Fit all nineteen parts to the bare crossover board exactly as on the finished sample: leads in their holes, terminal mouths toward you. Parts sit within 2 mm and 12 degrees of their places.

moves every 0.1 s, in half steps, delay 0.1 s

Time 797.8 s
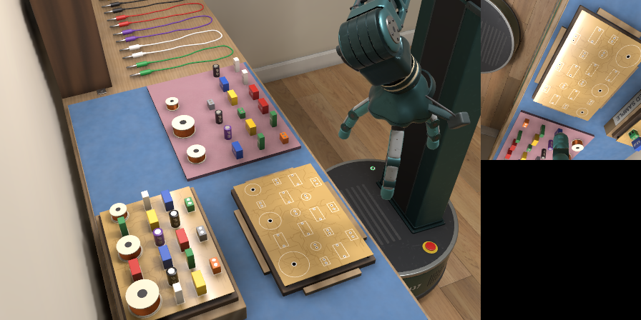C544 R558649407500600500405500468148t500416653i573542653m427542653e563585463

hold
R500494500e500494500
R500480500e500480500
R500464500e500468500
R500456500e500464500
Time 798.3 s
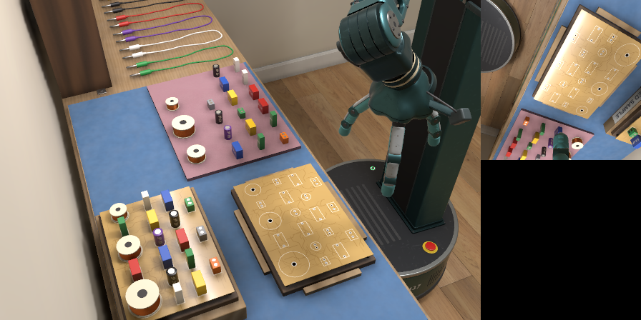C544 R558646406500600500405500467148t500416653i573542653m427542653e563583463

R501460503e500466500
R501474503e500466500
R500490500e500480500
Re500496500
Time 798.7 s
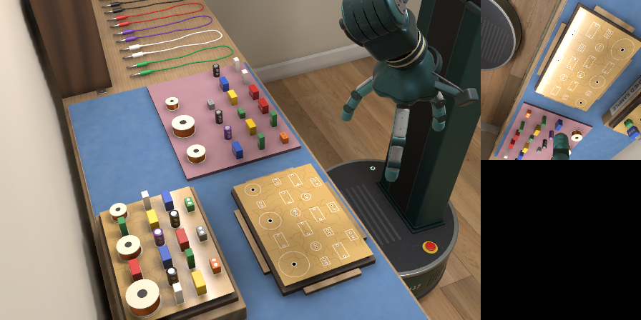C544 R558639407500600500405500468148t500416653i573542653m427542653e563575463

hold
hold
hold
R486508498493496501500t500504500i497498500m503498500
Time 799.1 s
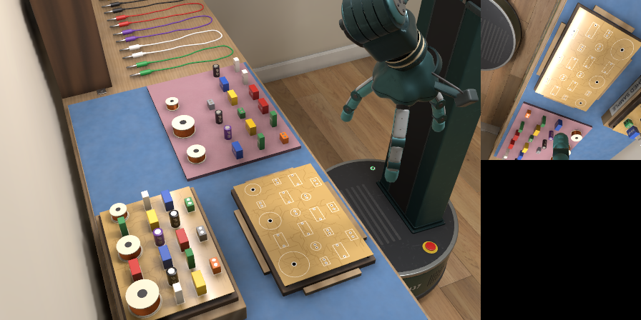C544 R558639406500600500405500468148t500416653i573542653m427542653e563575463

R467518495487492505500t500509500i492495500m508495500
R445528494479488507500t500511500i490494500m510494500
R434534490473482509500t500510500i491495500m509495500
R429536495472480511500t500507500i491495500m509495500
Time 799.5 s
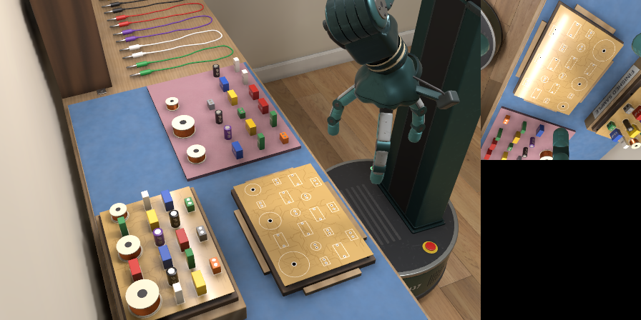C544 R549644405497599488408492461130t500426653i563536653m437536653e560580465

R428532498472478511500t500505500i491495500m509495500
R430530502474478512500t500505500i491495500m509495500
R434528508475478515500t500506500i491495500m509495500
R436526514476478517500t500508500i490495500m509495500
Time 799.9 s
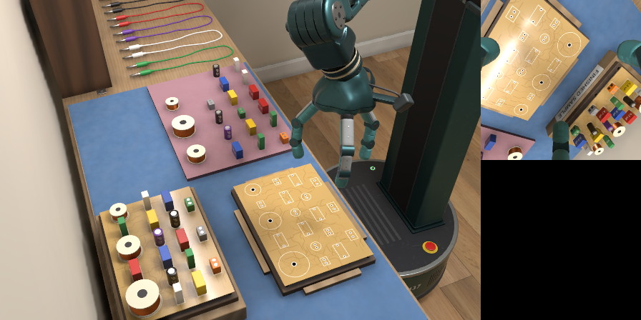C544 R532651404492593465418473449105t500435653i551530653m449530653e554591473

R437526516478476518500t500508500i490494500m510494500
R439524522481474517500t500508500i490494500m510494500
R442522528481474517500t500508500i490494500m510494500
R447520532482474518500t500508500i491495500m509495500
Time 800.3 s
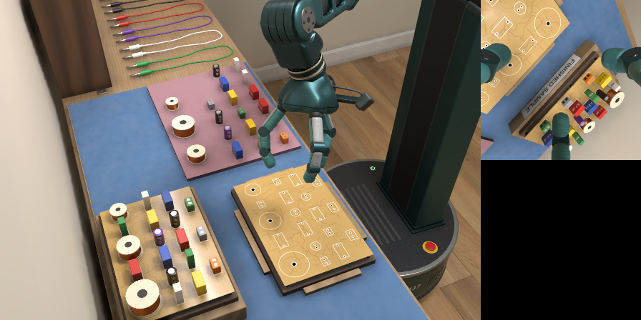C544 R518656408488585449434455440080t500446653i539523653m461523653e550601482

R451520537486474520500t500508500i495497500m505497500
R453518542488474521500t500511500i497498500m503498500
R456518545490472522500t500502499i496498499m504498499
R461518550491472522500t500510498i486492496m514492496
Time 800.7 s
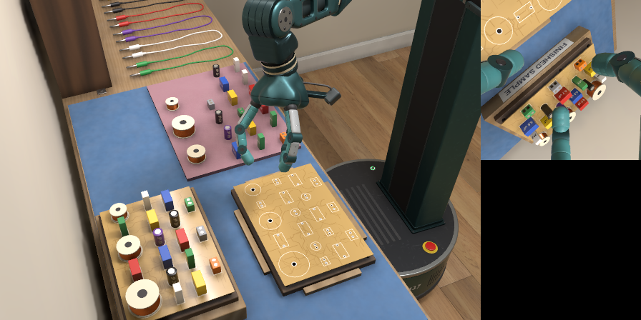C544 R509660416488579439452442434065t500456653i534520653m466520653e549607489

R465518554492472521500t500505500i500500499m500500499
R470516559494472522500i504502501m496502501
R474516563498472523500
R477518567500472522500
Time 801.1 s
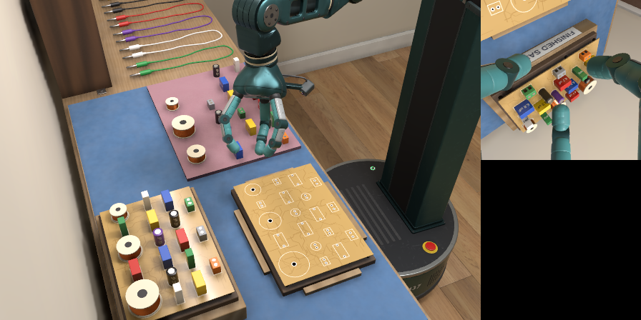C544 R502663428489573433477433430058t500461652i531518652m468518652e550616499

R480518570503472521500
R484516574506470520500
R488516576507470521500
R491518578507472521500
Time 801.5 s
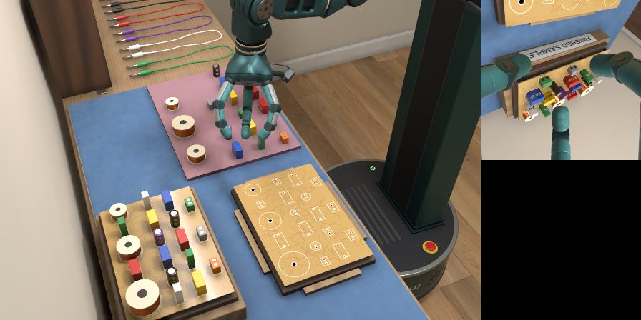C544 R498667443493574433504433426060t500461653i533519653m467519653e553623509

R496518582510472520500
R499516586514472518500
R502514588516472517500
R506514589518472518500
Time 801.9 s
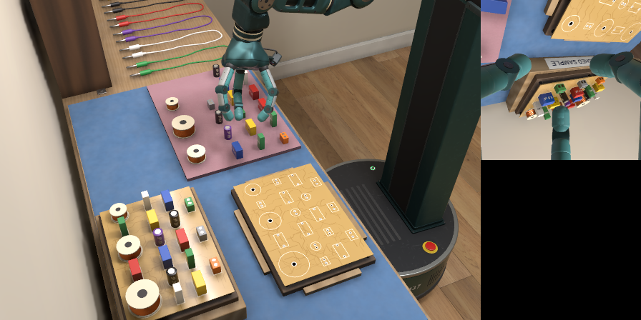C544 R497671462496578438529442424060t500461653i533519653m467519653e558629519

R509514591519474516500
R511512592520474514500
R515510594523474513500
R518508595525476512500
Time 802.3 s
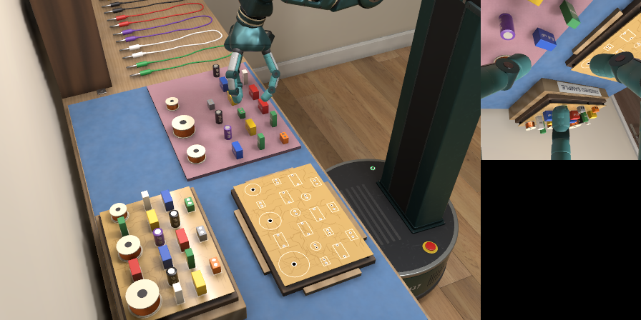C544 R499673482498586449551457425060t500461653i533519653m467519653e565633527

R520506596526476510500
R525502596527476509500
R527500597528478507500
R528498598529480505500
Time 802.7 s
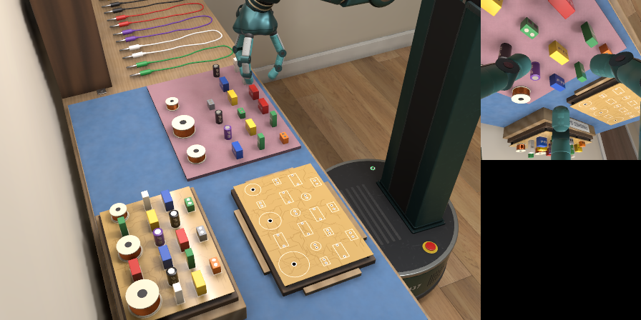C544 R504674504499594467567476429060t500461653i533519653m467519653e573637534

R533494598531480504500
R536490595531480504500
R536488591530482501500
R532488576525486499500
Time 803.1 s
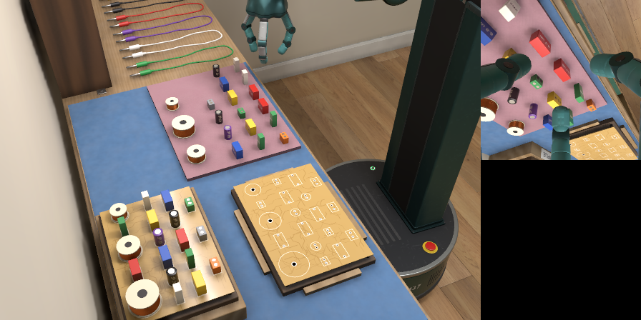C544 R511673525499599488577493437060t500461653i533519653m467519653e583638539

R523490553519490498500
R511494528512496499500
R503498508504498500500
hold
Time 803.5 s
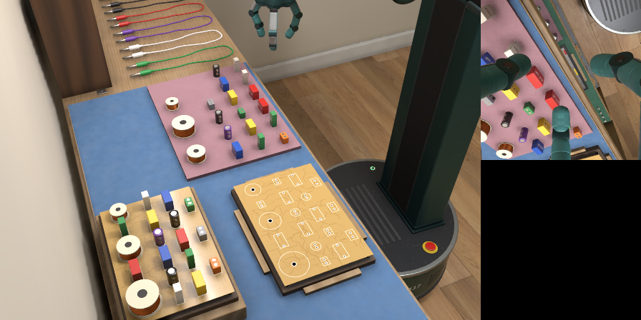C544 R516671536500600500581500441060t500461653i533519653m467519653e589638541

hold
B500500502
B500500508
B500500517
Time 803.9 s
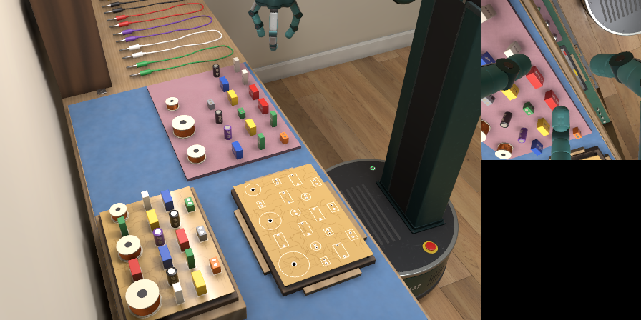C544 R516671535500600500581500442060t500461653i533519653m467519653e589638540

B500500527
B500500536
R501500498 B500500544
R501500498 B500500551
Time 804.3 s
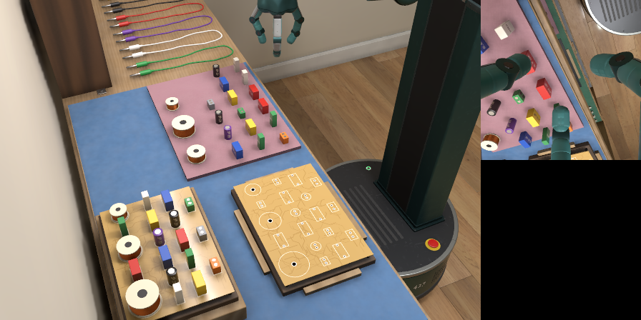C544 R517671527500600500586500449060t500461653i533519653m467519653e590638539

R501500498 B500500558
B500500564
B500500569
B500500574
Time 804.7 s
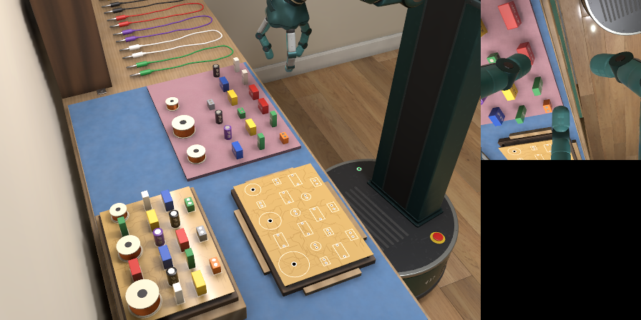C544 R522671511500600500594500465060t500461653i533519653m467519653e591638536

B500500578
B500500580
B500500582
B500500582
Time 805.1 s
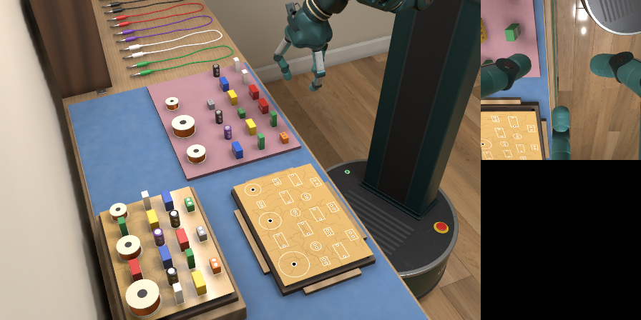C544 R533671491500600500599500488060t500461653i533519653m467519653e594638532

B500500582
B500500581
B500500578
B500500575
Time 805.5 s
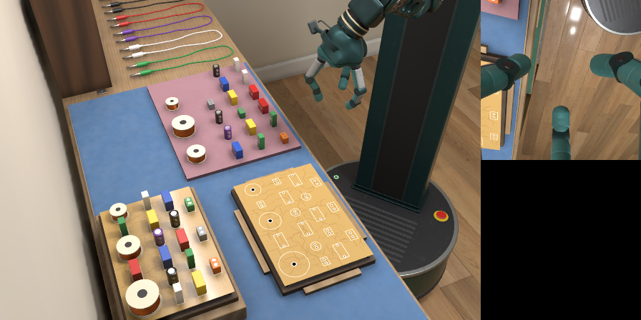C544 R549671474500600500599500513060t500461653i533519653m467519653e599638529

B500500570
R500500500 B500500565
B500500558
B500500551
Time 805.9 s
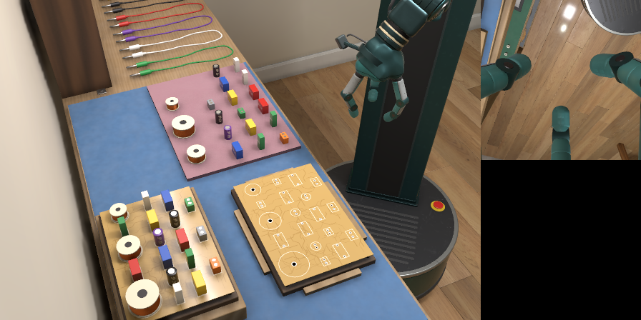C544 R567671463500600500594500535060t500461653i533519653m467519653e604638527

B500500544
B500500536
B500500528
R498500500 B500500518
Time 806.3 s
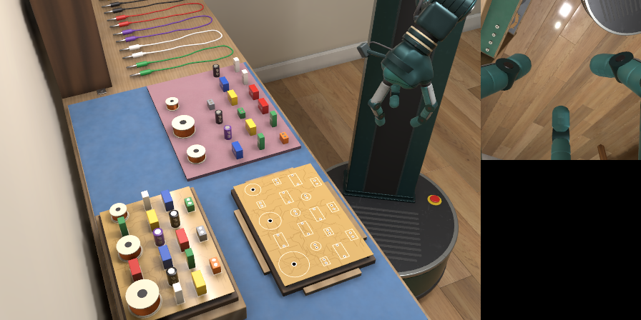C544 R576671459500600500590500544060t500461653i533519653m467519653e606638526

B500500509
B504500502
B516500500
B531500499
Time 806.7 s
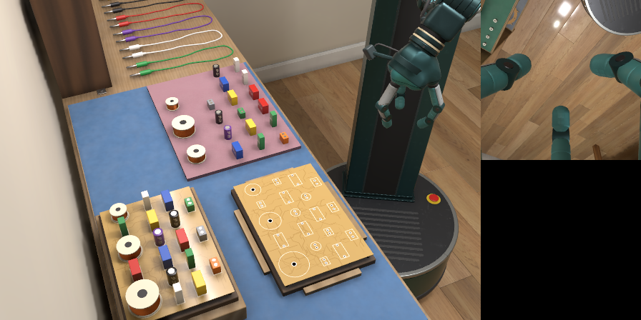C544 R578671457500600500588500547060t500461653i533519653m467519653e606638526

B544500499
B553500500
B557500500
B556500500
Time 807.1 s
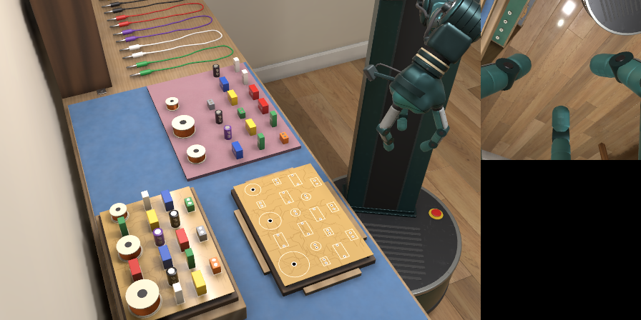C544 R576671437500600500588500547060t500461653i533519653m467519653e604638509

B550500500
B540500500
B526500500
B511500499
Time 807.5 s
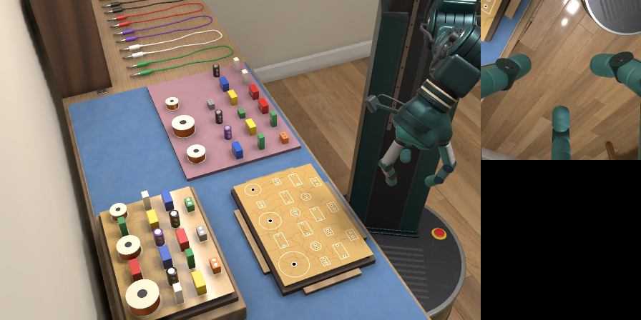C544 R573672417500600500588500547060t500461653i533519653m467519653e601638487

R500496508 B502500495
B499500487
B499500477
B499500467
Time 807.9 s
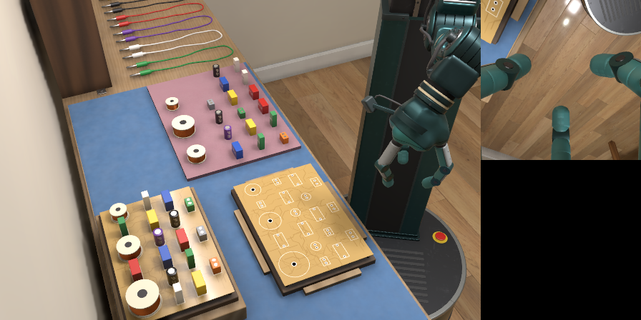C544 R571671418500600500590500544060t500461653i533519653m467519653e601638484

B500500458
R498502496 B501500450
B500500443
B500500437
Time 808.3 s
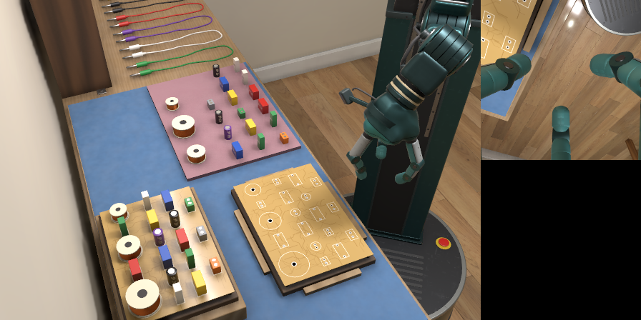C544 R559671422500600500595500532060t500461653i533519653m467519653e598638485

B500500431
R499500502500502500500 B500500426
B500500423
B500500420
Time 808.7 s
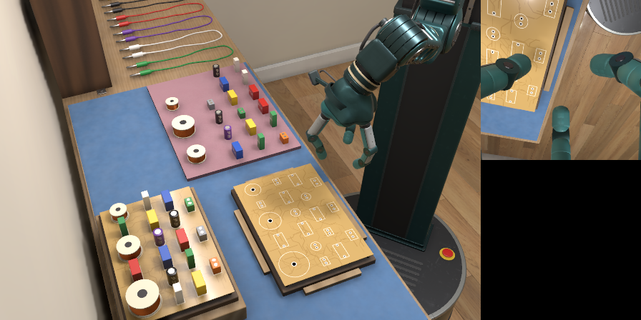C544 R542671434500600500599500511060t500461653i533519653m467519653e594638486

B500500419
B500500418
B500500419
B500500421
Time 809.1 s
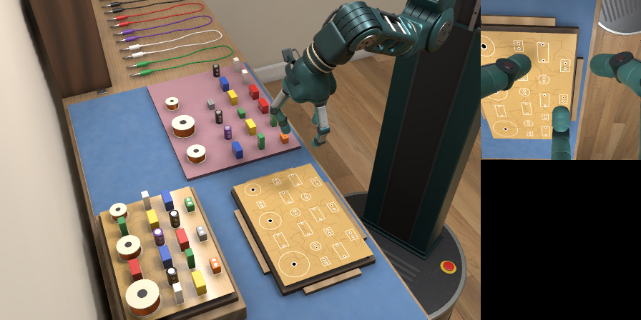C544 R527671451500600500599500486060t500461653i533519653m467519653e590638489

B500500424
B500500428
B500500434
B500500440
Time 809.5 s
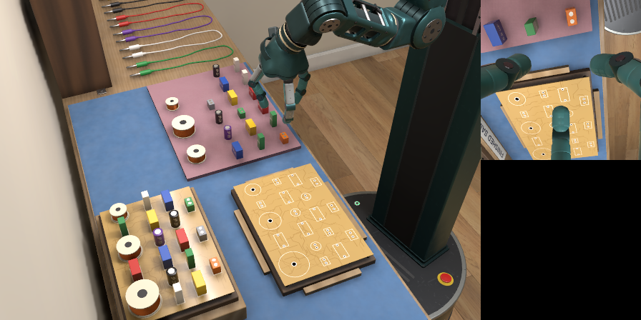C544 R516671469500600500593500464060t500461653i533519653m467519653e586638493

B500500447
R501500498 B500500454
B500500463
B500500473
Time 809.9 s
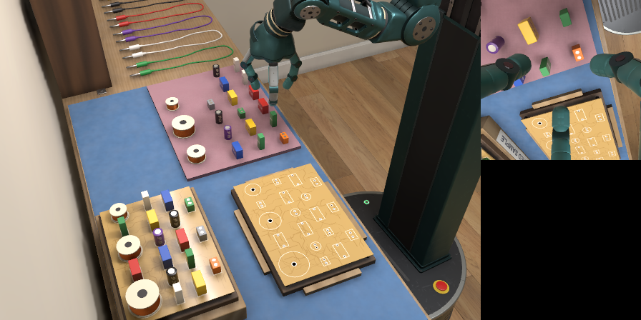C544 R512671483500600500587500450060t500461653i533519653m467519653e585638496

B500500482
B500500491
R501500498500498500500
hold
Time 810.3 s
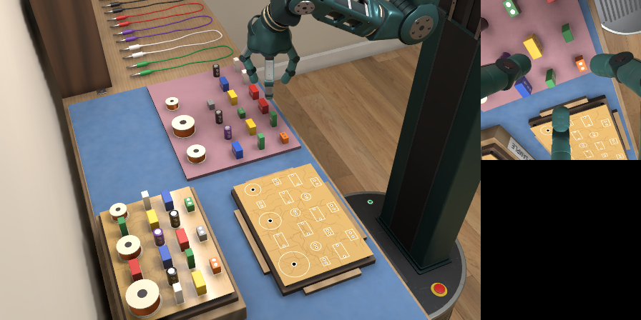C544 R511671487500600500585500447060t500461653i533519653m467519653e584638497

hold
hold
R488496500500498500500
R472494500500494500500
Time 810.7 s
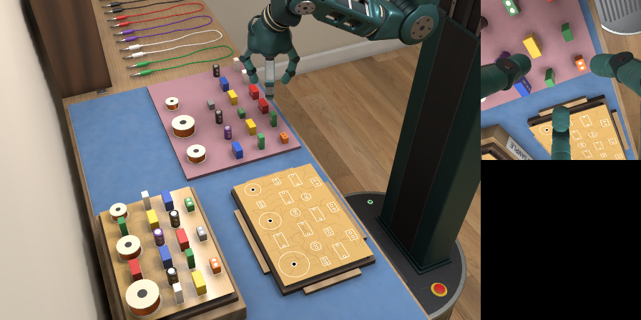C544 R510671487500600500585500448060t500461653i533519653m467519653e583638497

R450496499500488500500
R430500497500484500500
R416500498500480500500
R413502499500480500500
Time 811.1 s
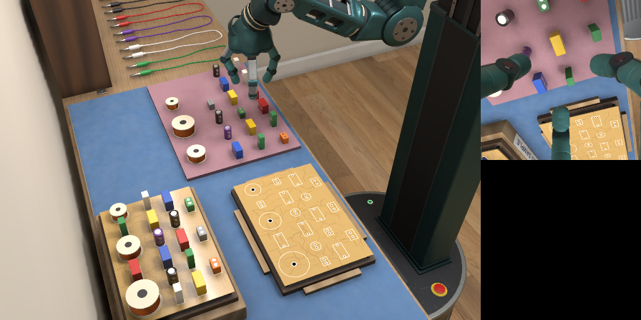C544 R499671487501600500590499456060t500461653i533519653m467519653e576638495

R413508499499480502500
R413516499499480502500
R413528499499480502500
R413542499501480503500
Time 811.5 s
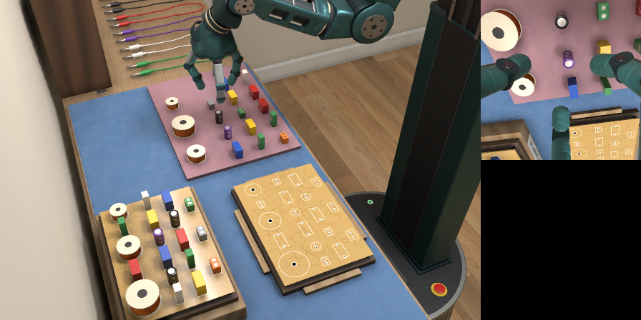C544 R478674486501600499596499472060t500461653i533519653m467519653e557633493

R418550499501480503500
R425552498499482502500
R445552499499486502500
R468548500
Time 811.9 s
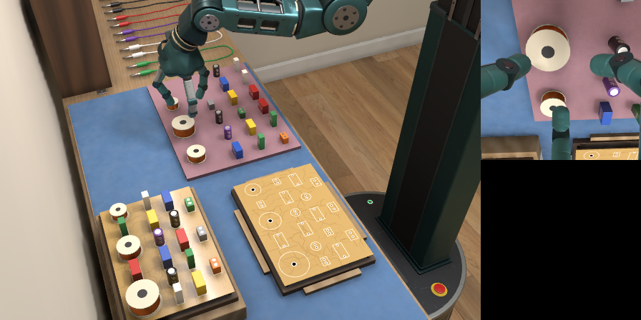C544 R463684486501600500599499484060t500461653i533519653m467519653e546629492

R487536499
R498522499501498503500
hold
hold
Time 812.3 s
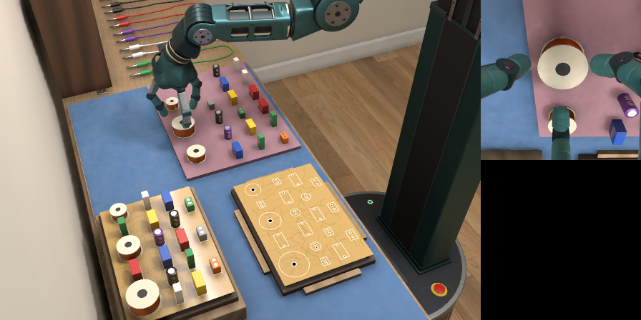C544 R460691486501600500599499486060t500461653i533519653m467519653e542627492

hold
hold
R500512500
R501522503
R501524503
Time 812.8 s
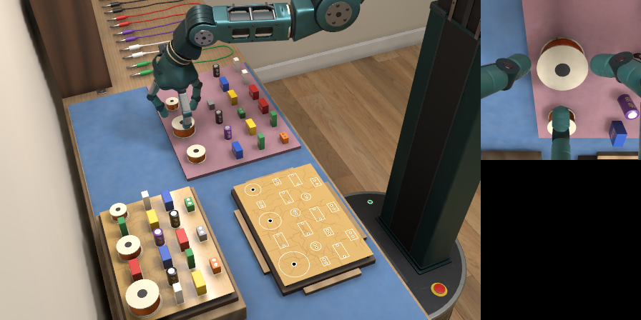C544 R460692486500600500599500486060t500461653i533519653m467519653e543627492

R500522500
R500520500
R500518500
R502510501
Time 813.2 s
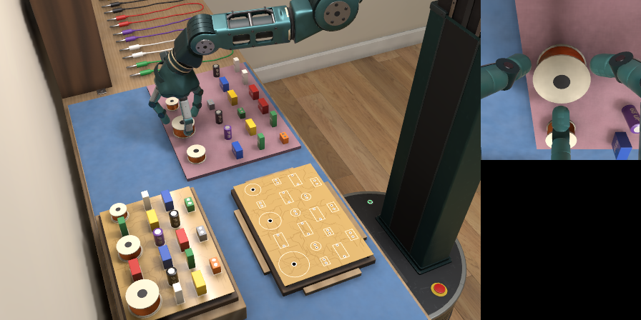C544 R460697486500600500599500486060t500461653i533519653m467519653e542626492

hold
hold
hold
Rt500503500i497498500m503498500
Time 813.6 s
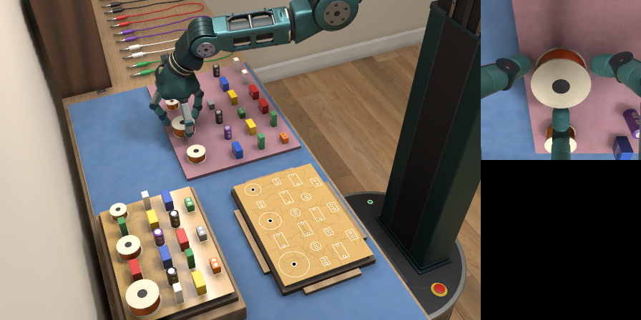C544 R460698486500600500599500486060t500462653i533519653m467519653e542626492

Rt500505500i495497500m505497500
Rt500505500
Rt500505500i495497500m505497500
Rt500501500i499499500m501499500
Rt500505498i493496497m507496497
Rt500511497i486492495m513492495
Rt500514495i482490493m518490493
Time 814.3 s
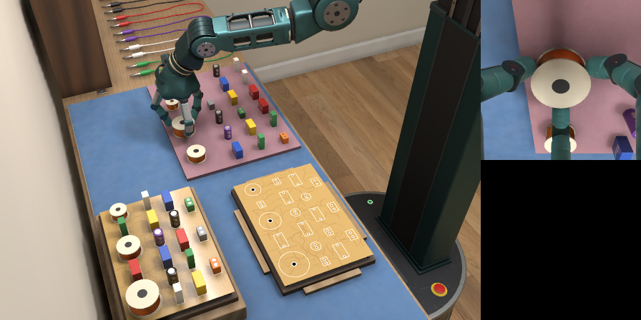C544 R460698486500600500599500486049t500467652i529516652m471516652e542626492

R498498499
R498488499
R502472497
R512452484
R522440466
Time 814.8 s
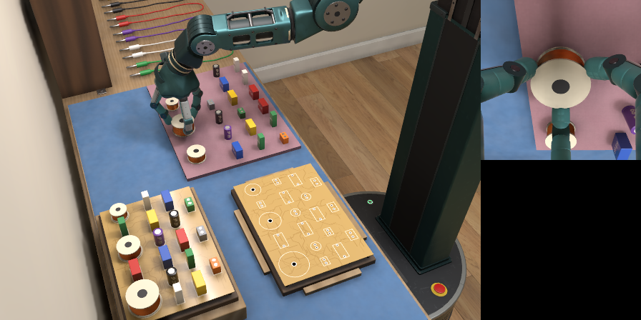C544 R460696486500600500599500486048t500468652i528516652m472516652e543627492

R537446440
R548462419
R554482409
R555494407
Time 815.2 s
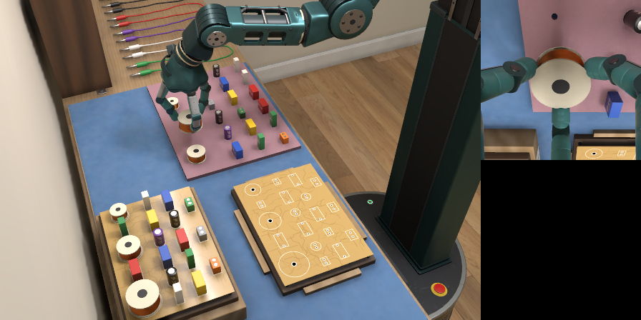C544 R468685474500600500599500486048t500468652i528516652m472516652e549630488

R554498409
R554498409498502499500
R556498410
R554498409
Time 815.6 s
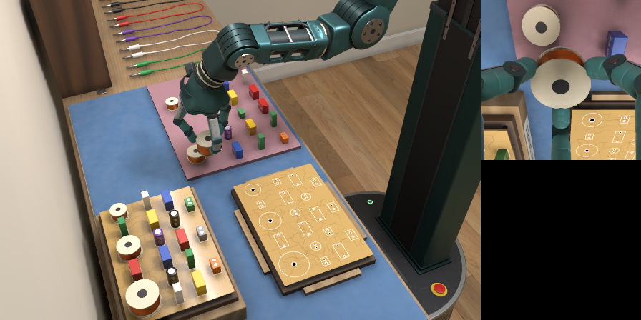C544 R480684454500600500599500486048t500468652i528516652m472516652e556632482

R555498407
R555498407
R554498409
R556498410
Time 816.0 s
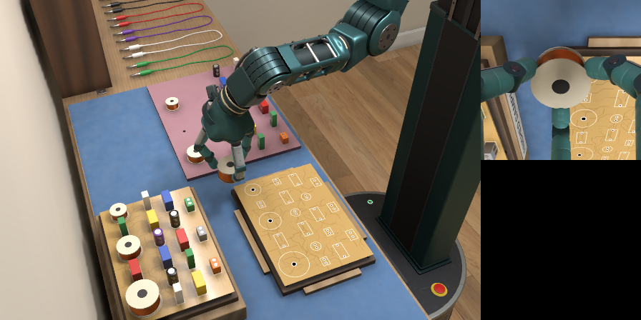C544 R492684434500600500599500486048t500468652i528516652m472516652e559631475

R556498410
R556498410
R554498409
R554496409
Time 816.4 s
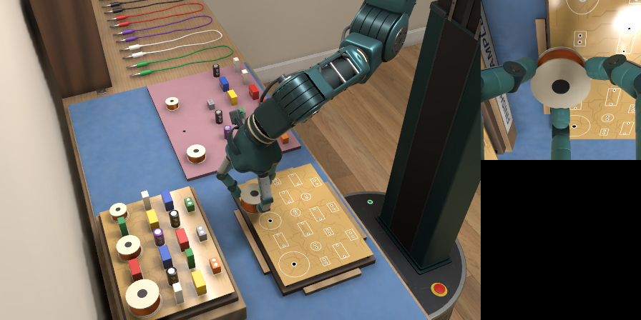C544 R504684415500600500599500485048t500468652i528516652m472516652e561628465

R554496409
R554498413
R545502429
R531506451
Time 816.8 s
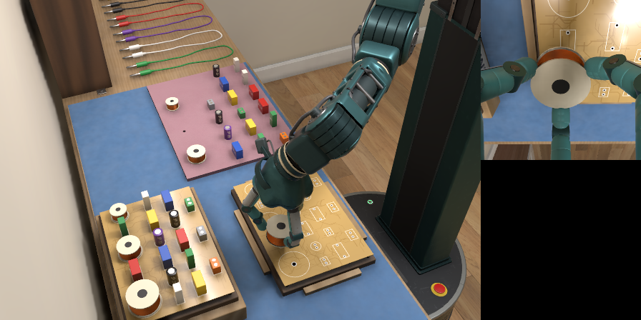C544 R516684395500600500599500485048t500468652i528516652m472516652e563621451

R514512476
R504514493
R500510500
hold
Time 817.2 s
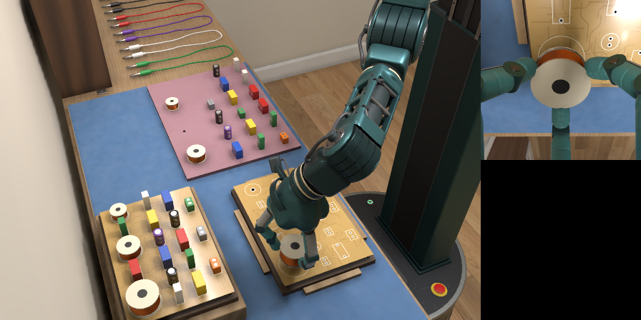C544 R520687388500600500599500486048t500468652i528516652m472516652e563617445

hold
hold
R501504503
R501510503
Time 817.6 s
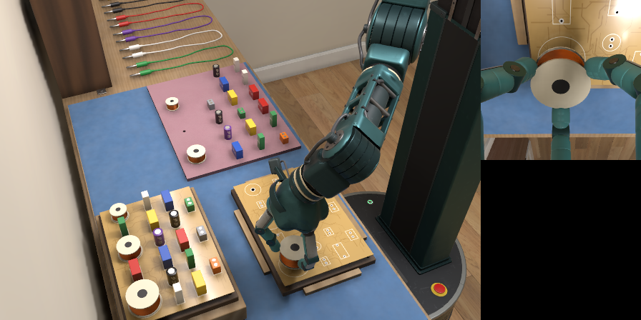C544 R520688388500600500599500486048t500468652i528516652m472516652e563617445

R501514503
R500512500
R501508498
R501504498
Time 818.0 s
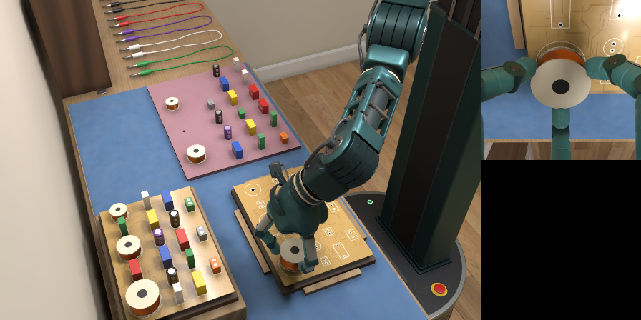C544 R520691388500600500599500486048t500468652i528516652m472516652e563616445

R502502501
R500502500
R500504500
R500504500
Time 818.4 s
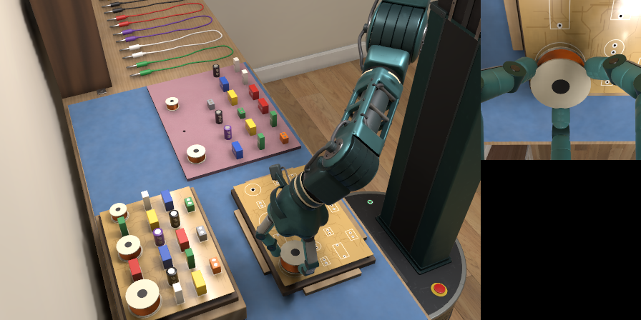C544 R520692388500600500599500486048t500468652i528516652m472516652e563616444

R499506502
R500506500
R500504500
hold
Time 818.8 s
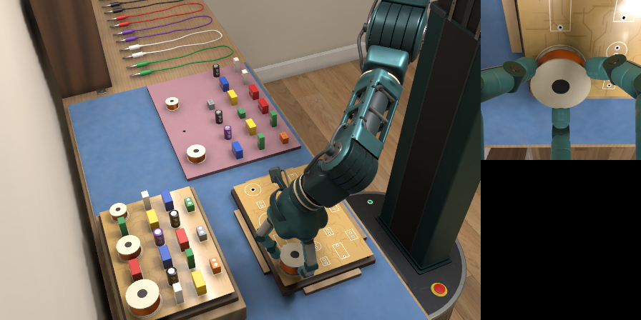C544 R520694388500600500599500486048t500468652i528516652m472516652e562615444

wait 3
R499500502
hold
hold
R499502502t500507498i491495497m509495497
Rt500501500i500500501m501500500
Rt500499500i501500500m499500500
Rt500498500i501501500m499501500
R499502502t500498500i501501500m499501500
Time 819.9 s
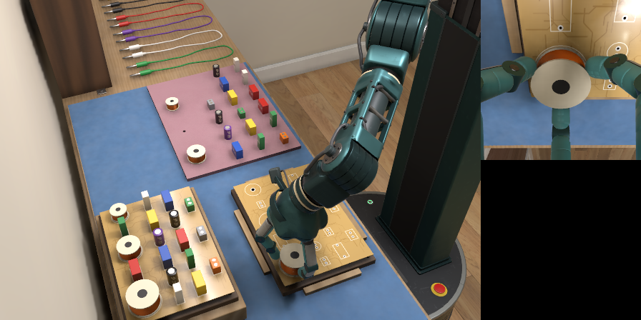C544 R520694388500600499599500486051t500466653i529517653m471517653e562615443

Rt500497500i502501500m498501500
Rt500498500
hold
Ri501501500
hold
R501492498
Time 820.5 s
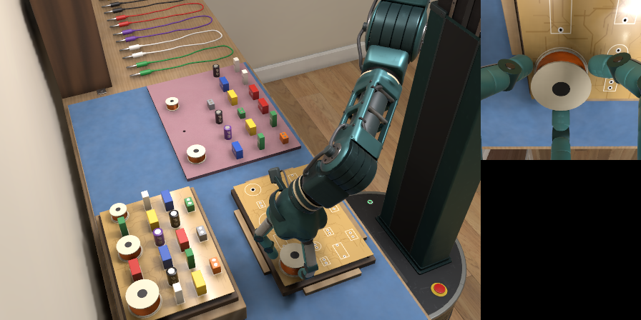C544 R520694388500600500599500486057t500463652i532518653m468518653e562615444

R501482498
R495472509m499500500
R483464525502502501500t500499500
R469468549502504501500
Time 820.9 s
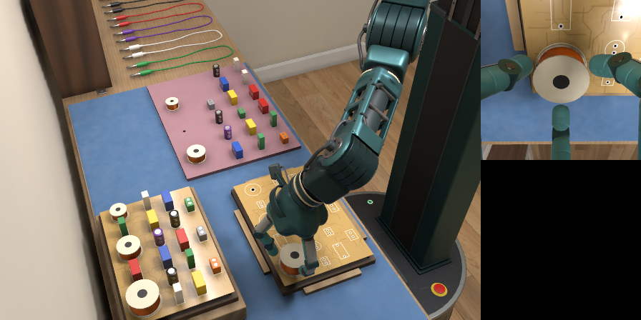C544 R520690389500600499599500486057t500463652i532519653m468518653e563617445

R453484570500506500500
R442496585501508498500
R440500588500510500500
R443500587500510500500
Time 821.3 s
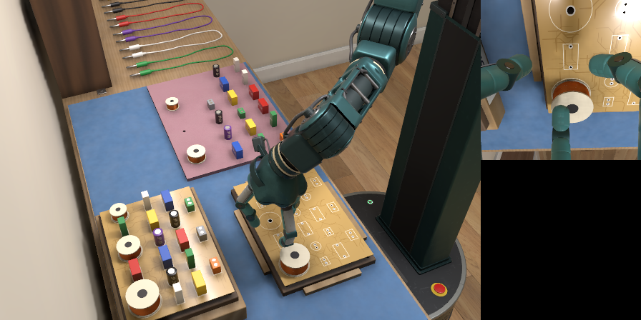C544 R510686403500600500598500481058t500462653i532519653m468519653e561624456

R443502587500508500500
R441500586500508500500
R440500588502508501500
R440500588502510501500
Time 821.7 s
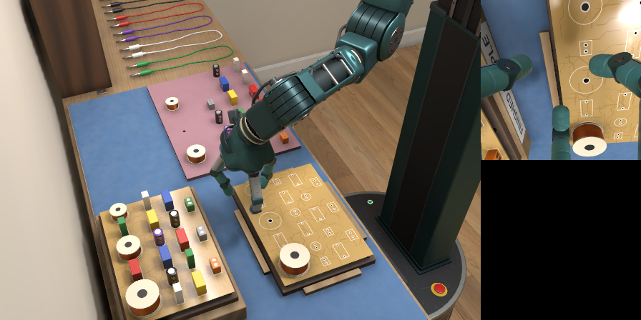C544 R498686421500600499597499475058t500462653i532519653m468519653e558628467

R440500588500510500500
R441500586500508500500
R441500586502508501500
R441502586501508503500
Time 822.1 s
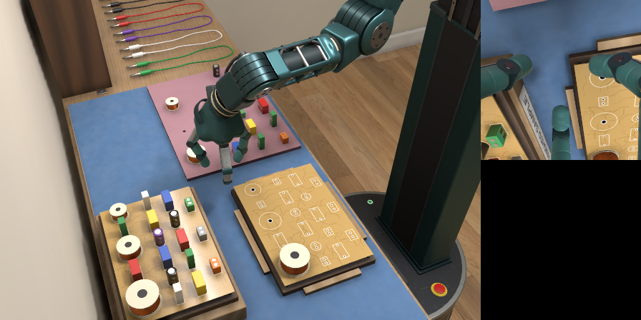C544 R485686441501600499595499468058t500462653i532519653m468519653e554629475

R441504586501510503500
R449514577500508500500
R462528559500506500500
R476534537
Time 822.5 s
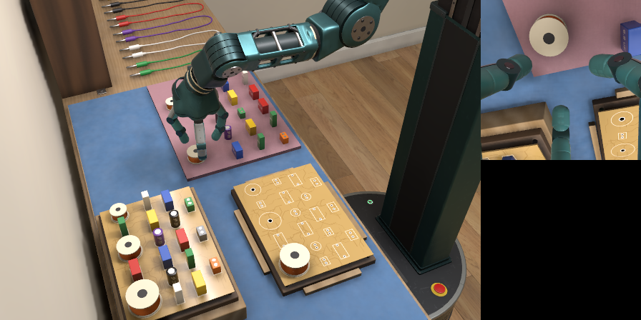C544 R473688459500600499593499462058t500462653i532519653m468519653e549628480

R489530515
R499520502
hold
R501502498
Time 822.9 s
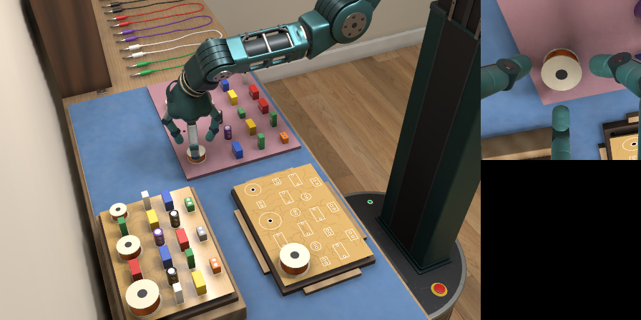C544 R469694464500600499592500461058t500462653i532519653m468519653e546627482

hold
R500500500
R500506500
R500520500
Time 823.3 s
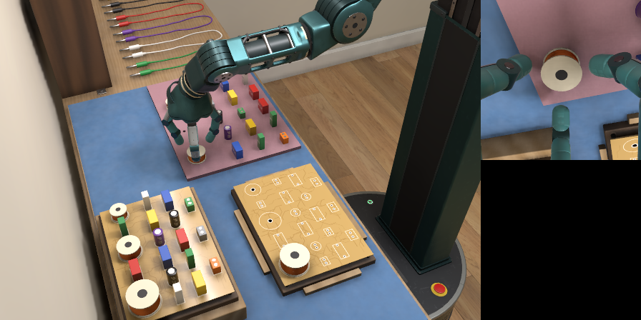C544 R470694463500600500592500461058t500462653i532519653m468519653e546627482

R500526500
R500522500
R500514500
hold
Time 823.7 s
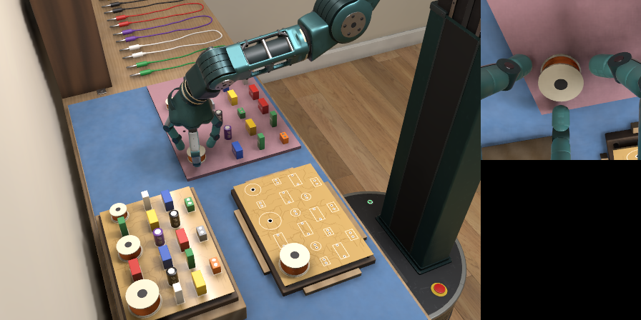C544 R470699463500600500592500461058t500462653i532519653m468519653e546627481

hold
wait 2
Rt500503500i497498500m503498500
Rt500505500i495497500m505497500
Rt500505500i495497500
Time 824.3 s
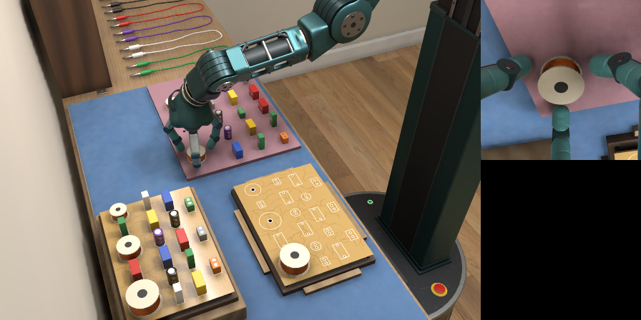C544 R470700463500600500592500461057t500463653i532518653m468518653e545627481

Rt500505500i495497500m505497500
Rt500505500i495497500m505497500
Rt500505500i495497500m505497500
Rt500505500i495497500m505497500
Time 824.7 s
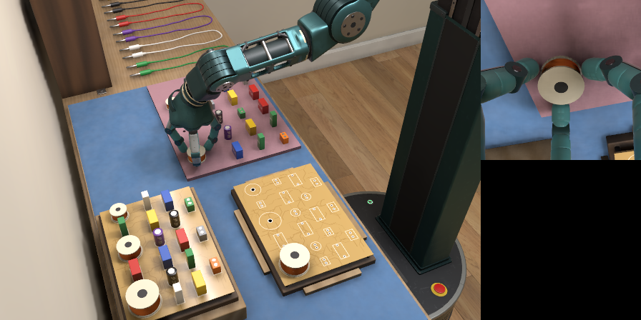C544 R470700463500600500592500461043t500470652i525515653m474515653e545627481

Rt500505500i499500500m501500500
Rt500503499i495497498m504497498
Rt500506497i489494495m510494495
Rt500510495i484491492m515491493
Rt500511496
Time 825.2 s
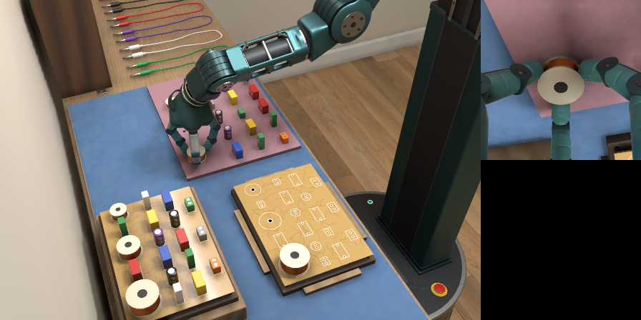C544 R470700463500600500592500461037t500473652i523513653m477514652e545627481

R500498500
R500488500i485492494
R501474498
R510458487
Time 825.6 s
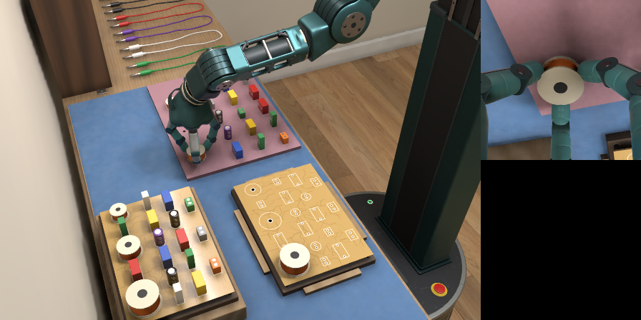C544 R470698463500600500592500461036t500473652i523513652m477513652e546627481

R522446473
R541456452
R555472432
R563488423
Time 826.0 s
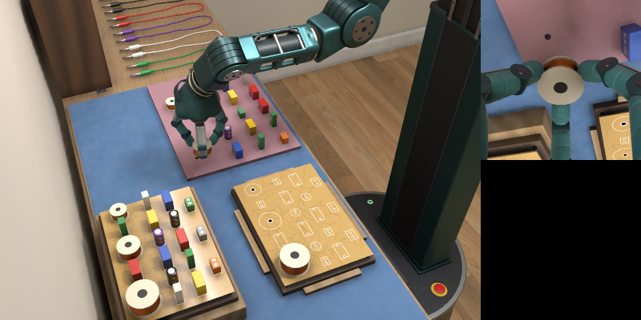C544 R476689456500600499592500461036t500473652i523513652m477513652e550629480

R564494421
R565500419
R564500421
R564500421
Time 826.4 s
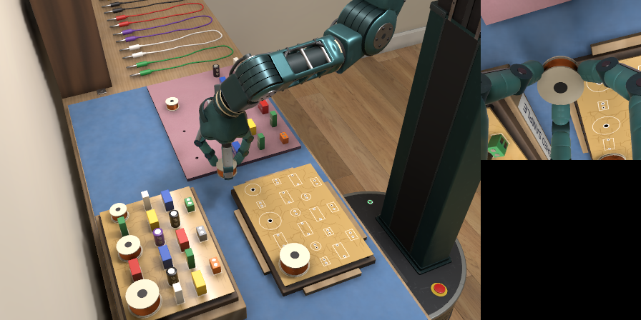C544 R490688438499600500592500461036t500473652i523513652m477513652e557630475

R564500421
R564500421
R561500426
R547502442
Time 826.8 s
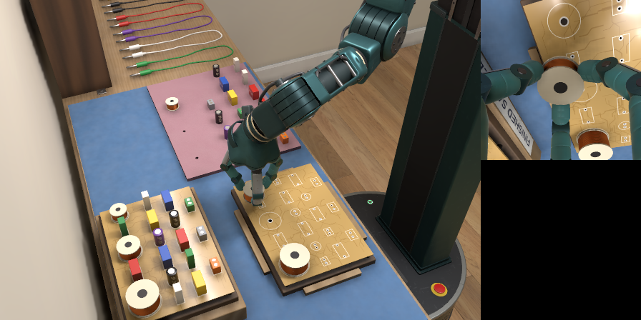C544 R504688421499600500592500461036t500473652i523513652m477513652e561629468

R532508461
R516514479
R506516494
R500510500
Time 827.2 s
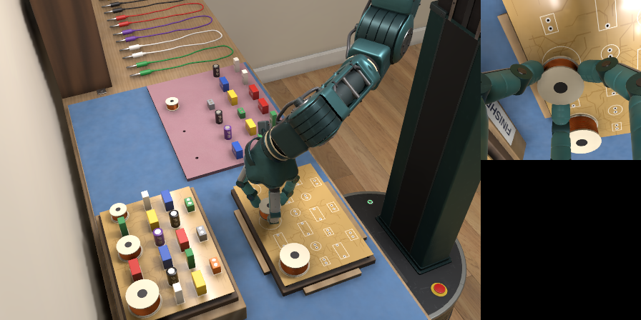C544 R510691414500600500592500461036t500473652i523513652m477513652e562627462

hold
hold
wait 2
R500506500
R502510501501500503500
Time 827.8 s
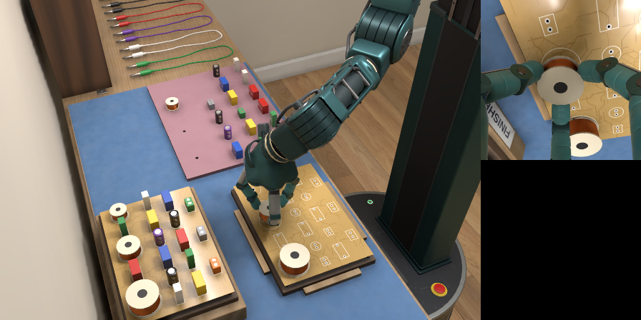C544 R510691414500600500592500461036t500473652i523513652m477513652e562627462

R502508501
R502506501
R500506500
R500504500
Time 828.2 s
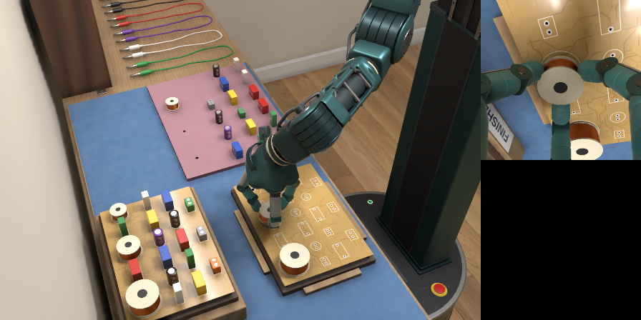C544 R510693414499600500592501461036t500473652i523513652m477513652e563627462

R500504500
R500506500
R500508500
R500508500
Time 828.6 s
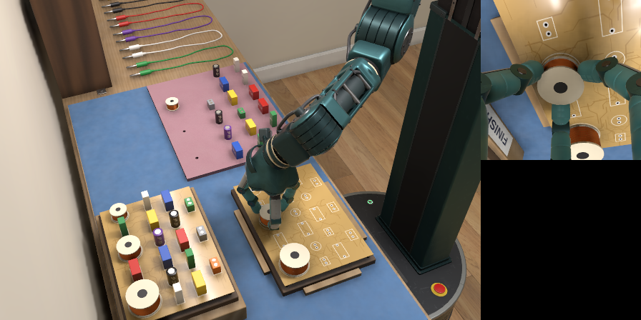C544 R510695414499600500592501461036t500473652i523513652m477513652e562627462

hold
hold
Rt500508497i489494496m511494496
Rt500503499i496498499m504498499
Rt500499500i501500500m499500500
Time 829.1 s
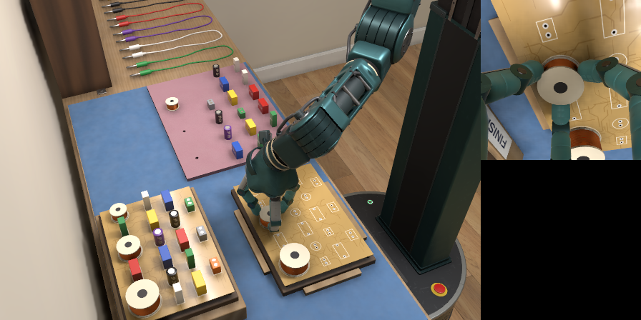C544 R510695414499600500592501461038t500473652i523514653m476514653e562627462

R499502502t500499500
Rt500498500i501501500m499501500
Rt500498500i502501500m498501500
R500500500t500497500i502501500m498501500
Rt500499500
Rt500499500i502501500
hold
R500498500
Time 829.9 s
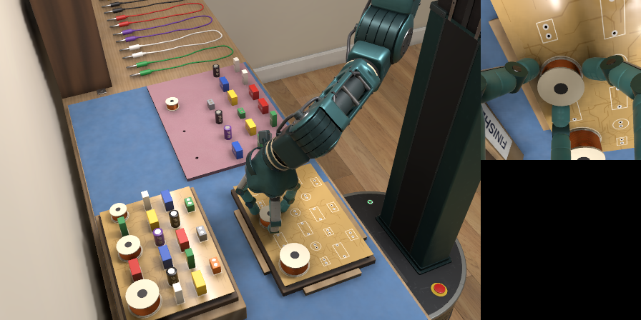C544 R510696414499600500592501461045t500469652i527516653m473515653e562627462

R500488500
R498476503
R490460517
R480450535
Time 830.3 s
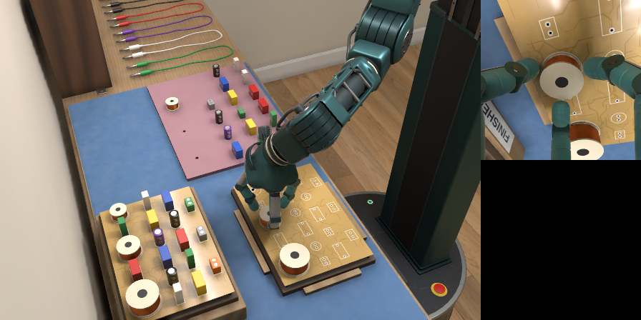C544 R509690415499600500592501461046t500469653i528516653m473516653e563628463

R463462560
R451480578
R447494589501500498500
R444498590
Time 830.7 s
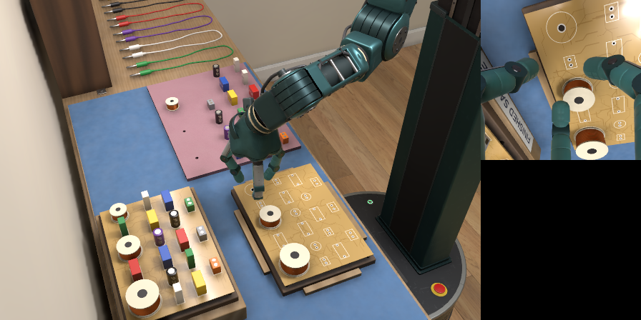C544 R501685428499600500592501461046t500469652i528516653m473516653e562630470

R444500590
R447500589
R447500589
R447500589
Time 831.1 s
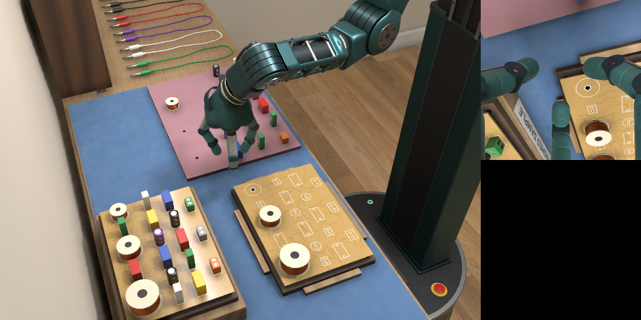C544 R489685448500600500592500461046t500469652i528516653m473516653e560632478

R444500590
R444500590
R445500588
R445500588
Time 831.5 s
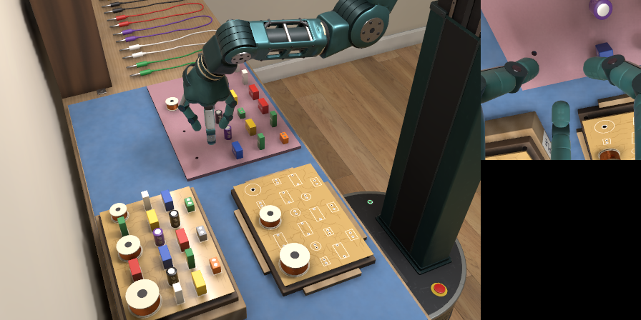C544 R476685470500600500592500461046t500469653i528516653m473516653e554632486

R444498590
R446500591
R445500588
R445500588
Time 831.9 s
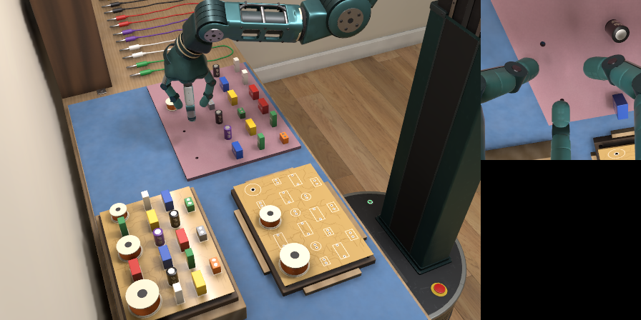C544 R465685487500600500592500461046t500469653i528516653m473516653e548629490

R445504588500500500500
R450512584
R459528568
R471542546
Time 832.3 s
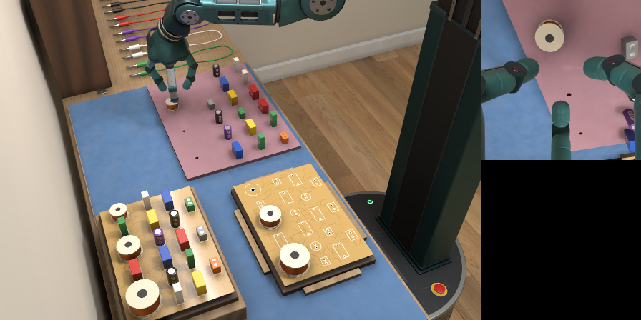C544 R454687505500600499592499461046t500469653i528516653m473516653e537623497

R487540523
R496528507
R500514500
hold
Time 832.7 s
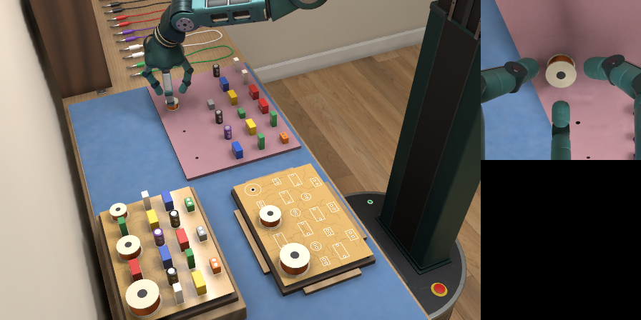C544 R451695510500600500592500461046t500469653i528516653m473516653e531619500

hold
hold
R501512498
R499524497
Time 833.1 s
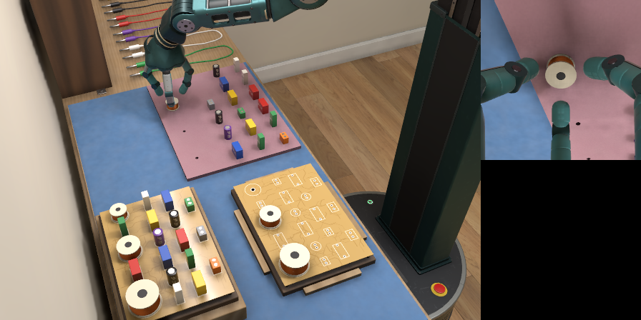C544 R451695510500600500592500461046t500469653i528516653m473516653e531619500

R498524499
R500518500
R500510500
hold
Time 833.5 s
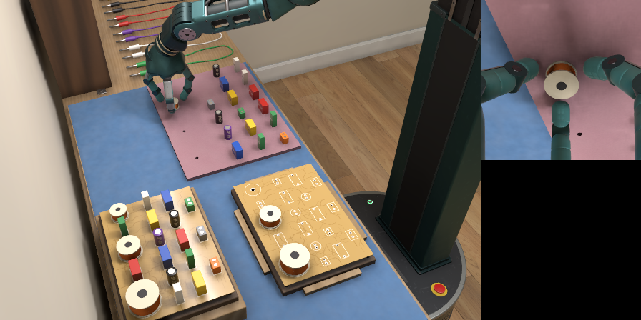C544 R451700510500600500592500461046t500469653i528516653m473516653e528617500

hold
Rt500503500i497498500m503498500
Rt500505500i495497500m505497500
Rt500505500i495497500
Rt500505500i495497500m505497500
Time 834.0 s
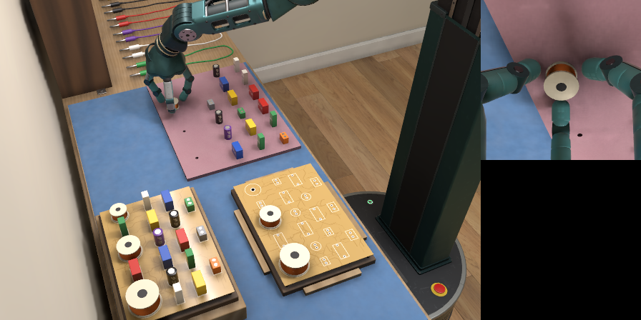C544 R451700510500600500592500461041t500472652i525515653m475514653e528616500

Rt500505500i495497500m505497500
Rt500505500i495497500m505497500
Rt500505500i494497500m502499500
Rt500502499i496498498m504498498
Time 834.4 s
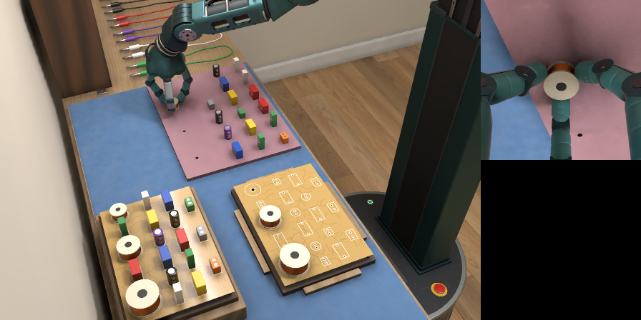C544 R451700510500600500592500461029t500478653i520512654m480511653e528617500

Rt500505498i492495496m508495496
Rt500508496i488493493m512493494
R500498500t500509496m512493494
R500488500
R501474498
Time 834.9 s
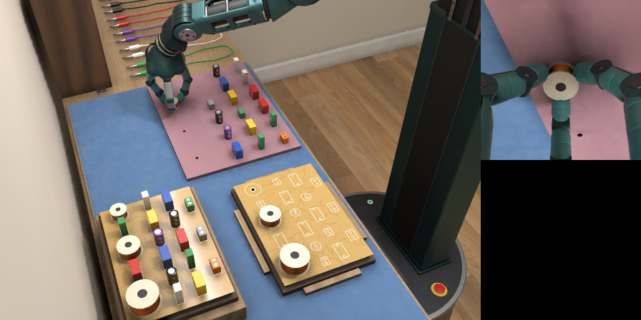C544 R451699510500600500592500461027t500478652i519511653m481511652e528617500

R509456484
R522446466
R540456442
R554474422
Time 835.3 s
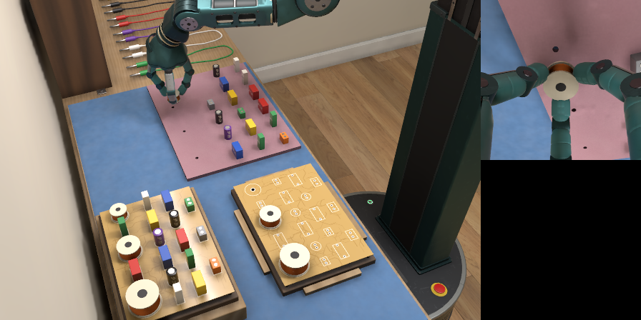C544 R454690505499600500592501461027t500478652i519511653m481511652e535622498

R560490412
R558498411
R557500413
R559500414
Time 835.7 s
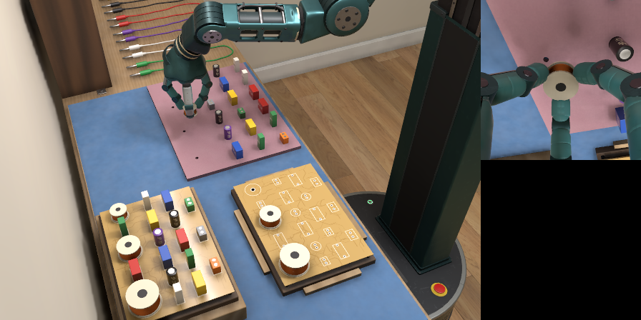C544 R467688486499600500592501461027t500478652i519511653m481511652e547629492

R559500414
R560500412
R558500411
R560502412
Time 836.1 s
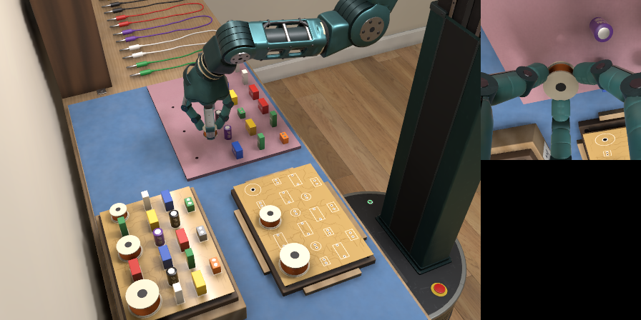C544 R481688465499600500592501461027t500478652i519511653m481511652e558633485

R558500411
R559500414
R559500414
R555500416
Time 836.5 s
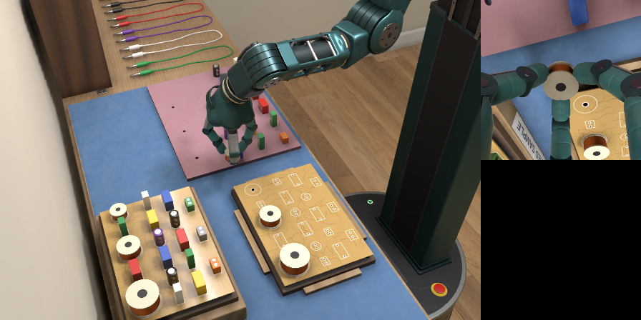C544 R492688448499600500592501461027t500478652i519511653m481511652e562633481

R544504431
R532510452
R517514475
R504516493
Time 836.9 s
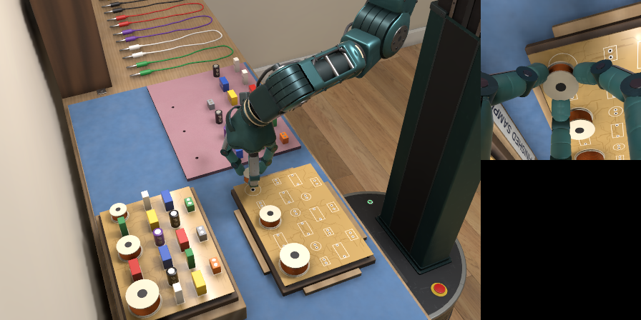C544 R501690435500600500592500461027t500478652i519511652m481511652e564633475

R500512500
hold
hold
hold
R500504500499500502500
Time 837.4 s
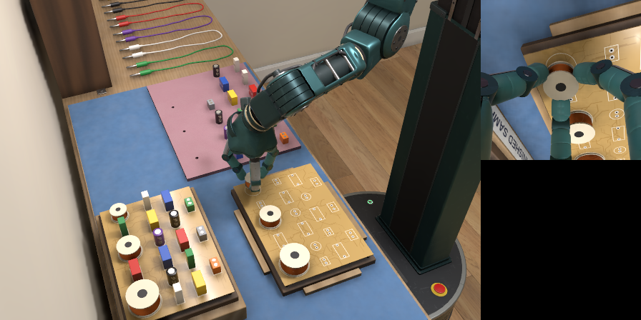C544 R501692435500600500592500461027t500478652i519511652m481511652e564633475

R500510500
R500510500501500503500
R500506500
R502506501
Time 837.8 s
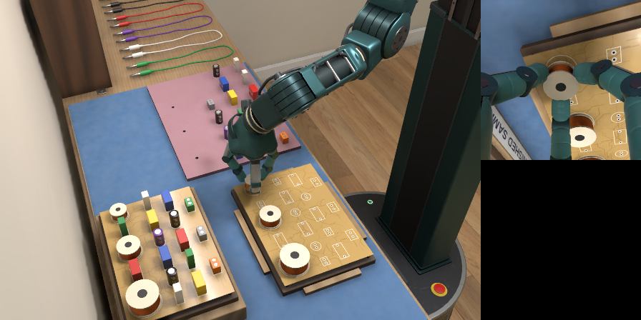C544 R501693435499600500592501461027t500478652i519511652m481511652e564633475

R500506500
R500506500
R500504500
R500506500
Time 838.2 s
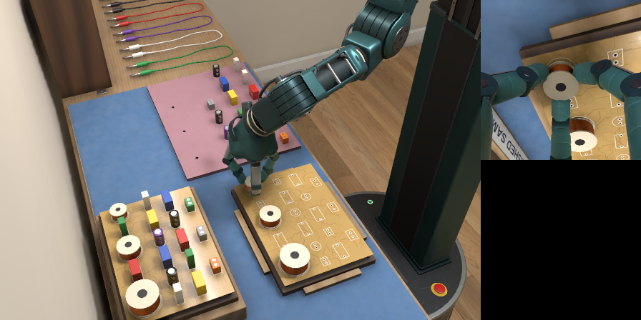C544 R501695435498600500592502461027t500478652i519511652m481511652e564633475

R500508500
R500506500
hold
hold
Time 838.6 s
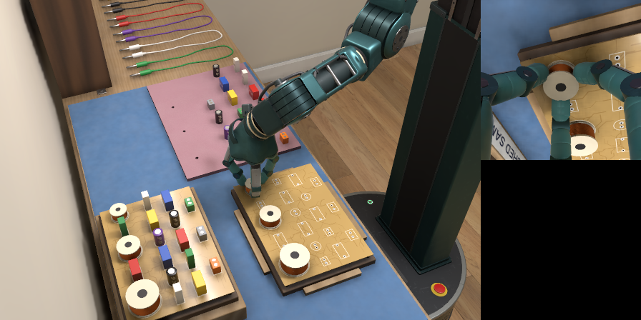C544 R501696435498600500592502461027t500478652i519511652m481511652e564633475

Rt500504498i494497498m505496498
Rt500501500i500500501m501500500
Rt500499500i501500500m499500500
Rt500499500i501501500m499501500
Rt500498499i502501499m498501499
Rt500497500m498501500
Ri502501500m498501500
hold
R500494500
R500482500
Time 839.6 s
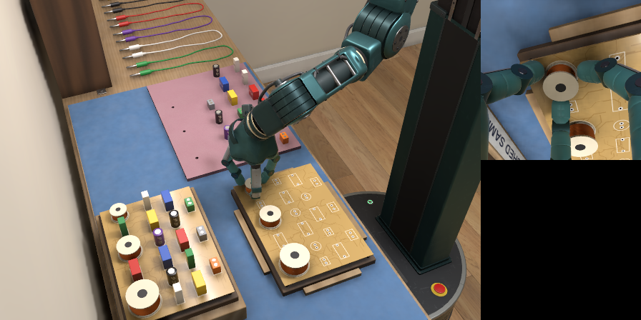C544 R501696435498600500592502461035t500474652i522513653m478513652e564633475

R504470509500498500500
R512464528500494500500
R524470555501490498500
R535484580499488497500
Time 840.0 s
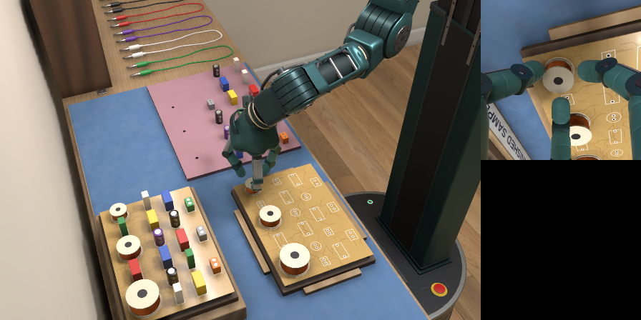C544 R502690437498600500593502463035t500474652i522513653m477513652e566634478

R542496596498484499500
R543500598500482500500
R544500597501482498500
R544502597501484498500
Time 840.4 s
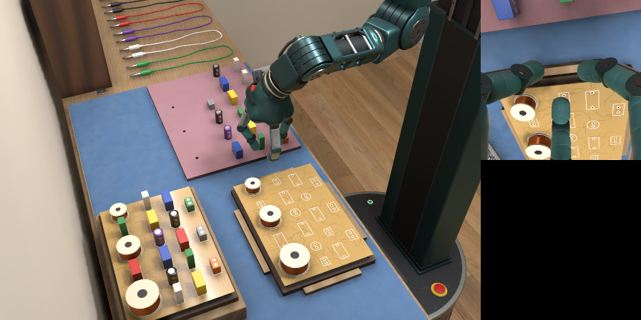C544 R511688456499600499596501474035t500474652i522513653m477513652e580638493

R537510584503486499500
R528524564503488499500
R518532540500492500500
R508530518
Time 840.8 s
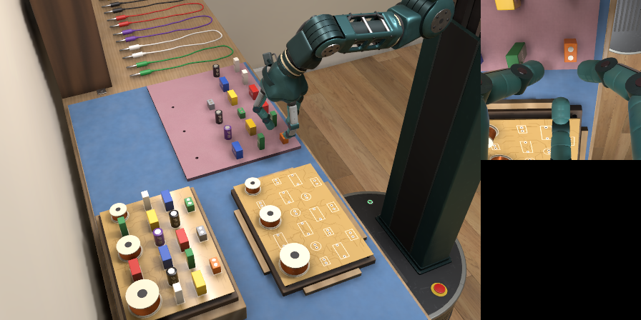C544 R519691475500600500599500485035t500474652i523513653m477513652e596638503

R501522503
hold
hold
hold
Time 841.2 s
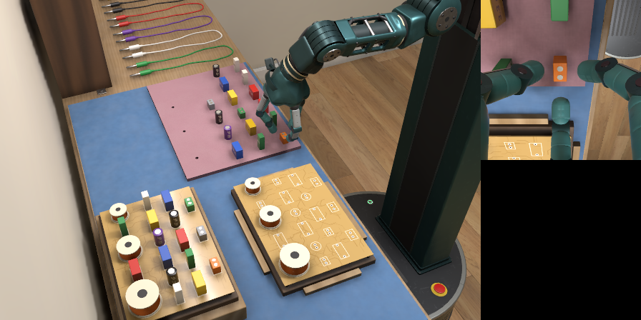C544 R520695476500600500599500486035t500474652i523513653m477513652e597638503

hold
hold
R499512502
R497524501500498500500
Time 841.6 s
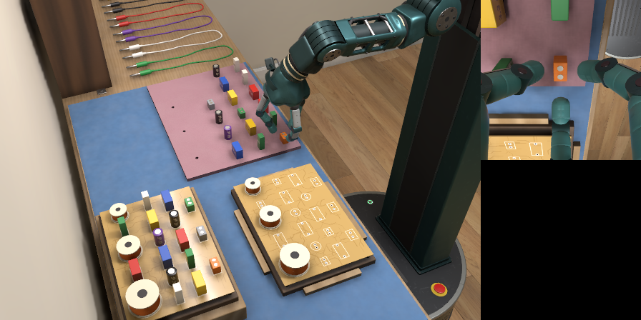C544 R520695476500600500599500486035t500474652i523513653m477513652e597638503

R499526502
R500520500
hold
R500502500
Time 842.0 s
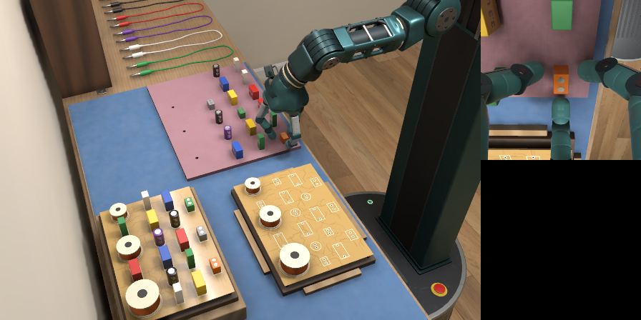C544 R520700476500600500599500487035t500474652i523513653m477513652e596638503

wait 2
Rt500505500i495497500m504498500
hold
Rt500505500i495497500m504498500
Rt500505500i495497500m504497500
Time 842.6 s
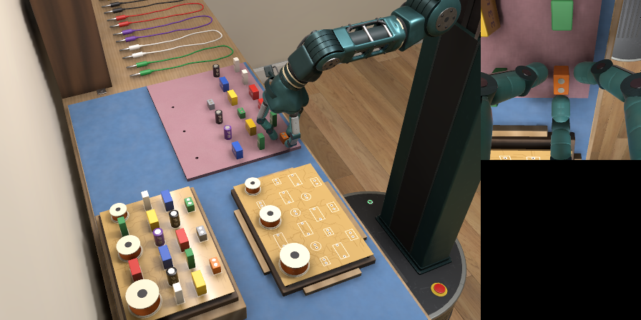C544 R520700476500600500599500487027t500478653i519511653m480511652e597638503

Rt500505500i495497500m504497500
Rt500505500i495497500m504497500
Rt500505500i495497500m505497500
Rt500500499i499499499m505497500
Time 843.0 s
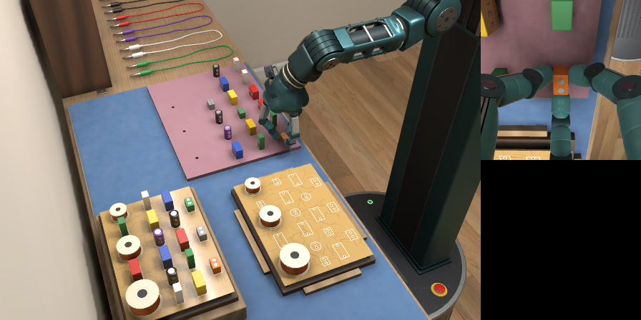C544 R520700476500600500599500487017t500484653i514508653m485509653e597638503

Rt500503498i495497497m504498498
Rt500507496i490494494m507496495
R500494500t500506498i493496497m504497497
R500482500i494496497
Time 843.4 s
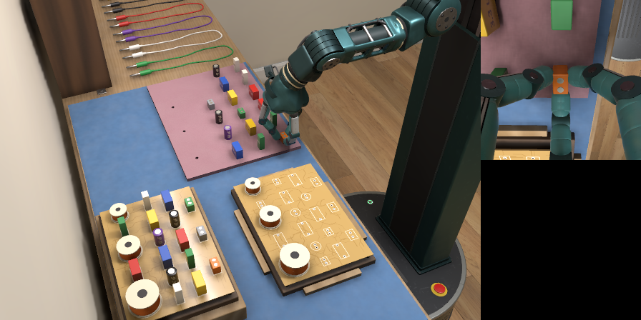C544 R520700476500600500599500487014t500484652i513507653m487508652e597638503

R503466490i494496497
R509450475
R519450451
R529466425i493495496m505497497
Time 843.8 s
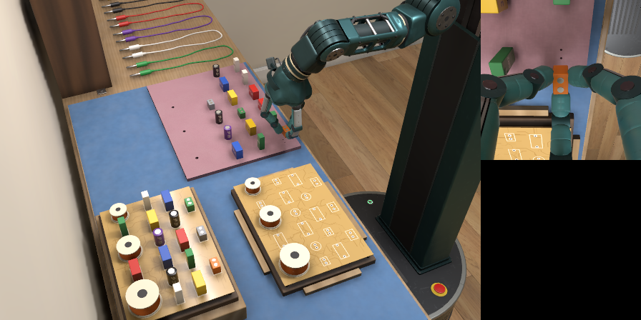C544 R521692473499600500599501487014t500484652i513508653m486508652e596638504

R537482408t500506497i492495496
R537494404t500507497i492494496m506496497
R538500402i492494496
R538500402i492494495
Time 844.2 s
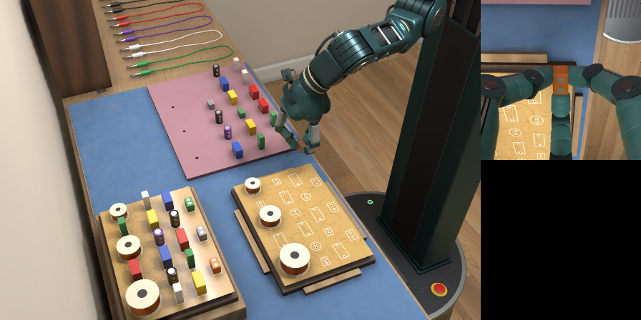C544 R529688453499600500599501487014t500485652i513507653m487508652e590638502

R540500403i492494495
R540500403
R540500403
R539500405
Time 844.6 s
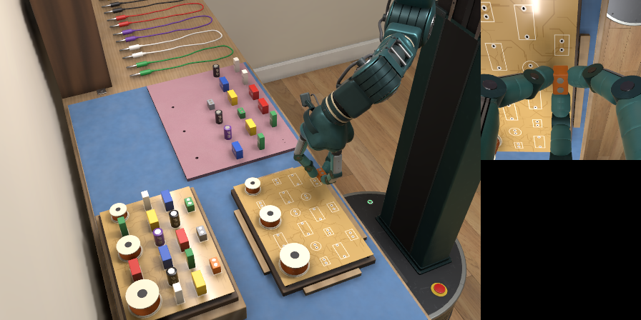C544 R537688432499600500599501487014t500485652i513507652m487508652e583638492

R537500404498502499500i492494496m506496497
R537500404i492494496m506496497
R534500416i492494496m506496497
R527504437i492494496m506496497
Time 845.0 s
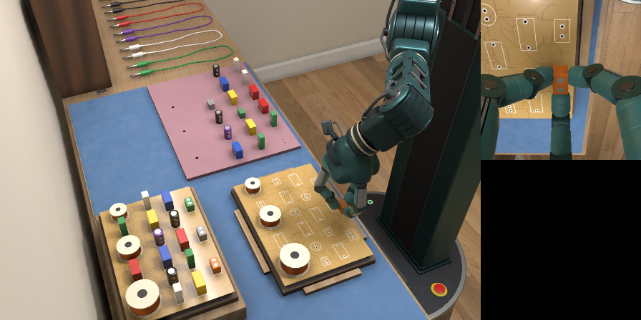C544 R546689409499600500599501486014t500485652i513507653m487508652e579634471

R515510462i492494496m506496497
R506516485i492493495m506496497
R501516498i492493495m506496497
Ri492493495m506496497
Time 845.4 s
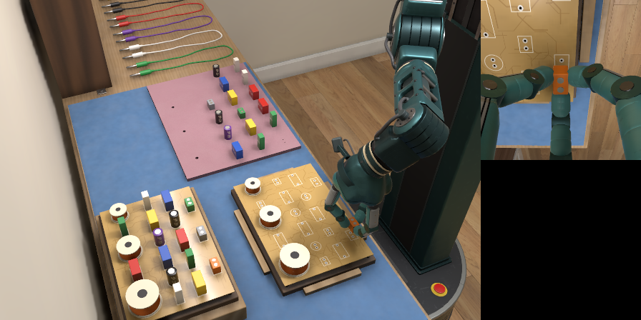C544 R549692404500600499599500486014t500485652i513507653m487508652e579633467

Ri492493496m506496497
Ri492493496m506496497
Ri492493496m506496497
R501504498501502503500i492493495m506496497
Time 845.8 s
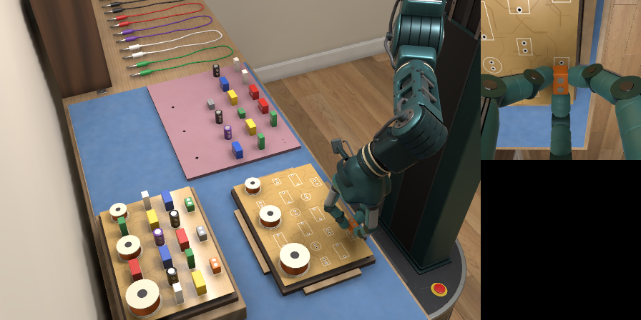C544 R549692404500600499599500486014t500485652i513507653m487508652e579633467

R503508499503504506500i492493495m506496497
R503508499502504508500i492493495m506496497
R500508500i493493495m506496497
R500508500502502501500i493493495m506496497
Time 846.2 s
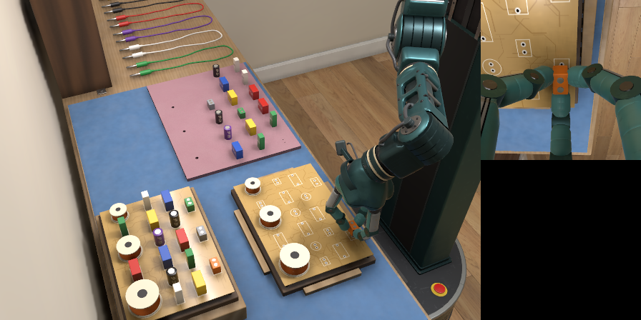C544 R549693404495600500599505483014t500484652i513507653m487508652e580632466

R500506500i493493495m506496497
R500506500i493493496m505496497
R500506500i493493496m505496497
R500506500i493493496m505496497
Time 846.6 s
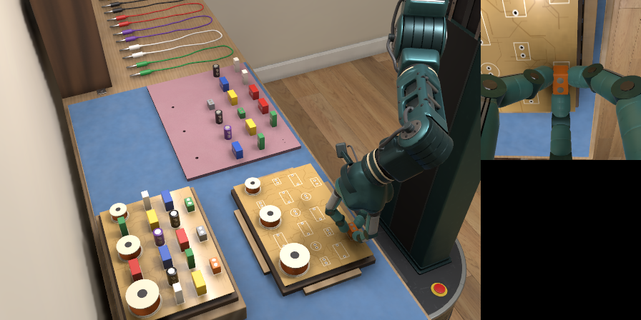C544 R549695404495600501598505483014t500485652i513507652m487508652e580632465

R500508500i492493496m505496498
R500508500i492493496m505496498
Ri492493495m505496497
Ri493493495m505496497
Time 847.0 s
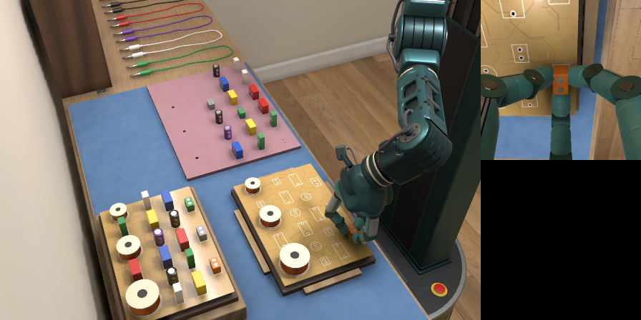C544 R549696404495600501598505483014t500485652i513507653m487508652e580632465

Ri493493495m505496497
Ri493493496m505496498
Rt500503499i496496498m502498499
Rt500499500i500500501m501500500
Ri501500500m499500500
Rt500499500i501501500m498501500
Rt500498500i502501500m498501500
Ri502501500m498501500
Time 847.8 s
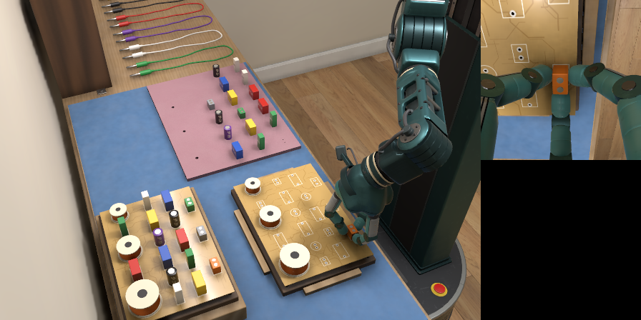C544 R549696404495600501598505483018t500482653i515508653m485509652e580632465

hold
Ri502501500
R500494500
R500482500t500499500
R492472509
R481470526500502500500
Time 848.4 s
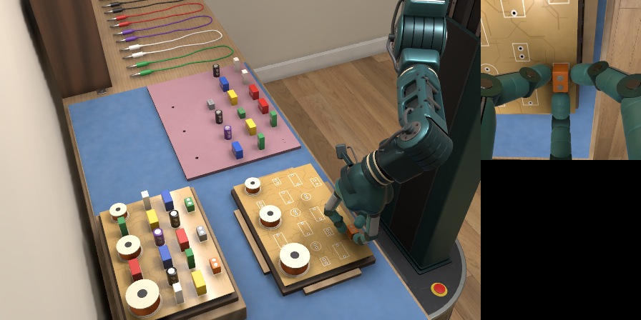C544 R549695404495600501598505483021t500481653i517510653m484509652e580632465

R465478549500506500500
R448490571500510500500
R440498585501512498500
R438500589499512497500
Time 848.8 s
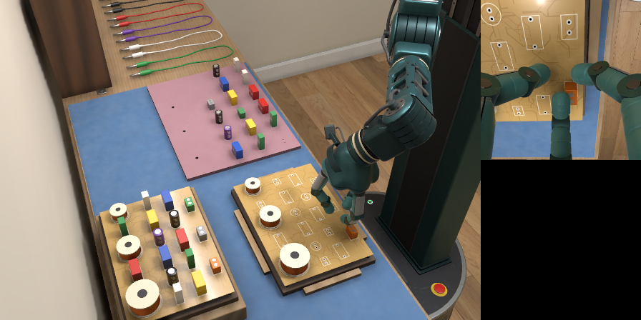C544 R542690414496600501598505479022t500480653i517510653m484509652e579635473

R436500588500512500500
R437500586500512500500
R437500586500512500500m499500501
R437500586500512500500
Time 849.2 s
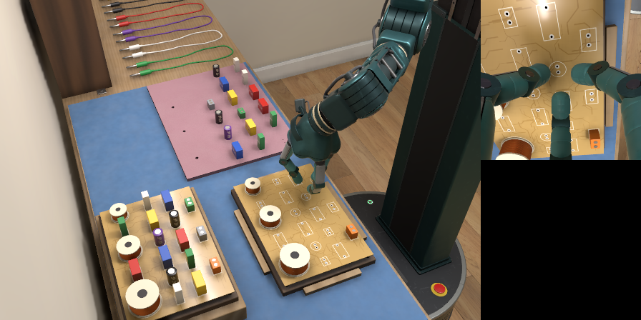C544 R528690433498600501595503470022t500480653i517510653m484509652e578637485

R438500589500512500500m499500500
R436500588502512501500
R437500586502512501500
R437500586500512500500
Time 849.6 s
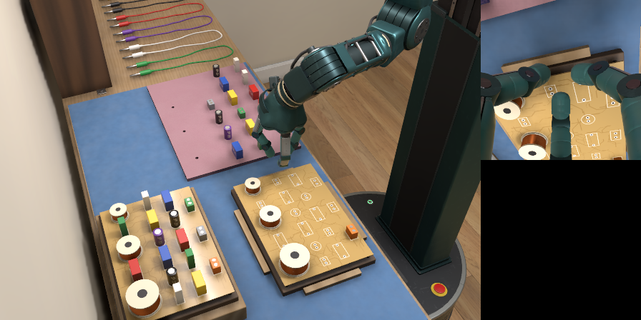C544 R514690452499600501592502461023t500480653i517510653m483510653e578638491

R437500586499512502500
R436500588502512501500
R437500586502512501500
R435500585500512500500
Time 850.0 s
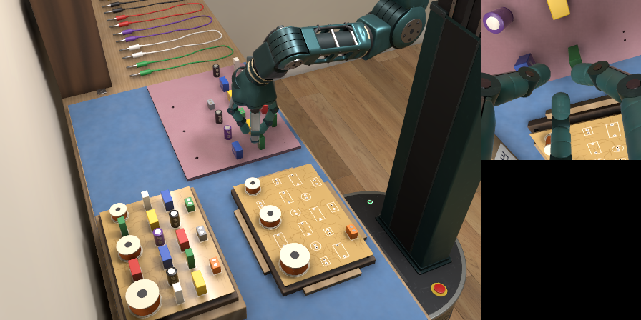C544 R501690471499600500588501453023t500480653i517510653m483510652e575638493

R435500585500512500500
R436500588502512501500
R436500588502512501500
R437498586500512500500
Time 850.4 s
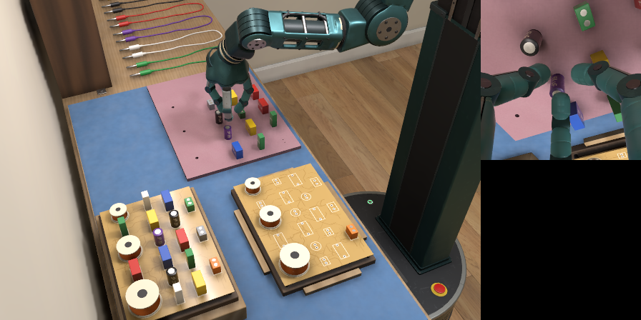C544 R487690490500600500584500445023t500480653i517510653m483510652e566636494

R445502577500510500500
R457512559502508501500
R474520538502506501500
R489524515
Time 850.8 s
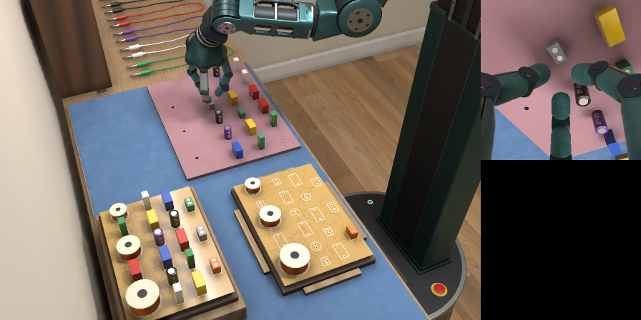C544 R475691507500600500579499439023t500480653i517510653m483510652e555633497

R499518502
R501508498
hold
hold
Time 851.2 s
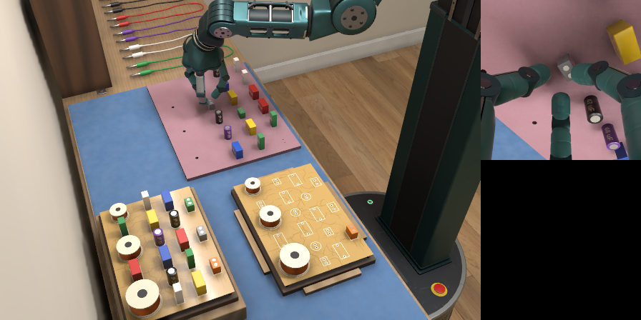C544 R473695509500600500579500438023t500480653i517510653m483510652e553632498

Rt500498500i502501500m498501500
R501502498t500494500i506503500m494503500
Rt500494500
R503504499
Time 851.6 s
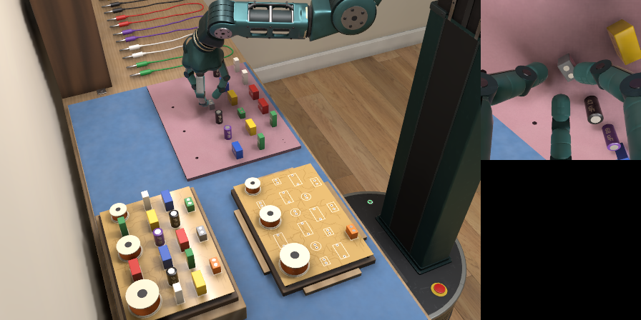C544 R473695508500600500579500438033t500475653i521512653m479512652e553632498

R502512501
R500520500
R498522499
R500518500500498500500
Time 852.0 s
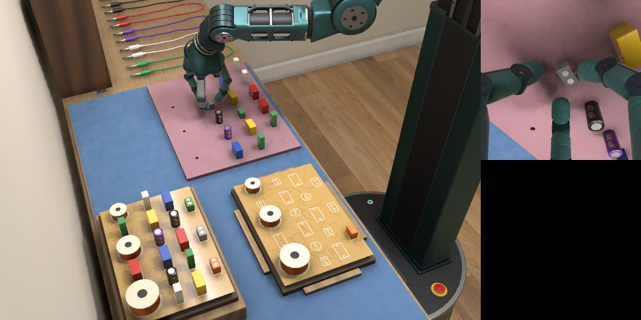C544 R474698508500600500579500438036t500474653i523513653m477513652e553632498

R500510500
hold
R500500500
hold
Rt500502501i497498500m502499501
hold
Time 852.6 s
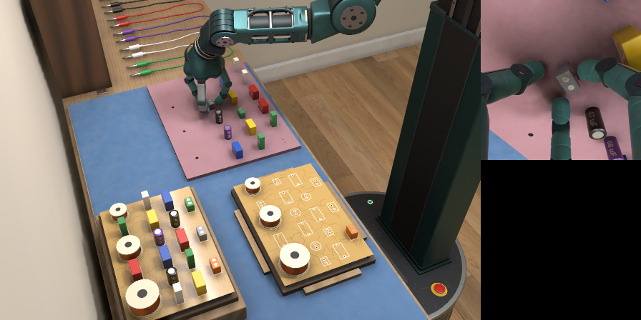C544 R474700508500600500579500439036t500474653i523513653m477513652e553632498

Rt500502501
Rt500503501i498499500m502499501
Rm502499500
Rt500503500m502499500
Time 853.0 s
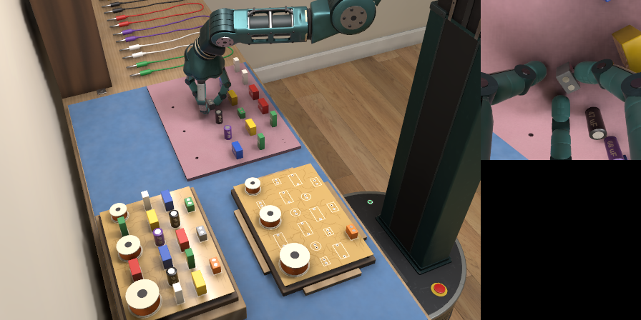C544 R474700508500600500579500439030t500476654i520511653m479512654e553632498

Rt500503500i499500499m502499500
Rt500503500m502499500
Rt500503500m502499500
Rt500504499m502499500
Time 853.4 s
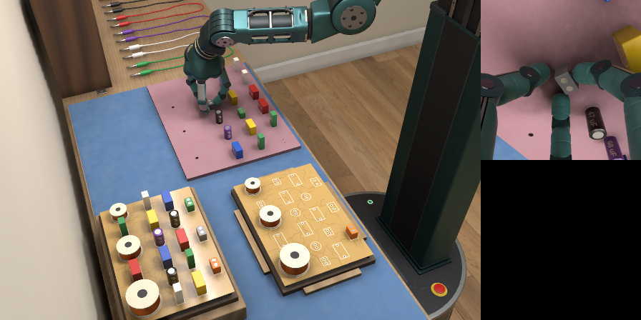C544 R474700508500600500579500439025t500480654i519511652m481511654e553632498

Rt500504499m502499500
Rt500504499m502499500
Rt500504499m502499500
Rt500504499m502499500
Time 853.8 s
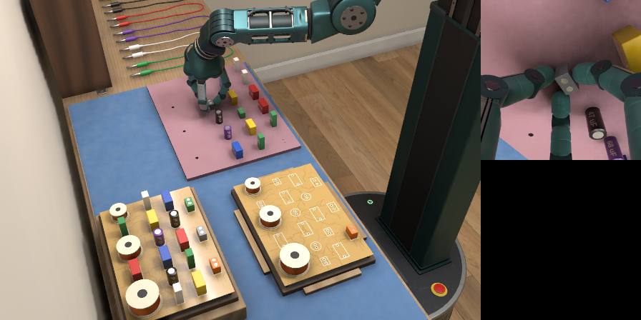C544 R474700508500600500579500439020t500485653i519511652m483510654e553632498

Rm502499500
Rt500503500i500500501m502499500
Rt500503500i499500501m503499500
Rt500504499i498499500
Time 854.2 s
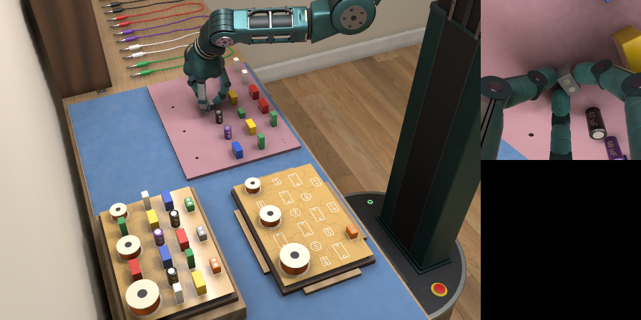C544 R473700508500600500579500439018t500488653i519511653m486508654e553632498

Rt500504499m503498499
Ri497498499m504498499
Rt500504498
R500498500
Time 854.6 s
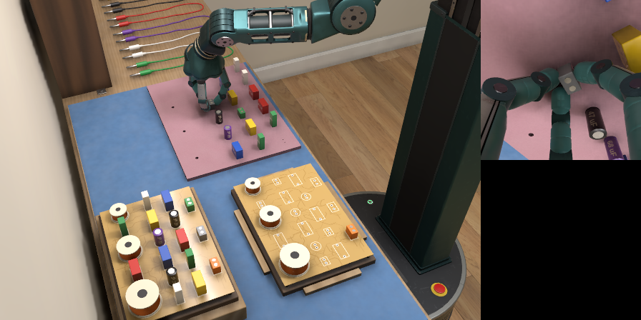C544 R473700508500600500579500439014t500490653i519511653m488507654e553632498

R500488500
R502472497
R514452483
R528440463
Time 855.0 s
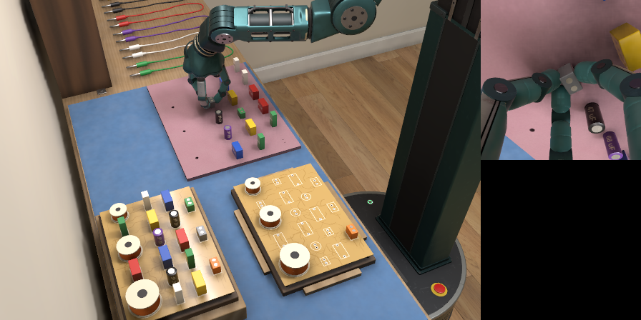C544 R474697508500600500579500439012t500491652i520511654m490506653e553632498

R547450437
R562470420
R567488411
R568498410
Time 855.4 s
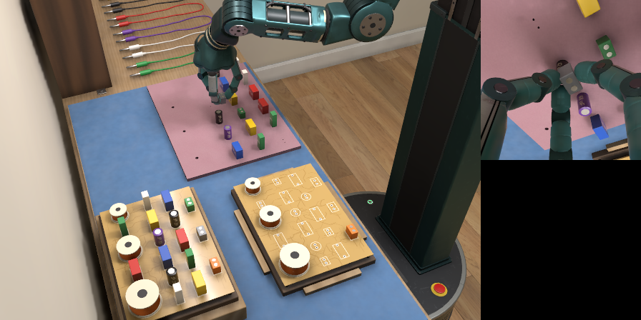C544 R483687496499600500579501439012t500491652i520511654m490506653e562635494

R567502411
R567502411
R567500411
R568500410
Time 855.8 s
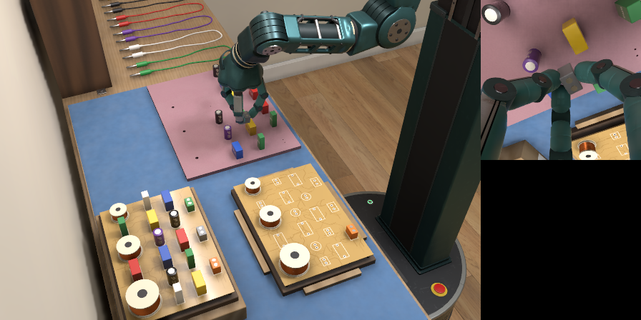C544 R497687477499600500579501439012t500491652i520511654m490506653e572637492

R569502408
R568502410
R568500410
R568500410
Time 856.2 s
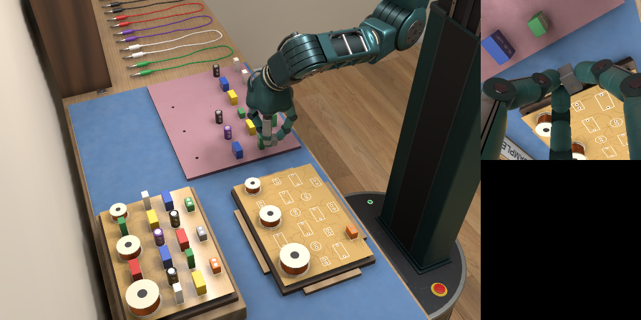C544 R512687458499600501579501439012t500491652i520511654m490506653e576638489

R568500410
R568502410
R566500409
R564502412
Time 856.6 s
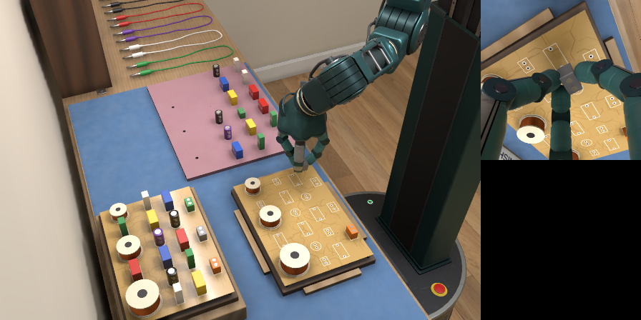C544 R527687438499600500579501439012t500491652i520511654m490506653e576637483

R553508427
R540516447
R521522471
R508522491
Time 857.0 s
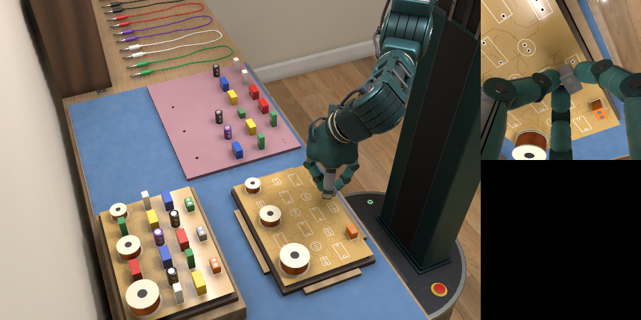C544 R539689423499600500579501439012t500491652i520511654m490506653e576634473

R501514498
R500506500
hold
hold
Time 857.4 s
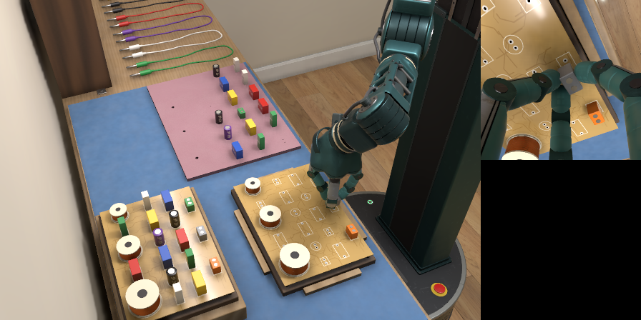C544 R540692421500600500579500439012t500491652i520511654m490506653e576634472

R499502502498498492500
R495506504495498485500
R494508503494496483500
R494508503493496484500
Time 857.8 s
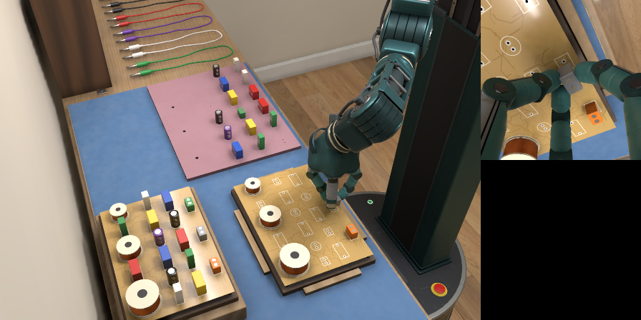C544 R540693422505600498579495439012t500491652i520511654m490506653e575634473

R496506502494498490500
R500506500
R503506499
R500506500
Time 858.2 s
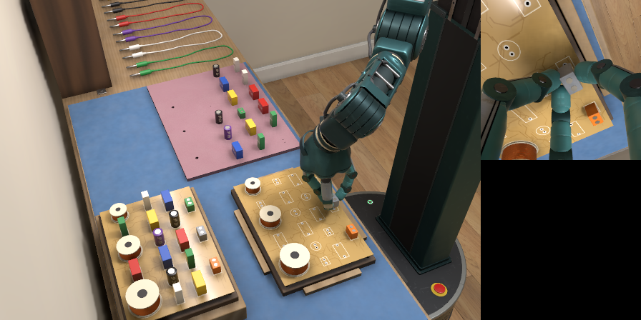C544 R539694422513599495580486441012t500491652i520511654m490506653e574634474

R500506500
R500506500
R500508500
R500508500
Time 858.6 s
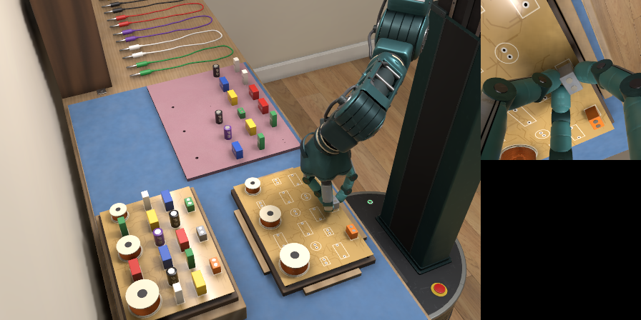C544 R539695422513599495580486441012t500491652i520511654m490506653e574634474

hold
R500502500
hold
hold
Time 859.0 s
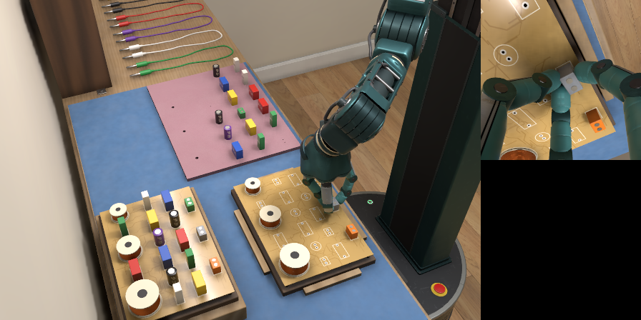C544 R539697422513599495580486441012t500492652i520511654m490506653e574634474

Rt500498500i499500499
Rt500499500i499500500
Ri501500500m499500500
Rm498501500
Rt500498500i502501500m497501500
Rt500497500i502501500m497502500
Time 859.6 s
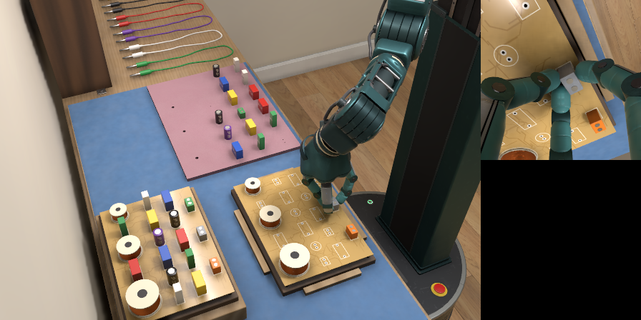C544 R539697422513599495580486441014t500491652i521512654m490506653e574634474

Rt500492500i504502500m494504500
Rt500486500i508504499m490506499
Ri505503499
Rt500490501i502501499
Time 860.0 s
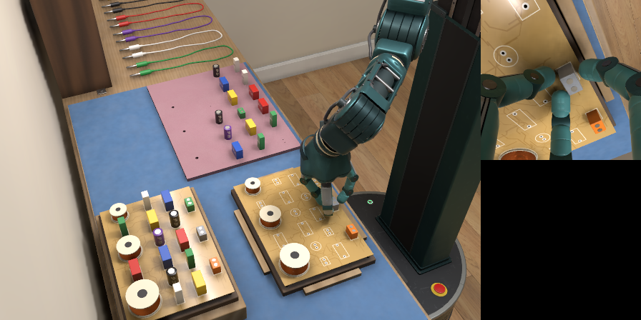C544 R539697422513599495580486441027t500483652i525514653m483510653e574634474

R500498500t500493501i498499499
R500488500t500494502i497498500
R498478503t500496501i496498500
R492470518502500501500t500501500i496498500
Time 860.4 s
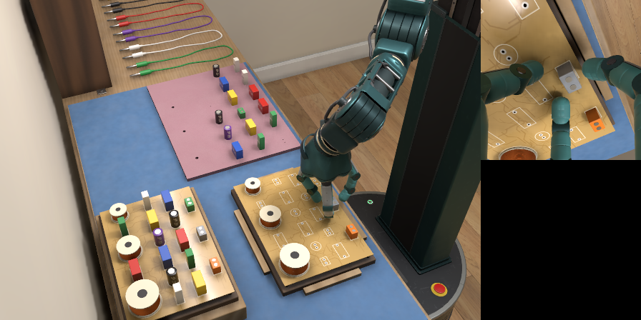C544 R539696422513599495580486441039t500472653i526515652m478513652e574634474

R485468538t500503499
R478478563501500503500
R469492586502500504500
R463500596502502504500
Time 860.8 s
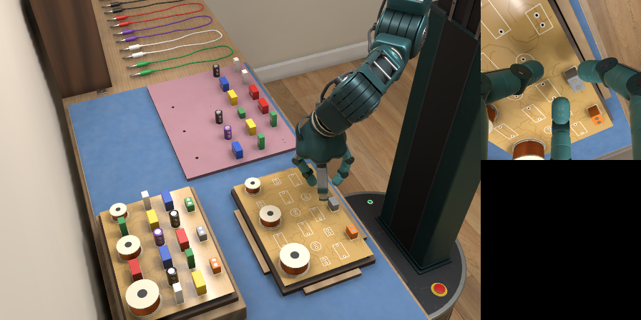C544 R536690430512599495580488441035t500474652i522513652m478513652e575636480

R462500598502502504500
R462500598501500505500
R463500596501500505500
R464500595503502506500
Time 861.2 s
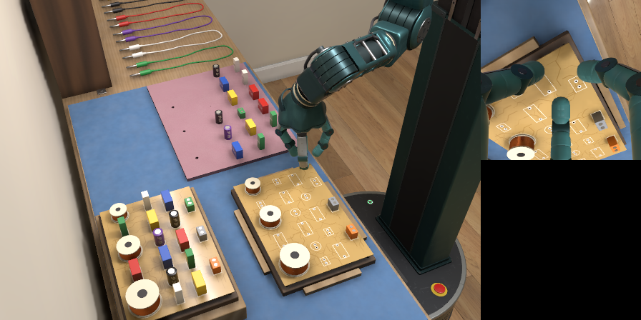C544 R527689454509600496580491440035t500474652i522513652m478513652e582638494

R463500596503502506500
R462502598503502506500
R463502596
R463500596504500505500
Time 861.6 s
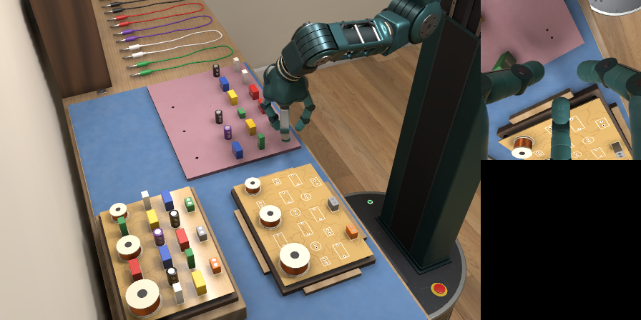C544 R520690472506600497579494439035t500474652i522513652m478513652e586638498

R461500595503500506500
R461500595503502506500
R463500592503502506500
R472504574
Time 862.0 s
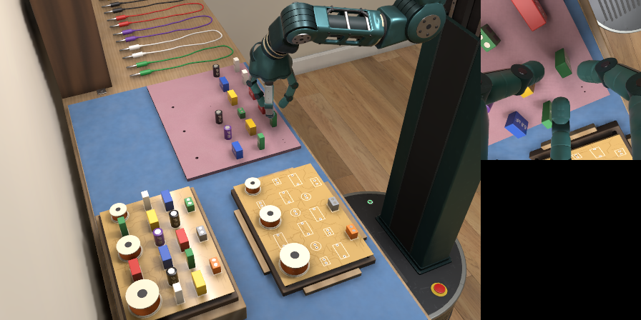C544 R511689496502600499579498438035t500474652i522513652m478513652e588638498

R479510553502500504500
R488516525
R496518507
R500512500
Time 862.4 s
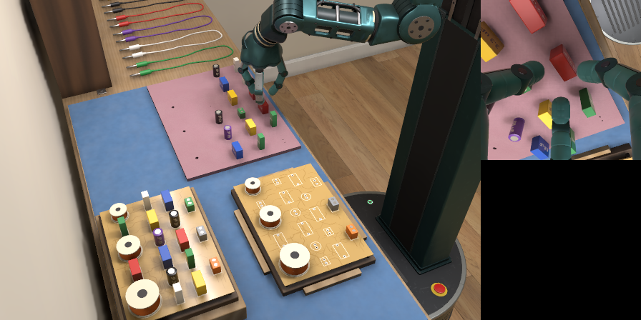C544 R507692505500600499579499438035t500474652i522513652m478513652e587638498

hold
hold
R498514499
R498526499
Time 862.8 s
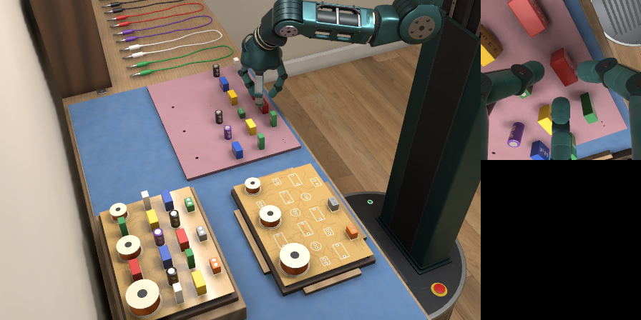C544 R507693505500600500579500438035t500474652i522513652m478513652e587638498

R500524500
R500518500
hold
R500504500
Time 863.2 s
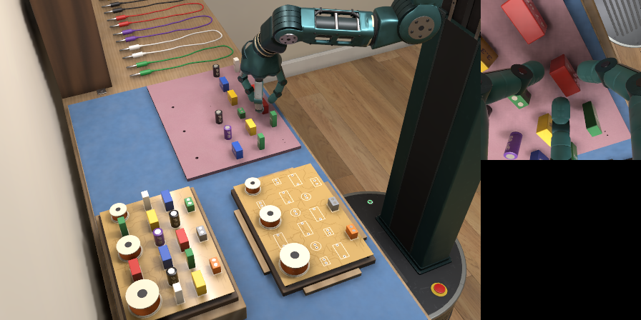C544 R507698505500600500579500438035t500474652i522513652m478513652e587638498

hold
hold
Rt500502500i498499500m502499500
Rt500504500i496498500m504498500
Ri496498500
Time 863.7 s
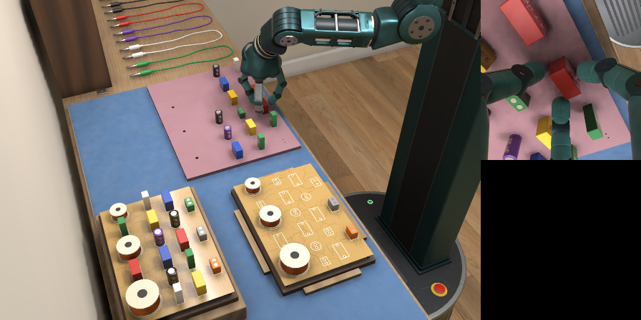C544 R507698505500600500579500438032t500475652i521512652m479512652e587638498

Rt500504500i496498500m504498500
Rt500504500i496498500m504498500
Rt500504500i496498500m504498500
Rt500499500i499499500m501500500
Rt500503498i495497497m504497497
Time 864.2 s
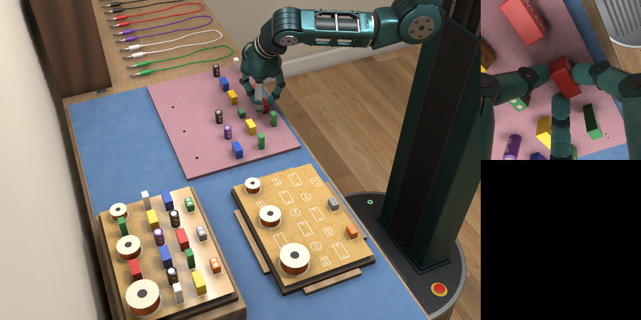C544 R507698505500600500579500438023t500480653i517510653m483510653e587638498

Rt500506497i491495495m508495496
Rt500505498i493496496m506497497
R500498500t500503499i494496497m503499499
R500486500
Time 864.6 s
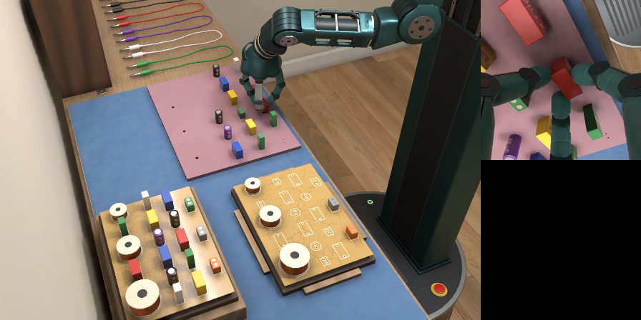C544 R507698505500600500579500438020t500481651i517510652m485509651e587638498

R500472496
R502454480m502499499
R502440460
R503446430
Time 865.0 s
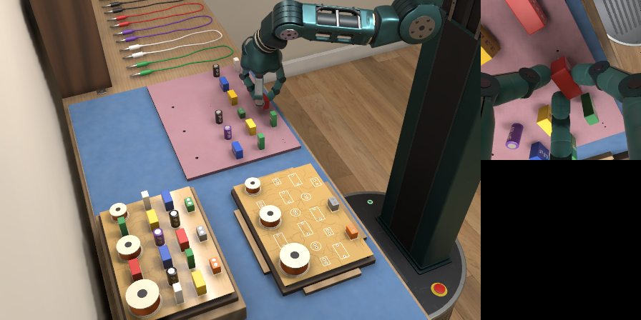C544 R507691502500600500579500438021t500481651i517510652m485509651e587638498

R505460406t500503499i492495497m504498499
R505478395t500504498i492494496m505498498
R507494391i491494496m505498498
R507500391i491494496
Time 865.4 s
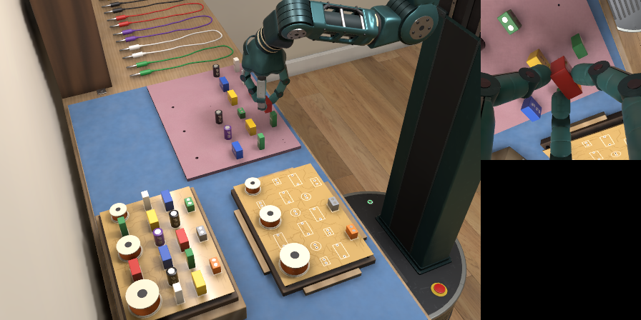C544 R508684485499600500579501438020t500481651i517510652m485509651e583638497

R506500393i491494496m505498498
R506500393i492494496m505498498
R506500393
R506500393i492494496m504498498
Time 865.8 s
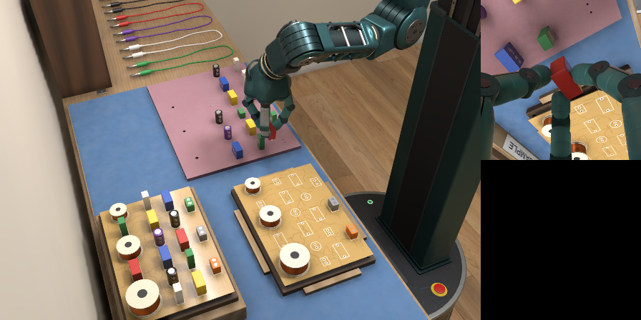C544 R510684462499600501579501438020t500482651i517510652m485508651e576638490

R506500393i492494496m504499498
R506500393i492493495m505499498
R506500393i492493495m504499498
R506498393i492494496m504499499
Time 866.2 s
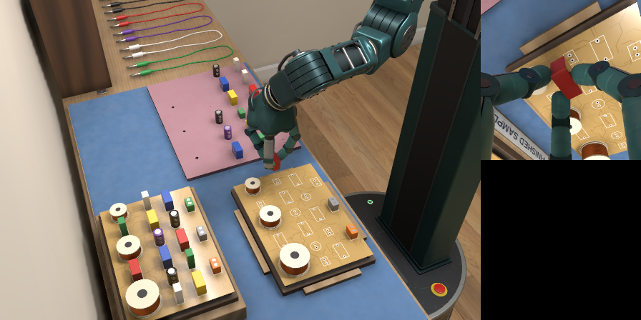C544 R511684438500600501579501438020t500482651i517510652m485509651e568634477

R506498393i492494496m504499498
R508500394i492494496m504499498
R508502397i492493496m504499498
R507514416i492493496m504499499
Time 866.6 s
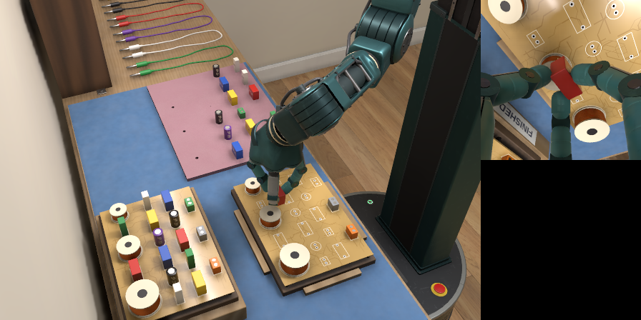C544 R513684415500600501579500438020t500482651i517510652m485509651e562626460

R503526442i492493496m504499499
R501530470i492493496m504499499
R501524491i492493495m504499498
R502514501t500503499i493494496m503500499
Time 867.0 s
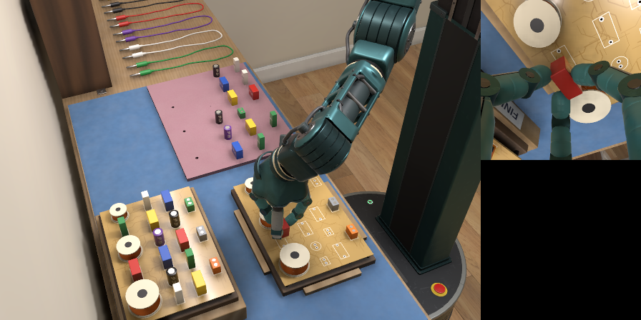C544 R514688401500600500579500438020t500482651i517510652m485509651e558616447

Rt500502500i494495497m501501500
Ri494494497m501501500
Ri493494496m502501499
R499502502i493494496m502501499
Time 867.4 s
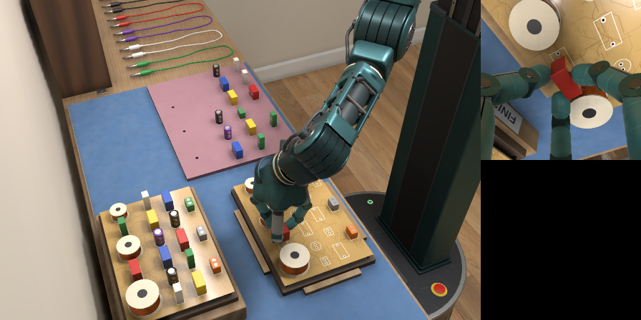C544 R514690401500600500579500438021t500481652i517510652m484509652e558616447

R497506501501504498500i493494497m502501500
R497510501499506497500i493494497m502501500
R497508501i493494497m502501500
R499508502i493494496m502501499
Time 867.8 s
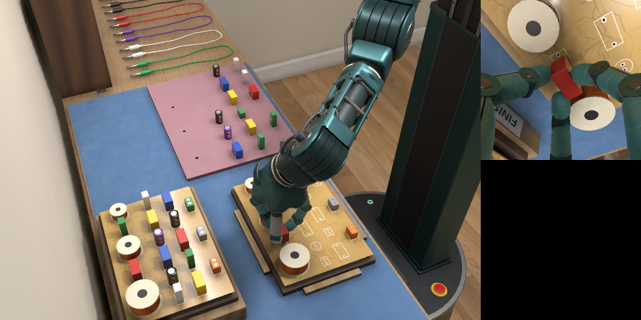C544 R513691401501600500577499437021t500481652i517510652m484509652e557615446

R500506500i493494496m502501499
R500504500i493494496m502501500
R500506500i494494497m502501500
R500506500i494494497m502501500
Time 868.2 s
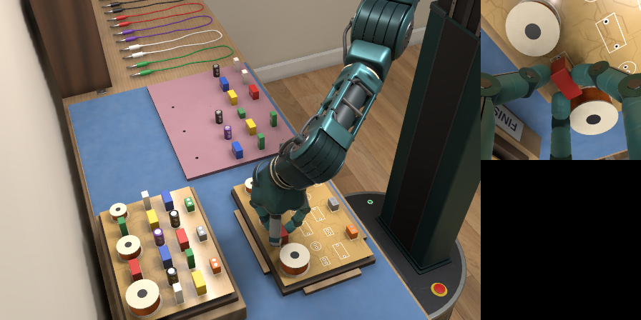C544 R513693402501600500577499436021t500481652i517510652m484509652e557614445

R500508500i494494496m502501499
R500508500i493494496m502501499
Ri493494496m502501499
R500502500i494494497m502501500
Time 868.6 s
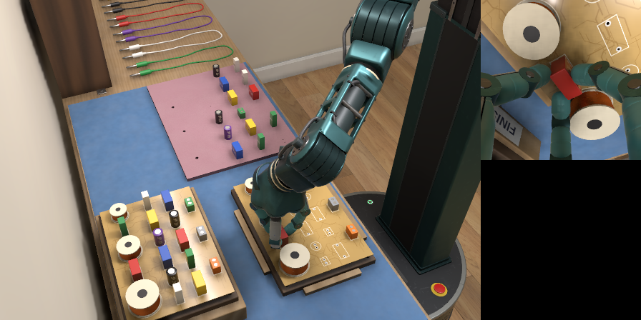C544 R513694401501600500577499436021t500481652i517510652m484509652e556614445

Ri494494497m502501500
Ri494494497m502501500
Ri495495498m502501500
Rt500501500i498498499m501500500
Rt500499500i501500500m499500500
Rt500498500m498501500
R500502500t500498500i501501500
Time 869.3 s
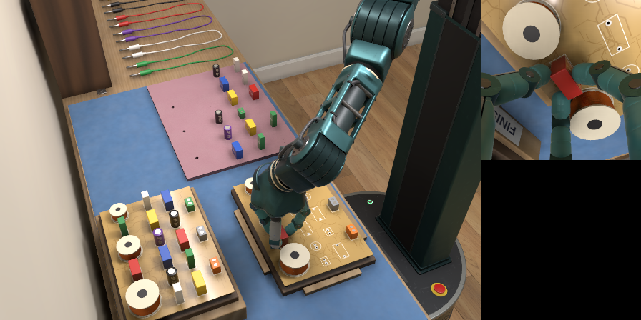C544 R513694401501600500577499436022t500481652i518510652m484509652e556613445

Rt500498500m498501500
Ri501501500m498501500
hold
R500498500t500499500
R500486500m499501500
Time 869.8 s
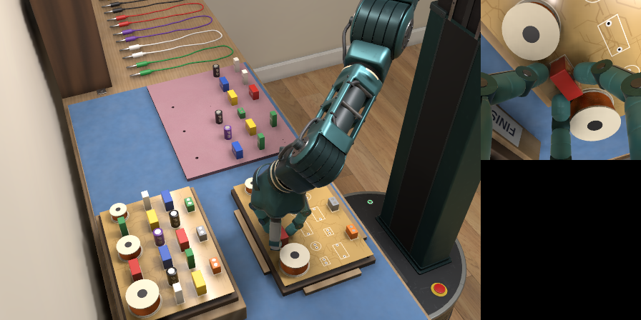C544 R513695401501600500577499436027t500478652i519511652m482511652e556613444

R500474504t500499500
R497466521500496500500
R495464545500490500500i501500500
R493476577500484500500m499500501
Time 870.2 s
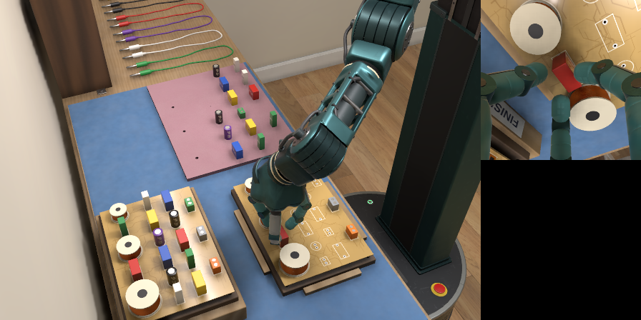C544 R513689404501600499579499438028t500477652i520511652m481511652e559620452

R492490599500478500500
R490498610502476501500
R488500610502476501500
R489502609500474500500
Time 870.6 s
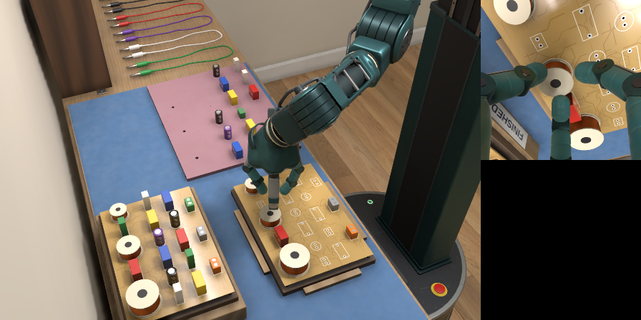C544 R511686422501600500586499449030t500477652i520512653m480512653e564630467

R491502608500474500500
R491500608502476501500
R490500607502476501500
R489502609500476500500
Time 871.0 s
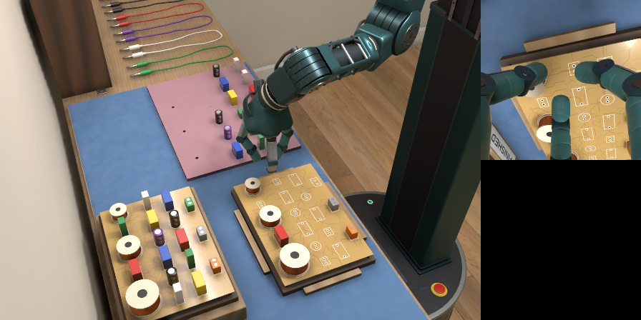C544 R509686446501600500594499467030t500477652i520512653m480512653e572637485

R489502604499478502500
R492504583501482503500
R494508559502486501500
R497514533502492501500
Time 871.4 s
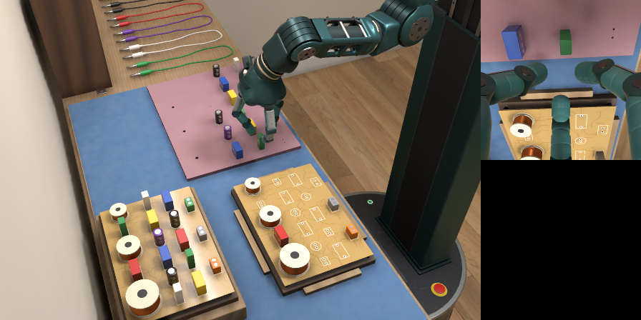C544 R507687467500600499598500482030t500477652i520512653m480512653e581638495

R500520512
R500514500
hold
R500500500
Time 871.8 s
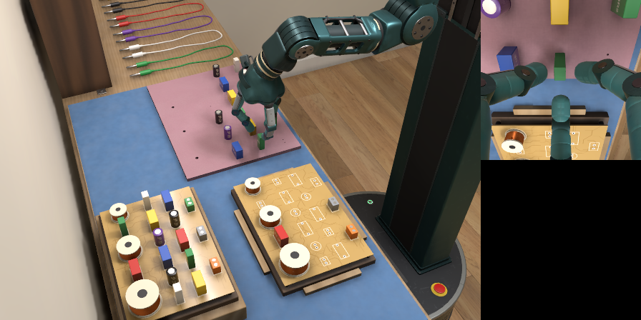C544 R506690471500600500599500486030t500477652i520512653m480512653e583638497

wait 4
R501500498
hold
hold
hold
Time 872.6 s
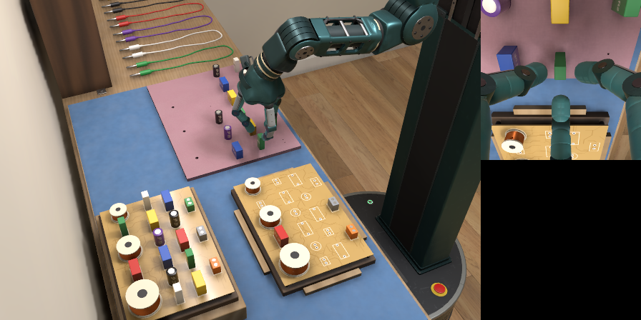C544 R506690471500600500599500486030t500477652i520512653m480512653e583638497

R498512499
R497524501
R497524501
R500518500
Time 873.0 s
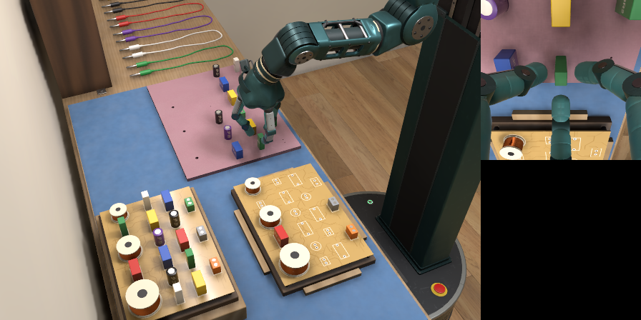C544 R506693471500600500599500486030t500477652i520512653m480512653e583638497

R500510500
hold
R500500500
hold
Rt500503501i497499500m503499500
hold
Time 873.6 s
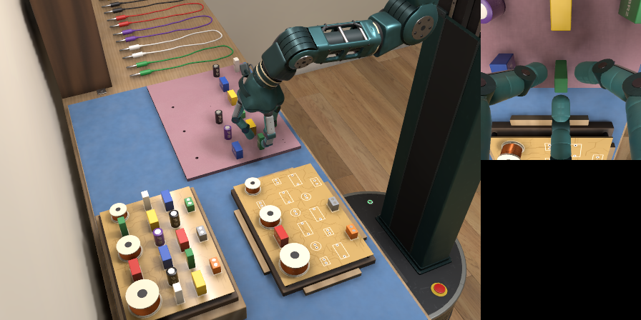C544 R506695471500600500599500486029t500477652i520512653m480512653e583638497

Rt500503501
Rt500504500i497499500m503499500
Rt500505499
Rt500505499i497499500m503499500
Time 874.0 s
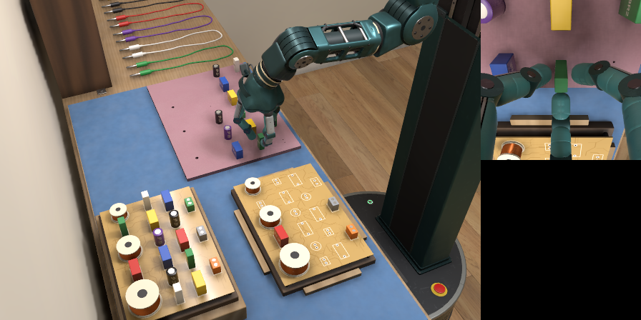C544 R506695471500600500599500486021t500482653i517510653m483510653e583638497

Ri497499500m503498500
Rm503498500
Ri497498500m503498500
hold
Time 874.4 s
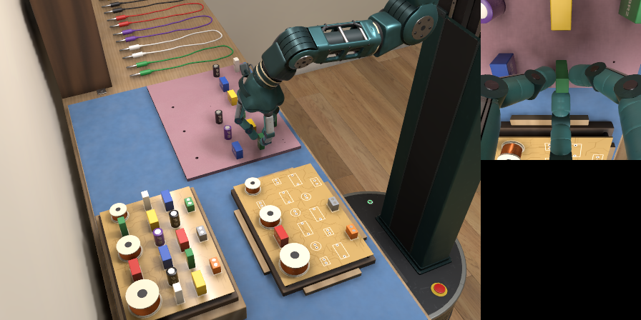C544 R506695471500600500599500486015t500486652i515509653m486508653e583638497

Rt500501500m502499499
Rt500502500i497498499m503498498
Ri496498499
R500498500t500503500m504498498
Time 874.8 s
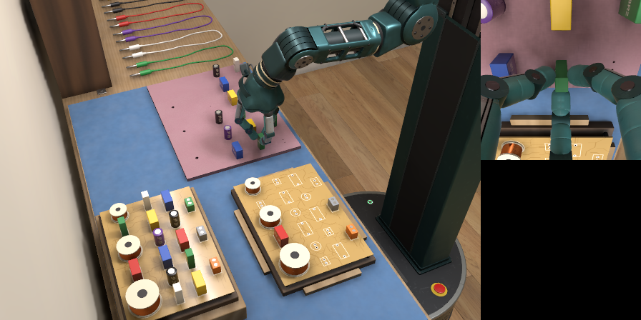C544 R506695471500600500599500486013t500486653i514508653m487507653e583638497

R500488500t500503499i495497498
R502474497
R511454481
R521444459
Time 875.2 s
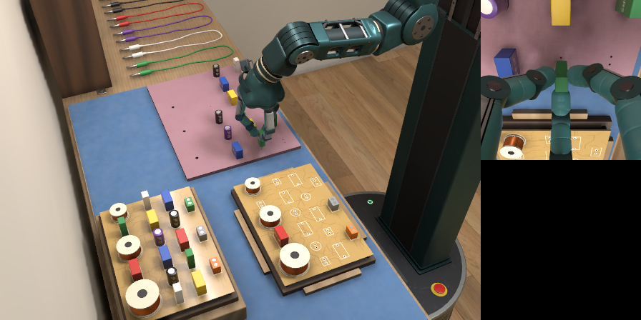C544 R507691471500600500599500486012t500486653i513508653m488507652e583638497

R533456431
R542476411
R547492402
R548498401
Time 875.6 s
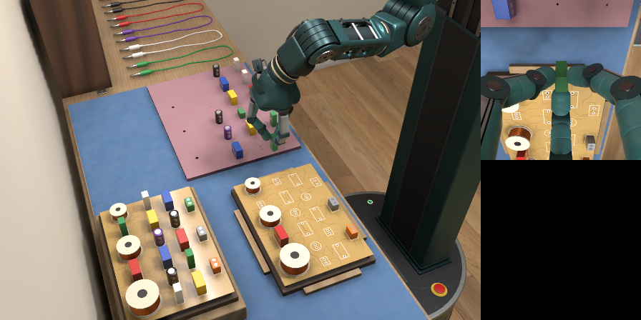C544 R514683455499600500599501486012t500486653i513508653m488507652e582638495

R549500402
R548500401
R548500401
R548500401
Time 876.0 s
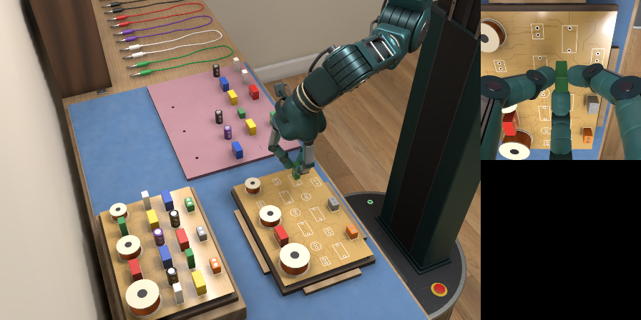C544 R525683433499600500599501486012t500486653i513508653m488507652e578637487

R549500402
R548500403
R538502421
R528506442
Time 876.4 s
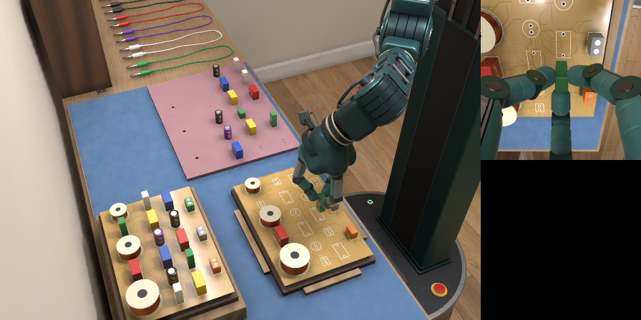C544 R535683412499600500599501486012t500486653i513508653m488507652e576634473

R515514469
R505518491
R499514502
hold
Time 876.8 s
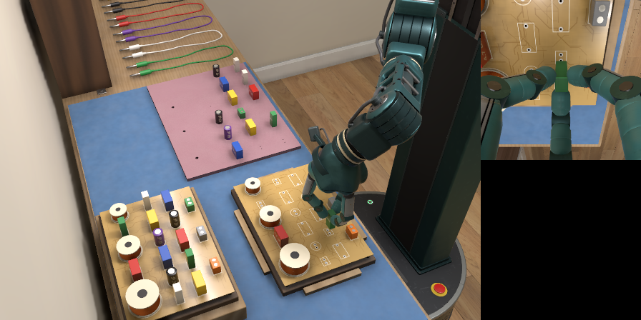C544 R538686406500600500599500486012t500486653i513508653m488507652e576632467

hold
hold
R501506498506502501500
R500510496511502504500
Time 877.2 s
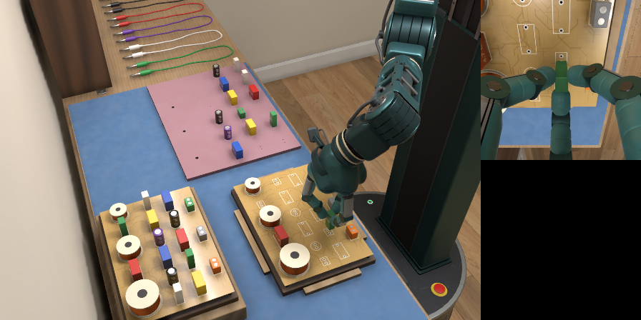C544 R538687407500600500599500485012t500486653i513508653m488507652e576632467

R500508496
R501506498503500502500
R502506501
R500506500
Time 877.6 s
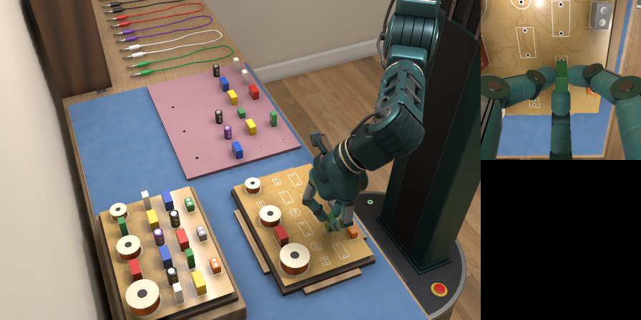C544 R538689406498600506599503485012t500486653i513508653m488507652e575631464

R499506502
R500506500
R500508500
R500508500
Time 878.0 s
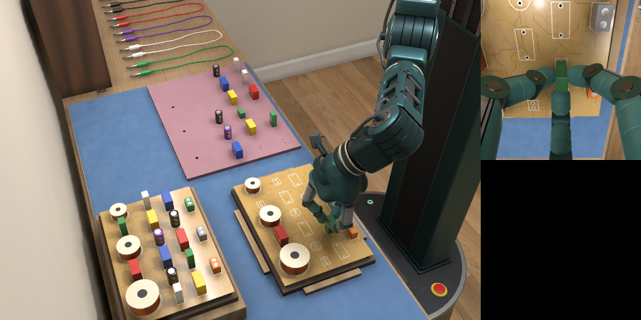C544 R538690406498600506599503485012t500486653i513508653m488507652e575631464

hold
R500502500
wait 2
Rt500500499i499500499m500500501
Rt500500499i499500500m500500501
Rt500499500i501500500m499500500
hold
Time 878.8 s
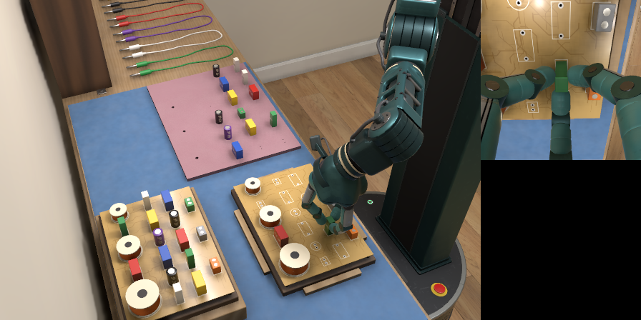C544 R538691406498600506599503485014t500485653i514508654m487507653e575631463

Rt500498500i502501500m498501499
Rt500497500i502501500m497501500
Rt500496500i503502500m497502500
Rt500498500m498501500
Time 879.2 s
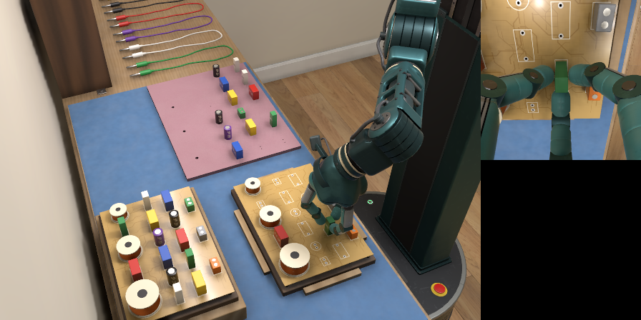C544 R538691406498600506599503485017t500483653i515509654m486508652e575631464

Ri501500499
hold
R500496500
R500486500i499500500
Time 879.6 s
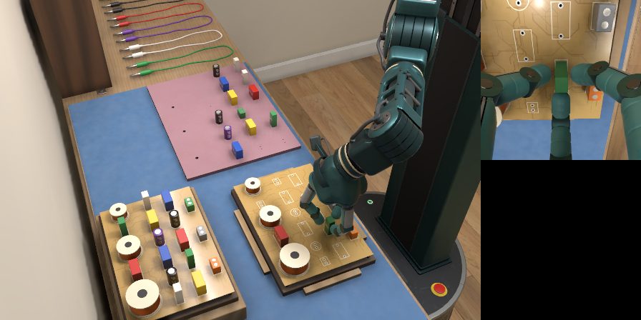C544 R538691406498600506599503485021t500481653i517510653m484509652e575631464

R497476505
R484472521
R470474540498500499500
R452486564
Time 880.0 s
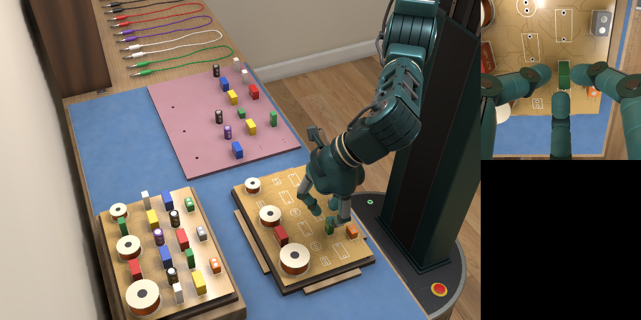C544 R536686409498600505599503485021t500481653i516509653m484509652e575631465

R437496582498500499500
R433500589498500499500
R433500589
R433500589497500501500
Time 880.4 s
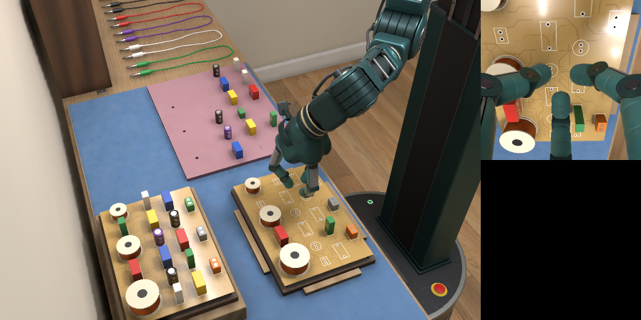C544 R522685426499600504599501485021t500481653i516509653m484509652e574635477

R431500588
R431500588498498499500
R432500590498498499500
R432502590
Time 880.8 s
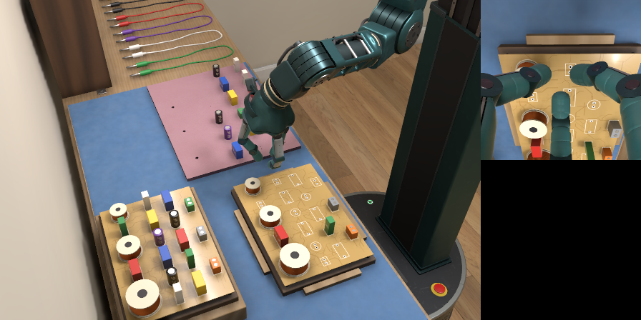C544 R508685445500600501599500486021t500481653i516509653m484509652e573637486

R435506585499500502500
R447520569499500502500
R461534552
R480536528500500500500
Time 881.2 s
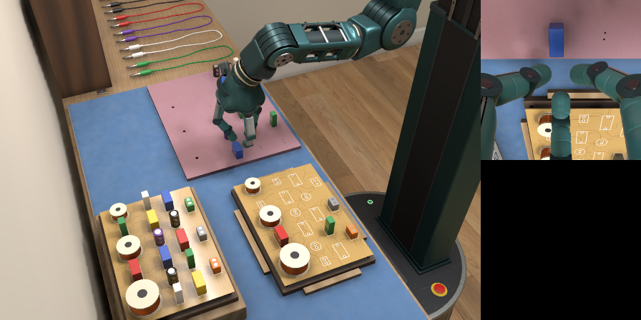C544 R495688462500600500599500486021t500481653i516509653m484509652e571637490

R493528508
R500516500
hold
hold
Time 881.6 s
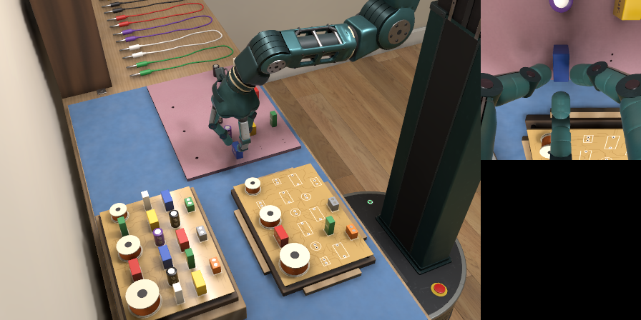C544 R493693464500600500599500486021t500481653i516509653m484509652e570637490

hold
Rt500498500i502501500m498501500
R500504500i503502500m497502500
R500514500m498501500
R500522500
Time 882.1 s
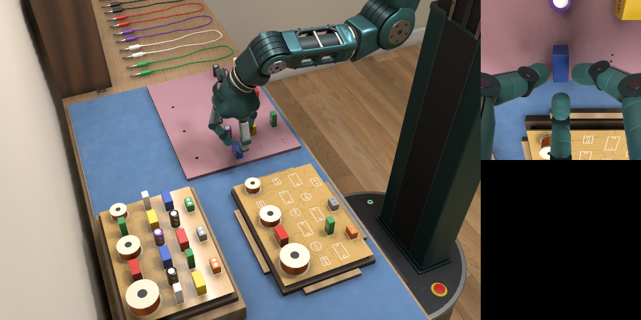C544 R493694464500600500599500486025t500479653i518510653m482510652e570637490

R500522500
R500518500
R500510500
R500504500
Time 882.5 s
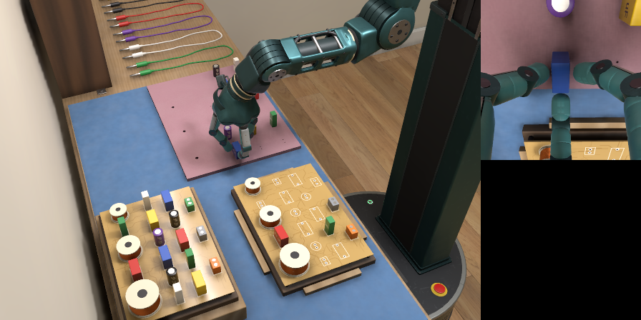C544 R493698464500600500599500486026t500479653i519511653m482511652e570637490

hold
hold
Rt500504500i497498500m502499500
Rt500506500i495497500m504498500
Rt500506500m504498500
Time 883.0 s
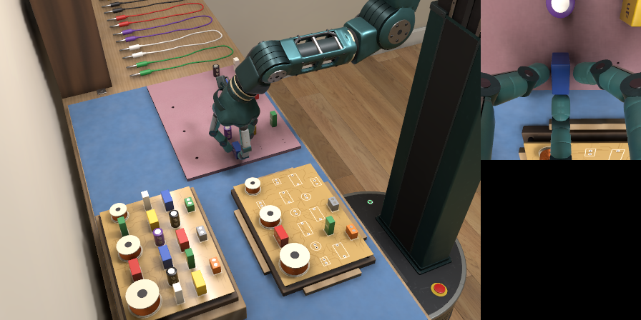C544 R493698464500600500599500486025t500480653i519511653m482510652e570637490

Rt500506500i495497500m504497500
Rt500501499i499499499m502499500
Rt500505497i494497497m504497498
Rt500508495i490494494m508495495
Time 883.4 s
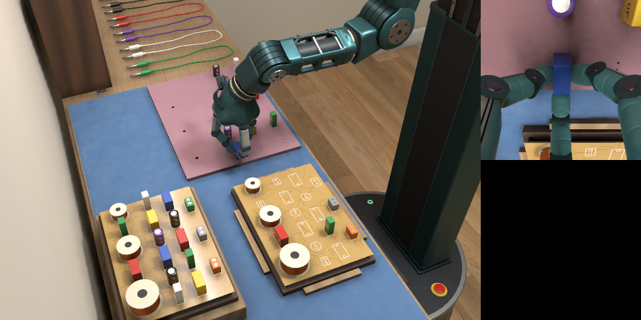C544 R493698464500600500599500486018t500484654i516509654m485509653e570637490

hold
R499498502
R500488500
R502474497
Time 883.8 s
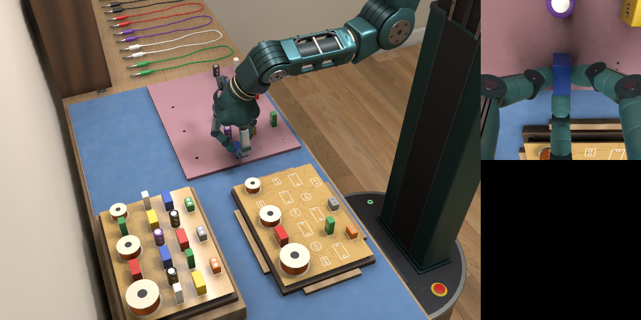C544 R493698465500600500599500486016t500485652i515509652m486508652e570637490

R509458484
R519448467
R535456444
R546474423
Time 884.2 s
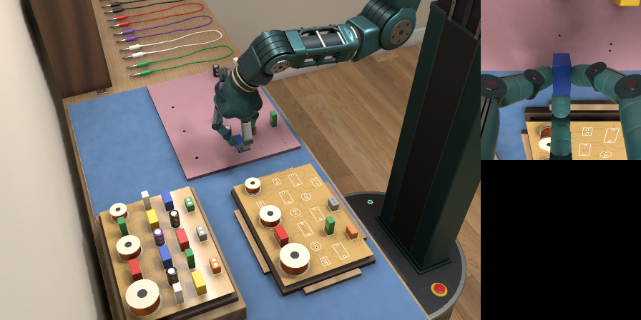C544 R495690461500600500599500486016t500485652i515509652m486508652e571637490

R553490411
R553496408
R553500408
R553500408
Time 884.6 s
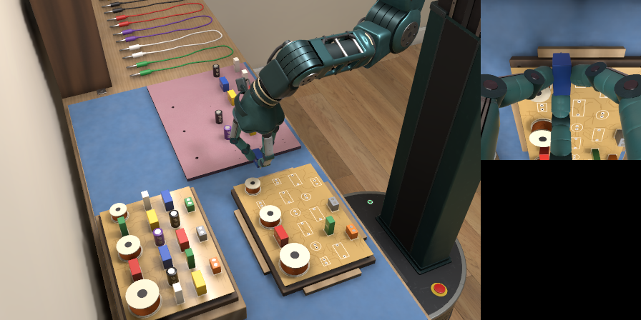C544 R506686443500600501599500486016t500485652i515509652m486508652e572636485

R553500411
R553500411
R553500411
R551500414
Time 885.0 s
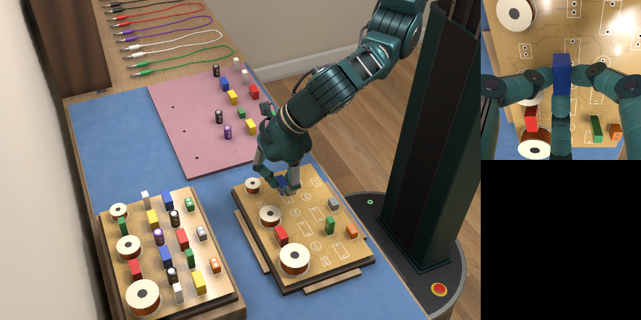C544 R518686423500600500599500486016t500485652i515509652m486508652e571634476

R541502432
R528508451
R515514474
R504518493
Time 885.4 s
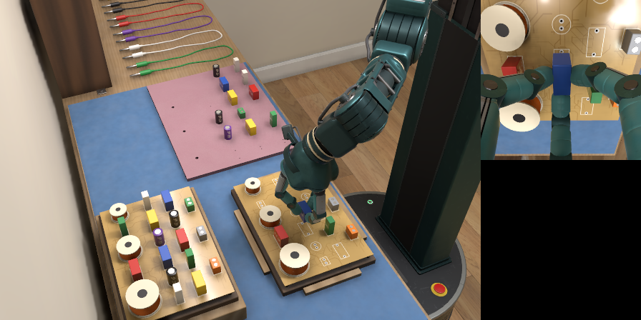C544 R527687408500600501599500486016t500485652i515509652m486508652e571631466

R500512500
hold
hold
R497504501501500498500
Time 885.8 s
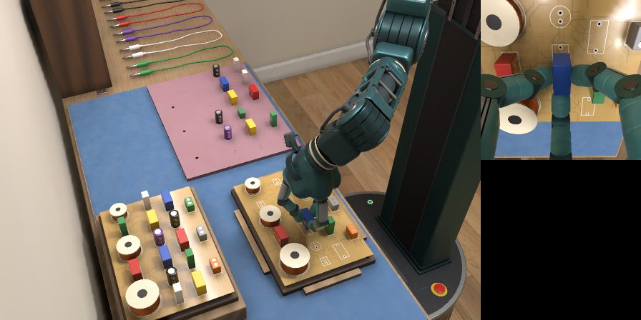C544 R527690407500600500599500486016t500485652i515509652m486508652e571631465

R497510501502500497500
R498510499
R500508500
R500506500
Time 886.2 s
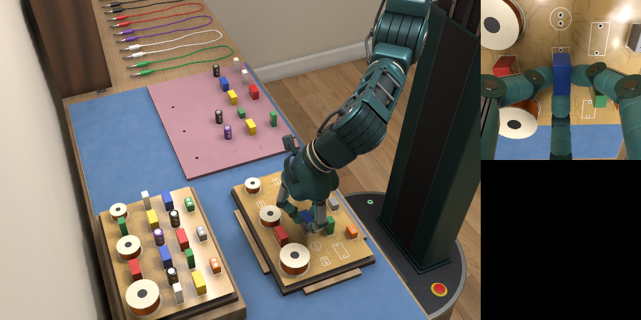C544 R527691407502600501599498486016t500485652i515509652m486508652e570630464

R502506501
R500504500
R500506500
R500508500
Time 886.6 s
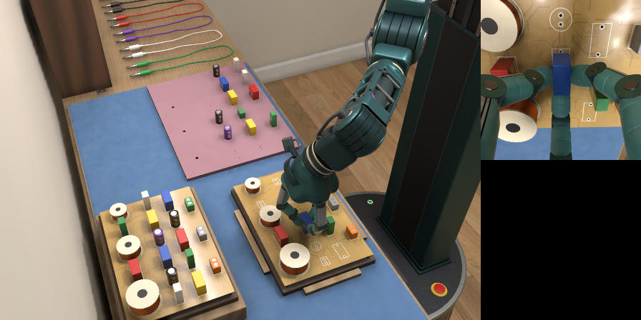C544 R527693407502600501599498486016t500485652i515509652m486508652e570630464

R500508500t500507497i491493495
R500506500i491493495
Ri491493495
Ri491493495
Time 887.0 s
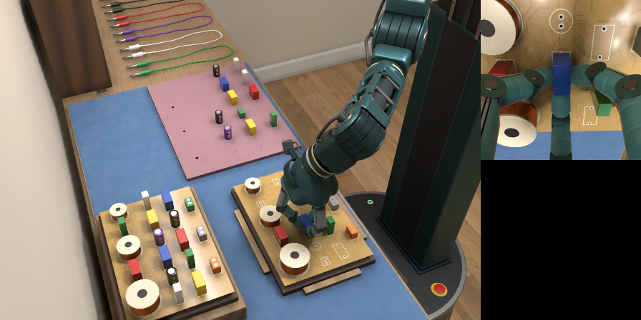C544 R527694407502600501599498486015t500485652i515509652m486508652e570630464

Ri491493495
Rt500505498i493495496m506497497
Rt500502499i498498499m502499499
Rt500499500i501500500m499500500
Rt500499500i501501500m499501500
Rt500498500i501501500m498501500
Rt500498500i502501500m498501500
Rt500497500i502501500m498501500
hold
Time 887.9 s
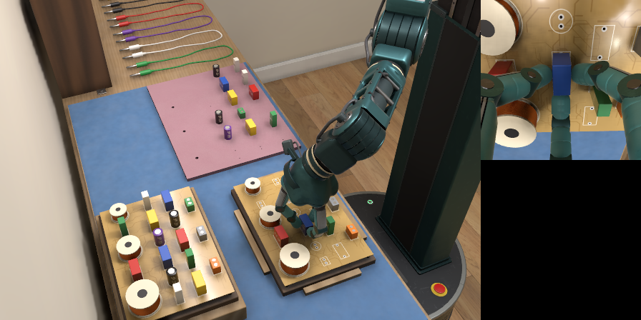C544 R527694407502600501599498486023t500481653i518510653m483510652e570630464

R500498500
R500488500t500499500
R498476503
R493470521
R487472543
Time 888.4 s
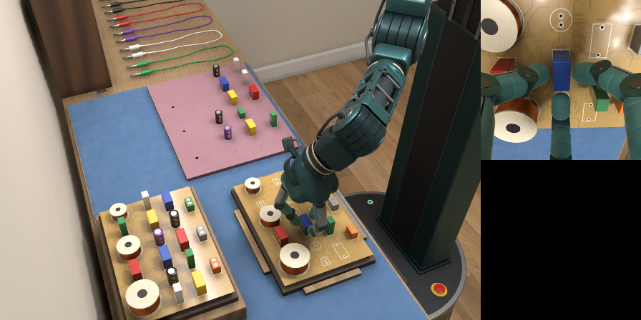C544 R527692407502600501599498486025t500479653i518511653m483510652e570630464

R476482569
R468494592
R465500602
R466502603499500502500
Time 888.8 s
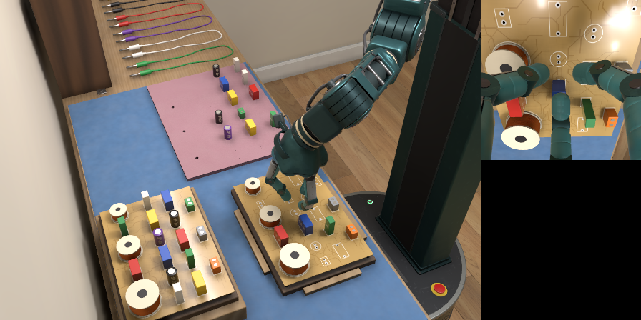C544 R522688421502600501599498486025t500479653i518511653m483510652e572634475

R465500602
R466500600
R466500600
R466500603
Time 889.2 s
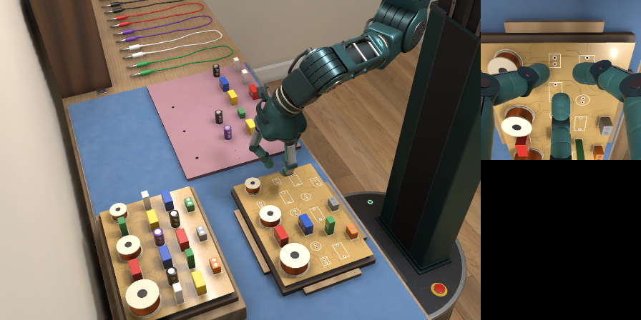C544 R515688443501600500599499486025t500479653i518511653m483510652e577638488

R466500603
R465500602501500503500
R466500600
R468502597
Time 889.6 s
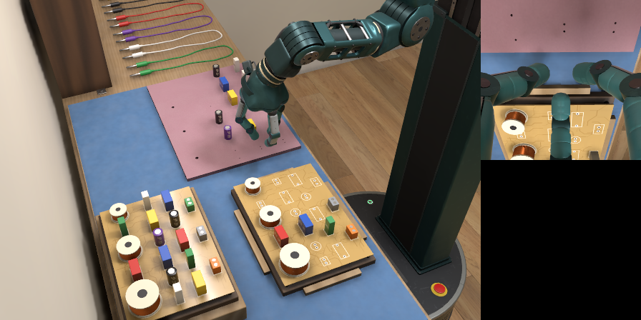C544 R507688466501600500599499486025t500479653i518511653m483510652e581638495

R473510579
R481518558
R489522531
R497522510
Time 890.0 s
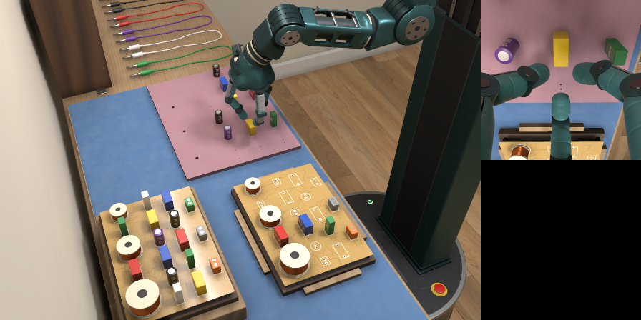C544 R501690483501600500599499486025t500479653i518511653m483510652e582638497

R500514500
hold
hold
R500512500t500499500m499501501
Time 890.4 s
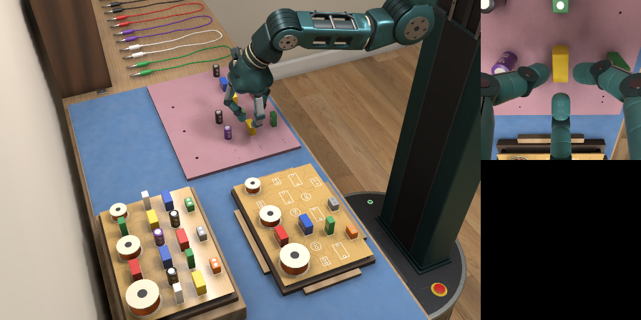C544 R501693484500600500599500486025t500479653i518511653m483510652e582638497

R500524500499498502500
R500526500m499501500
R500520500
R500510500
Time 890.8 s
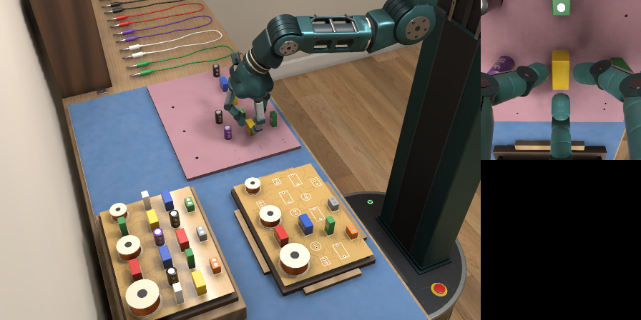C544 R501697484500600500599500487026t500478653i518511653m482511653e583638497

hold
hold
R500500500t500506500i495497500m504498500
hold
Rt500506500i495497500m504498500
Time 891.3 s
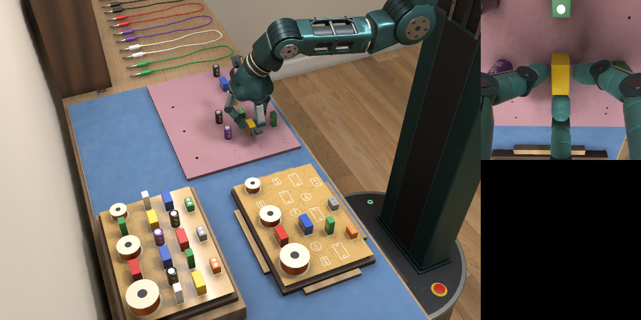C544 R501698484500600500599500487024t500480653i518510653m482510652e583638497

Rt500501499i499499499m504498500
Rt500503498i496497497m503498498
Rt500507496i491495495m507496496
Rt500507497
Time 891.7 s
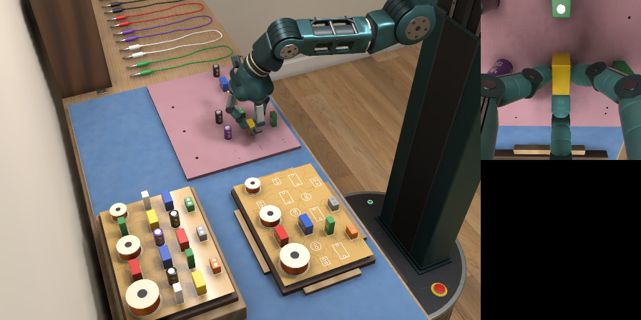C544 R501698484500600500599500487018t500483653i515509653m485509653e583638497

Rt500505498i493496497m505497498
R500494500
R500486500
R503470495
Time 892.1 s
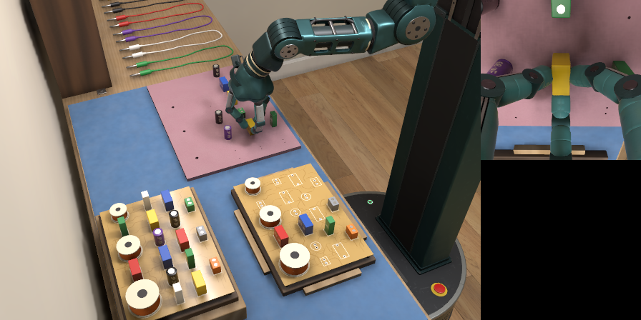C544 R501697484500600500599500487017t500484652i514508652m485508652e583638497

R507452483
R516440463
R528436440t500506498m505497497
R536444421i492495497m506496497
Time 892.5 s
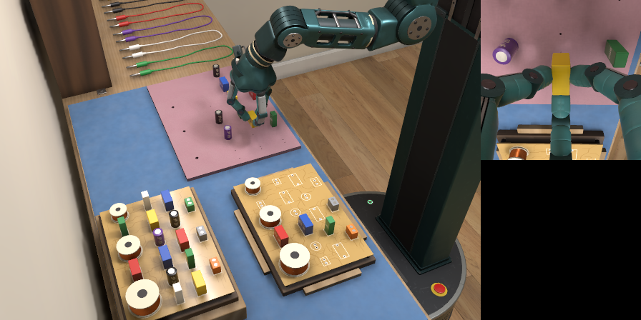C544 R503688480499600500599501487017t500484652i514508652m485508652e583638497

R538458413t500507497i491494496m507496496
R539474412i491494496
R541490413i492494496
R541498413i492494496
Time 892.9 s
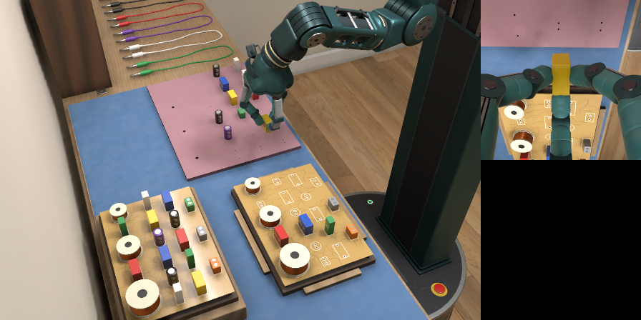C544 R511679463499600500599501487016t500484652i514508653m486508652e582638496

R541500413
R541500413
R539500412
R541500413
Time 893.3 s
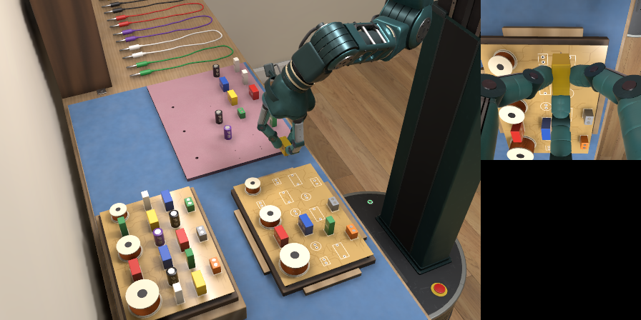C544 R520679444499600500599501487016t500484652i514508653m486508652e579638490

R541500413
R540500414i492494495
R540500414
R541500413i492494495
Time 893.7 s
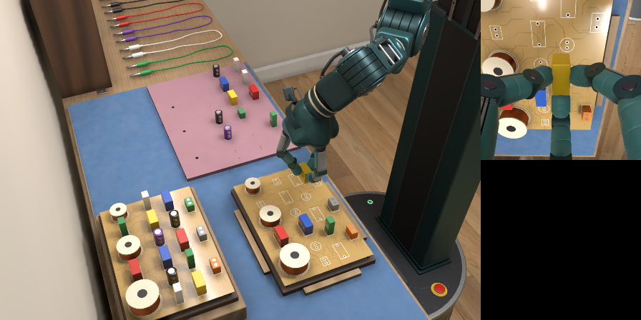C544 R529679425499600500599501487016t500484652i514508653m486508652e576636480

R541500413i492494496m506496497
R540506414i492494496
R539516416i492494496
R532530428498502499500i492494496
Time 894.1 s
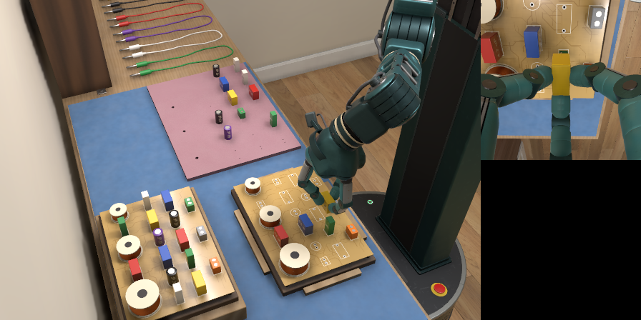C544 R537679406499600500599501487016t500484652i514508652m486508652e575632466

R522542450i492494496m506496497
R513542473i492493496m506496497
R505532491i492493496m506496497
R500518500i492493495m506496497
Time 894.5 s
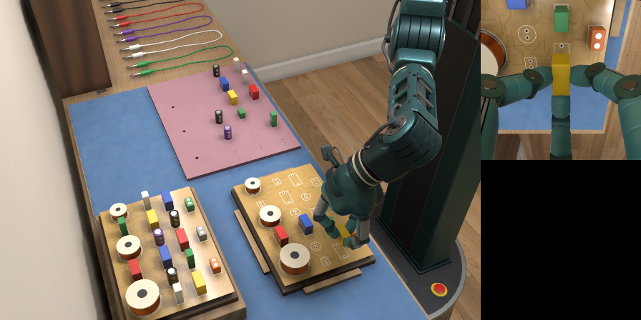C544 R543687394500600500599500486016t500484652i514508652m486508652e576627456

Ri492493495m506496497
Ri492493495m506496497
Ri492493496m506496497
Ri492493496m506496497
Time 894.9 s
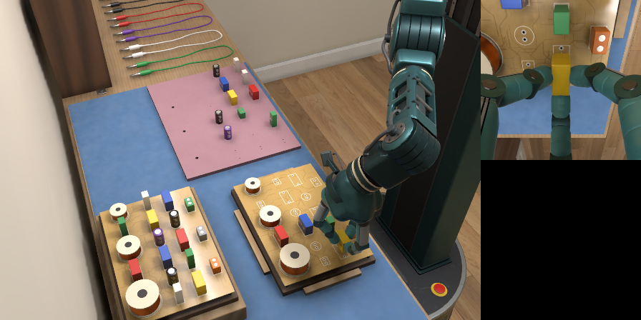C544 R543690394500600499599500486016t500484652i514508652m486508652e576627456

R502504501502500501500i492493496m506496497
R502508501503500502500i492493495m506496497
R500508500503500502500i492493495m506496497
R498508499i492493495m506496497
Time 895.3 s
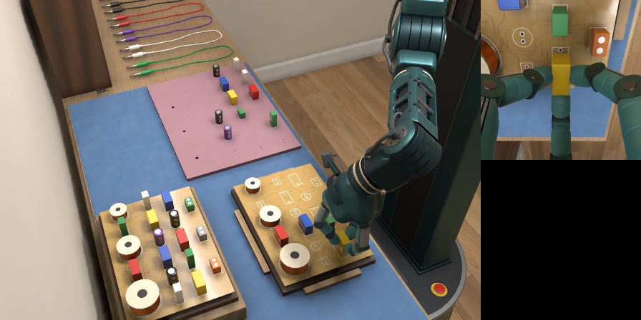C544 R543691394499600501599501486016t500484652i514508652m486508652e576627455

R500508500i492493496m506496497
R500506500i492493496m506496497
R500506500i492493496m506496497
R500506500i492493495
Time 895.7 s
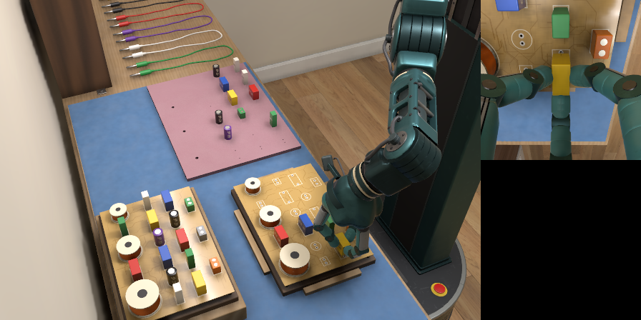C544 R543692394499600502599502486016t500484652i514508653m486508652e576626455

R500506500i492493495
R500508500i492493495
R500508500t500507497i492493495
Ri492493496
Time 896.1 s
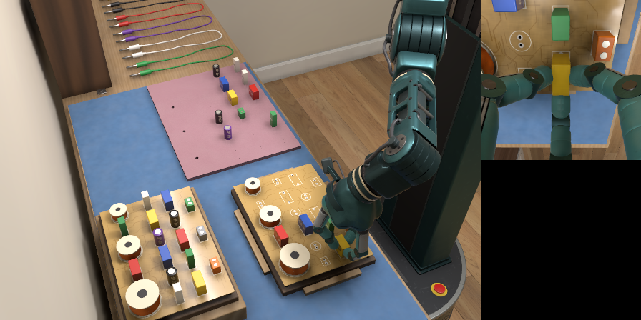C544 R543694394499600502599502486016t500484652i514508652m486508652e576626454

Ri492493496
Ri492493496
Ri492493495m506496497
Rt500504499i496496498m503498499
Rt500499500i500500501m501500500
Ri501500500m499500500
Rt500499500i501501500m499501500
Rt500498499i502501499m498501499
Rt500498500m498501500
Rt500498500i502501500
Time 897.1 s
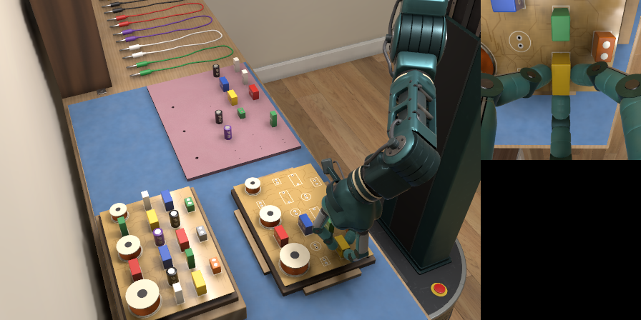C544 R543694394499600502599502486021t500481652i516509653m484509651e576626454

hold
R500492500t500499500
R500480500
R496468511m499501501
R487458531
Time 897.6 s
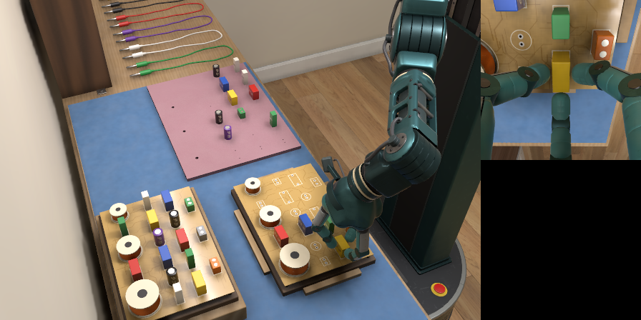C544 R543692394499600501599502486023t500480652i518510653m483510652e576626455

R475462555
R464478579502500501500
R456492593
R455498599
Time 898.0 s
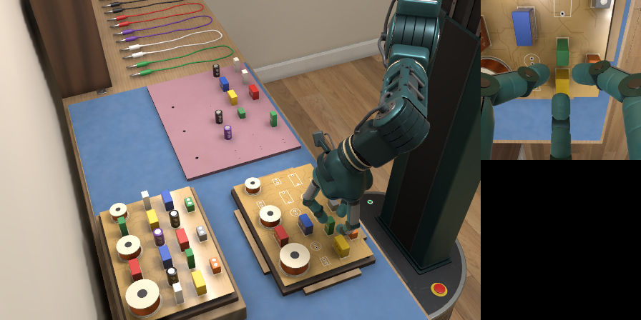C544 R538685405498600502599502486024t500480652i518510653m482510653e575631465

R455502599
R456502597502500501500
R456500597
R456500597
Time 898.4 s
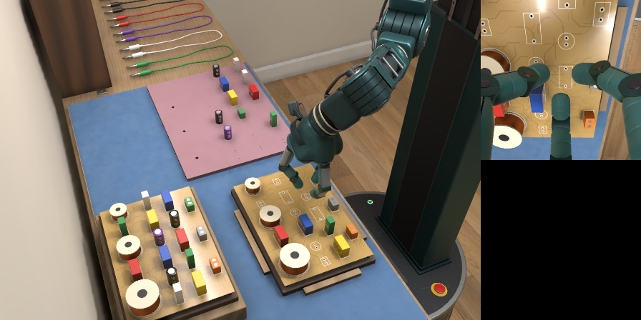C544 R528685426498600502599502486024t500480652i518510653m482510653e577636481

R456502597
R456500597
R456500597
R456500597503500502500
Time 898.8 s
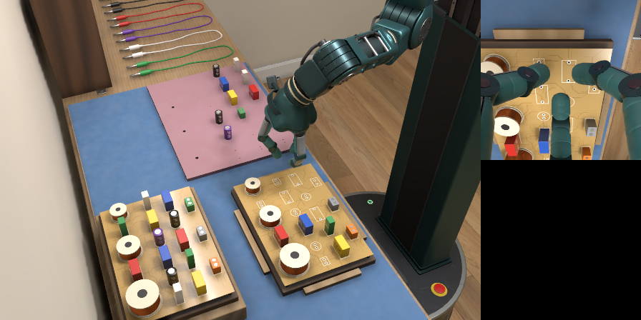C544 R518685448498600502599502486024t500479652i518510653m482510653e581638492

R456500597
R456500597
R456500597
R454500596
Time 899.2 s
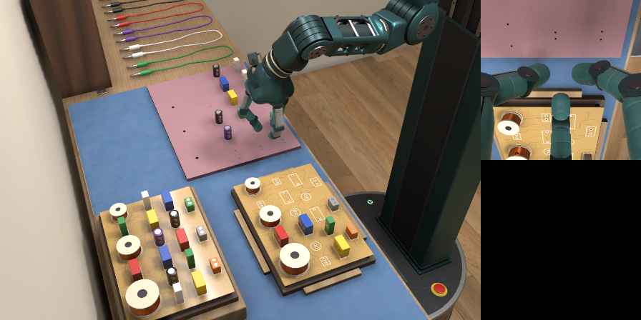C544 R509685469498600503599502486024t500479652i518510653m482510653e584638497

R454502596
R457508595
R463522585502500504500
R471540566
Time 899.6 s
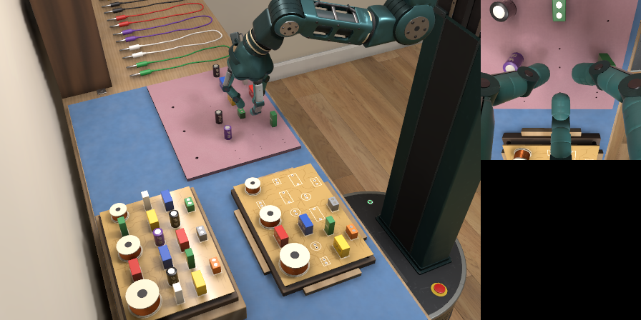C544 R498686492498600503599503486024t500479652i518510653m482510653e581638497

R482544540502500501500
R493536517
R499522502
hold
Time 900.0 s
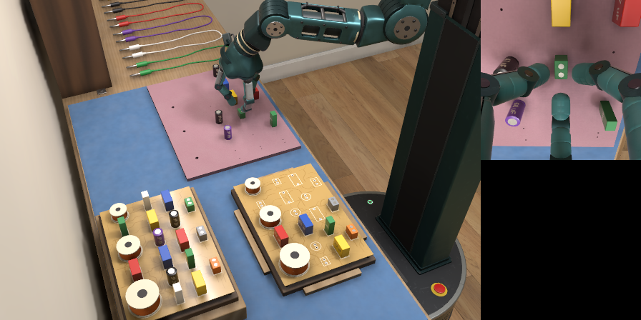C544 R495694500497600504599503486024t500479652i518510653m482510653e580638497

hold
hold
R500512500
R500524500
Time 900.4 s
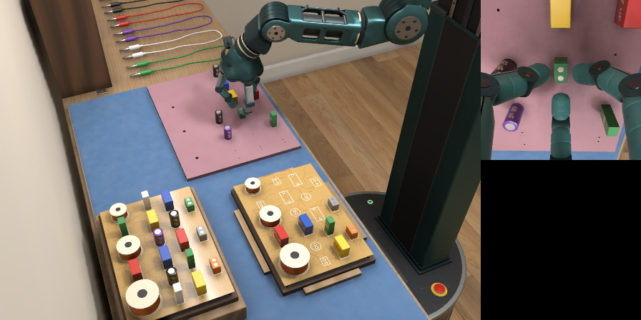C544 R495695500497600504599504486024t500479652i518510653m482510653e580638497

R500526500
R500520500
R500510500
hold
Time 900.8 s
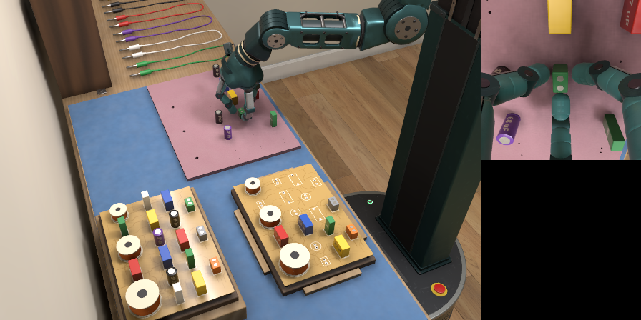C544 R495700500497600504599503486024t500479652i518510653m482510653e580638497

hold
Rt500503500i497498500m503498500
Rt500505500i495497500m505497500
Rt500505500
Rt500505500i495497500m505497500
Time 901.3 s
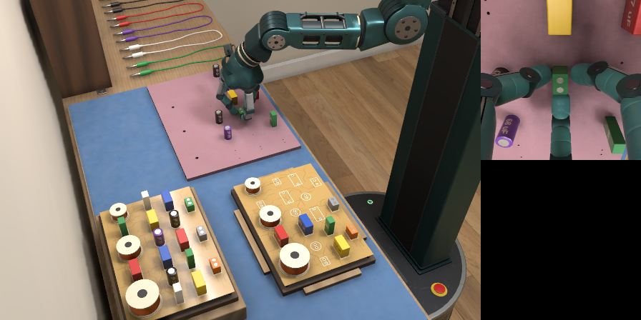C544 R495700500497600504599504486019t500482653i515509653m484509653e580638497

Rt500502499i497498498m503498498
Rt500504497i493496496m507496496
R500500500t500506497i492495495m508495495
R500488500
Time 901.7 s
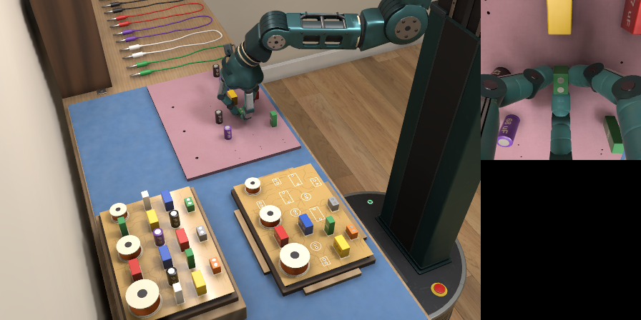C544 R495700500497600504599504486014t500484652i513508653m487508652e580638497

R502472497
R511454481t500506497i492495496
R525446461
R543458437t500507497
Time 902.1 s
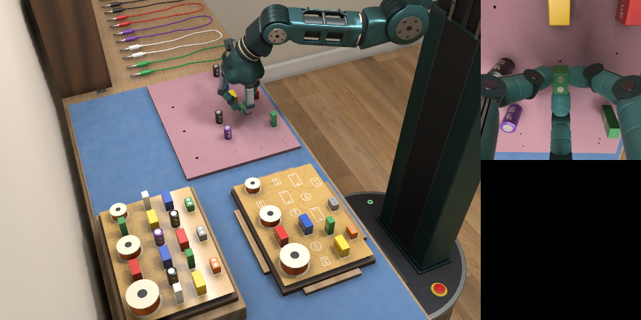C544 R496695498497600504599504486013t500485652i513508652m487507652e581638497

R557478417i492495496
R560492408i492495496
R561498406
R562500408
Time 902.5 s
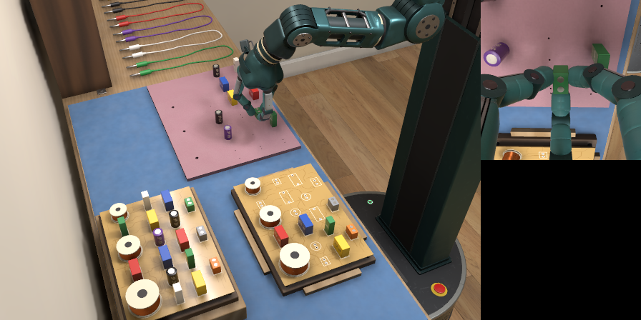C544 R507688482496600505599504486013t500485652i513508652m487507652e588638499

R560500408
R560502408
R561502406
R561502406
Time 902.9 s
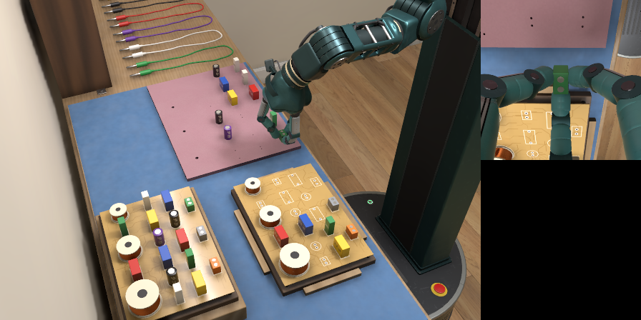C544 R520688462496600505599505486013t500485652i513508652m487507652e588638500

R559502409
R550504425
R536508445
R520516470
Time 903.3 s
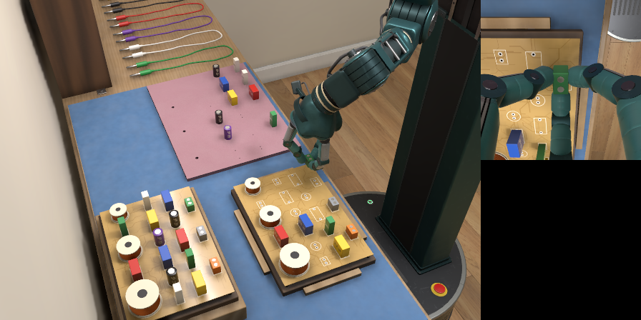C544 R532689443496600505599505486013t500485652i513508652m487507652e584638495

R506520490i492494496
hold
R500504500i492494496
Ri492494496
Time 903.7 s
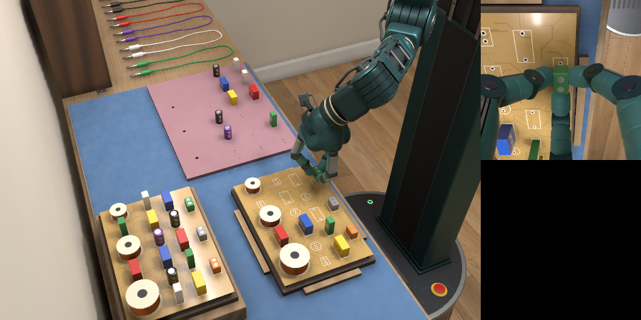C544 R535692439497600504599504486013t500485652i513507652m487507652e583638493

Ri492494496
Ri492494496
R498506499503500499500i492494495
R498510499505500499500i492494495
R498510499504500500500i492494495
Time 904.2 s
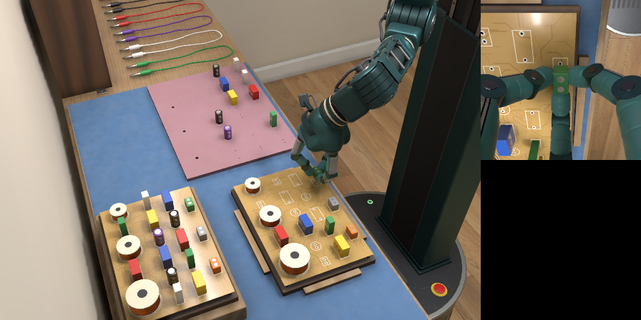C544 R535693439497600505599504486013t500485652i513507652m487507652e583638492

R500508500i492494496
R500506500i492494496m506496497
R502506501i492494496m506496497
R502506501i492493496m506496497
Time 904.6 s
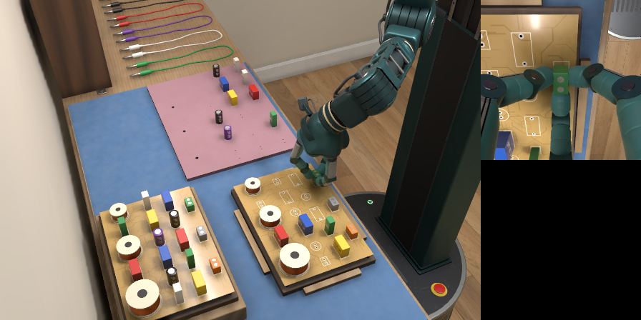C544 R535694439497600507599504486013t500485652i513507652m487507652e583638492

R500506500i492493496m506496497
R500508500i492493495m506496497
R500508500i492493495m506496497
R500506500i492493495m506496497
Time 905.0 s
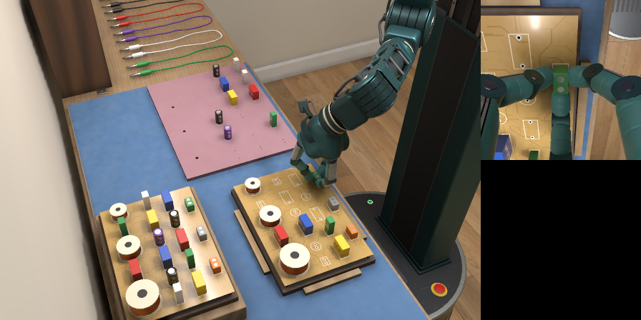C544 R535696439497600507599504486013t500485652i513507653m487507652e583638492

Ri493493495m506496497
Ri493493496
Ri493493496
Rt500505498i494495497m504497498
Rt500502499i498498499m501499499
Rt500499500i501500500m499500500
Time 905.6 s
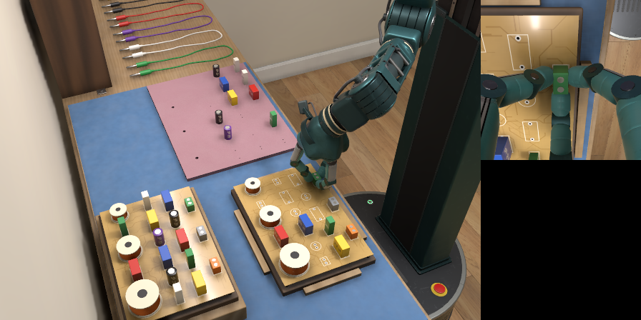C544 R535696439497600507599504486014t500484652i513508653m487508652e583638492

Rt500499500m499501500
Rt500498500i501501500m498501500
Rt500498500i502501500m498501500
Rt500498500m498501500
hold
R500498500i501501500m499501500
R500488500
R498474503
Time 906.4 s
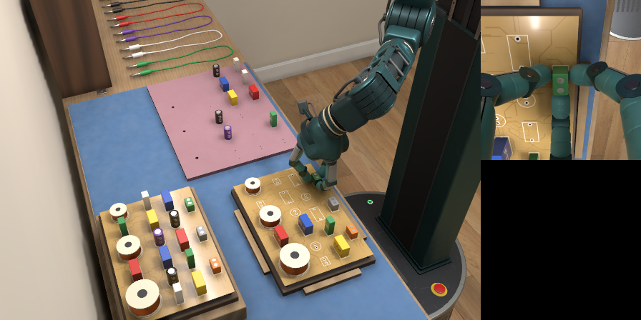C544 R535697439497600507599504486021t500481652i516509653m484509652e583638492

R490460517500504500500
R478452538500508500500
R463464561498510499500m499500500
R451484582498514499500
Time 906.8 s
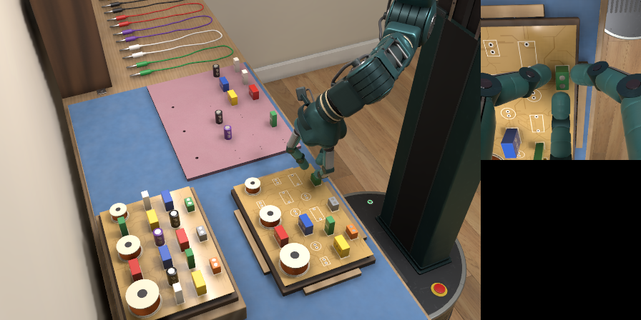C544 R533689443497600507598504483021t500481652i516509653m484509652e583638494

R446496591497516501500
R445498593499514502500
R446500591499514502500
R446500591499516502500
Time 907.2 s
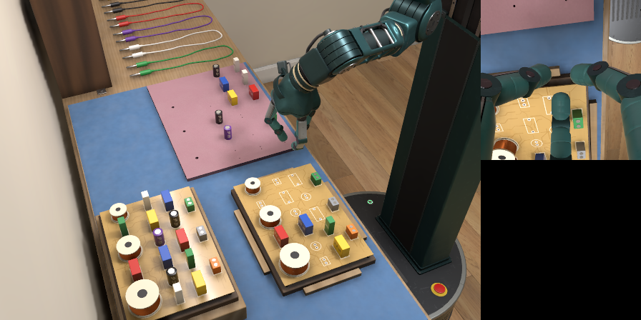C544 R521686462499600505596503473022t500481652i516510653m483510652e587638499

R445500593500516500500
R443500592500516500500
R443500592499516502500
R445500593499514502500
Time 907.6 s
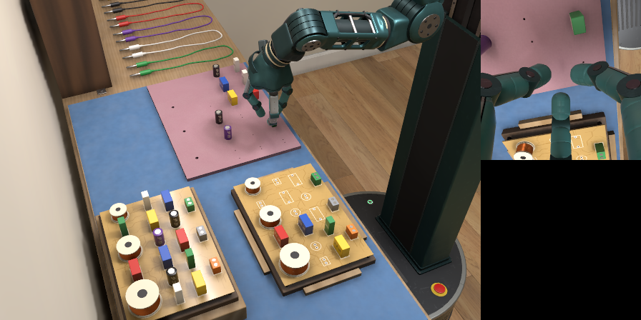C544 R510686482500600503592501461022t500481652i516510653m483510652e586638498

R444500594499514502500
R444500594499516502500
R445500593500516500500
R443500592500516500500
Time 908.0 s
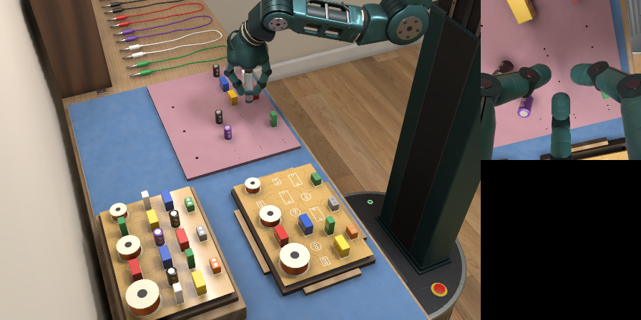C544 R496687504500600501587501450022t500481652i516510653m483510652e575638498

R443500592500516500500
R446502587499514502500
R458514570499512502500
R471526550500508500500
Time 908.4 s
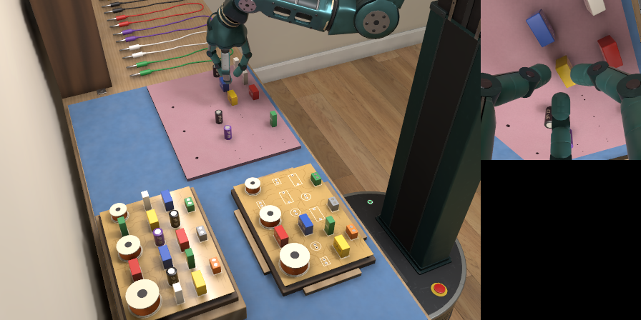C544 R486687521500600500581500442022t500481652i516510653m483510652e565636501

R485528526502504501500
R495524509
R500514500
hold
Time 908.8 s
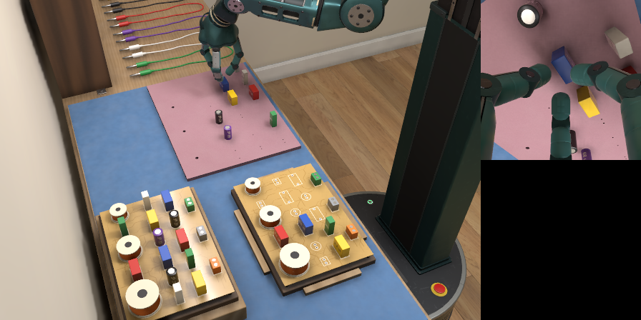C544 R482693529500600500579500438022t500481652i516510653m483510652e560635503

hold
hold
Rt500497500i503502500m498501500
R500504500t500495500i504503500m496502500
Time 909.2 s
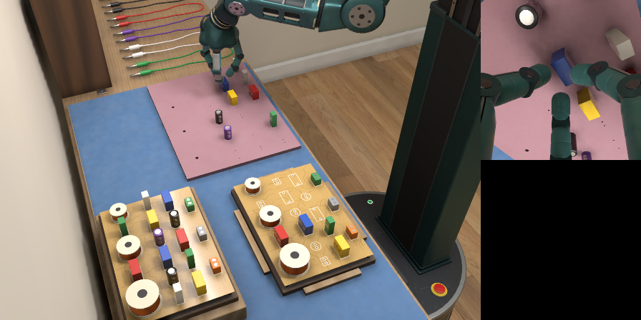C544 R482693529500600500579500438022t500481652i516510653m483510652e560635503

R501514498
R501522498
R500522500
R499518502
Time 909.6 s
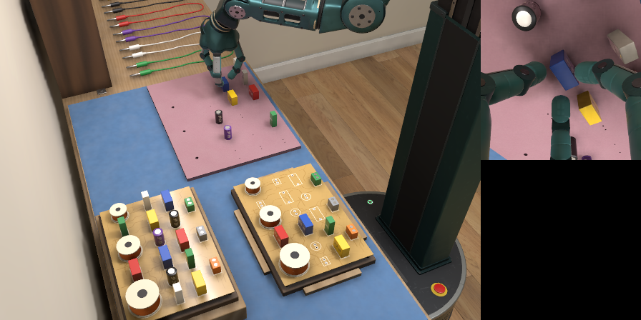C544 R482696528500600500579500439031t500476652i520512653m479512652e560635503

R499510502
R500504500
hold
hold
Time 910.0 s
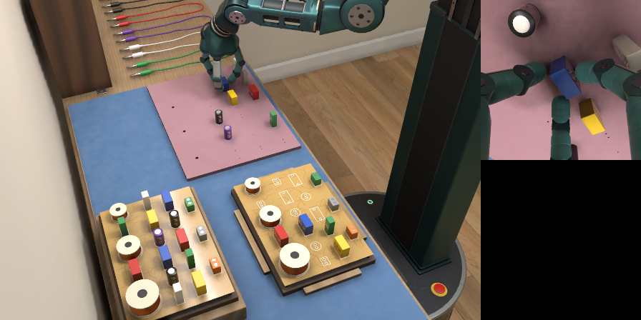C544 R482698528500600500579500438031t500476652i521512653m479512652e560634503

Rt500503500i497498500m502499500
Rt500505500i495497500m504498500
Rt500505500
Rt500505500i495497500m504498500
Rt500501500i498499499m501500500
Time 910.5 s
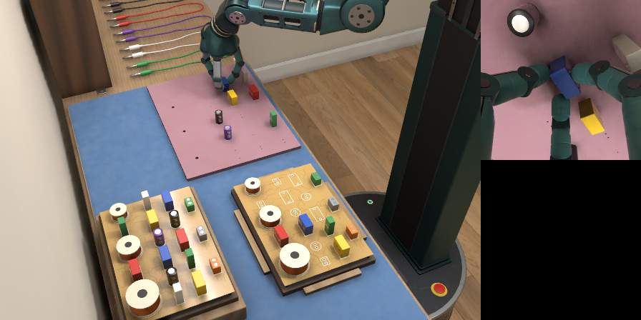C544 R482698528500600500579500438024t500480653i517510653m482511652e560634503

Rt500504498i494496497m505497498
Rt500507497i490494495m508495496
hold
R500498500i490494495m506497497
R500486500t500505498i491494495
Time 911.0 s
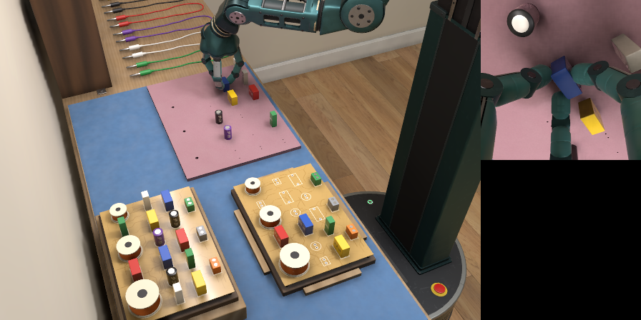C544 R482698528500600500579500438020t500482652i517510653m485509651e560635503

R502472497m504498498
R509454480
R519446458m505497497
R533458431
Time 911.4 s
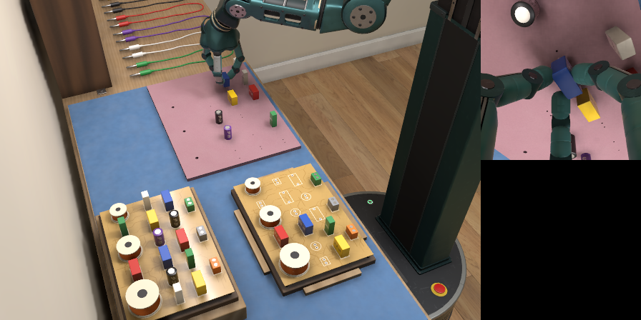C544 R483693527500600500579500438019t500484652i517510653m485509651e562635503

R542478411
R546492400
R547498398
R548502401
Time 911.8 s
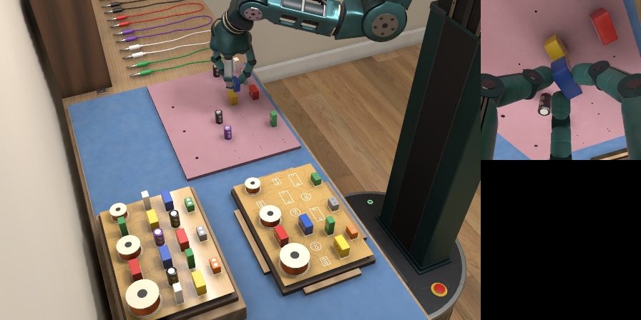C544 R491686509499600501579501438018t500484651i517510653m486508651e571637498

R548502401
R546502400
R546500400
R547500398m505497498
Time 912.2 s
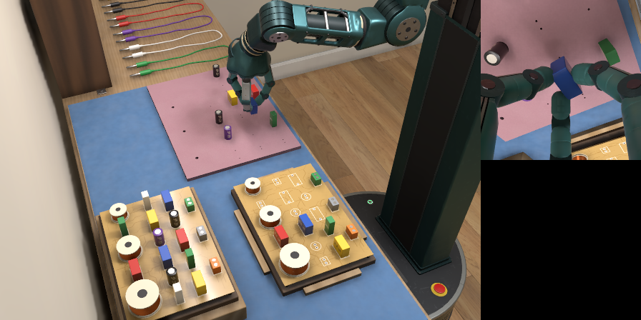C544 R502687485499600501579501438018t500485651i517510653m485508651e579638495

R545500397
R545502397
R544500399
R546500400
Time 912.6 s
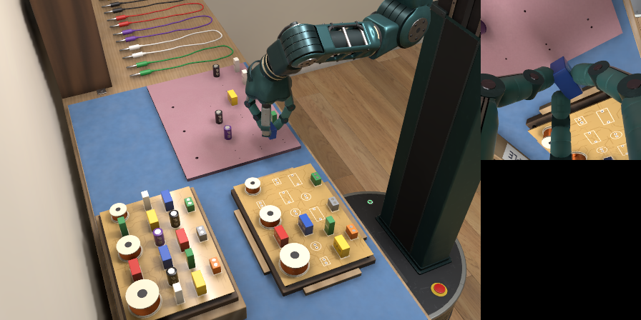C544 R511686465499600501579501438017t500485651i517510653m486508651e579638493

R545502401
R538504418
R528508440
R514514467m504498498
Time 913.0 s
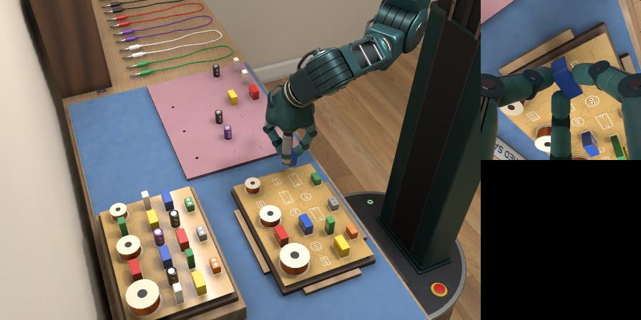C544 R521687445499600501579501438017t500485651i517510653m486508650e576637486

R504518489
R500514500
hold
R500500500
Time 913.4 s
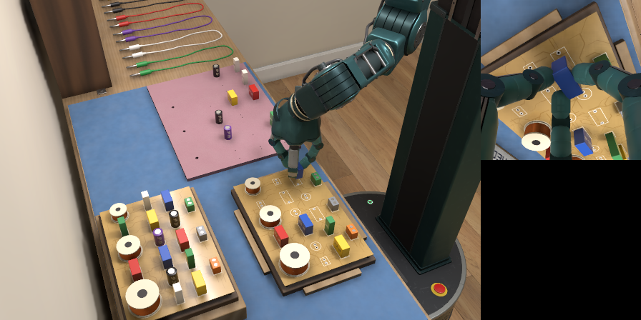C544 R523690441500600500579500438017t500485651i518510653m486508650e575637484

hold
R498500499501500498500
R497506498506500494500
R495510497510500490500
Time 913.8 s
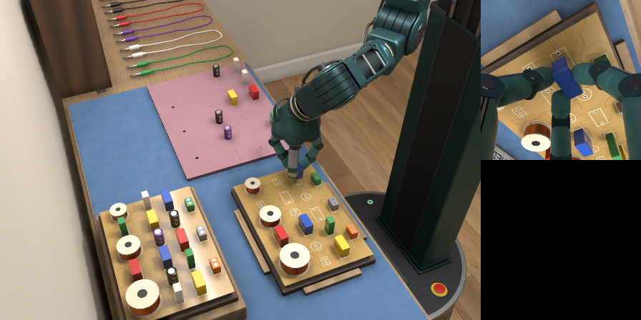C544 R523690441500600500579500438017t500485651i518510653m486508650e575637483

R497510498508500493500
R498508499
R500506500
R502504501
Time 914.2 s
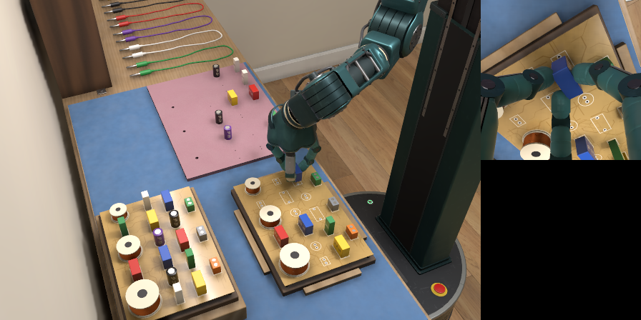C544 R522692441505600506579500438017t500485651i518510653m486508650e572636480

R502506501
R500508500
R500508500
R500508500
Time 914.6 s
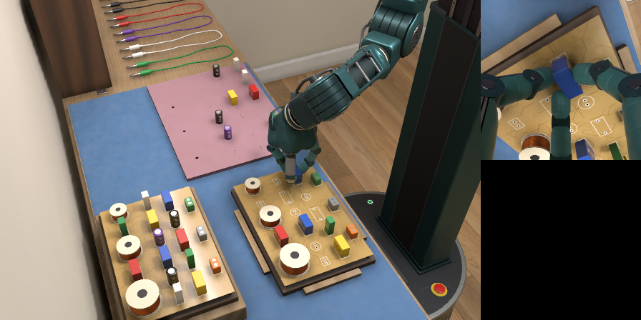C544 R522694441505600506579500438017t500485651i518510653m486508650e572636480

hold
hold
hold
Rt500502499i492495497m502499499
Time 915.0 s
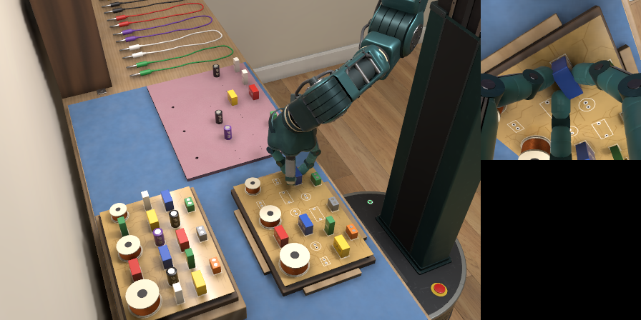C544 R522694441505600505579500438017t500485651i518510653m487508650e572636480

Rt500501500i497498499m501500500
Rt500499500i501500500m499500500
Rm499501500
Rt500498500i501501500m498501500
Rt500497500i502501499m497502500
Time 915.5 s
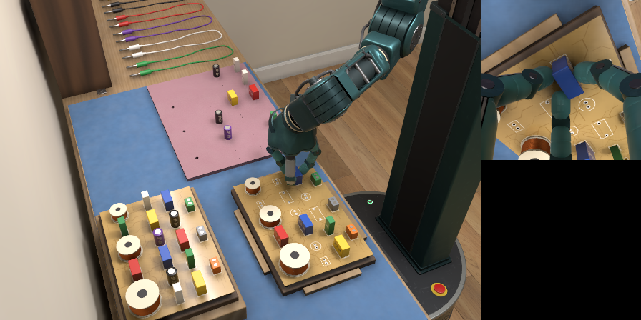C544 R522694441505600505579500438020t500484651i519511653m486508650e572636480

Rt500496500
Rt500498500
R500498500t500497500m499501501
R500490500t500497501i499500501m498501502
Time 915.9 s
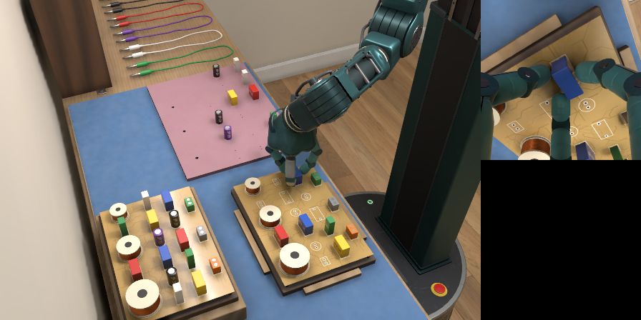C544 R522695441505600506579500438026t500480651i521512652m483510650e572636480

R497478501i499500500m498501502
R488470514m498501501
R474470529
R456480549499500502500t500499500
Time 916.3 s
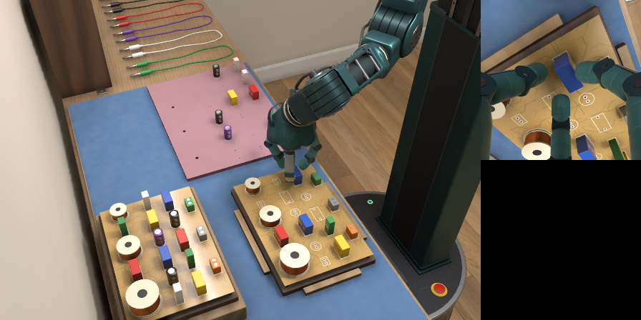C544 R521691442505600505579500438029t500477652i520512653m481511652e572636480

R442492566496500502500
R435500573496500502500
R433500577498500503500
R433500577498500503500
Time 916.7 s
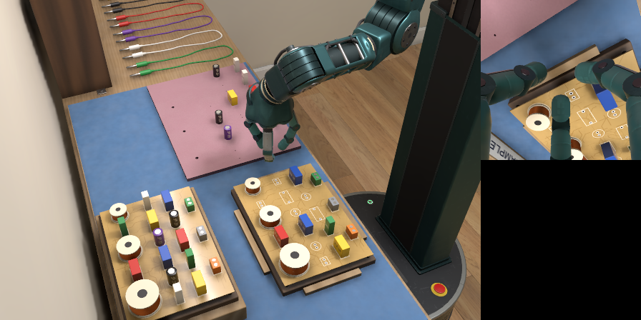C544 R508688457504600503579499438030t500477652i520512652m480511652e570636486

R434500575498500503500
R433500572497500505500
R436500572
R448504558498500503500
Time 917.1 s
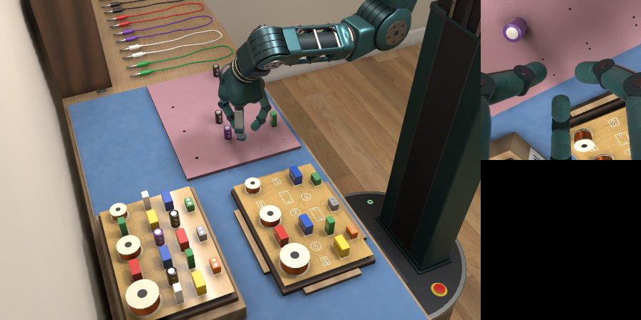C544 R495688471502600501579499438030t500476652i520512652m480511652e567636489

R465508537
R485516519
R495518504
hold
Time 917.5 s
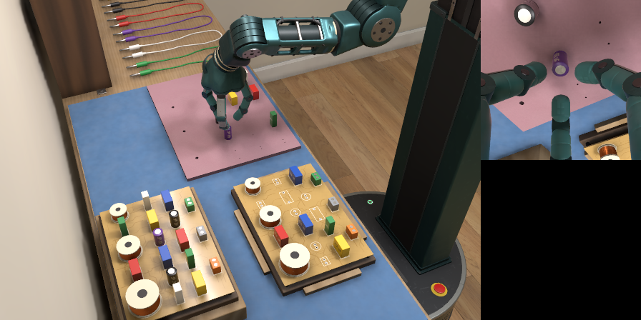C544 R487690480501600500579499439030t500476652i520512652m480511652e563635490

hold
R500500500
hold
hold
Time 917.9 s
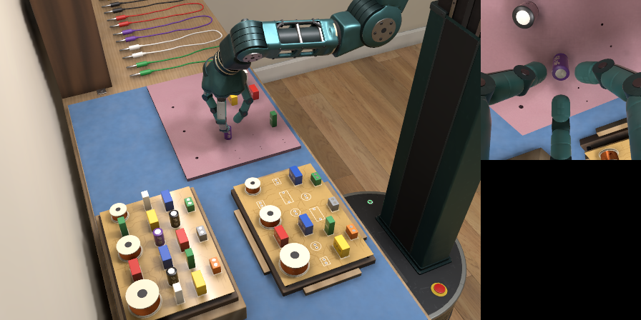C544 R487691480500600500579500438030t500476652i520512652m480511652e563635490

hold
R500512500
R500524500
R499526502
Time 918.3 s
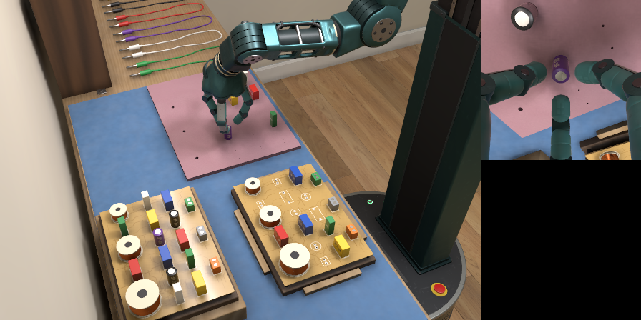C544 R487694480500600500579500438030t500476652i520512652m480511652e563635490

R500520500
R500510500
hold
hold
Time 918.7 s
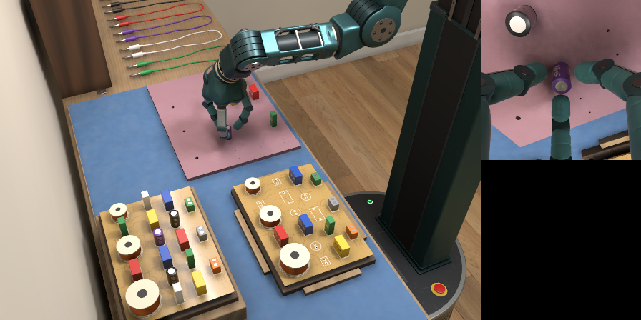C544 R487697480500600500579500438030t500476652i520512652m480511652e563635490

Rt500505500i496498500m504498500
hold
Rt500505500i496498500m504498500
Rt500505500i496497500m504498500
Rt500505500i496498500m504498500
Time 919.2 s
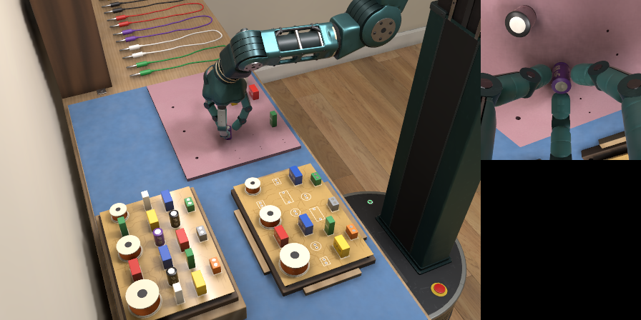C544 R487697480500600500579500438020t500482652i516510652m484509652e563635490

Rt500505500i496497500m504497500
Rt500501500i499500500m501500500
Rt500503498i495497497m505497497
Rt500506497i491495495m509495495
hold
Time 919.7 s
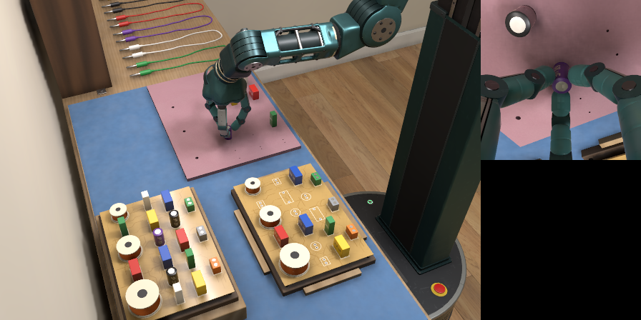C544 R487697480500600500579500438015t500485653i514508653m486508653e563635490

R500494500t500506497
R500482500
R506464490
R516448472
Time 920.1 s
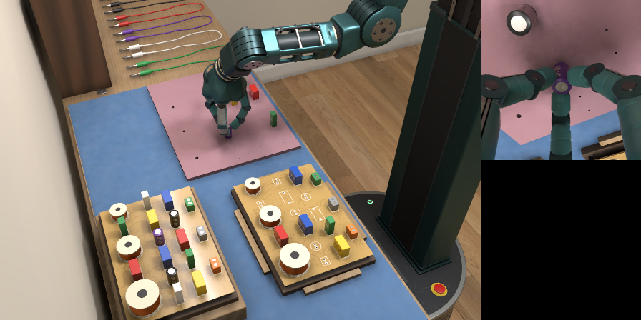C544 R487695480500600500579500438013t500486652i513508652m487508652e563635490

R530450448
R545466425
R553484411
R554496406
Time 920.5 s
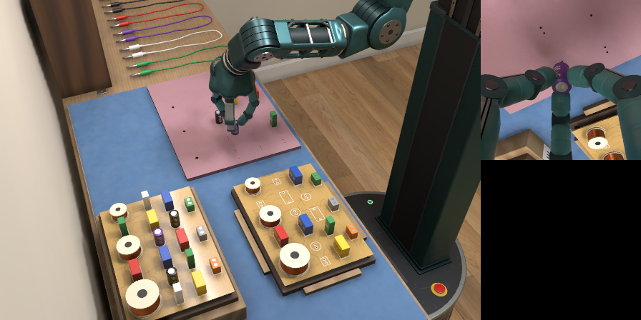C544 R493685470500600500579500438013t500486652i513508652m487508652e566636488

R555500405
R555500405
R554500406
R554500406
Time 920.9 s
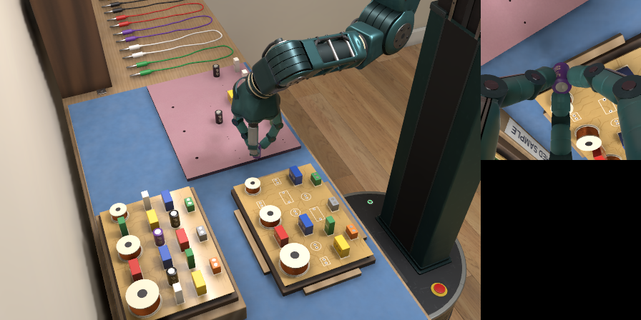C544 R505685449500600501579501438013t500486652i513508652m487508652e568635482

R555500405
R555500405
R549502415
R537506436
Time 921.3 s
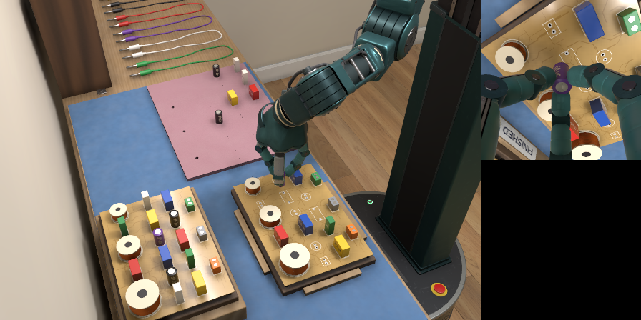C544 R517685429500600501579501438013t500486652i513508652m487508652e568633472

R524510458
R510518483
R502516497
R499508502
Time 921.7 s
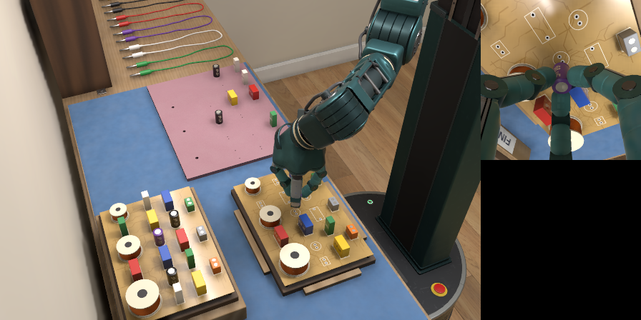C544 R523687419500600501579500438013t500486652i513508652m487508652e568630466

hold
hold
hold
R499504502498500499500
R499510502497500498500
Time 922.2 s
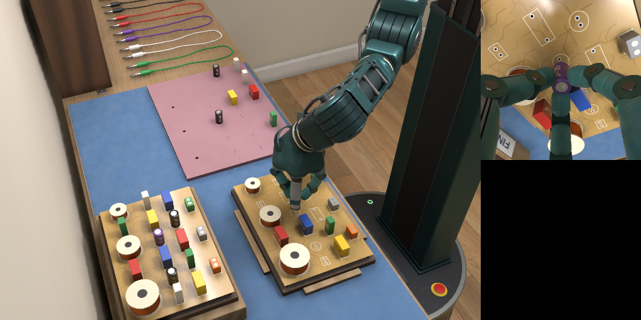C544 R523688419500600500579500438013t500486652i513508652m487508652e568631466

R499510502
R500508500
R500506500
R500506500
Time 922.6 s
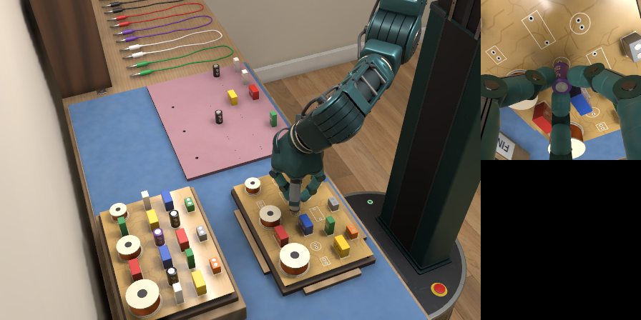C544 R522690419501600499579498438013t500486652i513508652m487508652e568631467

R500506500
R500506500
R500508500
R500508500
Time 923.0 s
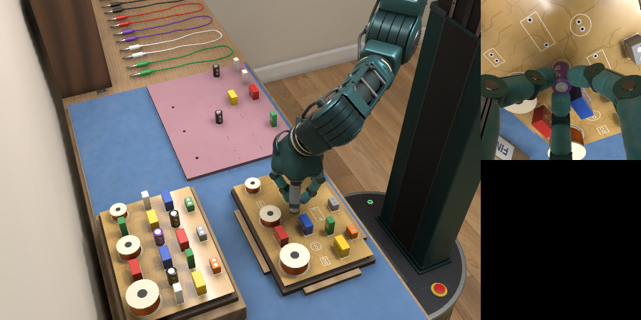C544 R522692419501600499579498438013t500486652i513508652m487508652e568631467

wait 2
R500502500t500504498i494497497m506496497
Rt500501499i498499499m502499499
Rt500499500i501500500m499500500
Rt500499500i501501500m499501500
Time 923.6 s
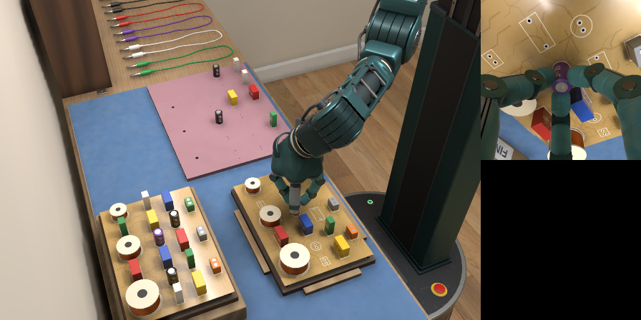C544 R522693419501600498579498438016t500485652i515508652m486508652e568631466

Rt500498500i502501500m498501500
Rt500498500i502501500m498501500
Rt500498500
Rt500498500
R500498500
R500488500
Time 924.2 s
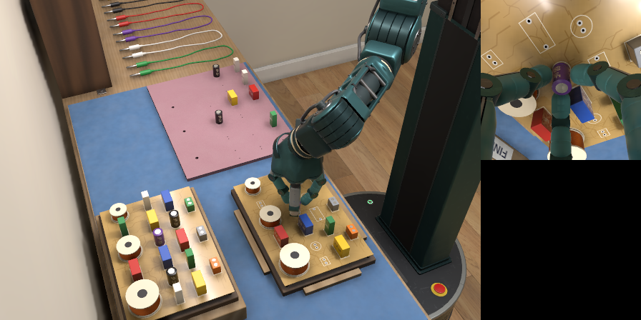C544 R522693419501600499579498438021t500481652i517510652m484509653e568631466

R498476503
R494466519
R487464539
R477476565t500499500
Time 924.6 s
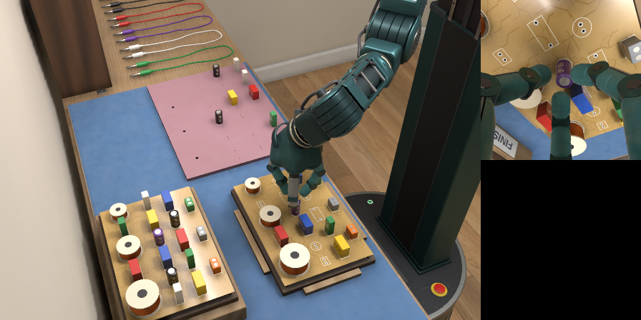C544 R521687422501600498579498438021t500481652i517510652m484509653e568631468

R469490586
R465498597
R464500599502500501500
R462502598
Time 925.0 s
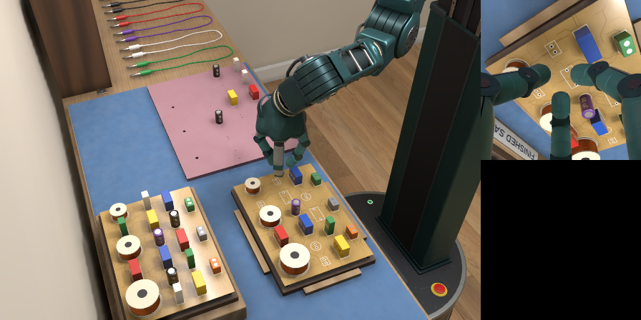C544 R515685440501600498579498438022t500480652i517510652m484509653e570635479

R463500596
R465500597
R464500599
R464500599
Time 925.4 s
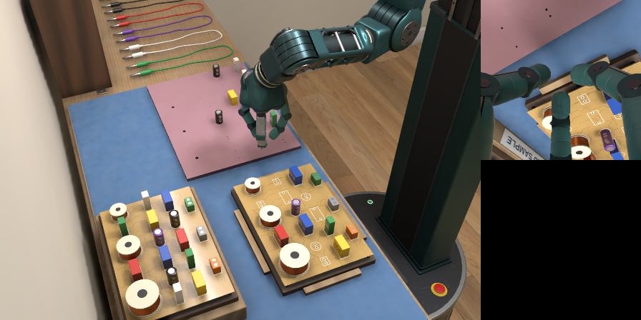C544 R507685462501600499579498438022t500480652i517510652m484509653e573637488

R464500599
R465500597
R463500596
R463500596503500502500
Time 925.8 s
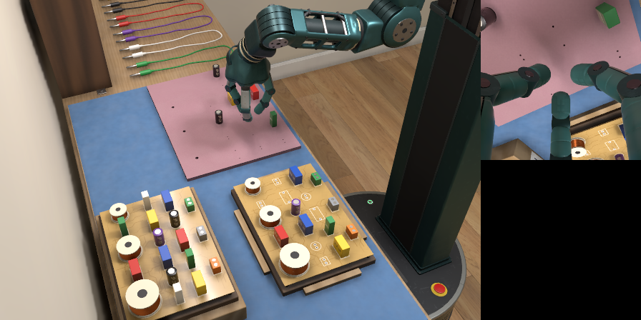C544 R499685483501600498579498438022t500480652i517510652m484509653e574638493

R465500597
R465502597
R465506593
R472520576
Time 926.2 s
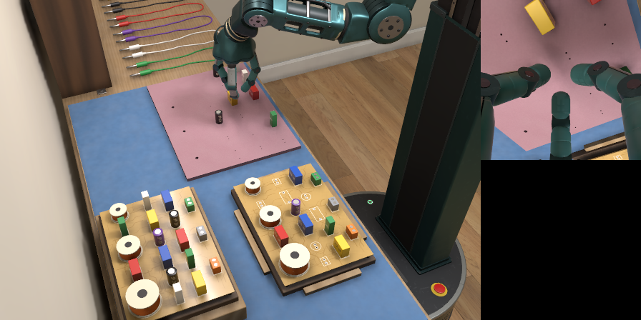C544 R491686504501600499579499438022t500480652i517510652m484509653e571637496

R481534554
R490536526
R496526507
R501514498
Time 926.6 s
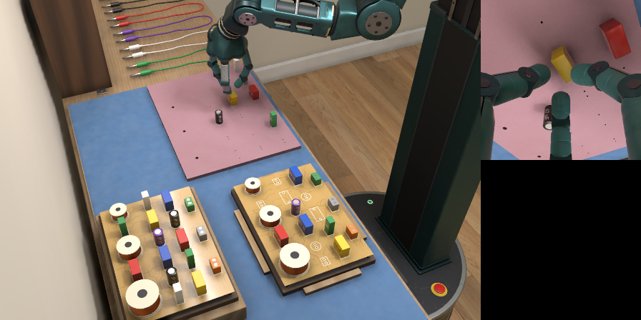C544 R487692514501600500579499438022t500480652i517510652m484509653e567636499

hold
hold
hold
Rt500497500i503502500m497502500
R500502500t500496500i504502500m495503500
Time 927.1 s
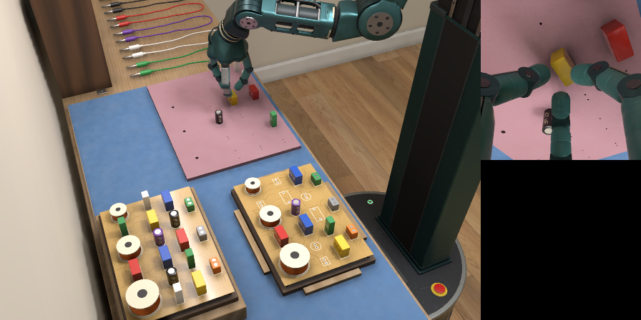C544 R488693514500600500579500438022t500480652i517510652m484509653e567637499

R500512500i504502500
R500522500
R500524500
R500518500
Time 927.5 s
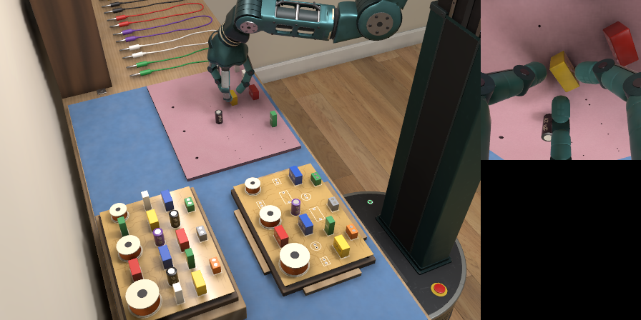C544 R488696514501600500579500438031t500476652i521512652m479512653e567637499

R500510500
hold
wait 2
Rt500504500i496498500m505497500
hold
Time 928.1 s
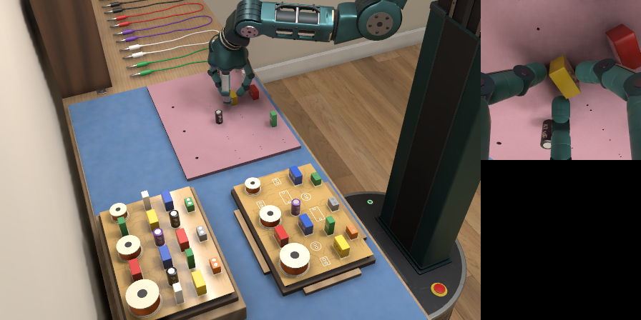C544 R488698514500600500579500438031t500476652i521512652m479512653e567637499

Rt500504500i496497500
Rt500504501i496497500m505497500
Rt500499500i499499499m501499499
Rt500502498i495497497m505497497
Rt500506497i491495495m509495495
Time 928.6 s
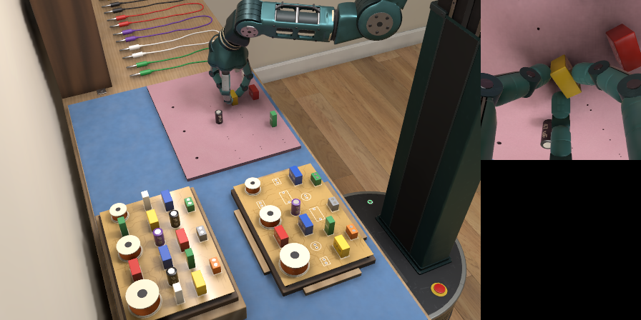C544 R488698514500600500579500438023t500481653i518510653m483510653e567637499

hold
R500494500m506497498
R500482500m506497497
R503466490
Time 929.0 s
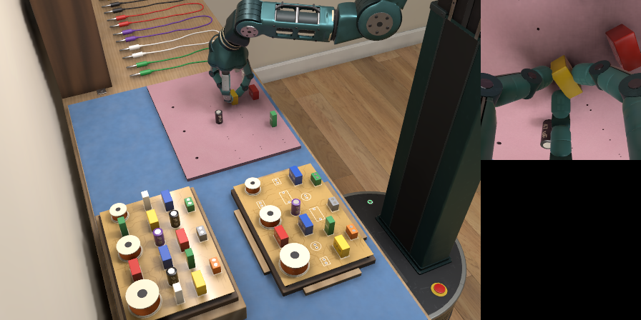C544 R488698514500600500579500438018t500483651i518510652m486508651e567637499

R509448475
R517450450
R526466423500500500500
R533484406
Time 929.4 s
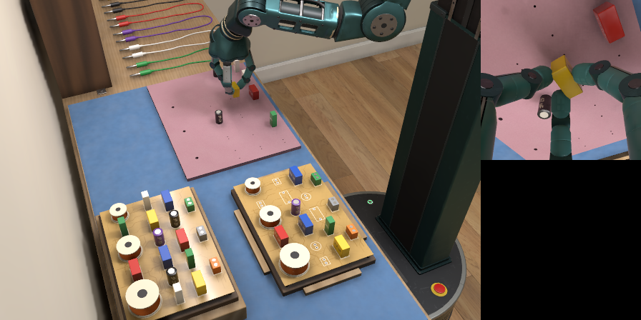C544 R490688506500600500579500438018t500483651i518510652m487508651e571637497

R534494400
R534500400
R534500400
R534500400
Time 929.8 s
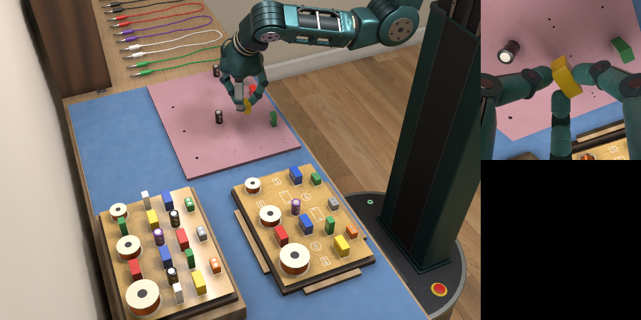C544 R497686487500600501579501438018t500483651i518510652m487508651e574638494

R534500400
R534500400
R534500400
R534502400
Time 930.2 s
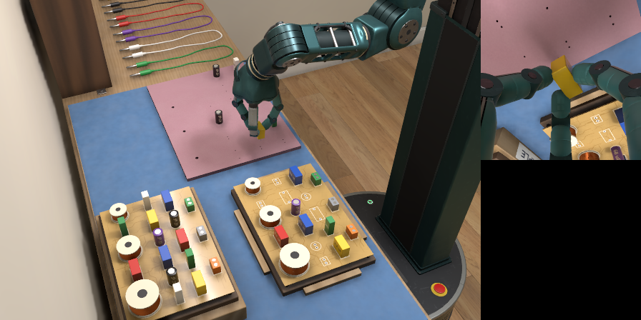C544 R505686463499600501579501438018t500483651i518510652m487508651e573637488

R534500400
R533500402
R533500402
R529502413
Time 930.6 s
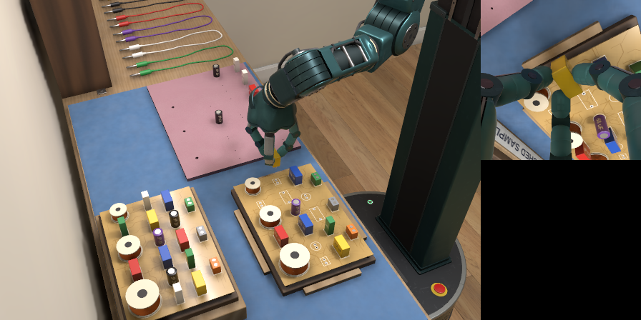C544 R512686444500600501579501438018t500483651i518510652m487508651e570636481

R523504432
R514510460
R507516483
R501516498
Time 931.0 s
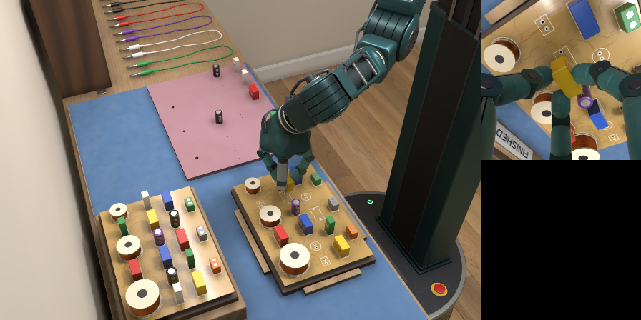C544 R517688429500600501579501438018t500483651i518510652m487508651e568633472

R499508502498500499500
hold
hold
R498506499505502496500
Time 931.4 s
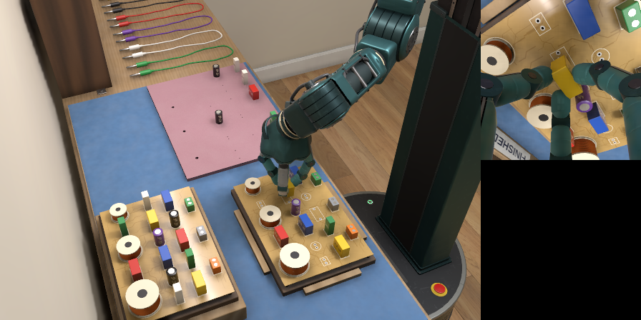C544 R517690429500600500579500438018t500483651i518510652m487508651e568633472

R496512500508502491500
R495510497
R498506499
R500504500
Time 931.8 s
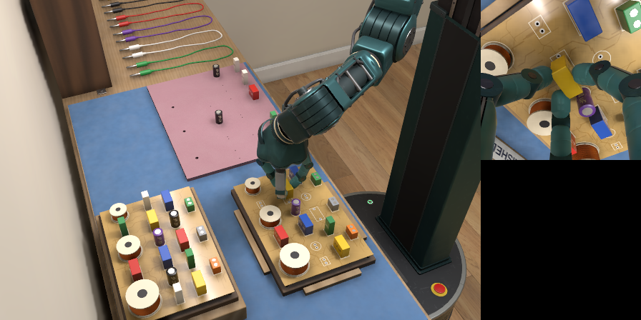C544 R517692428505600503578498437018t500483651i518510652m487508651e566631470

R502506501
R502506501
R500506500
R500508500
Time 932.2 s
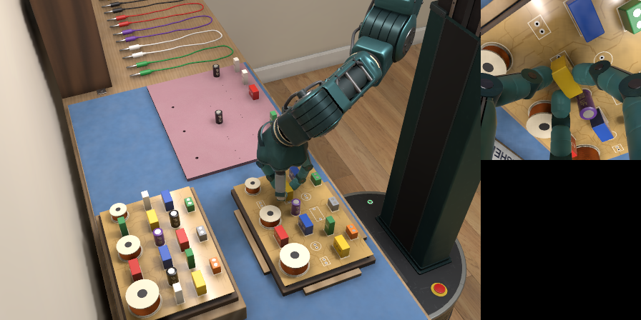C544 R517693429504600503578498438018t500483651i518510652m487508651e566631470

R500508500
R500506500
hold
hold
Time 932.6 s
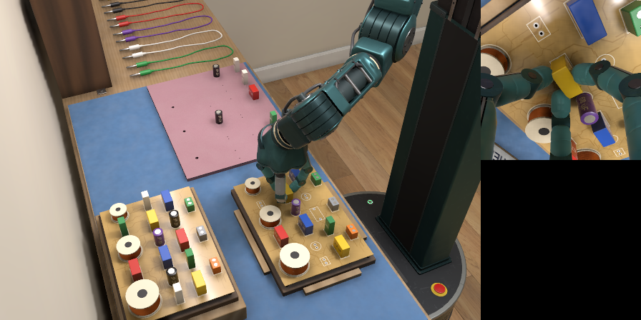C544 R517694428505600503578498438018t500483651i518510652m487508651e566631470

Rt500502499i492495497m504498498
Rt500498500i496498498m500500499
Rt500495501i501500500m495503501
Rt500494501i502501500m494504501
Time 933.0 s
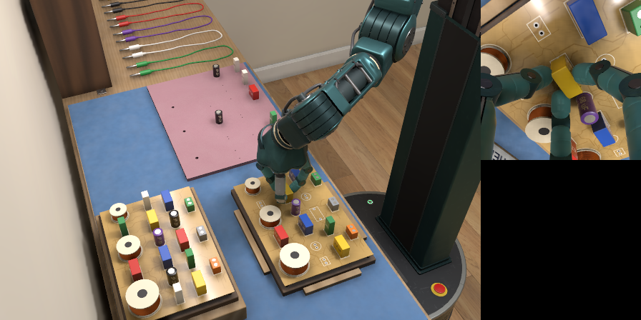C544 R517694428505600503578498438020t500482651i518510652m486508651e566631470

Rt500494501i502501500m493504502
Rt500497501i502501500m496502501
R500494500
R500482500
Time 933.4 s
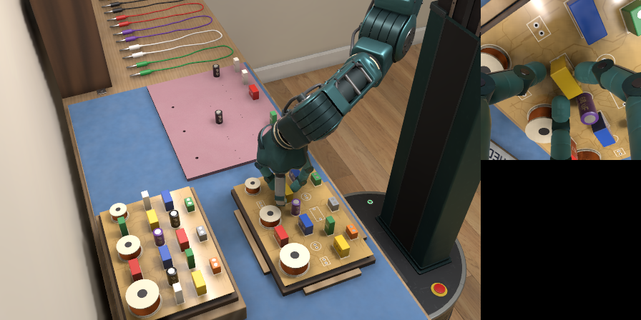C544 R517694428505600503578498438031t500476653i520512652m479512652e566631470

R498472512t500501500
R496470532m501500500
R491478557
R486490584
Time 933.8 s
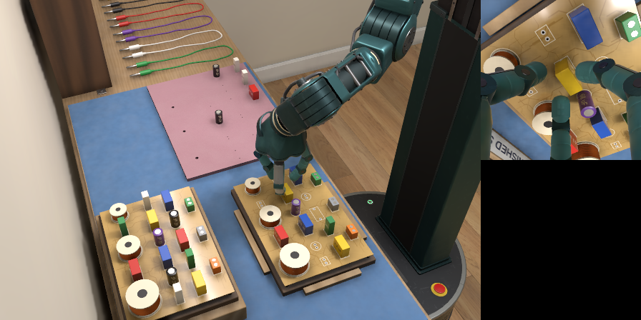C544 R516688435504600503578498438030t500477653i521512653m480512652e567633474

R483498603499500502500
R482500607
R482500605501500503500
R482500605501500503500
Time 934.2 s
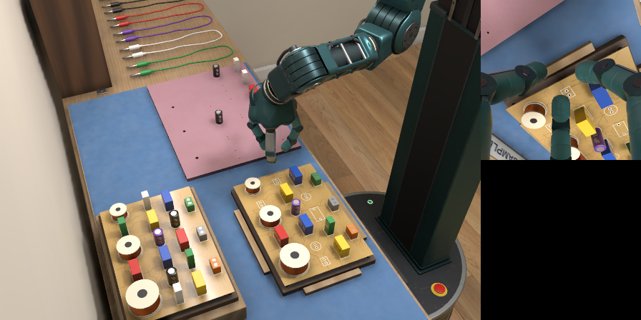C544 R512688455504600502578498438030t500477653i521512653m480512652e572636485

R482500605
R482500605499500502500
R482500605
R483500606501500503500
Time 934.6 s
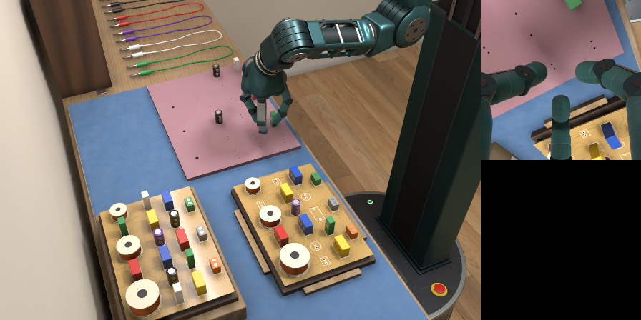C544 R508688480503600501578498438030t500477653i521512653m480512652e580638495

R482500605500498504500
R482500605
R482500605501500503500
R483502603
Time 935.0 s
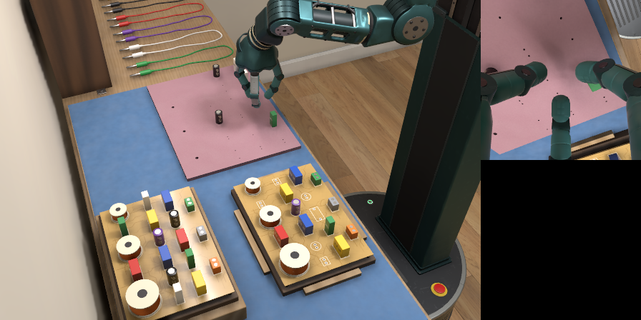C544 R504688500501600500579499438030t500477653i521512653m480512652e582638497

R484506592501500503500
R487512571
R493520544
R496522519
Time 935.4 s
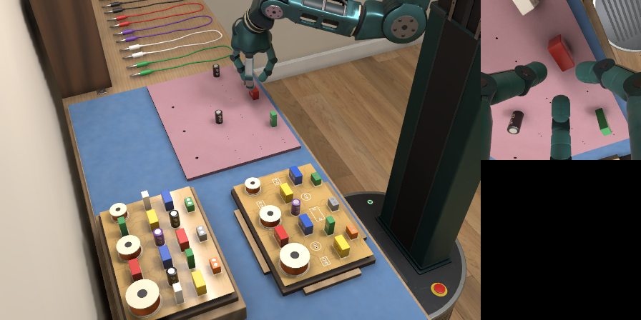C544 R501690518500600500579499438030t500477653i521512653m480512652e581638498

R499518502
hold
R500502500
hold
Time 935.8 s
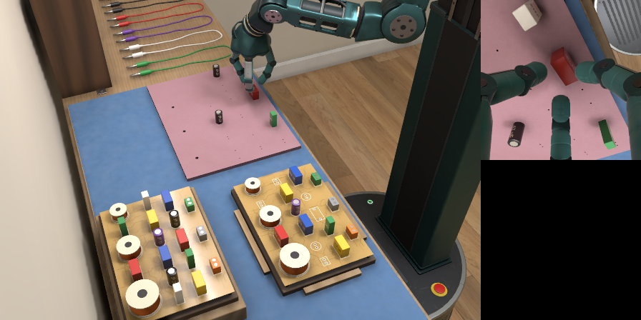C544 R501693519500600500579500438030t500477653i521512653m480512652e580638498

hold
R500500500
R501502498t500499500m499500500
R501514498
R500524500
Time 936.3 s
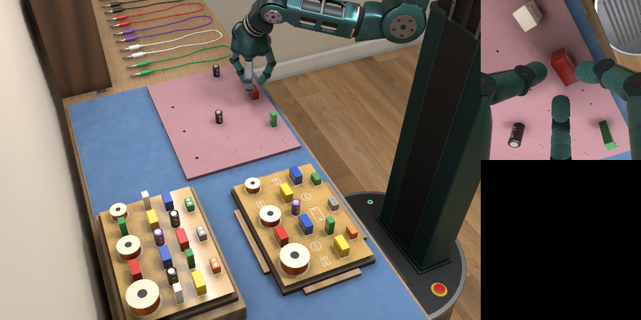C544 R501693519500600500579500438031t500476653i521512653m480512652e580638498

R500524500
R500518500
R500510500
hold
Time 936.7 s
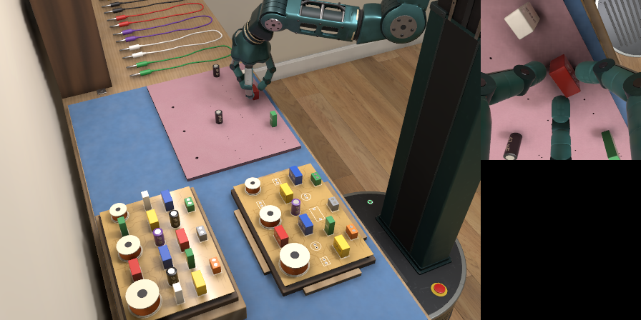C544 R501698519500600500579500438031t500476653i521512653m479512653e580638498

hold
R500500500t500504500i497499500m502499500
Rt500506500i496497500m504497500
Rt500506500
Rt500506500i495497500m505497500
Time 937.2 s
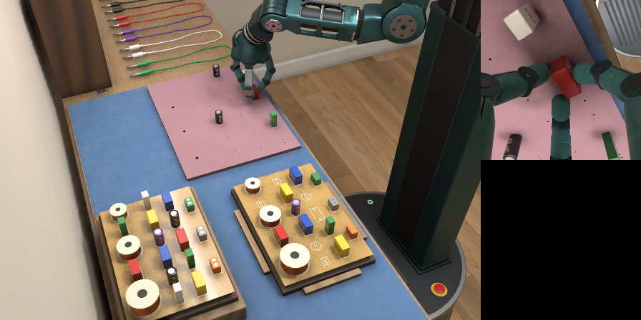C544 R501698519500600500579500438025t500480653i518511653m482511653e580638498

Rt500501500i499500500m505497500
Rt500504498i495497498m503498498
Rt500507496i491495495m506496496
Ri489494494m507496495
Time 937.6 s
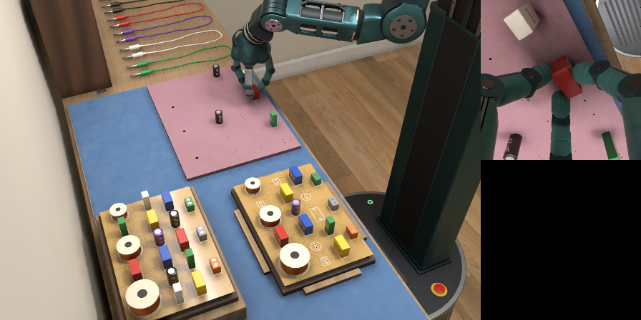C544 R501698519500600500579500438020t500483653i518510653m485509652e580638498

R500498500t500505498i491495496m505498498
R500488500t500502499i493496497m502499499
R502472497
R507452479m503499499
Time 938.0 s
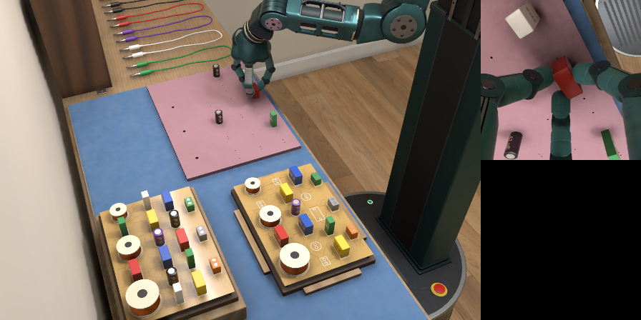C544 R501697519500600500579500438019t500484652i518510653m485508651e580638498

R513438457i492495496m503499499
R520444429
R529462406t500504498i491494495m504499498
R532480396i490494495m505499498
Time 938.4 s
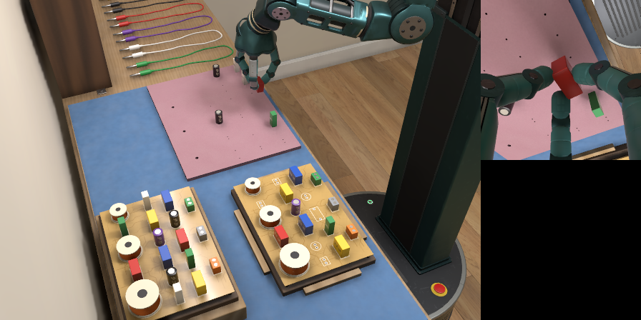C544 R505685508500600501579501438019t500484652i518510653m485508652e583638498

R532494396m506498497
R533500394m506499498
R531502393m506499498
R531502393m505499498
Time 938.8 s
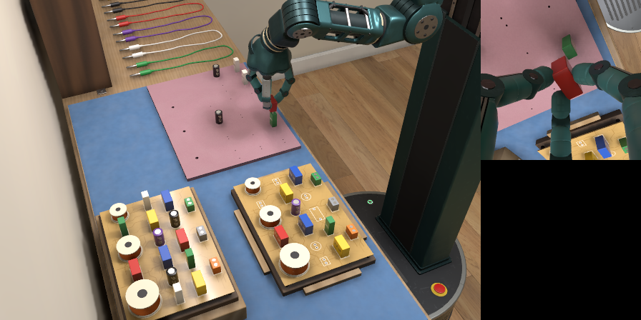C544 R513683482499600501579501438018t500484651i518510653m486508651e586638498

R531500393i490494495m505499498
R531500393m505500498
R531502393m505500498
R531502393m505500498
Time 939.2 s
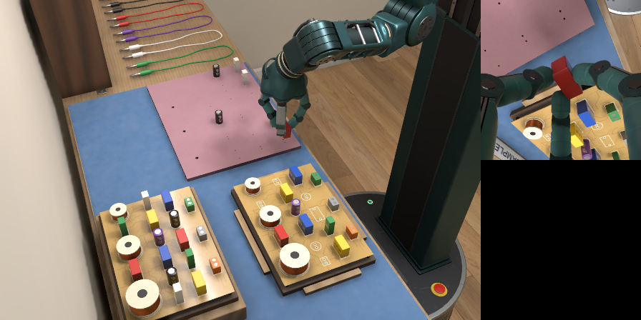C544 R519683463499600501579501438018t500484651i518510652m486508651e582638495

R531500393m505500498
R531500393i490493495m505500498
R531500393m505500498
R531500393i490493495m505500498
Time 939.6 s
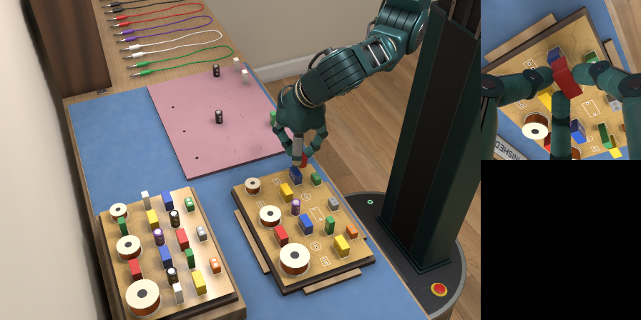C544 R525683440499600501579501438018t500484651i518510652m486508651e576637485

R531502398t501503499i490493495m505500499
R524514417t501503499i490493495m505501499
R518526441t501503499i490493495m505501499
R509528468t501504499i490493495m506501498
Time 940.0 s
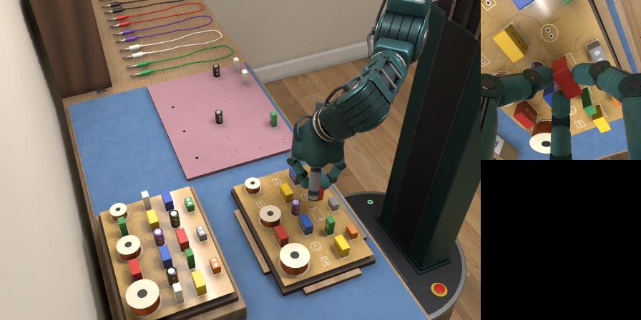C544 R531686420500600501579501438018t500484652i517510652m485508652e573633470

R503524490t501504499i490493495m506501498
R500514500t501503499i491494496m504501499
Rt500502499i492495496m503502499
Rm503502499
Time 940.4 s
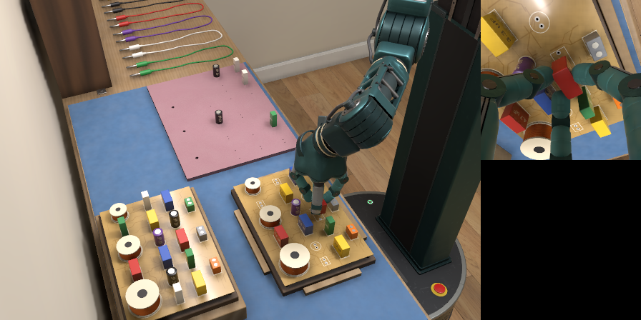C544 R532690417500600500579500438019t500484652i518510653m485509652e572632467

R500500500i492495496m503501499
Ri492495496m503501499
R497506501503498495500i492495496m503501499
R495510501505496491500i492495496m503501499
R496510500i492495496m503501499
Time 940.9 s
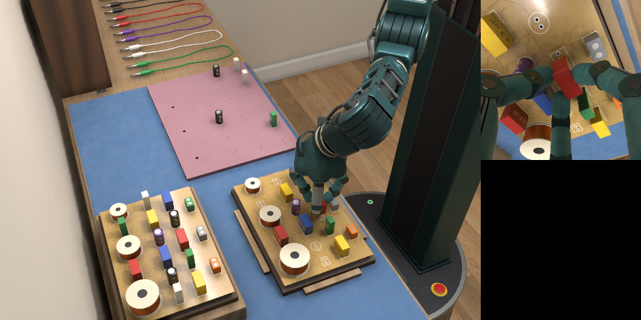C544 R532691418501600501579500439019t500484652i518510653m485509651e572631466

R500508500i492495496m503501499
R500506500i492495496m503501499
R500504500i492495496m503501499
R500504500i492495496m503501499
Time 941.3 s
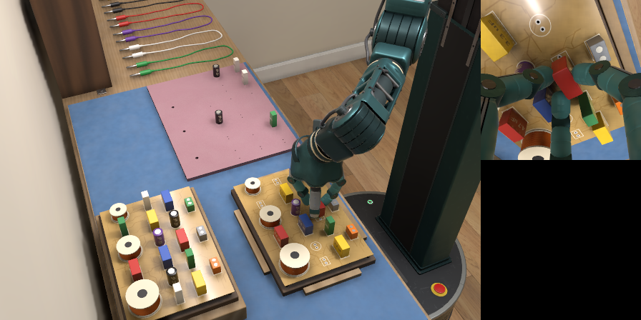C544 R532692417504600502580498440019t500484652i518510652m485509651e571631465

R500506500i492495496m503501499
R500510500i492495496m503501500
R500510500i492495496m503501500
Ri492495496m503501499
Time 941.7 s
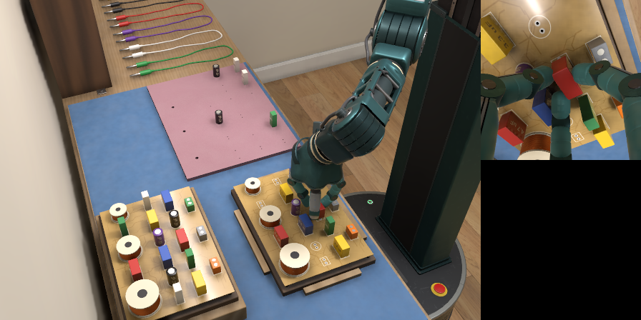C544 R532694417504600502580498440019t500484652i518510652m485509651e571631465

Rm503501499
Ri492495496m503501499
Ri492495496m503501499
Rt500502499i494496497m502501499
Rt500501500i498499499m501500500
Rt500499500i501500500m499500500
Rt500498500m499501500
Rt500497500i501501500m498501500
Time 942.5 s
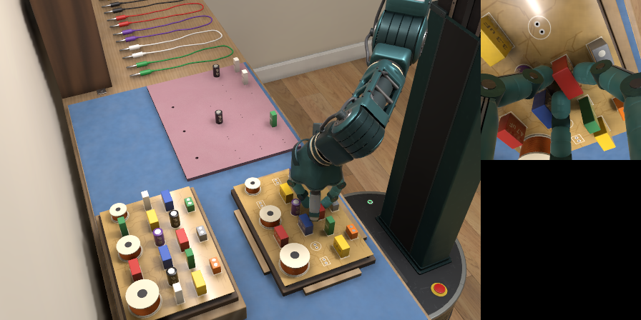C544 R532694417504600502580498440021t500483652i519511653m485509651e571631465

Rt500497500i502501500m497502500
Rt500497500i503502500m496502500
Rt500496500i502501500m498501500
R500498500i499500500m498501501
R500486500
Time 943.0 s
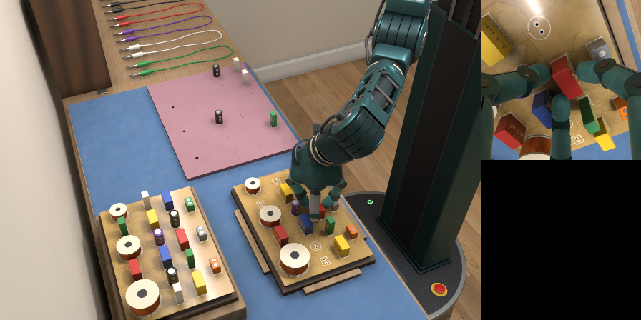C544 R532695417504600502580498440028t500479652i522513653m481511651e571631465

R497474505
R491470525
R478474550
R467484578
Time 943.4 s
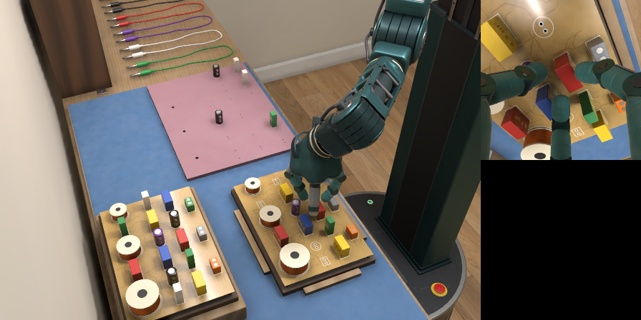C544 R531690419504600502580498440029t500477652i520512653m480511652e571632467

R459496596
R457500604
R455500603499500502500
R455500603
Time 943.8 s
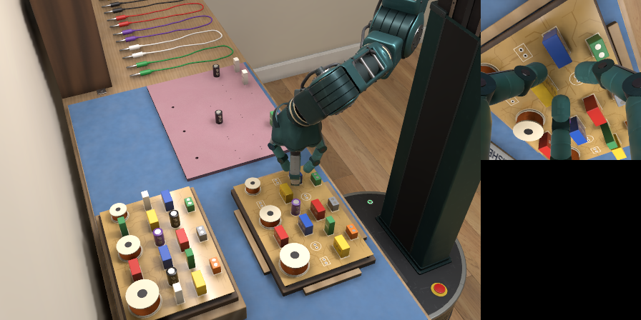C544 R523688439504600502580498439029t500477652i520512653m480511652e573636480

R457502604
R457502604501500503500
R455500603
R455500603501502503500
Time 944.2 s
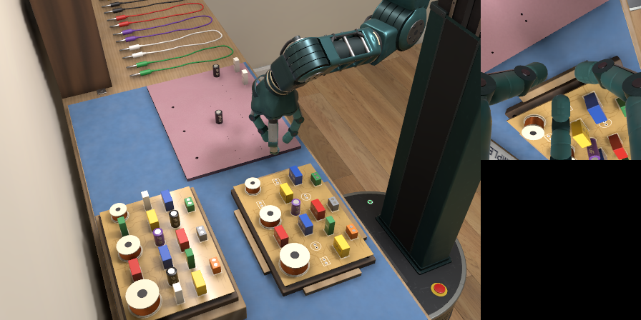C544 R513688461503600501580498439029t500477652i520512653m480511652e576638491

R454500605
R455500603
R455500603501500503500
R454500605
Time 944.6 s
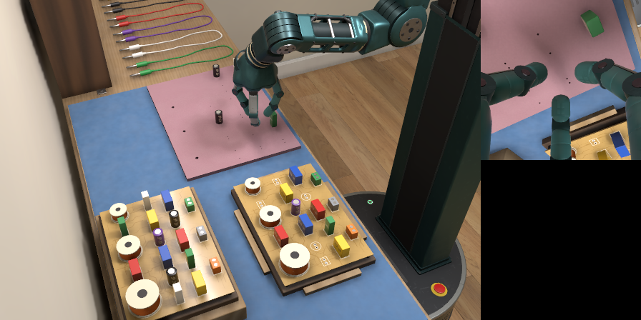C544 R503688484503600501579498439029t500477652i520512653m480511652e577638495

R454500605501500503500
R454500605
R454500605501500503500
R453500602
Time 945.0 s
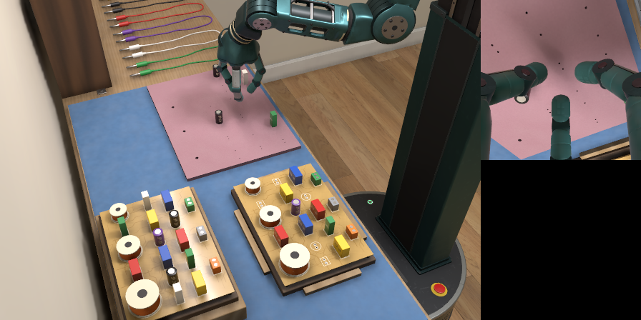C544 R494688507502600500579498439029t500477652i520512653m480511652e572637497

R453500602501502503500
R453500602
R456500601
R463502585
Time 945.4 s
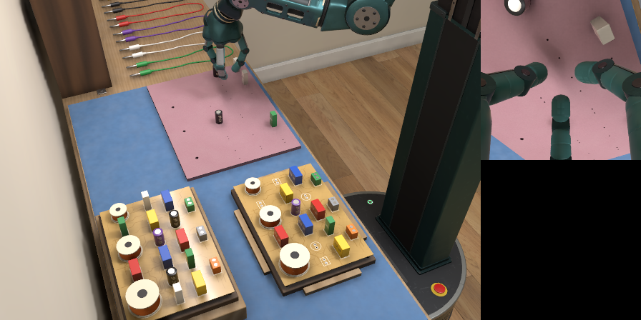C544 R483688529501600500579499438029t500477652i520512653m480511652e561635503

R473506563501500503500
R486512533
R497518510
R501514498
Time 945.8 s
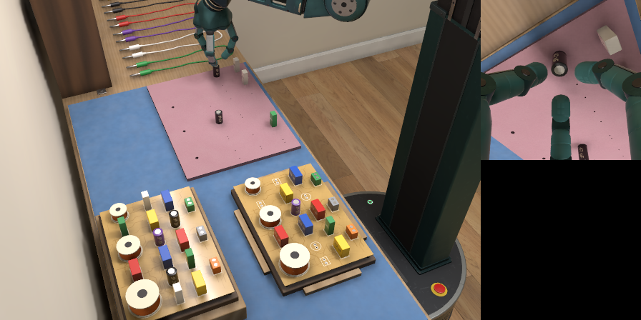C544 R477690543500600499579500438029t500477652i520512653m480511652e553631510

hold
R498500499
hold
R500502500
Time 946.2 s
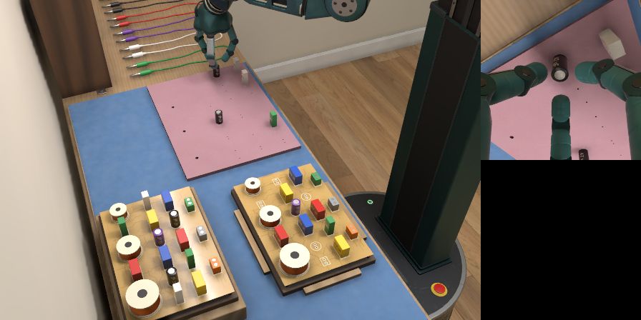C544 R477692543500600500579500438029t500477652i520512653m480511652e553631510

R500512500
R500522500
R498524499
R498520499
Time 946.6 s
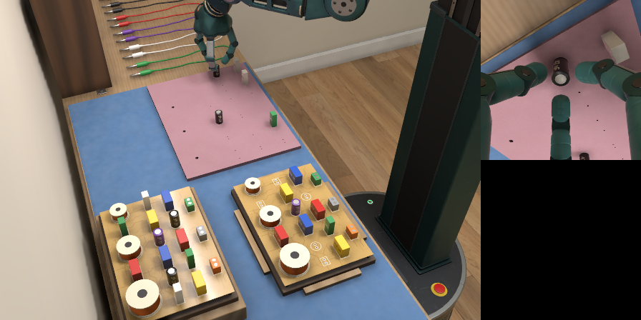C544 R477694543500600500579500438029t500477652i520512653m480511652e553631510

R500510500
hold
hold
hold
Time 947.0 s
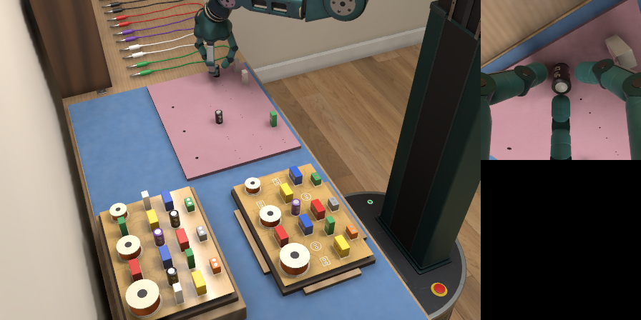C544 R477697543500600500579500438029t500477652i520512653m480511652e553631510

Rt500504500i495497500m504498500
hold
Rt500504500i495497500m504498500
Rt500504500i495497500m504498500
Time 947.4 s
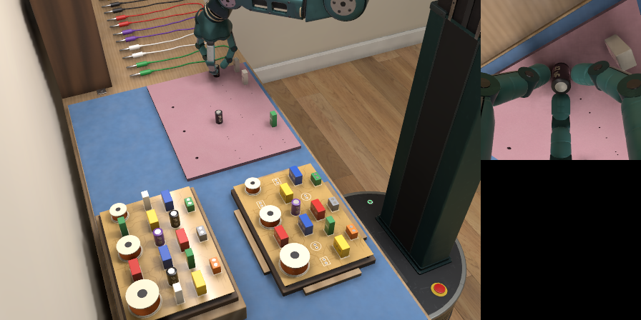C544 R477697543500600500579500438022t500481652i516509653m483510652e553631510

Rt500504500i495497500m504498500
Rt500504500i495497499m504498500
Rt500500501i498499499m501499500
Rt500503498i494497496m505497497
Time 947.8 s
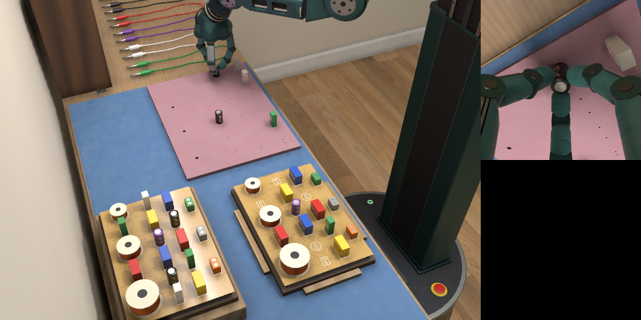C544 R477697543500600500579500438015t500484653i513508653m486508653e553631510

Rt500506497i490494495m509495495
hold
R500494500i491495496
R500482500
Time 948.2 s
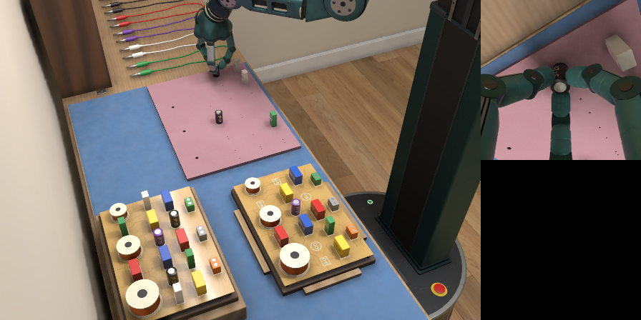C544 R477696543500600500579500438013t500485652i512507653m486508652e553631510

R504464489
R510444474
R522440450
R536452426
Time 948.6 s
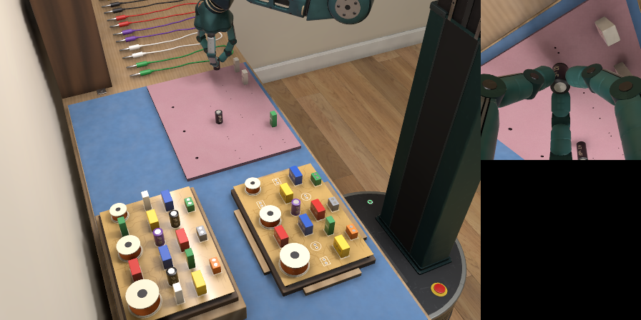C544 R479687540499600500579501438013t500485652i512507653m486508652e555632508

R543470409
R544486403
R544496403
R544500403
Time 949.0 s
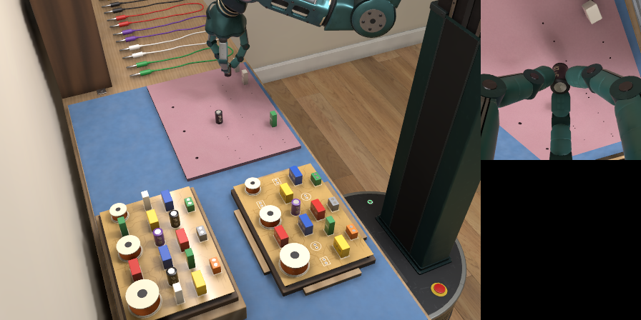C544 R488682520499600501579501438013t500485652i512507653m486508652e565636501

R543502405
R543502405
R544500403
R544500403
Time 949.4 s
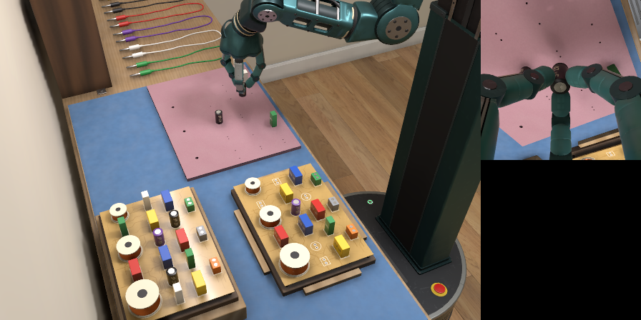C544 R497682499499600501579501438013t500485652i512507653m486508652e575638497

R544502403
R542502402
R541500404
R543500405
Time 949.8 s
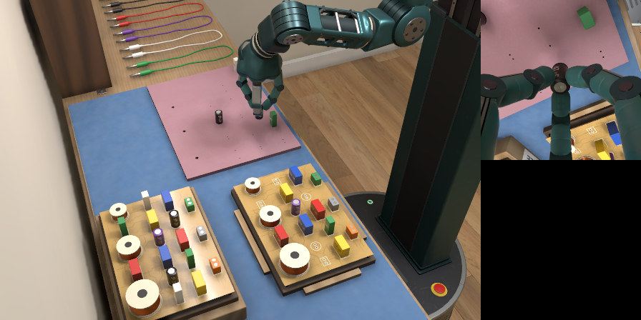C544 R507682478499600501579501438013t500485652i512507653m486508652e579638495

R544500403
R542500402
R542500402
R542502402
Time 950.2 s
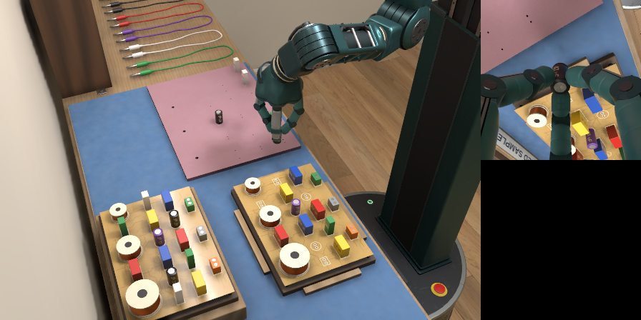C544 R516682457499600501579501438013t500485652i512507653m486508652e578638491

R542500402
R541500404
R536508417
R528522435
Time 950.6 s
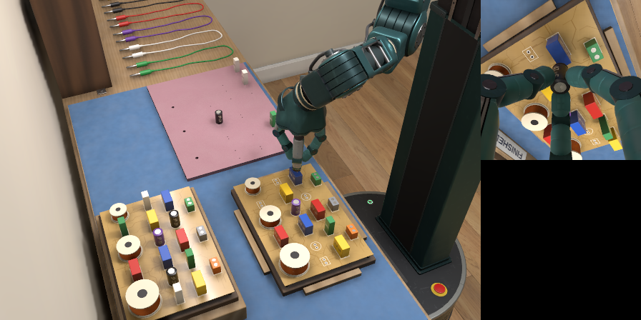C544 R525682437499600500579501438013t500485652i512507653m486508652e575636482

R518528460
R507528483
R501520498
hold
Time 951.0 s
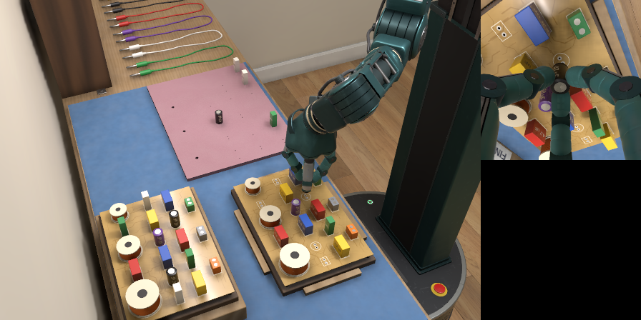C544 R529688429499600500579501438013t500485652i512507653m486508652e574635476

hold
hold
hold
R501506498
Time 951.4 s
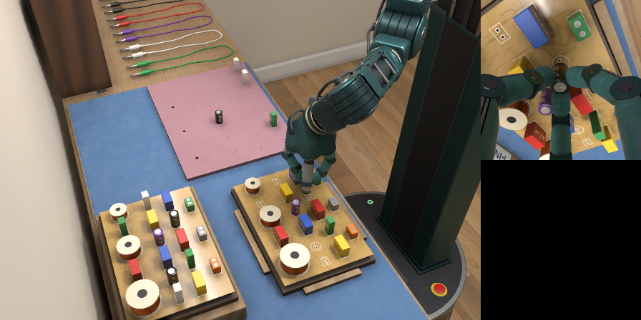C544 R529688430500600500579500438013t500485652i512507653m486508652e574635477

R501510498
R500508500
R500506500
R500506500
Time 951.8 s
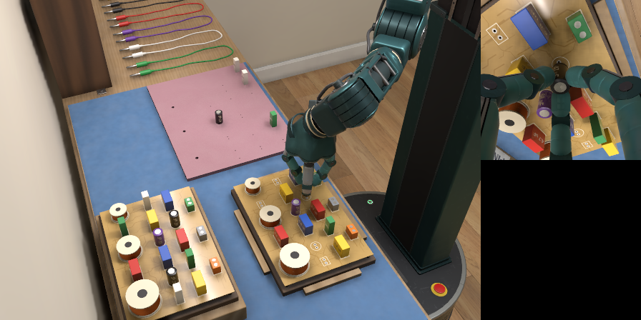C544 R529690429500600500579500438013t500485652i512507653m486508652e574635477

R500506500
R500506500
R500506500
R500508500
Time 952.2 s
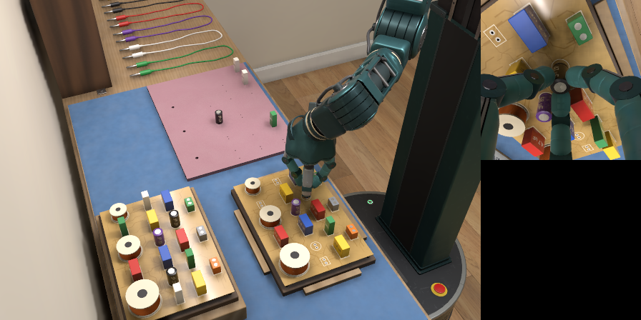C544 R529692429500600500579500438013t500485652i512507653m486508652e574635477

R500508500
R500506500
hold
hold
Rt500503499i496497498m504497498
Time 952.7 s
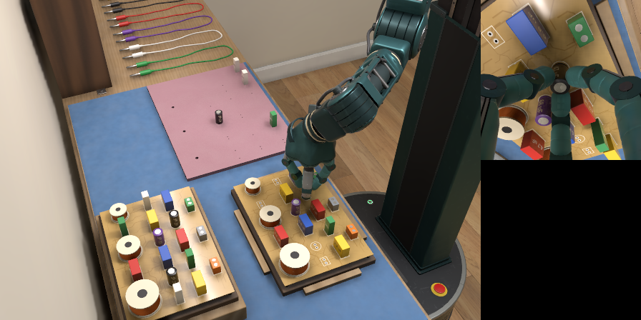C544 R529693429500600500579500438015t500484652i513508653m486508653e574635477

Rt500501500i499500500m501500500
Rt500499500i501500500m499500500
Rt500498500i501501500m499501500
Rt500497500i502501500m498501500
Ri502501500m498501500
hold
Ri503501500
R499492502
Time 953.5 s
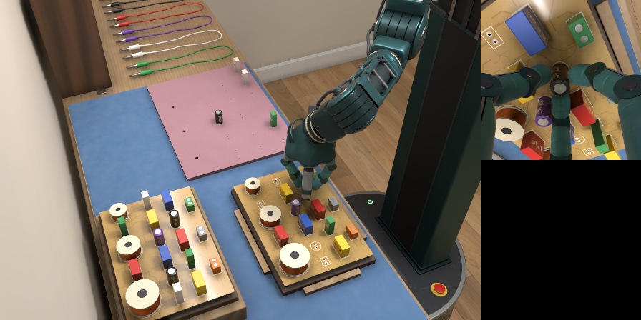C544 R529693429500600500579500438020t500481652i515509653m484509653e574635477

R499478502i501501499
R497468514501496498500
R491464536500490500500
R485470567500484500500
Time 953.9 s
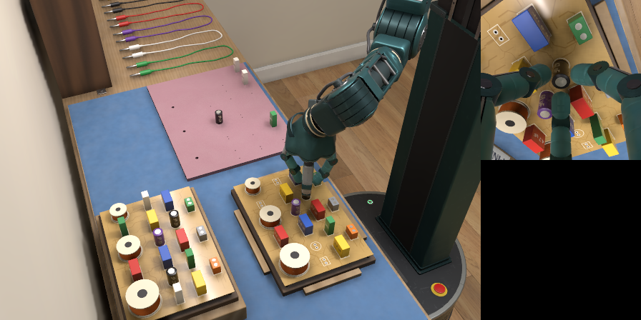C544 R528689431500600500579500439022t500481652i517510652m483510653e574635478

R479486594500478500500
R475496608500474500500
R473500611500472500500
R474500610500472500500
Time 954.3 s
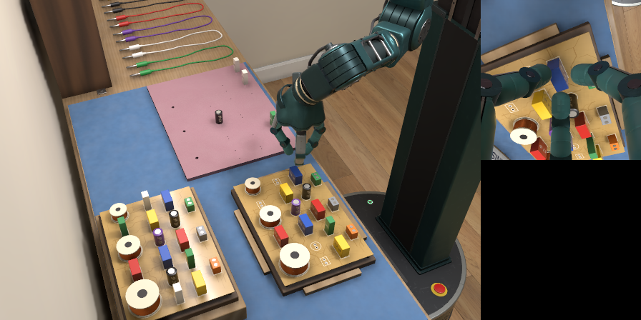C544 R524685449500600500588500452022t500481652i517510652m483510653e580638491

R474500610502474501500
R474500610501474503500
R474502610501472503500
R476506599501476503500
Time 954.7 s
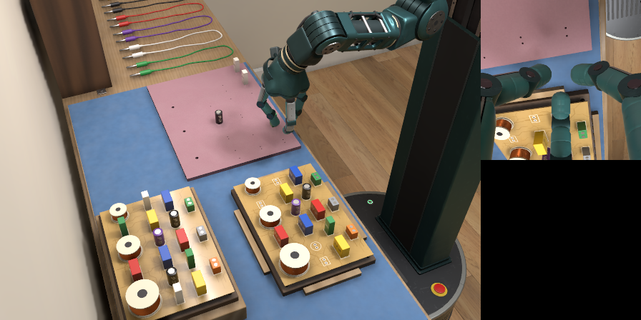C544 R518685473501600499596499471022t500481652i517510652m483510653e591638501

R479512580502480501500
R486518552502486501500
R493524524
R500522507
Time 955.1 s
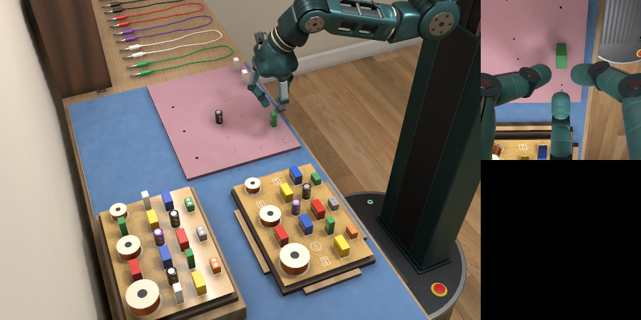C544 R514687490500600499599500485022t500481652i517510652m483510653e596638500

R502510501
hold
hold
R498512499
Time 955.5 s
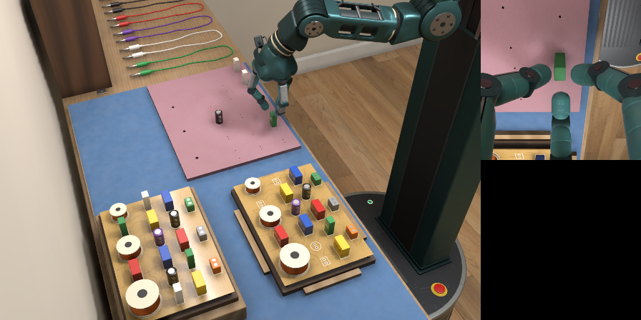C544 R514690491500600500599500486022t500481652i517510652m483510653e596638499

R498526499
R498526499
R498518499
R500510500
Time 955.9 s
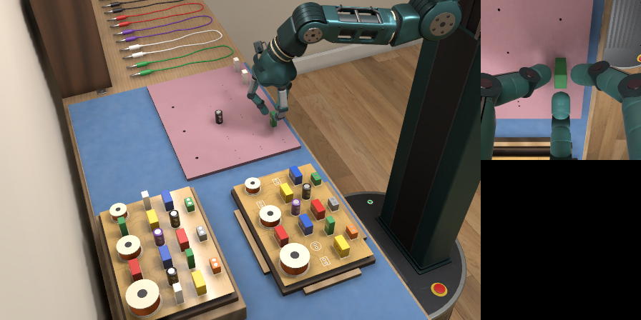C544 R514695491500600500599500486022t500481652i517510652m483510653e596638499

hold
hold
hold
Rt500504500i497499500m503499500
hold
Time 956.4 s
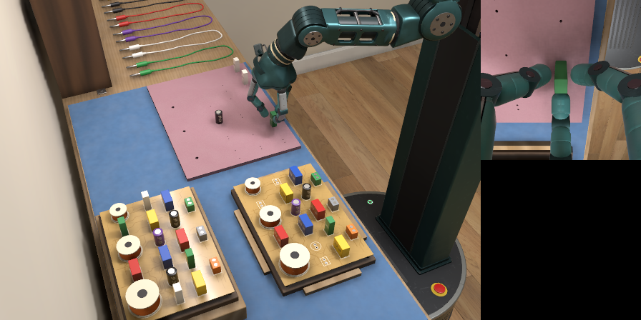C544 R514695491500600500599500486022t500481652i517510652m483510653e596638500

Rt500504500
Ri497499500m503498500
hold
Rt500502500
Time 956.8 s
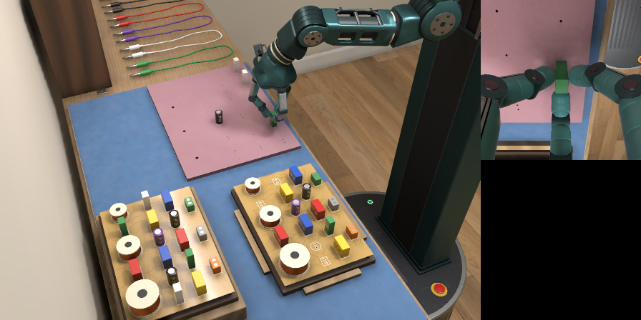C544 R514695491500600500599500486015t500485653i514508652m486508653e597638499

Ri497499500m503498499
Rt500503499m504498498
Rm505497498
Rt500503498i496498499
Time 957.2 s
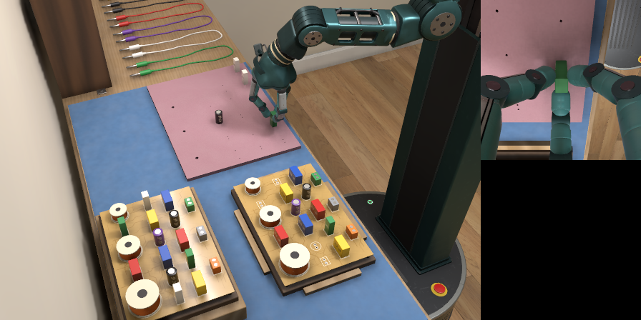C544 R514695491500600500599500486013t500486653i514508653m487507653e596638500

Ri495497498m504497497
hold
R500498500
R500488500
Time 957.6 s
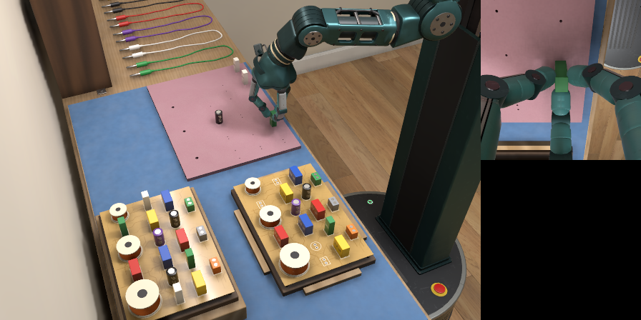C544 R514695491500600500599500486012t500486652i513508653m489507652e596638500

R499474497
R497456482
R495442460
R491450431
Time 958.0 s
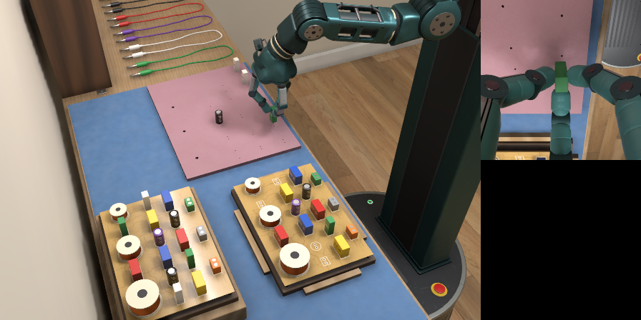C544 R513688488499600500599501486012t500486652i513508653m489507652e595638500

R488466408
R487484398
R486494395
R486498395
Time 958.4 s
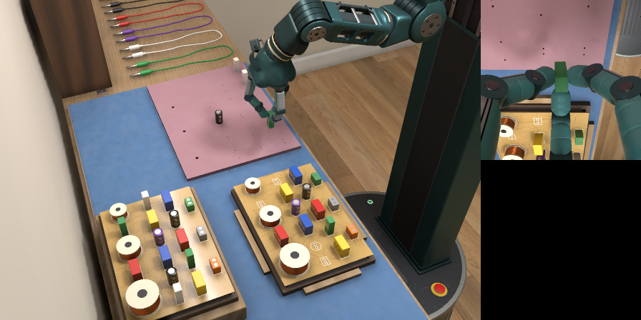C544 R511682472499600500599501486012t500486652i513508653m489507652e587638498

R486500395
R488500396
R488500396
R488500396
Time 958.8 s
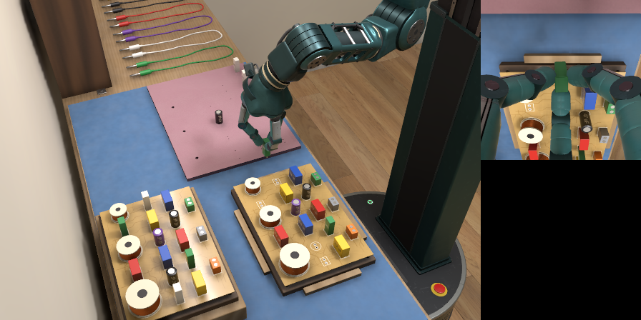C544 R508682446500600500599500486012t500486652i513508653m489507652e572637485

R489500399
R488508420
R492516445
R497522473
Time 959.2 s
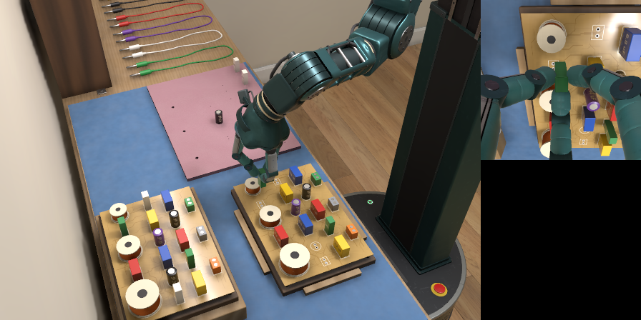C544 R506683428500600501599500486012t500486652i513508653m489507652e566633475

R499522490
hold
hold
hold
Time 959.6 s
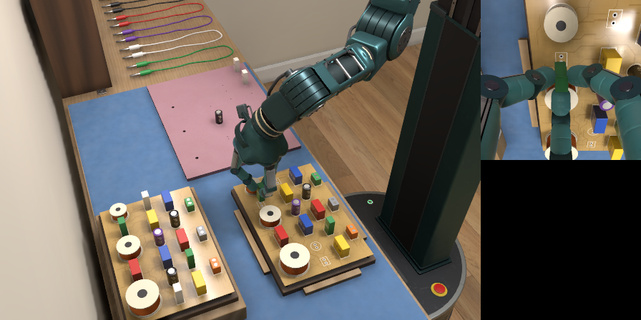C544 R505687424500600500599500486012t500486652i513508653m489507652e565632473

hold
R501508498510502499500
R500512496519502499500
R500510496516500500500
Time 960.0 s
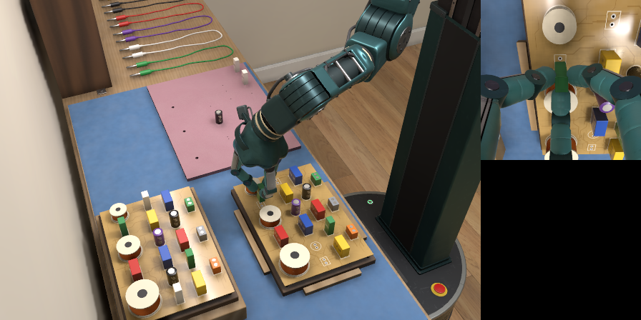C544 R506688424500600505599500485012t500486652i513508653m489507652e564632472

R501506498
R500506500
R499506502
R499506502
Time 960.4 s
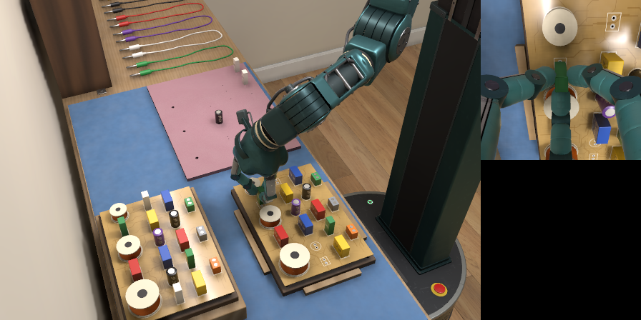C544 R506689424500600510599501485012t500486652i513508653m489507652e563630468

R500506500
R500508500
R500508500
hold
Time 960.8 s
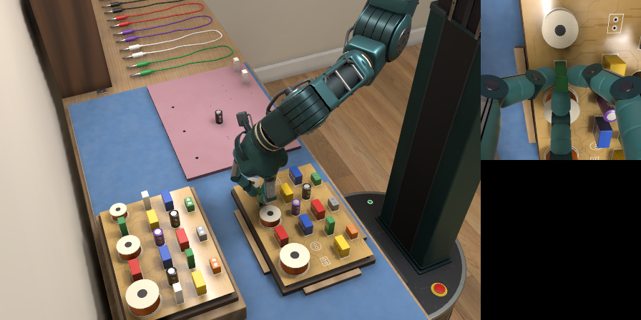C544 R505691424500600510599501485012t500486652i513508653m489507652e563630468

hold
hold
hold
R500502500t500500501i499500499m499500501
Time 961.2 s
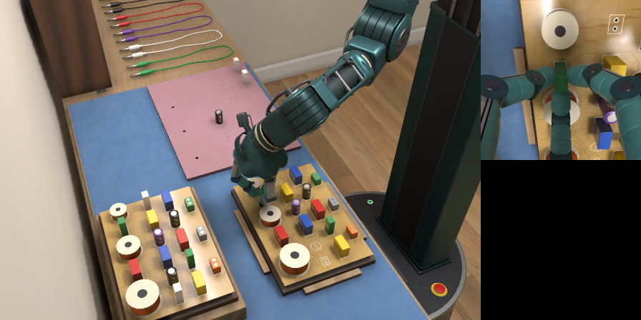C544 R505691424500600510599501485011t500486652i513508653m489507651e563630468

Rt500501500i499500500
Rt500500499i501500500m500500499
Rt500499499m499500499
Rt500498500i502501500m498501500
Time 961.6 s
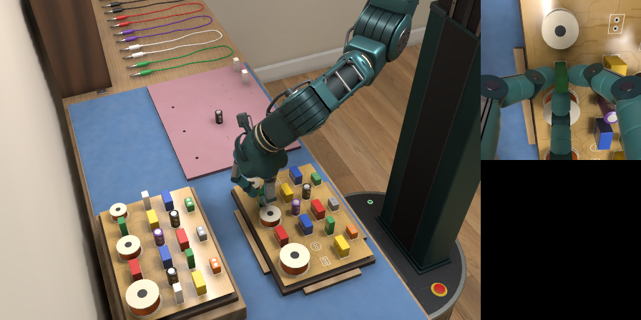C544 R506691424500600510599501485013t500485652i514508654m488507652e563630468

Rt500497500i502501500
Ri502501500
Ri502501499m499501500
R500496500m498501500
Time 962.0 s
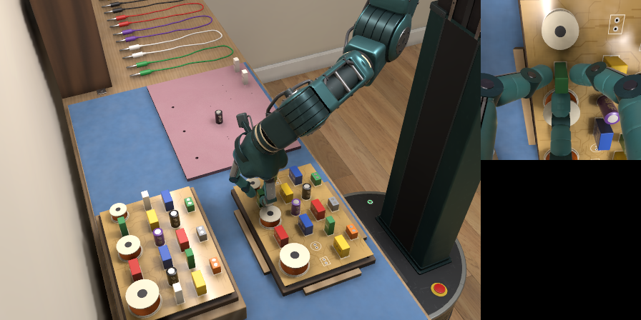C544 R505692424500600510599501485018t500482652i516509654m486508652e563630468

R500486500i500500499
R500474504500502500500
R499466525500508500500
R496464551498514499500
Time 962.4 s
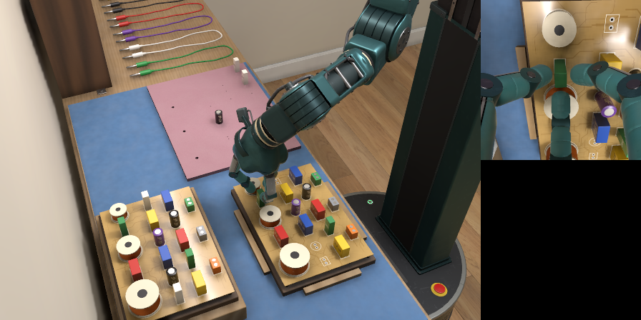C544 R505688425500600510599501484020t500482652i516509652m485509652e563630468

R493478581497520498500
R492492603497526498500
R491500612496530500500
R489500611496532500500
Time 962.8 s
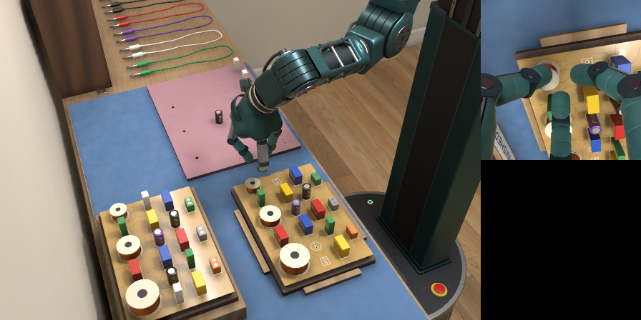C544 R504684443502600506595500468020t500482652i516509652m484509652e566634478

R489500611497530498500
R489500611498530499500
R491500612498530499500
R491500612498530499500
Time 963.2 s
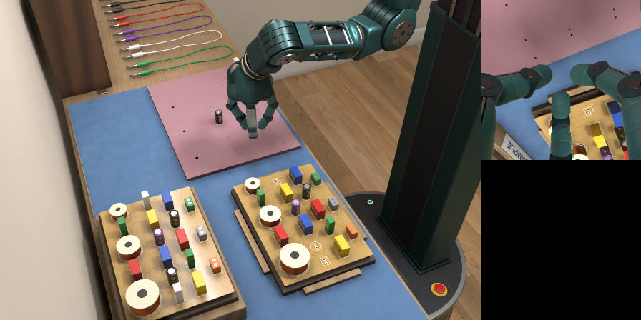C544 R502684468504600502585497447020t500482652i516509652m484509652e570637488

R491502612497530501500
R489500611497530501500
R489500611497530498500
R489500611497530498500
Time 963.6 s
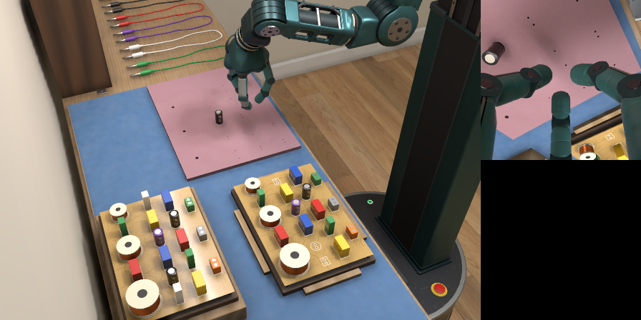C544 R500684492505600497570495429020t500482652i516509652m484509652e573638494

R489500611498530499500
R491500612498530499500
R491500612498530499500
R490502610497530501500
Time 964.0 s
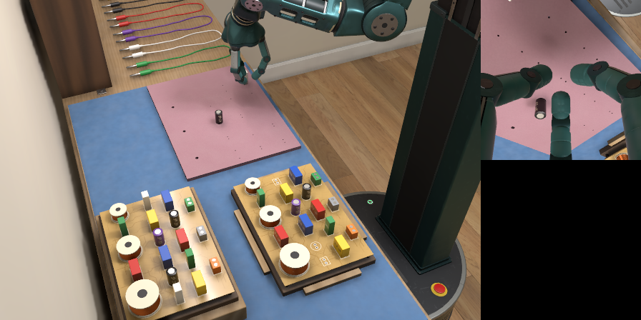C544 R498684516505600493552491415020t500482652i516509652m484509652e570637499

R491514592498524499500
R495526566500518500500
R496530535
R499528511502504501500
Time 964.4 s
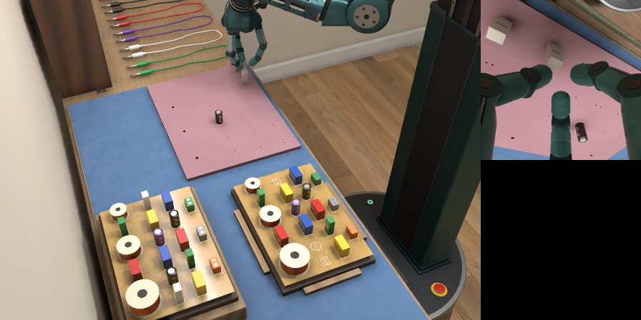C544 R497688534504599490538489408020t500482652i516509652m484509652e564635504

R498516499
hold
hold
hold
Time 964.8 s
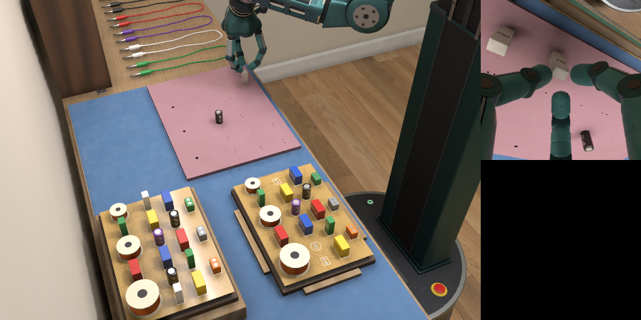C544 R496690534504599490537490408020t500482652i516509652m484509652e564635504

R500512500t500499500m499501500
R502524501
R502526501
R500518500
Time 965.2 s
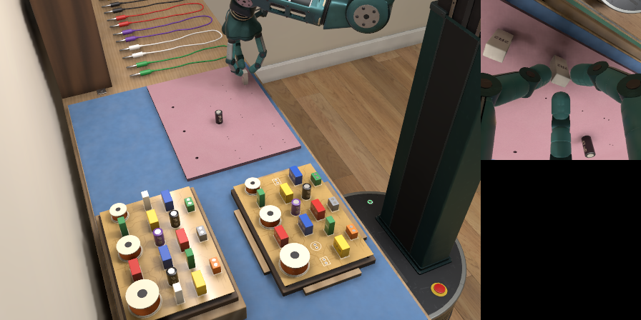C544 R496694535504599490537490408021t500481652i516509652m484509652e564635504

R500510500
hold
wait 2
Rt500503500i497499500m503499500
hold
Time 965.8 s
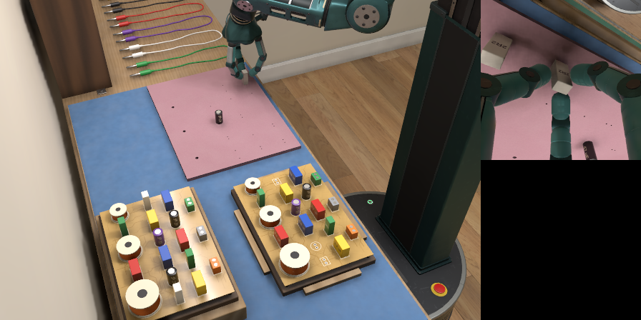C544 R496696535504599490537490408021t500481652i516509652m483510652e564636504

hold
Ri497499500m503499500
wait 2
Ri498499499m503499500
Ri497498499
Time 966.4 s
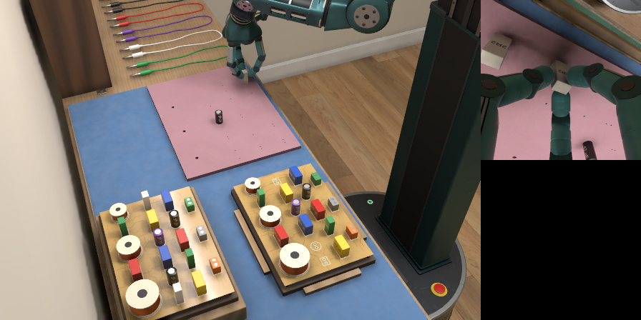C544 R496696535504599490537490408014t500484652i513508653m487508653e564636504

Ri496498499
Rm503498499
hold
Ri496498498m504498499
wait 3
R500502500
hold
hold
R500494500
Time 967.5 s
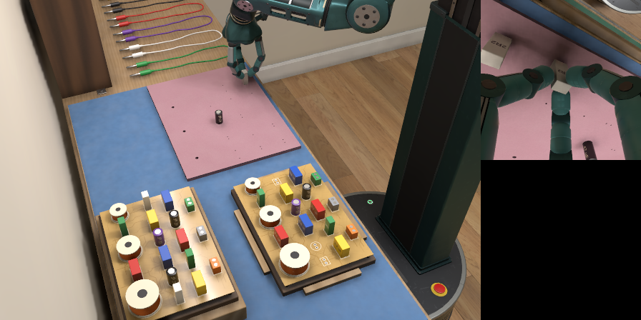C544 R496696535503599490537490408013t500484652i512507653m487507653e564635504

R500486500
R500482500
R499484497
R488488481497500501500
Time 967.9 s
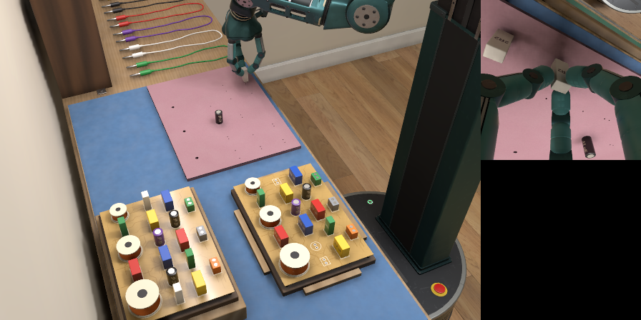C544 R496693534504599490537490408013t500484652i512507653m487507654e564636504

R472490464496500502500
R460490438494500503500
R453488418493498505500
R453488409493498505500
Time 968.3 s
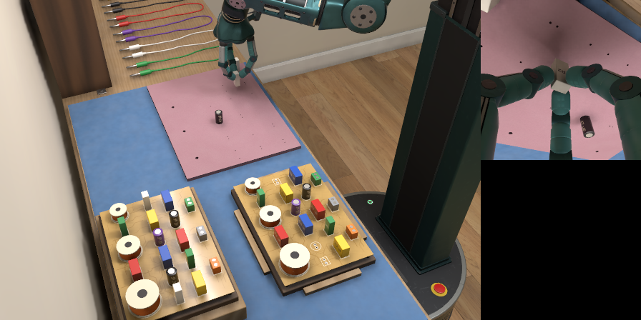C544 R490690524501599487537487408013t500484652i512507653m487507654e561635503

R456486403492500502500
R463486400492500502500
R467486401491498504500
R474488400492500502500
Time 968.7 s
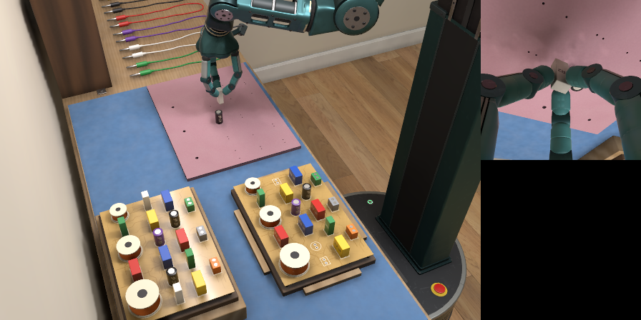C544 R481688503499598482538484409013t500484652i512507653m487507654e555633498

R480488399493500500500
R485488397493500500500
R491488396493500500500
R498488395493500500500
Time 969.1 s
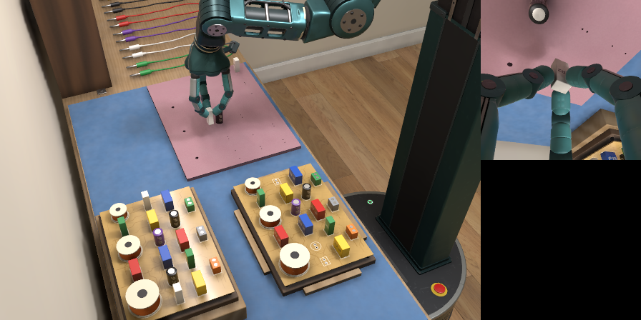C544 R477685481498597477538479410013t500484652i512507653m487507654e550631492

R505490395494500499500
R511490396495500497500
R517492397
R522492397498500496500
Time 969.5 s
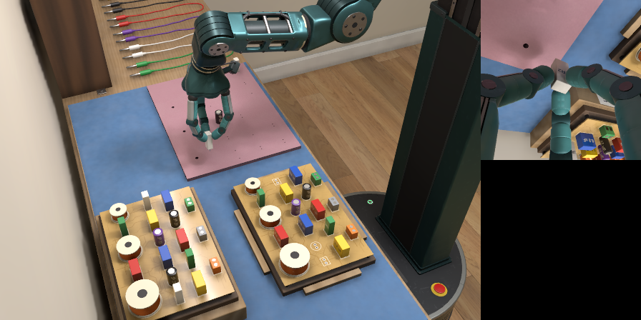C544 R478683458499596474538476411013t500484652i512507653m487507654e547628483

R528494399
R536494401498500496500
R544494403499500495500
R549494406500500496500
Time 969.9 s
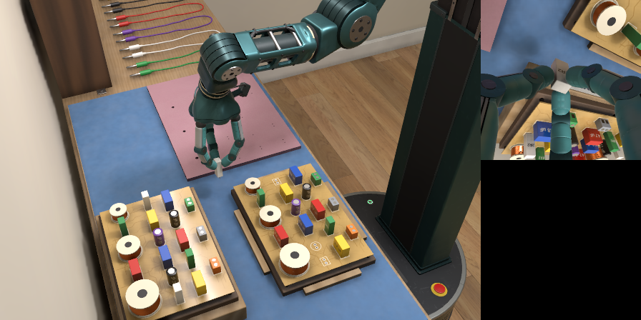C544 R485682436501596473537474411013t500484652i512507653m487507654e546625473

R553496411503500495500
R559498414505500496500
R565498415505500496500
R572498422506500497500
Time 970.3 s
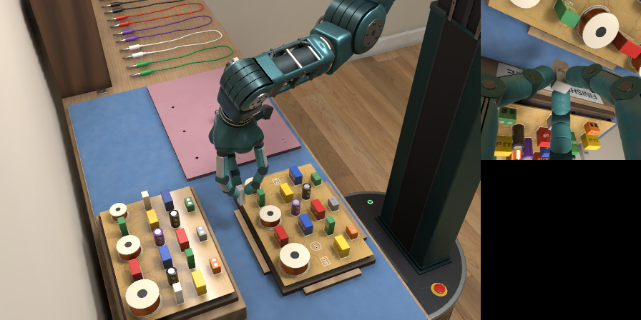C544 R497681416504597476536476410013t500484652i512507653m487507654e548621462

R577496426508500498500
R581498431508500498500
R585498436510498499500
R590496443511498501500
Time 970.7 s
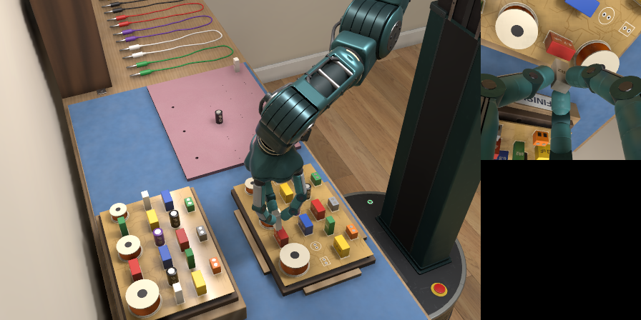C544 R515681401505598482536481409013t500484652i512507653m487507654e553617451

R589496449511500501500
R575496462509500501500
R555498476506498501500
R528512488
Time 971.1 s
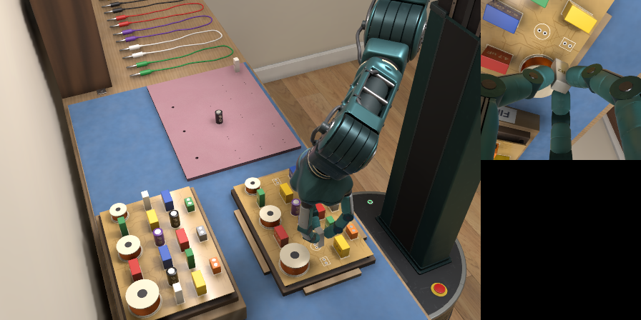C544 R532680391504599490537489408013t500484652i512507653m487507654e561613442

R508528498
R500534500
R498530499
R498518499500500500500
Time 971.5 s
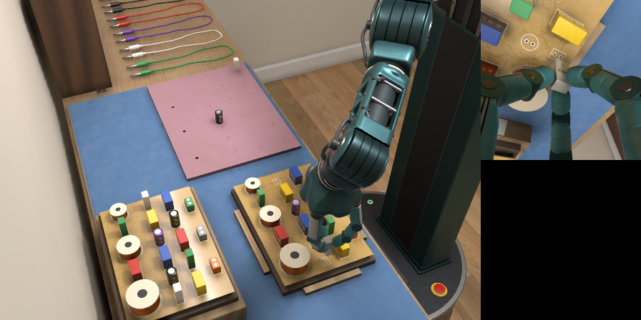C544 R534686390504599490537489408013t500484652i512507653m487507654e563612440

hold
hold
hold
hold
hold
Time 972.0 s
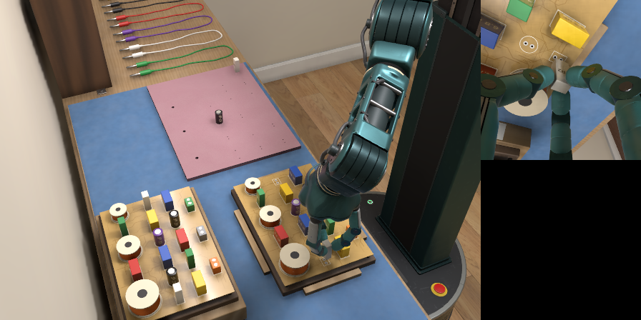C544 R534687390504599490537490408013t500484652i512507653m487507654e562610439

hold
R498500499
hold
hold
hold
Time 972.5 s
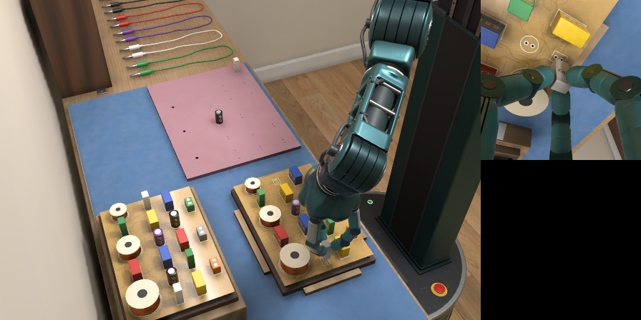C544 R534687390504599490537490408013t500484652i512507653m487507654e562610438

R503504499500504507500
R503510499500508512500
R503510499499506509500
R503508499
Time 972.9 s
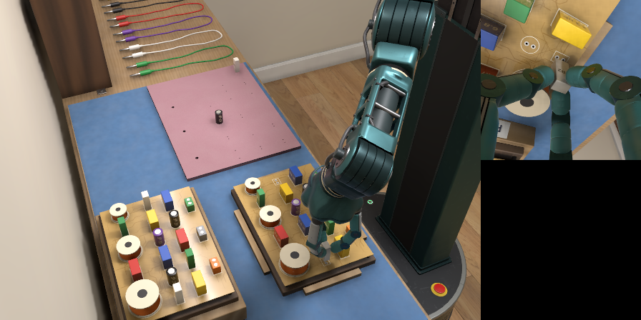C544 R534689390498600490535492407013t500484652i512507653m487507654e563610438

R502506501
R500504500
R500506500
R500506500
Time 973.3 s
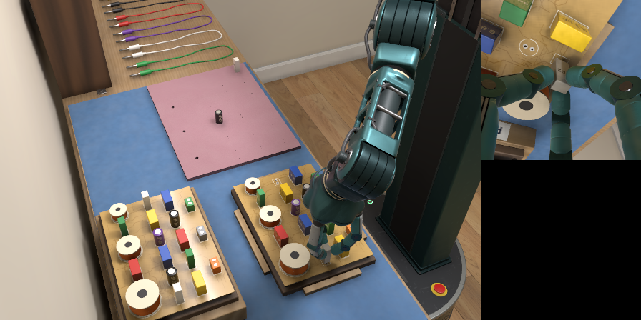C544 R534690390497599490534492406013t500484652i512507653m487507654e564610438

R500508500
R500508500
hold
hold
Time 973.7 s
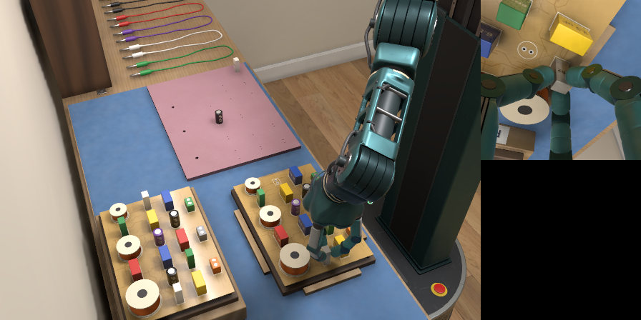C544 R534691390497599490534492406013t500484652i512507653m487507654e563609437

Ri500500499m500500499
Ri500500499
Rt500499500i501500500m499500500
Rt500498500
Rt500497500i501501500m498501500
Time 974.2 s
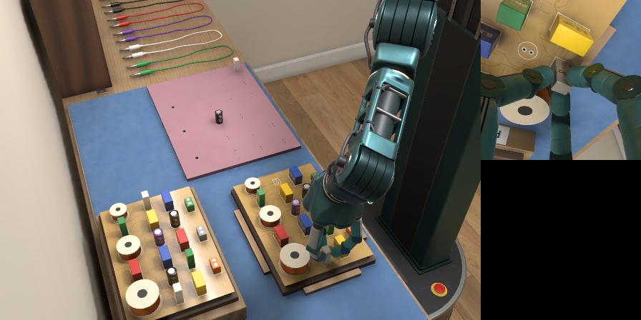C544 R534692390497599490534492406015t500483652i513508652m486508653e563609437

Rt500497500i502501500m498501500
Rt500499500
Rt500501500i502501500m497502500
Rm499501499
R500488500
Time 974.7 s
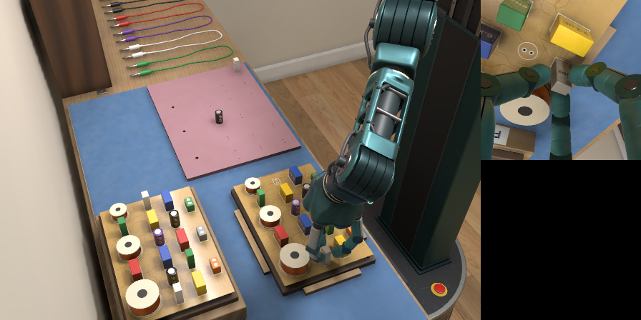C544 R534692390497599490534492406020t500481652i515509652m483510653e563609437

R498478503
R493478521500496500500
R488484546500490500500
R481492574500486500500m501500500
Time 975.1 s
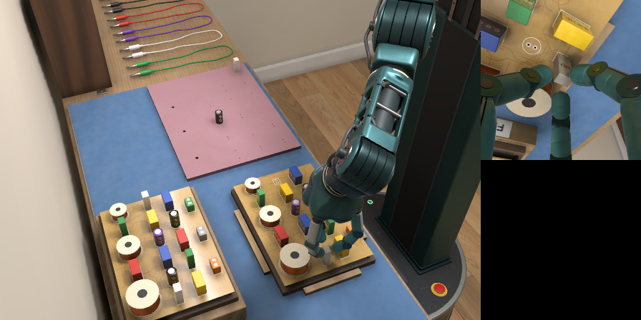C544 R533688393498599490536492407020t500482652i516509652m483510652e565617444

R475496596500482500500
R472500606499480502500
R471502608499480502500
R471502608500482500500
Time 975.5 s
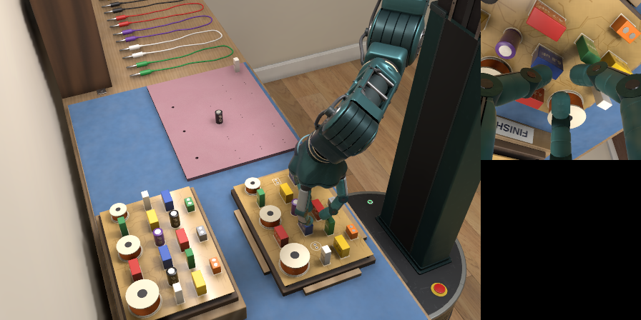C544 R529687410498599489547491412020t500482652i516509652m484509652e567628460

R472500606500484500500
R470500605499488502500
R470502605501492503500
R472502606
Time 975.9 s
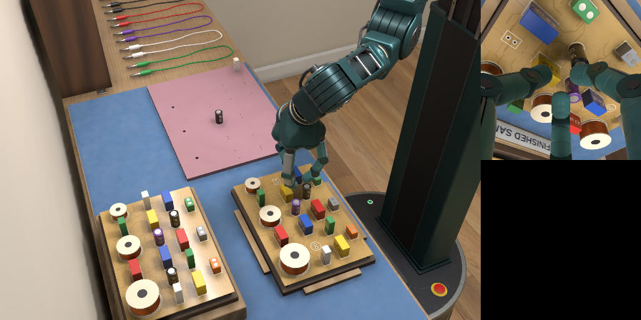C544 R522687436500599488558490419020t500482652i516509652m484509652e573636482

R473500604
R473500604499500502500
R471500603
R471500603
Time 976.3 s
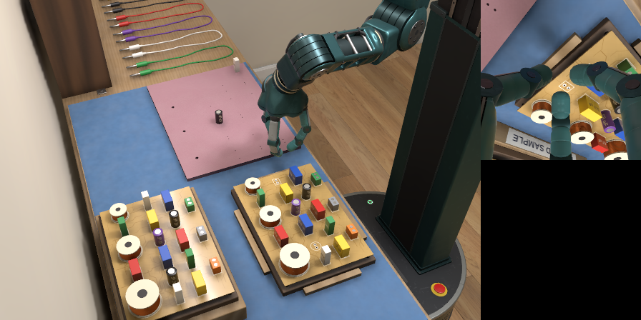C544 R516687456499599488558490419020t500482652i516509652m484509652e577638491

R470500605499500502500
R470502605
R473502604
R471500603502498501500
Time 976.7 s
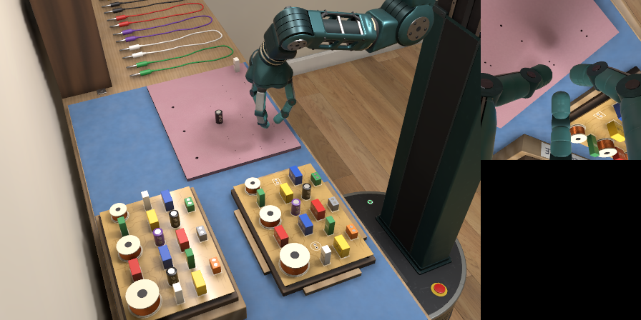C544 R509687482499599486559489420020t500482652i516509652m484509652e582638497

R471500603
R470500605501502503500
R470500605499506502500
R470500605499510502500
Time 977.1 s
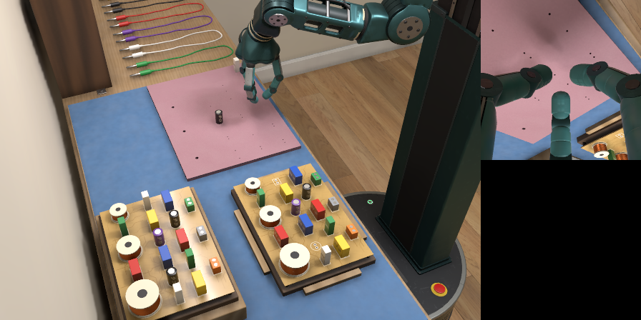C544 R503687504498599485559489420020t500482652i516509652m484509652e578638498

R470500605502514501500
R471500603502516501500
R471500603502518501500
R471500603499518502500
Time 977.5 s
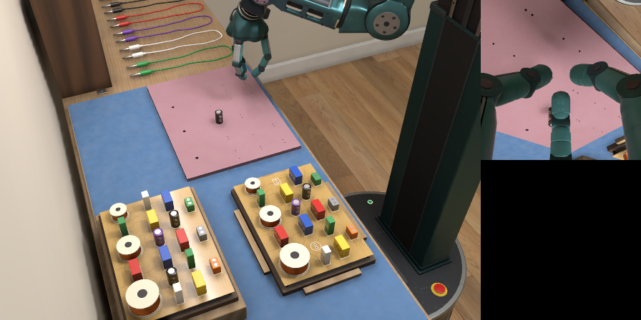C544 R498687524497599485551489415020t500482652i516509652m484509652e572637501

R471500599500518500500
R476502583502516501500
R484508560502512501500
R492514530
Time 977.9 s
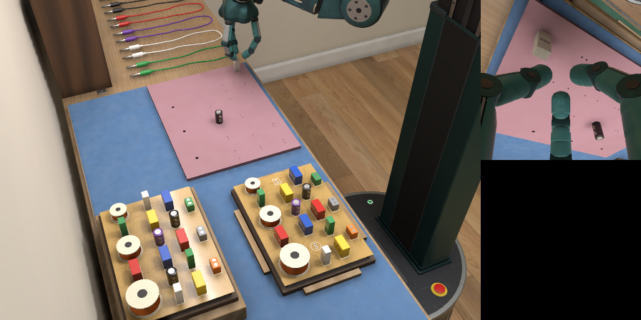C544 R492687545495599485540488409020t500482652i516509652m484509652e561634509

R498518508502502501500
R501512498
hold
R498500499
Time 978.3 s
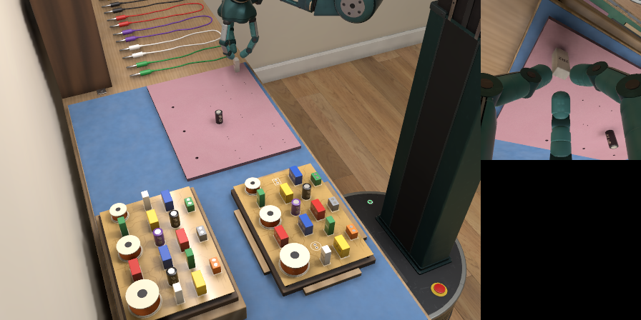C544 R491691549494599485538489408020t500482652i516509652m484509652e560633511

hold
R500502500t500499500i501500500m499500500
R500512500
R500524500
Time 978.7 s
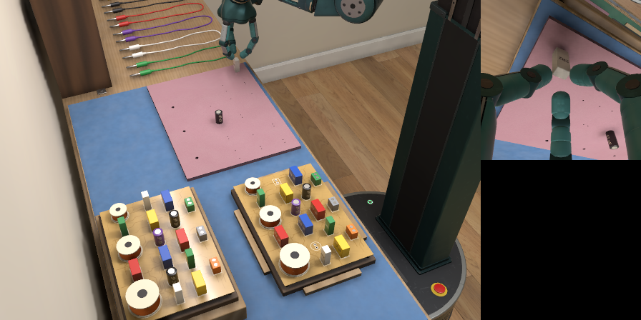C544 R491691549494599486538489408020t500482652i516509652m484509652e560633511

R500524500
R500520500
hold
hold
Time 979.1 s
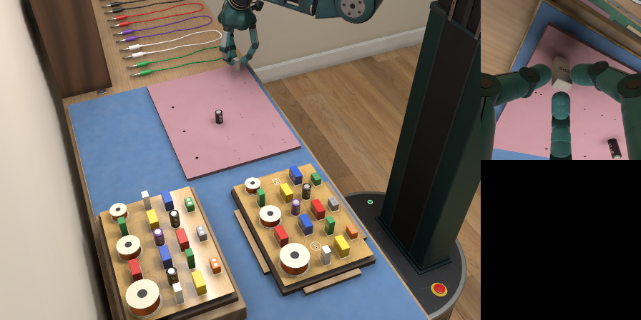C544 R491696549494599485538489408021t500481652i517510652m483510652e559633511

hold
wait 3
R503500499
hold
R502500501
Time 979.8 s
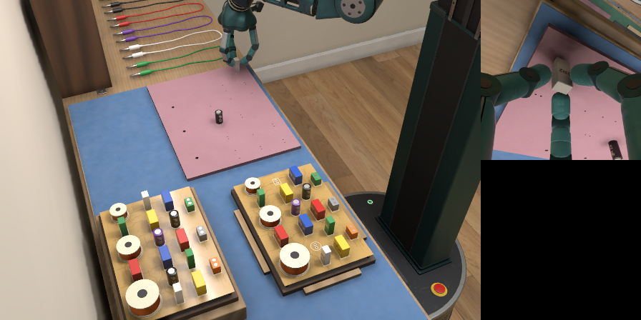C544 R491696549494599486538489408021t500481652i517510652m483510652e560633511

hold
hold
Rt500503500i497499500m503499500
hold
hold
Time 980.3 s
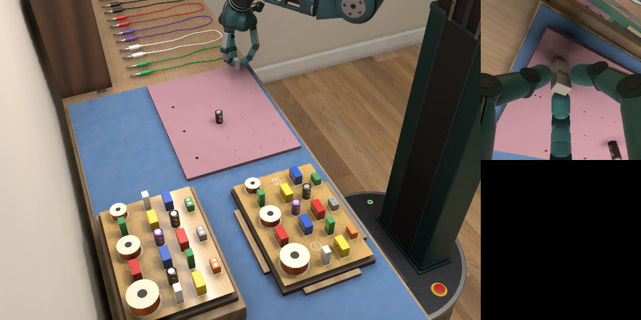C544 R491696549494599486538489408019t500483652i515509653m484509652e560634511

Ri497498500m503498500
hold
hold
Ri498499499m503498499
Ri497498499m504498499
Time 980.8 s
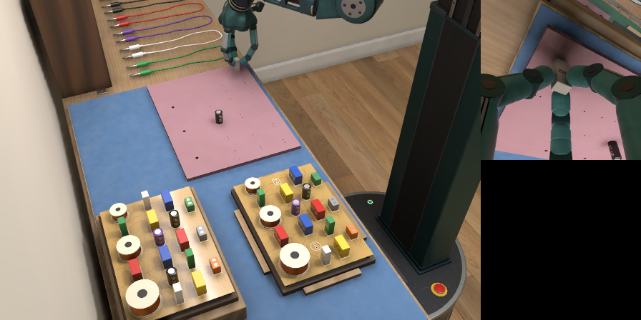C544 R491696549494599486538489408015t500484652i513508653m487508653e560633511

Ri496498498m504497498
Ri495497498
Rm505497498
hold
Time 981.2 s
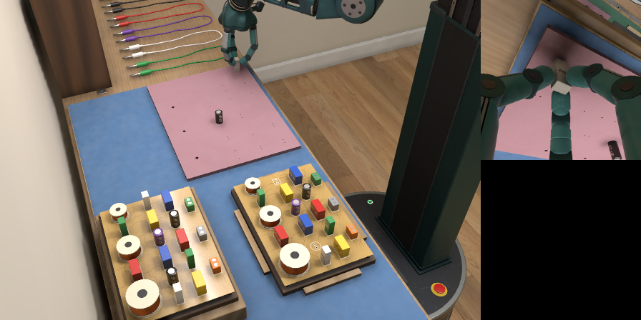C544 R491696549494599486538489408013t500484652i513507653m488507653e560633511

R500498500
R500488500
R500472496
R505454475
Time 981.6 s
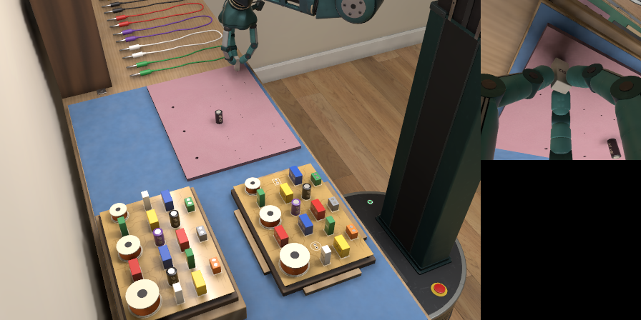C544 R491694549494599486538489408013t500484652i513507653m488507653e560634511

R512444451
R519458423
R522478402
R523492391
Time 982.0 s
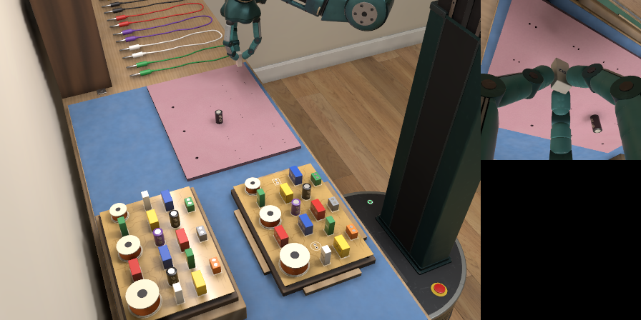C544 R494684536493599486538490408013t500484652i513507653m488507653e564635506

R522498388
R524502389
R524502389
R524502389
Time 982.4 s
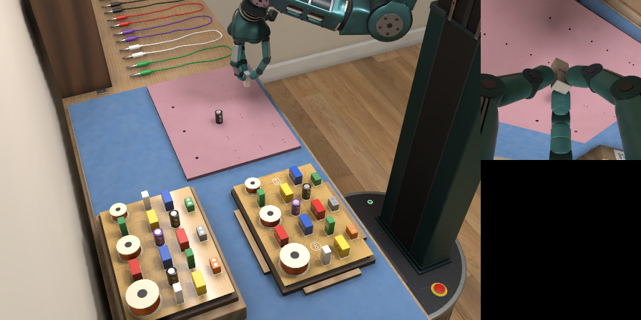C544 R499684513494599486538490408013t500484652i513507653m488507653e573638499

R524502389
R522500388
R524500389
R524500389
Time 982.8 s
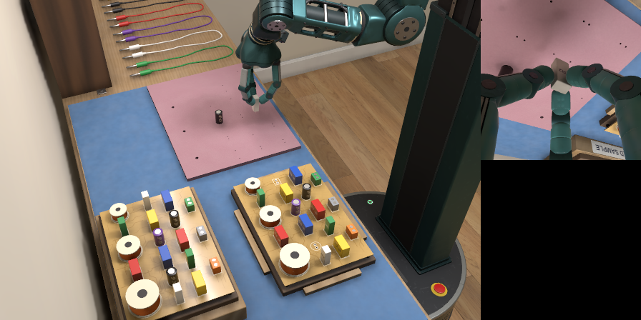C544 R504684488493599487538490408013t500484652i513507653m488507653e577638496

R521502390
R522502388
R522500388
R522500388
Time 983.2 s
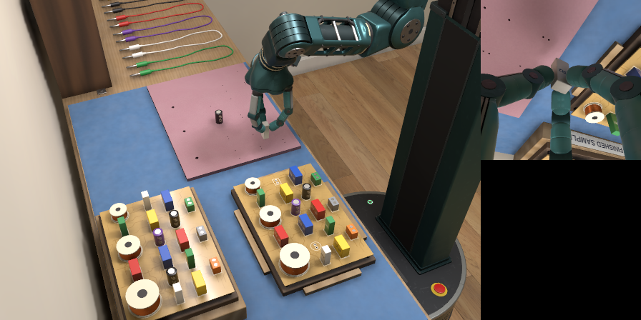C544 R509684465493599486538490408013t500484652i513507653m488507653e575638492

R522500393
R518504409
R514508432
R507514463
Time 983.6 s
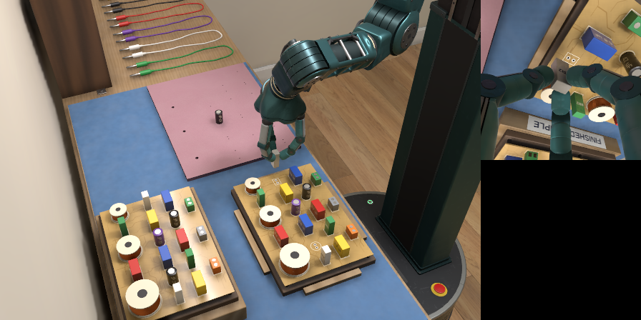C544 R514685444493599486538490408013t500484652i513507653m488507653e570636483

R502518488
R498512499
R499504502
hold
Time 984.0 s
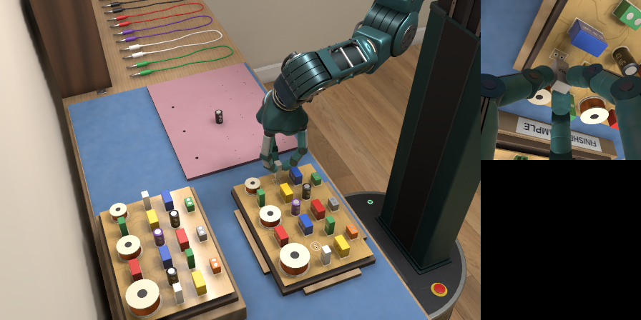C544 R514687441494599486538489408013t500484652i513507653m488507653e569635481

hold
hold
R500500500
R498502499502498497500
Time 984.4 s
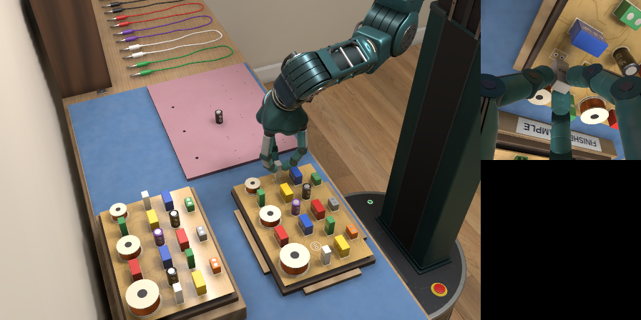C544 R514687441494599486538489408013t500484652i513507653m488507653e570635481

R497508498506496494500
R497510498506496494500
R498508499
R498506499501498498500
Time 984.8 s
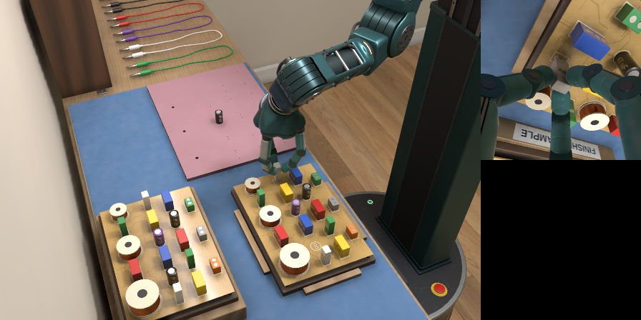C544 R514689440498599489539490409013t500484652i513507653m488507653e568635479

R500506500
R502506501
R502506501
R500506500
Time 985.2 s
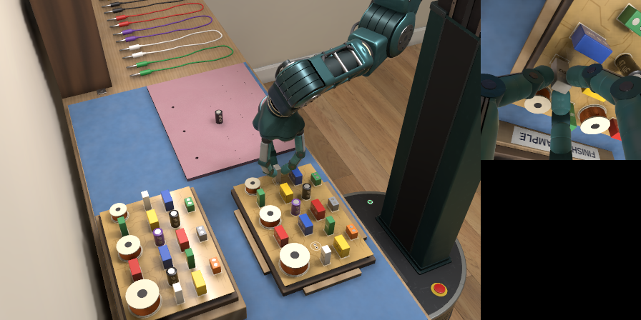C544 R514690441498599489540490409013t500484652i513507653m488507653e567634479

R500508500
R500508500
hold
hold
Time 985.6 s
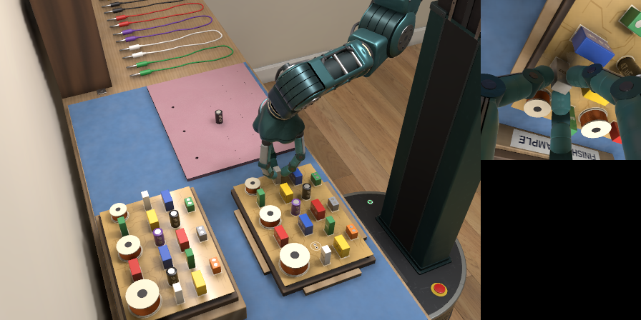C544 R514692440498599489540490409013t500484652i513507653m488507653e567634479

Ri499500500m500500499
Rm500500499
Rt500499500i501500500m499500500
Rt500498500i501501500
Rt500497500i502501499m499501500
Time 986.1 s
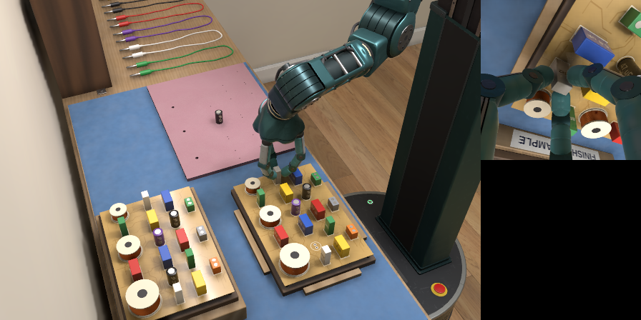C544 R514692441498599489540490409015t500483652i514508653m487508653e568634479

Ri502501500m498501500
Rt500499500
Rt500501500i502501500m497501500
R500498500t500501500
R500486500
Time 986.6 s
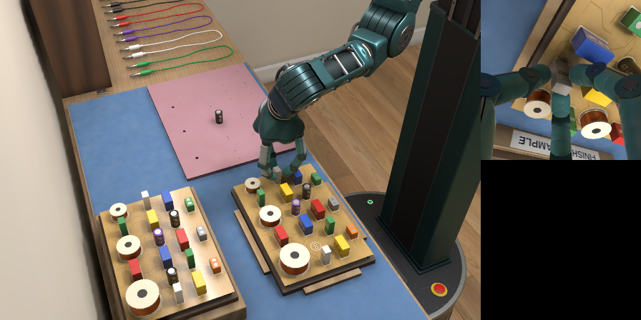C544 R514692441498599489540490409020t500481652i516509653m485509653e568634479

R498474503
R485470522502494501500m501500500
R471474546503488499500i499500500
R458486570504482500500
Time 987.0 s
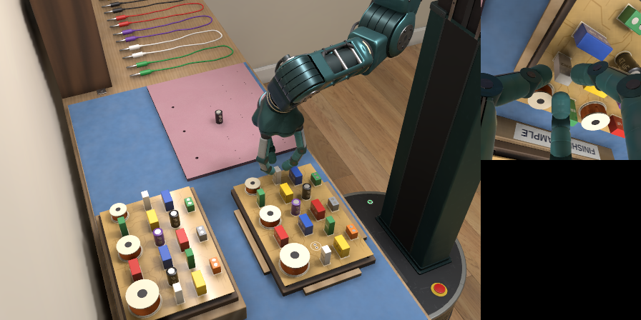C544 R513687442498599489542491410021t500482652i517510653m483510653e567635479

R447496589506478501500
R442500598506474501500
R439500599506474501500
R440500597506474501500
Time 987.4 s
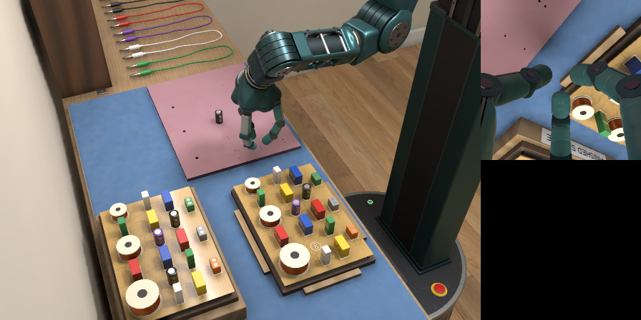C544 R502686460500600492556494417020t500482652i516509653m484509653e567636486

R443500596506474501500
R443500596508474502500
R442502593507476504500
R450512580505480503500
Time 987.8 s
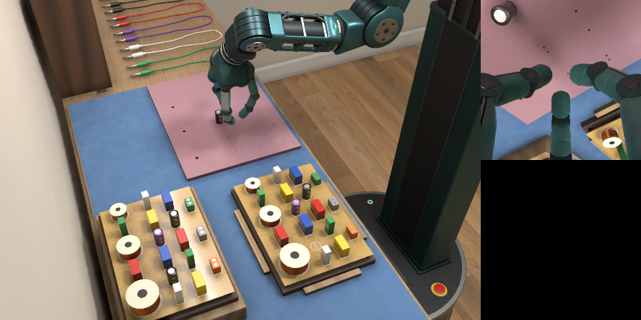C544 R489686481501600497571497429020t500482652i516509653m484509653e564635491

R463522560503484502500
R479528532503490502500
R494526510
R500516500
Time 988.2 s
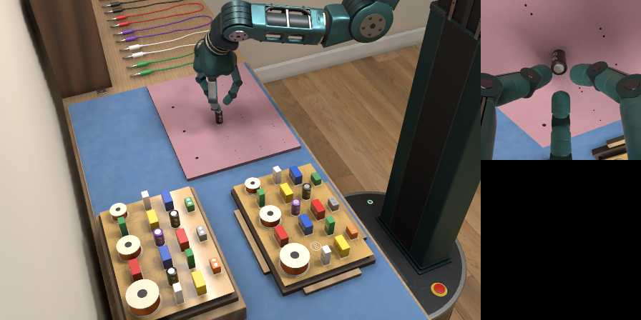C544 R481690495500600500579499438020t500482652i516509653m484509653e560635494

hold
hold
hold
R500512500t500498500i502501500m498501500
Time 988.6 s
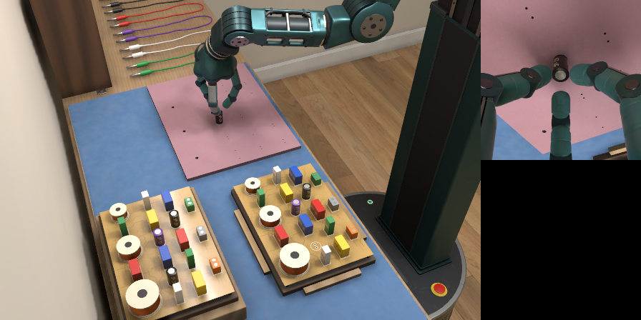C544 R481692495500600500579500438020t500482652i516509653m484509653e560635494

R500524500
R500526500
R500518500
R501510498
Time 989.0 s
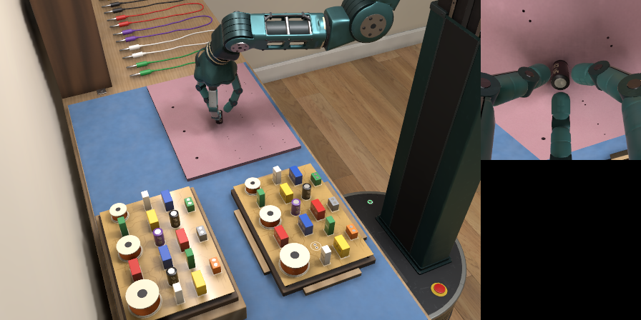C544 R481696495500600500579500438023t500480652i518510653m483510653e560635494

hold
hold
hold
Rt500505500i495497500m505497500
hold
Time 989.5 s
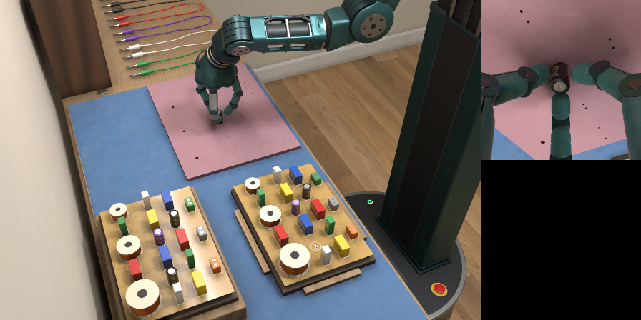C544 R481697495500600500579500438024t500480652i518510653m482510653e560635494

Rt500505500i495497500m505497500
Rt500505500i495497499m505497499
Rt500502499i496498498m504498498
Rt500505497i492495495m508495495
Rt500506496i491495494m510494494
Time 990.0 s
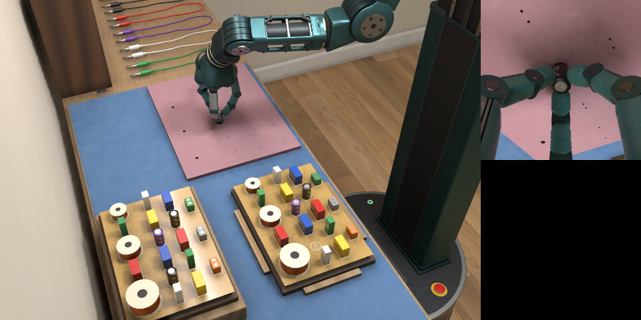C544 R481697495500600500579500438014t500485653i514508653m486508653e560635494

Ri491495495m509495495
R500494500i492495496
R500482500m508495496
R504466493
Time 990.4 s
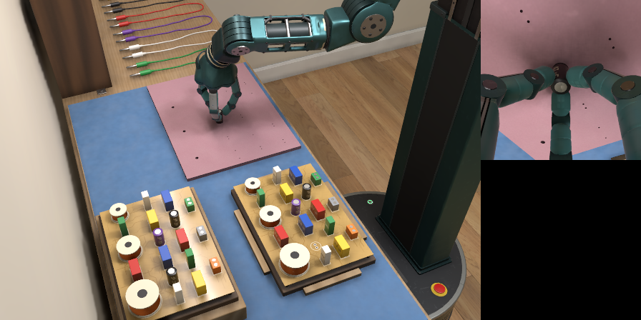C544 R481696495500600500579500438013t500485652i513507652m487507652e561635494

R510448478
R522440457
R536442433
R543458416
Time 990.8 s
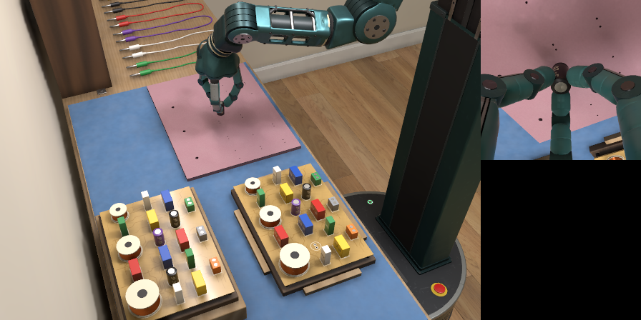C544 R484686490499600500579501438013t500485652i513507652m487507652e562635493

R545478408
R548494408
R547500409
R545500408
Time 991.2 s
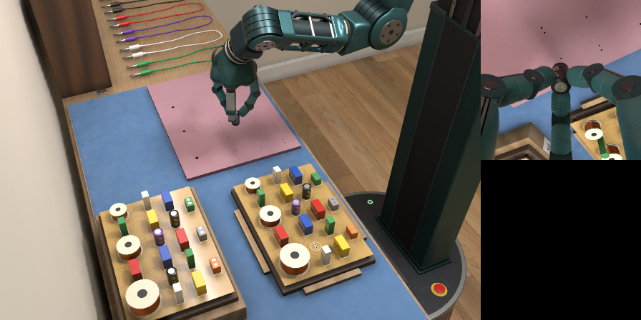C544 R494680471499600501579501438013t500485652i513507652m487507652e566636488

R545500408
R547500409
R547500409
R545500408
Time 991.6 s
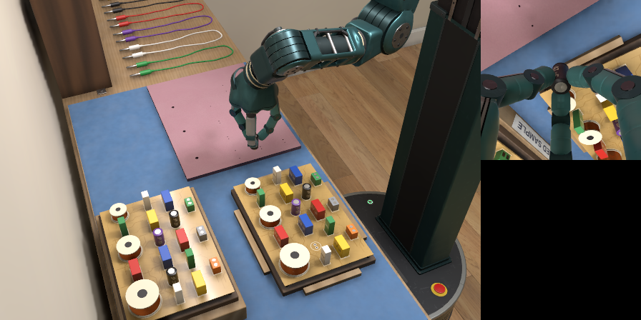C544 R504680451499600501579501438013t500485652i513507652m487507652e567635482

R547500409
R547500409
R547500409
R545500408
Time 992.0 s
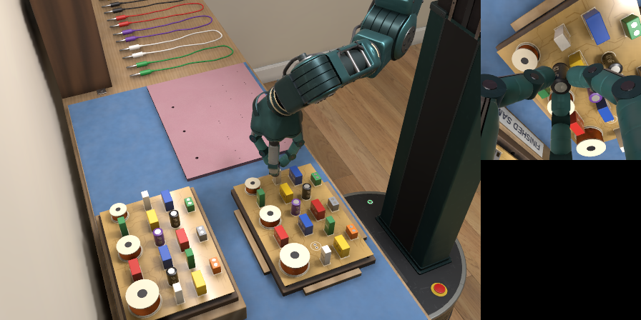C544 R514681431499600501579501438013t500485652i513507652m487507652e567633473

R545500408
R547500409
R546502411
R539514423
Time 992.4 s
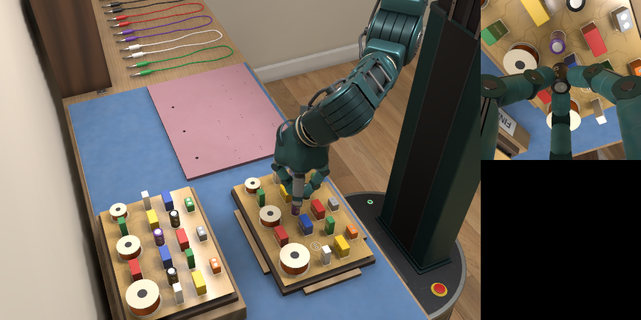C544 R524681412499600501579501438013t500485652i513507652m487507652e567627460

R530530443
R517536466
R508530486
R501518498
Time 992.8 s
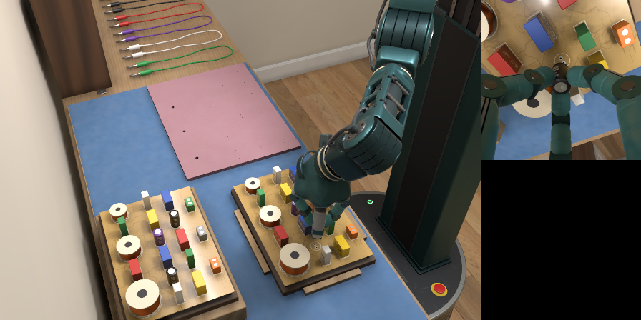C544 R531686399500600501579501438013t500485652i513507652m487507652e568621449

hold
hold
R500500500
hold
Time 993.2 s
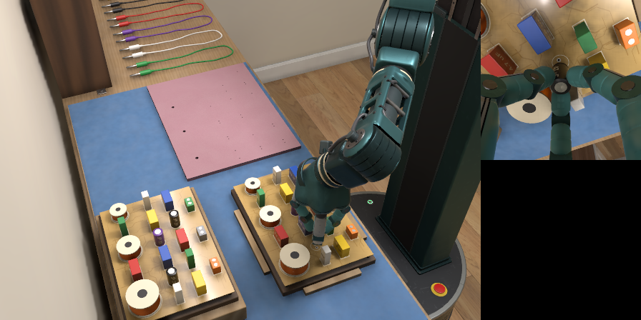C544 R531688398500600500579500438013t500485652i513507652m487507652e568621449

R500502500i493494496m508494496
R499508502499500497500i493494496m508494496
R499510502498500496500i493494496m508494496
R500508500i493494496m508494495
R500506500i493494496m508494495
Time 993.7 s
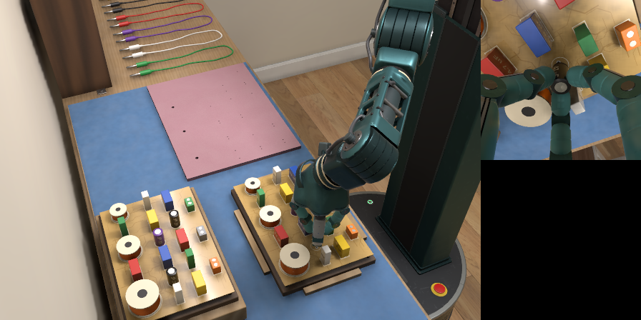C544 R531690398501600499579499438013t500485652i513507652m487507653e567621449

R500506500i493494496m508494495
R500506500i493494496m507494496
R500506500i493494496m507494496
R500508500i493494496m507494496
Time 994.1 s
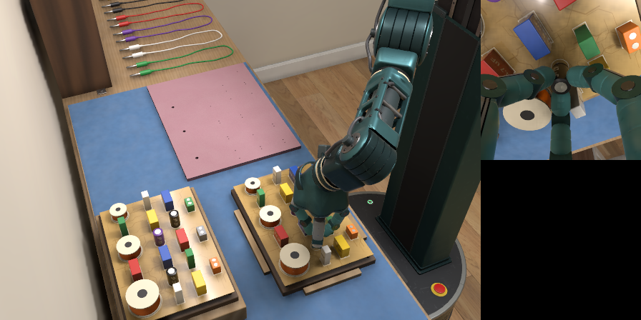C544 R531691398501600499579498438013t500485652i513507652m487507652e567621449

R500510500i493494496m507494496
R500506500i493494496m507494496
R500504500i493494496m507494496
Ri493494496m507494496
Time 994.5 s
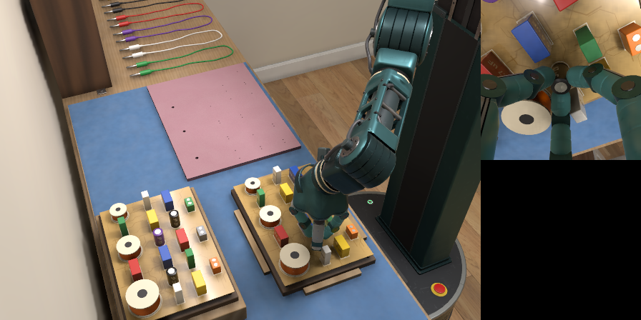C544 R531693398501600499579498438013t500485652i513507652m487507652e567620448

Ri493494496m507494496
Ri493494496m507494496
Ri493494496m507494496
Ri493494496m507494496
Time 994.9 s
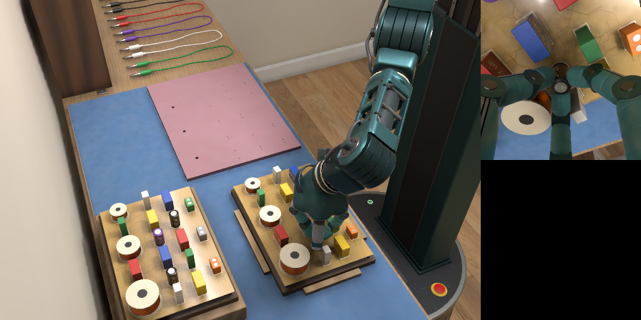C544 R531693398501600499579498438013t500485652i513507652m487507652e567620448

R499502502t500506497i493494496m507494496
Ri493494496m507494496
Ri493494496m507494496
Ri493494496m507494496
Ri493494496m507494496
Rt500505498i495495497m506495497
Rt500502499i498498499m502498499
Rt500499500i501500500m499500500
Rt500499500i501501500m499501500
Rt500498500i502501500m499501500
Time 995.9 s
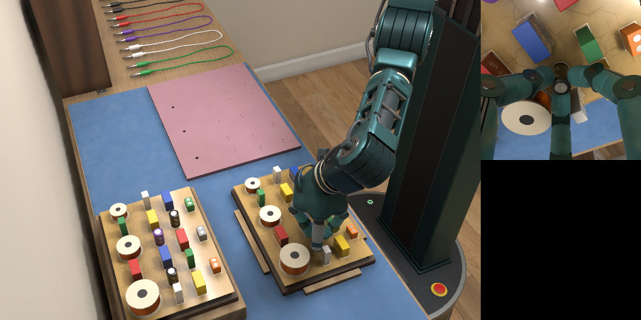C544 R531693398501600499579498438016t500484652i514508653m486508653e567620448

Rt500498500m498501500
hold
Ri501501500
R500498500
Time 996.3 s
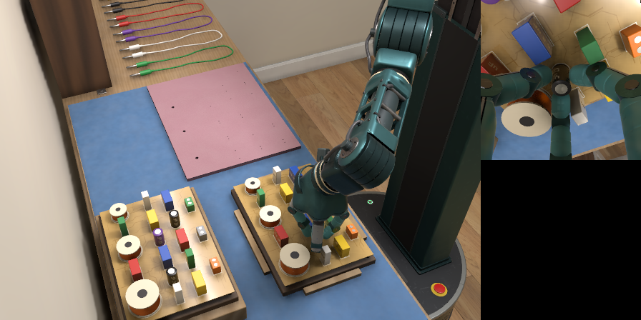C544 R531693399501600499579498438019t500482652i515509653m484509653e567620448

R500490500t500499500i501501500
R499480502
R497462510m499500500
R493448524500498500500
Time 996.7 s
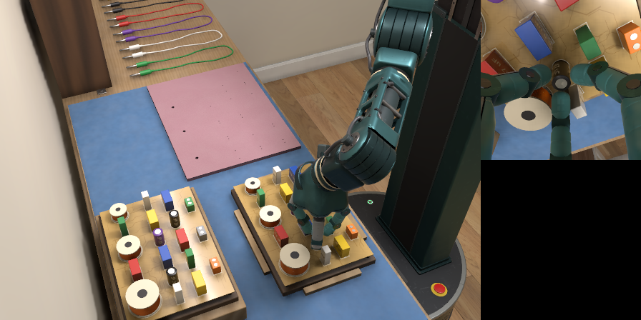C544 R531690399501600499579498438021t500481652i517510653m484509653e567621449

R490440550500494500500
R484440572502492501500
R481446586502492501500
R480456592500492500500
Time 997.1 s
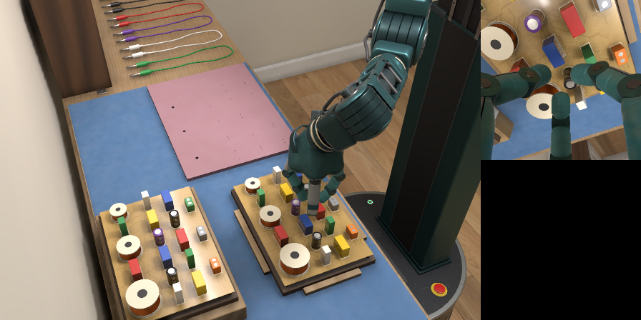C544 R528677410501600499581499442022t500481652i517510653m483510653e569627459

R480474592501492498500
R481490590503492499500
R481498590502492501500
R480500592502492501500
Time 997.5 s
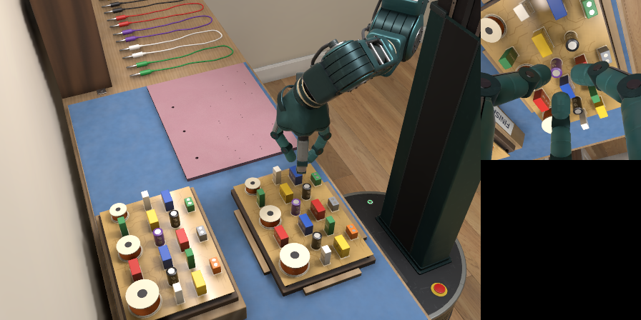C544 R524672430501600499585499447022t500481652i517510653m483510653e571634473

R481500590502492501500
R479502589502492501500
R479502589502492501500
R481500590502492501500
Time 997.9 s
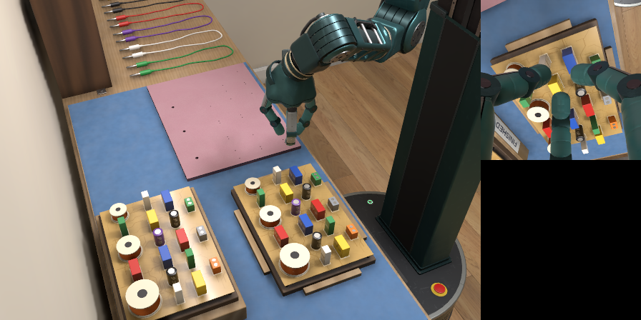C544 R519673450501600500588499452022t500481652i517510653m483510653e575637486

R482500589501492503500
R480500588501492503500
R481500586502492501500
R482502580500492500500
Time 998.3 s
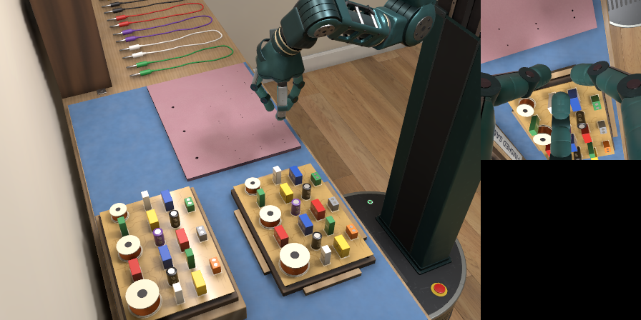C544 R515672469500600500591500457022t500481652i517510653m483510653e582638495

R487506559
R493510537502498501500
R496516519
R500518504
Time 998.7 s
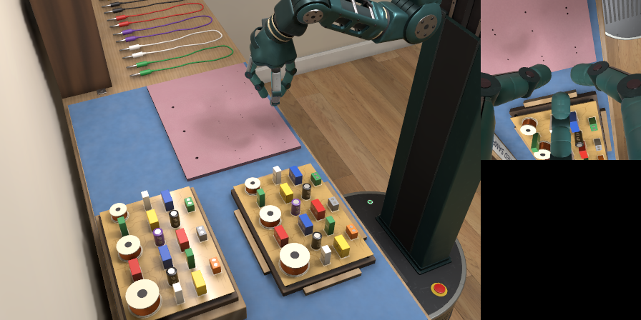C544 R513674481500600500592499460022t500481652i517510653m483510653e586638498

hold
hold
R500500500
hold
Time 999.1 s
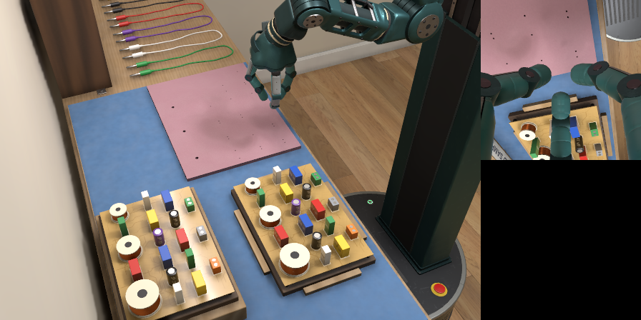C544 R513676481500600500592500460022t500481652i517510653m483510653e587638498

hold
hold
hold
hold
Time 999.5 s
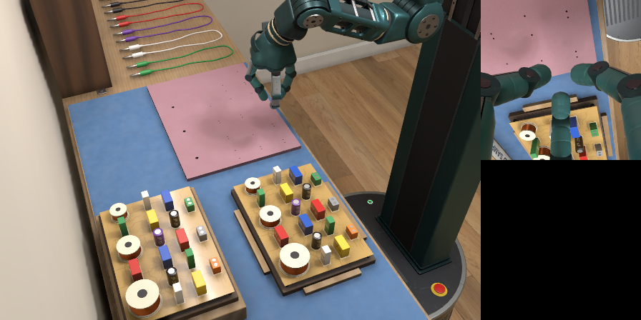C544 R513676481500600500592500460022t500481652i517510653m483510653e587638498

hold
hold
hold
hold
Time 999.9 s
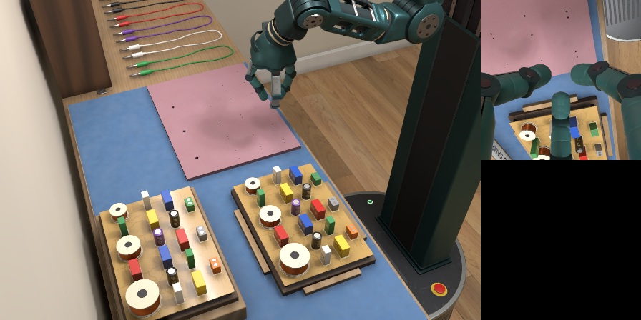C544 R513676481500600500592500460022t500481652i517510653m483510653e587638498

done
